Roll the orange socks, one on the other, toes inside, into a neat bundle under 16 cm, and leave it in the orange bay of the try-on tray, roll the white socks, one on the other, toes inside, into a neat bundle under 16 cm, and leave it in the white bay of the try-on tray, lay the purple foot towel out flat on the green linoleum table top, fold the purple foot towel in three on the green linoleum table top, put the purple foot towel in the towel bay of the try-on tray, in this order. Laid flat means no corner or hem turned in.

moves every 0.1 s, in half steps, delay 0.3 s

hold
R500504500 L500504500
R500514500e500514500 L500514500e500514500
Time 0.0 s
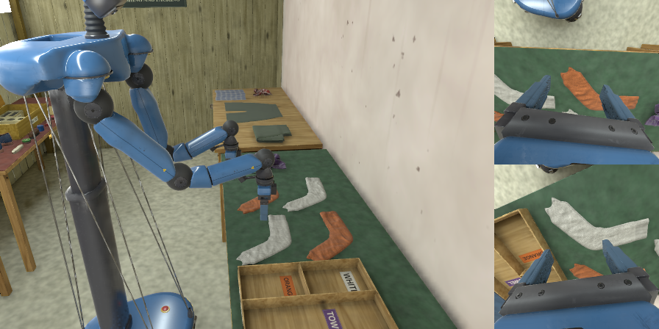C525 R515702572500600500506500600094e439649549 L480702658500600500506500600094e405669643

R500522500e500526500 L500522500e500524500
R498516499e500522500 L500516500e500522500
R500504500
hold
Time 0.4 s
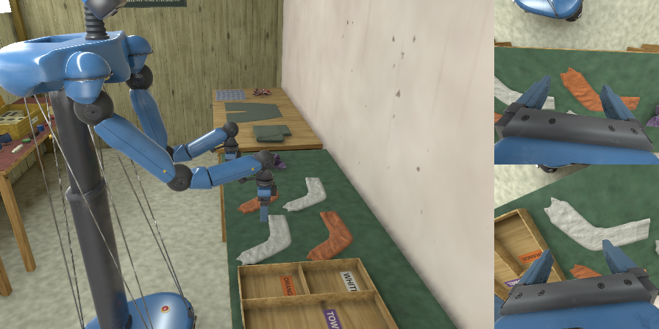C525 R515705572500600500506500600094e439652549 L480705658500600500506500600094e405672643

hold
L498500499
hold
hold
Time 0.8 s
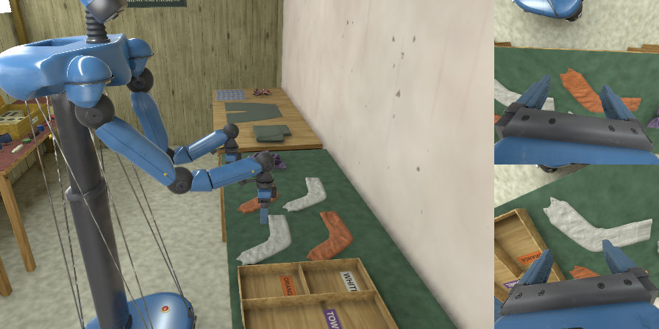C525 R515705572500600500506500600094e439653549 L480706658500600500506500600094e405672643

B503501500
B507503501
B512504501
B515506501
B518507502
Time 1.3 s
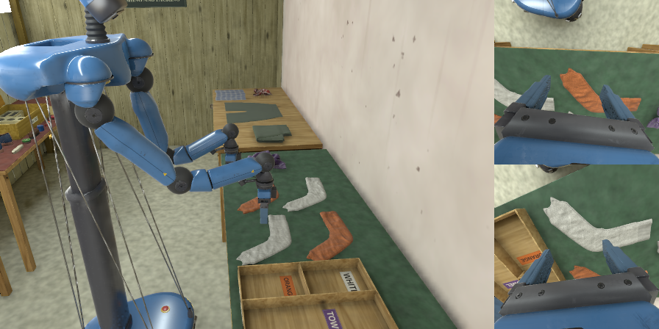C525 R515705572500600500506500600094e440653549 L480705658500600500506500600094e407673643

B521508502
B524509502
B527510502
B529511503
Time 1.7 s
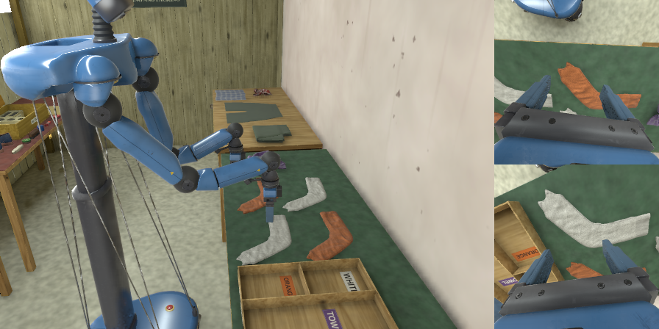C525 R523705575500600500505500600094e448653552 L487706661500600500505500600094e414673646

B531512503
B532513503
B534513503
B535513503
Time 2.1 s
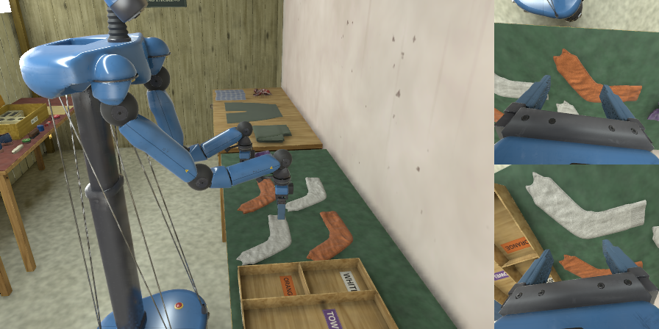C525 R535705580500600500504500600094e462653557 L499706666500600500504500600094e427673651

B535513503
B534513503
B534513503
B533513503
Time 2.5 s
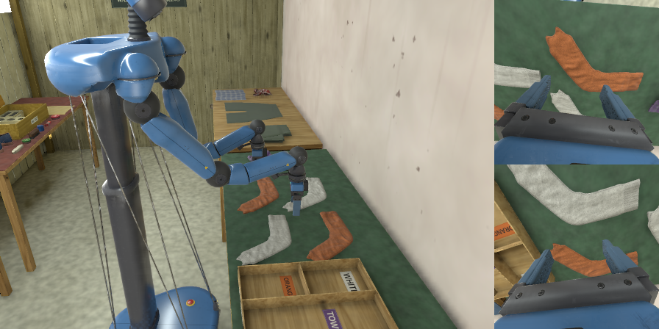C525 R551705587500600500503500600094e478653563 L514706672500600500503500600094e442673656

B532512503
B531511503
B529511503
B526510502
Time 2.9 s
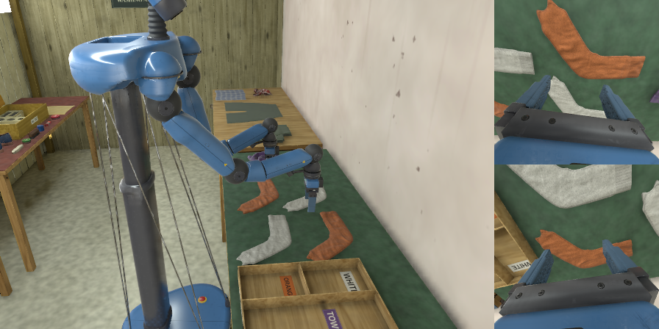C525 R567705594500600500502500600094e493653569 L529706679500600500502500600094e457673662

B523509502
B520507502
B517506502
B513505501
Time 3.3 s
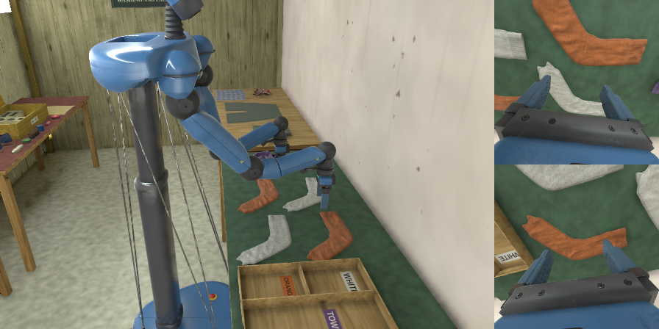C525 R580706599500600500502500600094e506653574 L541706684500600500502500600094e468673666

B509504501
B506502500
hold
hold
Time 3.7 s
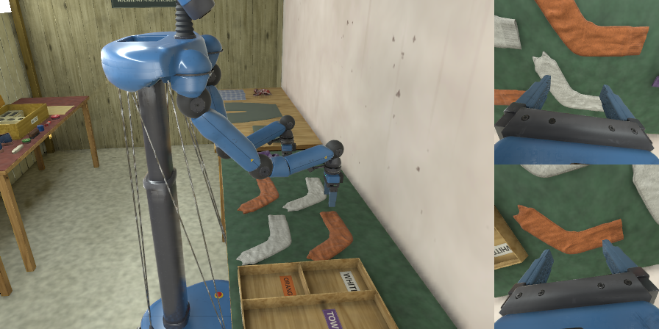C525 R587706603500600500501500600094e512653576 L548706687500600500501500600094e474673669

hold
R483516469500516500460 L530516468499498496460
R469536439503530499460 L562534438499494489460
R465542427503536499460 L572540427499494489460
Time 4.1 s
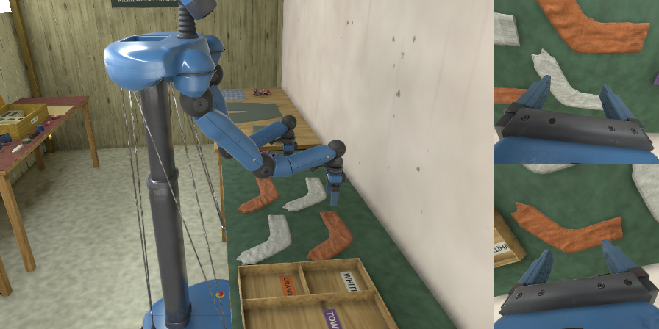C525 R588705603500600500501500600094e512653576 L549706687500600500501500600094e475673669

R467540428503536499460 L571540424497494489460
R465542427503536499465 L571540424498494487461
R464542429503536499500 L570538428498494487500
R464542431502536501500 L570540428498494487500
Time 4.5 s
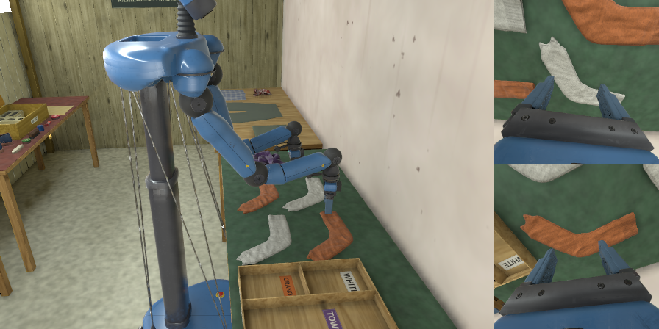C525 R582711592501600501520499598072e505659570 L559712677506600500498500600075e479672667

R465544434500534500500 L572542429498494487500
R465548432501534498500 L571546431498494487500
R467550433503534499500 L569548430498494487500
R467554434503532499500 L567550429497494489500
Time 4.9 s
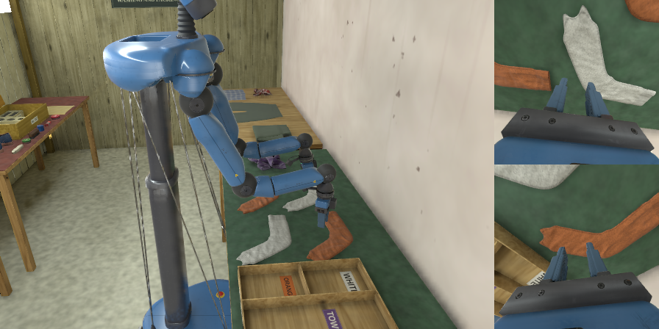C525 R573722575502600503549497587037e492667561 L577722658516599499493502600036e489669662

R469554439501530498500 L560548438497494489500
R480534464500518500500 L537528464
R493508489500506500500 L512508489
hold
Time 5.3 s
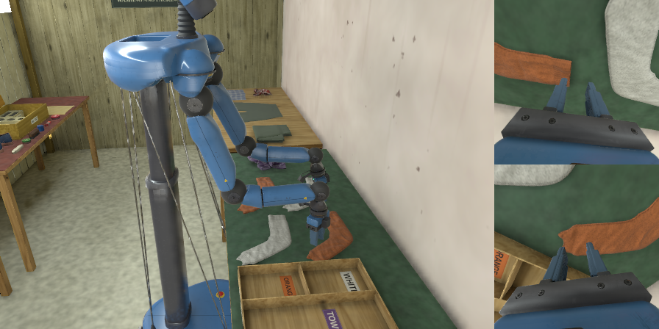C525 R566734560504600504570494572037e483670557 L592733643524597499488504599036e502663657

hold
hold
hold
R503500499 L501500498
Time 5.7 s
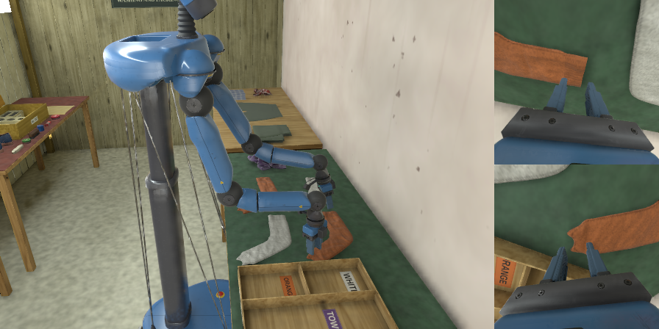C525 R564737557504600504573494568037e482671556 L595736640526597499488505599036e503662656

hold
hold
hold
R499514502 L499516502
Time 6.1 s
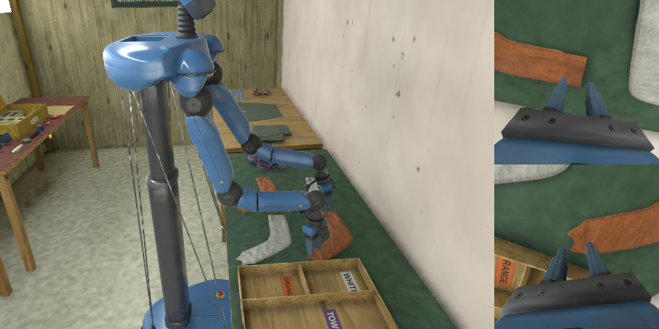C525 R565737557504600504573494568037e482671556 L595736640526597499488505599036e503662656

R499532502 L500532500
R499538502500502500500 L500538500
R500538500 L500536500
R499538502 L500536500
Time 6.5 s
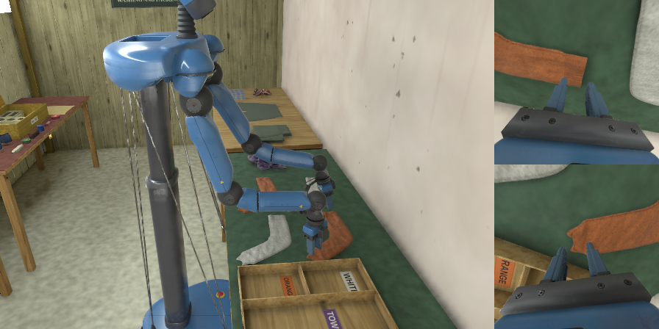C525 R564739557504600504573494568037e483670556 L595738640526597499488505599036e504661656

R497534501 L500534500
R497518501 L500520500
R500508500
hold
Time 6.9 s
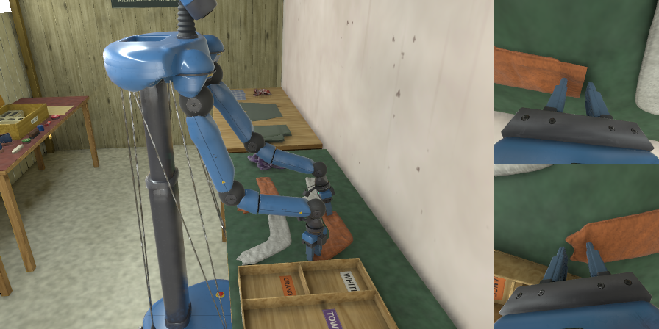C525 R564748557504600504574495567037e485670556 L595747640526597499488505599036e508659655

hold
R503508503500500500463 L499508496500498500464
R506506506 L501506492
R508506509 L501506490
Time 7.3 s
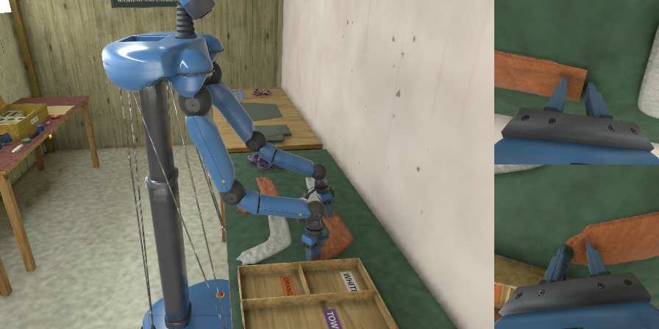C525 R564748557504600503574495567037e485670556 L595747640526596499488505599036e508658655

R510504509 L501506492
R511504510 L500504494
R508502507 L500504494
R504502506 L501504492
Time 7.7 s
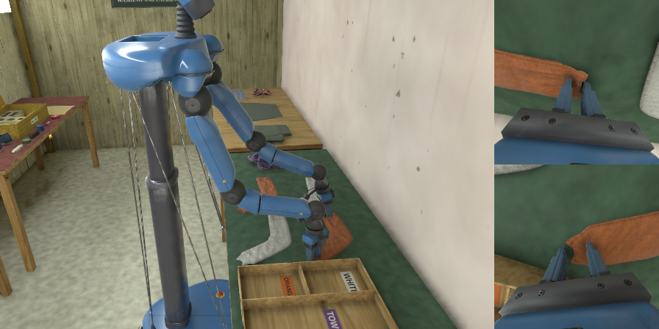C525 R565748558504600503574495567038e486669557 L595747638527596499487505599014e509658654

R504502506 L499502491
L498502493
L499504496
R502502501
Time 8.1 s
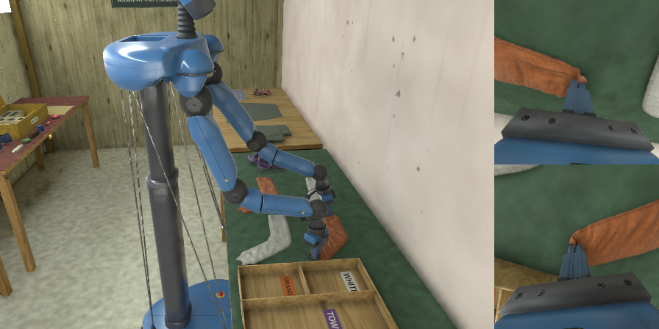C525 R567748560504600503574495567002e488669557 L596747637527596499487505599002e509658653

hold
R500496500 L500498500
R500468500 L500468500
R502436501 L499434497
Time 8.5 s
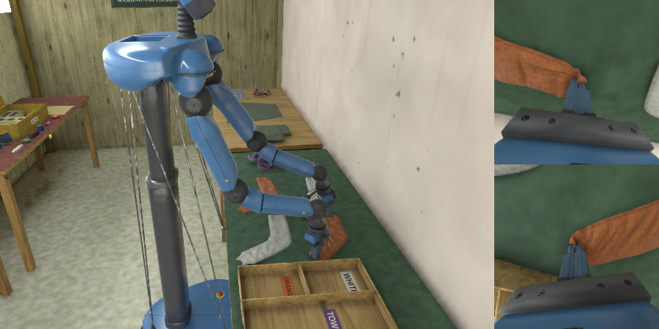C525 R567748560504600504574494567002e488669557 L596747636527596499487505599002e509658653

R500418500 L498418499
R497418501 L498418499
R497420501 L498418499
R502420501 L501418498
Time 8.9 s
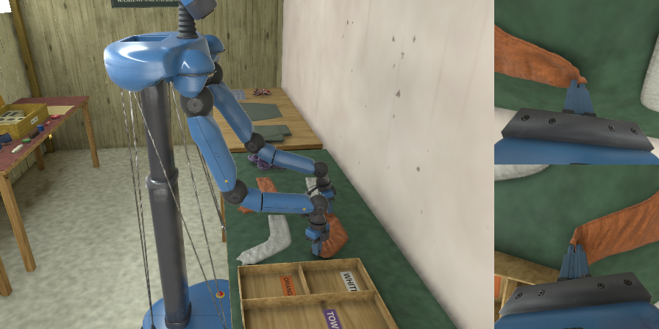C525 R568739560505600503574494567002e486670557 L596738636527596499487505599002e504661654

R502420501 L501420498
R502424501 L501428498
R500454500 L500456500
hold
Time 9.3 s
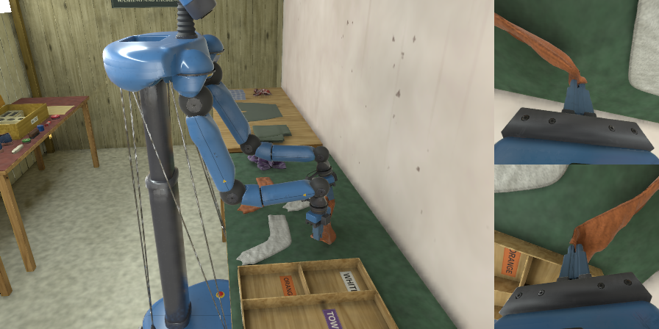C525 R568720560505600503574494567002e486670557 L596719635527596499487505599002e502662654

hold
hold
hold
L500498500
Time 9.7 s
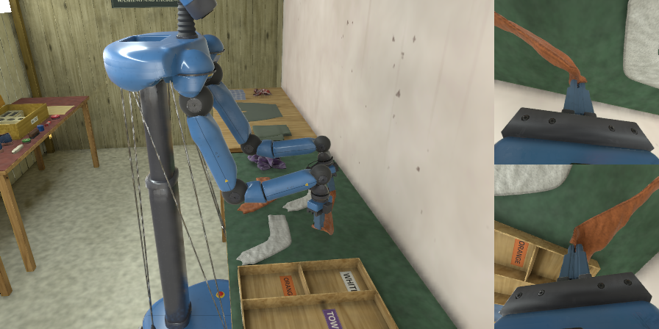C525 R568712560504600503574495567002e487669557 L596711635526596499487505599002e503662654

L502498501
hold
L500500500
hold
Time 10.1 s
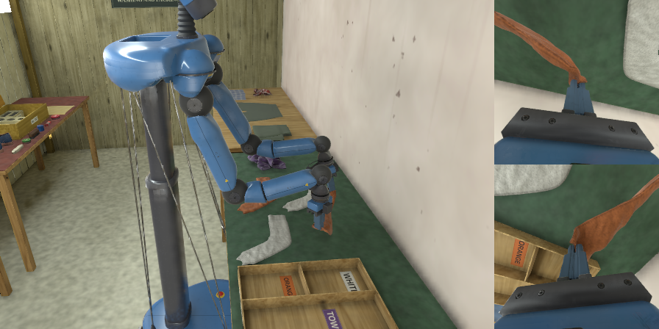C525 R568712560504600503574495567002e487669557 L596711635527596499487505599002e503662654

hold
hold
hold
hold
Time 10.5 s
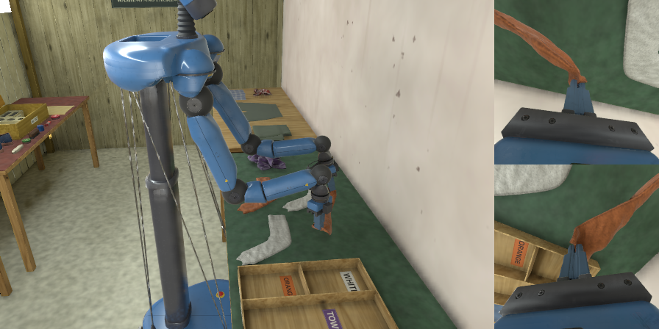C525 R568712560504600503574495567002e487669557 L596711635527596499487505599002e503662654

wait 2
B500503501
B499507502
B497513503
B495518504
B494524505
B493529507
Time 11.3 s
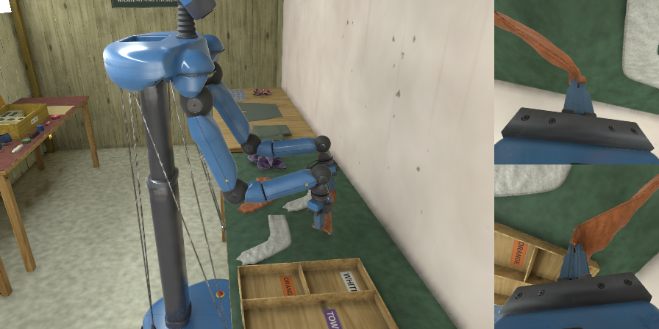C525 R568713562504600504574494567002e487669560 L596712637526596499486505599002e502662657

B492533508
B491537509
B490540509
B489544510
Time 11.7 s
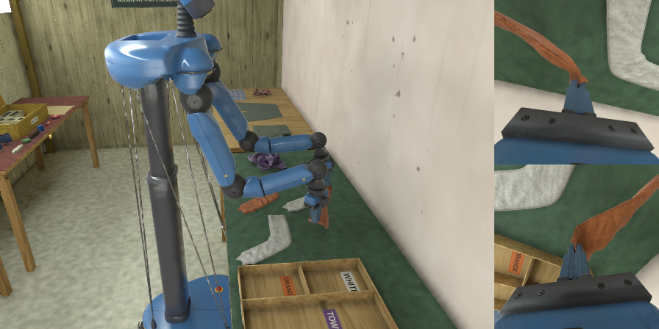C525 R566712577504600504572494569002e485669574 L592711652527596500485505599002e498662671

B489547511
B488550512
B487552513
B486554513
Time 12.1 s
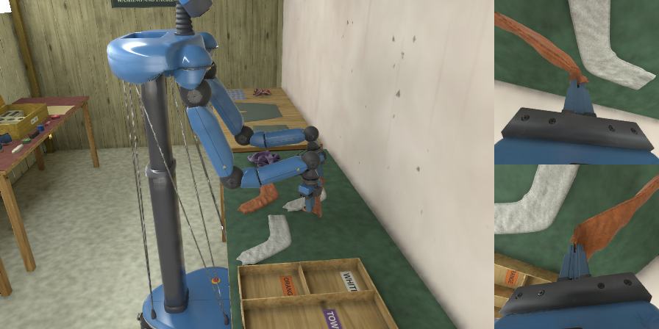C525 R563713599504600504570495571002e481669595 L587712675526596500482505598002e492662693

B486556513
B486556513
B486556514
B486556514
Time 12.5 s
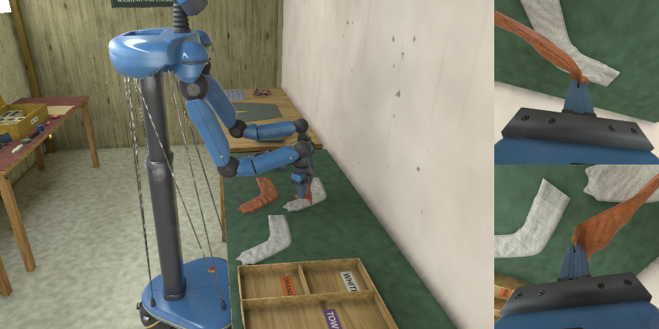C525 R557712628504600504568495574002e476669621 L578712705526596501478505597002e482662719

B486555513
B487554512
B488551512
B488549512
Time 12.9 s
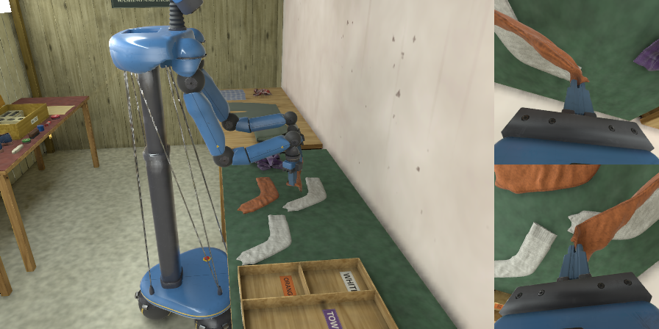C525 R550712659504600504564495576002e469669648 L568712737526596502474505596002e471662746

B488546511
B489543510
B490539509
B491536509
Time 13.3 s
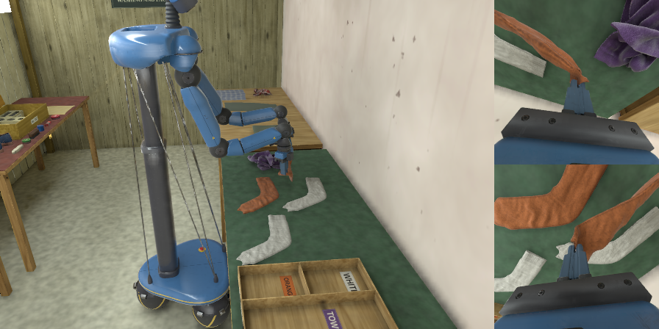C525 R543712686504600504561495579002e463669671 L557712764526596503470505595002e461662769

B493531508
R501500498 B494526506
B495521505
B496516504
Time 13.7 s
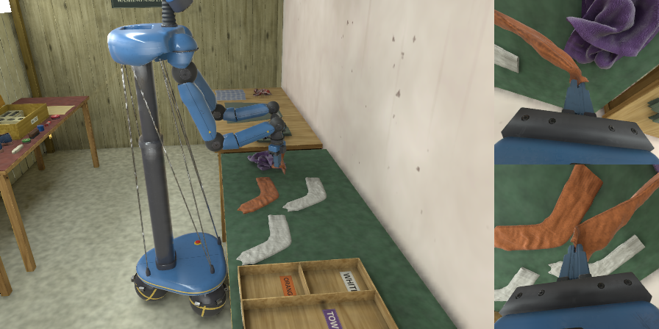C525 R536712706503600504559495580002e457669688 L549711785526596504467505594002e453662786

B498510502
B499505501
hold
hold
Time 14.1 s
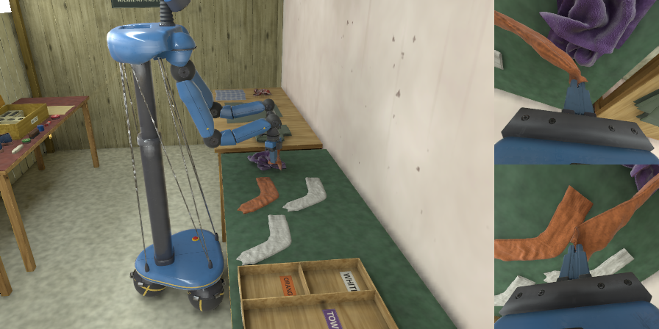C525 R533712716503600504558495581002e454669696 L544712795526596504466505594002e449662794

hold
hold
hold
hold
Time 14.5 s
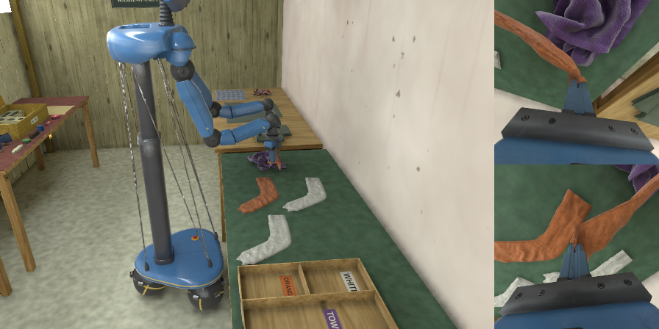C525 R533712716503600504558495581002e454669696 L544712795526596505466505594002e449662794

hold
hold
R490502455500502500500 L498502453499504502500
R479506411500506500500 L496506408499506504500
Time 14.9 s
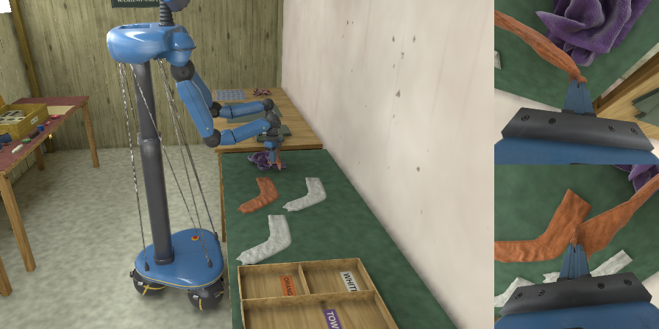C525 R533712717503600504558495581002e454669696 L544711796526596504466505594002e449662794

R473508396500508500500 L495506393500508506500
R473508396500508500500 L495506393498508506500
R473506396500508500500 L494508395498508506500
R474506399497508501500 L495508399499508504500
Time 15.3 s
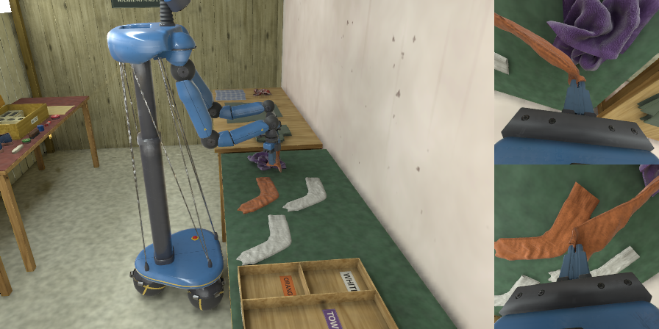C525 R530713704503600505560494579002e449671691 L544713783524597503469505595002e450661788

R475508401497508501500 L497508400497508503500
R475508401498508499500 L497506398496508505500
R474506399498506499500 L496506398498508506500
R473508401500506500500 L495508399498508506500
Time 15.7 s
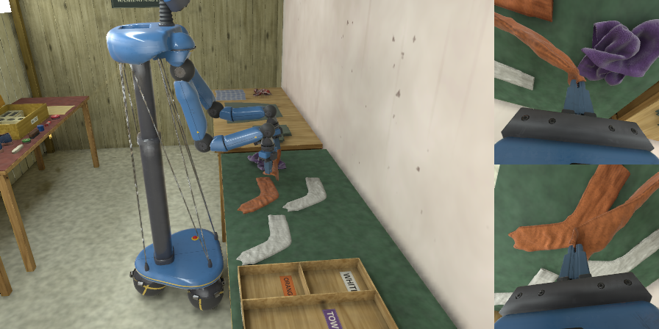C525 R524715681503600505565494575002e443672687 L542714760521598501475504597002e454657779

R475516410500506500500 L492516409499508504500
R476524425497506501500 L491522424497506503500
R475532448497506501500 L486532445497504503500
R471540465 L480540464499504502500
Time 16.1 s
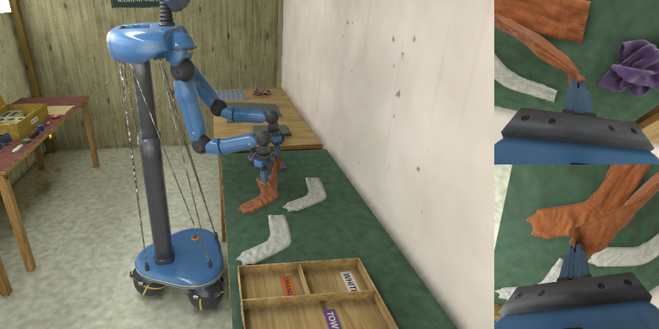C525 R518717659504600505569494572002e441672683 L542716737517599499481504598002e459650769

R464546486 L471546486
R459548503 L461548502
R454548512 L454550512
R453546514 L453546516
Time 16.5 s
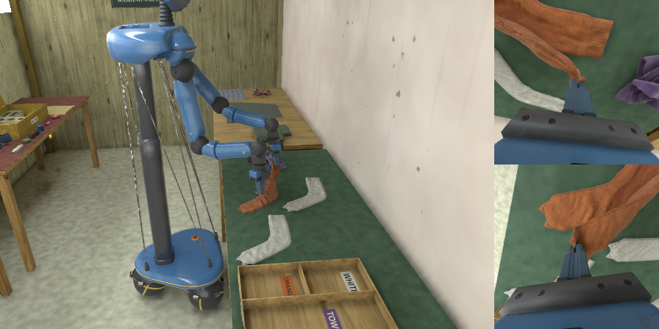C525 R512725648504600504571495570002e438673683 L538724726515599498484505599002e460647764

R453546516500502500500 L453546516
R455546515 L458546514
R463548511 L463548511
R472546510 L469548511
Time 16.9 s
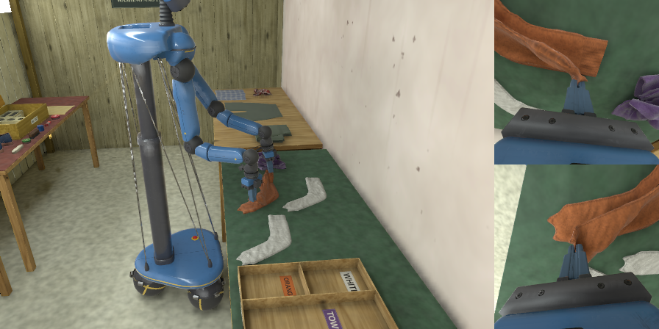C525 R502736651504600504571495570002e428674687 L528735729515599498484505599002e451656768

R484528505 L483530507
R495508503
hold
hold
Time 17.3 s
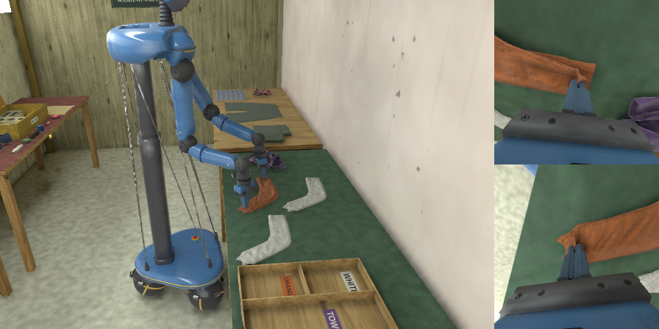C525 R494746654504600504572495569002e423674690 L520746731515599498484505599002e447659770

R497500495501500498540 L499500504500502500528
R492500491503500497540 L499500508
R492498491503500497540 L499500510
R492498491503500497540 L499500510
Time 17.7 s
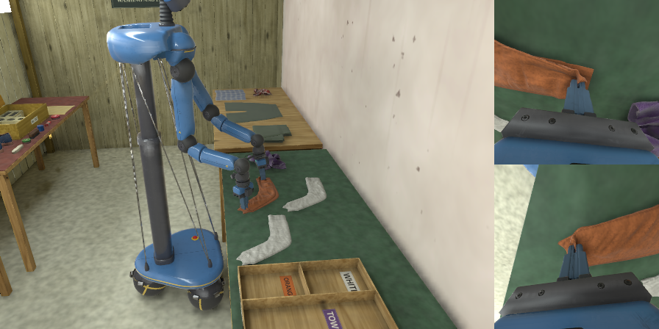C525 R494746653504600504572494569002e423674690 L520746731515599497484505599002e447659770

R492498491503500497533 L499500510
R492500491 L500498513
R497504497501500498500 L496498524
R498508499 L495496536
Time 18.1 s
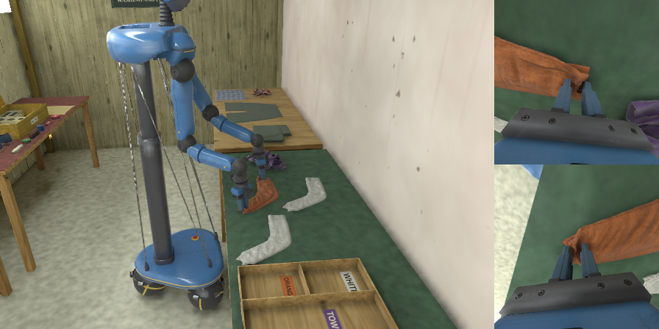C525 R492746651507600506572491569035e422674691 L520746733515599497485505599030e446660771

R500508500 L493496542
R502508501500500500460 L493494540
R505506504500500500460 L494484530
R508506507500500500460 L497474516
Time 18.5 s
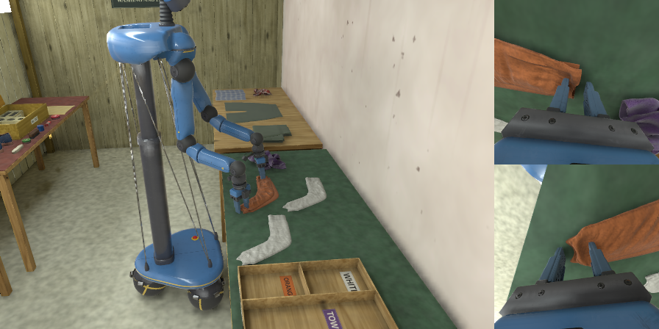C525 R492748651508599507571490569046e422674691 L519745739515599497485505599030e442663776

R510506509 L501470511
R510504509503500499464 L501470511
R510504509 L501468511
R506506508 L499468510
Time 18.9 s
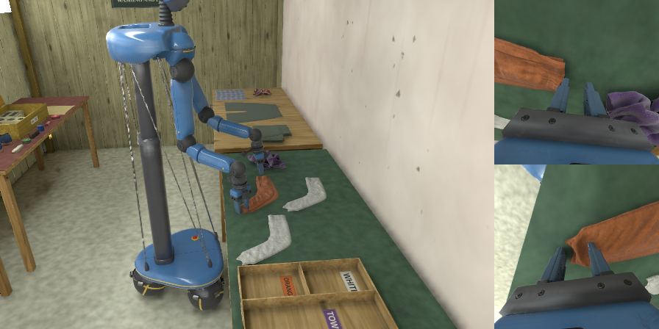C525 R492748651507600506572490569036e423674691 L518742745515599497485505599030e439665779

R506506508 L497468510
R506506508 L498470508
R504506506 L501482504
hold
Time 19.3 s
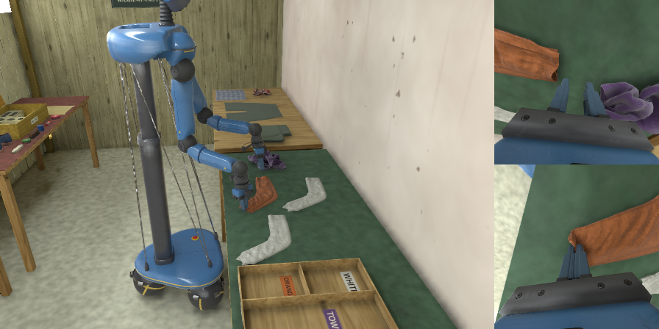C525 R494748653508599507571489569003e423674690 L518734748515599497485505599030e436667781

L502500501
hold
hold
R499506502
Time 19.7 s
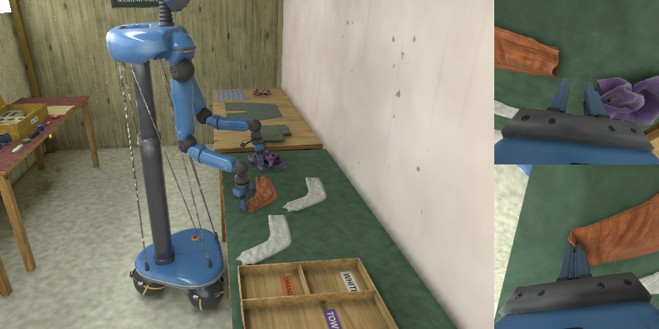C525 R495748654508599507572489569003e424674690 L518731749515599497485505599030e435667781

hold
L501500498
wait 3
R506484508490500511500 L490484537501498498500
R512462514478500522500 L480470575503498499500
R519454519474500527500 L475464591505498497500
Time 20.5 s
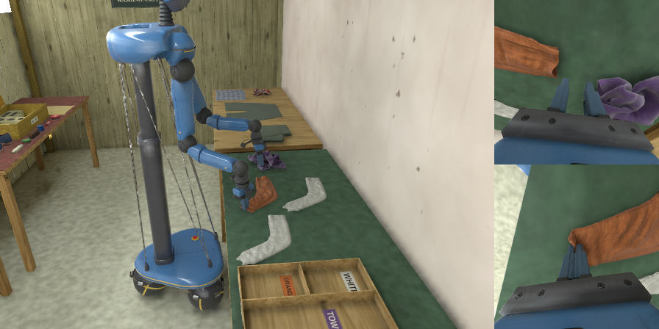C525 R495748654508599507572489569003e424674690 L518731749515599497485505599030e435667781

R524458525475500525500 L473462594505498497500
R527470528475500525500 L471464594505498497500
R529480528477500526500 L471464594508498496500
R532490530477500526500 L473462594508498496500
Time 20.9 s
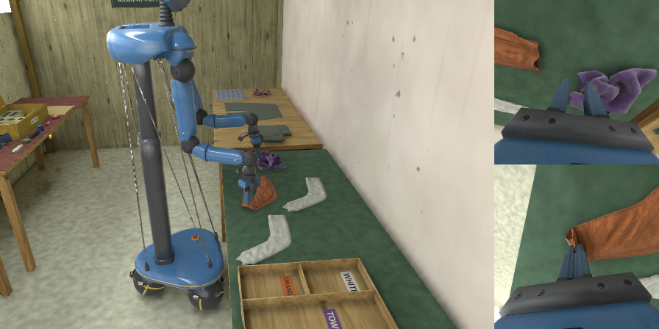C525 R499739658490599489571515569003e429674688 L513723767517599500483503598030e426671788

R534500532477500526500 L474462592507498498500
R534510532475500525500 L475464591505498497500
R532518531477500524500 L476466587505498497500
R527522528481500521500 L476470579505498497500
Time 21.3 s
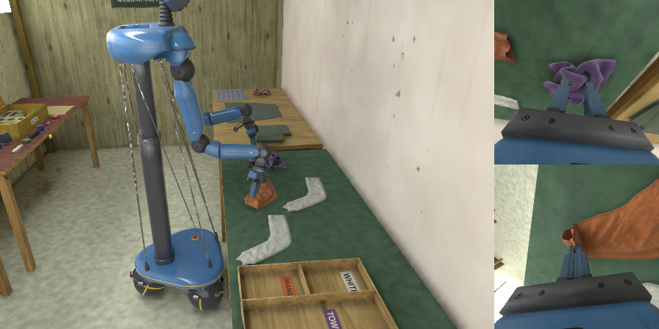C525 R506737665470591471566541563003e445672688 L507715788520598505482499598030e417673793

R522526522481500519519 L479472571505498497500
R514518515487500513500 L485478552504498499500
L493488529
R498498499 L495494515
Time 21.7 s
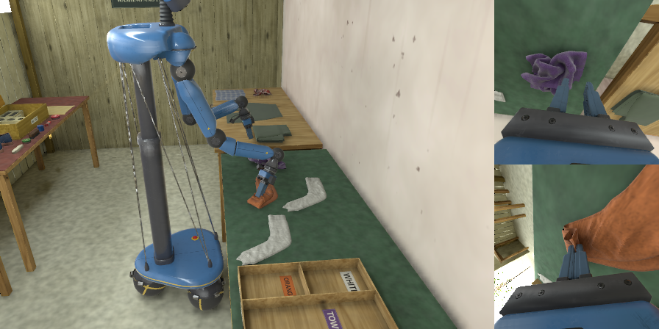C525 R513742671456579457557562554003e465665691 L502708805522597508480497598030e412674795

L494494511
R504482506506500496500 L494494513503500499500
R516462516515500486518 L495492515
R514458515521500480500 L496492518
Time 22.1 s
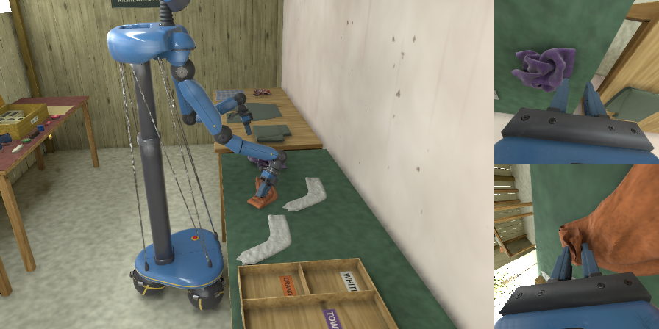C525 R513742671454577456556564553022e468664692 L500706810522597509480496598030e412674796

R501466504522500478500 L496492518
R490480491523500476500 L494492517
R481490481523500476500 L493492516503498499500
R473498474522500478500 L494492517
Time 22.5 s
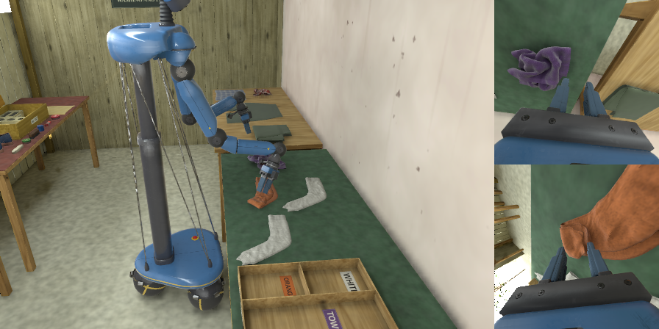C525 R516734674466588467563548561040e457668690 L499704814522597510480495598030e412674796

R469504471522500478500 L494492519
R468506469523500476500 L496492520
R468506469523500476500 L494492519503500499500
R476502477516500484500 L496494513
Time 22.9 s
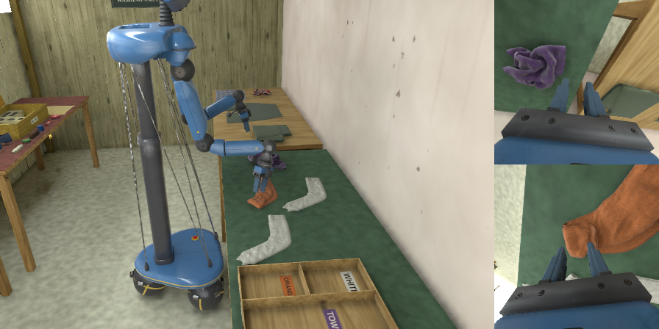C525 R510733669483597484570524567040e441673687 L498702818523597511479494598030e411674796

R489500490506500494500 L498498506
hold
hold
R502504501500500500500
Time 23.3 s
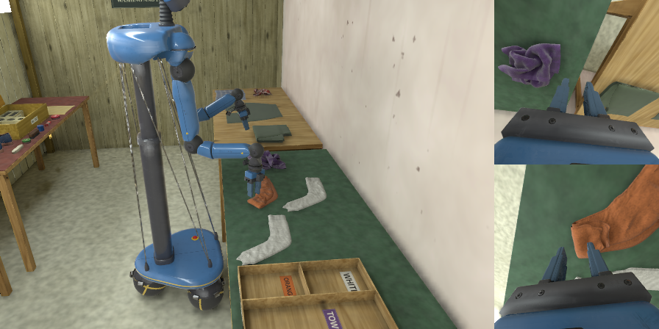C525 R505733664495600496572507569040e431674687 L497701821524596512479493598030e411674797

R499516502507502492500
R497530501514504483500
R496538499517506480500
R496538499517506480500
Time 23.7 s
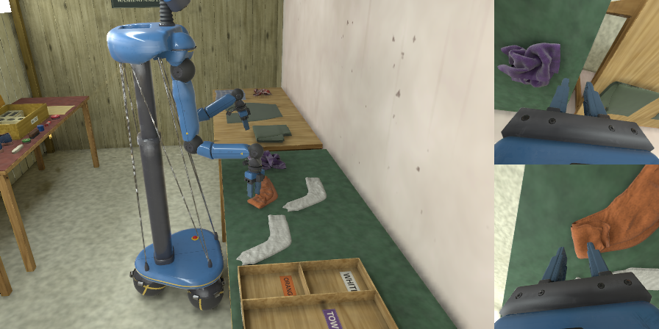C525 R506735664498600498572503569040e430674688 L497701821523597512479493598030e411674797

R498538499516506482500
R500536500516506482460
R501522503
R503506505503500497500
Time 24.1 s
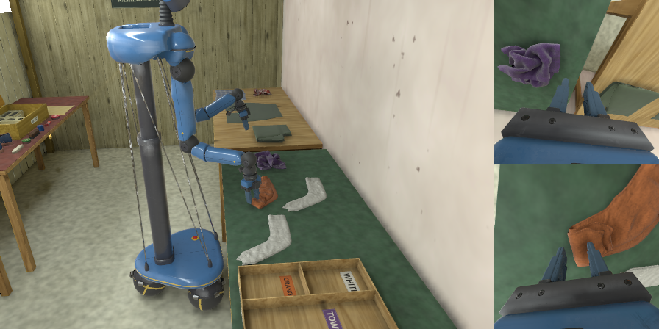C525 R505744664512599510574484565040e425674689 L497701821524596512479493598030e411674797

R504500506
R505500504
R505500504
R505502504
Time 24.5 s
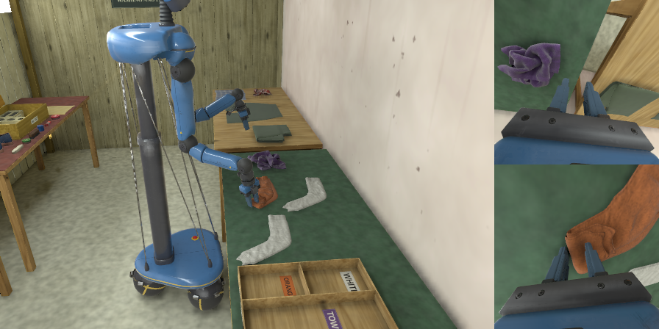C525 R506747665517597515574477563019e425674689 L497701821523596512479493598030e411674797

R505502504
R505502504
R504504506
R506500506497498501500
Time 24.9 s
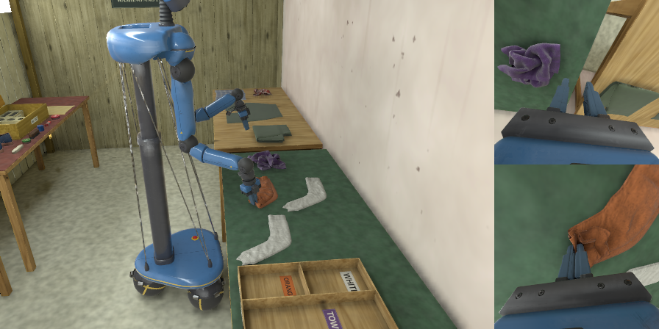C525 R507747666517597515574477563005e425674689 L497701821523596512479493598030e411674797

R508480509491494510500
R510458514483490520500
R517450518477486524500
R520454521477484524500
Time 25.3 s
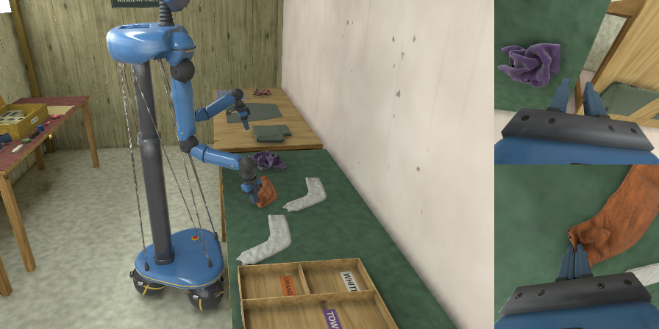C525 R508745667514598512574482565005e426674689 L497701821524596512479493598030e411674797

R524460525476486522500
R526466530476486522500
R529474535476486522500
R530482537476486522500
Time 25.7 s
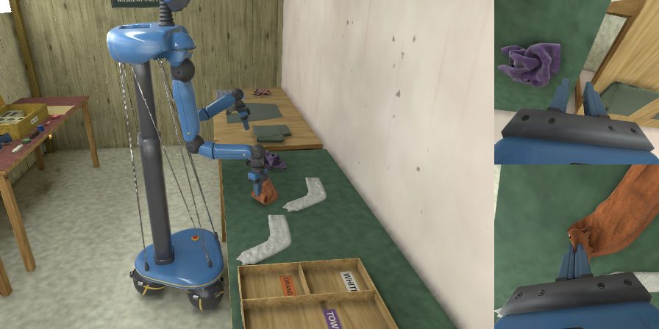C525 R513735672496600495567506574005e436674687 L497701821523596512479493598030e411674797

R529492539475486519500
R527502540475486519500
R524512542475486517500
R523518539476486515500
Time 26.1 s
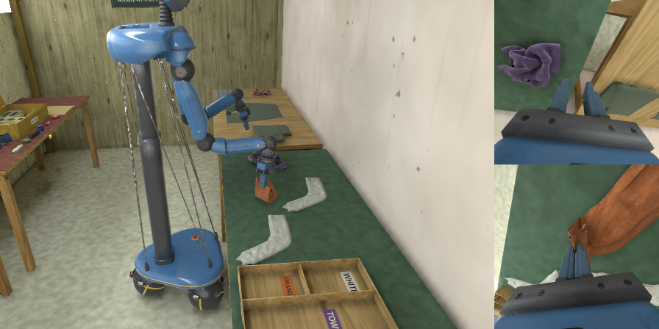C525 R519731680482595475556531577005e450671690 L497701821523596512479493598030e411674797

R520526536477486513500
R517530533479488512500
R512532527482490511500
R510532522484492510500
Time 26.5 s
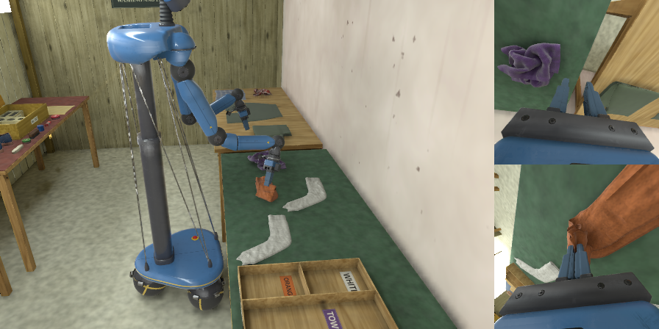C525 R524735688475585455543552574005e464665698 L497701821523596512479493598030e411674797

R506524515487494506523
R502508507
R497498501
R498494499
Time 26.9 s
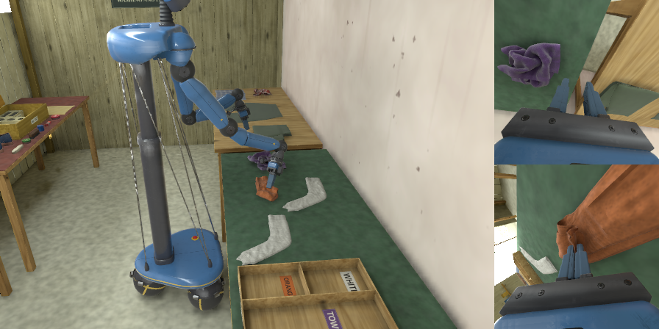C525 R527741694472577442534564569005e478656706 L497701821523596512479493598030e411674797

R501488504504500499500
R506472515515500494500
R508462520520500490522
R503464509523502488500
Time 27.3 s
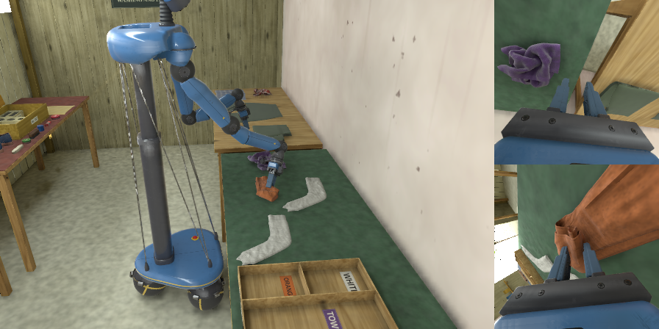C525 R527740694472578443534563570028e476657706 L497701821523596512479493598030e411674797

R496470499525504487500
R488480486528504486500
R483490475526506485500
R480496466526506485500
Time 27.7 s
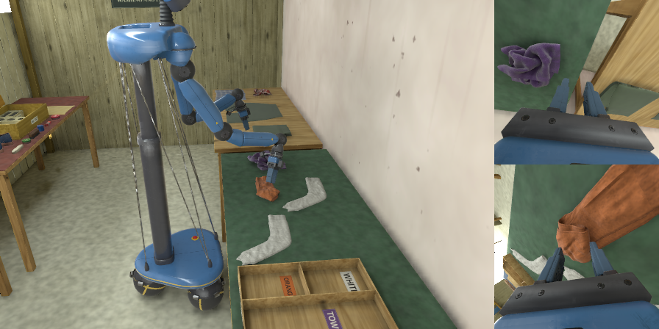C525 R528732697479588458540547579050e465664700 L497701821523597512479493598030e411674797

R475500460526506485500
R474502458526508485500
R476502458526508485500
R476500458525506487500
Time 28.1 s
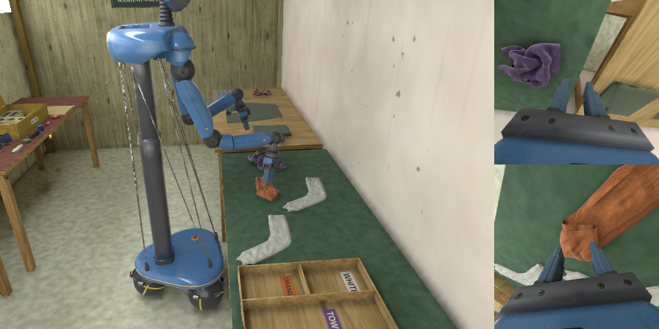C525 R523731690489597478548524584050e451670692 L497701821523596512479493598030e411674797

R474500462523506487500
R485500476513504492500
hold
R502500501500500500500
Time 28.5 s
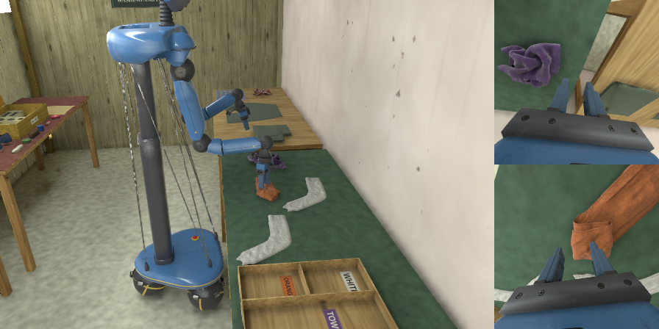C525 R518731681499600498554502584050e439673688 L497701821523596512479493598030e411674797

hold
R499504502501502498500
R498520508508502494500
R496536513516504489500
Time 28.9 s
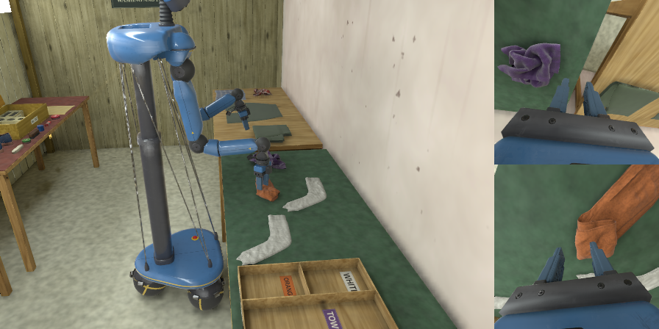C525 R517731680500600500554500584050e438673688 L497701821523596512479493598030e411674797

R495542515521506486500
R497542516521506486500
R497542516521504486500
R499538516520504485460
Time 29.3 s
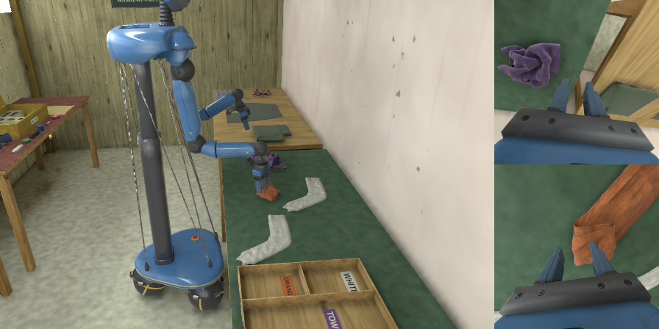C525 R517738682508599511557487581050e434674688 L497701821523596512479493598030e411674797

R500524513511504491460
R501508509503500497460
R504502508
R504500508500500500463
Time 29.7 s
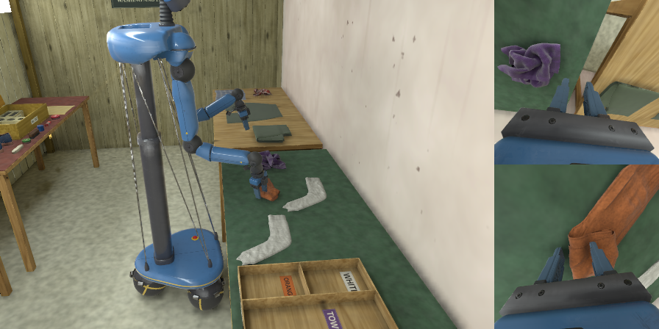C525 R516746685517596523557472577050e430674688 L497701821523596512479493598030e411674797

R504500506
R504502506
R506502506
R506502506
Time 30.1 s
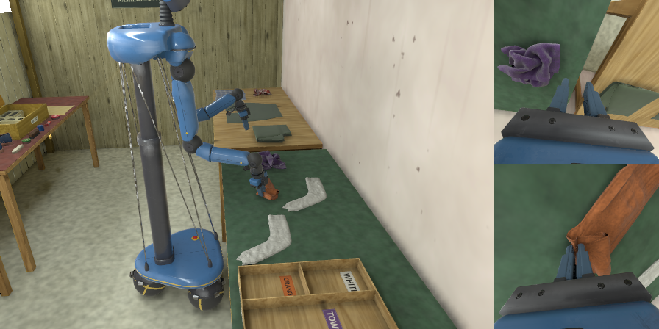C525 R517746687518596524557471577006e430674688 L497701821523596512479493598030e411674797

R504502506
R504498508497498501500
R505478512490490505500
R504456514482482511500
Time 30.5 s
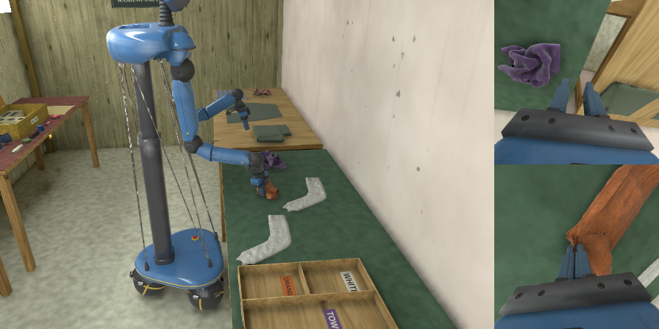C525 R519746688518596523557471577006e431674688 L497701821523596512479493598030e411674797

R503448516477478513500
R505452518477476513500
R504460520477478513500
R506464521475478511500
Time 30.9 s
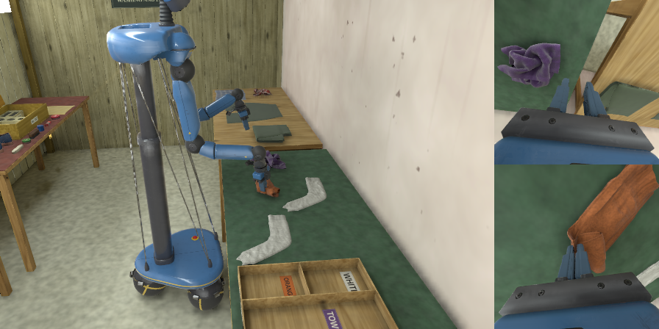C525 R520738691509599513549484586006e435674689 L497701821523596512479493598030e411674797

R505472523473476510500
R505478525473476510500
R504484527474476508500
R504486527475476506500
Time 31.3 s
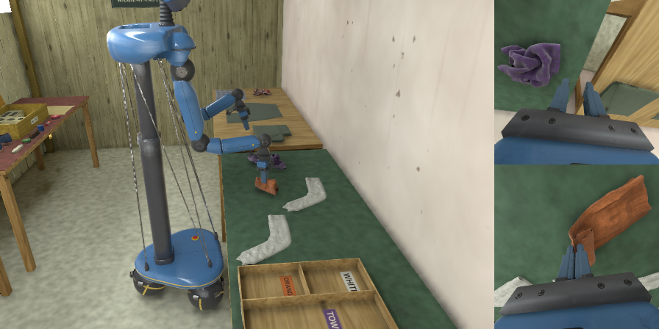C525 R521730696500600495533505594006e441673691 L497701821523596512479493598030e411674797

R502490526473478504500
R500496525472478503500
R500500527472476503500
R497502528474476502500
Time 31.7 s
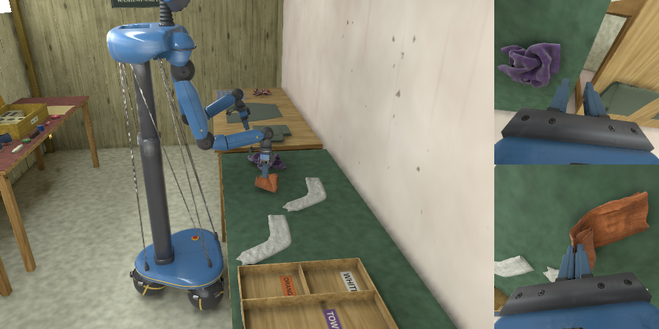C525 R521727702497597474516526595005e446672695 L497701821523596512479493598030e411674797

R497506528475476500500
R497508528473476500500
R494514530473478500500
R494520532473478498500
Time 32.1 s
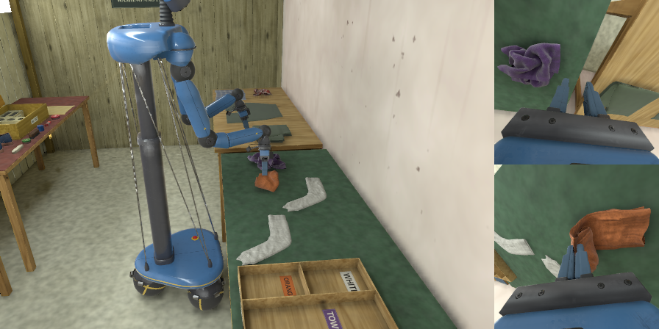C525 R521728708503589454498546589005e448671700 L497701821523596512479493598030e411674797

R494524532476478496500
R491530533478480497500
R489538532482484496500
R492538531488488498529
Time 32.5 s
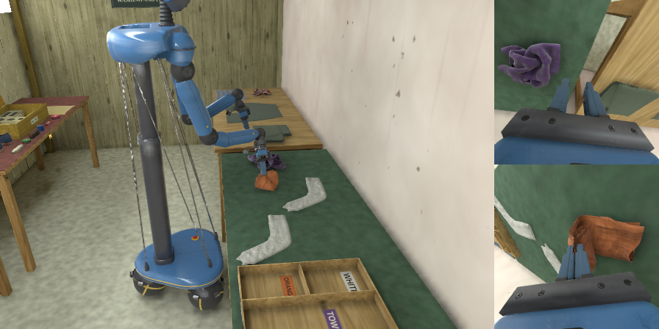C525 R520732715513578438485563576005e449669706 L497701821523596512479493598030e411674797

R494522519494494500500
R498504508
R500496500
R501494498
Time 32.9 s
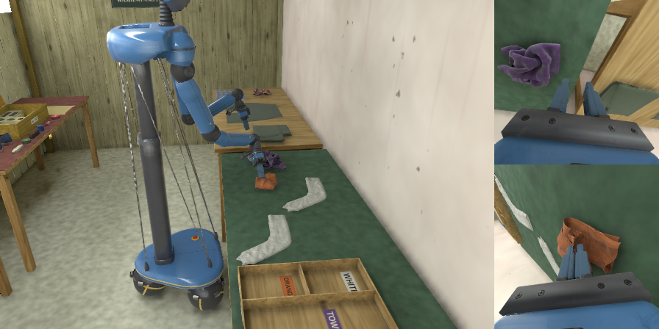C525 R518739721520571432480571568005e451667712 L497701821523596512479493598030e411674797

hold
hold
hold
hold
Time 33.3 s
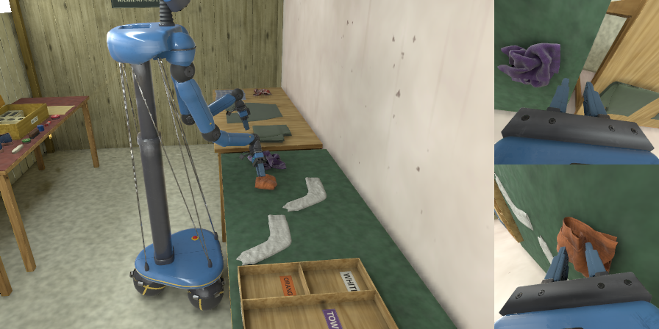C525 R518739721520571432480571568034e451667712 L497701821523596512479493598030e411674797

hold
hold
hold
R498500499
R496500499
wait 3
R496476513514500502500
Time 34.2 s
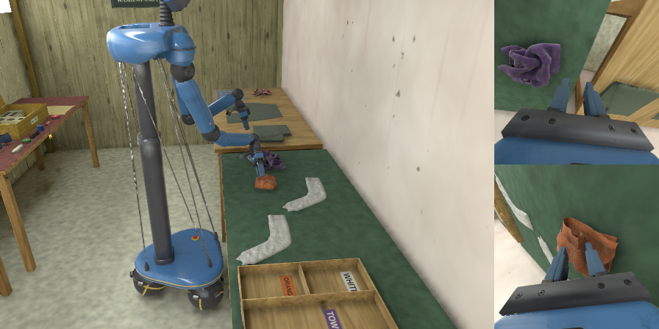C525 R518739721520571432480571568034e451668712 L497701821523596512479493598030e411674797

R491454527527502507528
R494456517532506506500
R501472498530510506500
R504484482530514506500
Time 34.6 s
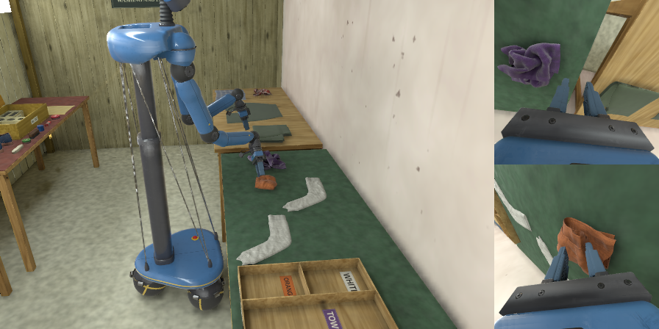C525 R517735723519576438479565573034e449668710 L497701821523597512479493598030e411674797

R507490473528516503500
R510496463528516503500
R511498459528518503500
R510500457527520502500
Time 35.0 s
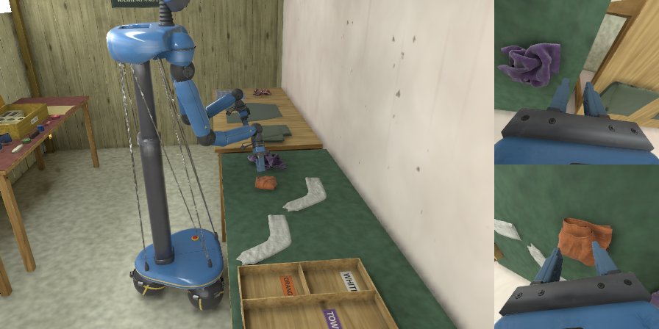C525 R517729722511589456483545588062e446671704 L497701821523596512479493598030e411674797

R512498458527520500500
R512498458529518501500
R512498458528518503500
R512498458527520502500
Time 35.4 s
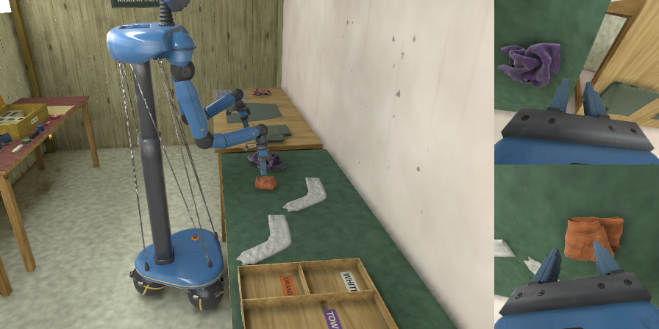C525 R520729712504598478498522598062e443672696 L497701821523596512479493598030e411674797

R512498462525518502500
R507500477516510501500
R502500492
hold
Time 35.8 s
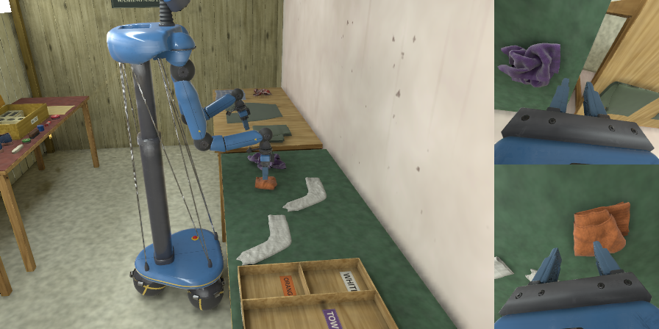C525 R523729703500600500512500599062e443672692 L497701821523596512479493598030e411674797

hold
hold
R496520507509508497500
R493542516520514496500
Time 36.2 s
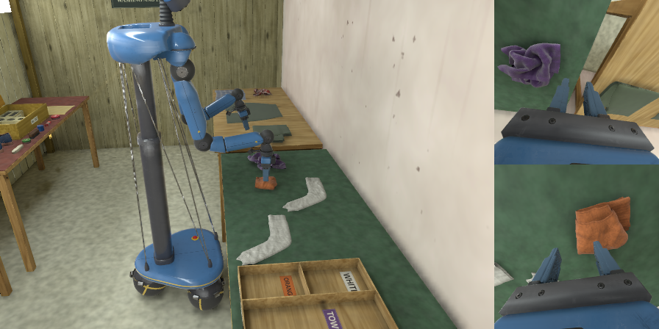C525 R523729702500600502513498599062e444672691 L497701821523596512479493598030e411674797

R490550518525516495500
R492548518525516494500
R492548518525516494500
R492546518523516493460
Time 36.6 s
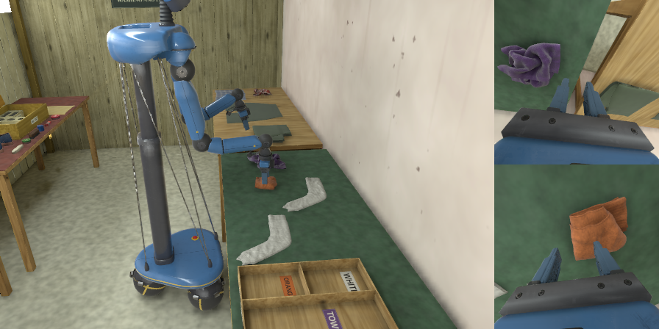C525 R522736705504599514521485597062e440673690 L497701821523596512479493598030e411674797

R495528515514510496460
R501508511504502499460
R505500510500500500460
R503502509500500500490
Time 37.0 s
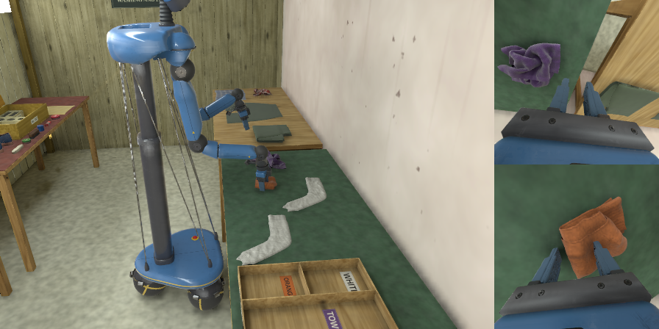C525 R520745709510595529530470590057e436673689 L497701821523596512479493598030e411674797

R501502509500500500490
R501502509500500500491
R501504509500500500490
R503502509500500500490
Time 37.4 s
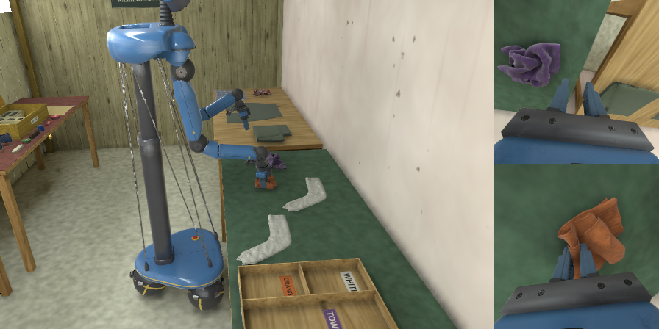C525 R521745711510595529531469590021e437673690 L497701821523596512479493598030e411674797

R503502509500500500490
R501498509497500501491
R501474511488498505494
R502444513479498506490
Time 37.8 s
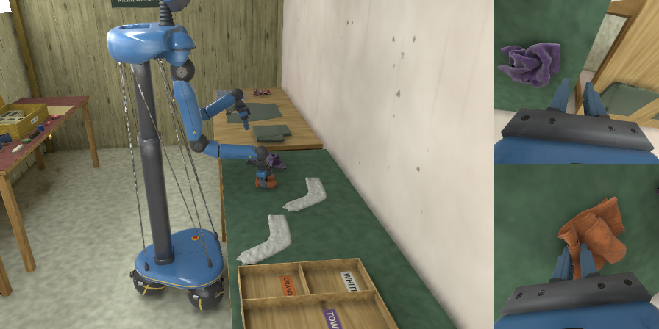C525 R522745713510595530531469590011e438673690 L497701821523596512479493598030e411674797

R503426511477496501491
R502420507478492497495
R499416504481490494495
R499414502485488489495
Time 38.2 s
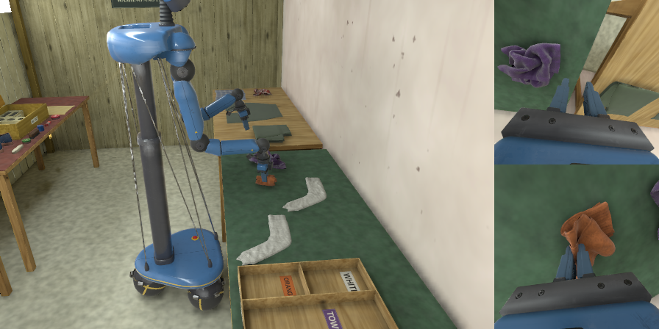C525 R522737715507598519530480593009e439673691 L497701821523596512479493598030e411674797

R500414500485484487494
R500414500486484485495
R500414500486484485495
R499422502485484487495
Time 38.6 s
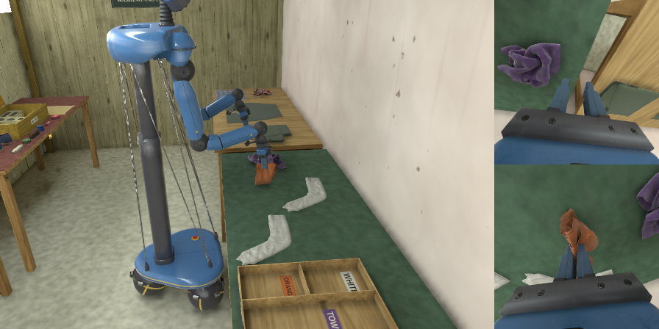C525 R522716716515599505519492598009e438673692 L497701821523596512479493598030e411674797

R501454503490490492500
R500486500
hold
hold
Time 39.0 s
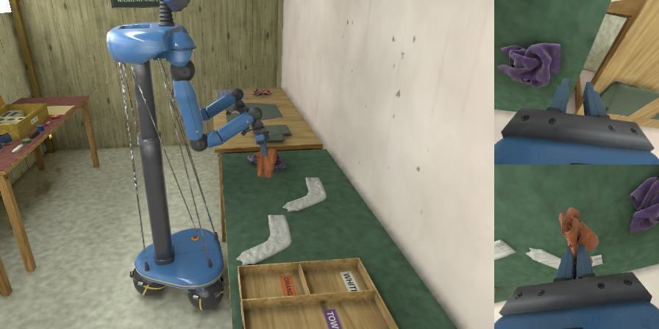C525 R522700716524597498509500600009e438673693 L497701821523596512479493598030e411674797

hold
hold
hold
hold
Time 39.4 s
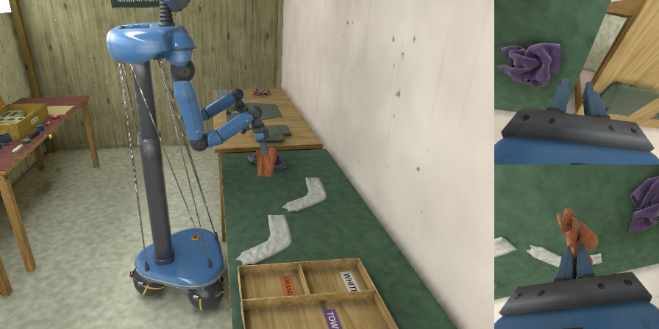C525 R522700716524597498509500600009e438673693 L497701821523596512479493598030e411674797

hold
hold
hold
hold
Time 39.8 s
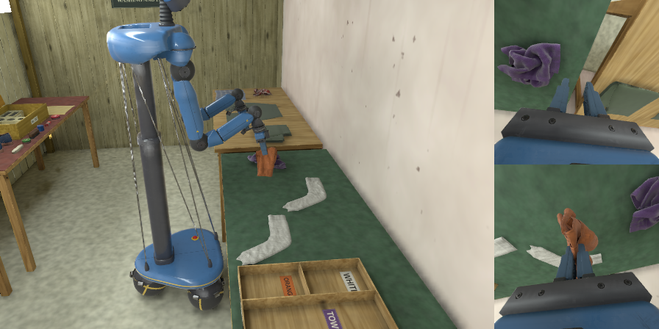C525 R522700716524597498509500600009e438673693 L497701821523596512479493598030e411674797

R500498500
hold
hold
hold
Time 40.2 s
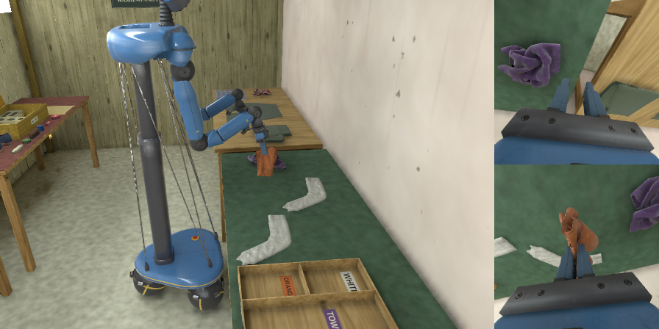C525 R522700716524597498509500600009e438673693 L497701821523596512479493598030e411674797

hold
B500497500
R500500500 B502489500
B504477499
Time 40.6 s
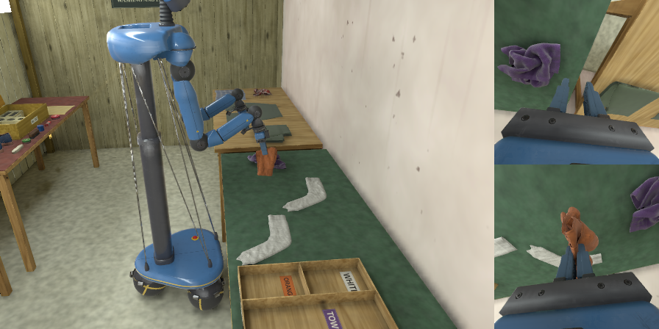C525 R522700716524597498509500600009e438673693 L497701821523596512479493598030e411674797

B505465499
R504504489502498501500 B506456499
R504502489 B507448499
B508444499
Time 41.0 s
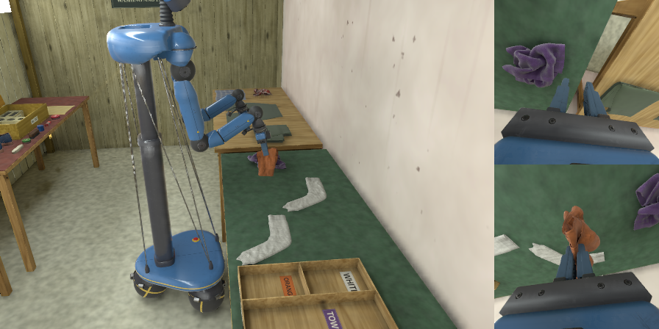C525 R524700711524597497509501600009e440673689 L499702816524597511479494598030e413674792

B509442499
B509443499
B508445499
B507451499
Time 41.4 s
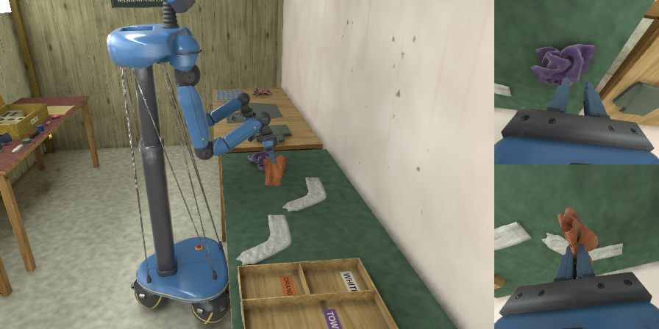C525 R534700683524597498509500600009e449673661 L509701788524596512479493598030e423674764

B506458499
B505466499
B503476500
B502489500
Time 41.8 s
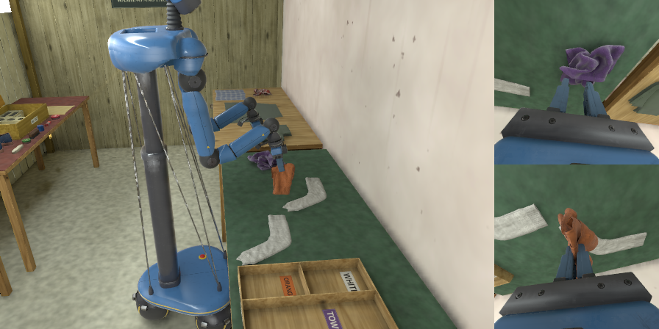C525 R542701661524597498510500600009e457673640 L518701766523596512480493598030e431674743

hold
hold
hold
hold
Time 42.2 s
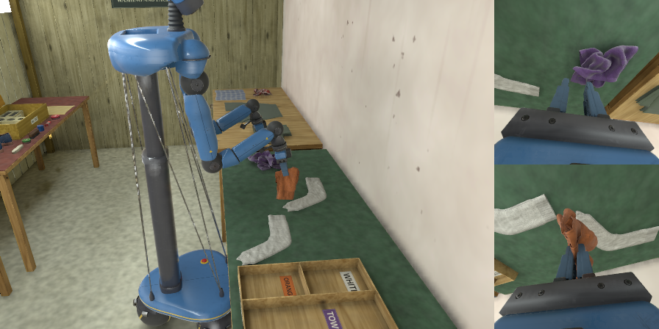C525 R544701654524597498510499600009e459673633 L520701759523596512480493598030e433674737

hold
hold
hold
hold
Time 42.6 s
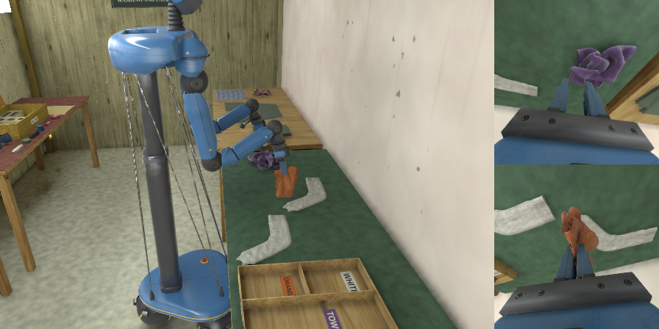C525 R544700656524597498510500600009e459673634 L519701761524596511480493598030e433674737

hold
hold
hold
hold
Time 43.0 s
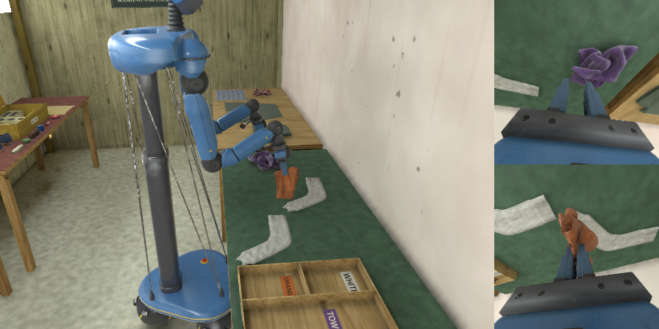C525 R544700655524597498510500600009e459673633 L520701760524596512480493598030e433674737

hold
hold
R491500457500498500500
R484500415502496501500
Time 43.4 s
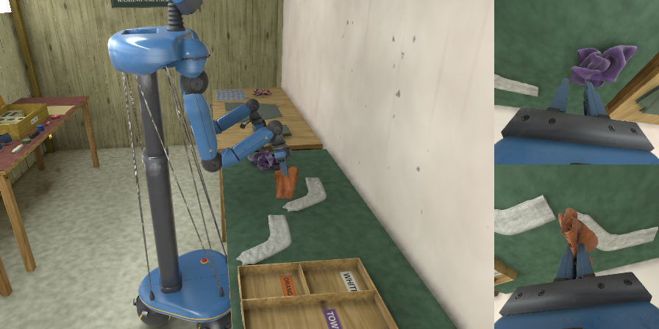C525 R544700655524597498510500600009e459673634 L520701760524596512480493598030e433674737

R480500399502494501500
R481500397500494500500
R481502397500494500500
R480502399501494503500
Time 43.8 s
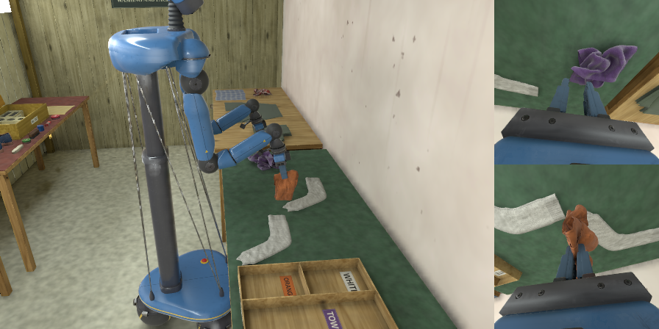C525 R542700643524597500508498600009e456674631 L520701761524597511480493598030e433674737

R482500401
R482500401500496500500
R482500401500494500500
R480500399500494500500
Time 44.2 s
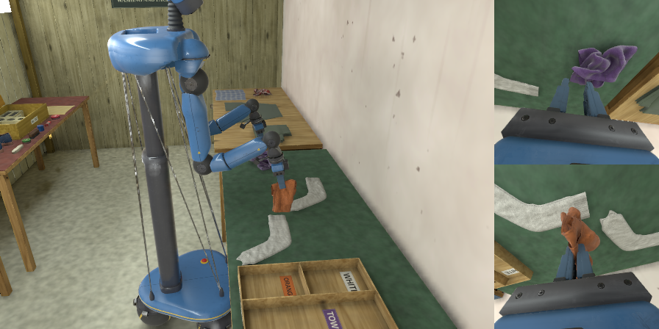C525 R537701618523597502504497600009e451674629 L519701760524596512480493598030e433674737

R480500399499494502500
R482502400501496503500
R482502400502496501500
R482500400500494500500
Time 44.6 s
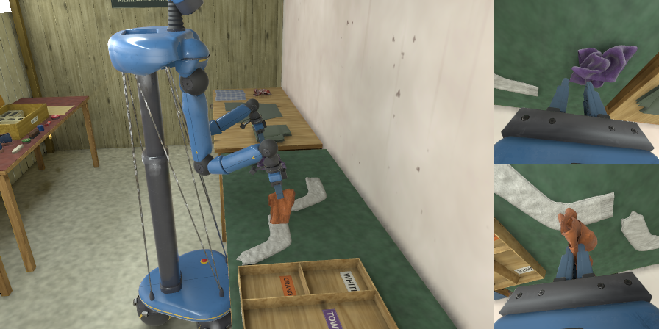C525 R532701595523597505500495600009e453674626 L519701761524596512480493598030e433674737

R482500401499494502500
R482500401501494503500
R482500400
R482500400502496501500
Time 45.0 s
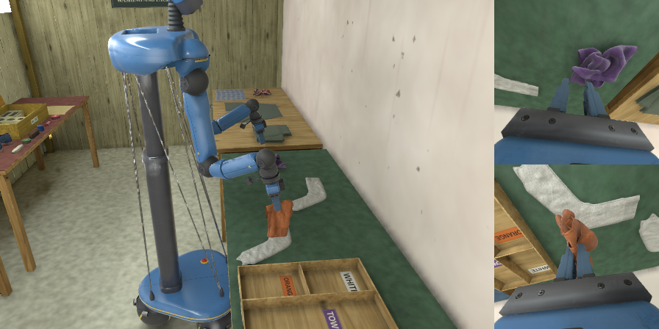C525 R528701573522597507497494600009e459673618 L520701761524596512480493598030e433674737

R482500401502494501500
R482500401500494500500
R481500403499494502500
R482502406501494503500
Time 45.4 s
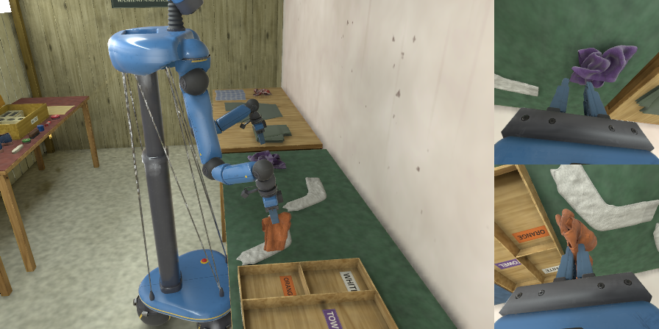C525 R524702551521597510493491599009e465669605 L519701760524596512480493598030e433674737

R485512417503496505500
R487524431504496508500
R492536447505496512500
R495542458504498514500
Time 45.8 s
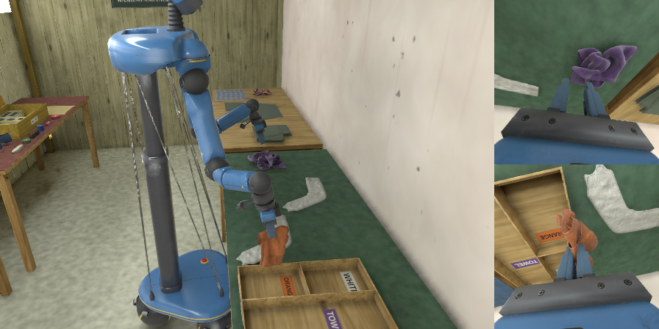C525 R520703530519597512490489599009e469662590 L519701760524596512480493598030e433674737

R499548466499498515500
R502548467495498515500
R504542461489500513500
R505536453485500508500
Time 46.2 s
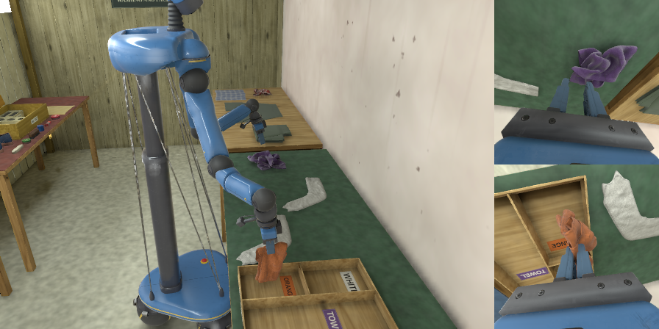C525 R519713520508598515490485598009e474654580 L519701760524596512480493598030e433674737

R505530453480498504500
R504524457474498502500
R504522470470500501500
R501522484469500498500
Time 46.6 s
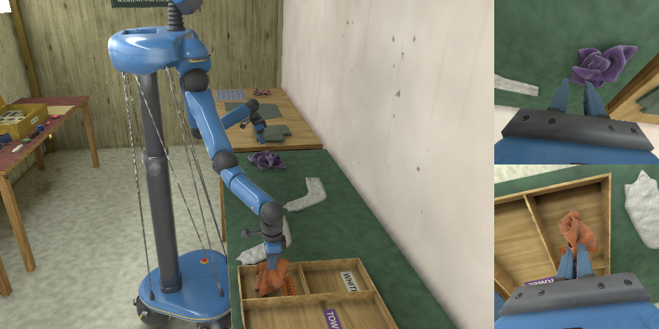C525 R520721510501600505491495599009e479648575 L520701760524596512480493598030e433674737

R501522498467500498500
R499518510465500497500
R498518520465500497500
R496518526465500497500
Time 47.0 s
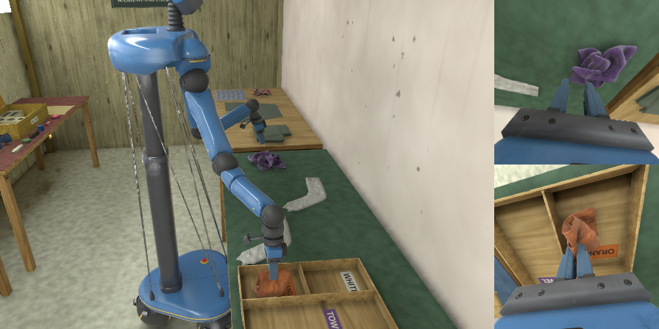C525 R520727506501598482491518598009e477655582 L519701760524596512480493598030e433674737

R497520528468498496500
R496520530472498497500
R496520530475500498500
R499522529477500499500
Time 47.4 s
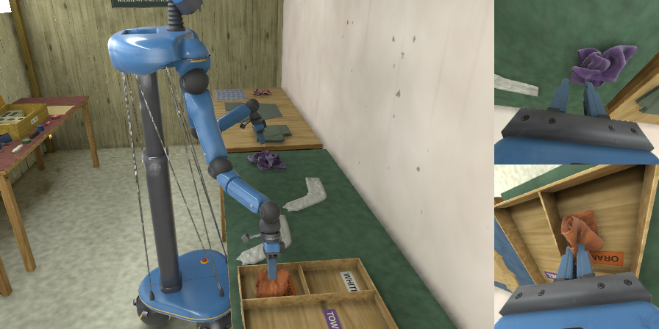C525 R520731511504591458492542590009e469666599 L519701761524596512480493598030e433674737

R499524529478500497500
R497522528482500498500
R498512518490500499500
R499504504
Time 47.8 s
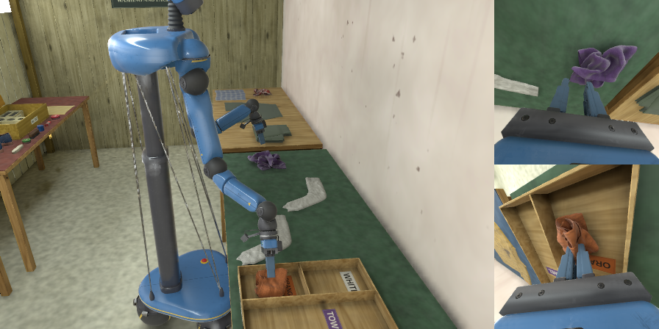C525 R519736518505582443493558581009e464670610 L519701760524596512480493598030e433674737

hold
hold
R500500500
hold
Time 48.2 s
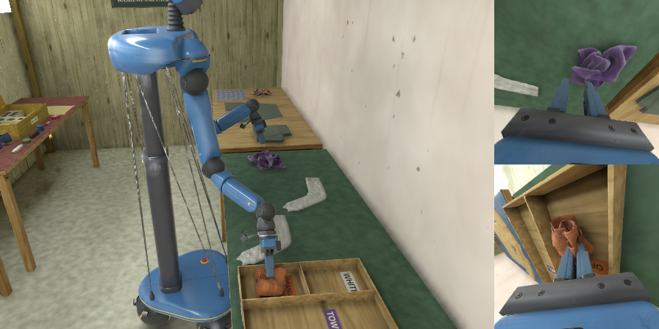C525 R519737520506579439493561579009e463671612 L519701761524596512480493598030e433674737

hold
hold
hold
hold
R500498500498500499531
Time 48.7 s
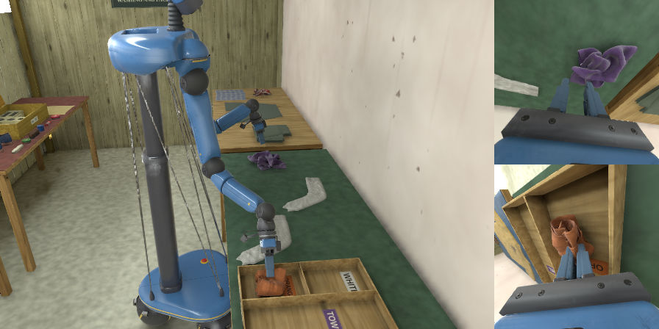C525 R519737520506579439493561579009e463671612 L519701761524596512480493598030e433674737

R500496500
R500494500
R499490502
R498468512
R497444522504500499500
R498438525511500499500
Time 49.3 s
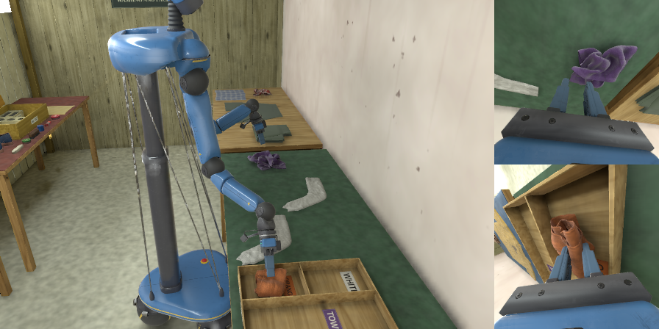C525 R519737520506579439493562578038e462671613 L519701761524596512480493598030e433674737

R497446522516498497500
R497452516523498495500
R498456512529498495500
R501460511532498493500
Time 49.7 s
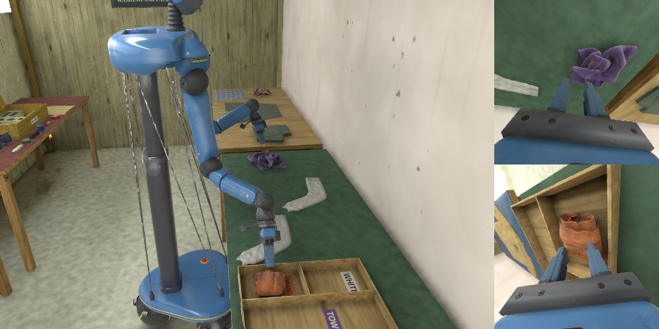C525 R518725525507582443493557582040e459672616 L519701761524596512480493598030e433674737

R501462511533498494500
R499460510535498495500
R497462510533498494500
R498476506520500496500
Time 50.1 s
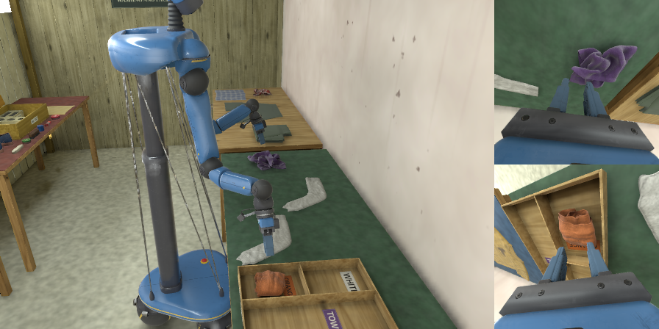C525 R518716528512592462494539592040e462671610 L519701760524596512480493598030e433674737

R500492500507500498500
hold
R500500500
hold
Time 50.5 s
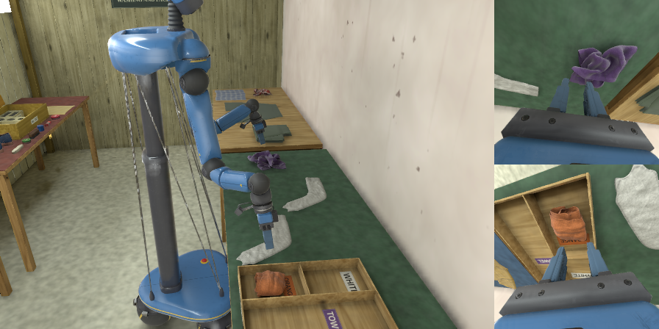C525 R518709529515597481494520598040e464669605 L519701760524596512480493598030e433674737

hold
B501500495
B504500483
B508499466
B511499451
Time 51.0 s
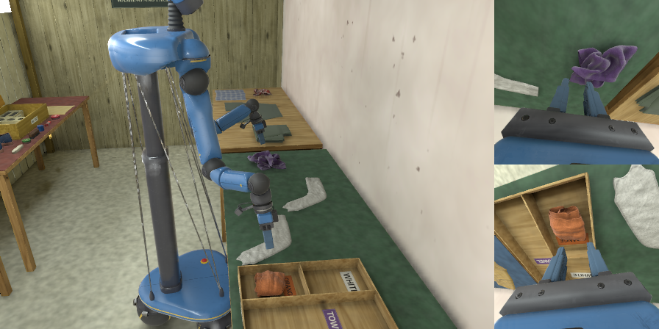C525 R518709529516597481494520598040e464669604 L520701760524596512480493598030e434674737

B513499441
B514499438
B513499441
B511500449
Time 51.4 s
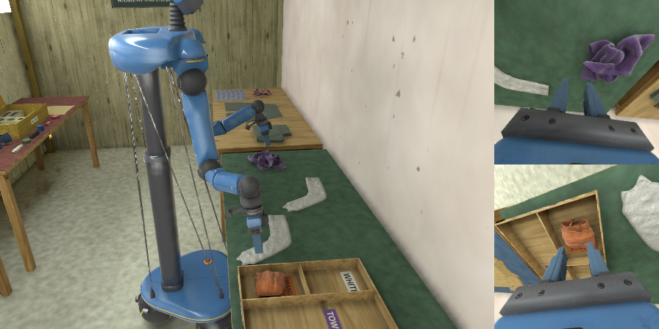C525 R503709519513597479506521598040e457669599 L532701748525596509492493599030e446674734

B508500462
B504500480
hold
hold
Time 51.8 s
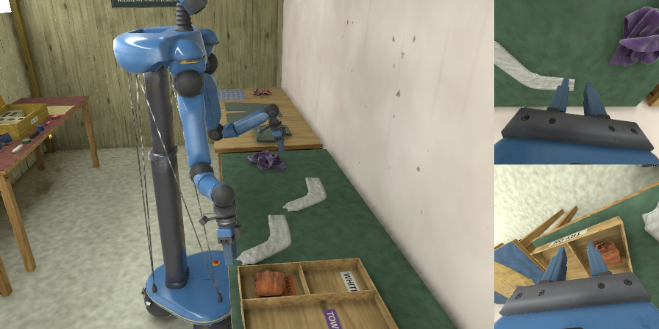C525 R480710507509597477522520595040e449669594 L548701727526597505509493599030e460674729

R517504544503506499497 L510508503498500499506 B500500500
R538510584504512499497 L522516505498498499500
R548514598506514500500 L529520507
R549514596506512500500 L529522507497498501500
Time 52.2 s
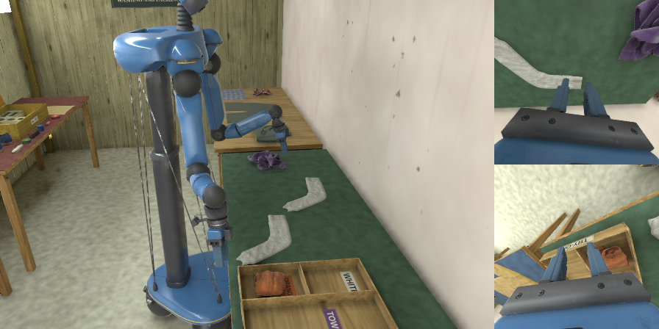C525 R478709507509597477525520595040e449670596 L550701725526596504511493599030e461674729

R546514597506512500500 L528522505
R544512596507514498500 L524520504498498499500
R543512594507514498500 L523518506498498499500
R543514594507514498500 L523516506498498499500
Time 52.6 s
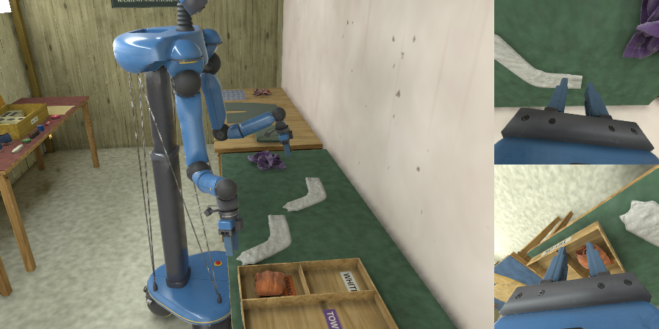C525 R488713528507598480534517592037e447673610 L556706726525597502509495599036e465673729

R546514597506512500500 L526518504496498499500
R549512596506512500500 L526520504
R547512595507514498500 L527520507498498499500
R544514596507514498500 L525520506498498499500
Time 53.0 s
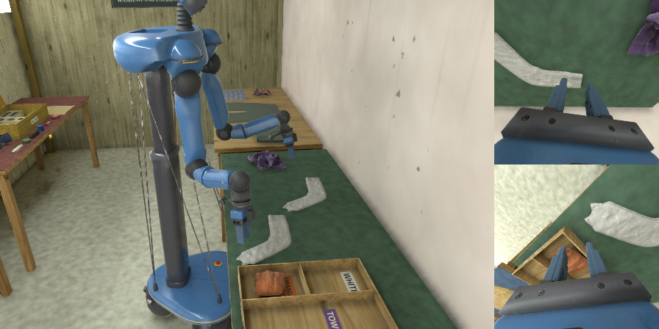C525 R496715547506598483544513589037e444674617 L561710727526597502508496600036e469673729

R546514597507512498500 L524518504498498499500
R547512595507512498500 L524518504498498499500
R547512595507514498500 L525520506
R547514595507514498500 L526520504498498499500
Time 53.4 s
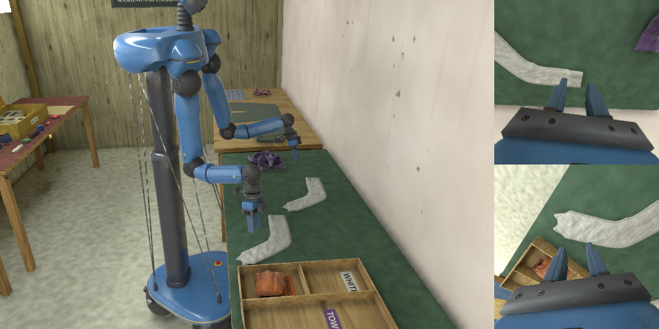C525 R508718571504599487554509584037e440674623 L568715729526597500507498600036e474671730

R547514595507514498500 L526520504
R549514596507512498500 L525518506498498499500
R548516598509512499500 L525520506496498501500
R549516596509514499500 L525520506
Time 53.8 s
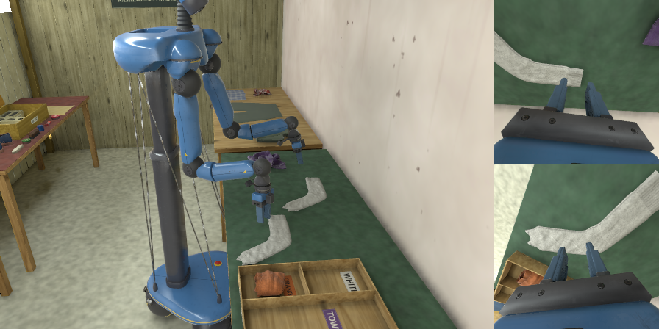C525 R518721592504599491562505578037e441674622 L573720729526597499505500600036e479670730

R547520595507514498500 L526522504498498499500
R547522595507512498500 L526522504
R547524595507512498500 L523524506498498499500
R547524595506514500500 L523522506
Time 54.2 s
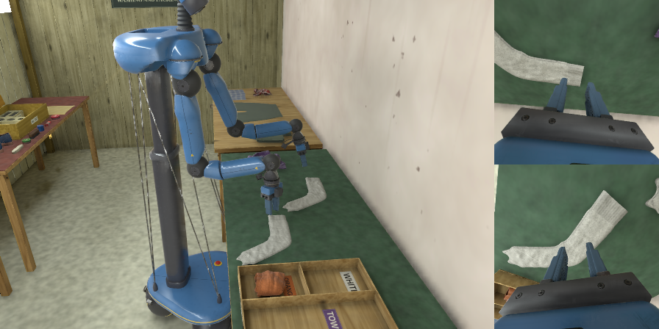C525 R528725614504600495570501571037e448674622 L579725731525597497504502600036e485668731

R549524596506514500500 L525524506498498499500
R549526594509512499500 L526524504496498499500
R547526593509512499500 L526524504
R545522588507512498500 L522520505498498499500
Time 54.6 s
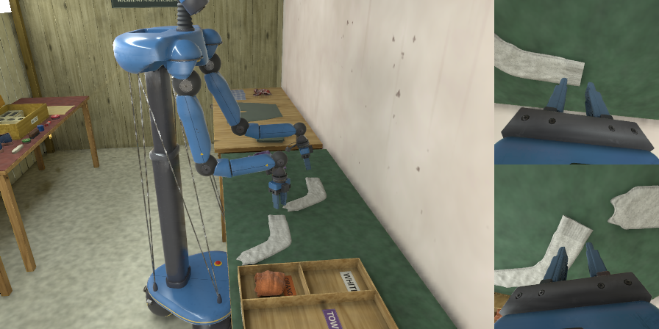C525 R538731635503600498577499564037e459672626 L585730732526597496502503600036e491665731

R528512555 L514510502
R509502518503502499500
R502498501 L498498499
hold
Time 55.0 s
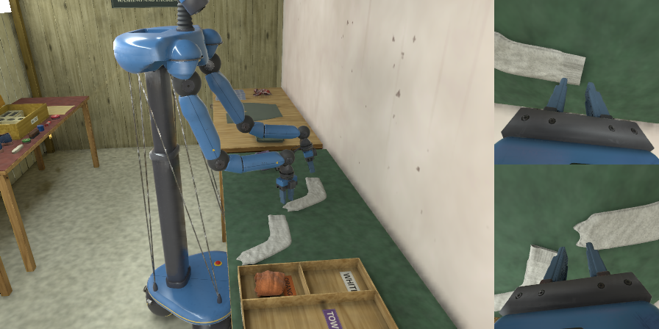C525 R548736654504600502582496557037e469669631 L590735733526596495501505600036e497663732

hold
hold
hold
R503500499
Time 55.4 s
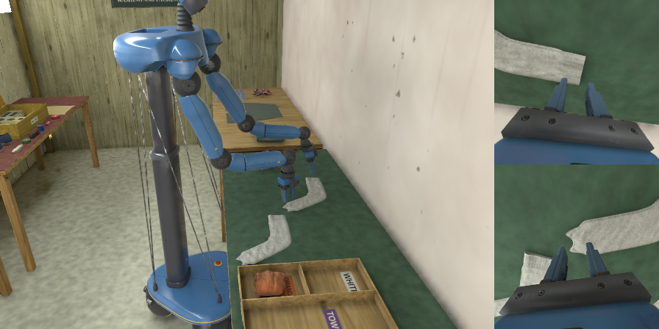C525 R548736655504600503582495556037e469669631 L590735733526596495501505600036e497663732

hold
R500500500
hold
hold
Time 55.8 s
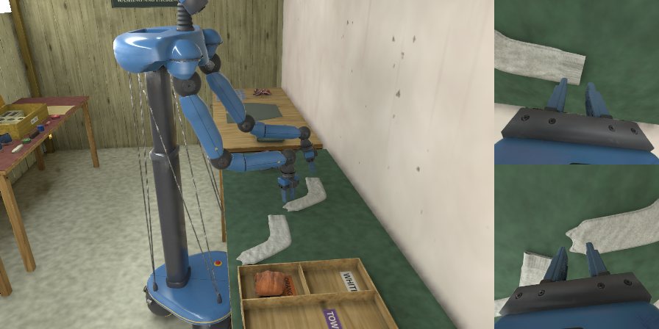C525 R549736655504600503582495556037e469669631 L590735733526596495501505600036e497663732

R500514500 L500516500
R497530501 L500532500
R497538501500502500500 L500538500
R497538501 L498536499
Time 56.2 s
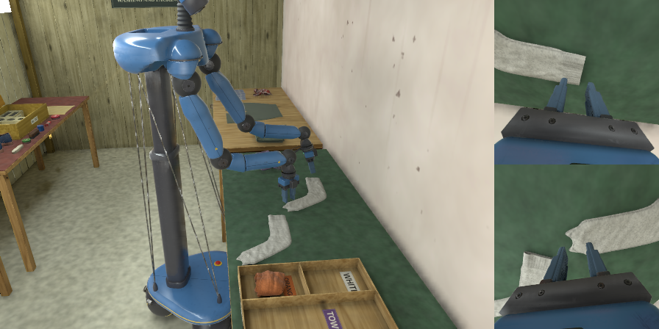C525 R549737655504600503582495556037e470669631 L590736733526596495501505600036e497662732

R497536501 L498534499500502500500
R499532502500500500463 L498532499500502500464
R503518503 L499520497
R507504504 L500506494
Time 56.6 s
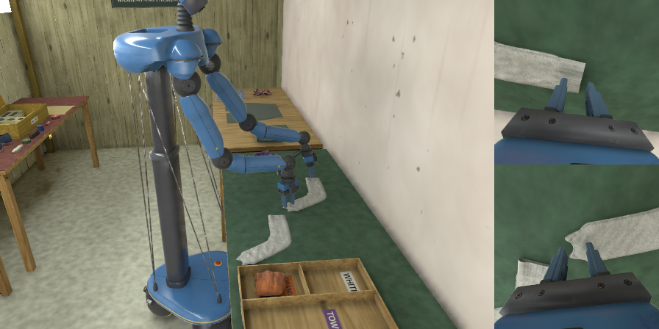C525 R548745655504600503583495556037e471668632 L590744733526596495501505600036e500661732

R506502506 L501502492
R507502504 L501502490
R507504504 L499502489
R507504504 L499504491
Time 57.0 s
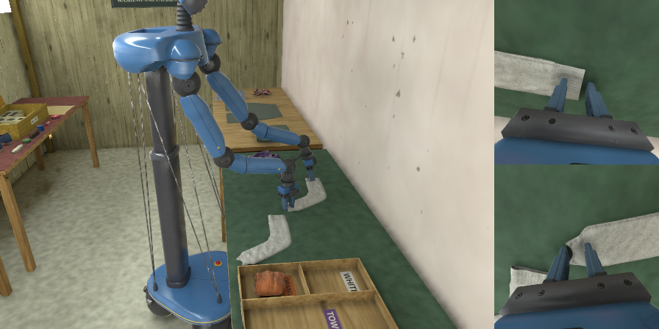C525 R549748656505600503583495556017e473667633 L590747732526596495502505600033e501660732

R509504505 L499504491
R509504505 L501504492
hold
hold
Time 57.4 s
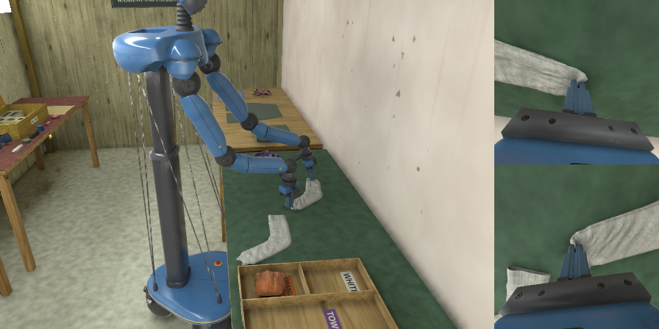C525 R551748657504600503583495556002e475666633 L590747730526596495502505600002e501660731

hold
hold
R500470500 L499470497
R502436501 L499436497
R501420503 L500420500
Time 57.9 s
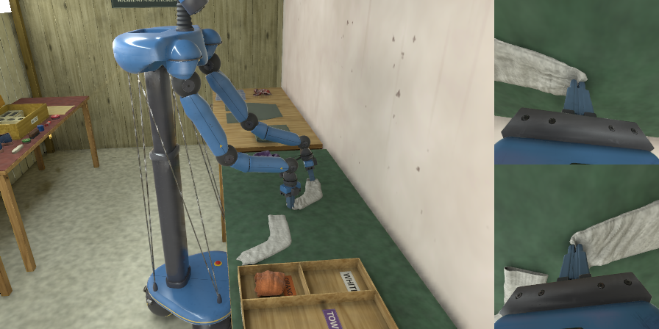C525 R551748657504600503583495556002e476666634 L590747729526596495502505600002e501660731

R497418501 L498418499
R498418499 L498418499
R500420500 L501418498
R502418501 L501420498
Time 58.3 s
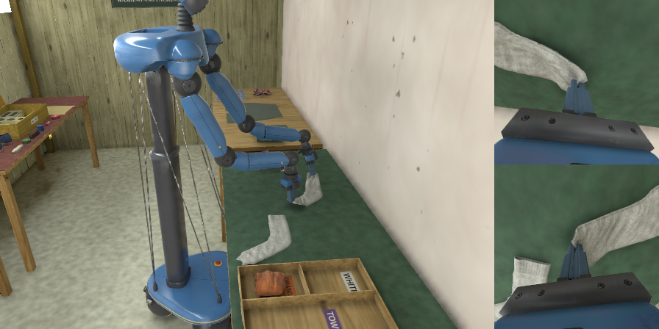C525 R552735658505600503583495556002e473667633 L590734729526596494502505600002e495663731

R502422501 L501424498
R500452500 L500452500
hold
hold
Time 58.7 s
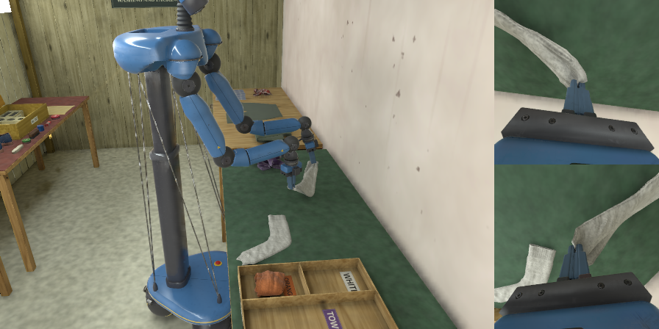C525 R552716658505600503583495556002e473667633 L590715728526596494502505600002e495664730

hold
hold
hold
hold
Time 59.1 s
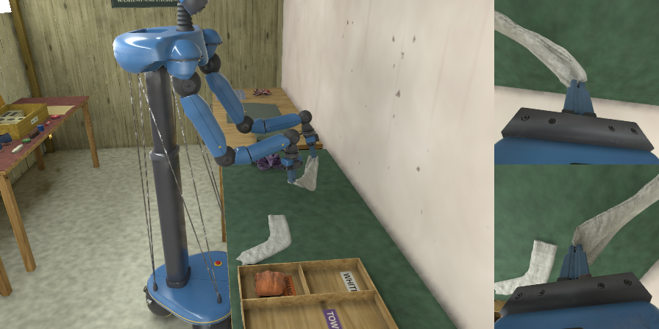C525 R552712658504600503583495556002e474667633 L590712728526596494502505600002e495663730

hold
hold
hold
R486502458 L486500458499500502500
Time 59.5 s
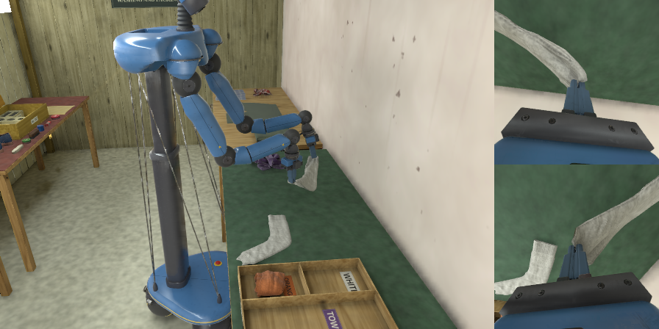C525 R552712658504600503583495556002e474667633 L590712728526596494502505600002e495663730

R473504415 L470502417
R465504400 L465504402501498503500
R465502400500498500500 L465502402501498504500
R467504401 L465504402
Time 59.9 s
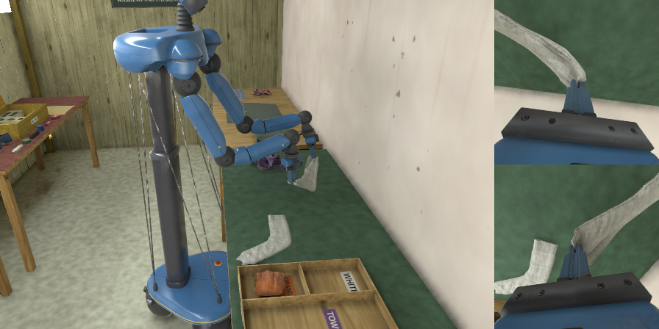C525 R550713652504600503583495556002e470669629 L588712722525597494502506600002e493665727

R468506403 L466506405499500502500
R469504408 L467504407499500504500
R468504405 L467504407
R467504403498498499500 L468504405501500504500
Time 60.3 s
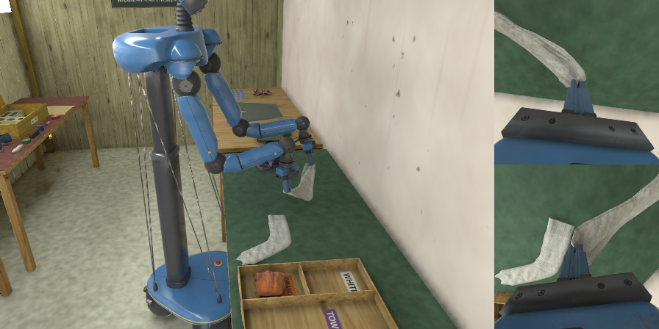C525 R542714629504600504582494556002e461672623 L580713700523597495501505600002e489666720

R467504403 L467504403
R468504403 L467504403499500504500
R469504402 L466504405
R468504403 L465504407499498504500
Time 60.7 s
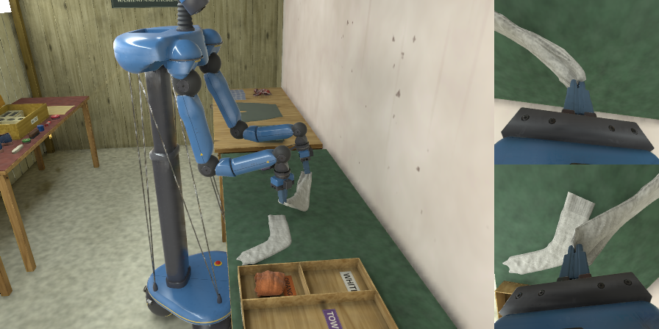C525 R535715608505600504582494557002e455673620 L573714679521598495500505600002e488665713

R468504405497498501500 L466504405
R470504404 L468504405499500504500
R468504403 L468504405
R468504403 L465504407501500504500
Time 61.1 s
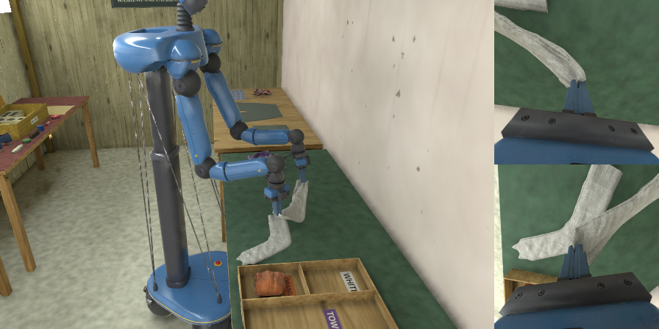C525 R528716586505600503582494557002e454673616 L565715658518598495499505600002e488663704

R469508408 L465506409
R470514419500498500500 L469514420499500502500
R471522434 L471522436499500502500
R473530453 L471530455
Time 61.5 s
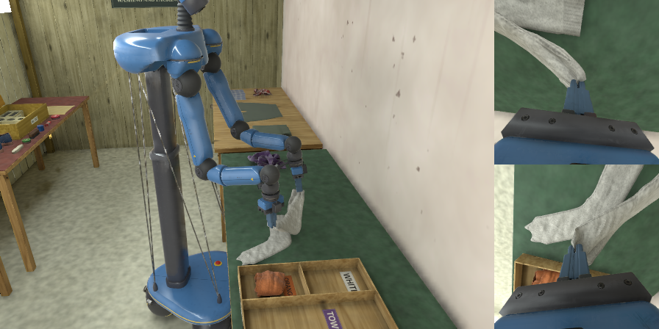C525 R521717565505600503581494558002e456672610 L557716637516599495499505600002e490657693

R471538474 L469538473
R463544496 L464546495
R460548512 L460550512499500502500
R458546520 L457548522
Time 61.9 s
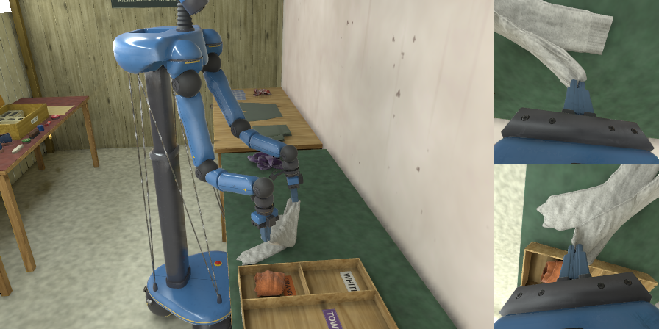C525 R514723551505600504581494558002e455671606 L551722623515599496499505600002e490654686

R455546521 L457544524
R457544522 L457544522
R462546521 L460546519
R467548517 L467548517
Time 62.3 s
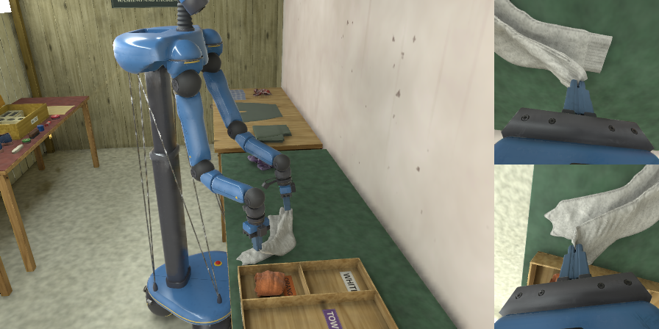C525 R505734554505600503581494558002e449673612 L542733626514599495499505600002e484659691

R472546514 L472546514
R485526508 L485528508
R495508503
hold
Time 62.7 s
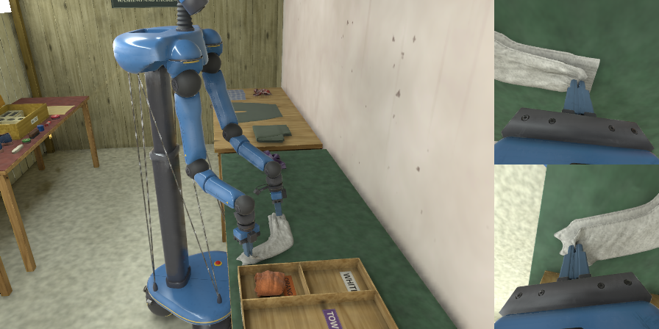C525 R497744558505600503581494558002e444674618 L534744630514599495499505600002e479663694

hold
hold
hold
R498498499 L497498501
R497498501
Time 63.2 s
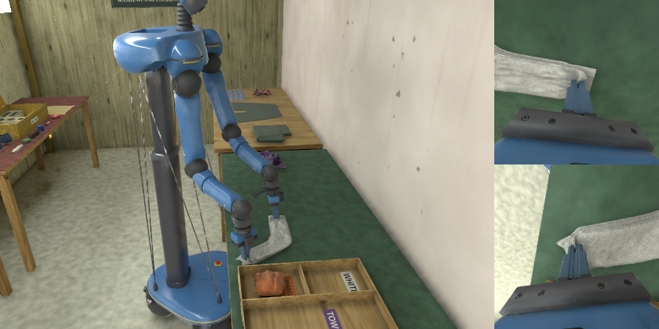C525 R496746559505600503581494558002e444674618 L532746631514599495499505600002e479663694

hold
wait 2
R497500497500500500540 L501500504500500500528
R492500493501500498540 L501500509
R490498491503500497540 L501500511
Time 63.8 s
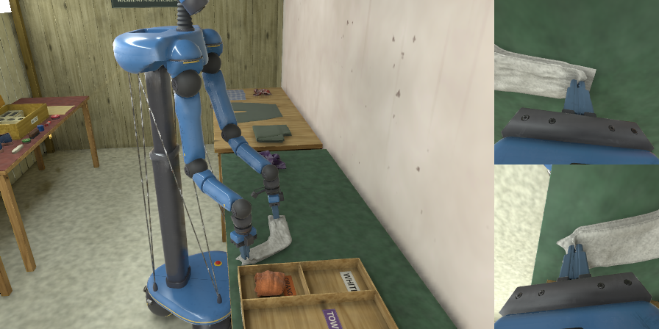C525 R496746559505600503581494558002e443674618 L532746631514599495499505600002e479663695

R492498493504500495540 L501498511
R492498493501500496540 L501500511
R492500493501498496529 L500500513
R496504494 L501498523
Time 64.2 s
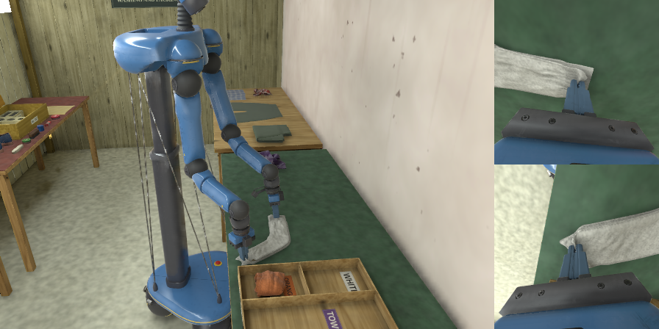C525 R494746557507600505581491558017e443674618 L532746633514599495499505600016e478664696

R498508499 L501496536
R499508502 L498496544
R501508503500500500460 L499494542
R503504503500500500460 L499484529
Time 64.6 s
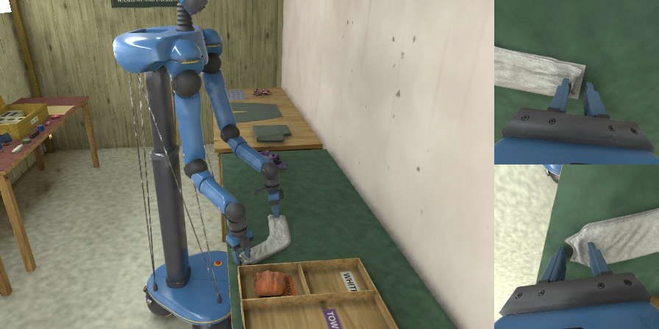C525 R493747556509599506580489559046e443674618 L532745638514599495499505600030e476666701

R508504507502500501460 L499474515
R510504508502500501462 L501470511
R509504505 L501468511
R506504506 L501468511
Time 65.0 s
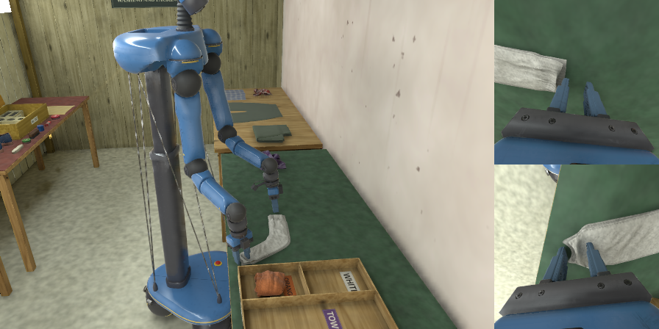C525 R494748557509599506580489559023e444674617 L532742645514599495499505600030e472669707

R508504507 L499468510
R510504508 L499468510
R510504508 L501470509
L503482505
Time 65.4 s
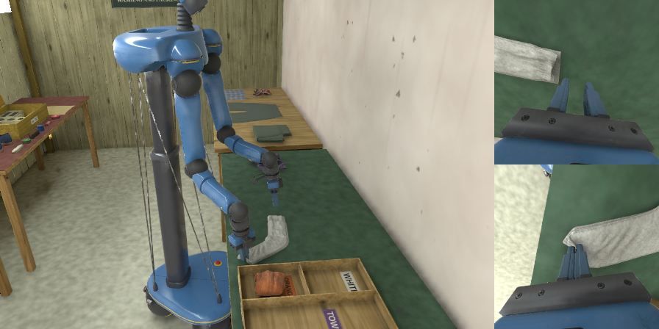C525 R496748558508599506580490558003e444674617 L532735647514599495499505600030e471670709

hold
hold
hold
hold
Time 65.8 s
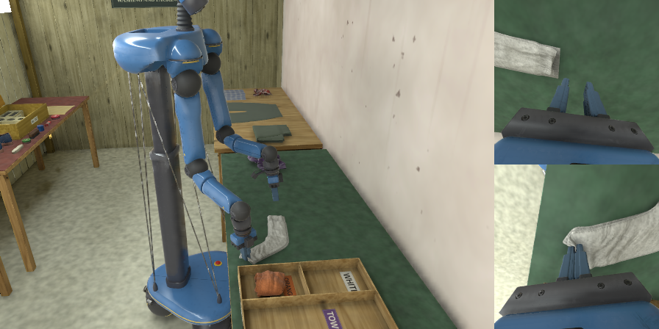C525 R497748559508599506580490558003e444674617 L532731649514599495499505600030e470670710

L500500500
hold
R503494503496500507500 L505494525501500498500
R508476507486500518500 L514480566501502496500
R515462511481500525500 L523470596503504497500
R518458514481500527500 L524470607503504497500
R520464517481500527500 L523470604503504497500
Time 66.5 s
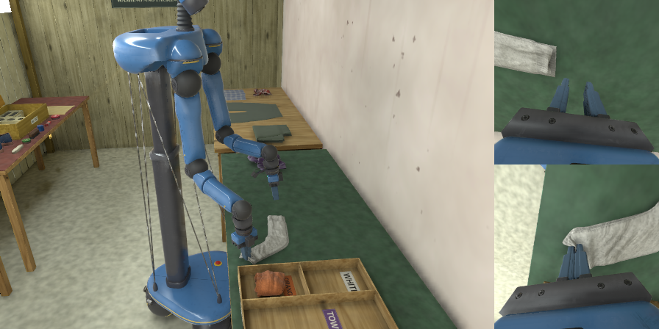C525 R497747559504600504581494559003e444674617 L533729653515599495499505600030e469671712

R524472518481500525500 L523470602505504497500
R528480518481500525500 L523470602506502496500
R529488520481500527500 L523470602506502496500
R533494521481500527500 L525468603505504497500
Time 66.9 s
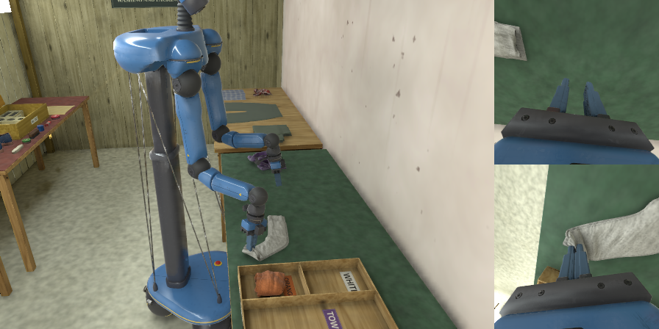C525 R502737563482597486579523557003e448674617 L539722679517598497503503600030e462673723

R532502523483500526500 L525468603503504497500
R532510523483500526500 L525470605504504495500
R530516523481500525500 L525470605506504496500
R529520522481500525500 L524470600506504496500
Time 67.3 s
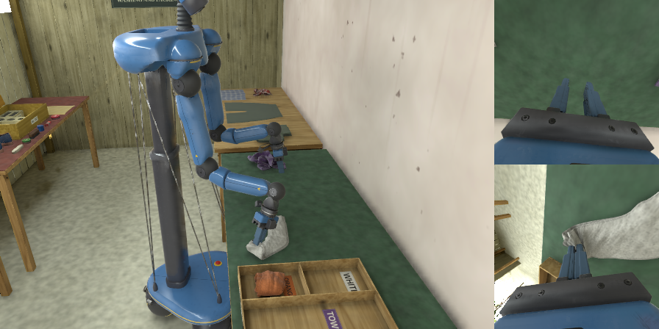C525 R509736568462588473572547552003e459672615 L544715701520598499506500600030e459674728

R527526519482500524500 L524472594
R520524515486500518519 L519476582505502497500
R510510508492500510500 L512484554
R501500503 L508490528
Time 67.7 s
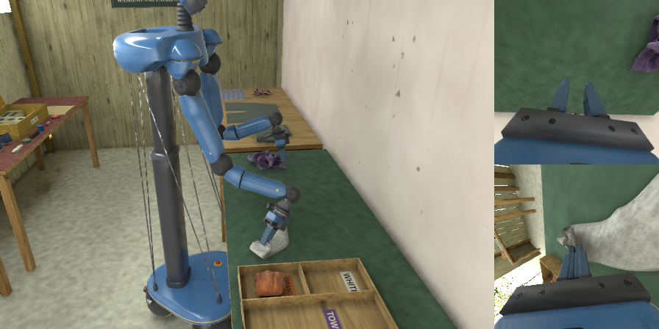C525 R516741573446574461561567543003e476666614 L549708724523597501508497600030e460674729

R497496501 L503492516
R499490502503500497500 L501494517501500498500
R513472511511500487500 L504494520501502498500
R520460515518500478518 L506494521
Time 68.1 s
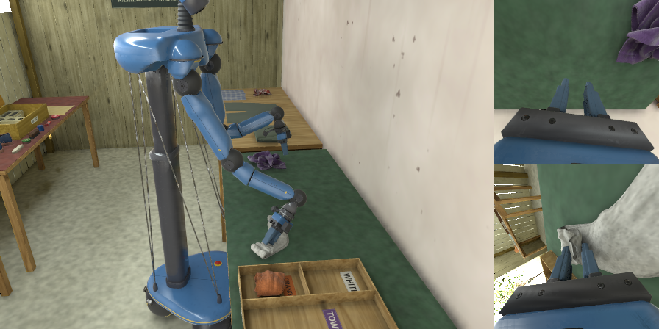C525 R517742574443570458557571541022e482663613 L551706732523597502509496600030e462674730

R513464511518500476500 L506492521
R501474503518500476500 L504492520503500499500
R490484492518500476500 L504494520
R480492485517500474500 L504494520
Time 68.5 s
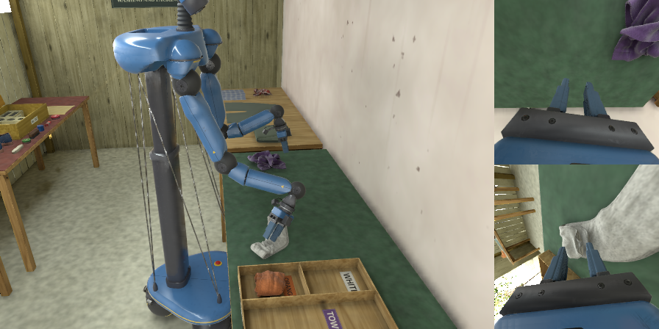C525 R520736576451580465565560547040e475666614 L552704736524597502510495599030e462674730

R475500481517500474500 L504492520
R471504480518500476500 L504492520500502500500
R470504477518500476500 L504494520501502498500
R471502478518500476500 L504494520
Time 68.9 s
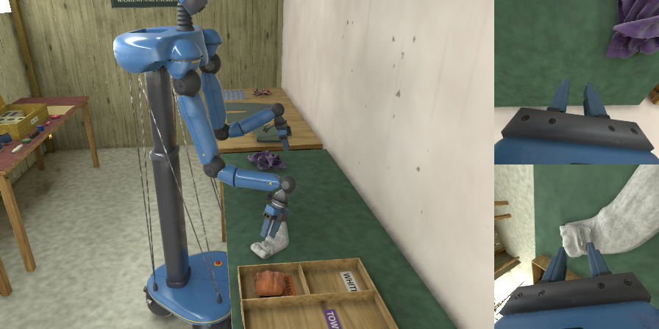C525 R517733573471593478576536554040e460672615 L553703741525597503510494599030e464673731

R471502480516500476500 L504494520
R472502482516500478500 L505494516
R485500489508500488500 L503496509
R497500497
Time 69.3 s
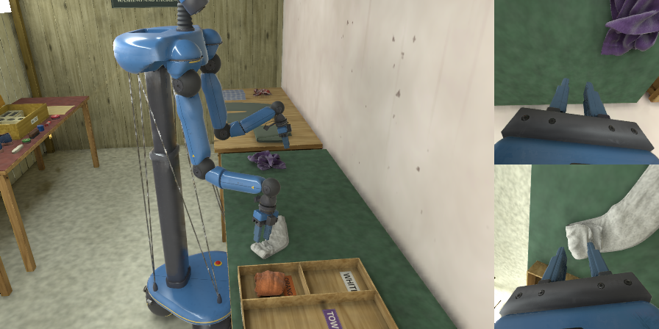C525 R510733569489599492580514558040e450673616 L554702746526597503511494599030e465673732

L500500500502500501500
hold
R500500500500500500500 L500500500
R500504500503500497500
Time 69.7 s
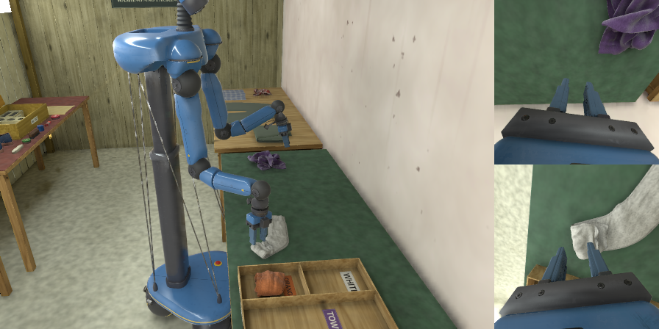C525 R508734567494600496581507559040e447674617 L555701747526597504511494599030e466673732

R499520497508502490500
R497534497512504483500
R497538497513506479500
R499538496514506477500
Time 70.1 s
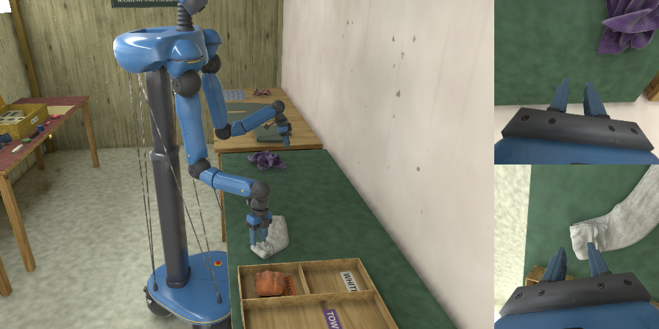C525 R508736567498600498581503558040e447674617 L555701747525597504511493599030e466673732

R499538497514504477500
R499532497513504481460
R502518501
R506504502
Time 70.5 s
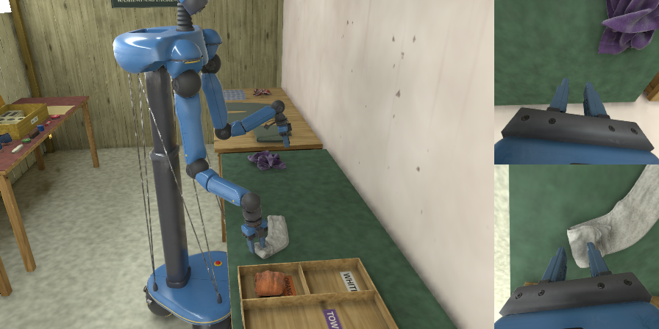C525 R508744566515598509582483554040e444674618 L555701747525597504511493599030e466673732

R507500504500500500500
R505500504
R505500504
R505502504
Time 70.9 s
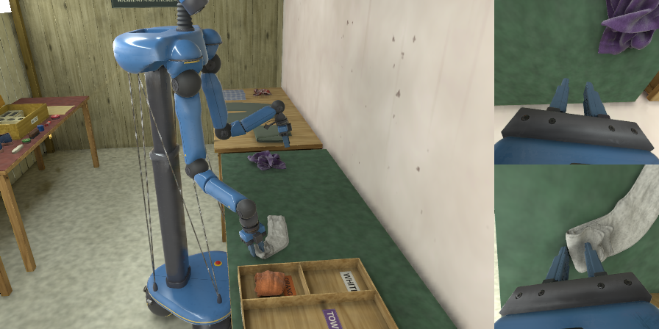C525 R509747567519597512582478553017e445674617 L555701747525597504511493599030e466673732

R506502502
R506502502
R507502504
R508496507497498503500
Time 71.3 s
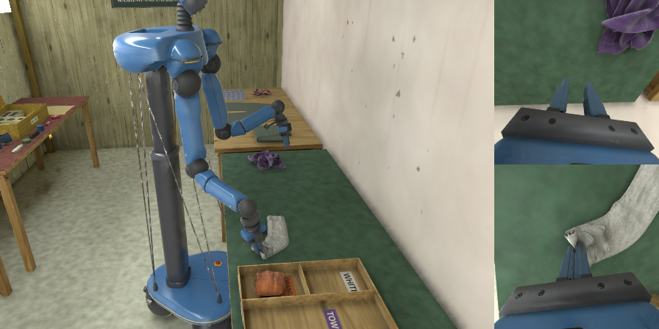C525 R510747568519597512582478552004e445674617 L555701747525597504511493599030e466673732

R510478509491494514500
R511462510484490522500
R515454511482488524500
R518456516481488525500
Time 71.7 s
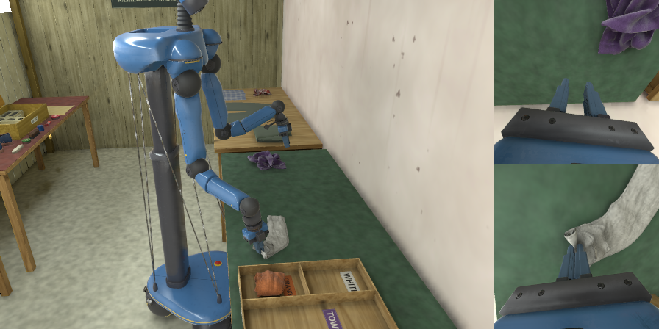C525 R512744569514599509582483555004e446674617 L555701747525597504511493599030e466673732

R519462519481488525500
R522468522482488524500
R525474525482488524500
R529480528480488523500
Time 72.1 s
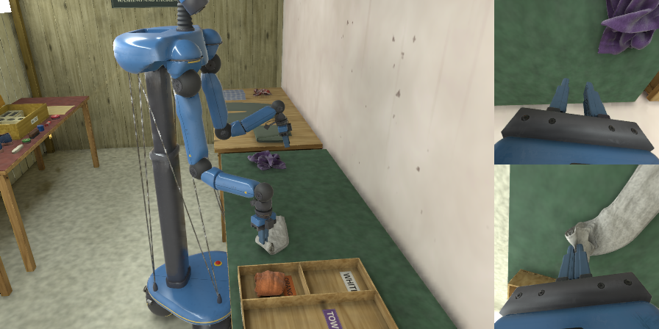C525 R516735572495600495577507563004e450673617 L555701747525597504511493599030e466673732

R532488531478488522500
R531494533478488522500
R529502535478488522500
R527508534479488520500
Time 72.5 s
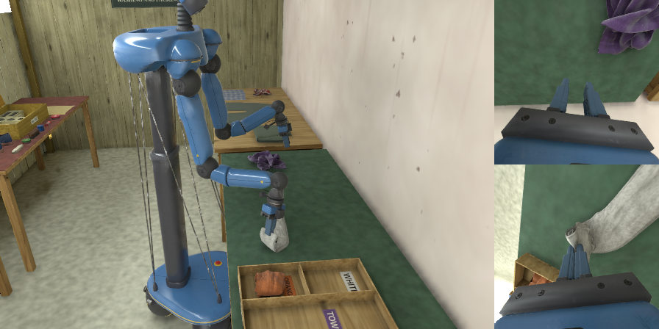C525 R522731579479595478568530567004e458672617 L555701747525597504511493599030e466673732

R523516533479488518500
R522522530479490518500
R520526528480490517500
R519530527480490515500
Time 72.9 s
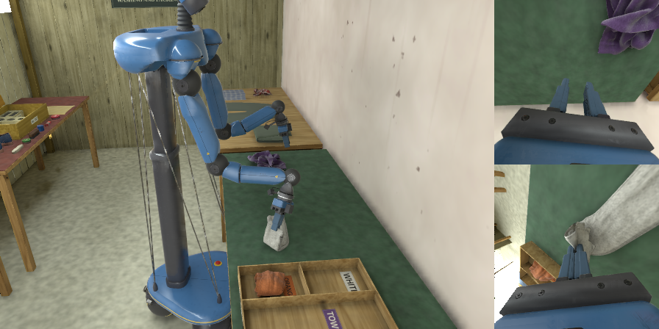C525 R528733586467586460555551566004e469669619 L555701747525597504511493599030e466673732

R515534524481490513500
R512530521486492512524
R507514511494496506500
R501502503
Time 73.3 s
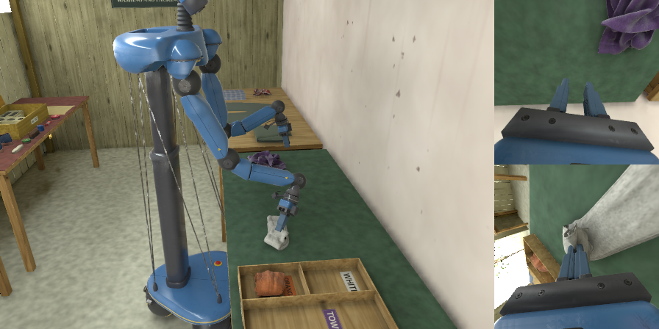C525 R532739592461574445543568560004e482664623 L555701747525597504511493599030e466673732

R498498499500500500500
R496496499
hold
hold
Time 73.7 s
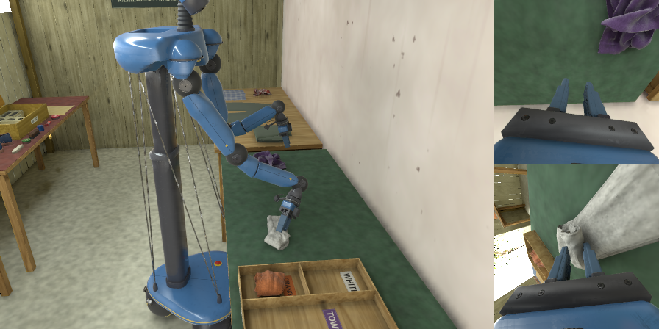C525 R533741593460571442540571558028e487661625 L555701747525597504511493599030e466673732

hold
R508478513511500493500
R515456524522500484522
R506458515528502480500
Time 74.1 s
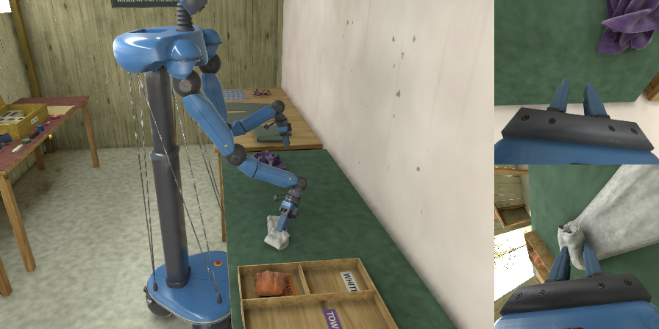C525 R533741593460571442540571558028e486661625 L555701747525597504511493599030e466673732

R494470498528504480500
R484482484527504481500
R478492476527504481500
R473496468526506479500
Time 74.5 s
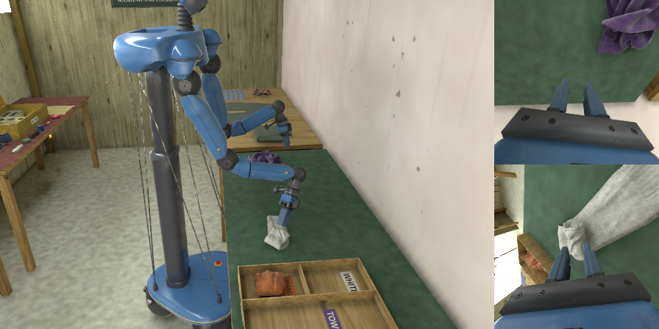C525 R534732596470585457550552569039e473668622 L555701747525597504511493599030e466673732

R470498463526506479500
R468500462526506479500
R468500462526506479500
R468500464525506481500
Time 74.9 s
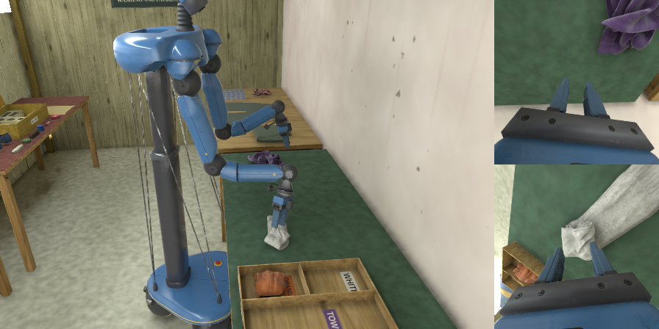C525 R529731589483596477559528576050e460672619 L555701747525597504511493599030e466673732

R469498465525506481500
R480498477516504489500
R494500492
hold
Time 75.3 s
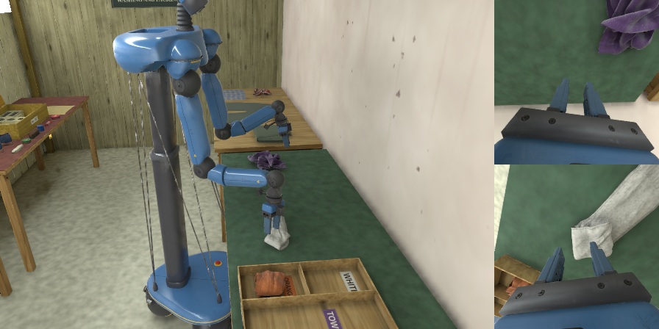C525 R522731581498600498565503576050e451673617 L555701747525597504511493599030e466673732

hold
R503518505509498492500
R504538508518498485500
R503546509520496483500
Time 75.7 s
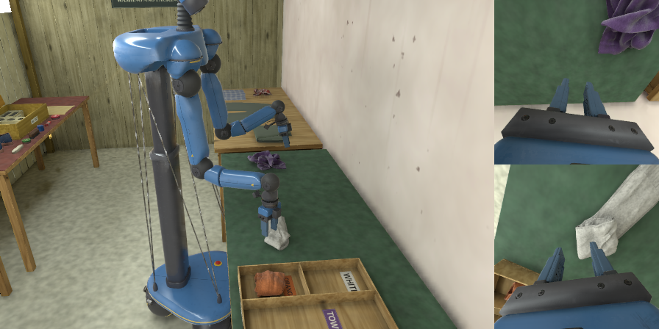C525 R521731580500600500566500576050e450673617 L555701747525597504511493599030e466673732

R506544508518496483500
R508542509518496483500
R507538511518496485460
R505522510511498491460
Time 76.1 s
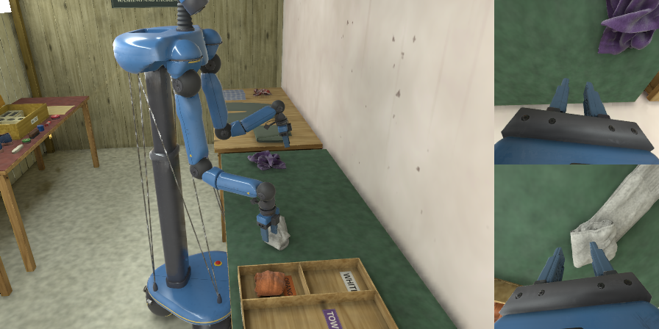C525 R522740582512598514562482576050e449674617 L555701747525597504511493599030e466673732

R504508508503498497460
R504502506500500500500
R504500506
R504500506500500500462
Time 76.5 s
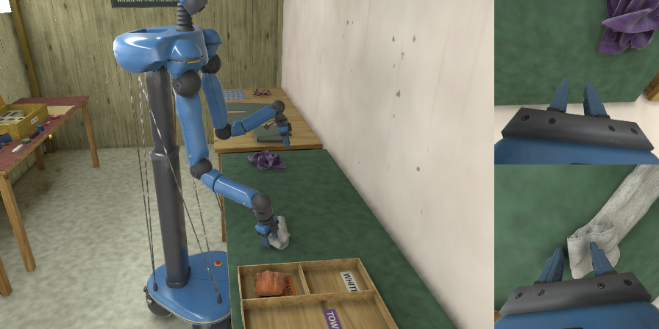C525 R524746584519596523559471575050e449673616 L555701747525597504511493599030e466673732

R504500506
R504502508
R504502508
R504502508
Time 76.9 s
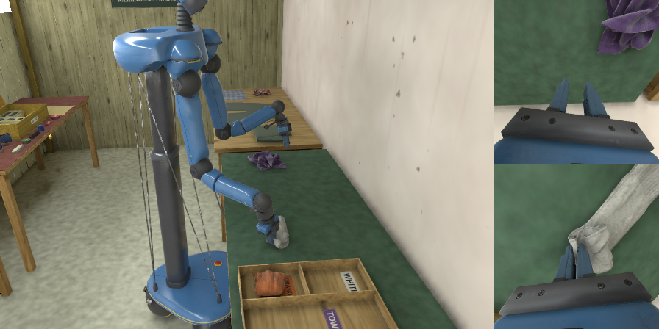C525 R525746585518596523559471575005e449673616 L555701747525597504511493599030e466673732

R504498508497498501500
R505478510489492507500
R506456515481484513500
R505448516479480514500
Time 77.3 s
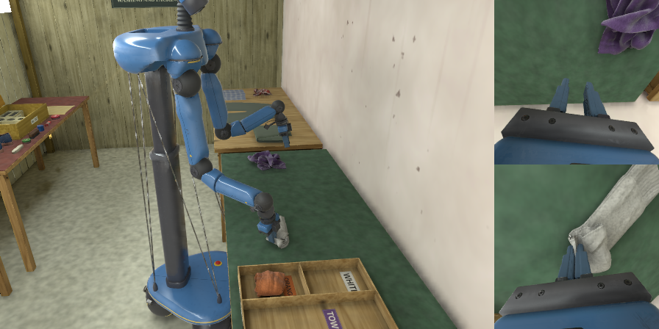C525 R526746587518596522559471576005e449673617 L555701747525597504511493599030e466673732

R505452516477480513500
R506458519477480513500
R508464521475480513500
R507472523475480513500
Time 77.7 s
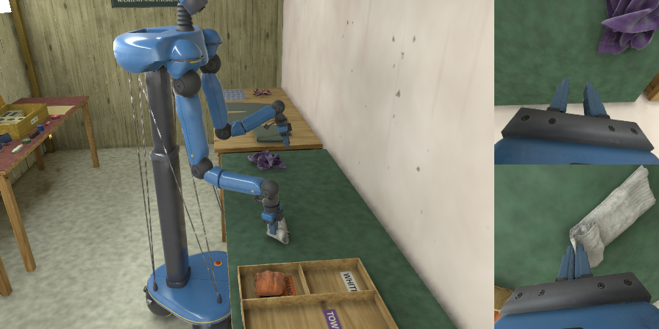C525 R527736590506599508549490586005e450673618 L555701747525597504511493599030e466673732

R506480525475480511500
R506484525474480508500
R506486525474480508500
R504490527474480508500
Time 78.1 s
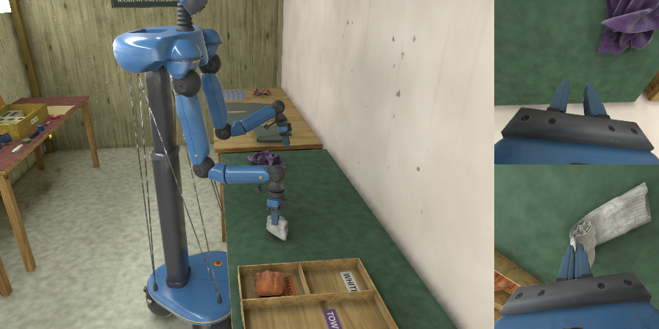C525 R528729596497599489536511593005e452673620 L555701747525597504511493599030e466673732

R502496526475480506500
R501502528473480506500
R501504528473480504500
R501506528473480504500
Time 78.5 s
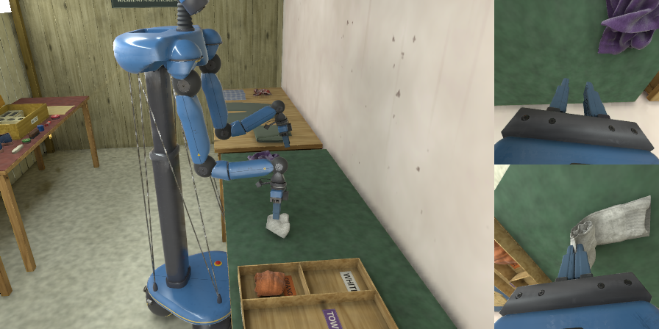C525 R529727601495595469520531593005e452673622 L555701747525597504511493599030e466673732

R499510529472480503500
R498514531472480501500
R498518533474480502500
R497526535475480500500
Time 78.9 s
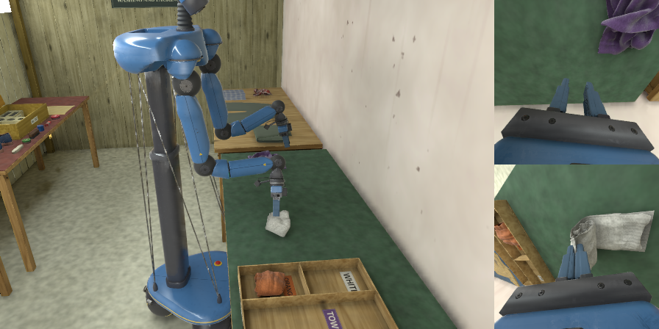C525 R530729608498586449505551586005e452673625 L555701747525597504511493599030e466673732

R497532535477482499500
R495536534484486499500
R496536530490492499529
R496522518494496500500
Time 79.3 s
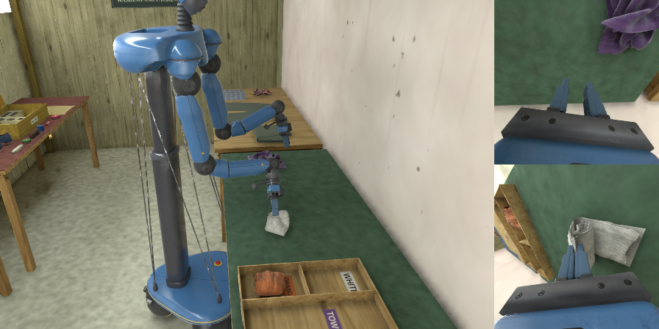C525 R529734615507574433493567574005e452673627 L555701747525597504511493599030e466673732

R498504506
R500496500
hold
R498498499
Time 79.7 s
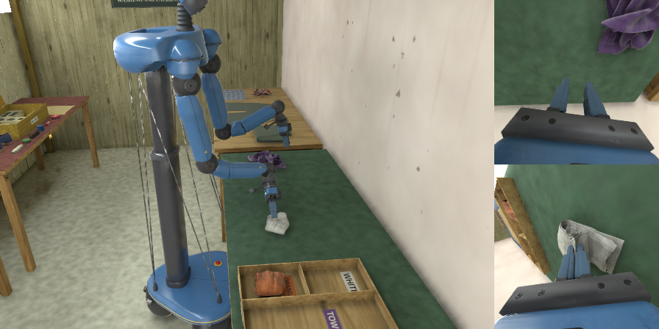C525 R528739620510570430491571570005e454673629 L555701747525597504511493599030e466673732

hold
R500498500
hold
hold
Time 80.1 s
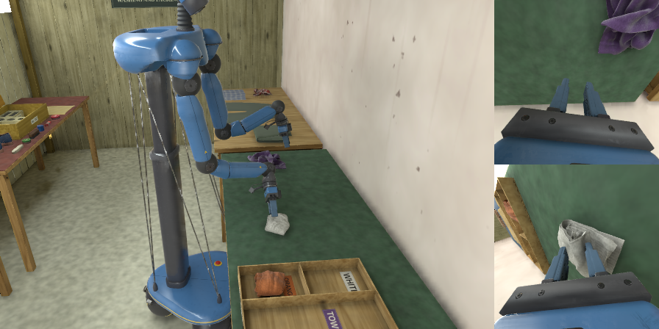C525 R528739620510571430490571570034e453673629 L555701747525597504511493599030e466673732

hold
R497478516514500502500
R495456528528502503528
R496458518533506502500
R498470499531508502500
R501482484530512499500
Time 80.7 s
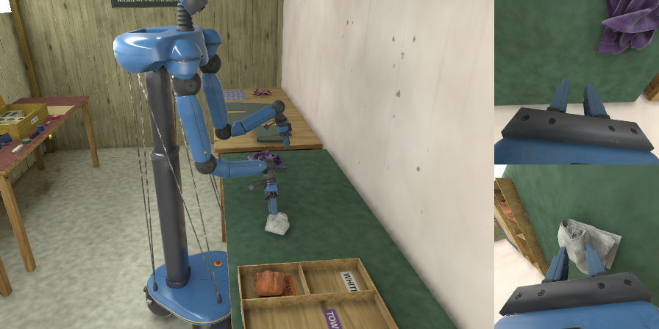C525 R528734623509578438490563577034e451673628 L555701747525597504511493599030e466673732

R503490472528516499500
R504496463528516499500
R503498459528516499500
R503500459528518499500
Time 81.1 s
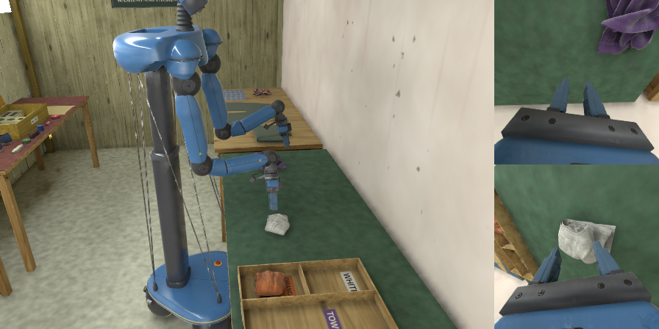C525 R528729621505589455496545589062e449674626 L555701747525597504511493599030e466673732

R505500458528518499500
R507498458528518499500
R505498458528518499500
R505498458528518499500
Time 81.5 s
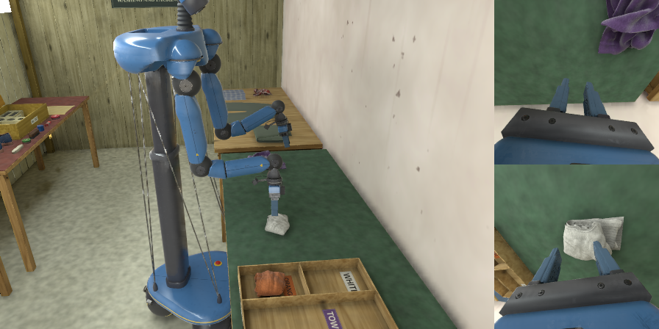C525 R529729612501597475509524597062e448674623 L555701747525597504511493599030e466673732

R506496462526516498500
R504498476515510499500
hold
R500498500500500500500
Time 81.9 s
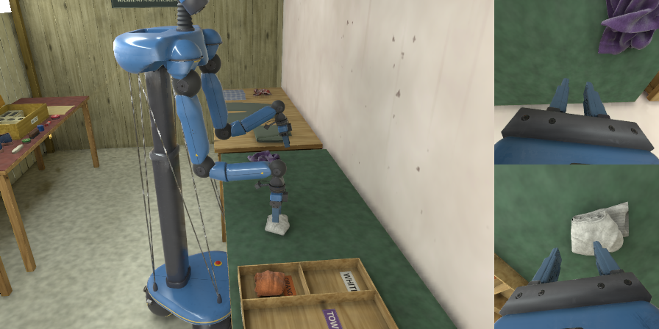C525 R530729603500600497523503597062e451673621 L555701747525597504511493599030e466673732

R499498502
R499502502500500500500
R496522507509502497500
R493542515521506494500
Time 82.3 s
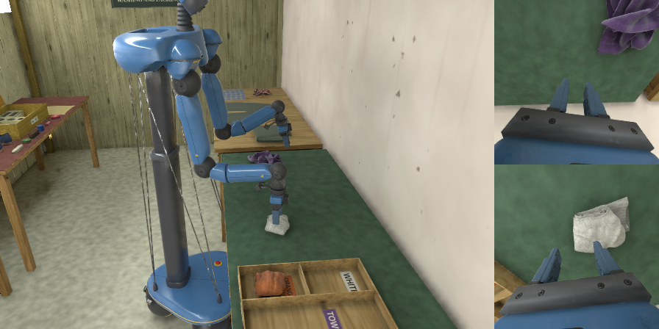C525 R531728601501600502525498597062e453673619 L555701747525597504511493599030e466673732

R491550516523508493500
R491550516524508491500
R490548518526508492500
R493542516523508493460
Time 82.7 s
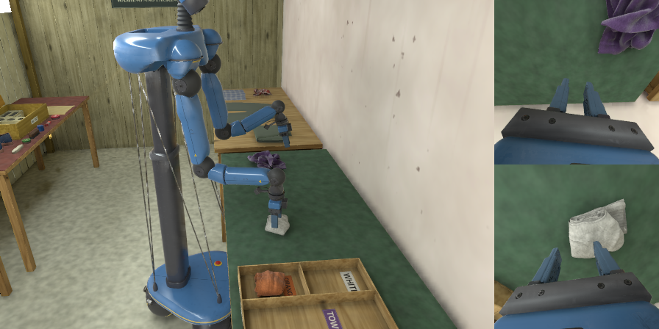C525 R529736603504599514529485595062e451673619 L555701747525597504511493599030e466673732

R498526514512504495460
R501510511504500499460
R503502509
R503500509500500500460
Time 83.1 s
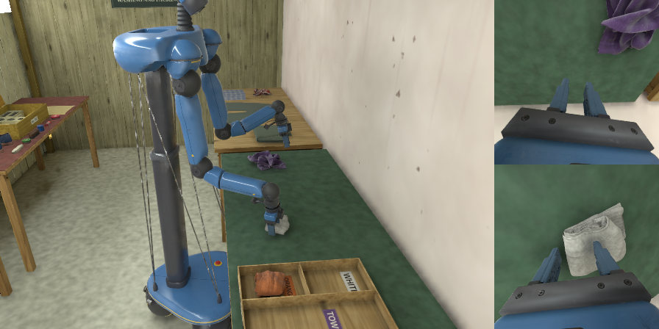C525 R528745607511595529532469590062e449674619 L555701747525597504511493599030e466673732

R503500509500500500490
R503502509500500500490
R503502509500500500492
R503502509500500500492
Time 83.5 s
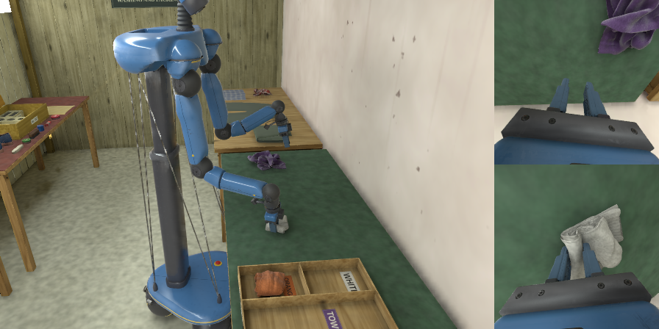C525 R529745609510595529532469590015e449674619 L555701747525597504511493599030e466673732

R503502509500500500494
R503498511497500501500
R502472513489500503500
R500442513480498504500
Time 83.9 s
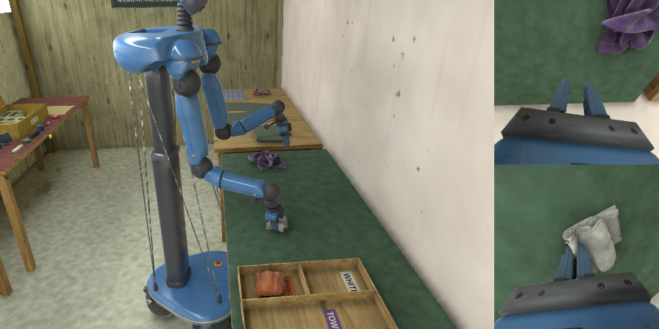C525 R529745611510595529532469590009e449674619 L555701747525597504511493599030e466673732

R499424510476494503500
R499418508478488497500
R501414504482484492500
R499412502485480489500
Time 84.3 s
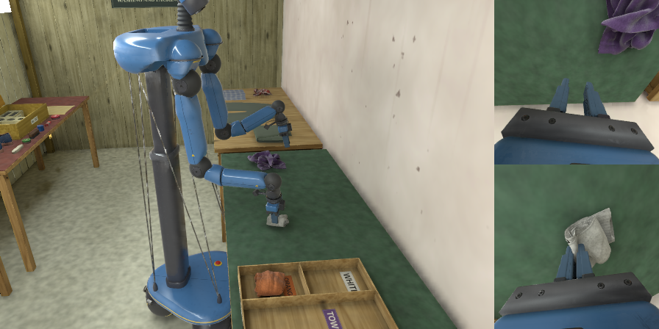C525 R530735613508598517530482593009e447674621 L555701747525597504511493599030e466673732

R500412500485478487500
R500412500486476485500
R500412500486474485500
R500420500488476486500
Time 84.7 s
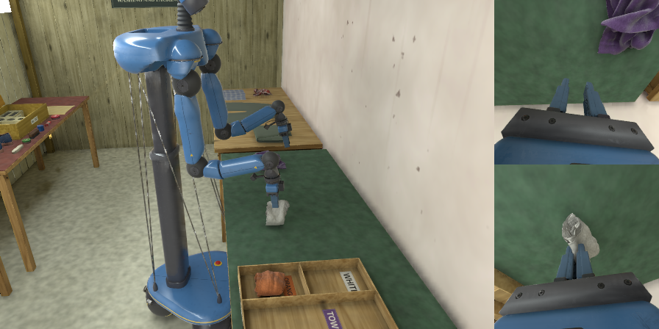C525 R530715614515599505516492598008e444674622 L555701747525597504511493599030e466673732

R500452500492486491500
R500486500
hold
hold
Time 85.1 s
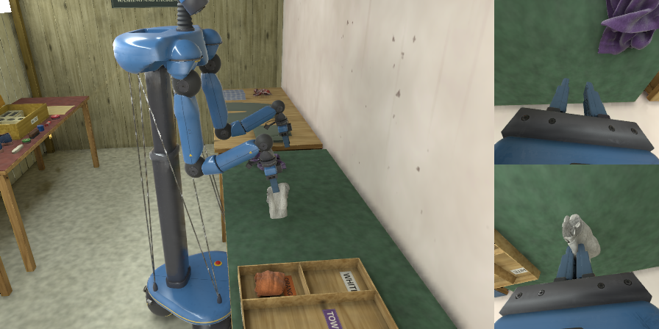C525 R529699614524597500500500600008e442674622 L555701747525597504511493599030e466673732

hold
hold
hold
hold
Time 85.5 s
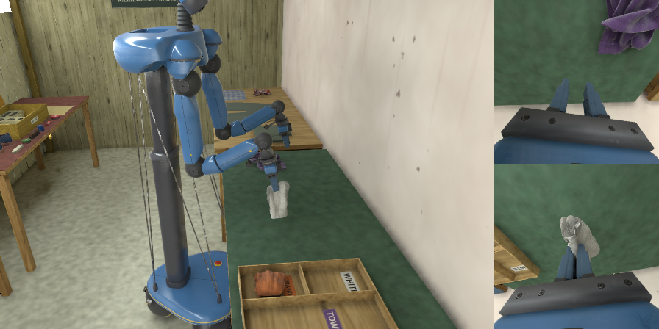C525 R530699614524597500500500600008e443674622 L555701747525597504511493599030e466673732

R500498500
hold
hold
hold
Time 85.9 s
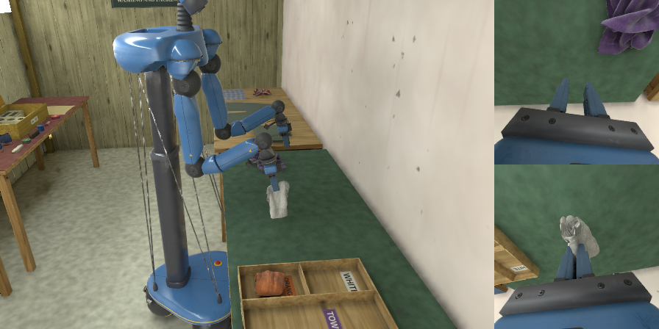C525 R530699614524597500500500600008e443674622 L555701747525597504511493599030e466673732

hold
hold
hold
hold
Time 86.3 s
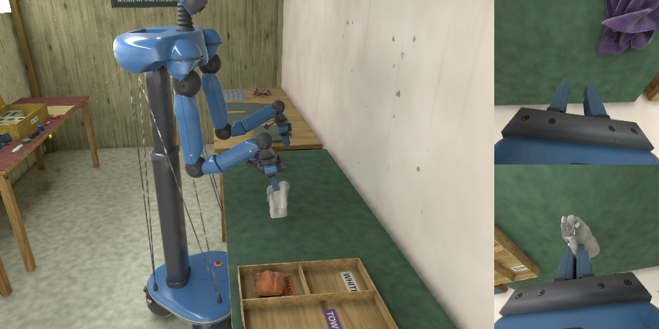C525 R530699614524597500500500600008e443674622 L555701747525597504511493599030e466673732

B501499501
B504491509
R500500500 B510477523
B517463537
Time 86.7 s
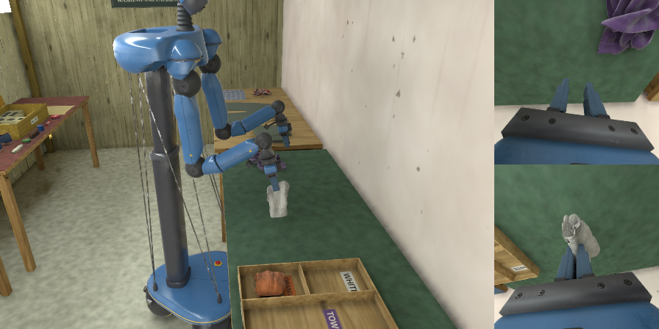C525 R530699614524597500500500600008e443674622 L555701747525597504511493599030e466673732

B522455545
B523453547
B521456544
B516466535
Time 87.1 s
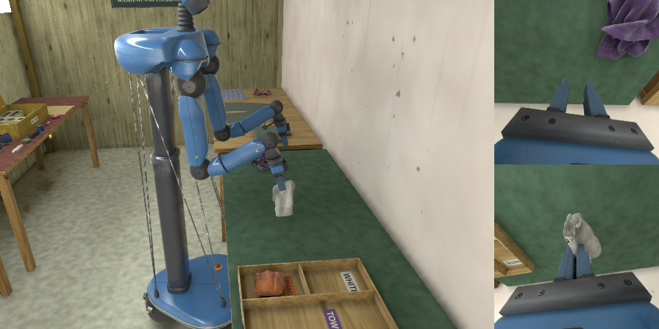C525 R540698611524597502489501599008e454674610 L552701746525597506500494600030e466673721

B510480522
hold
hold
hold
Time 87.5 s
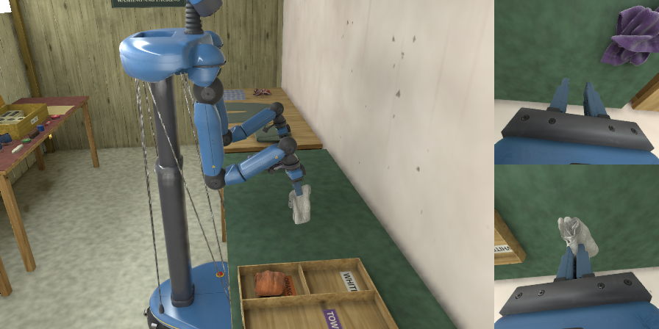C525 R555700605523597506479499598008e467674596 L551701740524597510490493599030e467673709

hold
hold
hold
hold
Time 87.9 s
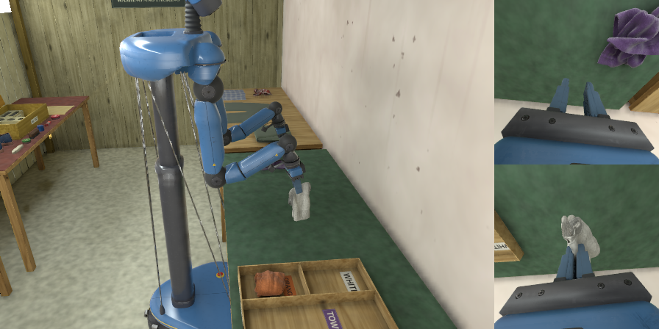C525 R553698608524597505479501598008e467674597 L549701743524597509490494599030e467673709

hold
hold
hold
hold
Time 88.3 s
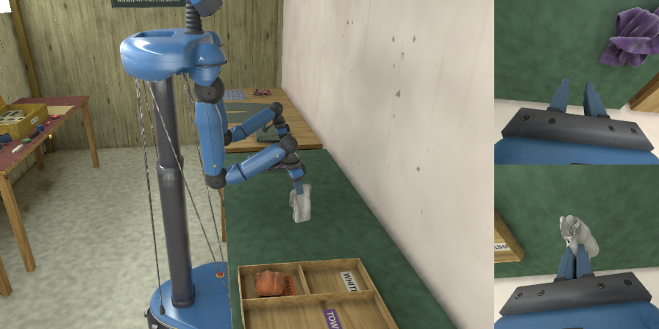C525 R554699606524597505479500598008e467674597 L551701742524597509490493599030e467673709

hold
hold
hold
R512500458502500501500
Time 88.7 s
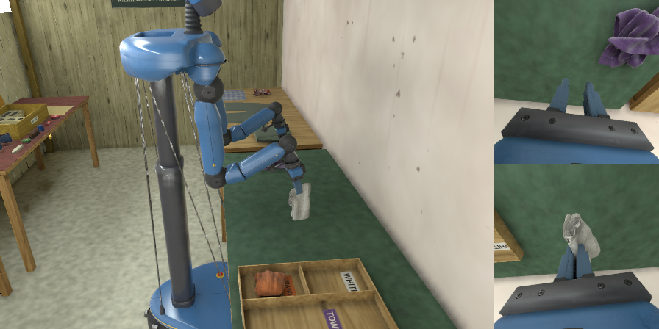C525 R554699607524597505479500598008e467674597 L550701742524597509490493599030e467673709

R524500415502502501500
R529502398504504501500
R530502396503504503500
R529502398501504503500
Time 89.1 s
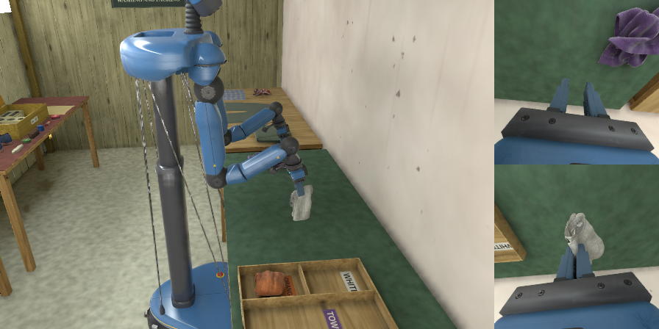C525 R556699598523597506480499598008e469674596 L550701742524597509490493599030e467673709

R528502400502502501500
R528500400502502501500
R528500400501504503500
R528500402501504503500
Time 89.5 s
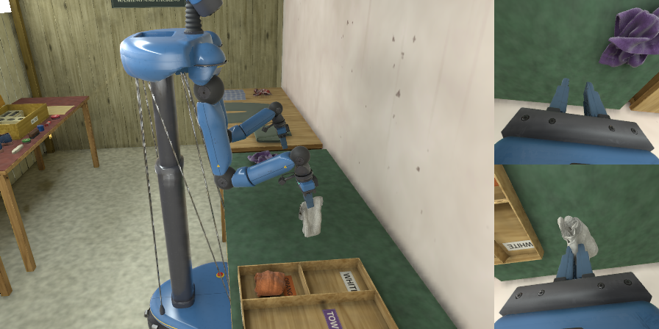C525 R563700575522597508482495598008e479673592 L550701742524597509490493599030e467673709

R528500400502504501500
R528502400504504501500
R528504402503504503500
R524510413503502505500
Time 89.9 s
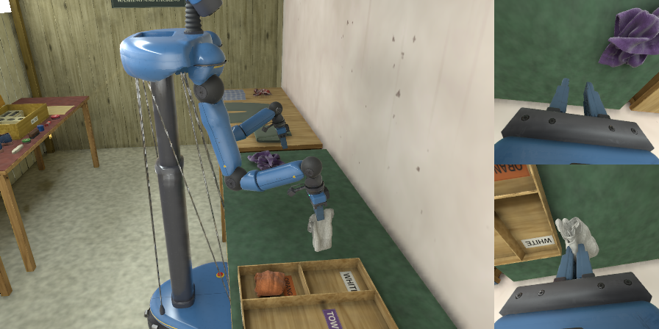C525 R569700553521597510485493599008e490669582 L550701742524597509490493599030e467673709

R520518427504502508500
R517530442505502510500
R513542454504500514500
R508548463501500515500
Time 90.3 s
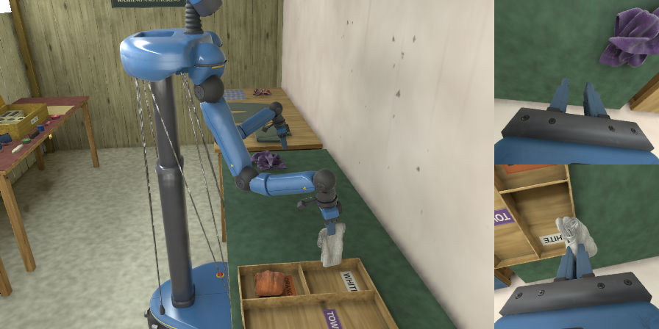C525 R575703533517598513488489599008e501662570 L550701742524597509490493599030e467673709

R505550466498500514500
R502548461492500512500
R502542454486500510500
R505534453481502506500
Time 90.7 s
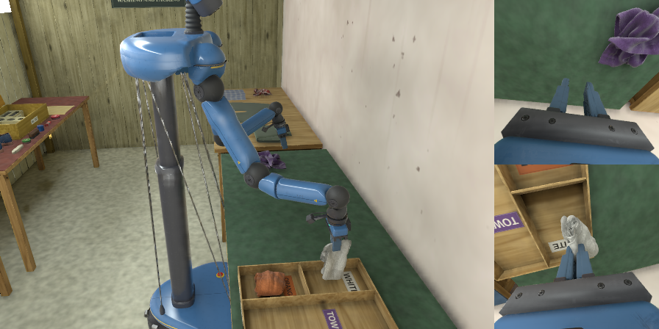C525 R577713524506599515490486598008e509655563 L550701742524597509490493599030e467673709

R505530458476500503500
R502526467471500499500
R501524477469500498500
R500522494467500498500
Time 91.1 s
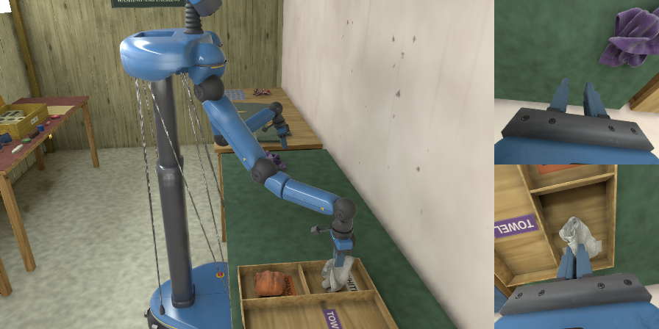C525 R578722514501600502491498600008e514649559 L550701742524597509490493599030e467673709

R499520508463500496500
R498520520463500496500
R498518525465500497500
R497518528468500496500
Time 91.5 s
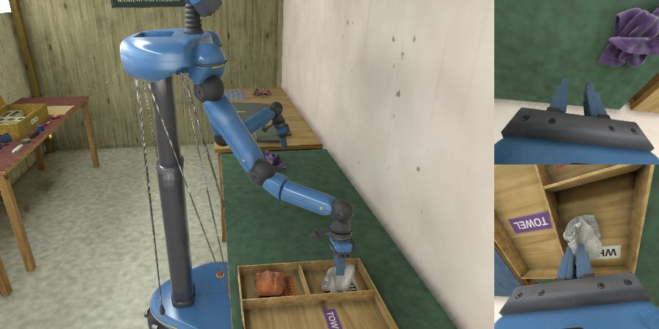C525 R578727512502597477491523597008e510656567 L550701742524597509490493599030e467673709

R496520530470500496500
R496522532473500498500
R498522531477500499500
R498524531480500498500
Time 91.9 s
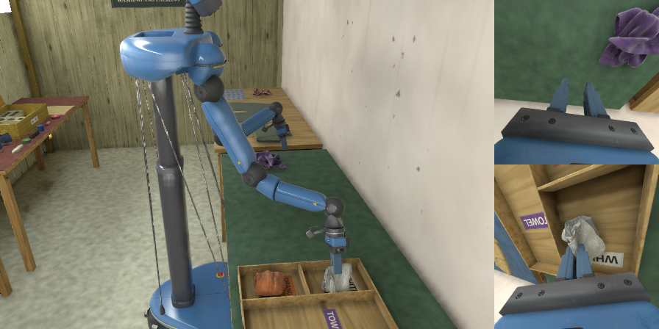C525 R577732518504588453492547588008e504663578 L550701742524597509490493599030e467673709

R497524528482500498500
R496514518488500498500
hold
hold
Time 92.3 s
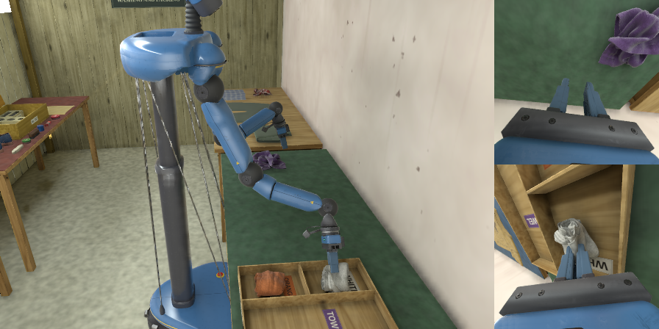C525 R577737524505580440493560579008e502665584 L550701742524597509490493599030e467673709

hold
hold
hold
hold
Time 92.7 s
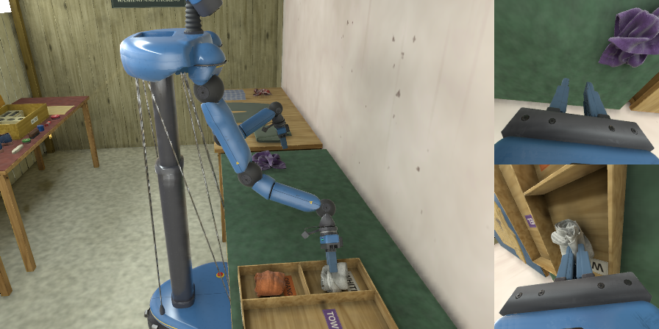C525 R577737525506579439493562578008e501665585 L550701742524597509490493599030e467673709

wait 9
R500498500499500502532
R500496500
R500494500
R499490502
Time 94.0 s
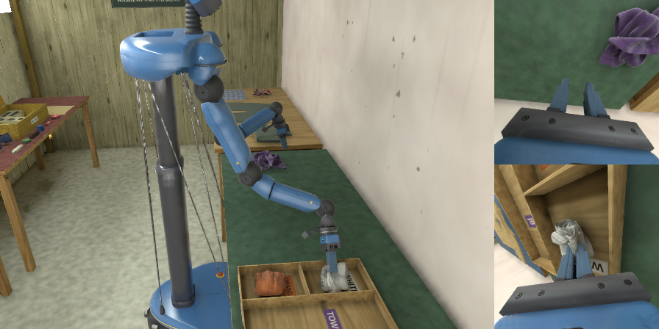C525 R577737525506579439493562578008e501665584 L550701742524597509490493599030e467673709

R498468512501500498500
R496444524503500499500
R498438525509498499500
R498446520518498497500
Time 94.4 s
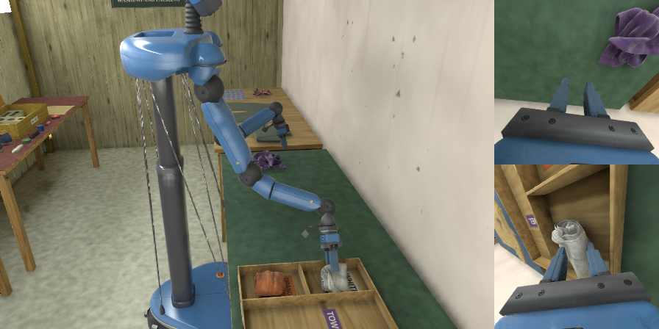C525 R577736525505579439493562578040e501665585 L550701742524597509490493599030e467673709

R497452516525500495500
R498458512527500494500
R501460511532498493500
R499462510533498494500
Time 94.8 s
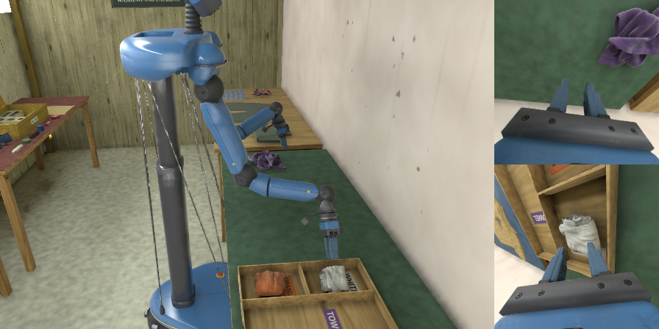C525 R576722531508584447493554584040e495668586 L550701742524597509490493599030e467673709

R499460510533498494500
R499462510532498493500
R500476506520498496500
hold
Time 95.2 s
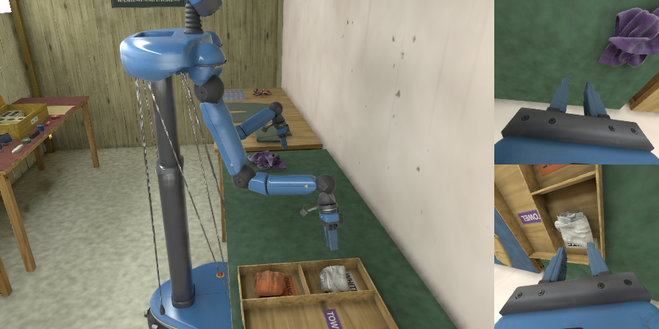C525 R576715533512593466494535593040e495668584 L550701742524597509490493599030e467673709

hold
hold
hold
hold
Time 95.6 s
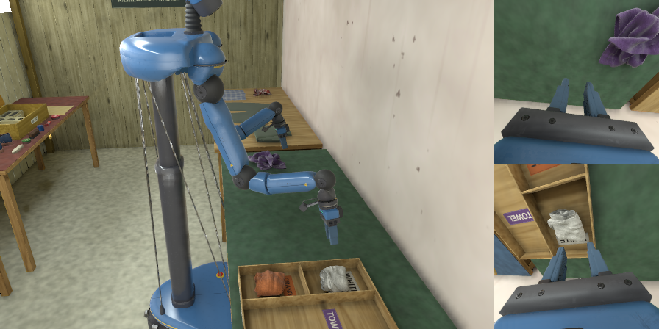C525 R576709535516597481494521598040e496667581 L550701742524597509490493599030e467673709

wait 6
B500500498
B497501490
B493503478
B489504467
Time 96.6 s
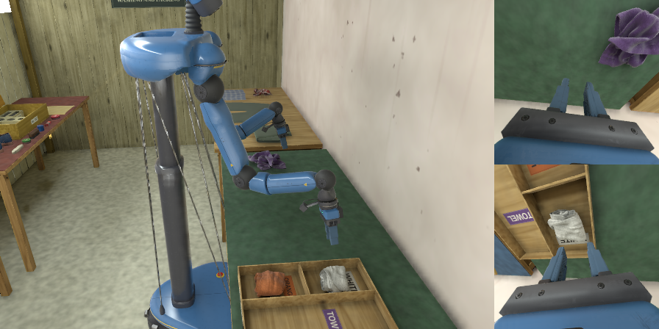C525 R576709534515597480494521598040e496667581 L550701742524597509490493599030e467673709

B486506456
B483507447
B481509439
B479510433
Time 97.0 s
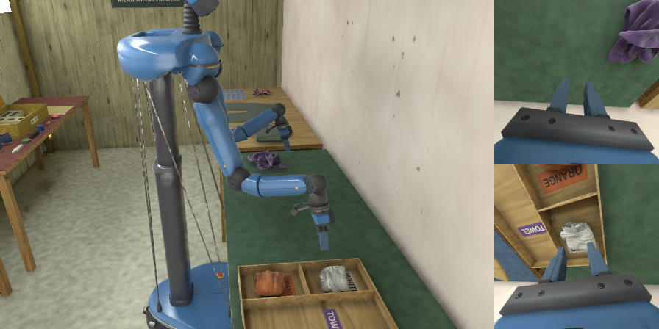C525 R560710523513597479504521598040e485667577 L555701732525597507499493600030e468673707

B478511429
B477511426
B477511425
B477511426
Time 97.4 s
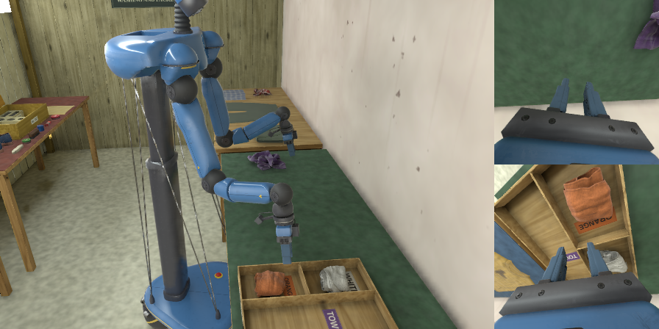C525 R522710505509597477524521595040e460667573 L560701710526597501520493598030e470673704

B478510429
B480509434
B482508440
B484508448
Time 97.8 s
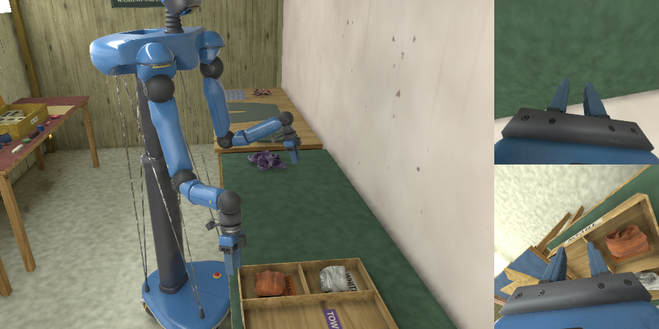C525 R476709494503597475545521587040e431667574 L560701685525597496542493591030e472673700

B487506458
B491504469
B494502480
hold
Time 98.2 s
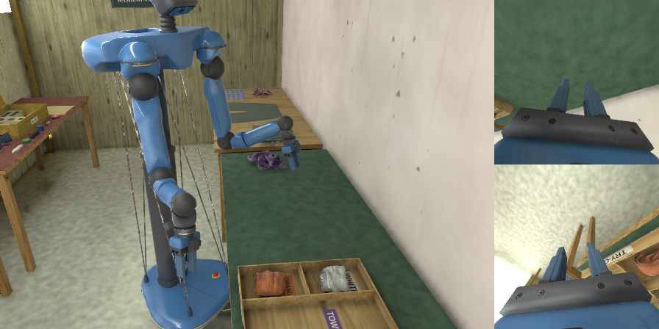C525 R443709493499597475558521579040e412667580 L557701668524597491556493583030e472673697

hold
hold
hold
hold
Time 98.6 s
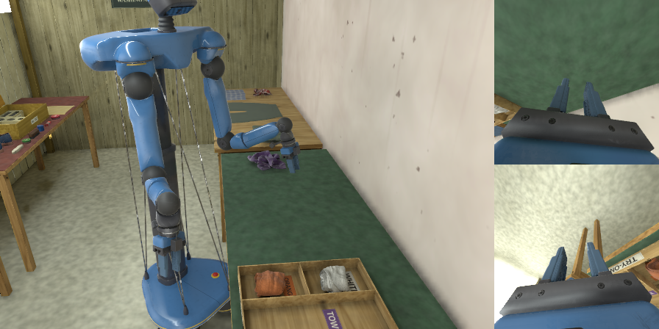C525 R436709493498597475561521576040e408667581 L556701664524597491559493581030e472673696

hold
R518498529501490490515 L498502539499486504515
R539500555500480481500 L497504575498472508500
R546500565501476479500 L496506589495468509500
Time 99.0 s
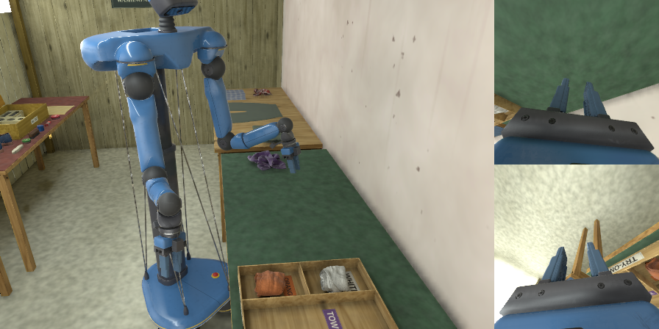C525 R436709493498597475561521576040e408667581 L556701664524597491559493581030e472673696

R546498565501476477500 L498508590495466509500
R544498565501476477500 L497510587497466510500
R545498563501476477500 L497510585499468508500
R545500563503476478500 L497512585499468508500
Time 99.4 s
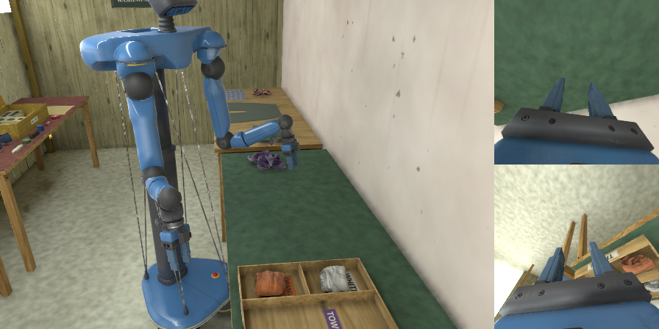C525 R445709506517596477550512586055e404671591 L556703682520598492539500592045e470673699

R545500563503476478500 L497514585499468508500
R544498565501476477500 L497518585499468508500
R543496567501476477500 L497520585499466508500
R543496567501476479500 L497522587499466508500
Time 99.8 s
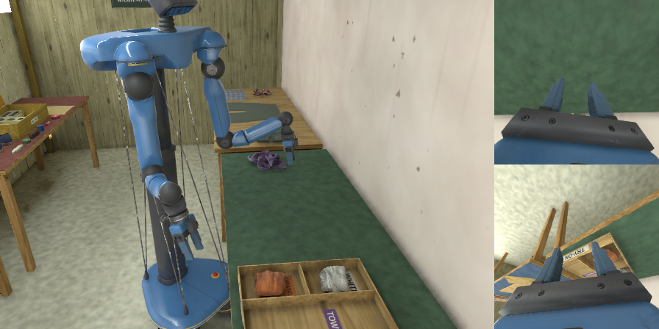C525 R455709520537591483534504594055e401673601 L555705701515599495515503599045e471673701

R544496565501476479500 L497522587502466507500
R542498564503476478500 L497524585502468507500
R544498565503476478500 L497528585502468507500
R542496566501476477500 L497530585502466507500
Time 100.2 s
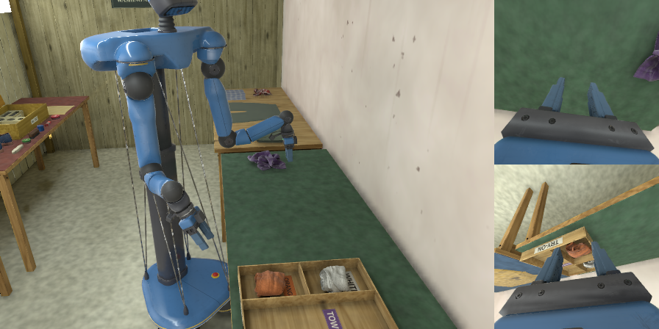C525 R465708535554584492517499599055e397674610 L555710721510600497488504599045e474673704

R542494566501476477500 L497532585502466507500
R541496568501476477500 L497532585503468505500
R542496566501476477500 L497534585504468506500
R542496566501476477500 L497538587504466506500
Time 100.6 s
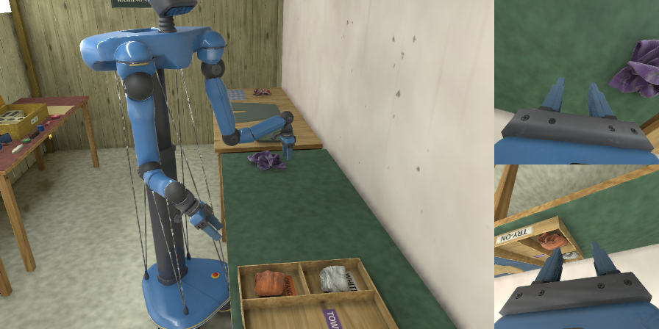C525 R475708550568573504498497600055e394674615 L554717740504600500463502593045e479671709

R540496566503476478500 L497540585503466505500
R539496567503476478500 L497540585504466506500
R536494562501478479500 L497538579504470506500
R521496538500486487500 L499522548503482503500
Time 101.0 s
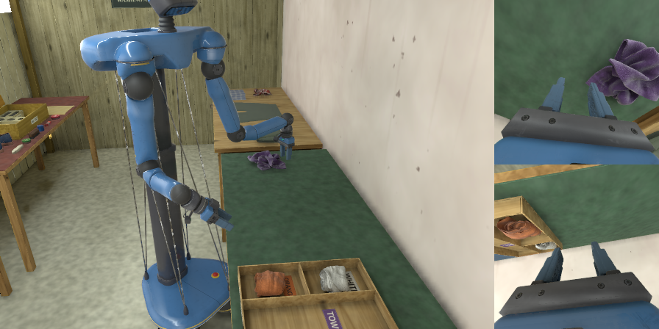C525 R484707565577561518479498598055e391674618 L553726759499600502440498580045e486669717

hold
R500500500 L498498499
hold
hold
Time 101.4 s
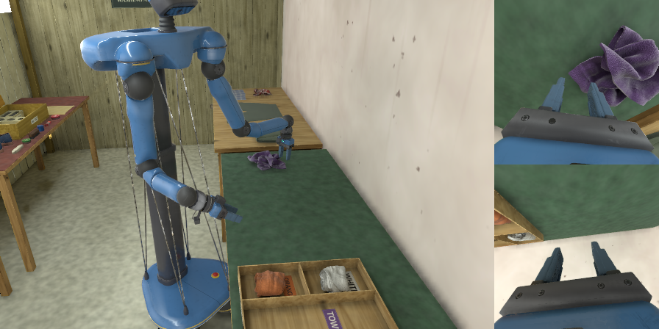C525 R490706574581553527468500595055e391674619 L553731771496600503429495570045e490666723

hold
L502502501
hold
hold
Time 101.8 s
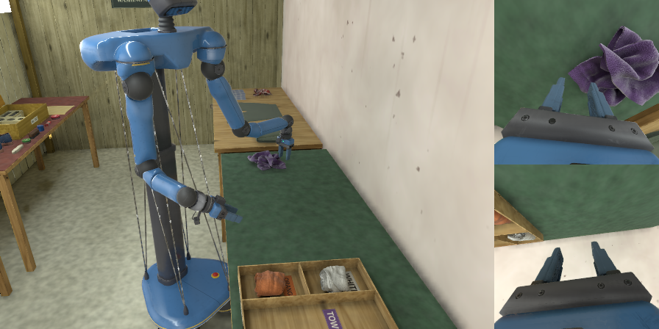C525 R489706574581553527468500595055e391674619 L553731770496600504429495571045e490666722

hold
L501516498
L501532498
L502538501500498500500
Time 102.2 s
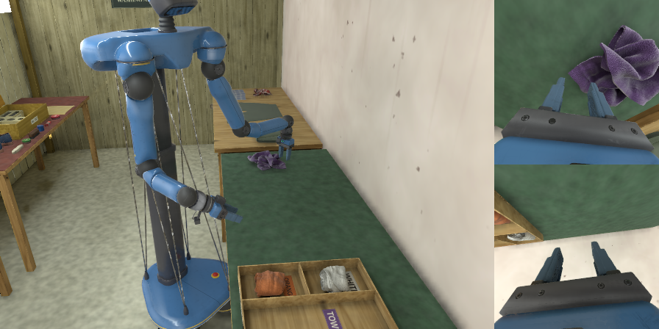C525 R490706574580553527468500595055e391674619 L553731770496600504430495571045e490666722

L502538501
L501538498
L499538497
L499538497
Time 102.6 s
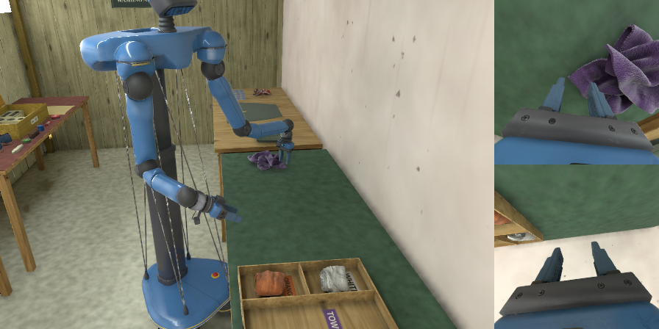C525 R490706574580553527468500595055e391674619 L553739770496600504429495570045e491665723

L500534500501500498460
L499520504501500498460
L494506506500500500460
L489506507500500500490
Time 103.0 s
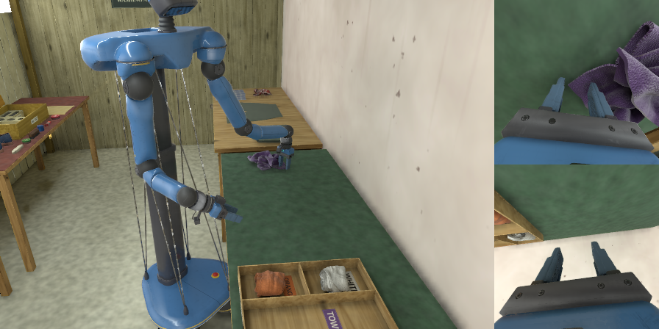C525 R489706574580553527468500595055e391674619 L553748770496600504429495570045e493664724

L491506508498500499490
L492506506498500499495
L492508506
L489506507499500502491
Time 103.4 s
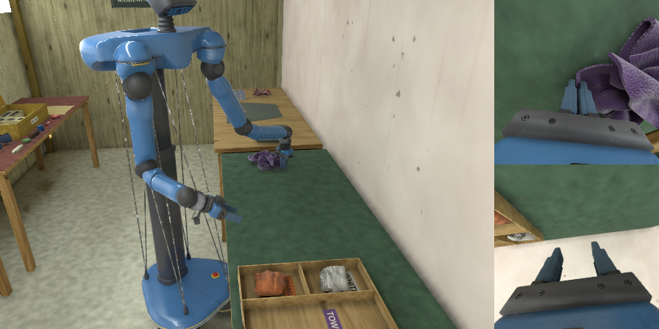C525 R489706574581553527468500595055e391674619 L552748772497600505429494570004e493664725

L490506505497500501495
L492508504
hold
hold
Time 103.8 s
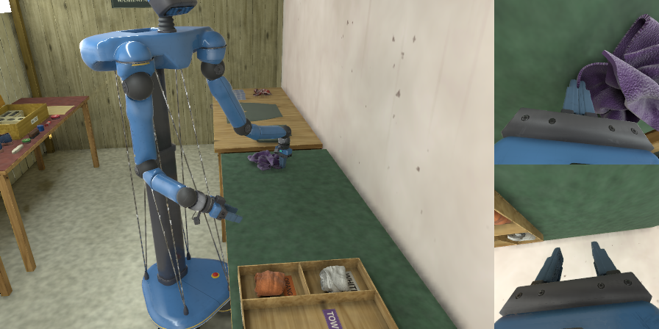C525 R489706574581553527468500595055e391674619 L551748773497600504429495570004e492664725

L496508501500500500490
hold
hold
L494470498
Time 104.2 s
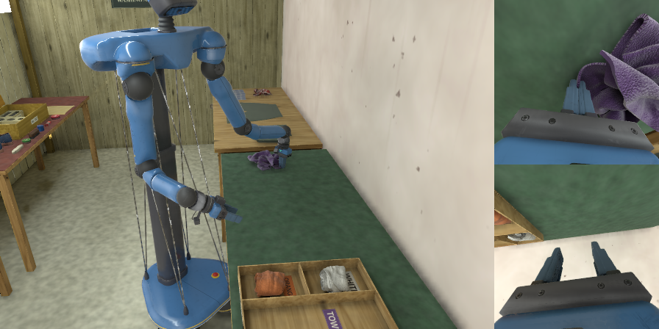C525 R489706573581553527468500595055e391674619 L550748773497600504429495570004e492664725

L493432496
L495422482498504499500
L496430461496508499500
L495438439495512496500
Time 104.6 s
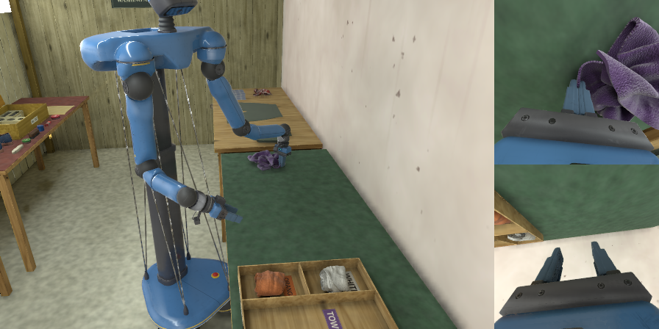C525 R490706574580553527468500595055e391674619 L550741773497600504429495570004e489666723

L493446424491516495500
L492454409489518494500
L492460401489520494500
L492462396490522492500
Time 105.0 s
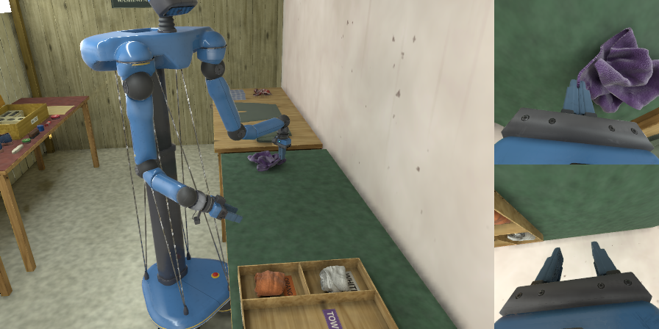C525 R489706574580553527468500595055e391674619 L549727761500600500435500576004e482670716

R498500499 L490462394488522492500
L490460394488522492500
L490460396490522492500
L490460394490522491500
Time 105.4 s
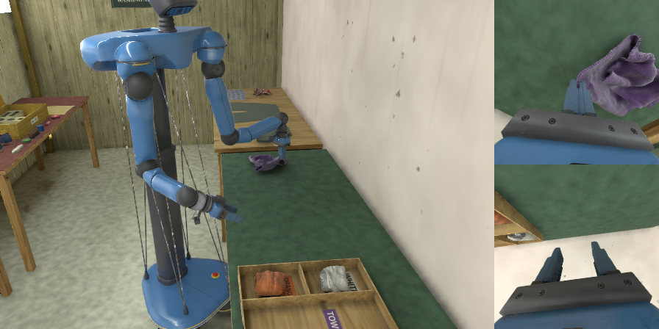C525 R489706574580553527468500595055e391674619 L547718739505600493447509585003e473673708

L492462394489522490500
L492462396489522490500
L490460396491522489500
L490458396491520489500
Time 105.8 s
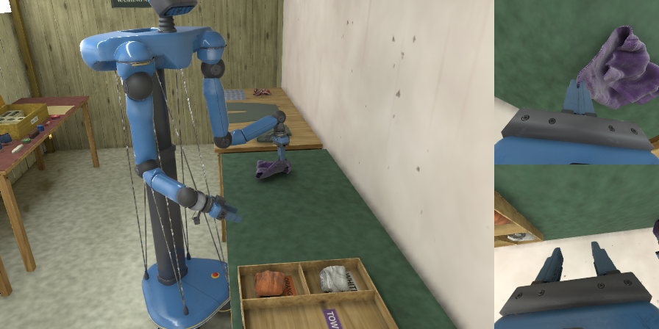C525 R489706574580553527468500595055e391674619 L545710716510598485462517591003e465674702

L490460394491522489500
L492460394491522489500
L492460396491522489500
L490460396489522488500
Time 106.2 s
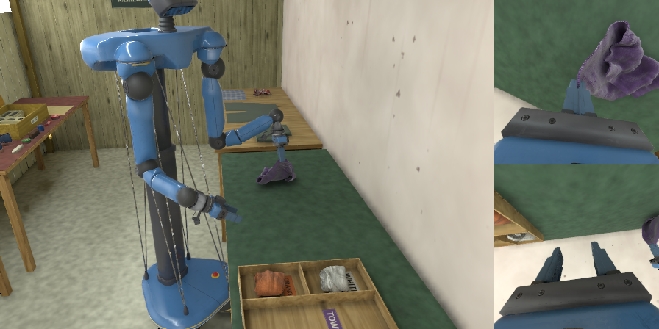C525 R489706574580553527468500595055e391674619 L543701693516596478478525594003e460674701

L490460396492520487500
L492458396492520487500
R498500499 L492458396492522487500
L490458396492522485500
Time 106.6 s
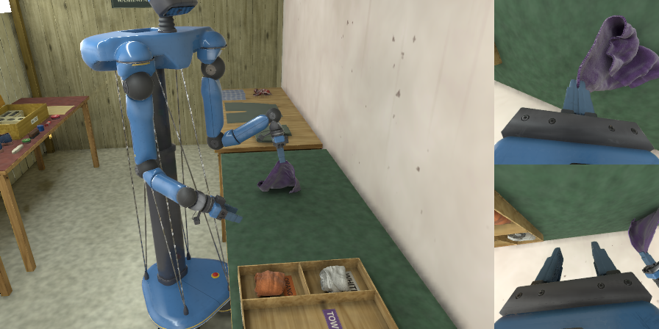C525 R489706574580553527468500595055e391674619 L541693671520593471495531595003e459674701

L490458396494520485500
L492458396494520485500
L492458396492520485500
L491456398493520483500
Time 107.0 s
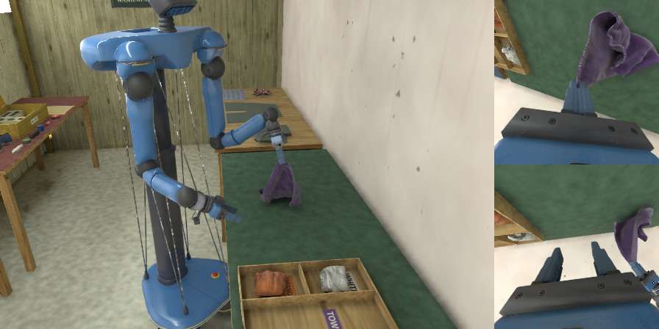C525 R489706574580553527468500595055e391674619 L539684648525590463513534593003e464674698

L492454403494522481500
R498498499 L492450407494524479500
L493446411494524479500
L494442416495524477500
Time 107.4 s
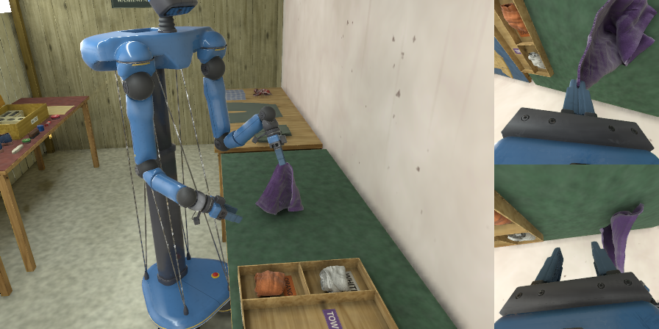C525 R489706574580553527468500595055e391674619 L538675626530585456531535588003e470673692

L493440420494524473500
L495440431495524471500
L496440442497524472500
L497438457497524472500
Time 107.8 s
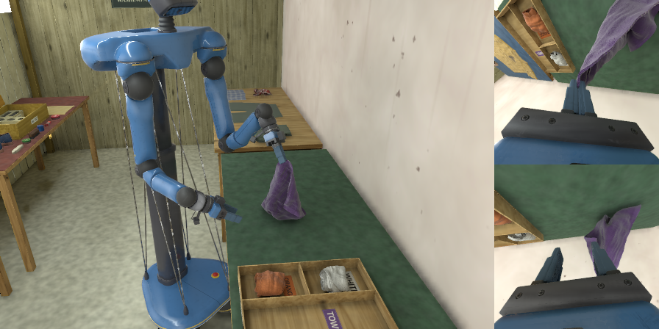C525 R489706573580553527468500595055e391674619 L536662606536577447552531580003e476671682

L500438468497522472500
L500438481497522470500
R498500499 L499438491497522470500
L501436496497520470500
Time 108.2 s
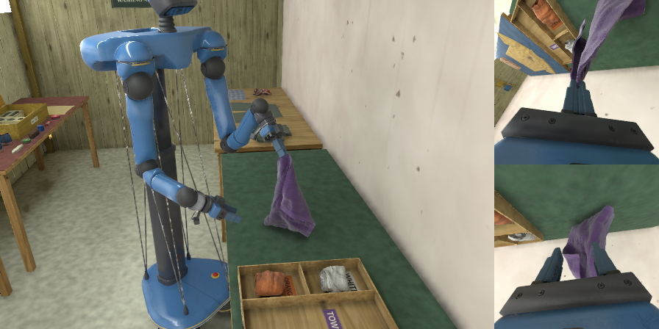C525 R489706573580553527468500595055e391674619 L536649596542567438570519568003e479668675

L501442498499518470500
L500466500500512481500
L500488500
hold
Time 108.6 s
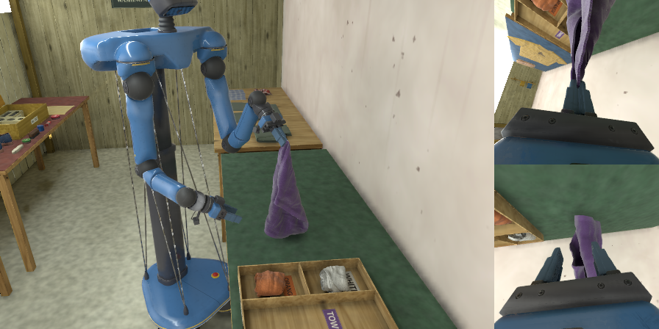C525 R489706573580553527468500595055e391674619 L536635595546556431582502557003e480667672

hold
hold
hold
hold
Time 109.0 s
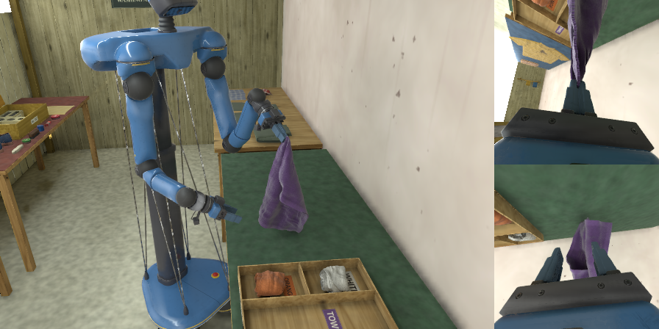C525 R489706573580553527468500595055e391674619 L536634594546554430583500555003e481667672

hold
hold
hold
hold
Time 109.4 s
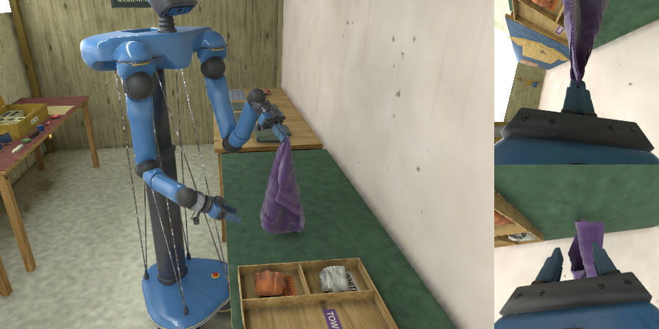C525 R489706573580553527468500595055e391674619 L536634594546554430583500555003e481667672

hold
hold
hold
hold
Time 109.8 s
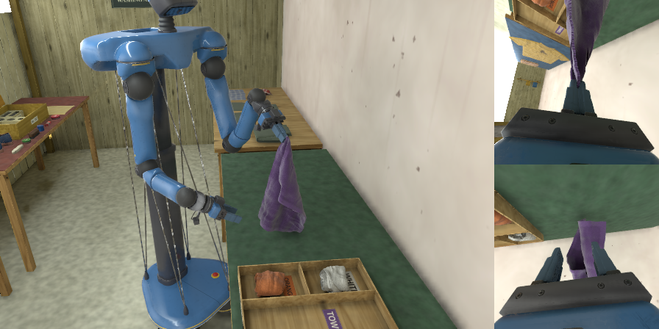C525 R489706573580553527468500595055e391674619 L536634594546555430583500555003e481667672

hold
hold
hold
hold
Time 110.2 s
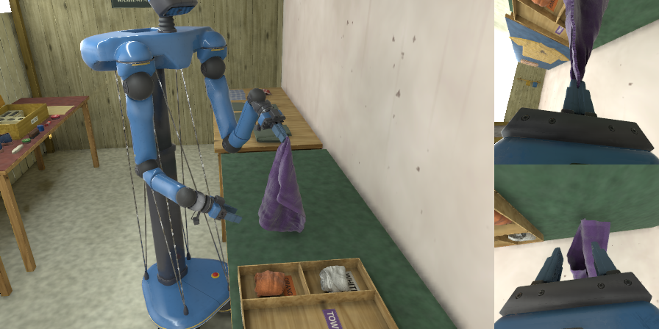C525 R489706573580553527468500595055e391674619 L536634594546555430583500555003e481667672

L500500500501502498500
hold
hold
hold
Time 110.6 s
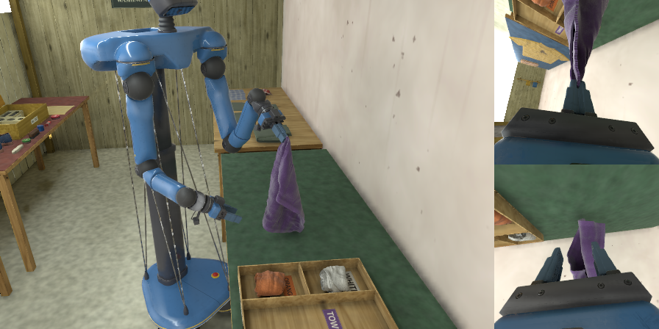C525 R489706573580553527468500595055e391674619 L536634594546554430584500555003e481667672

hold
hold
L500498500500486500500
L500498500500470500500
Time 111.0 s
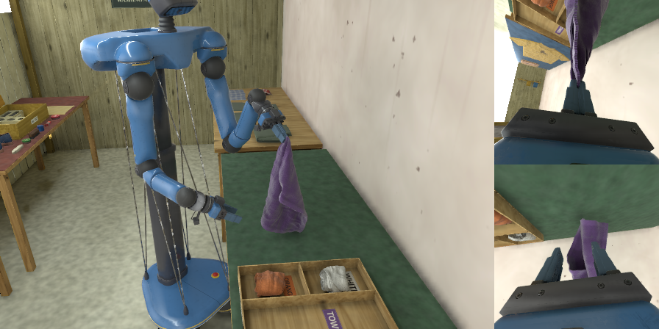C525 R489706573580553527468500595055e391674619 L536634594546554430584500555003e481667672

L498498499500464500500
L498500499501464498500
L500500500501464498500
L499500502500464500500
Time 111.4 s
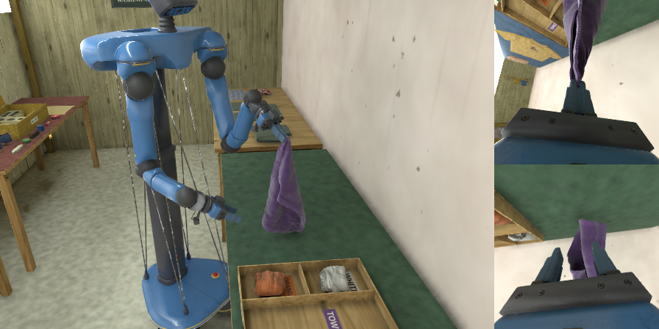C525 R489706573580553527468500595055e391674619 L536634594558555439573500569003e478667670

L499498502500464500500
L502498501500464500500
L500500500500464500500
L500500500500464500500
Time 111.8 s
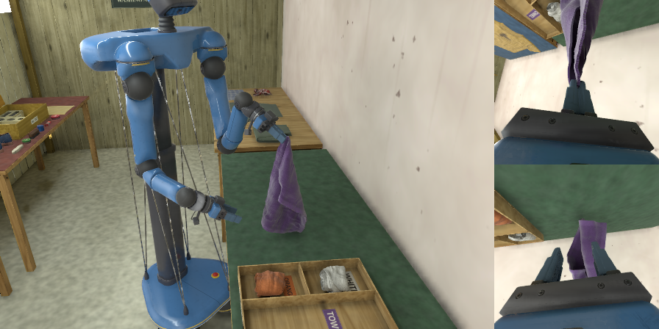C525 R489706573580553527468500595055e391674619 L536634594572554457551500586003e474665664

L499498502500462500500
L499498502500462500500
L500500500500464500500
L500500500500468500500
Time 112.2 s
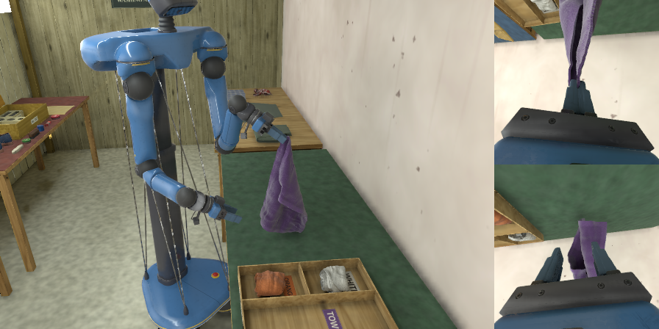C525 R489706573580553527468500595055e391674619 L536634594581554479525500597004e473662657

L497498501500480500500
hold
R499498502
hold
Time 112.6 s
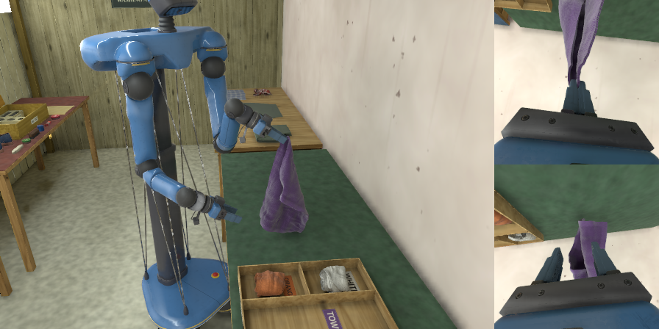C525 R489706573580553527468500595055e391674619 L536634594584554496504500600004e472659652

hold
hold
hold
hold
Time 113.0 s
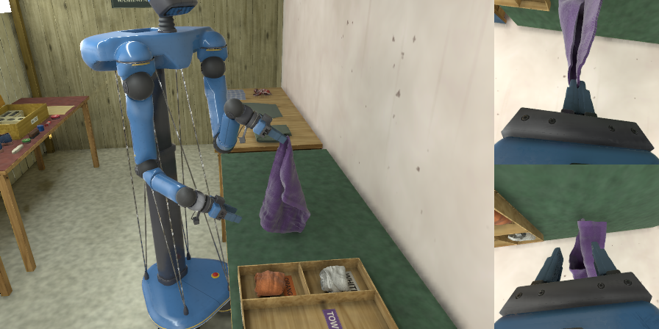C525 R489706573580553527468500595055e390674619 L536634595584554497503500600004e472658651

hold
hold
hold
hold
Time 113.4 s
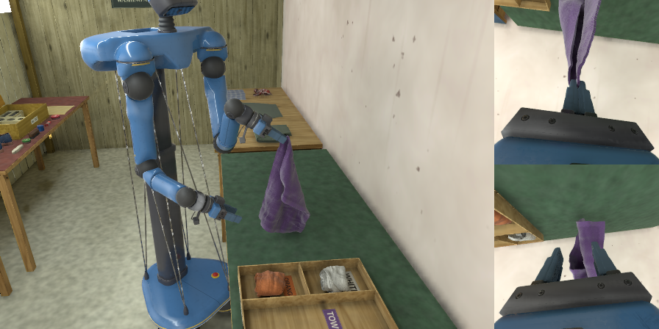C525 R489706573580553527468500595055e390674619 L536634594584554497503500600004e472658651

hold
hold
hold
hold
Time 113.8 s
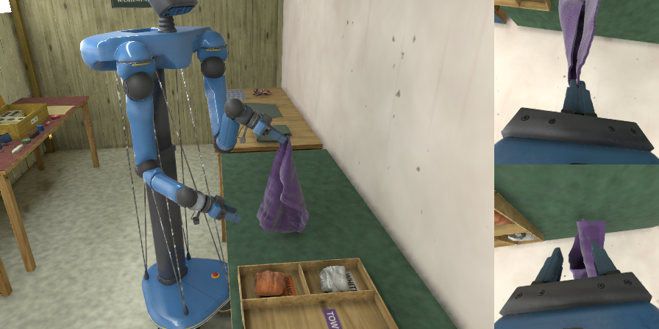C525 R489706573580553527468500595055e390674619 L536634595584554497503500600004e472658651

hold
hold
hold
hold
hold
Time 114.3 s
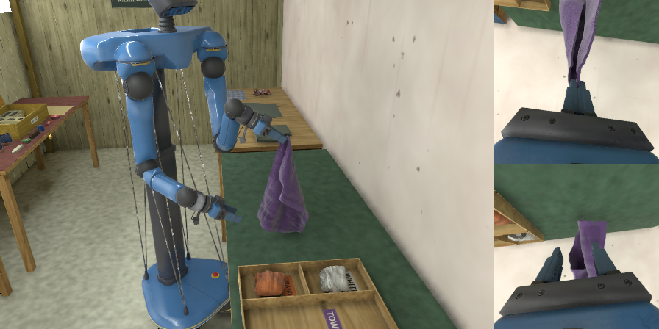C525 R489706573580553527468500595055e390674619 L536634595584554497503500600004e472658651

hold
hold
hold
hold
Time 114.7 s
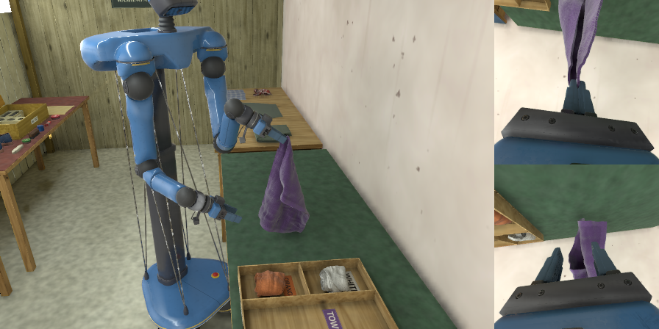C525 R489706573580553527468500595055e390674619 L536634594584554497503500600004e472658651

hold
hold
L500484500
L500468500
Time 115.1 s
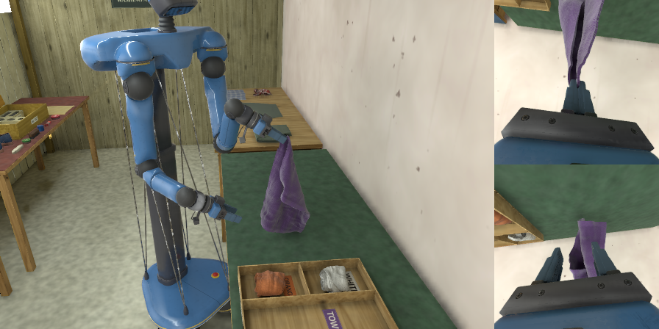C525 R489706573580553527468500595055e390674619 L536634595584554497503500600004e472658651

L500462500500498500500
L500466500
L500480500
L499492502
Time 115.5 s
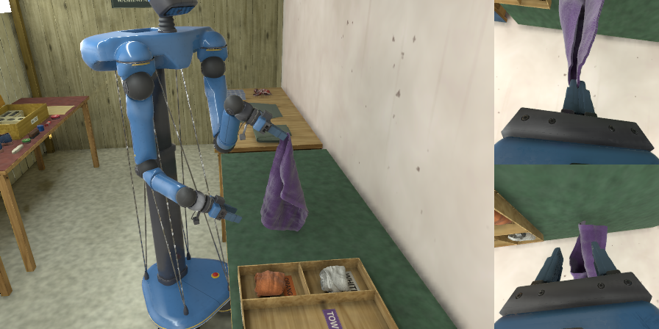C525 R489706573580553527468500595055e390674619 L536628594584554497503500600004e473656648

hold
hold
hold
hold
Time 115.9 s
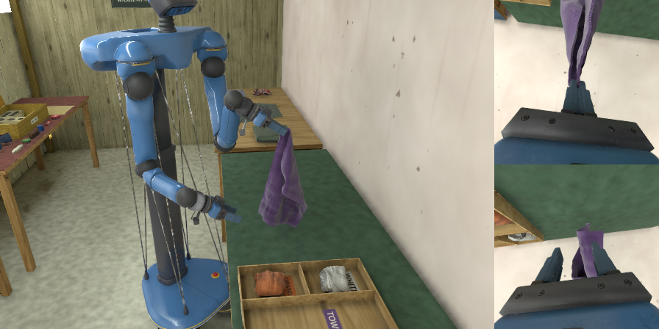C525 R489706573580553527468500595055e390674619 L536626594584554497503500600004e473655646

hold
hold
hold
hold
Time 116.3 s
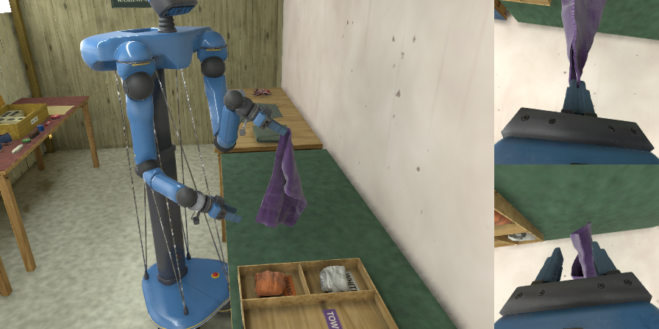C525 R489706573580553527468500595055e390674619 L536626594584554497503500600004e473655646

hold
hold
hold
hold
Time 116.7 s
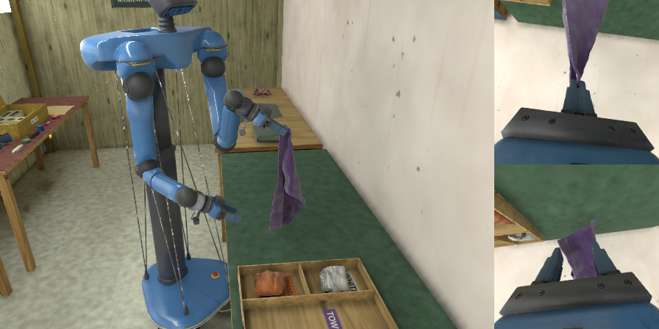C525 R489706573580553527468500595055e390674619 L536626594584554497503500600004e473655646

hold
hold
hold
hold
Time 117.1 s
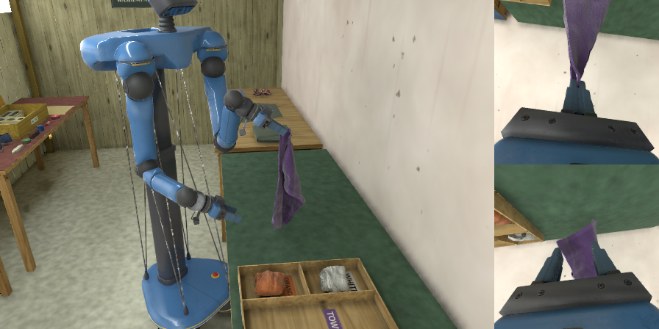C525 R489706573580553527468500595055e390674619 L536626594584554497503500600004e473655646

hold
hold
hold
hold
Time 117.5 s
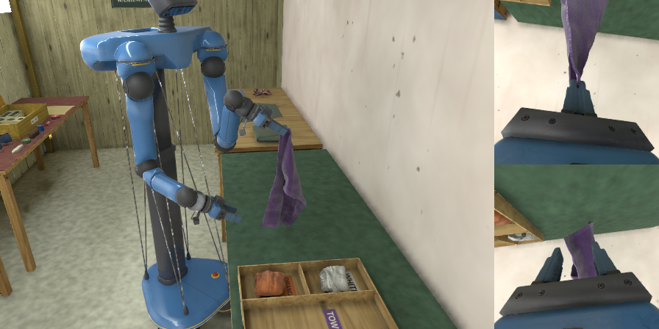C525 R489706573580553527468500595055e390674619 L536626594584554497503500600004e473655646

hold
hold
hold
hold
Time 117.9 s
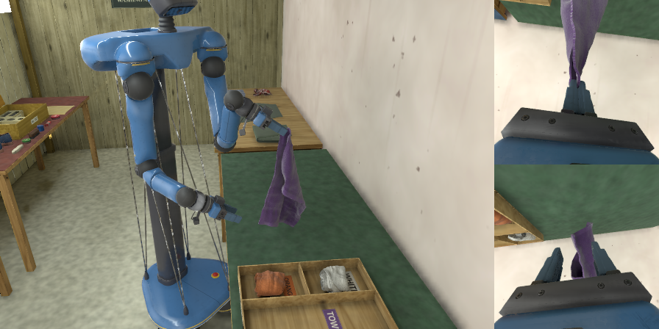C525 R489706573580553527468500595055e390674619 L536626594584554497503500600004e473655646

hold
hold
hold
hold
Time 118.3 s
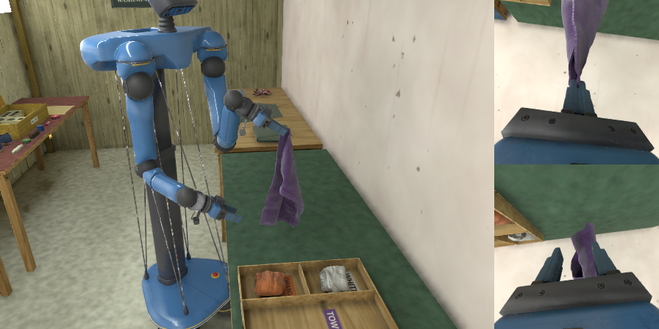C525 R489706573580553527468500595055e390674619 L536626594584554497503500600004e473655646

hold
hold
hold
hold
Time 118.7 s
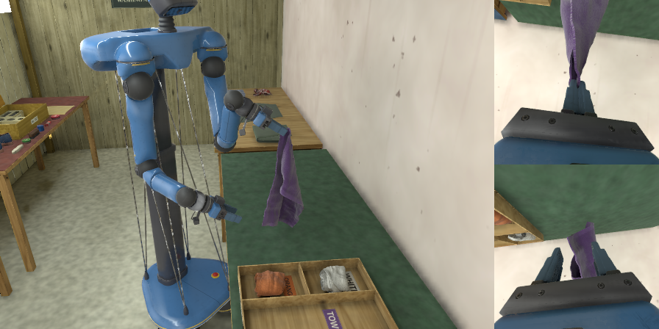C525 R489706573580553527468500595055e390674619 L536626594584554497503500600004e473655646

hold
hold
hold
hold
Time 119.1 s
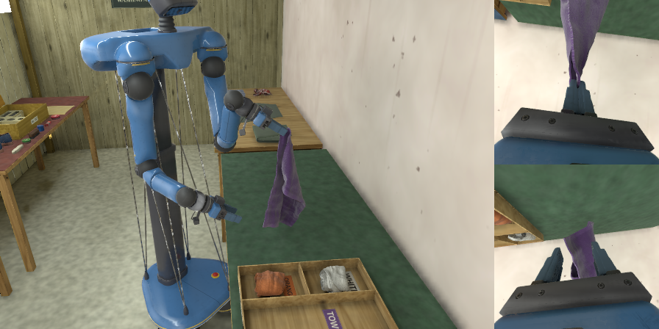C525 R489706573580553527468500595055e390674619 L536626594584554497503500600004e473655646

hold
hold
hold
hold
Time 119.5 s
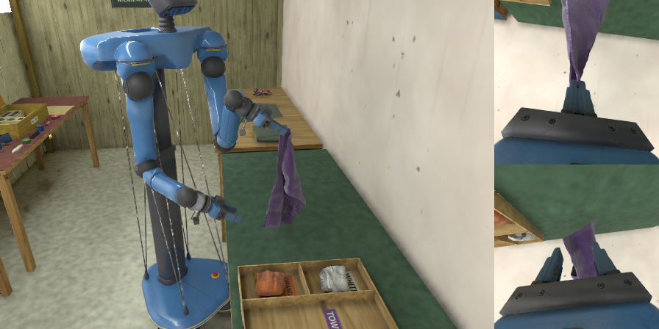C525 R489706573580553527468500595055e390674619 L536626594584554497503500600004e473655646

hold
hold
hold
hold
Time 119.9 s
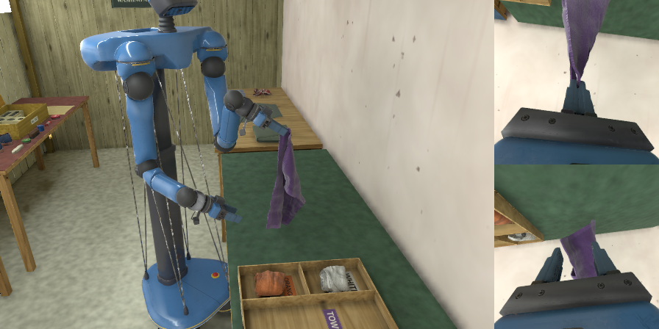C525 R489706573580553527468500595055e390674619 L536626594584554497503500600004e473655646

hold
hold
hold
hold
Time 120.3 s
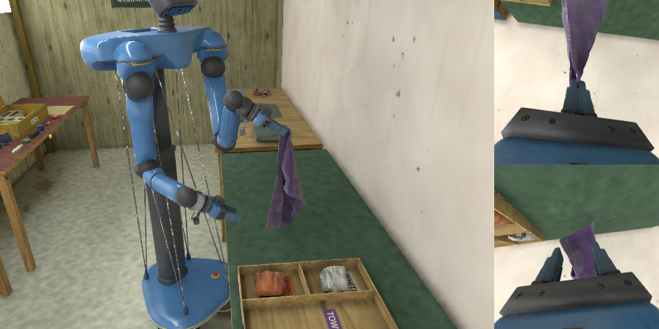C525 R489706573580553527468500595055e390674619 L536626594584554497503500600004e473655646

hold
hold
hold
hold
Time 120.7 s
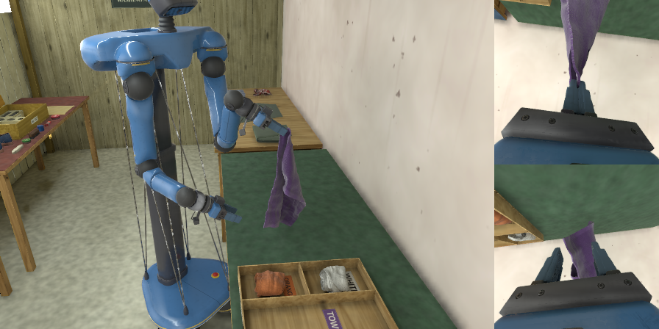C525 R489706573580553527468500595055e390674619 L536626594584554497503500600004e473655646

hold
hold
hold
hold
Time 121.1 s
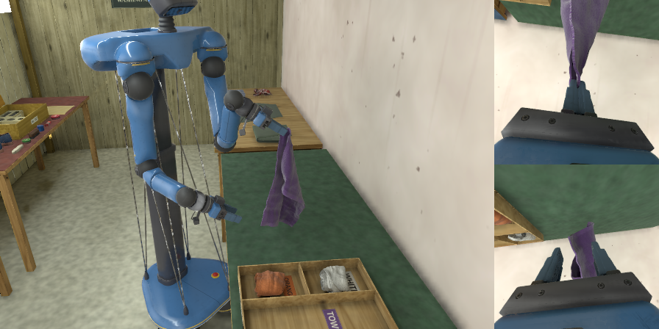C525 R489706573580553527468500595055e390674619 L536626594584554497503500600004e473655646

R536500499499500504511
R574500499498500506500
R587508503498498506500
R580516505498498506500
R549512505499500504500
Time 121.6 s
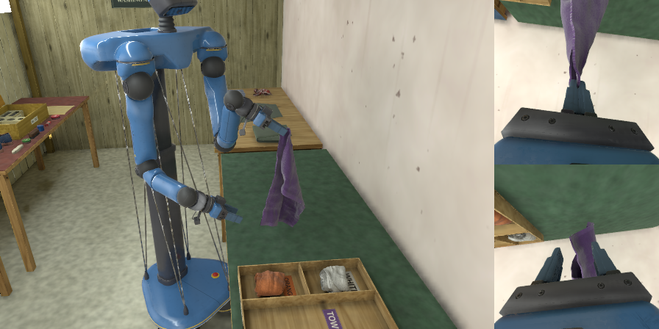C525 R494706573580554526468500595055e394674615 L536626595584554497503500600004e473655646

R514502502
hold
hold
hold
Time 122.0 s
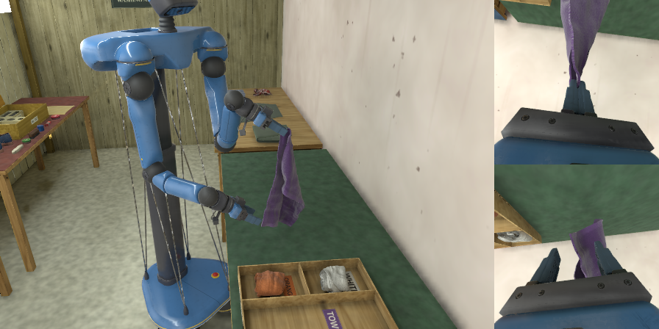C525 R508709574577558527467500595066e401674609 L536626594584555497503500600004e473655646

hold
hold
hold
R499500502
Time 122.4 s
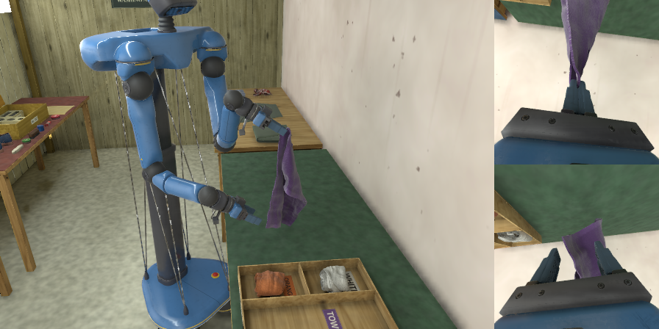C525 R508708574578557526468500595066e401674609 L536626595584554497503500600004e473655646

hold
hold
hold
hold
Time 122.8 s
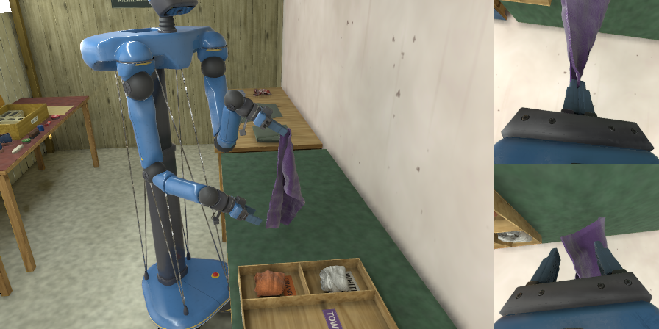C525 R508709574578557526468500595066e401674609 L536626594584554497503500600004e473655646

hold
hold
hold
hold
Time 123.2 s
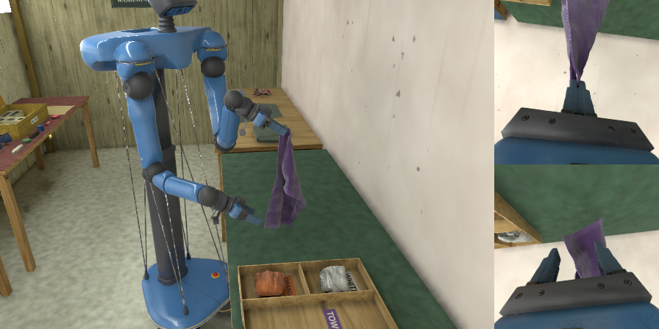C525 R508709574578557526468500595066e400674609 L536626594584554497503500600004e473655646

hold
hold
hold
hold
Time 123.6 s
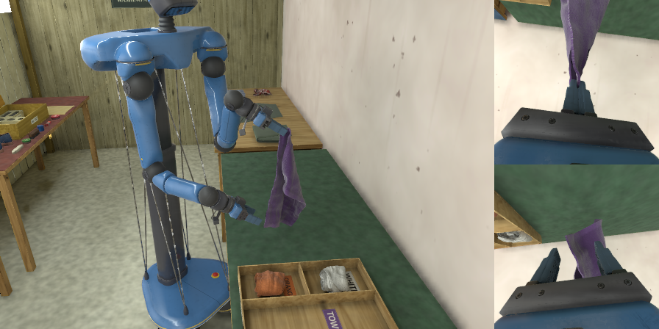C525 R508709574578557526468500595066e400674609 L536626594584554497503500600004e473655646

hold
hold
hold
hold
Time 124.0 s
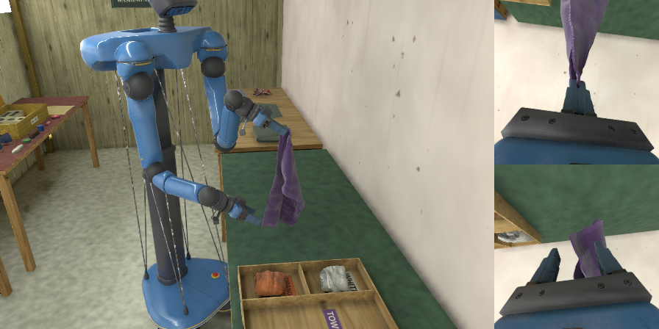C525 R508709574578557526468500595066e400674609 L536626594584554497503500600004e473655646

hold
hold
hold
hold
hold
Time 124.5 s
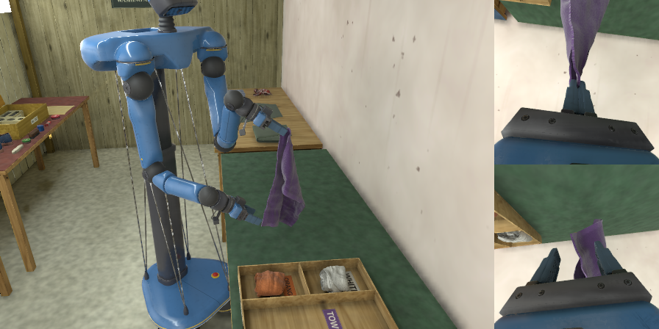C525 R508709574578557526468500595066e400674609 L536626594584554497503500600004e473655646

R502500501
R516510503
R532520506
R537522508
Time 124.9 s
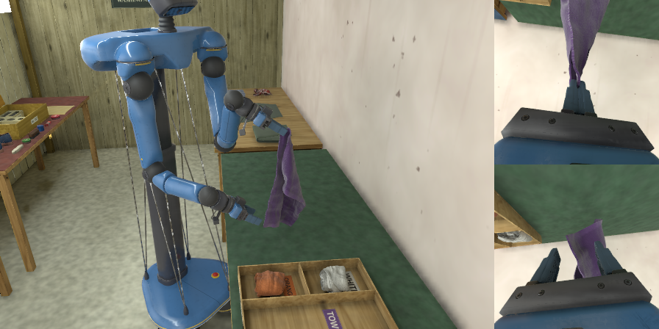C525 R508709574578557526468500595066e401674609 L536626594584554497503500600004e473655646

R535522507
R535522507
R533522509
R521512507
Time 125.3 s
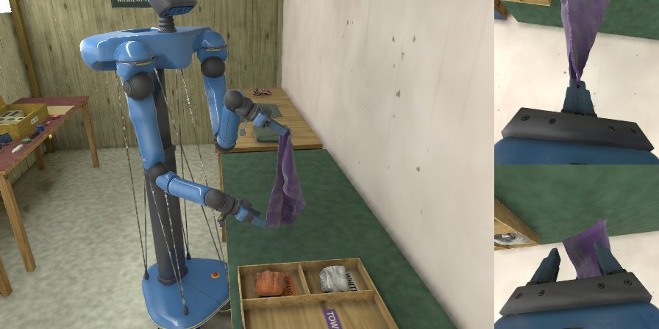C525 R516713576578557527468500595066e405673607 L536626594584554497503500600004e473655646

hold
hold
R498500499500500500460
R500500500500500500460
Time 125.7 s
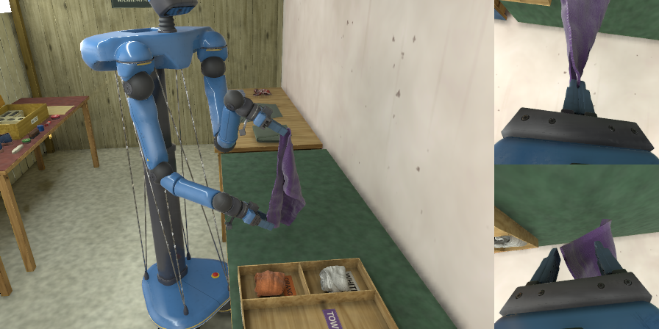C525 R520716577578557526468500595066e409673605 L536626594584554497503500600004e473655646

R500500500500500500460
R500500500500500500460
R500500500500500500460
R500498500500500500464
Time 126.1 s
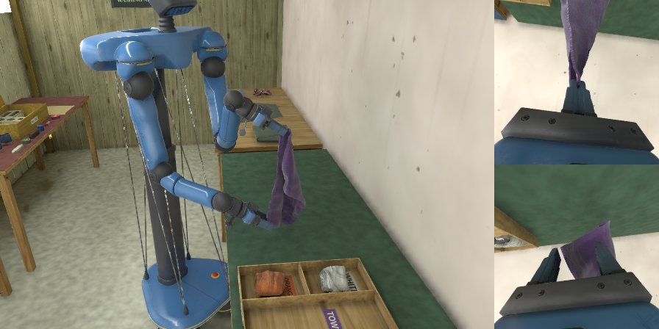C525 R520717577578557526468500595050e409673605 L536626594584554497503500600004e473655646

hold
hold
hold
hold
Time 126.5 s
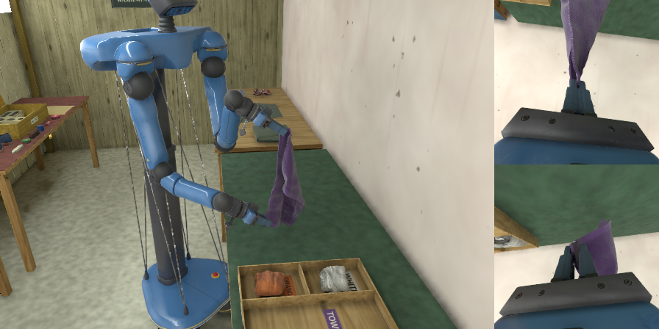C525 R520717577578557527468500595008e409673605 L536626594584554497503500600004e473655646

hold
R499500502
hold
R502500501
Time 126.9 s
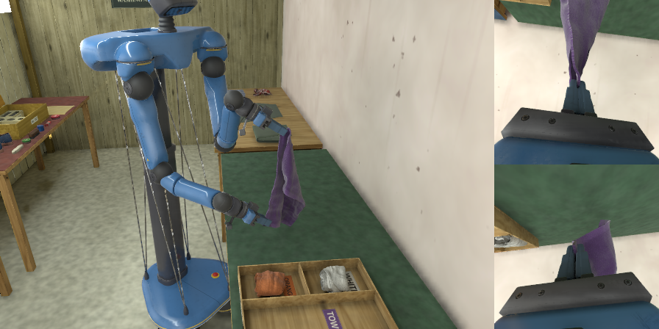C525 R520716576578557526468500595007e409673605 L536626594584554497503500600004e473655646

hold
hold
R499502502
hold
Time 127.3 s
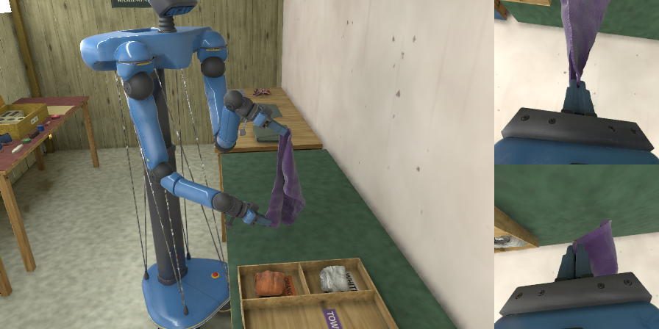C525 R521717577578557526468500595007e409673605 L536626594584554497503500600004e473655646

hold
hold
hold
hold
hold
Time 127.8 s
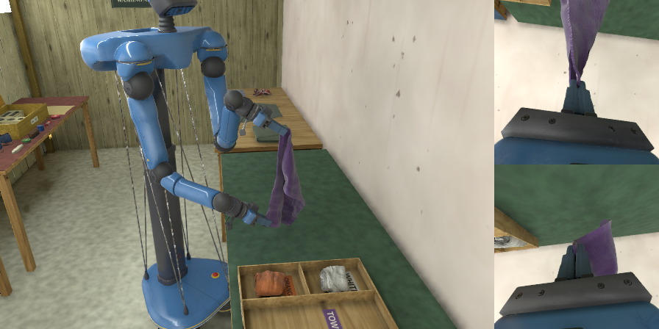C525 R521717577578557526468500595007e409673605 L536626594584554497503500600004e473655646

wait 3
R490478492491506510500 L519518487491504508500
R480458483481512519500 L539538477484510518500
R477452480478516522500 L547544473480512523500
R478454482476516522500 L545544473478512522500
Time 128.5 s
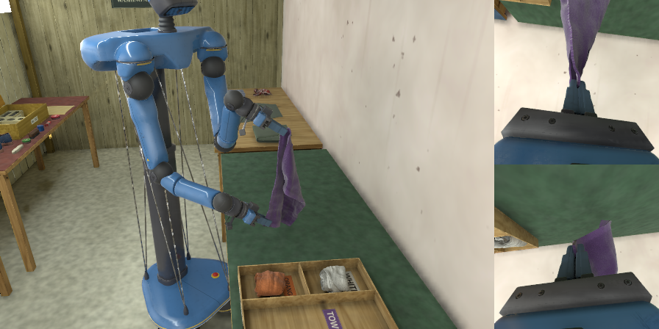C525 R520715576576560524469502595007e408673606 L537627593582556495504503600004e475655647

R478454482477514520500 L545542473479512520500
R476452477477514520500 L543540472479514520500
R476454477477516520500 L542538469478514522500
R477456480477516520500 L542536469478512522500
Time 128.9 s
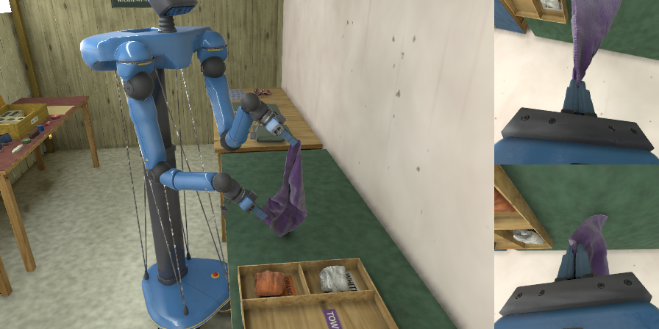C525 R515706572568573506478513597007e406673608 L546636588573566481510516598004e481655649

R475456479477516520500 L543534472477512520500
R475456479475516519500 L545534473477514520500
R476456482475516519500 L543534472478514522500
R475456481475516519500 L543532472478514522500
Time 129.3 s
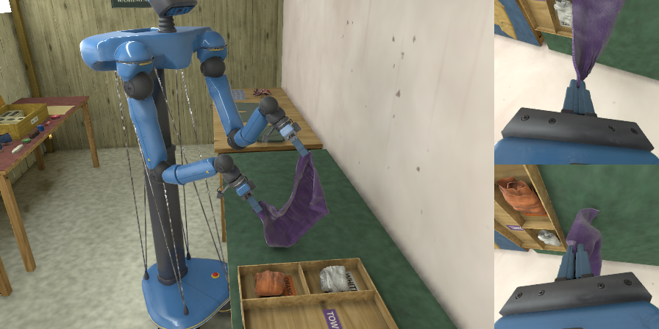C525 R509694567554582482487529595007e409673608 L557646580557573462515536592003e490655654

R475456479475516519500 L543532472477514520500
R475456479475516517500 L541530471477512520500
R475454481475516517500 L540530473479512520500
R473456481474516517500 L542530474479514520500
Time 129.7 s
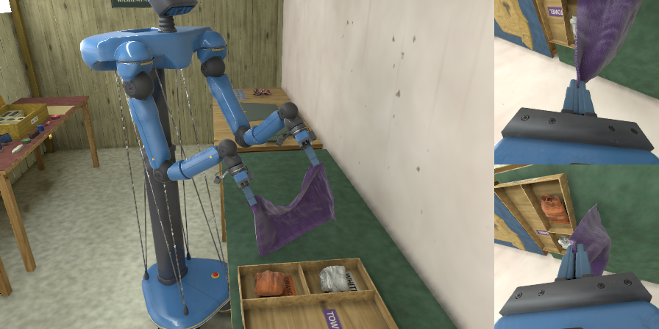C525 R503685563538584461493545589007e413672608 L567654574540574445517553583003e498653657

R473456481474516517500 L543530472477514520500
R475454481474516517500 L543528472477512520500
R475454481474516517500 L541528471479512520500
R476458484474516515500 L540524475479512518500
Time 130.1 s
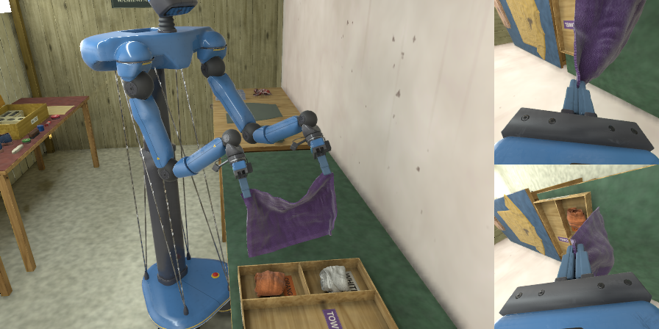C525 R497675558522578441497561579007e418671608 L577661568522569431515568572003e507648658

R485474489484510510500 L523514487486506510500
R495490496 L508502496495502503500
R498498499497500501500
R497498501
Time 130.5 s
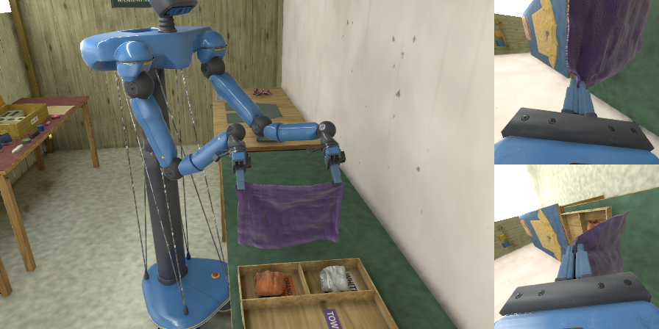C525 R493666555507569428497572569006e423670609 L584666563508561421510578561003e516640658

hold
hold
hold
L500500500
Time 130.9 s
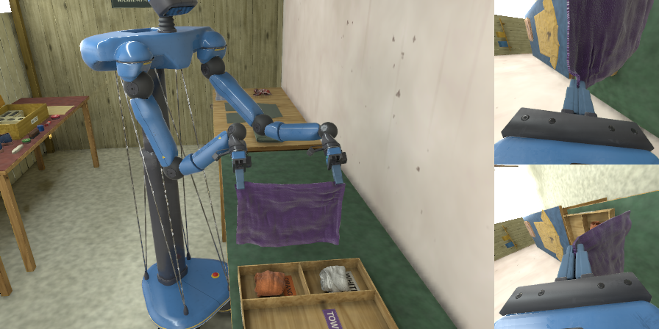C525 R492666555507568427497573568006e423670609 L584666563508561421510578561003e516639657

R500500500 L498500499497500501500
hold
hold
hold
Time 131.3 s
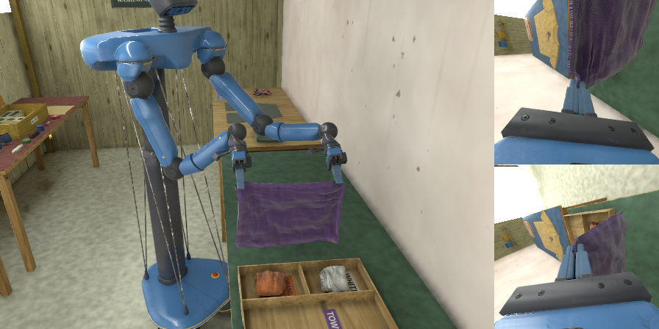C525 R493666555506568427497573568006e423670609 L584666563508561421510579561003e516639657

hold
hold
hold
hold
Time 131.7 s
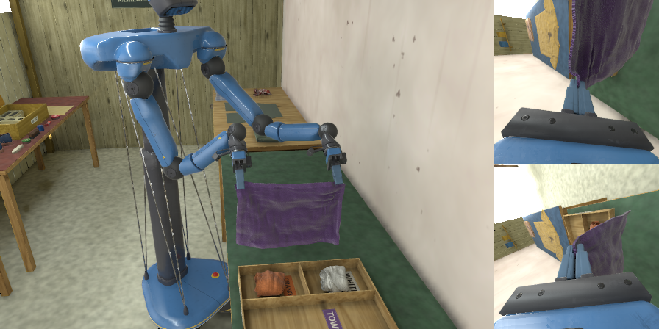C525 R493666555507568427497573568006e423670609 L584666563508560421510579561003e516639658

hold
hold
hold
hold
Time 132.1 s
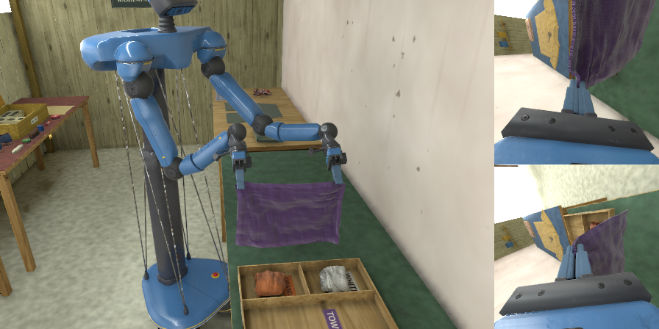C525 R493666555507568427497573568006e423670609 L584666563508560421510579561003e516639658

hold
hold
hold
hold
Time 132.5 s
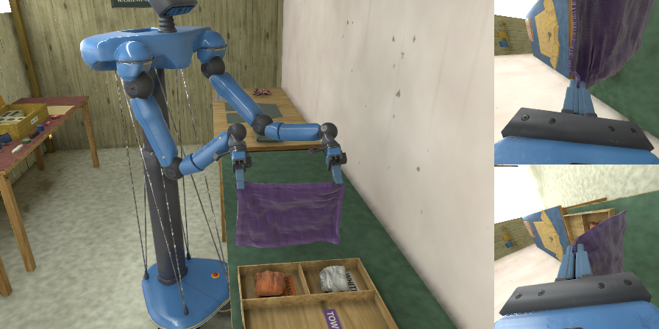C525 R493666555507568427497573568006e423670609 L584666563508560421510579561003e516639658

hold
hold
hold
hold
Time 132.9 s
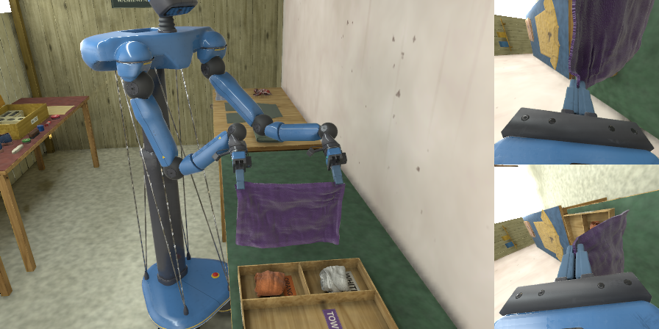C525 R493666555507568427497573568006e423670609 L584666563508560421510579561003e516639658

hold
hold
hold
R500542500503500499500 L500540500502500501500
R499584502504500499500 L499582502506500500500
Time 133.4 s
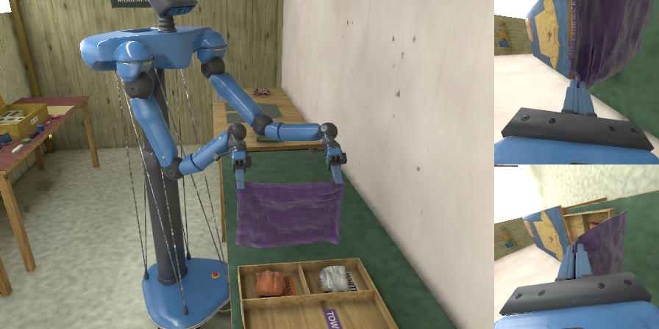C525 R493666555507568427497573568006e423670609 L584666563508560421510579561003e516639658

R498592508508500502500 L499592510509502499500
R498584518510500501500 L498584518512504495500
R498576533512500502500 L498576533515506492500
R495568547513500504500 L495568547516508489500
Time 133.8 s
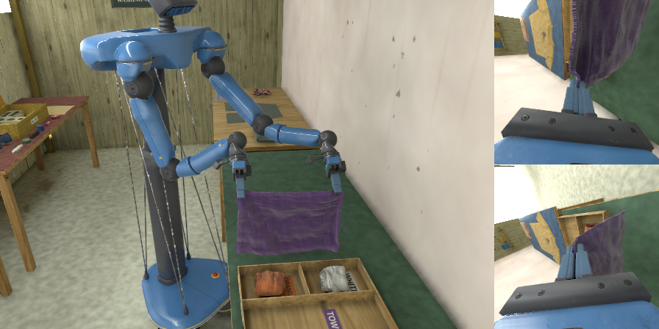C525 R493681555506571430497570571006e417671610 L584681564507564423511576564003e516639657

R493560561517500506500 L493560561522510484500
R492556571519500506500 L492558569526514483500
R492556575522500505500 L493558573527514481500
R492560575523500506500 L492560577526514483500
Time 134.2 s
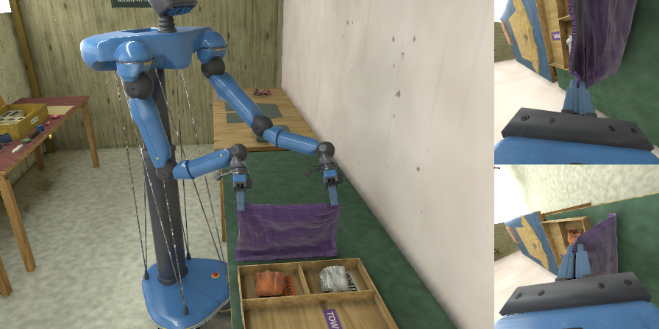C525 R492697565504578438495562578006e413672612 L583696574509573432521565573003e514643660

R492564575521500507500 L492564577526516483500
R492566575519502506500 L493566573526516483500
R493568573519502506500 L493568573526516485500
R493568572521500507500 L493568572524516485500
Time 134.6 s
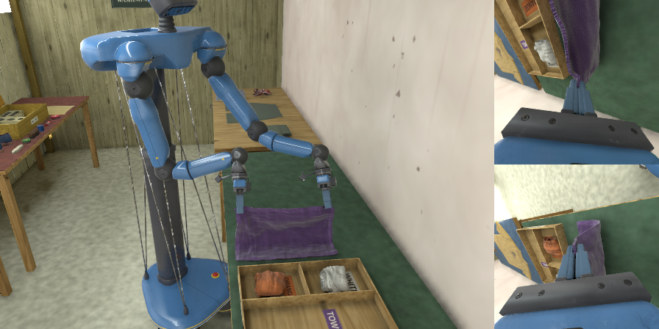C525 R490710582500587450493550587006e412673614 L582710590512584446537546581003e509651667

R493570572521500507500 L493570572523516487500
R493570572519502506500 L493570572525514487500
R492564569518502504500 L494566570525514489500
R493558567518502504500 L495560568522514490500
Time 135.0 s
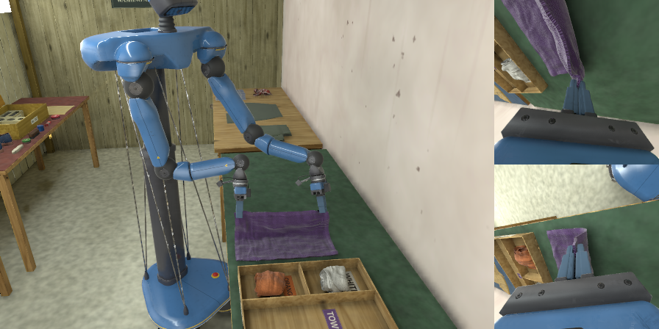C525 R489726598494593463491536593006e412672615 L580726607516591461551526582003e505656672

R491552566517502506500 L495552566522512490500
R490544564515502505500 L497544562520510492500
R489532560514502502500 L499532561517510493500
R489520553512502502500 L500520557516508495500
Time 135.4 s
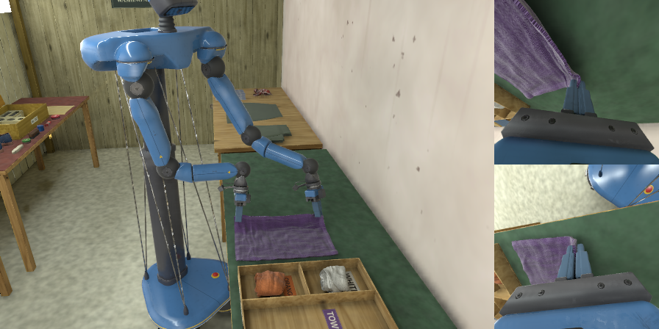C525 R487739613490596475492525597006e414672617 L579739622520595475561508579003e502659675

R493510534508500502500 L500508532
L499502510
L502500501
hold
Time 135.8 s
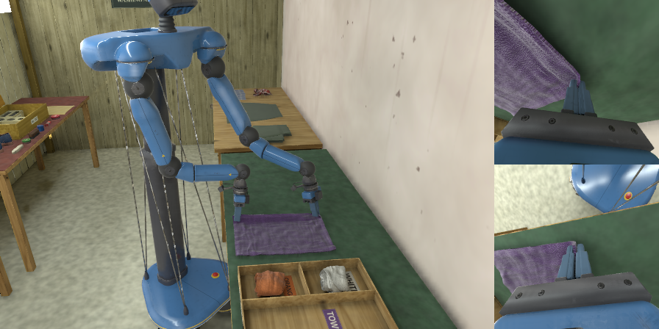C525 R485745624488598482492517598006e416672619 L579744633521596484565498576003e500661678

hold
hold
R499500504504500499524 L503500503504500499527
R498502508508502501500 L506502506509500499500
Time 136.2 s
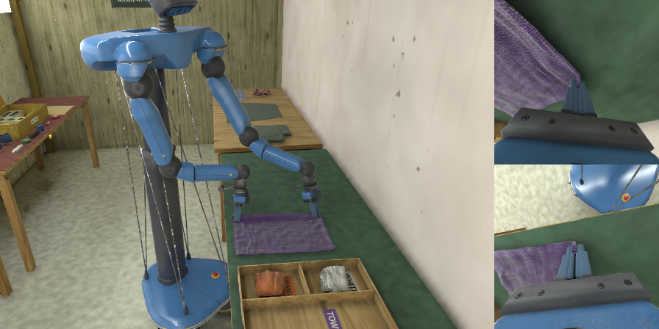C525 R485745624488598482492517598006e416672619 L579745633521596484565498576003e500661678

R497504510508502501500 L506502506509500499500
R497504510508500501500 L506502506509498499500
R499502508508500501500 L504504508508498501500
R501502511508502501500 L506502508508498501500
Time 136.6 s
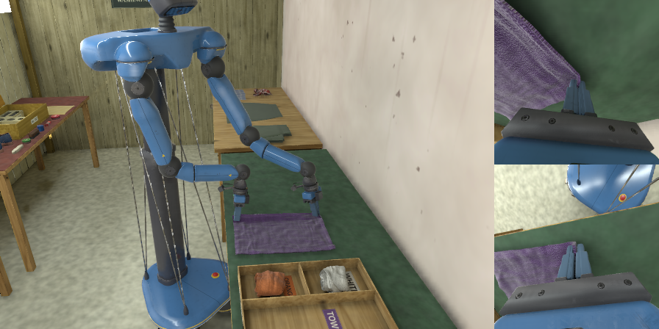C525 R485745626487598487493513599016e415672618 L580745634522597488565495576019e502660677

R499500523508502501500 L513500517510498501500
R495494534510502501500 L521494526512498502500
R496480530508502501500 L519482525510498501500
R498468520506500500500 L513466517506498500500
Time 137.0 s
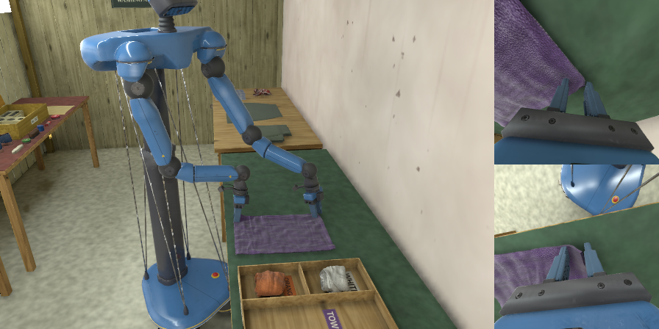C525 R485746629487599493493506600030e415672618 L582746636521598495563490577030e505657675

R499452510504500501500 L504450508
R498444499504500501500 L498442499502500501500
R499462496 L497462497502500501500
R499488497
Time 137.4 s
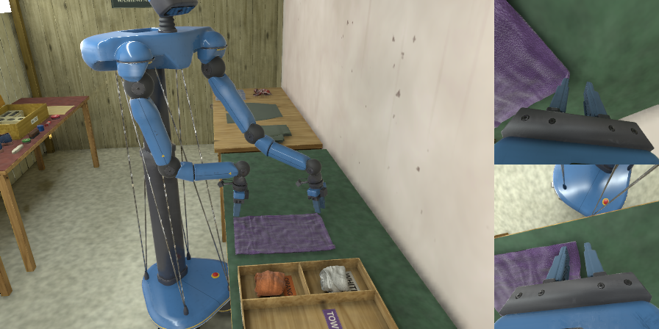C525 R484739634486599498494501600030e414672618 L585739640521598501562486577030e505658676

hold
hold
L479520481498502508487
L458538461495502515500
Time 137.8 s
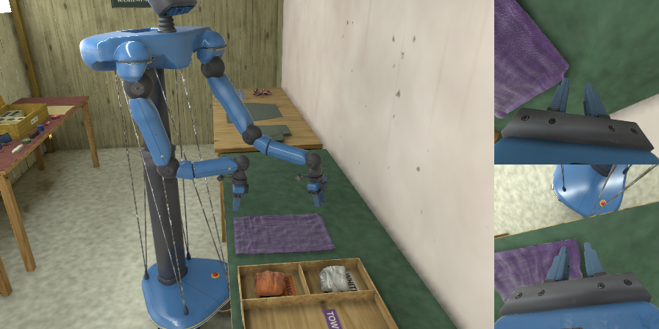C525 R484734633486599499494500600030e414672618 L585734640521598502562486577030e504658676

L460544462496502513500
L473542472497502510500
L485542487
L497540497499500502536
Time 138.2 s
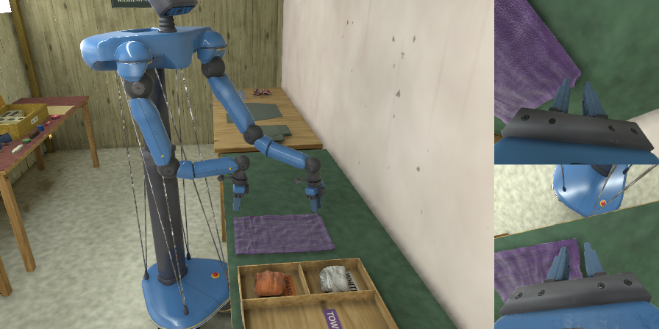C525 R484734633486599499494500600030e414672618 L579739635514599499564492576019e505657674

L503524503
L504510508
L505510512
L506510513
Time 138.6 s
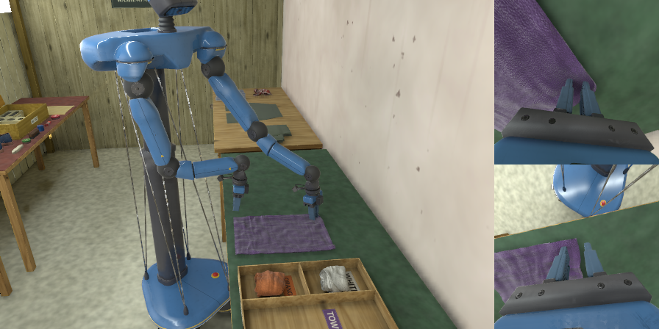C525 R484734633486599499494500600030e414672618 L577747632510599498565495576018e510652669

L503510509
L501512509
L503512511
L505506512
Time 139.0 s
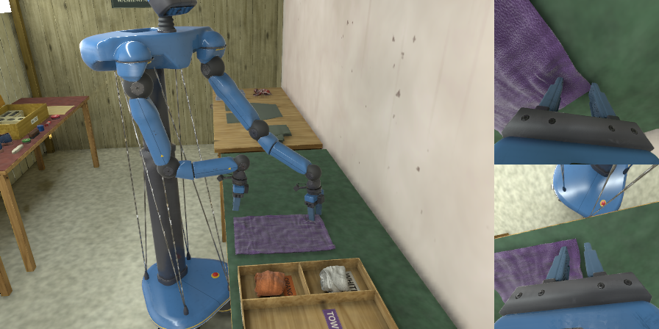C525 R484734633486599499494500600030e414672618 L579747634510599498565495576053e513650670

L505484510
L504458508
L501442504
L497440501
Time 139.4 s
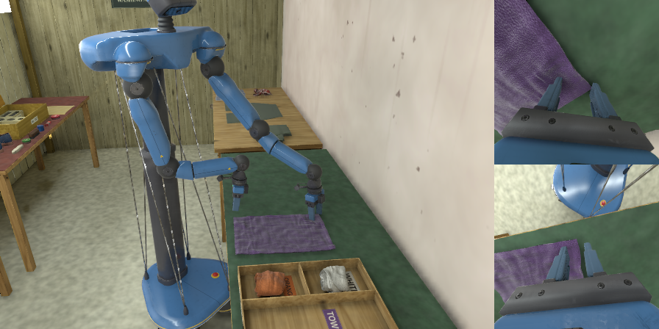C525 R484734633486599499494500600030e414672618 L579747635510600498565496576054e513650670

L496462499
L498486499
hold
R502500501
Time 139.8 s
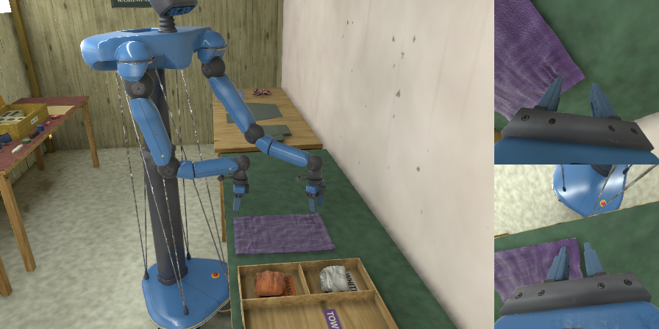C525 R484734633486599499494500600030e414672618 L580735635510599498565495576053e506657674

hold
hold
hold
hold
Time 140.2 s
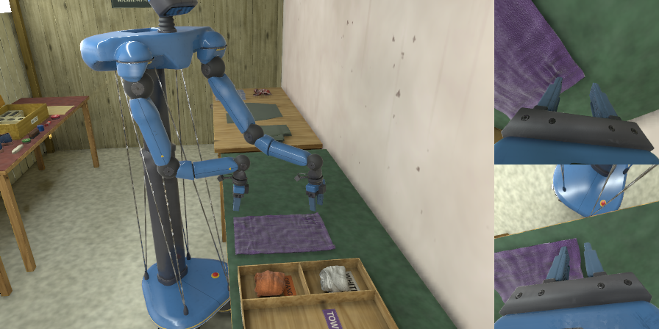C525 R484734633486599499494500600030e414672618 L580735635510599498565495576053e506657674

hold
hold
R482500496501492496510 L461500510499516502487
R463500490504484495500 L421498523499532504500
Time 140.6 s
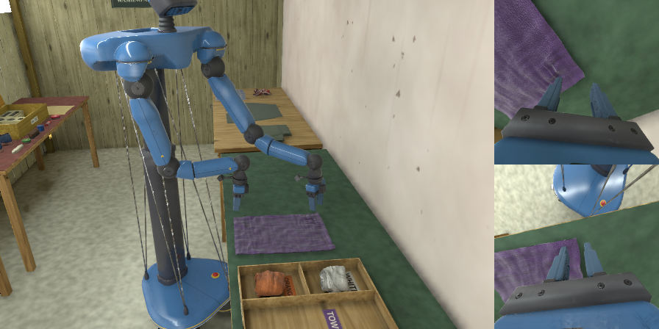C525 R484734633486599499494500600030e414672618 L579735635510599498565494576053e506657674

R453498489504480493500 L403496527499536504500
R453496489505480491500 L403494525497536501500
R455498490505480491500 L404498523497536501500
R458500488504482493500 L407500522499536504500
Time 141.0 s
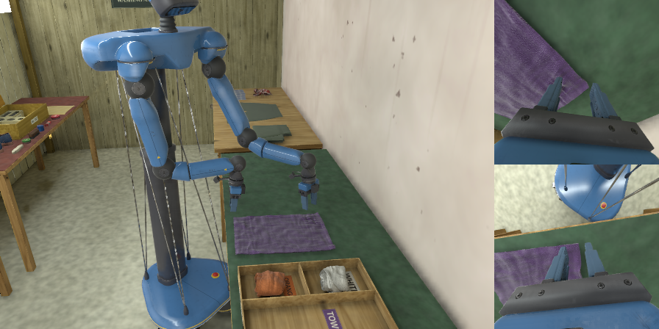C525 R479734632489599500486499599040e409673617 L569735638508600496576496565049e498663679

R459500489504482495500 L408502523499536504500
R459500489504480493500 L410500525499536502500
R457500490504480493500 L408498525497536501500
R455500490502480492500 L406498524497536501500
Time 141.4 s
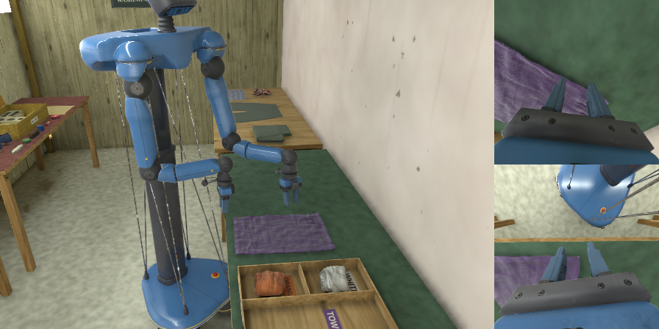C525 R468733629495600503469496595040e392674614 L545734644505600493592498539040e475672691

R455500490502480492500 L406498524497536501500
R458498488502482492500 L408498523497536503500
R458498488502482492500 L410500523497534503500
R459500491502480492500 L410500523496534501500
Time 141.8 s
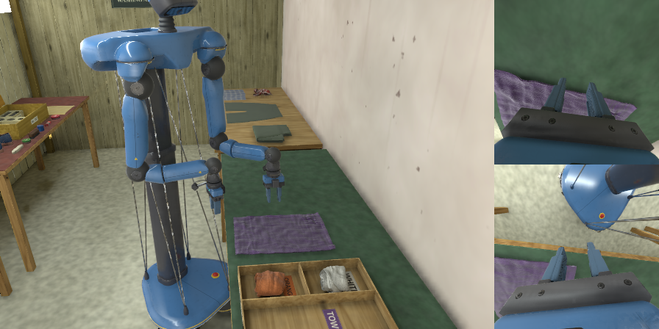C525 R458733627501600505455496589040e379673612 L525734650502599490599499512040e458674701

R459500491502480492500 L408500523496536501500
R458498488501482492500 L408498525496536501500
R455498490501482492500 L410498525494534498500
R455500490501480490500 L408498523494534498500
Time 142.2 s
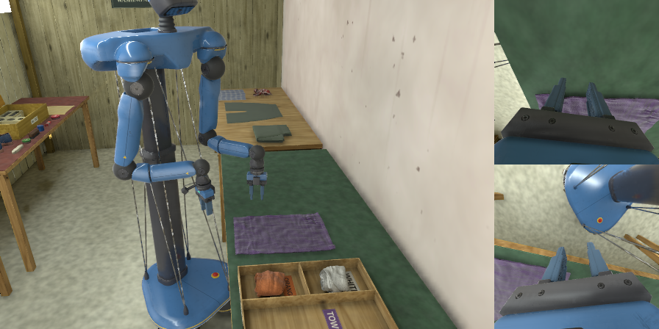C525 R449733624506600508442497581040e366670611 L504733655498599487599500484040e444672713

R458500488501480490500 L408498523494536500500
R459498489501480492500 L410498523494536500500
R459498491501482492500 L410498523496534501500
R461500491501484492500 L417500523496532501500
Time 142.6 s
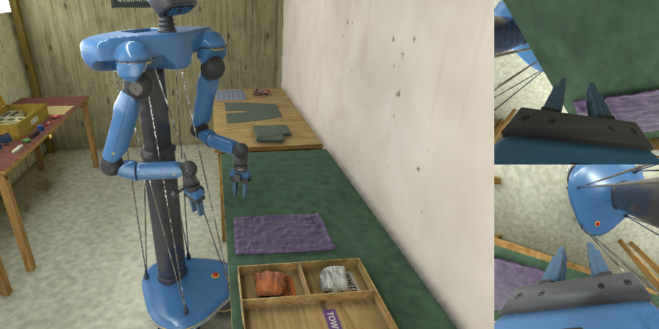C525 R439733622512599510430501571040e353664612 L484733660496599484591497458040e434666729

R475500494499490496500 L449500515496520499500
hold
L501500498499500502500
hold
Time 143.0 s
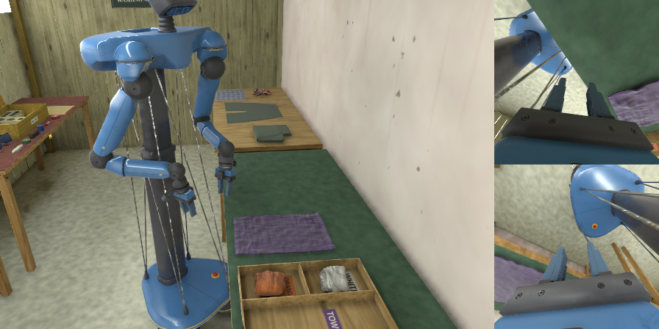C525 R431733620516598512422505563040e344659616 L467733665493598482579495439040e437659746

hold
hold
hold
L497500501
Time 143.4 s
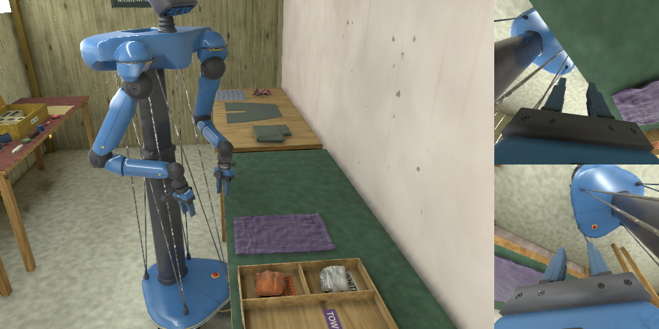C525 R431733620516598512422505563040e344659616 L467733665492598482579495439040e436659745

hold
L498500499
hold
hold
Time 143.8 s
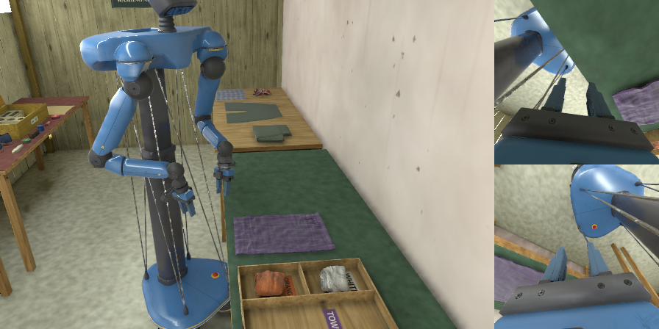C525 R431733620516598511422505563040e344659616 L467733665492598482579495439040e437659746

hold
B502498503
B505493511
B511485522
B517478534
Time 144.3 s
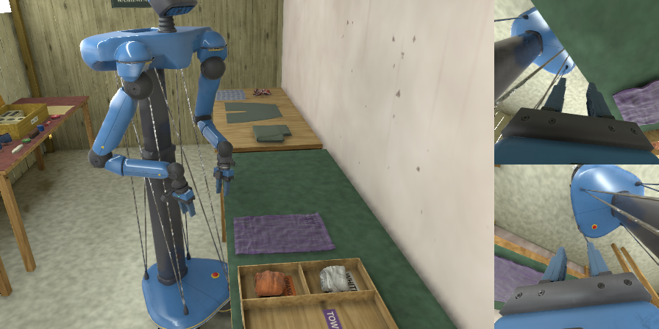C525 R431733620516598512422505563040e344659615 L467733665492598482579495439040e437659746

B523471545
B527466555
L502500494 B531461562
B535458568
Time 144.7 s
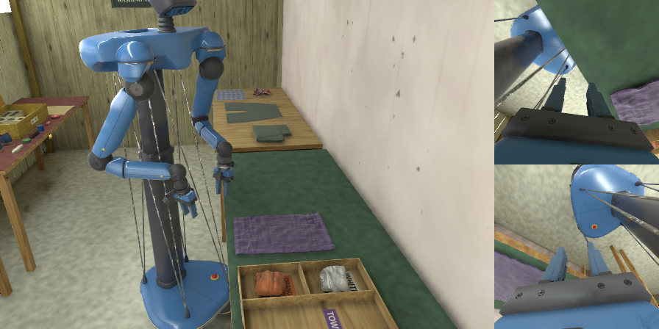C525 R436732613515598512417506556040e350659598 L467733661494598481584495446040e429659736

B537456572
B538455574
B539454575
B538455574
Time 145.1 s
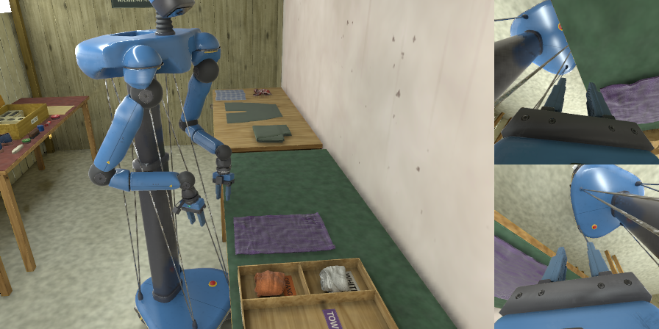C525 R448733596512598515408505539040e368659563 L469733648498598480593495464040e417659715

B536457571
B533460565
B529464558
B524470550
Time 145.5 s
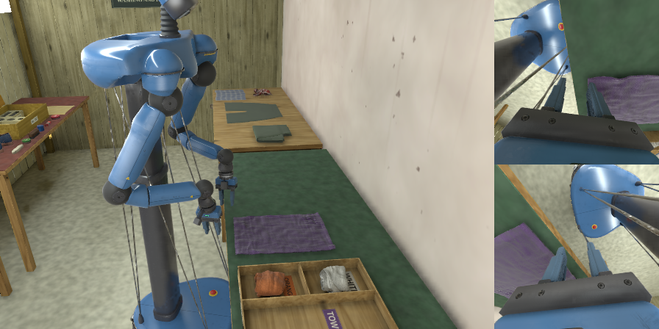C525 R467733579508598518401505516040e396659530 L476733636502598480599495486040e409659689

B519476540
B514482529
B508489518
hold
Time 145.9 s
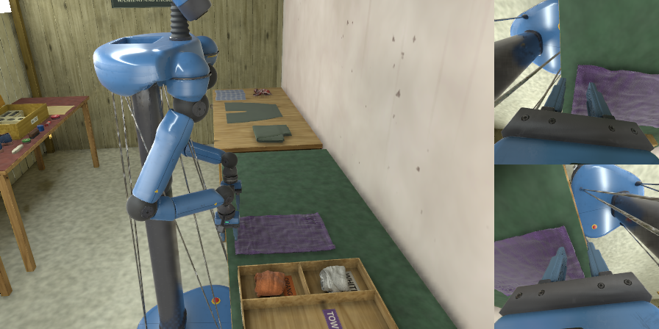C525 R483733571505598519400505499040e420659511 L482733628505598481600495503040e407659670

hold
R497500503 L497502503 B500500500
R497514503 L497514503
R499528502 L499528502
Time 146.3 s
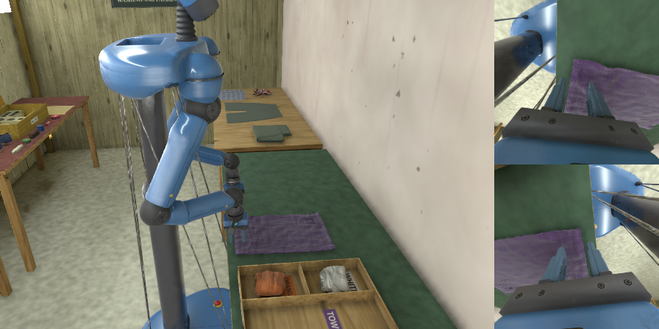C525 R488733569504598519400505495040e425659508 L484733626506598481600495508040e407659667

R502536501 L502534501
R501534503 L499534502
R499532504 L496534505
R496532505 L496534505
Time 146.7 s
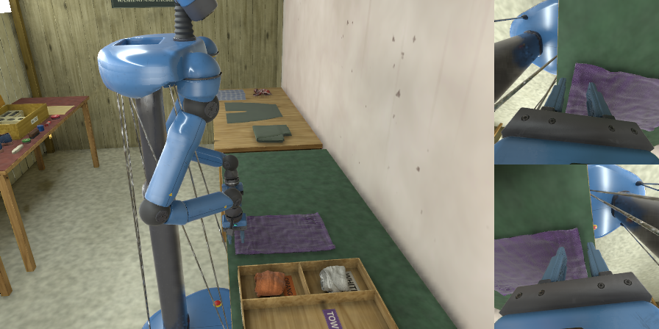C525 R487737570504598519400505495040e427659508 L483737627506598481600495508040e408659666

R496534505 L498534506501502498500
R499532504500500500460 L499530504501502498460
R504520501 L504518501
R508506501 L508506501
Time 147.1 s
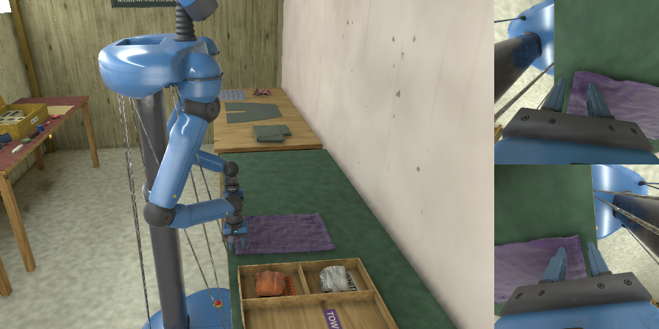C525 R487745571504598519400505494040e429661508 L483745628506598481600495508040e409660664

R508506501 L512506502
R507506498 L510506501
R507508498 L506506502
R509508499 L504508501
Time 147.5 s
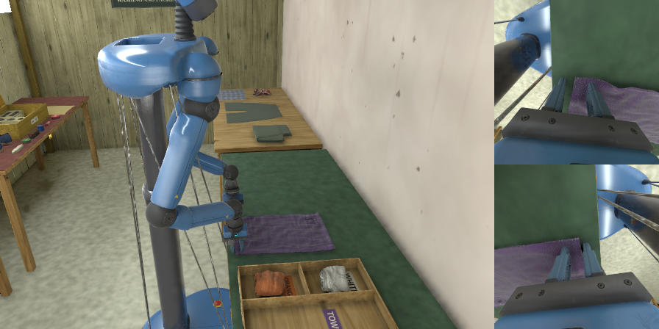C525 R488747571505598520400506495012e430662510 L484747628507598481600494507026e410661663

R511508499 L506508502
R513508500 L510508503
hold
hold
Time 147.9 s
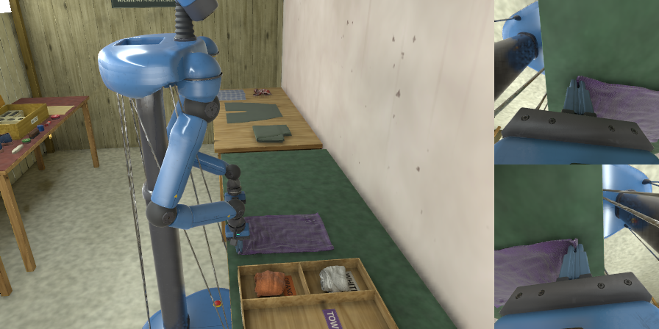C525 R490747571504598519400506495003e430663513 L486747628507598481600494507003e411662661

hold
L504508501
R506502500 L506502500499500502500
R521474501499498508500 L522474503499500508500
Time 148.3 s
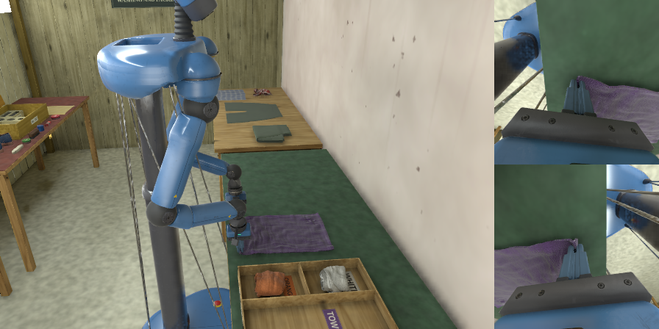C525 R491747572504598519400505495003e430663513 L487747628507598481600494507003e411662660

R537444502499498515500 L539444502499502515500
R550434502497498516500 L549434503501504517500
R556438502497496516500 L556440503499504516500
R562446503499496516500 L562448503499502516500
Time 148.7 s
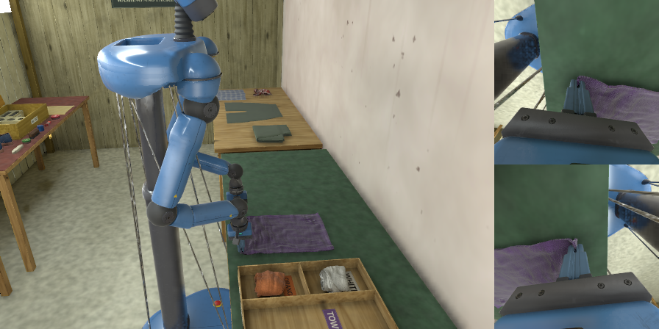C525 R492745572502598519400503494003e429664516 L488745628504598481600497507002e412663658

R568456505497496516500 L566456505501502515500
R572472505494496517500 L572470505503504518500
R576486506492498518500 L576486506505504518500
R576498506489498520500 L576500506508502520500
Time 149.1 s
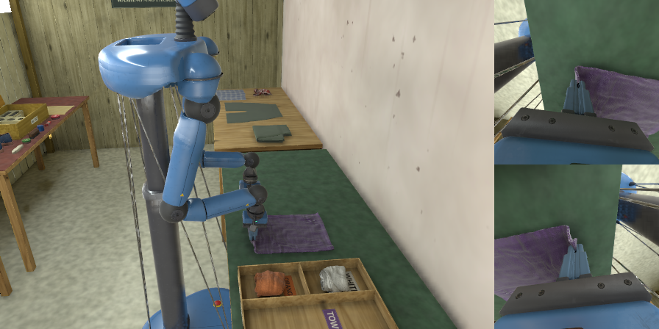C525 R507730572488598518401490492003e443671532 L503730629491598480599510504002e432671651

R575510503487496521500 L574510505512502523500
R570524504486496523500 L568522503511502525500
R562532503486498525500 L562532503508502526500
R553538505489498526500 L554538503508504528500
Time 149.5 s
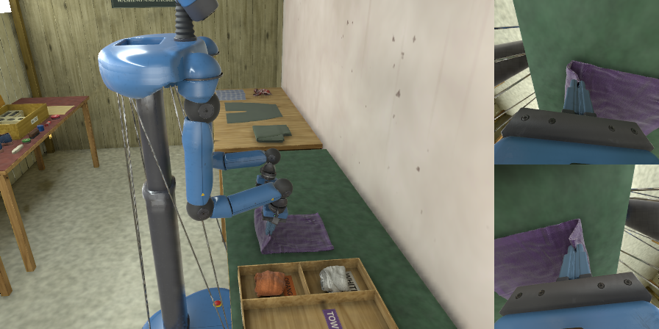C525 R523728574474596512404475491003e466674541 L519728630476596485597525503002e457674648

R545542504493498529500 L546542502505504529500
R534538500496498526500 L531538502502502526500
R523532501497498522500 L520532502499500523500
R516530501498498520525 L516530501498500520526
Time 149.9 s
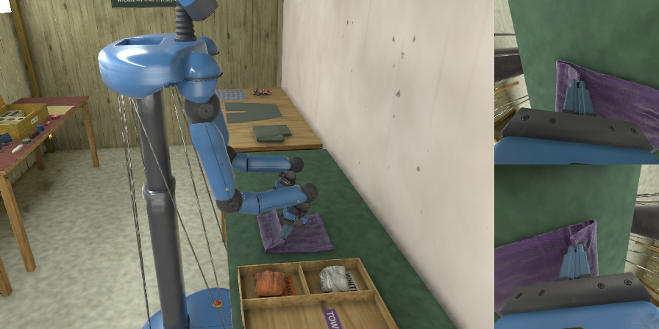C525 R537735575455589503411455492003e491669549 L533736631456589492589545503002e483669644

R513520500 L512518502
R506508500501500498500 L508508502501500498500
R504504499501502492500 L504504501501500492500
R504502499501502492500 L502502501501500492500
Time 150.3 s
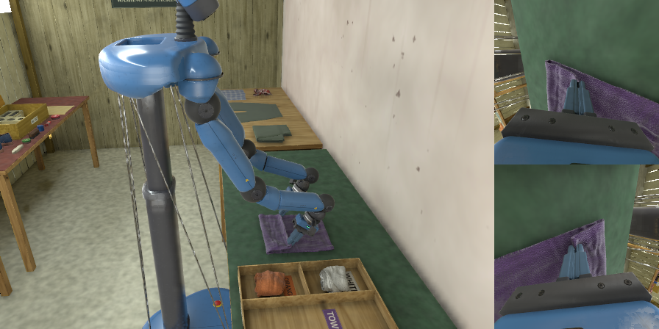C525 R543742575441581500420441492003e508662554 L538743631442581492581559502002e501661643

R504502499501500492500 L504502499501500492500
R506504500501500490500 L508504501501500492500
R516504501500500481500 L516504501502498482500
R528504503501502471500 L527504500502498469500
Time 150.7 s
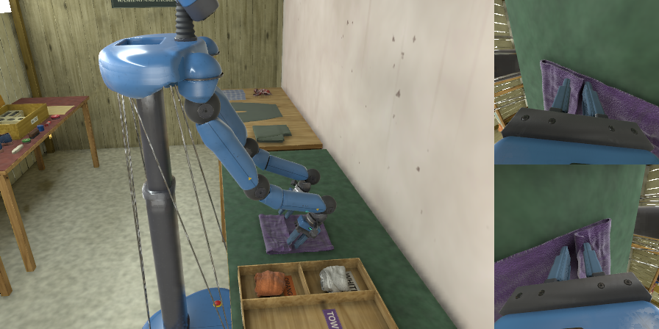C525 R544743575445583501417445492028e506663553 L539743632446584492584555502028e498663643

R530502504503502465500 L531502502503498465500
R531500502504502463500 L533498502503498465500
R535492501502502463500 L535490503501498465500
R541480503501502465512 L541482503501498465512
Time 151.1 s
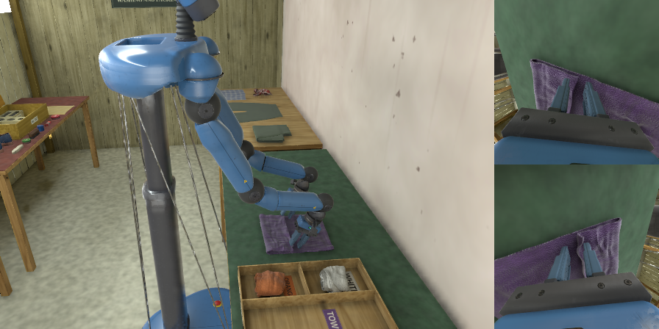C525 R549744575460592502409460492028e498667551 L544744632461592492592539504028e490667644

R549472503503502472500 L551474504502498469500
R560472503503500478500 L559472505502498475500
R575474503503500484500 L572474505499500483500
R585476505504502489500 L584476506497500489500
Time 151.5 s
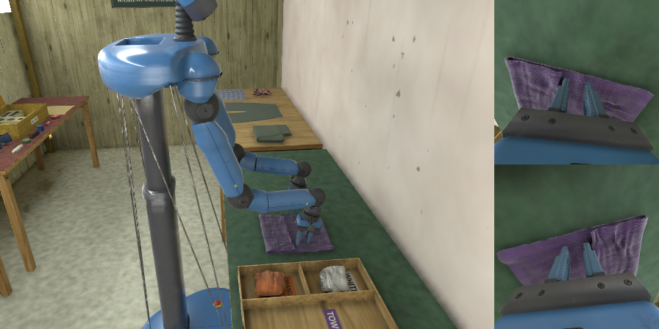C525 R557741576486599504401487493028e490670549 L553741632487599493599514506028e482670645

R595486506504500495500 L594486508497500497500
R599500505504500501500 L599498507496500501500
R568502503 L568502505497500501500
R525498500 L524500504
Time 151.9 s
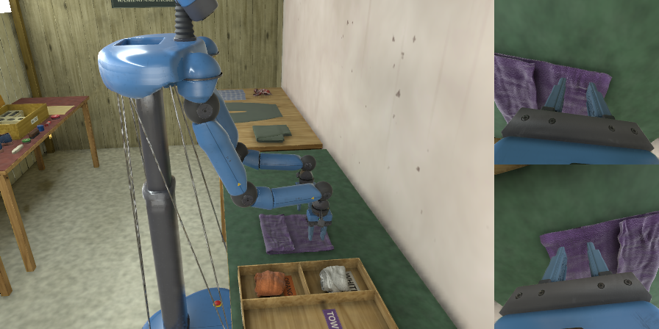C525 R572736576497600506400498494040e498667550 L567736633498600493600502506040e489667645

R498498499500500500500
hold
hold
hold
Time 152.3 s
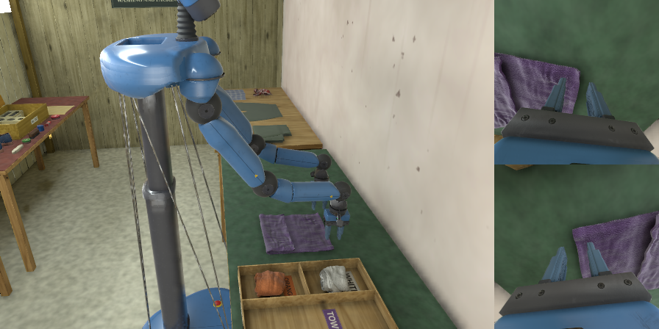C525 R587736577496600508400496494040e513659553 L582736635497600491600504506040e506658645

hold
L504502499
R502502501 L504502499
hold
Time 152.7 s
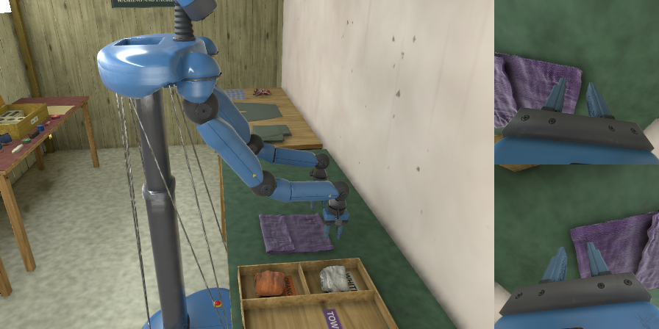C525 R586736577496600508400497494040e513659553 L581736635498600491600503506040e505658645

hold
hold
hold
R498516499 L500516500
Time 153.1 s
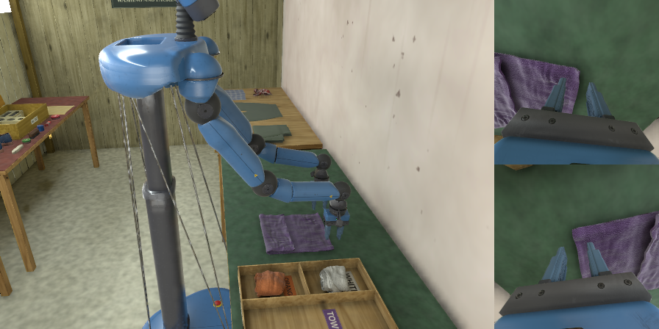C525 R586736577496600508400497494040e513659553 L582736634497600491600503506040e506658645

R497532497500498500500 L501532498
R497538497 L499538497500498500500
R497536497 L499536497
R495536496 L499536497
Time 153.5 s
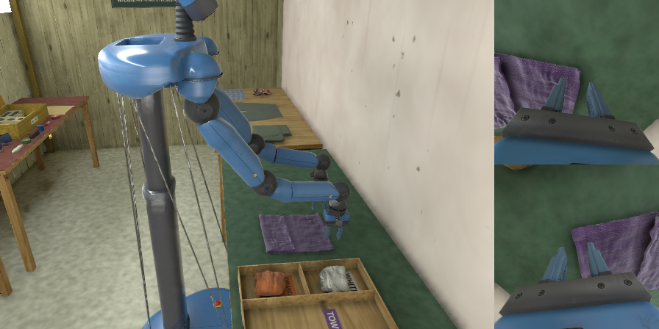C525 R586739577496600508400496493040e514658553 L582739634497600491600503506040e507657644

R495532496501500498460 L499532497500500500460
R492520498 L496520499
R490506499 L490506499
R488508498 L485508499
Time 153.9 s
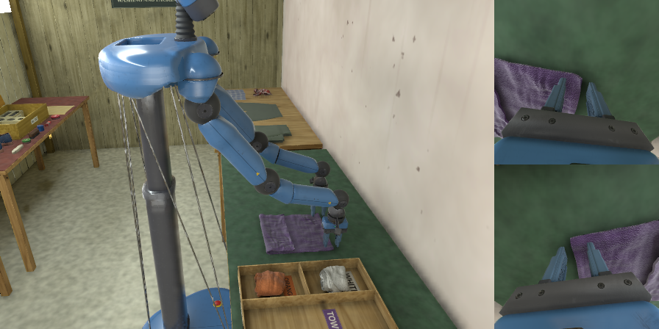C525 R585747576496600508400497493040e516656554 L582747634497600491600503507040e512653644

R490508499 L490508499
R492508499 L492508499
R492508499 L492508499
R488508498 L489508501
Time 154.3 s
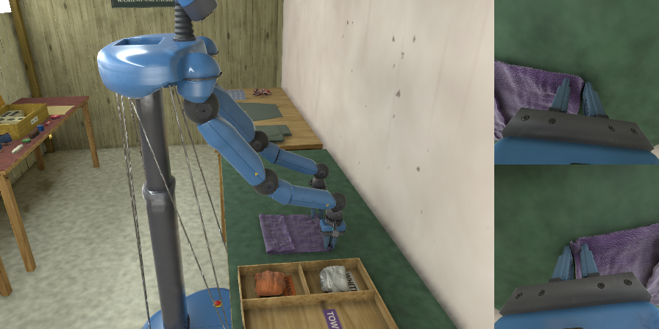C525 R583748576496600508400497493011e515657553 L580748634497600491600504507020e510654644

R485508499 L485508499
hold
R490508499499498502500 L489508501
hold
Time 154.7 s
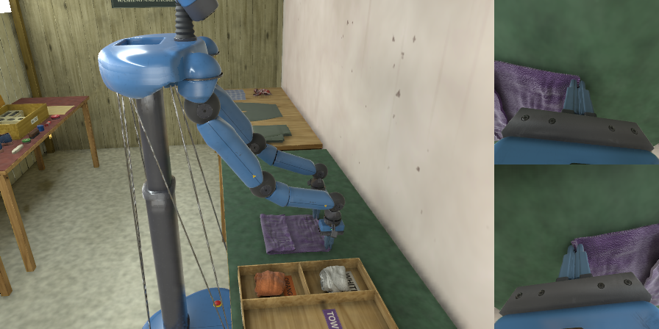C525 R582748576497600508400498493004e511660553 L579748633498600491600503507003e506657644

hold
R484484497501500498500 L483484501501498498500
R472460497500500494500 L469458498500498494500
R463442496501500492500 L461440498501500492500
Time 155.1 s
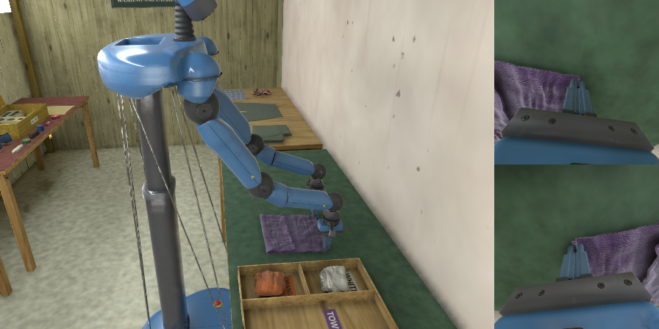C525 R581748576497600508400497492004e511660553 L578748633498600491600503507003e506658644

R455436496501500490500 L453434497501500492500
R449440496499502489500 L446438497501498492500
R445448495499502491500 L444446497501498492500
R443456494501500492500 L440454497501500490500
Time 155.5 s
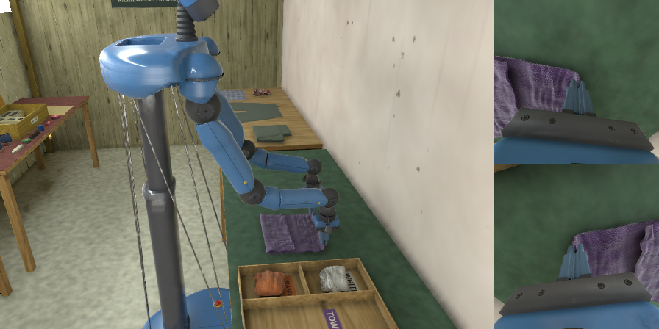C525 R575738575501600509400502493004e495668549 L571738633503600491600498507003e489667645

R437462494501500492500 L434460497501500490500
R430470494501500490500 L428470495501500492500
R428478493499500489500 L426478495503500490500
R428490493499502489500 L424488494504498489500
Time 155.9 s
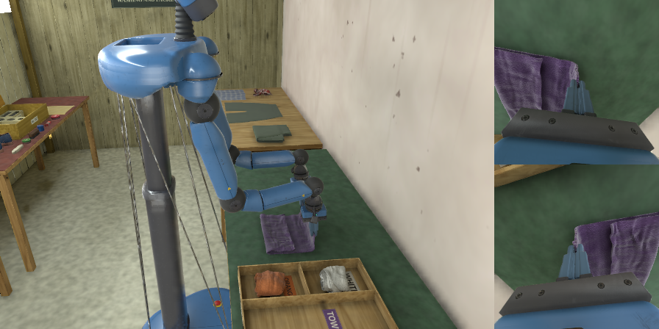C525 R563728574508599509401509493004e479673545 L559727632510599492599491508003e471673646

R430500494498502487500 L425500497504498489500
R432510495499500485500 L430512496504500487500
R437520494499500485500 L434522495503500484500
R442528496499500485500 L440530497503498484500
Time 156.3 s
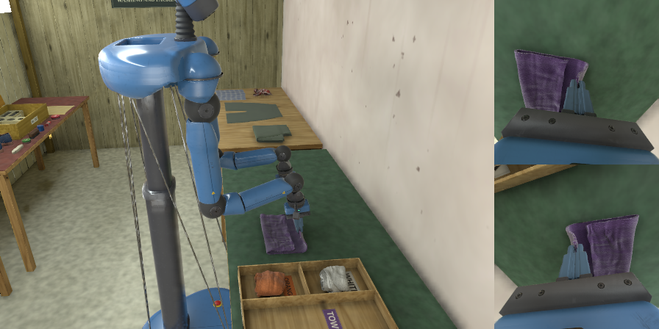C525 R547724573516598509402517494004e460674539 L542723631518598494598483509003e451674648

R449534496499502483500 L446534497504498482500
R456538494500502481500 L455538496502500482500
R463540496501500479500 L463542498502500480500
R469544498501500479500 L466546500502498480500
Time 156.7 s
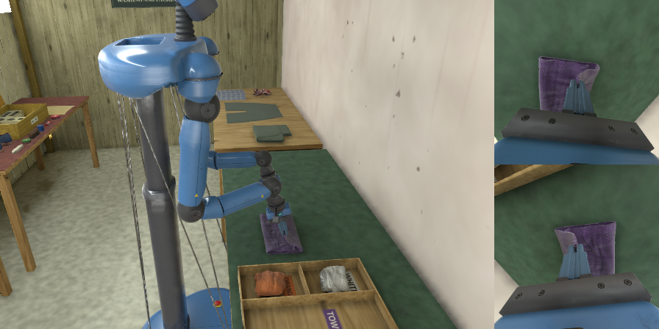C525 R533729572528596507404528494004e444671530 L528729630528596496596472509003e432671654

R472544497502502480524 L469548498501498479525
R478534497502500486500 L477536499501500485500
R486516498501500496500 L485516499501500496500
R492506498499500504500 L492506499501500504500
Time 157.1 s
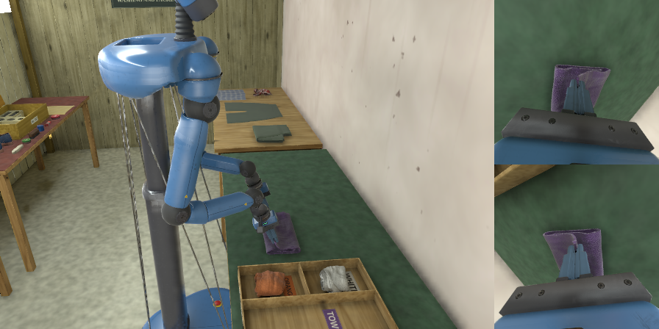C525 R525738572542591507409542495004e437668520 L520738629542591498590458509003e422667662

R492504498498500506500 L494504500500500506500
R494504500500500506500 L494502500500500506500
R494502500500500506500 L494502500500500506500
R494500500 L496502499499500504500
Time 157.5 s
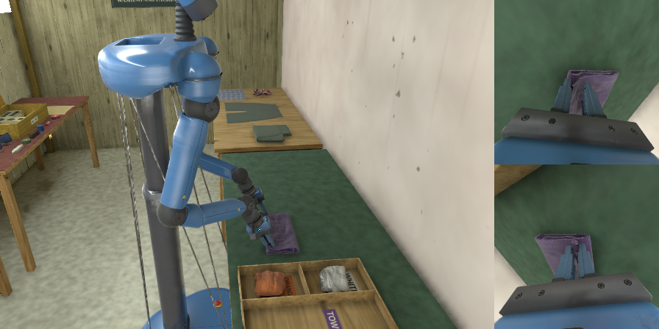C525 R522742571544590508410544495026e436667519 L517742629544590498589456509028e422667664

R497500501499500502500
L498500499
hold
hold
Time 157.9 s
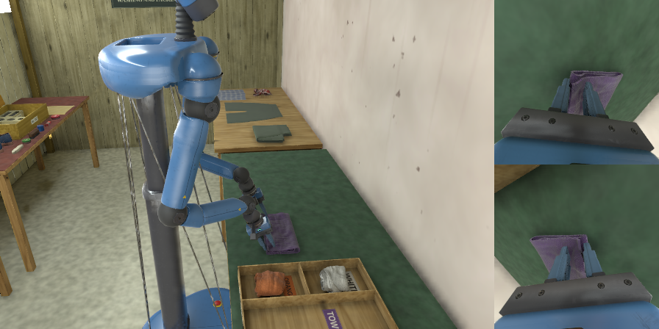C525 R521742571541591507409541496028e437667519 L516743629541591498591459509028e422667663

hold
hold
R496498499 L497498501
hold
L498498499
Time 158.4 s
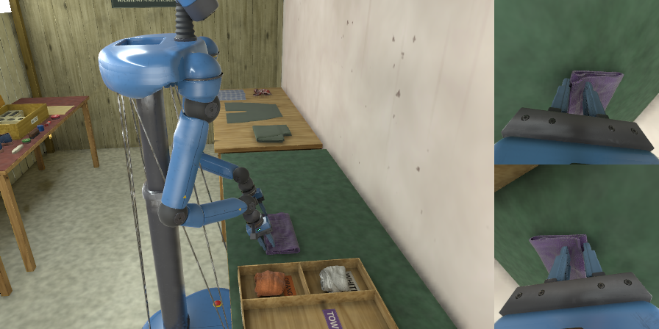C525 R521743571540591507409540495028e437667519 L515743629541591498591459509028e422667663

hold
hold
R482502498499500515500 L481502500499500516500
R463502496499498529500 L463504498498502531500
R457496496498498533500 L458496495498502533500
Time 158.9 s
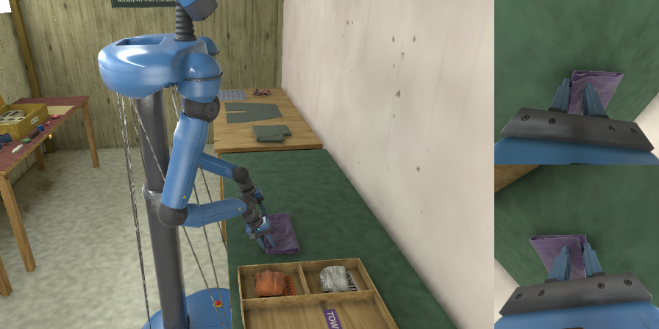C525 R520742571540591507409541495028e436667519 L515742629541591498591459509028e422667663

R457488496498498533500 L457488496498500533500
R463480498498502531500 L463480498496498530500
R469476498500506527530 L472476497496494526530
R480474498499512523500 L481474500497488522500
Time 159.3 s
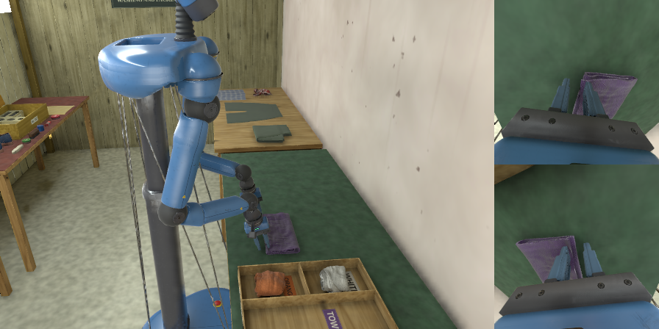C525 R514742570524597507403524494028e437668521 L508742629524597497597476509028e423667661

R492474498499518516500 L491474501499482516500
R506482500501524511500 L504482501499476510500
R515490501502530507500 L516490503498470506500
R520496498501534504500 L520496504498466506500
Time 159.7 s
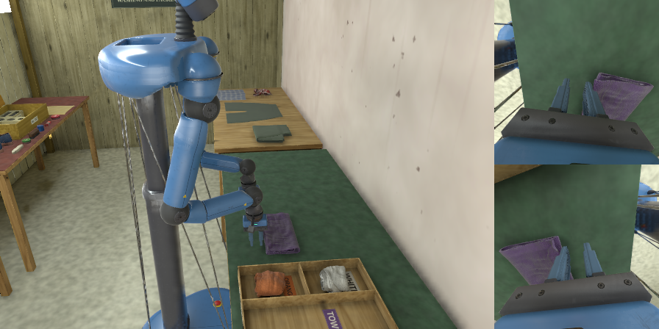C525 R507736570502600505400502501028e438669525 L501737628503600495599498516030e425669658

R521498499501534504500 L522498503499466504500
R523500499501534503500 L524500504499466502500
R523500499499534502500 L524500504497466501500
R521498499499534502500 L522498503497466503500
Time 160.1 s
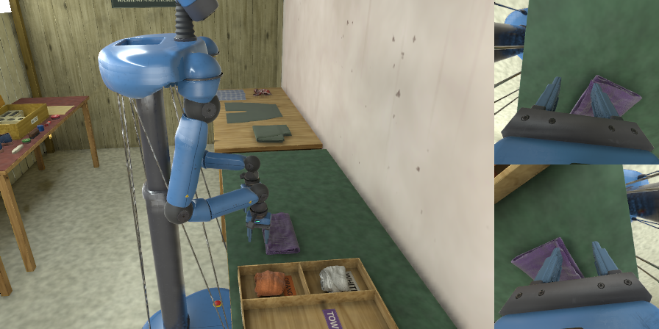C525 R510735569499600506403497524058e441670529 L505735629499600493592503538058e429670655

R523498501501532503500 L522498503499466504500
R523498501501532503500 L523498506499466502500
R523500499501534504500 L523500506499466502500
R523500499501534504500 L524500504499466504500
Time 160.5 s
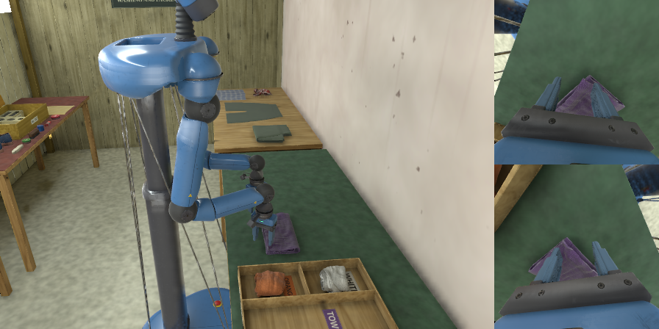C525 R515734569499600507411496546058e444671531 L509735630499600492581505559058e432671653

R523498499501534503500 L522498503499466504500
R523498499501534503500 L522498503499466502500
R521498499501534503500 L522498503499466502500
R521498501501534503500 L524498504499466502500
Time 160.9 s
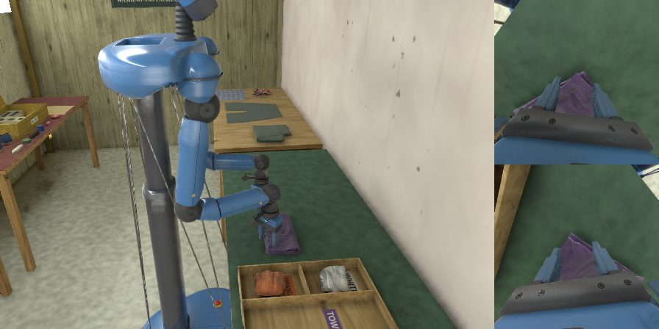C525 R521734569497600508428492569058e449673534 L515734631499600491560508580058e438673651

R523498501501532503500 L524498504499466504500
R523500499501532503500 L522500505497466503500
R523500499501534503500 L523498506497468501500
R523498499499534502500 L524498504499468502500
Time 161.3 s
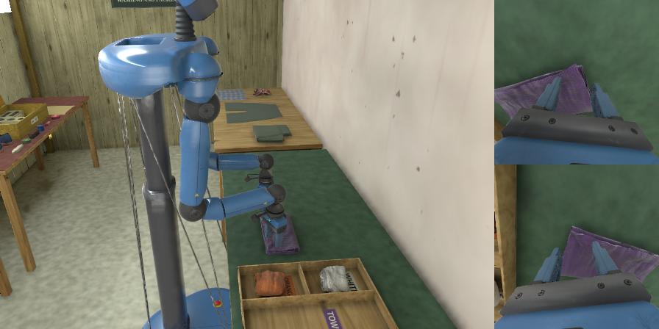C525 R526734569498599510450490586058e452673536 L520734631500600490536509593058e442673650

R521498499499534504500 L522500503499466504500
R521498499501534504500 L522498503499466504500
R521498501501530503500 L522498505499468502500
R513500500502518501500 L514500502500480500500
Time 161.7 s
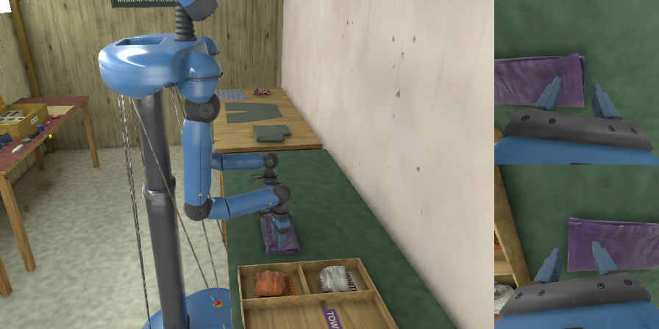C525 R531734569498599511474489596058e456674538 L526734632501599488511511599058e447674649

R504500499500506500500
L498498499500500500500
hold
hold
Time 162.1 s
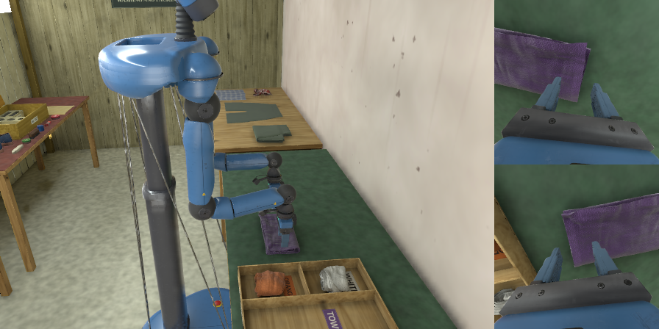C525 R534734569499599512491488599058e459674539 L529734633501599488492512599058e449674648

hold
R498518499 L499518502
R498536499 L499536502
R498542499 L499542502
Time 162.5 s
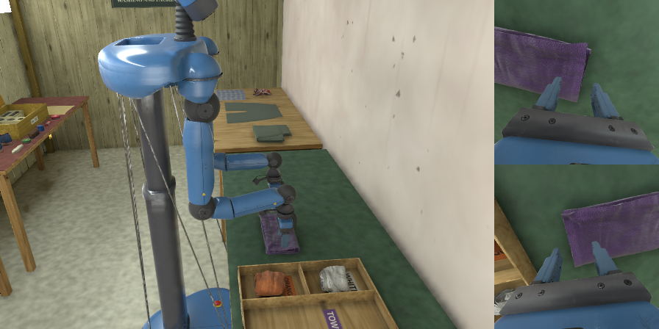C525 R534734569499599512492488599058e459674539 L529734633501599488492512599058e449674648

R498540499500502500500 L499542502500502500500
R498540499 L499542502
R498538499501500498460 L500538500500500500460
R499522504501500498460 L499522496500500500460
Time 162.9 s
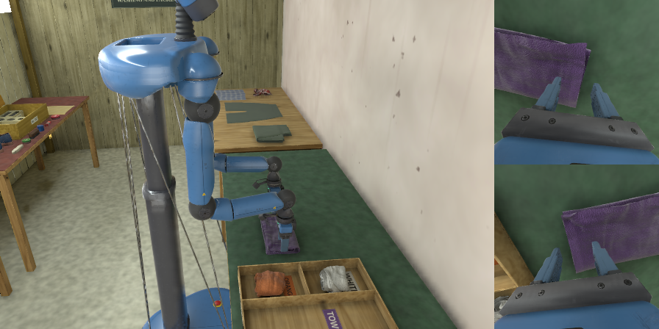C525 R534741569499599512492488599058e459674539 L529741633501599488492512599058e450674648

R498508508500500500460 L501506492500500500460
R497504510 L501506492500500500460
R499504510499500502460 L500508494502500501490
R497506510497500501460 L500508494502500501490
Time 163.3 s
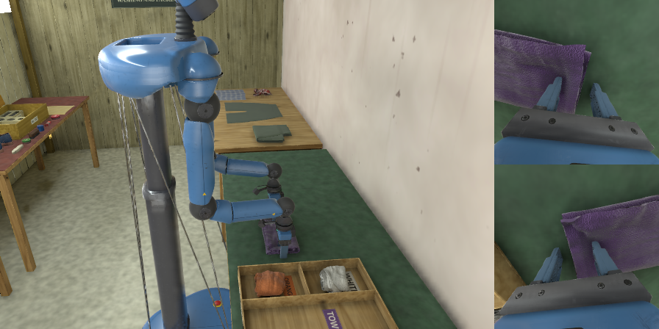C525 R534747569499599512492488599058e459674539 L529747633501599487493513599041e451674648

R498508508 L498510493502500501495
R498508508 L499510491
R499508510 L497510489
R498510512 L497510489501500503500
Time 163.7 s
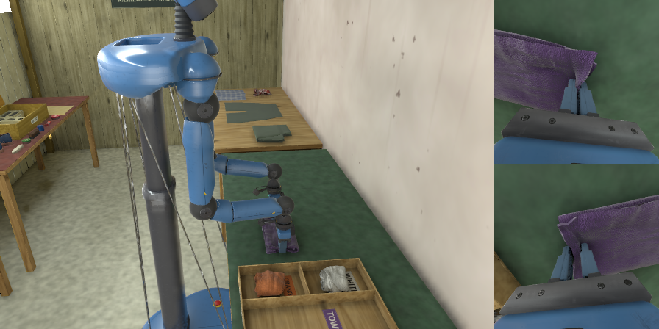C525 R533747572500599513492487599018e460674539 L530747630502599487493513599008e451674648

R498504512 L499506489499500502500
R499472508508500502500 L499476491491500501500
R498440506516502503500 L501442496483500501500
R501428515518506502500 L510426508481504500500
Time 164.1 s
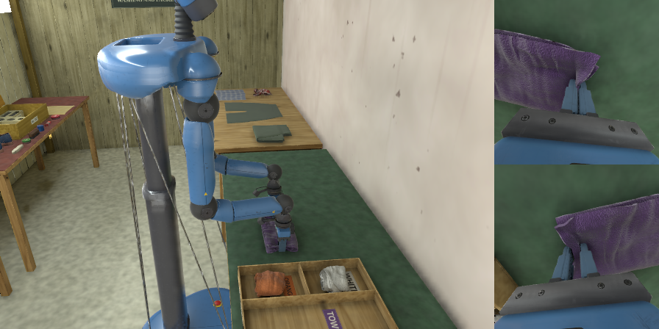C525 R533747574500599512492488599017e460674539 L530747628502599488493512599006e451674648

R502432526516510501500 L520430517484510499500
R504442539513516500500 L532442530487516500500
R507452551509520499500 L544454540491522501500
R511462564507524498500 L553464549493526502500
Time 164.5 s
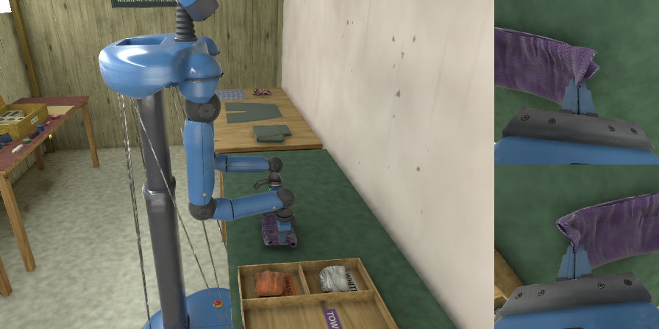C525 R534735577499597523496477597006e458674539 L531735629501597477495523597006e451674648

R512470571506528500500 L560470555496528501500
R514472574506530500500 L563470558497530501500
R512472573504532499500 L563472558497530501500
R509472575504532499500 L563472558497530501500
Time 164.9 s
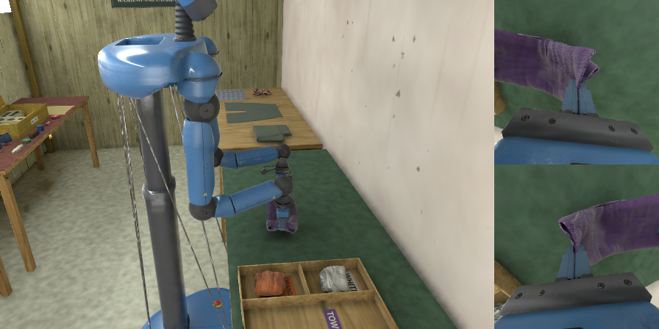C525 R535725589504596528511472595005e461674539 L541725638496596471512529595006e467673649

R511472575504532499500 L561472558498532499500
R512472573504530499500 L561472558498532499500
R510472573504530499500 L562472560497532501500
R510472573504532501500 L564472561497530501500
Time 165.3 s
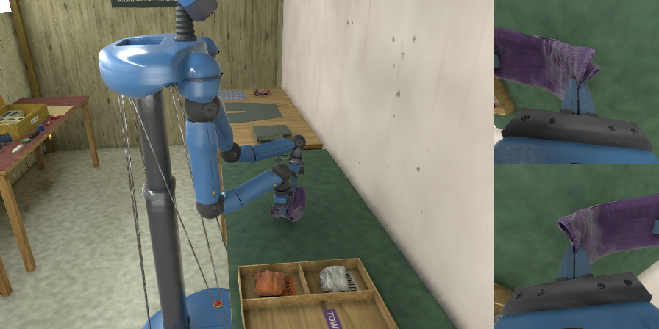C525 R538718606512595529533469589005e468674543 L556719652488595471533532589006e487668654

R510474566504530501500 L558474555498528499500
R506484540503518499500 L536482533499518497500
R500494513
L498498499
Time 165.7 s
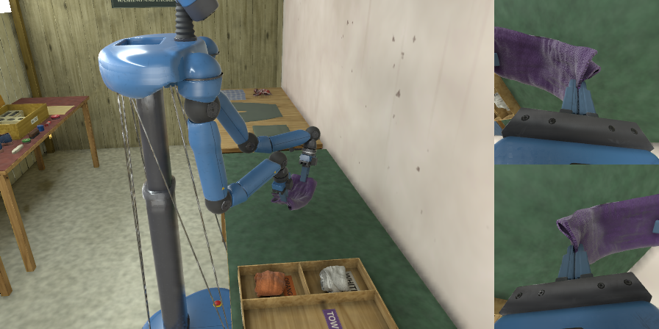C525 R540712622518594528552467578005e475673552 L570713665481594472552534578006e506657662

hold
L498498499500502500500
L500500500
R502502501
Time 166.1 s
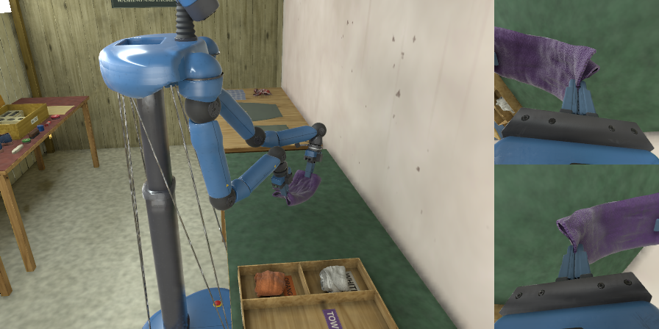C525 R541711626520594527556466576005e475673553 L572711668480594473556534576006e507656662

hold
R500500500500502500500
hold
hold
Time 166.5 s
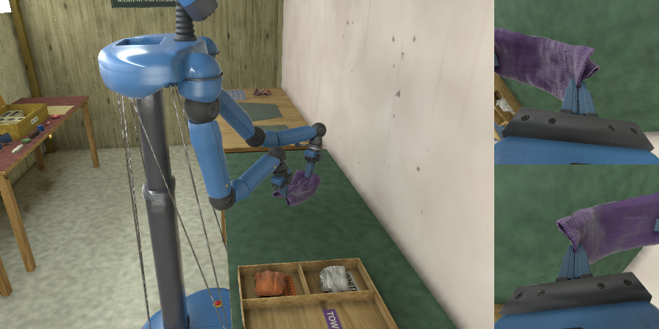C525 R541711626520594527556466576005e475673552 L572711668479594473556534575006e507656662

B500498496
B499491485
L501500498 B497481469
B495472454
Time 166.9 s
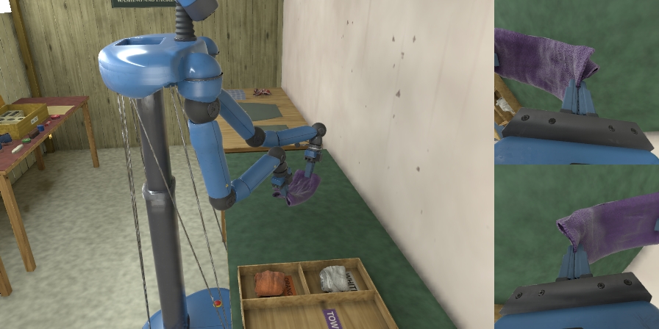C525 R541711625521594527556466575005e475673552 L572711667480594473556534575006e508656662

B493465443
B492460436
B491459433
B492461435
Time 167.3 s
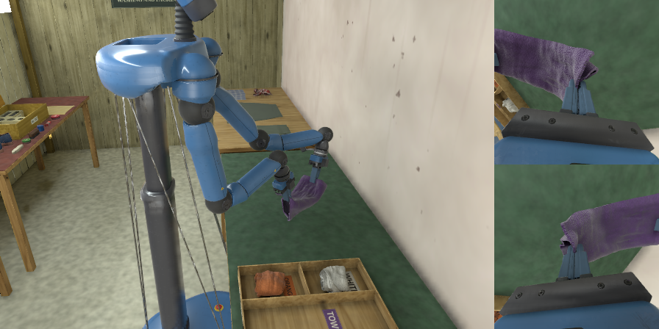C525 R544712606523594524564466569004e468673537 L579712644477594474564535568006e515655641

B492464440
B494470449
B496478462
B498488477
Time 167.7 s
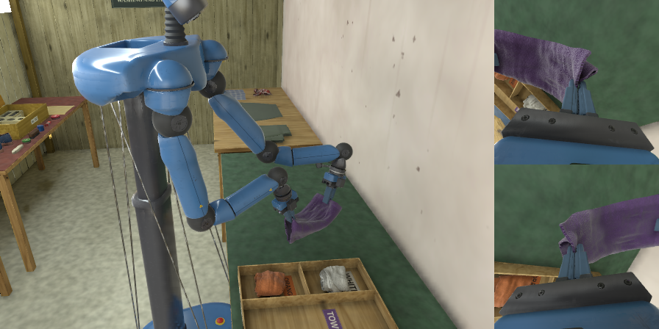C525 R541711564528594520577466554004e454673514 L584711594472594481577534554006e520655607

B499495490
R504500508 B502494488
B505485475
B507475459
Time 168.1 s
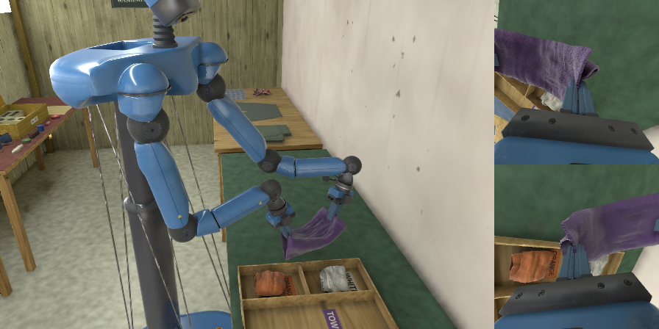C525 R536711545530594517582465546004e446673506 L582711570470594484582534546006e521655593

B508467446
B509461437
B509458433
B509458433
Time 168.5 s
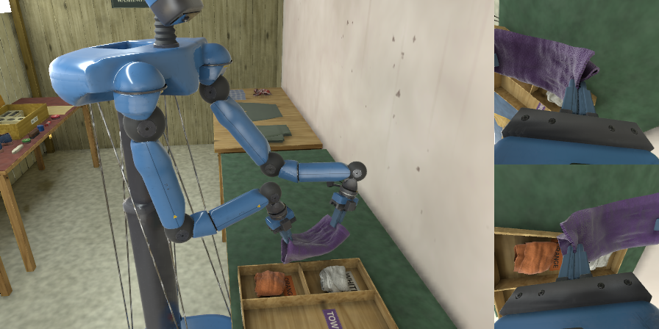C525 R535711530531594513586466539004e440673495 L583712552469594485586535538006e523656573

B508462437
B507468445
B505476457
B504484471
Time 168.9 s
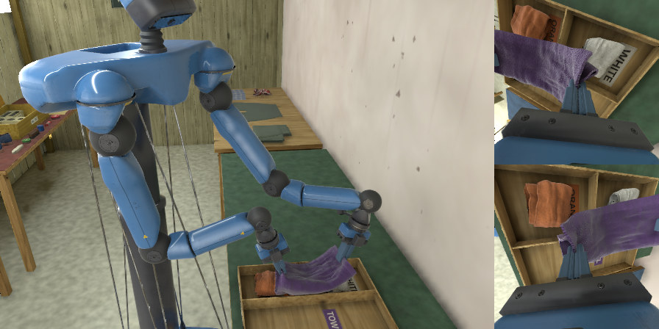C525 R523711488533594508592466520004e424673475 L575711498467594493592534520006e522655534

B502493487
hold
hold
B500500499
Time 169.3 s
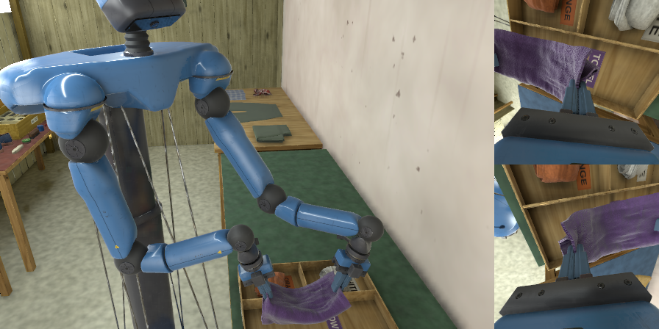C525 R513711467534594504593465509004e415673468 L565711472466594498594534509006e518655518

hold
hold
hold
R515530505499502508500 L517530506501502492500
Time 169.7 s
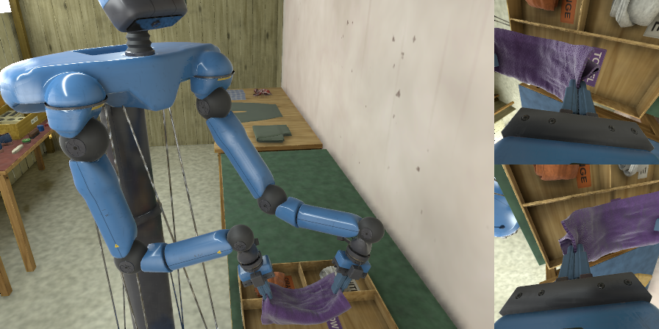C525 R514711469534594503594466509004e415673468 L566711474466594497594534508006e518656518

R533562515498502518500 L535562516501502484500
R530572516498500518500 L532576517499500483500
R518574510498500514500 L520576509499500485500
R505574504498500512500 L508574502500502487500
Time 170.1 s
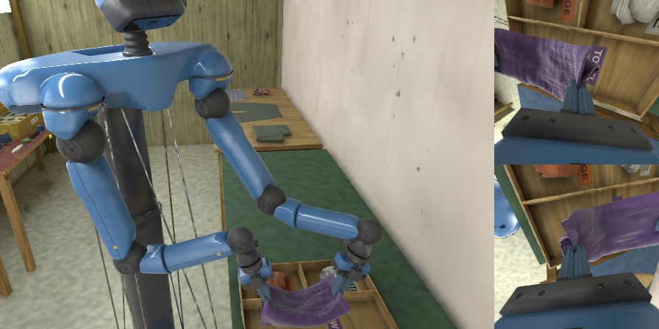C525 R515716468530595503595470508004e421671468 L568716473470595498595530508006e519655518

R496572499501500511500 L501572498502502488500
R495570496501502511500 L501570498502500488500
R496566499499502510500 L502564501500500487500
R499540502498500506500 L502540501
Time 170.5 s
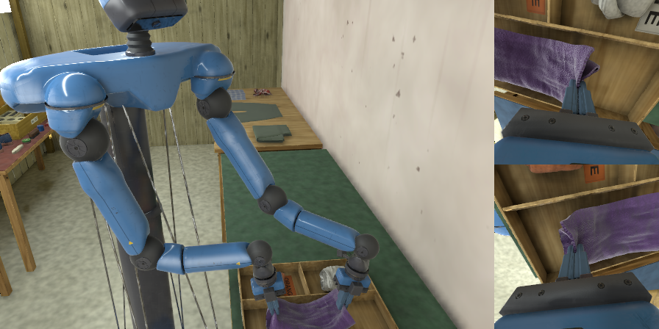C525 R520733471519598501598481509004e429669469 L572733475479598498597521508006e519655518

L499514502
hold
R498500499
hold
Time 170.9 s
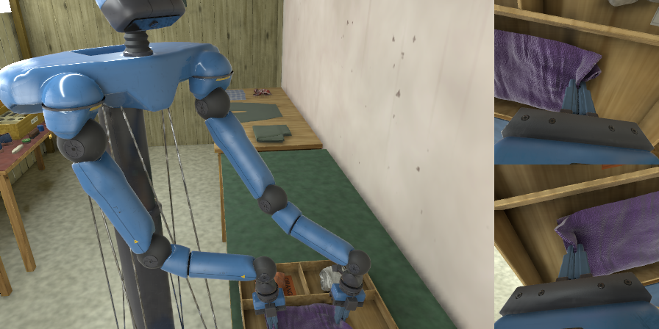C525 R519744470514599501599486509004e433667469 L572744475485599498599515508006e519654516

hold
R496502499500500506530 L504504499501500496528
R492502499499500510500 L508504501502498492500
R490502499499500510500 L510504501501500490500
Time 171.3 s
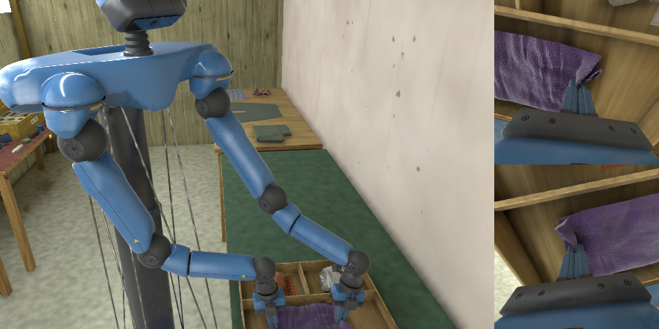C525 R519744470514599501599486509004e433668469 L572744475486599498599515508006e519655517

R490502499499500510500 L510504503502500488500
R492502499499500510500 L510504503501500490500
R489502501499500510500 L512504502501500490500
R475496498500500513500 L524498504502500488500
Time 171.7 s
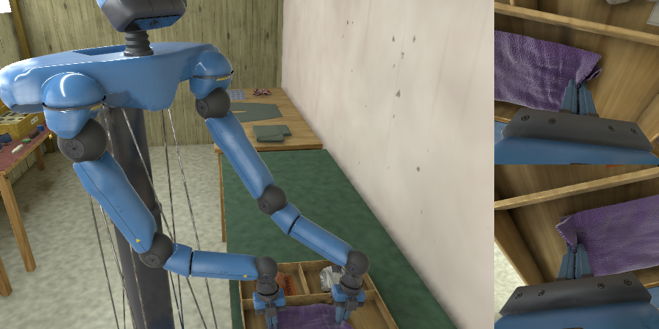C525 R517745470508600500599492509021e435667469 L574744475491600498599509508022e517656517

R463488496499500515500 L534488505502500486500
R466472495498500512500 L535470503502500486500
R475452498499500510500 L527452502502500488500
R487434500499500508500 L514436502501498492500
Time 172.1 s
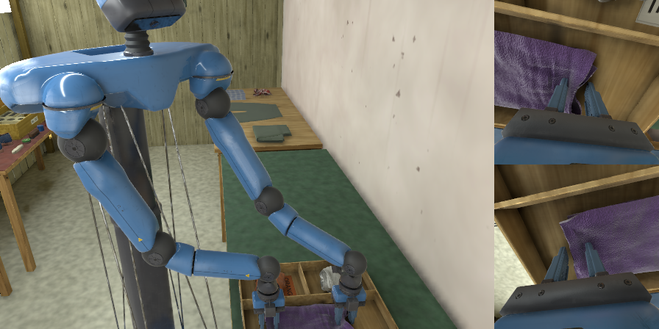C525 R513744470500600500600500509034e435667469 L578744476499600499600501508034e516657518

R492424499499500508500 L506424502500498494500
R496416499500500506500 L502416501500500494500
R500420500500500506500 L500420500501500496500
R500452500 L500450500501500498500
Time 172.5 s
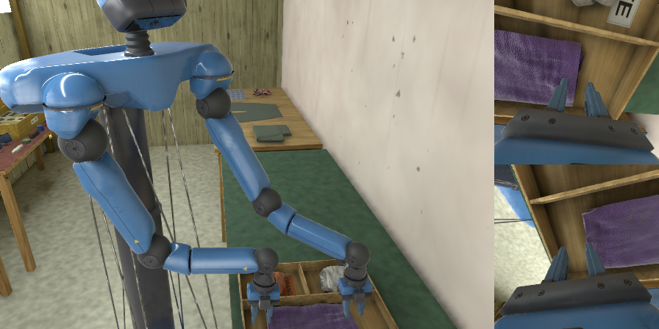C525 R508732469493600499599507509034e433668469 L583732476507600500599493509034e513660520

L500484500
R500500500
hold
hold
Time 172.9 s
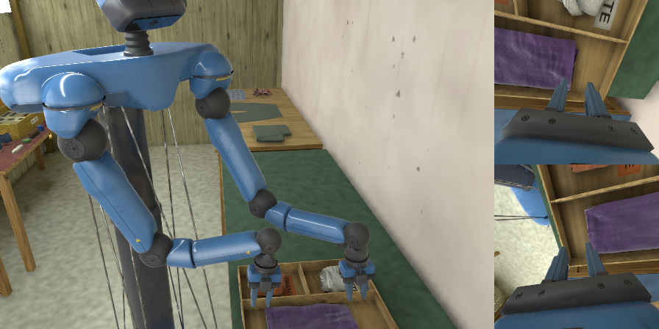C525 R508719469490599499599510509034e434667469 L583719476510599500599490509034e511661521

hold
hold
R499498502
hold
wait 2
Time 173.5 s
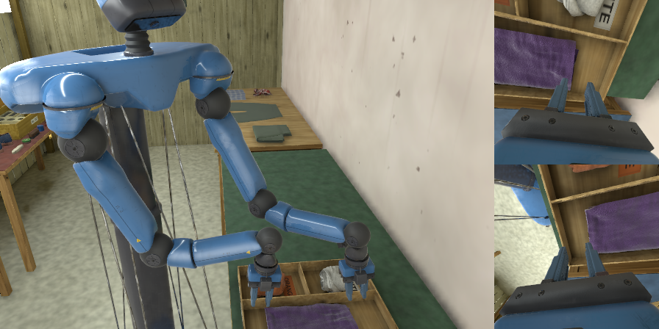C525 R508719469489599499599511509034e434667469 L583719476510599500599490509034e511661521

hold
hold
hold
hold
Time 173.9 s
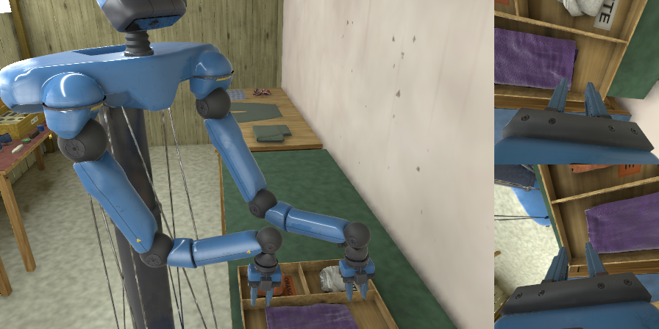C525 R508719470489599499599511509034e434667469 L583719476510599500599490509034e511661521

hold
hold
hold
hold
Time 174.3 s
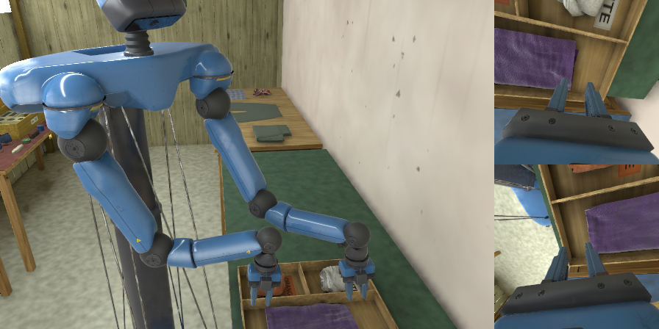C525 R508719470489599499599511509034e434667469 L583719476510599500599490509034e511661521

done
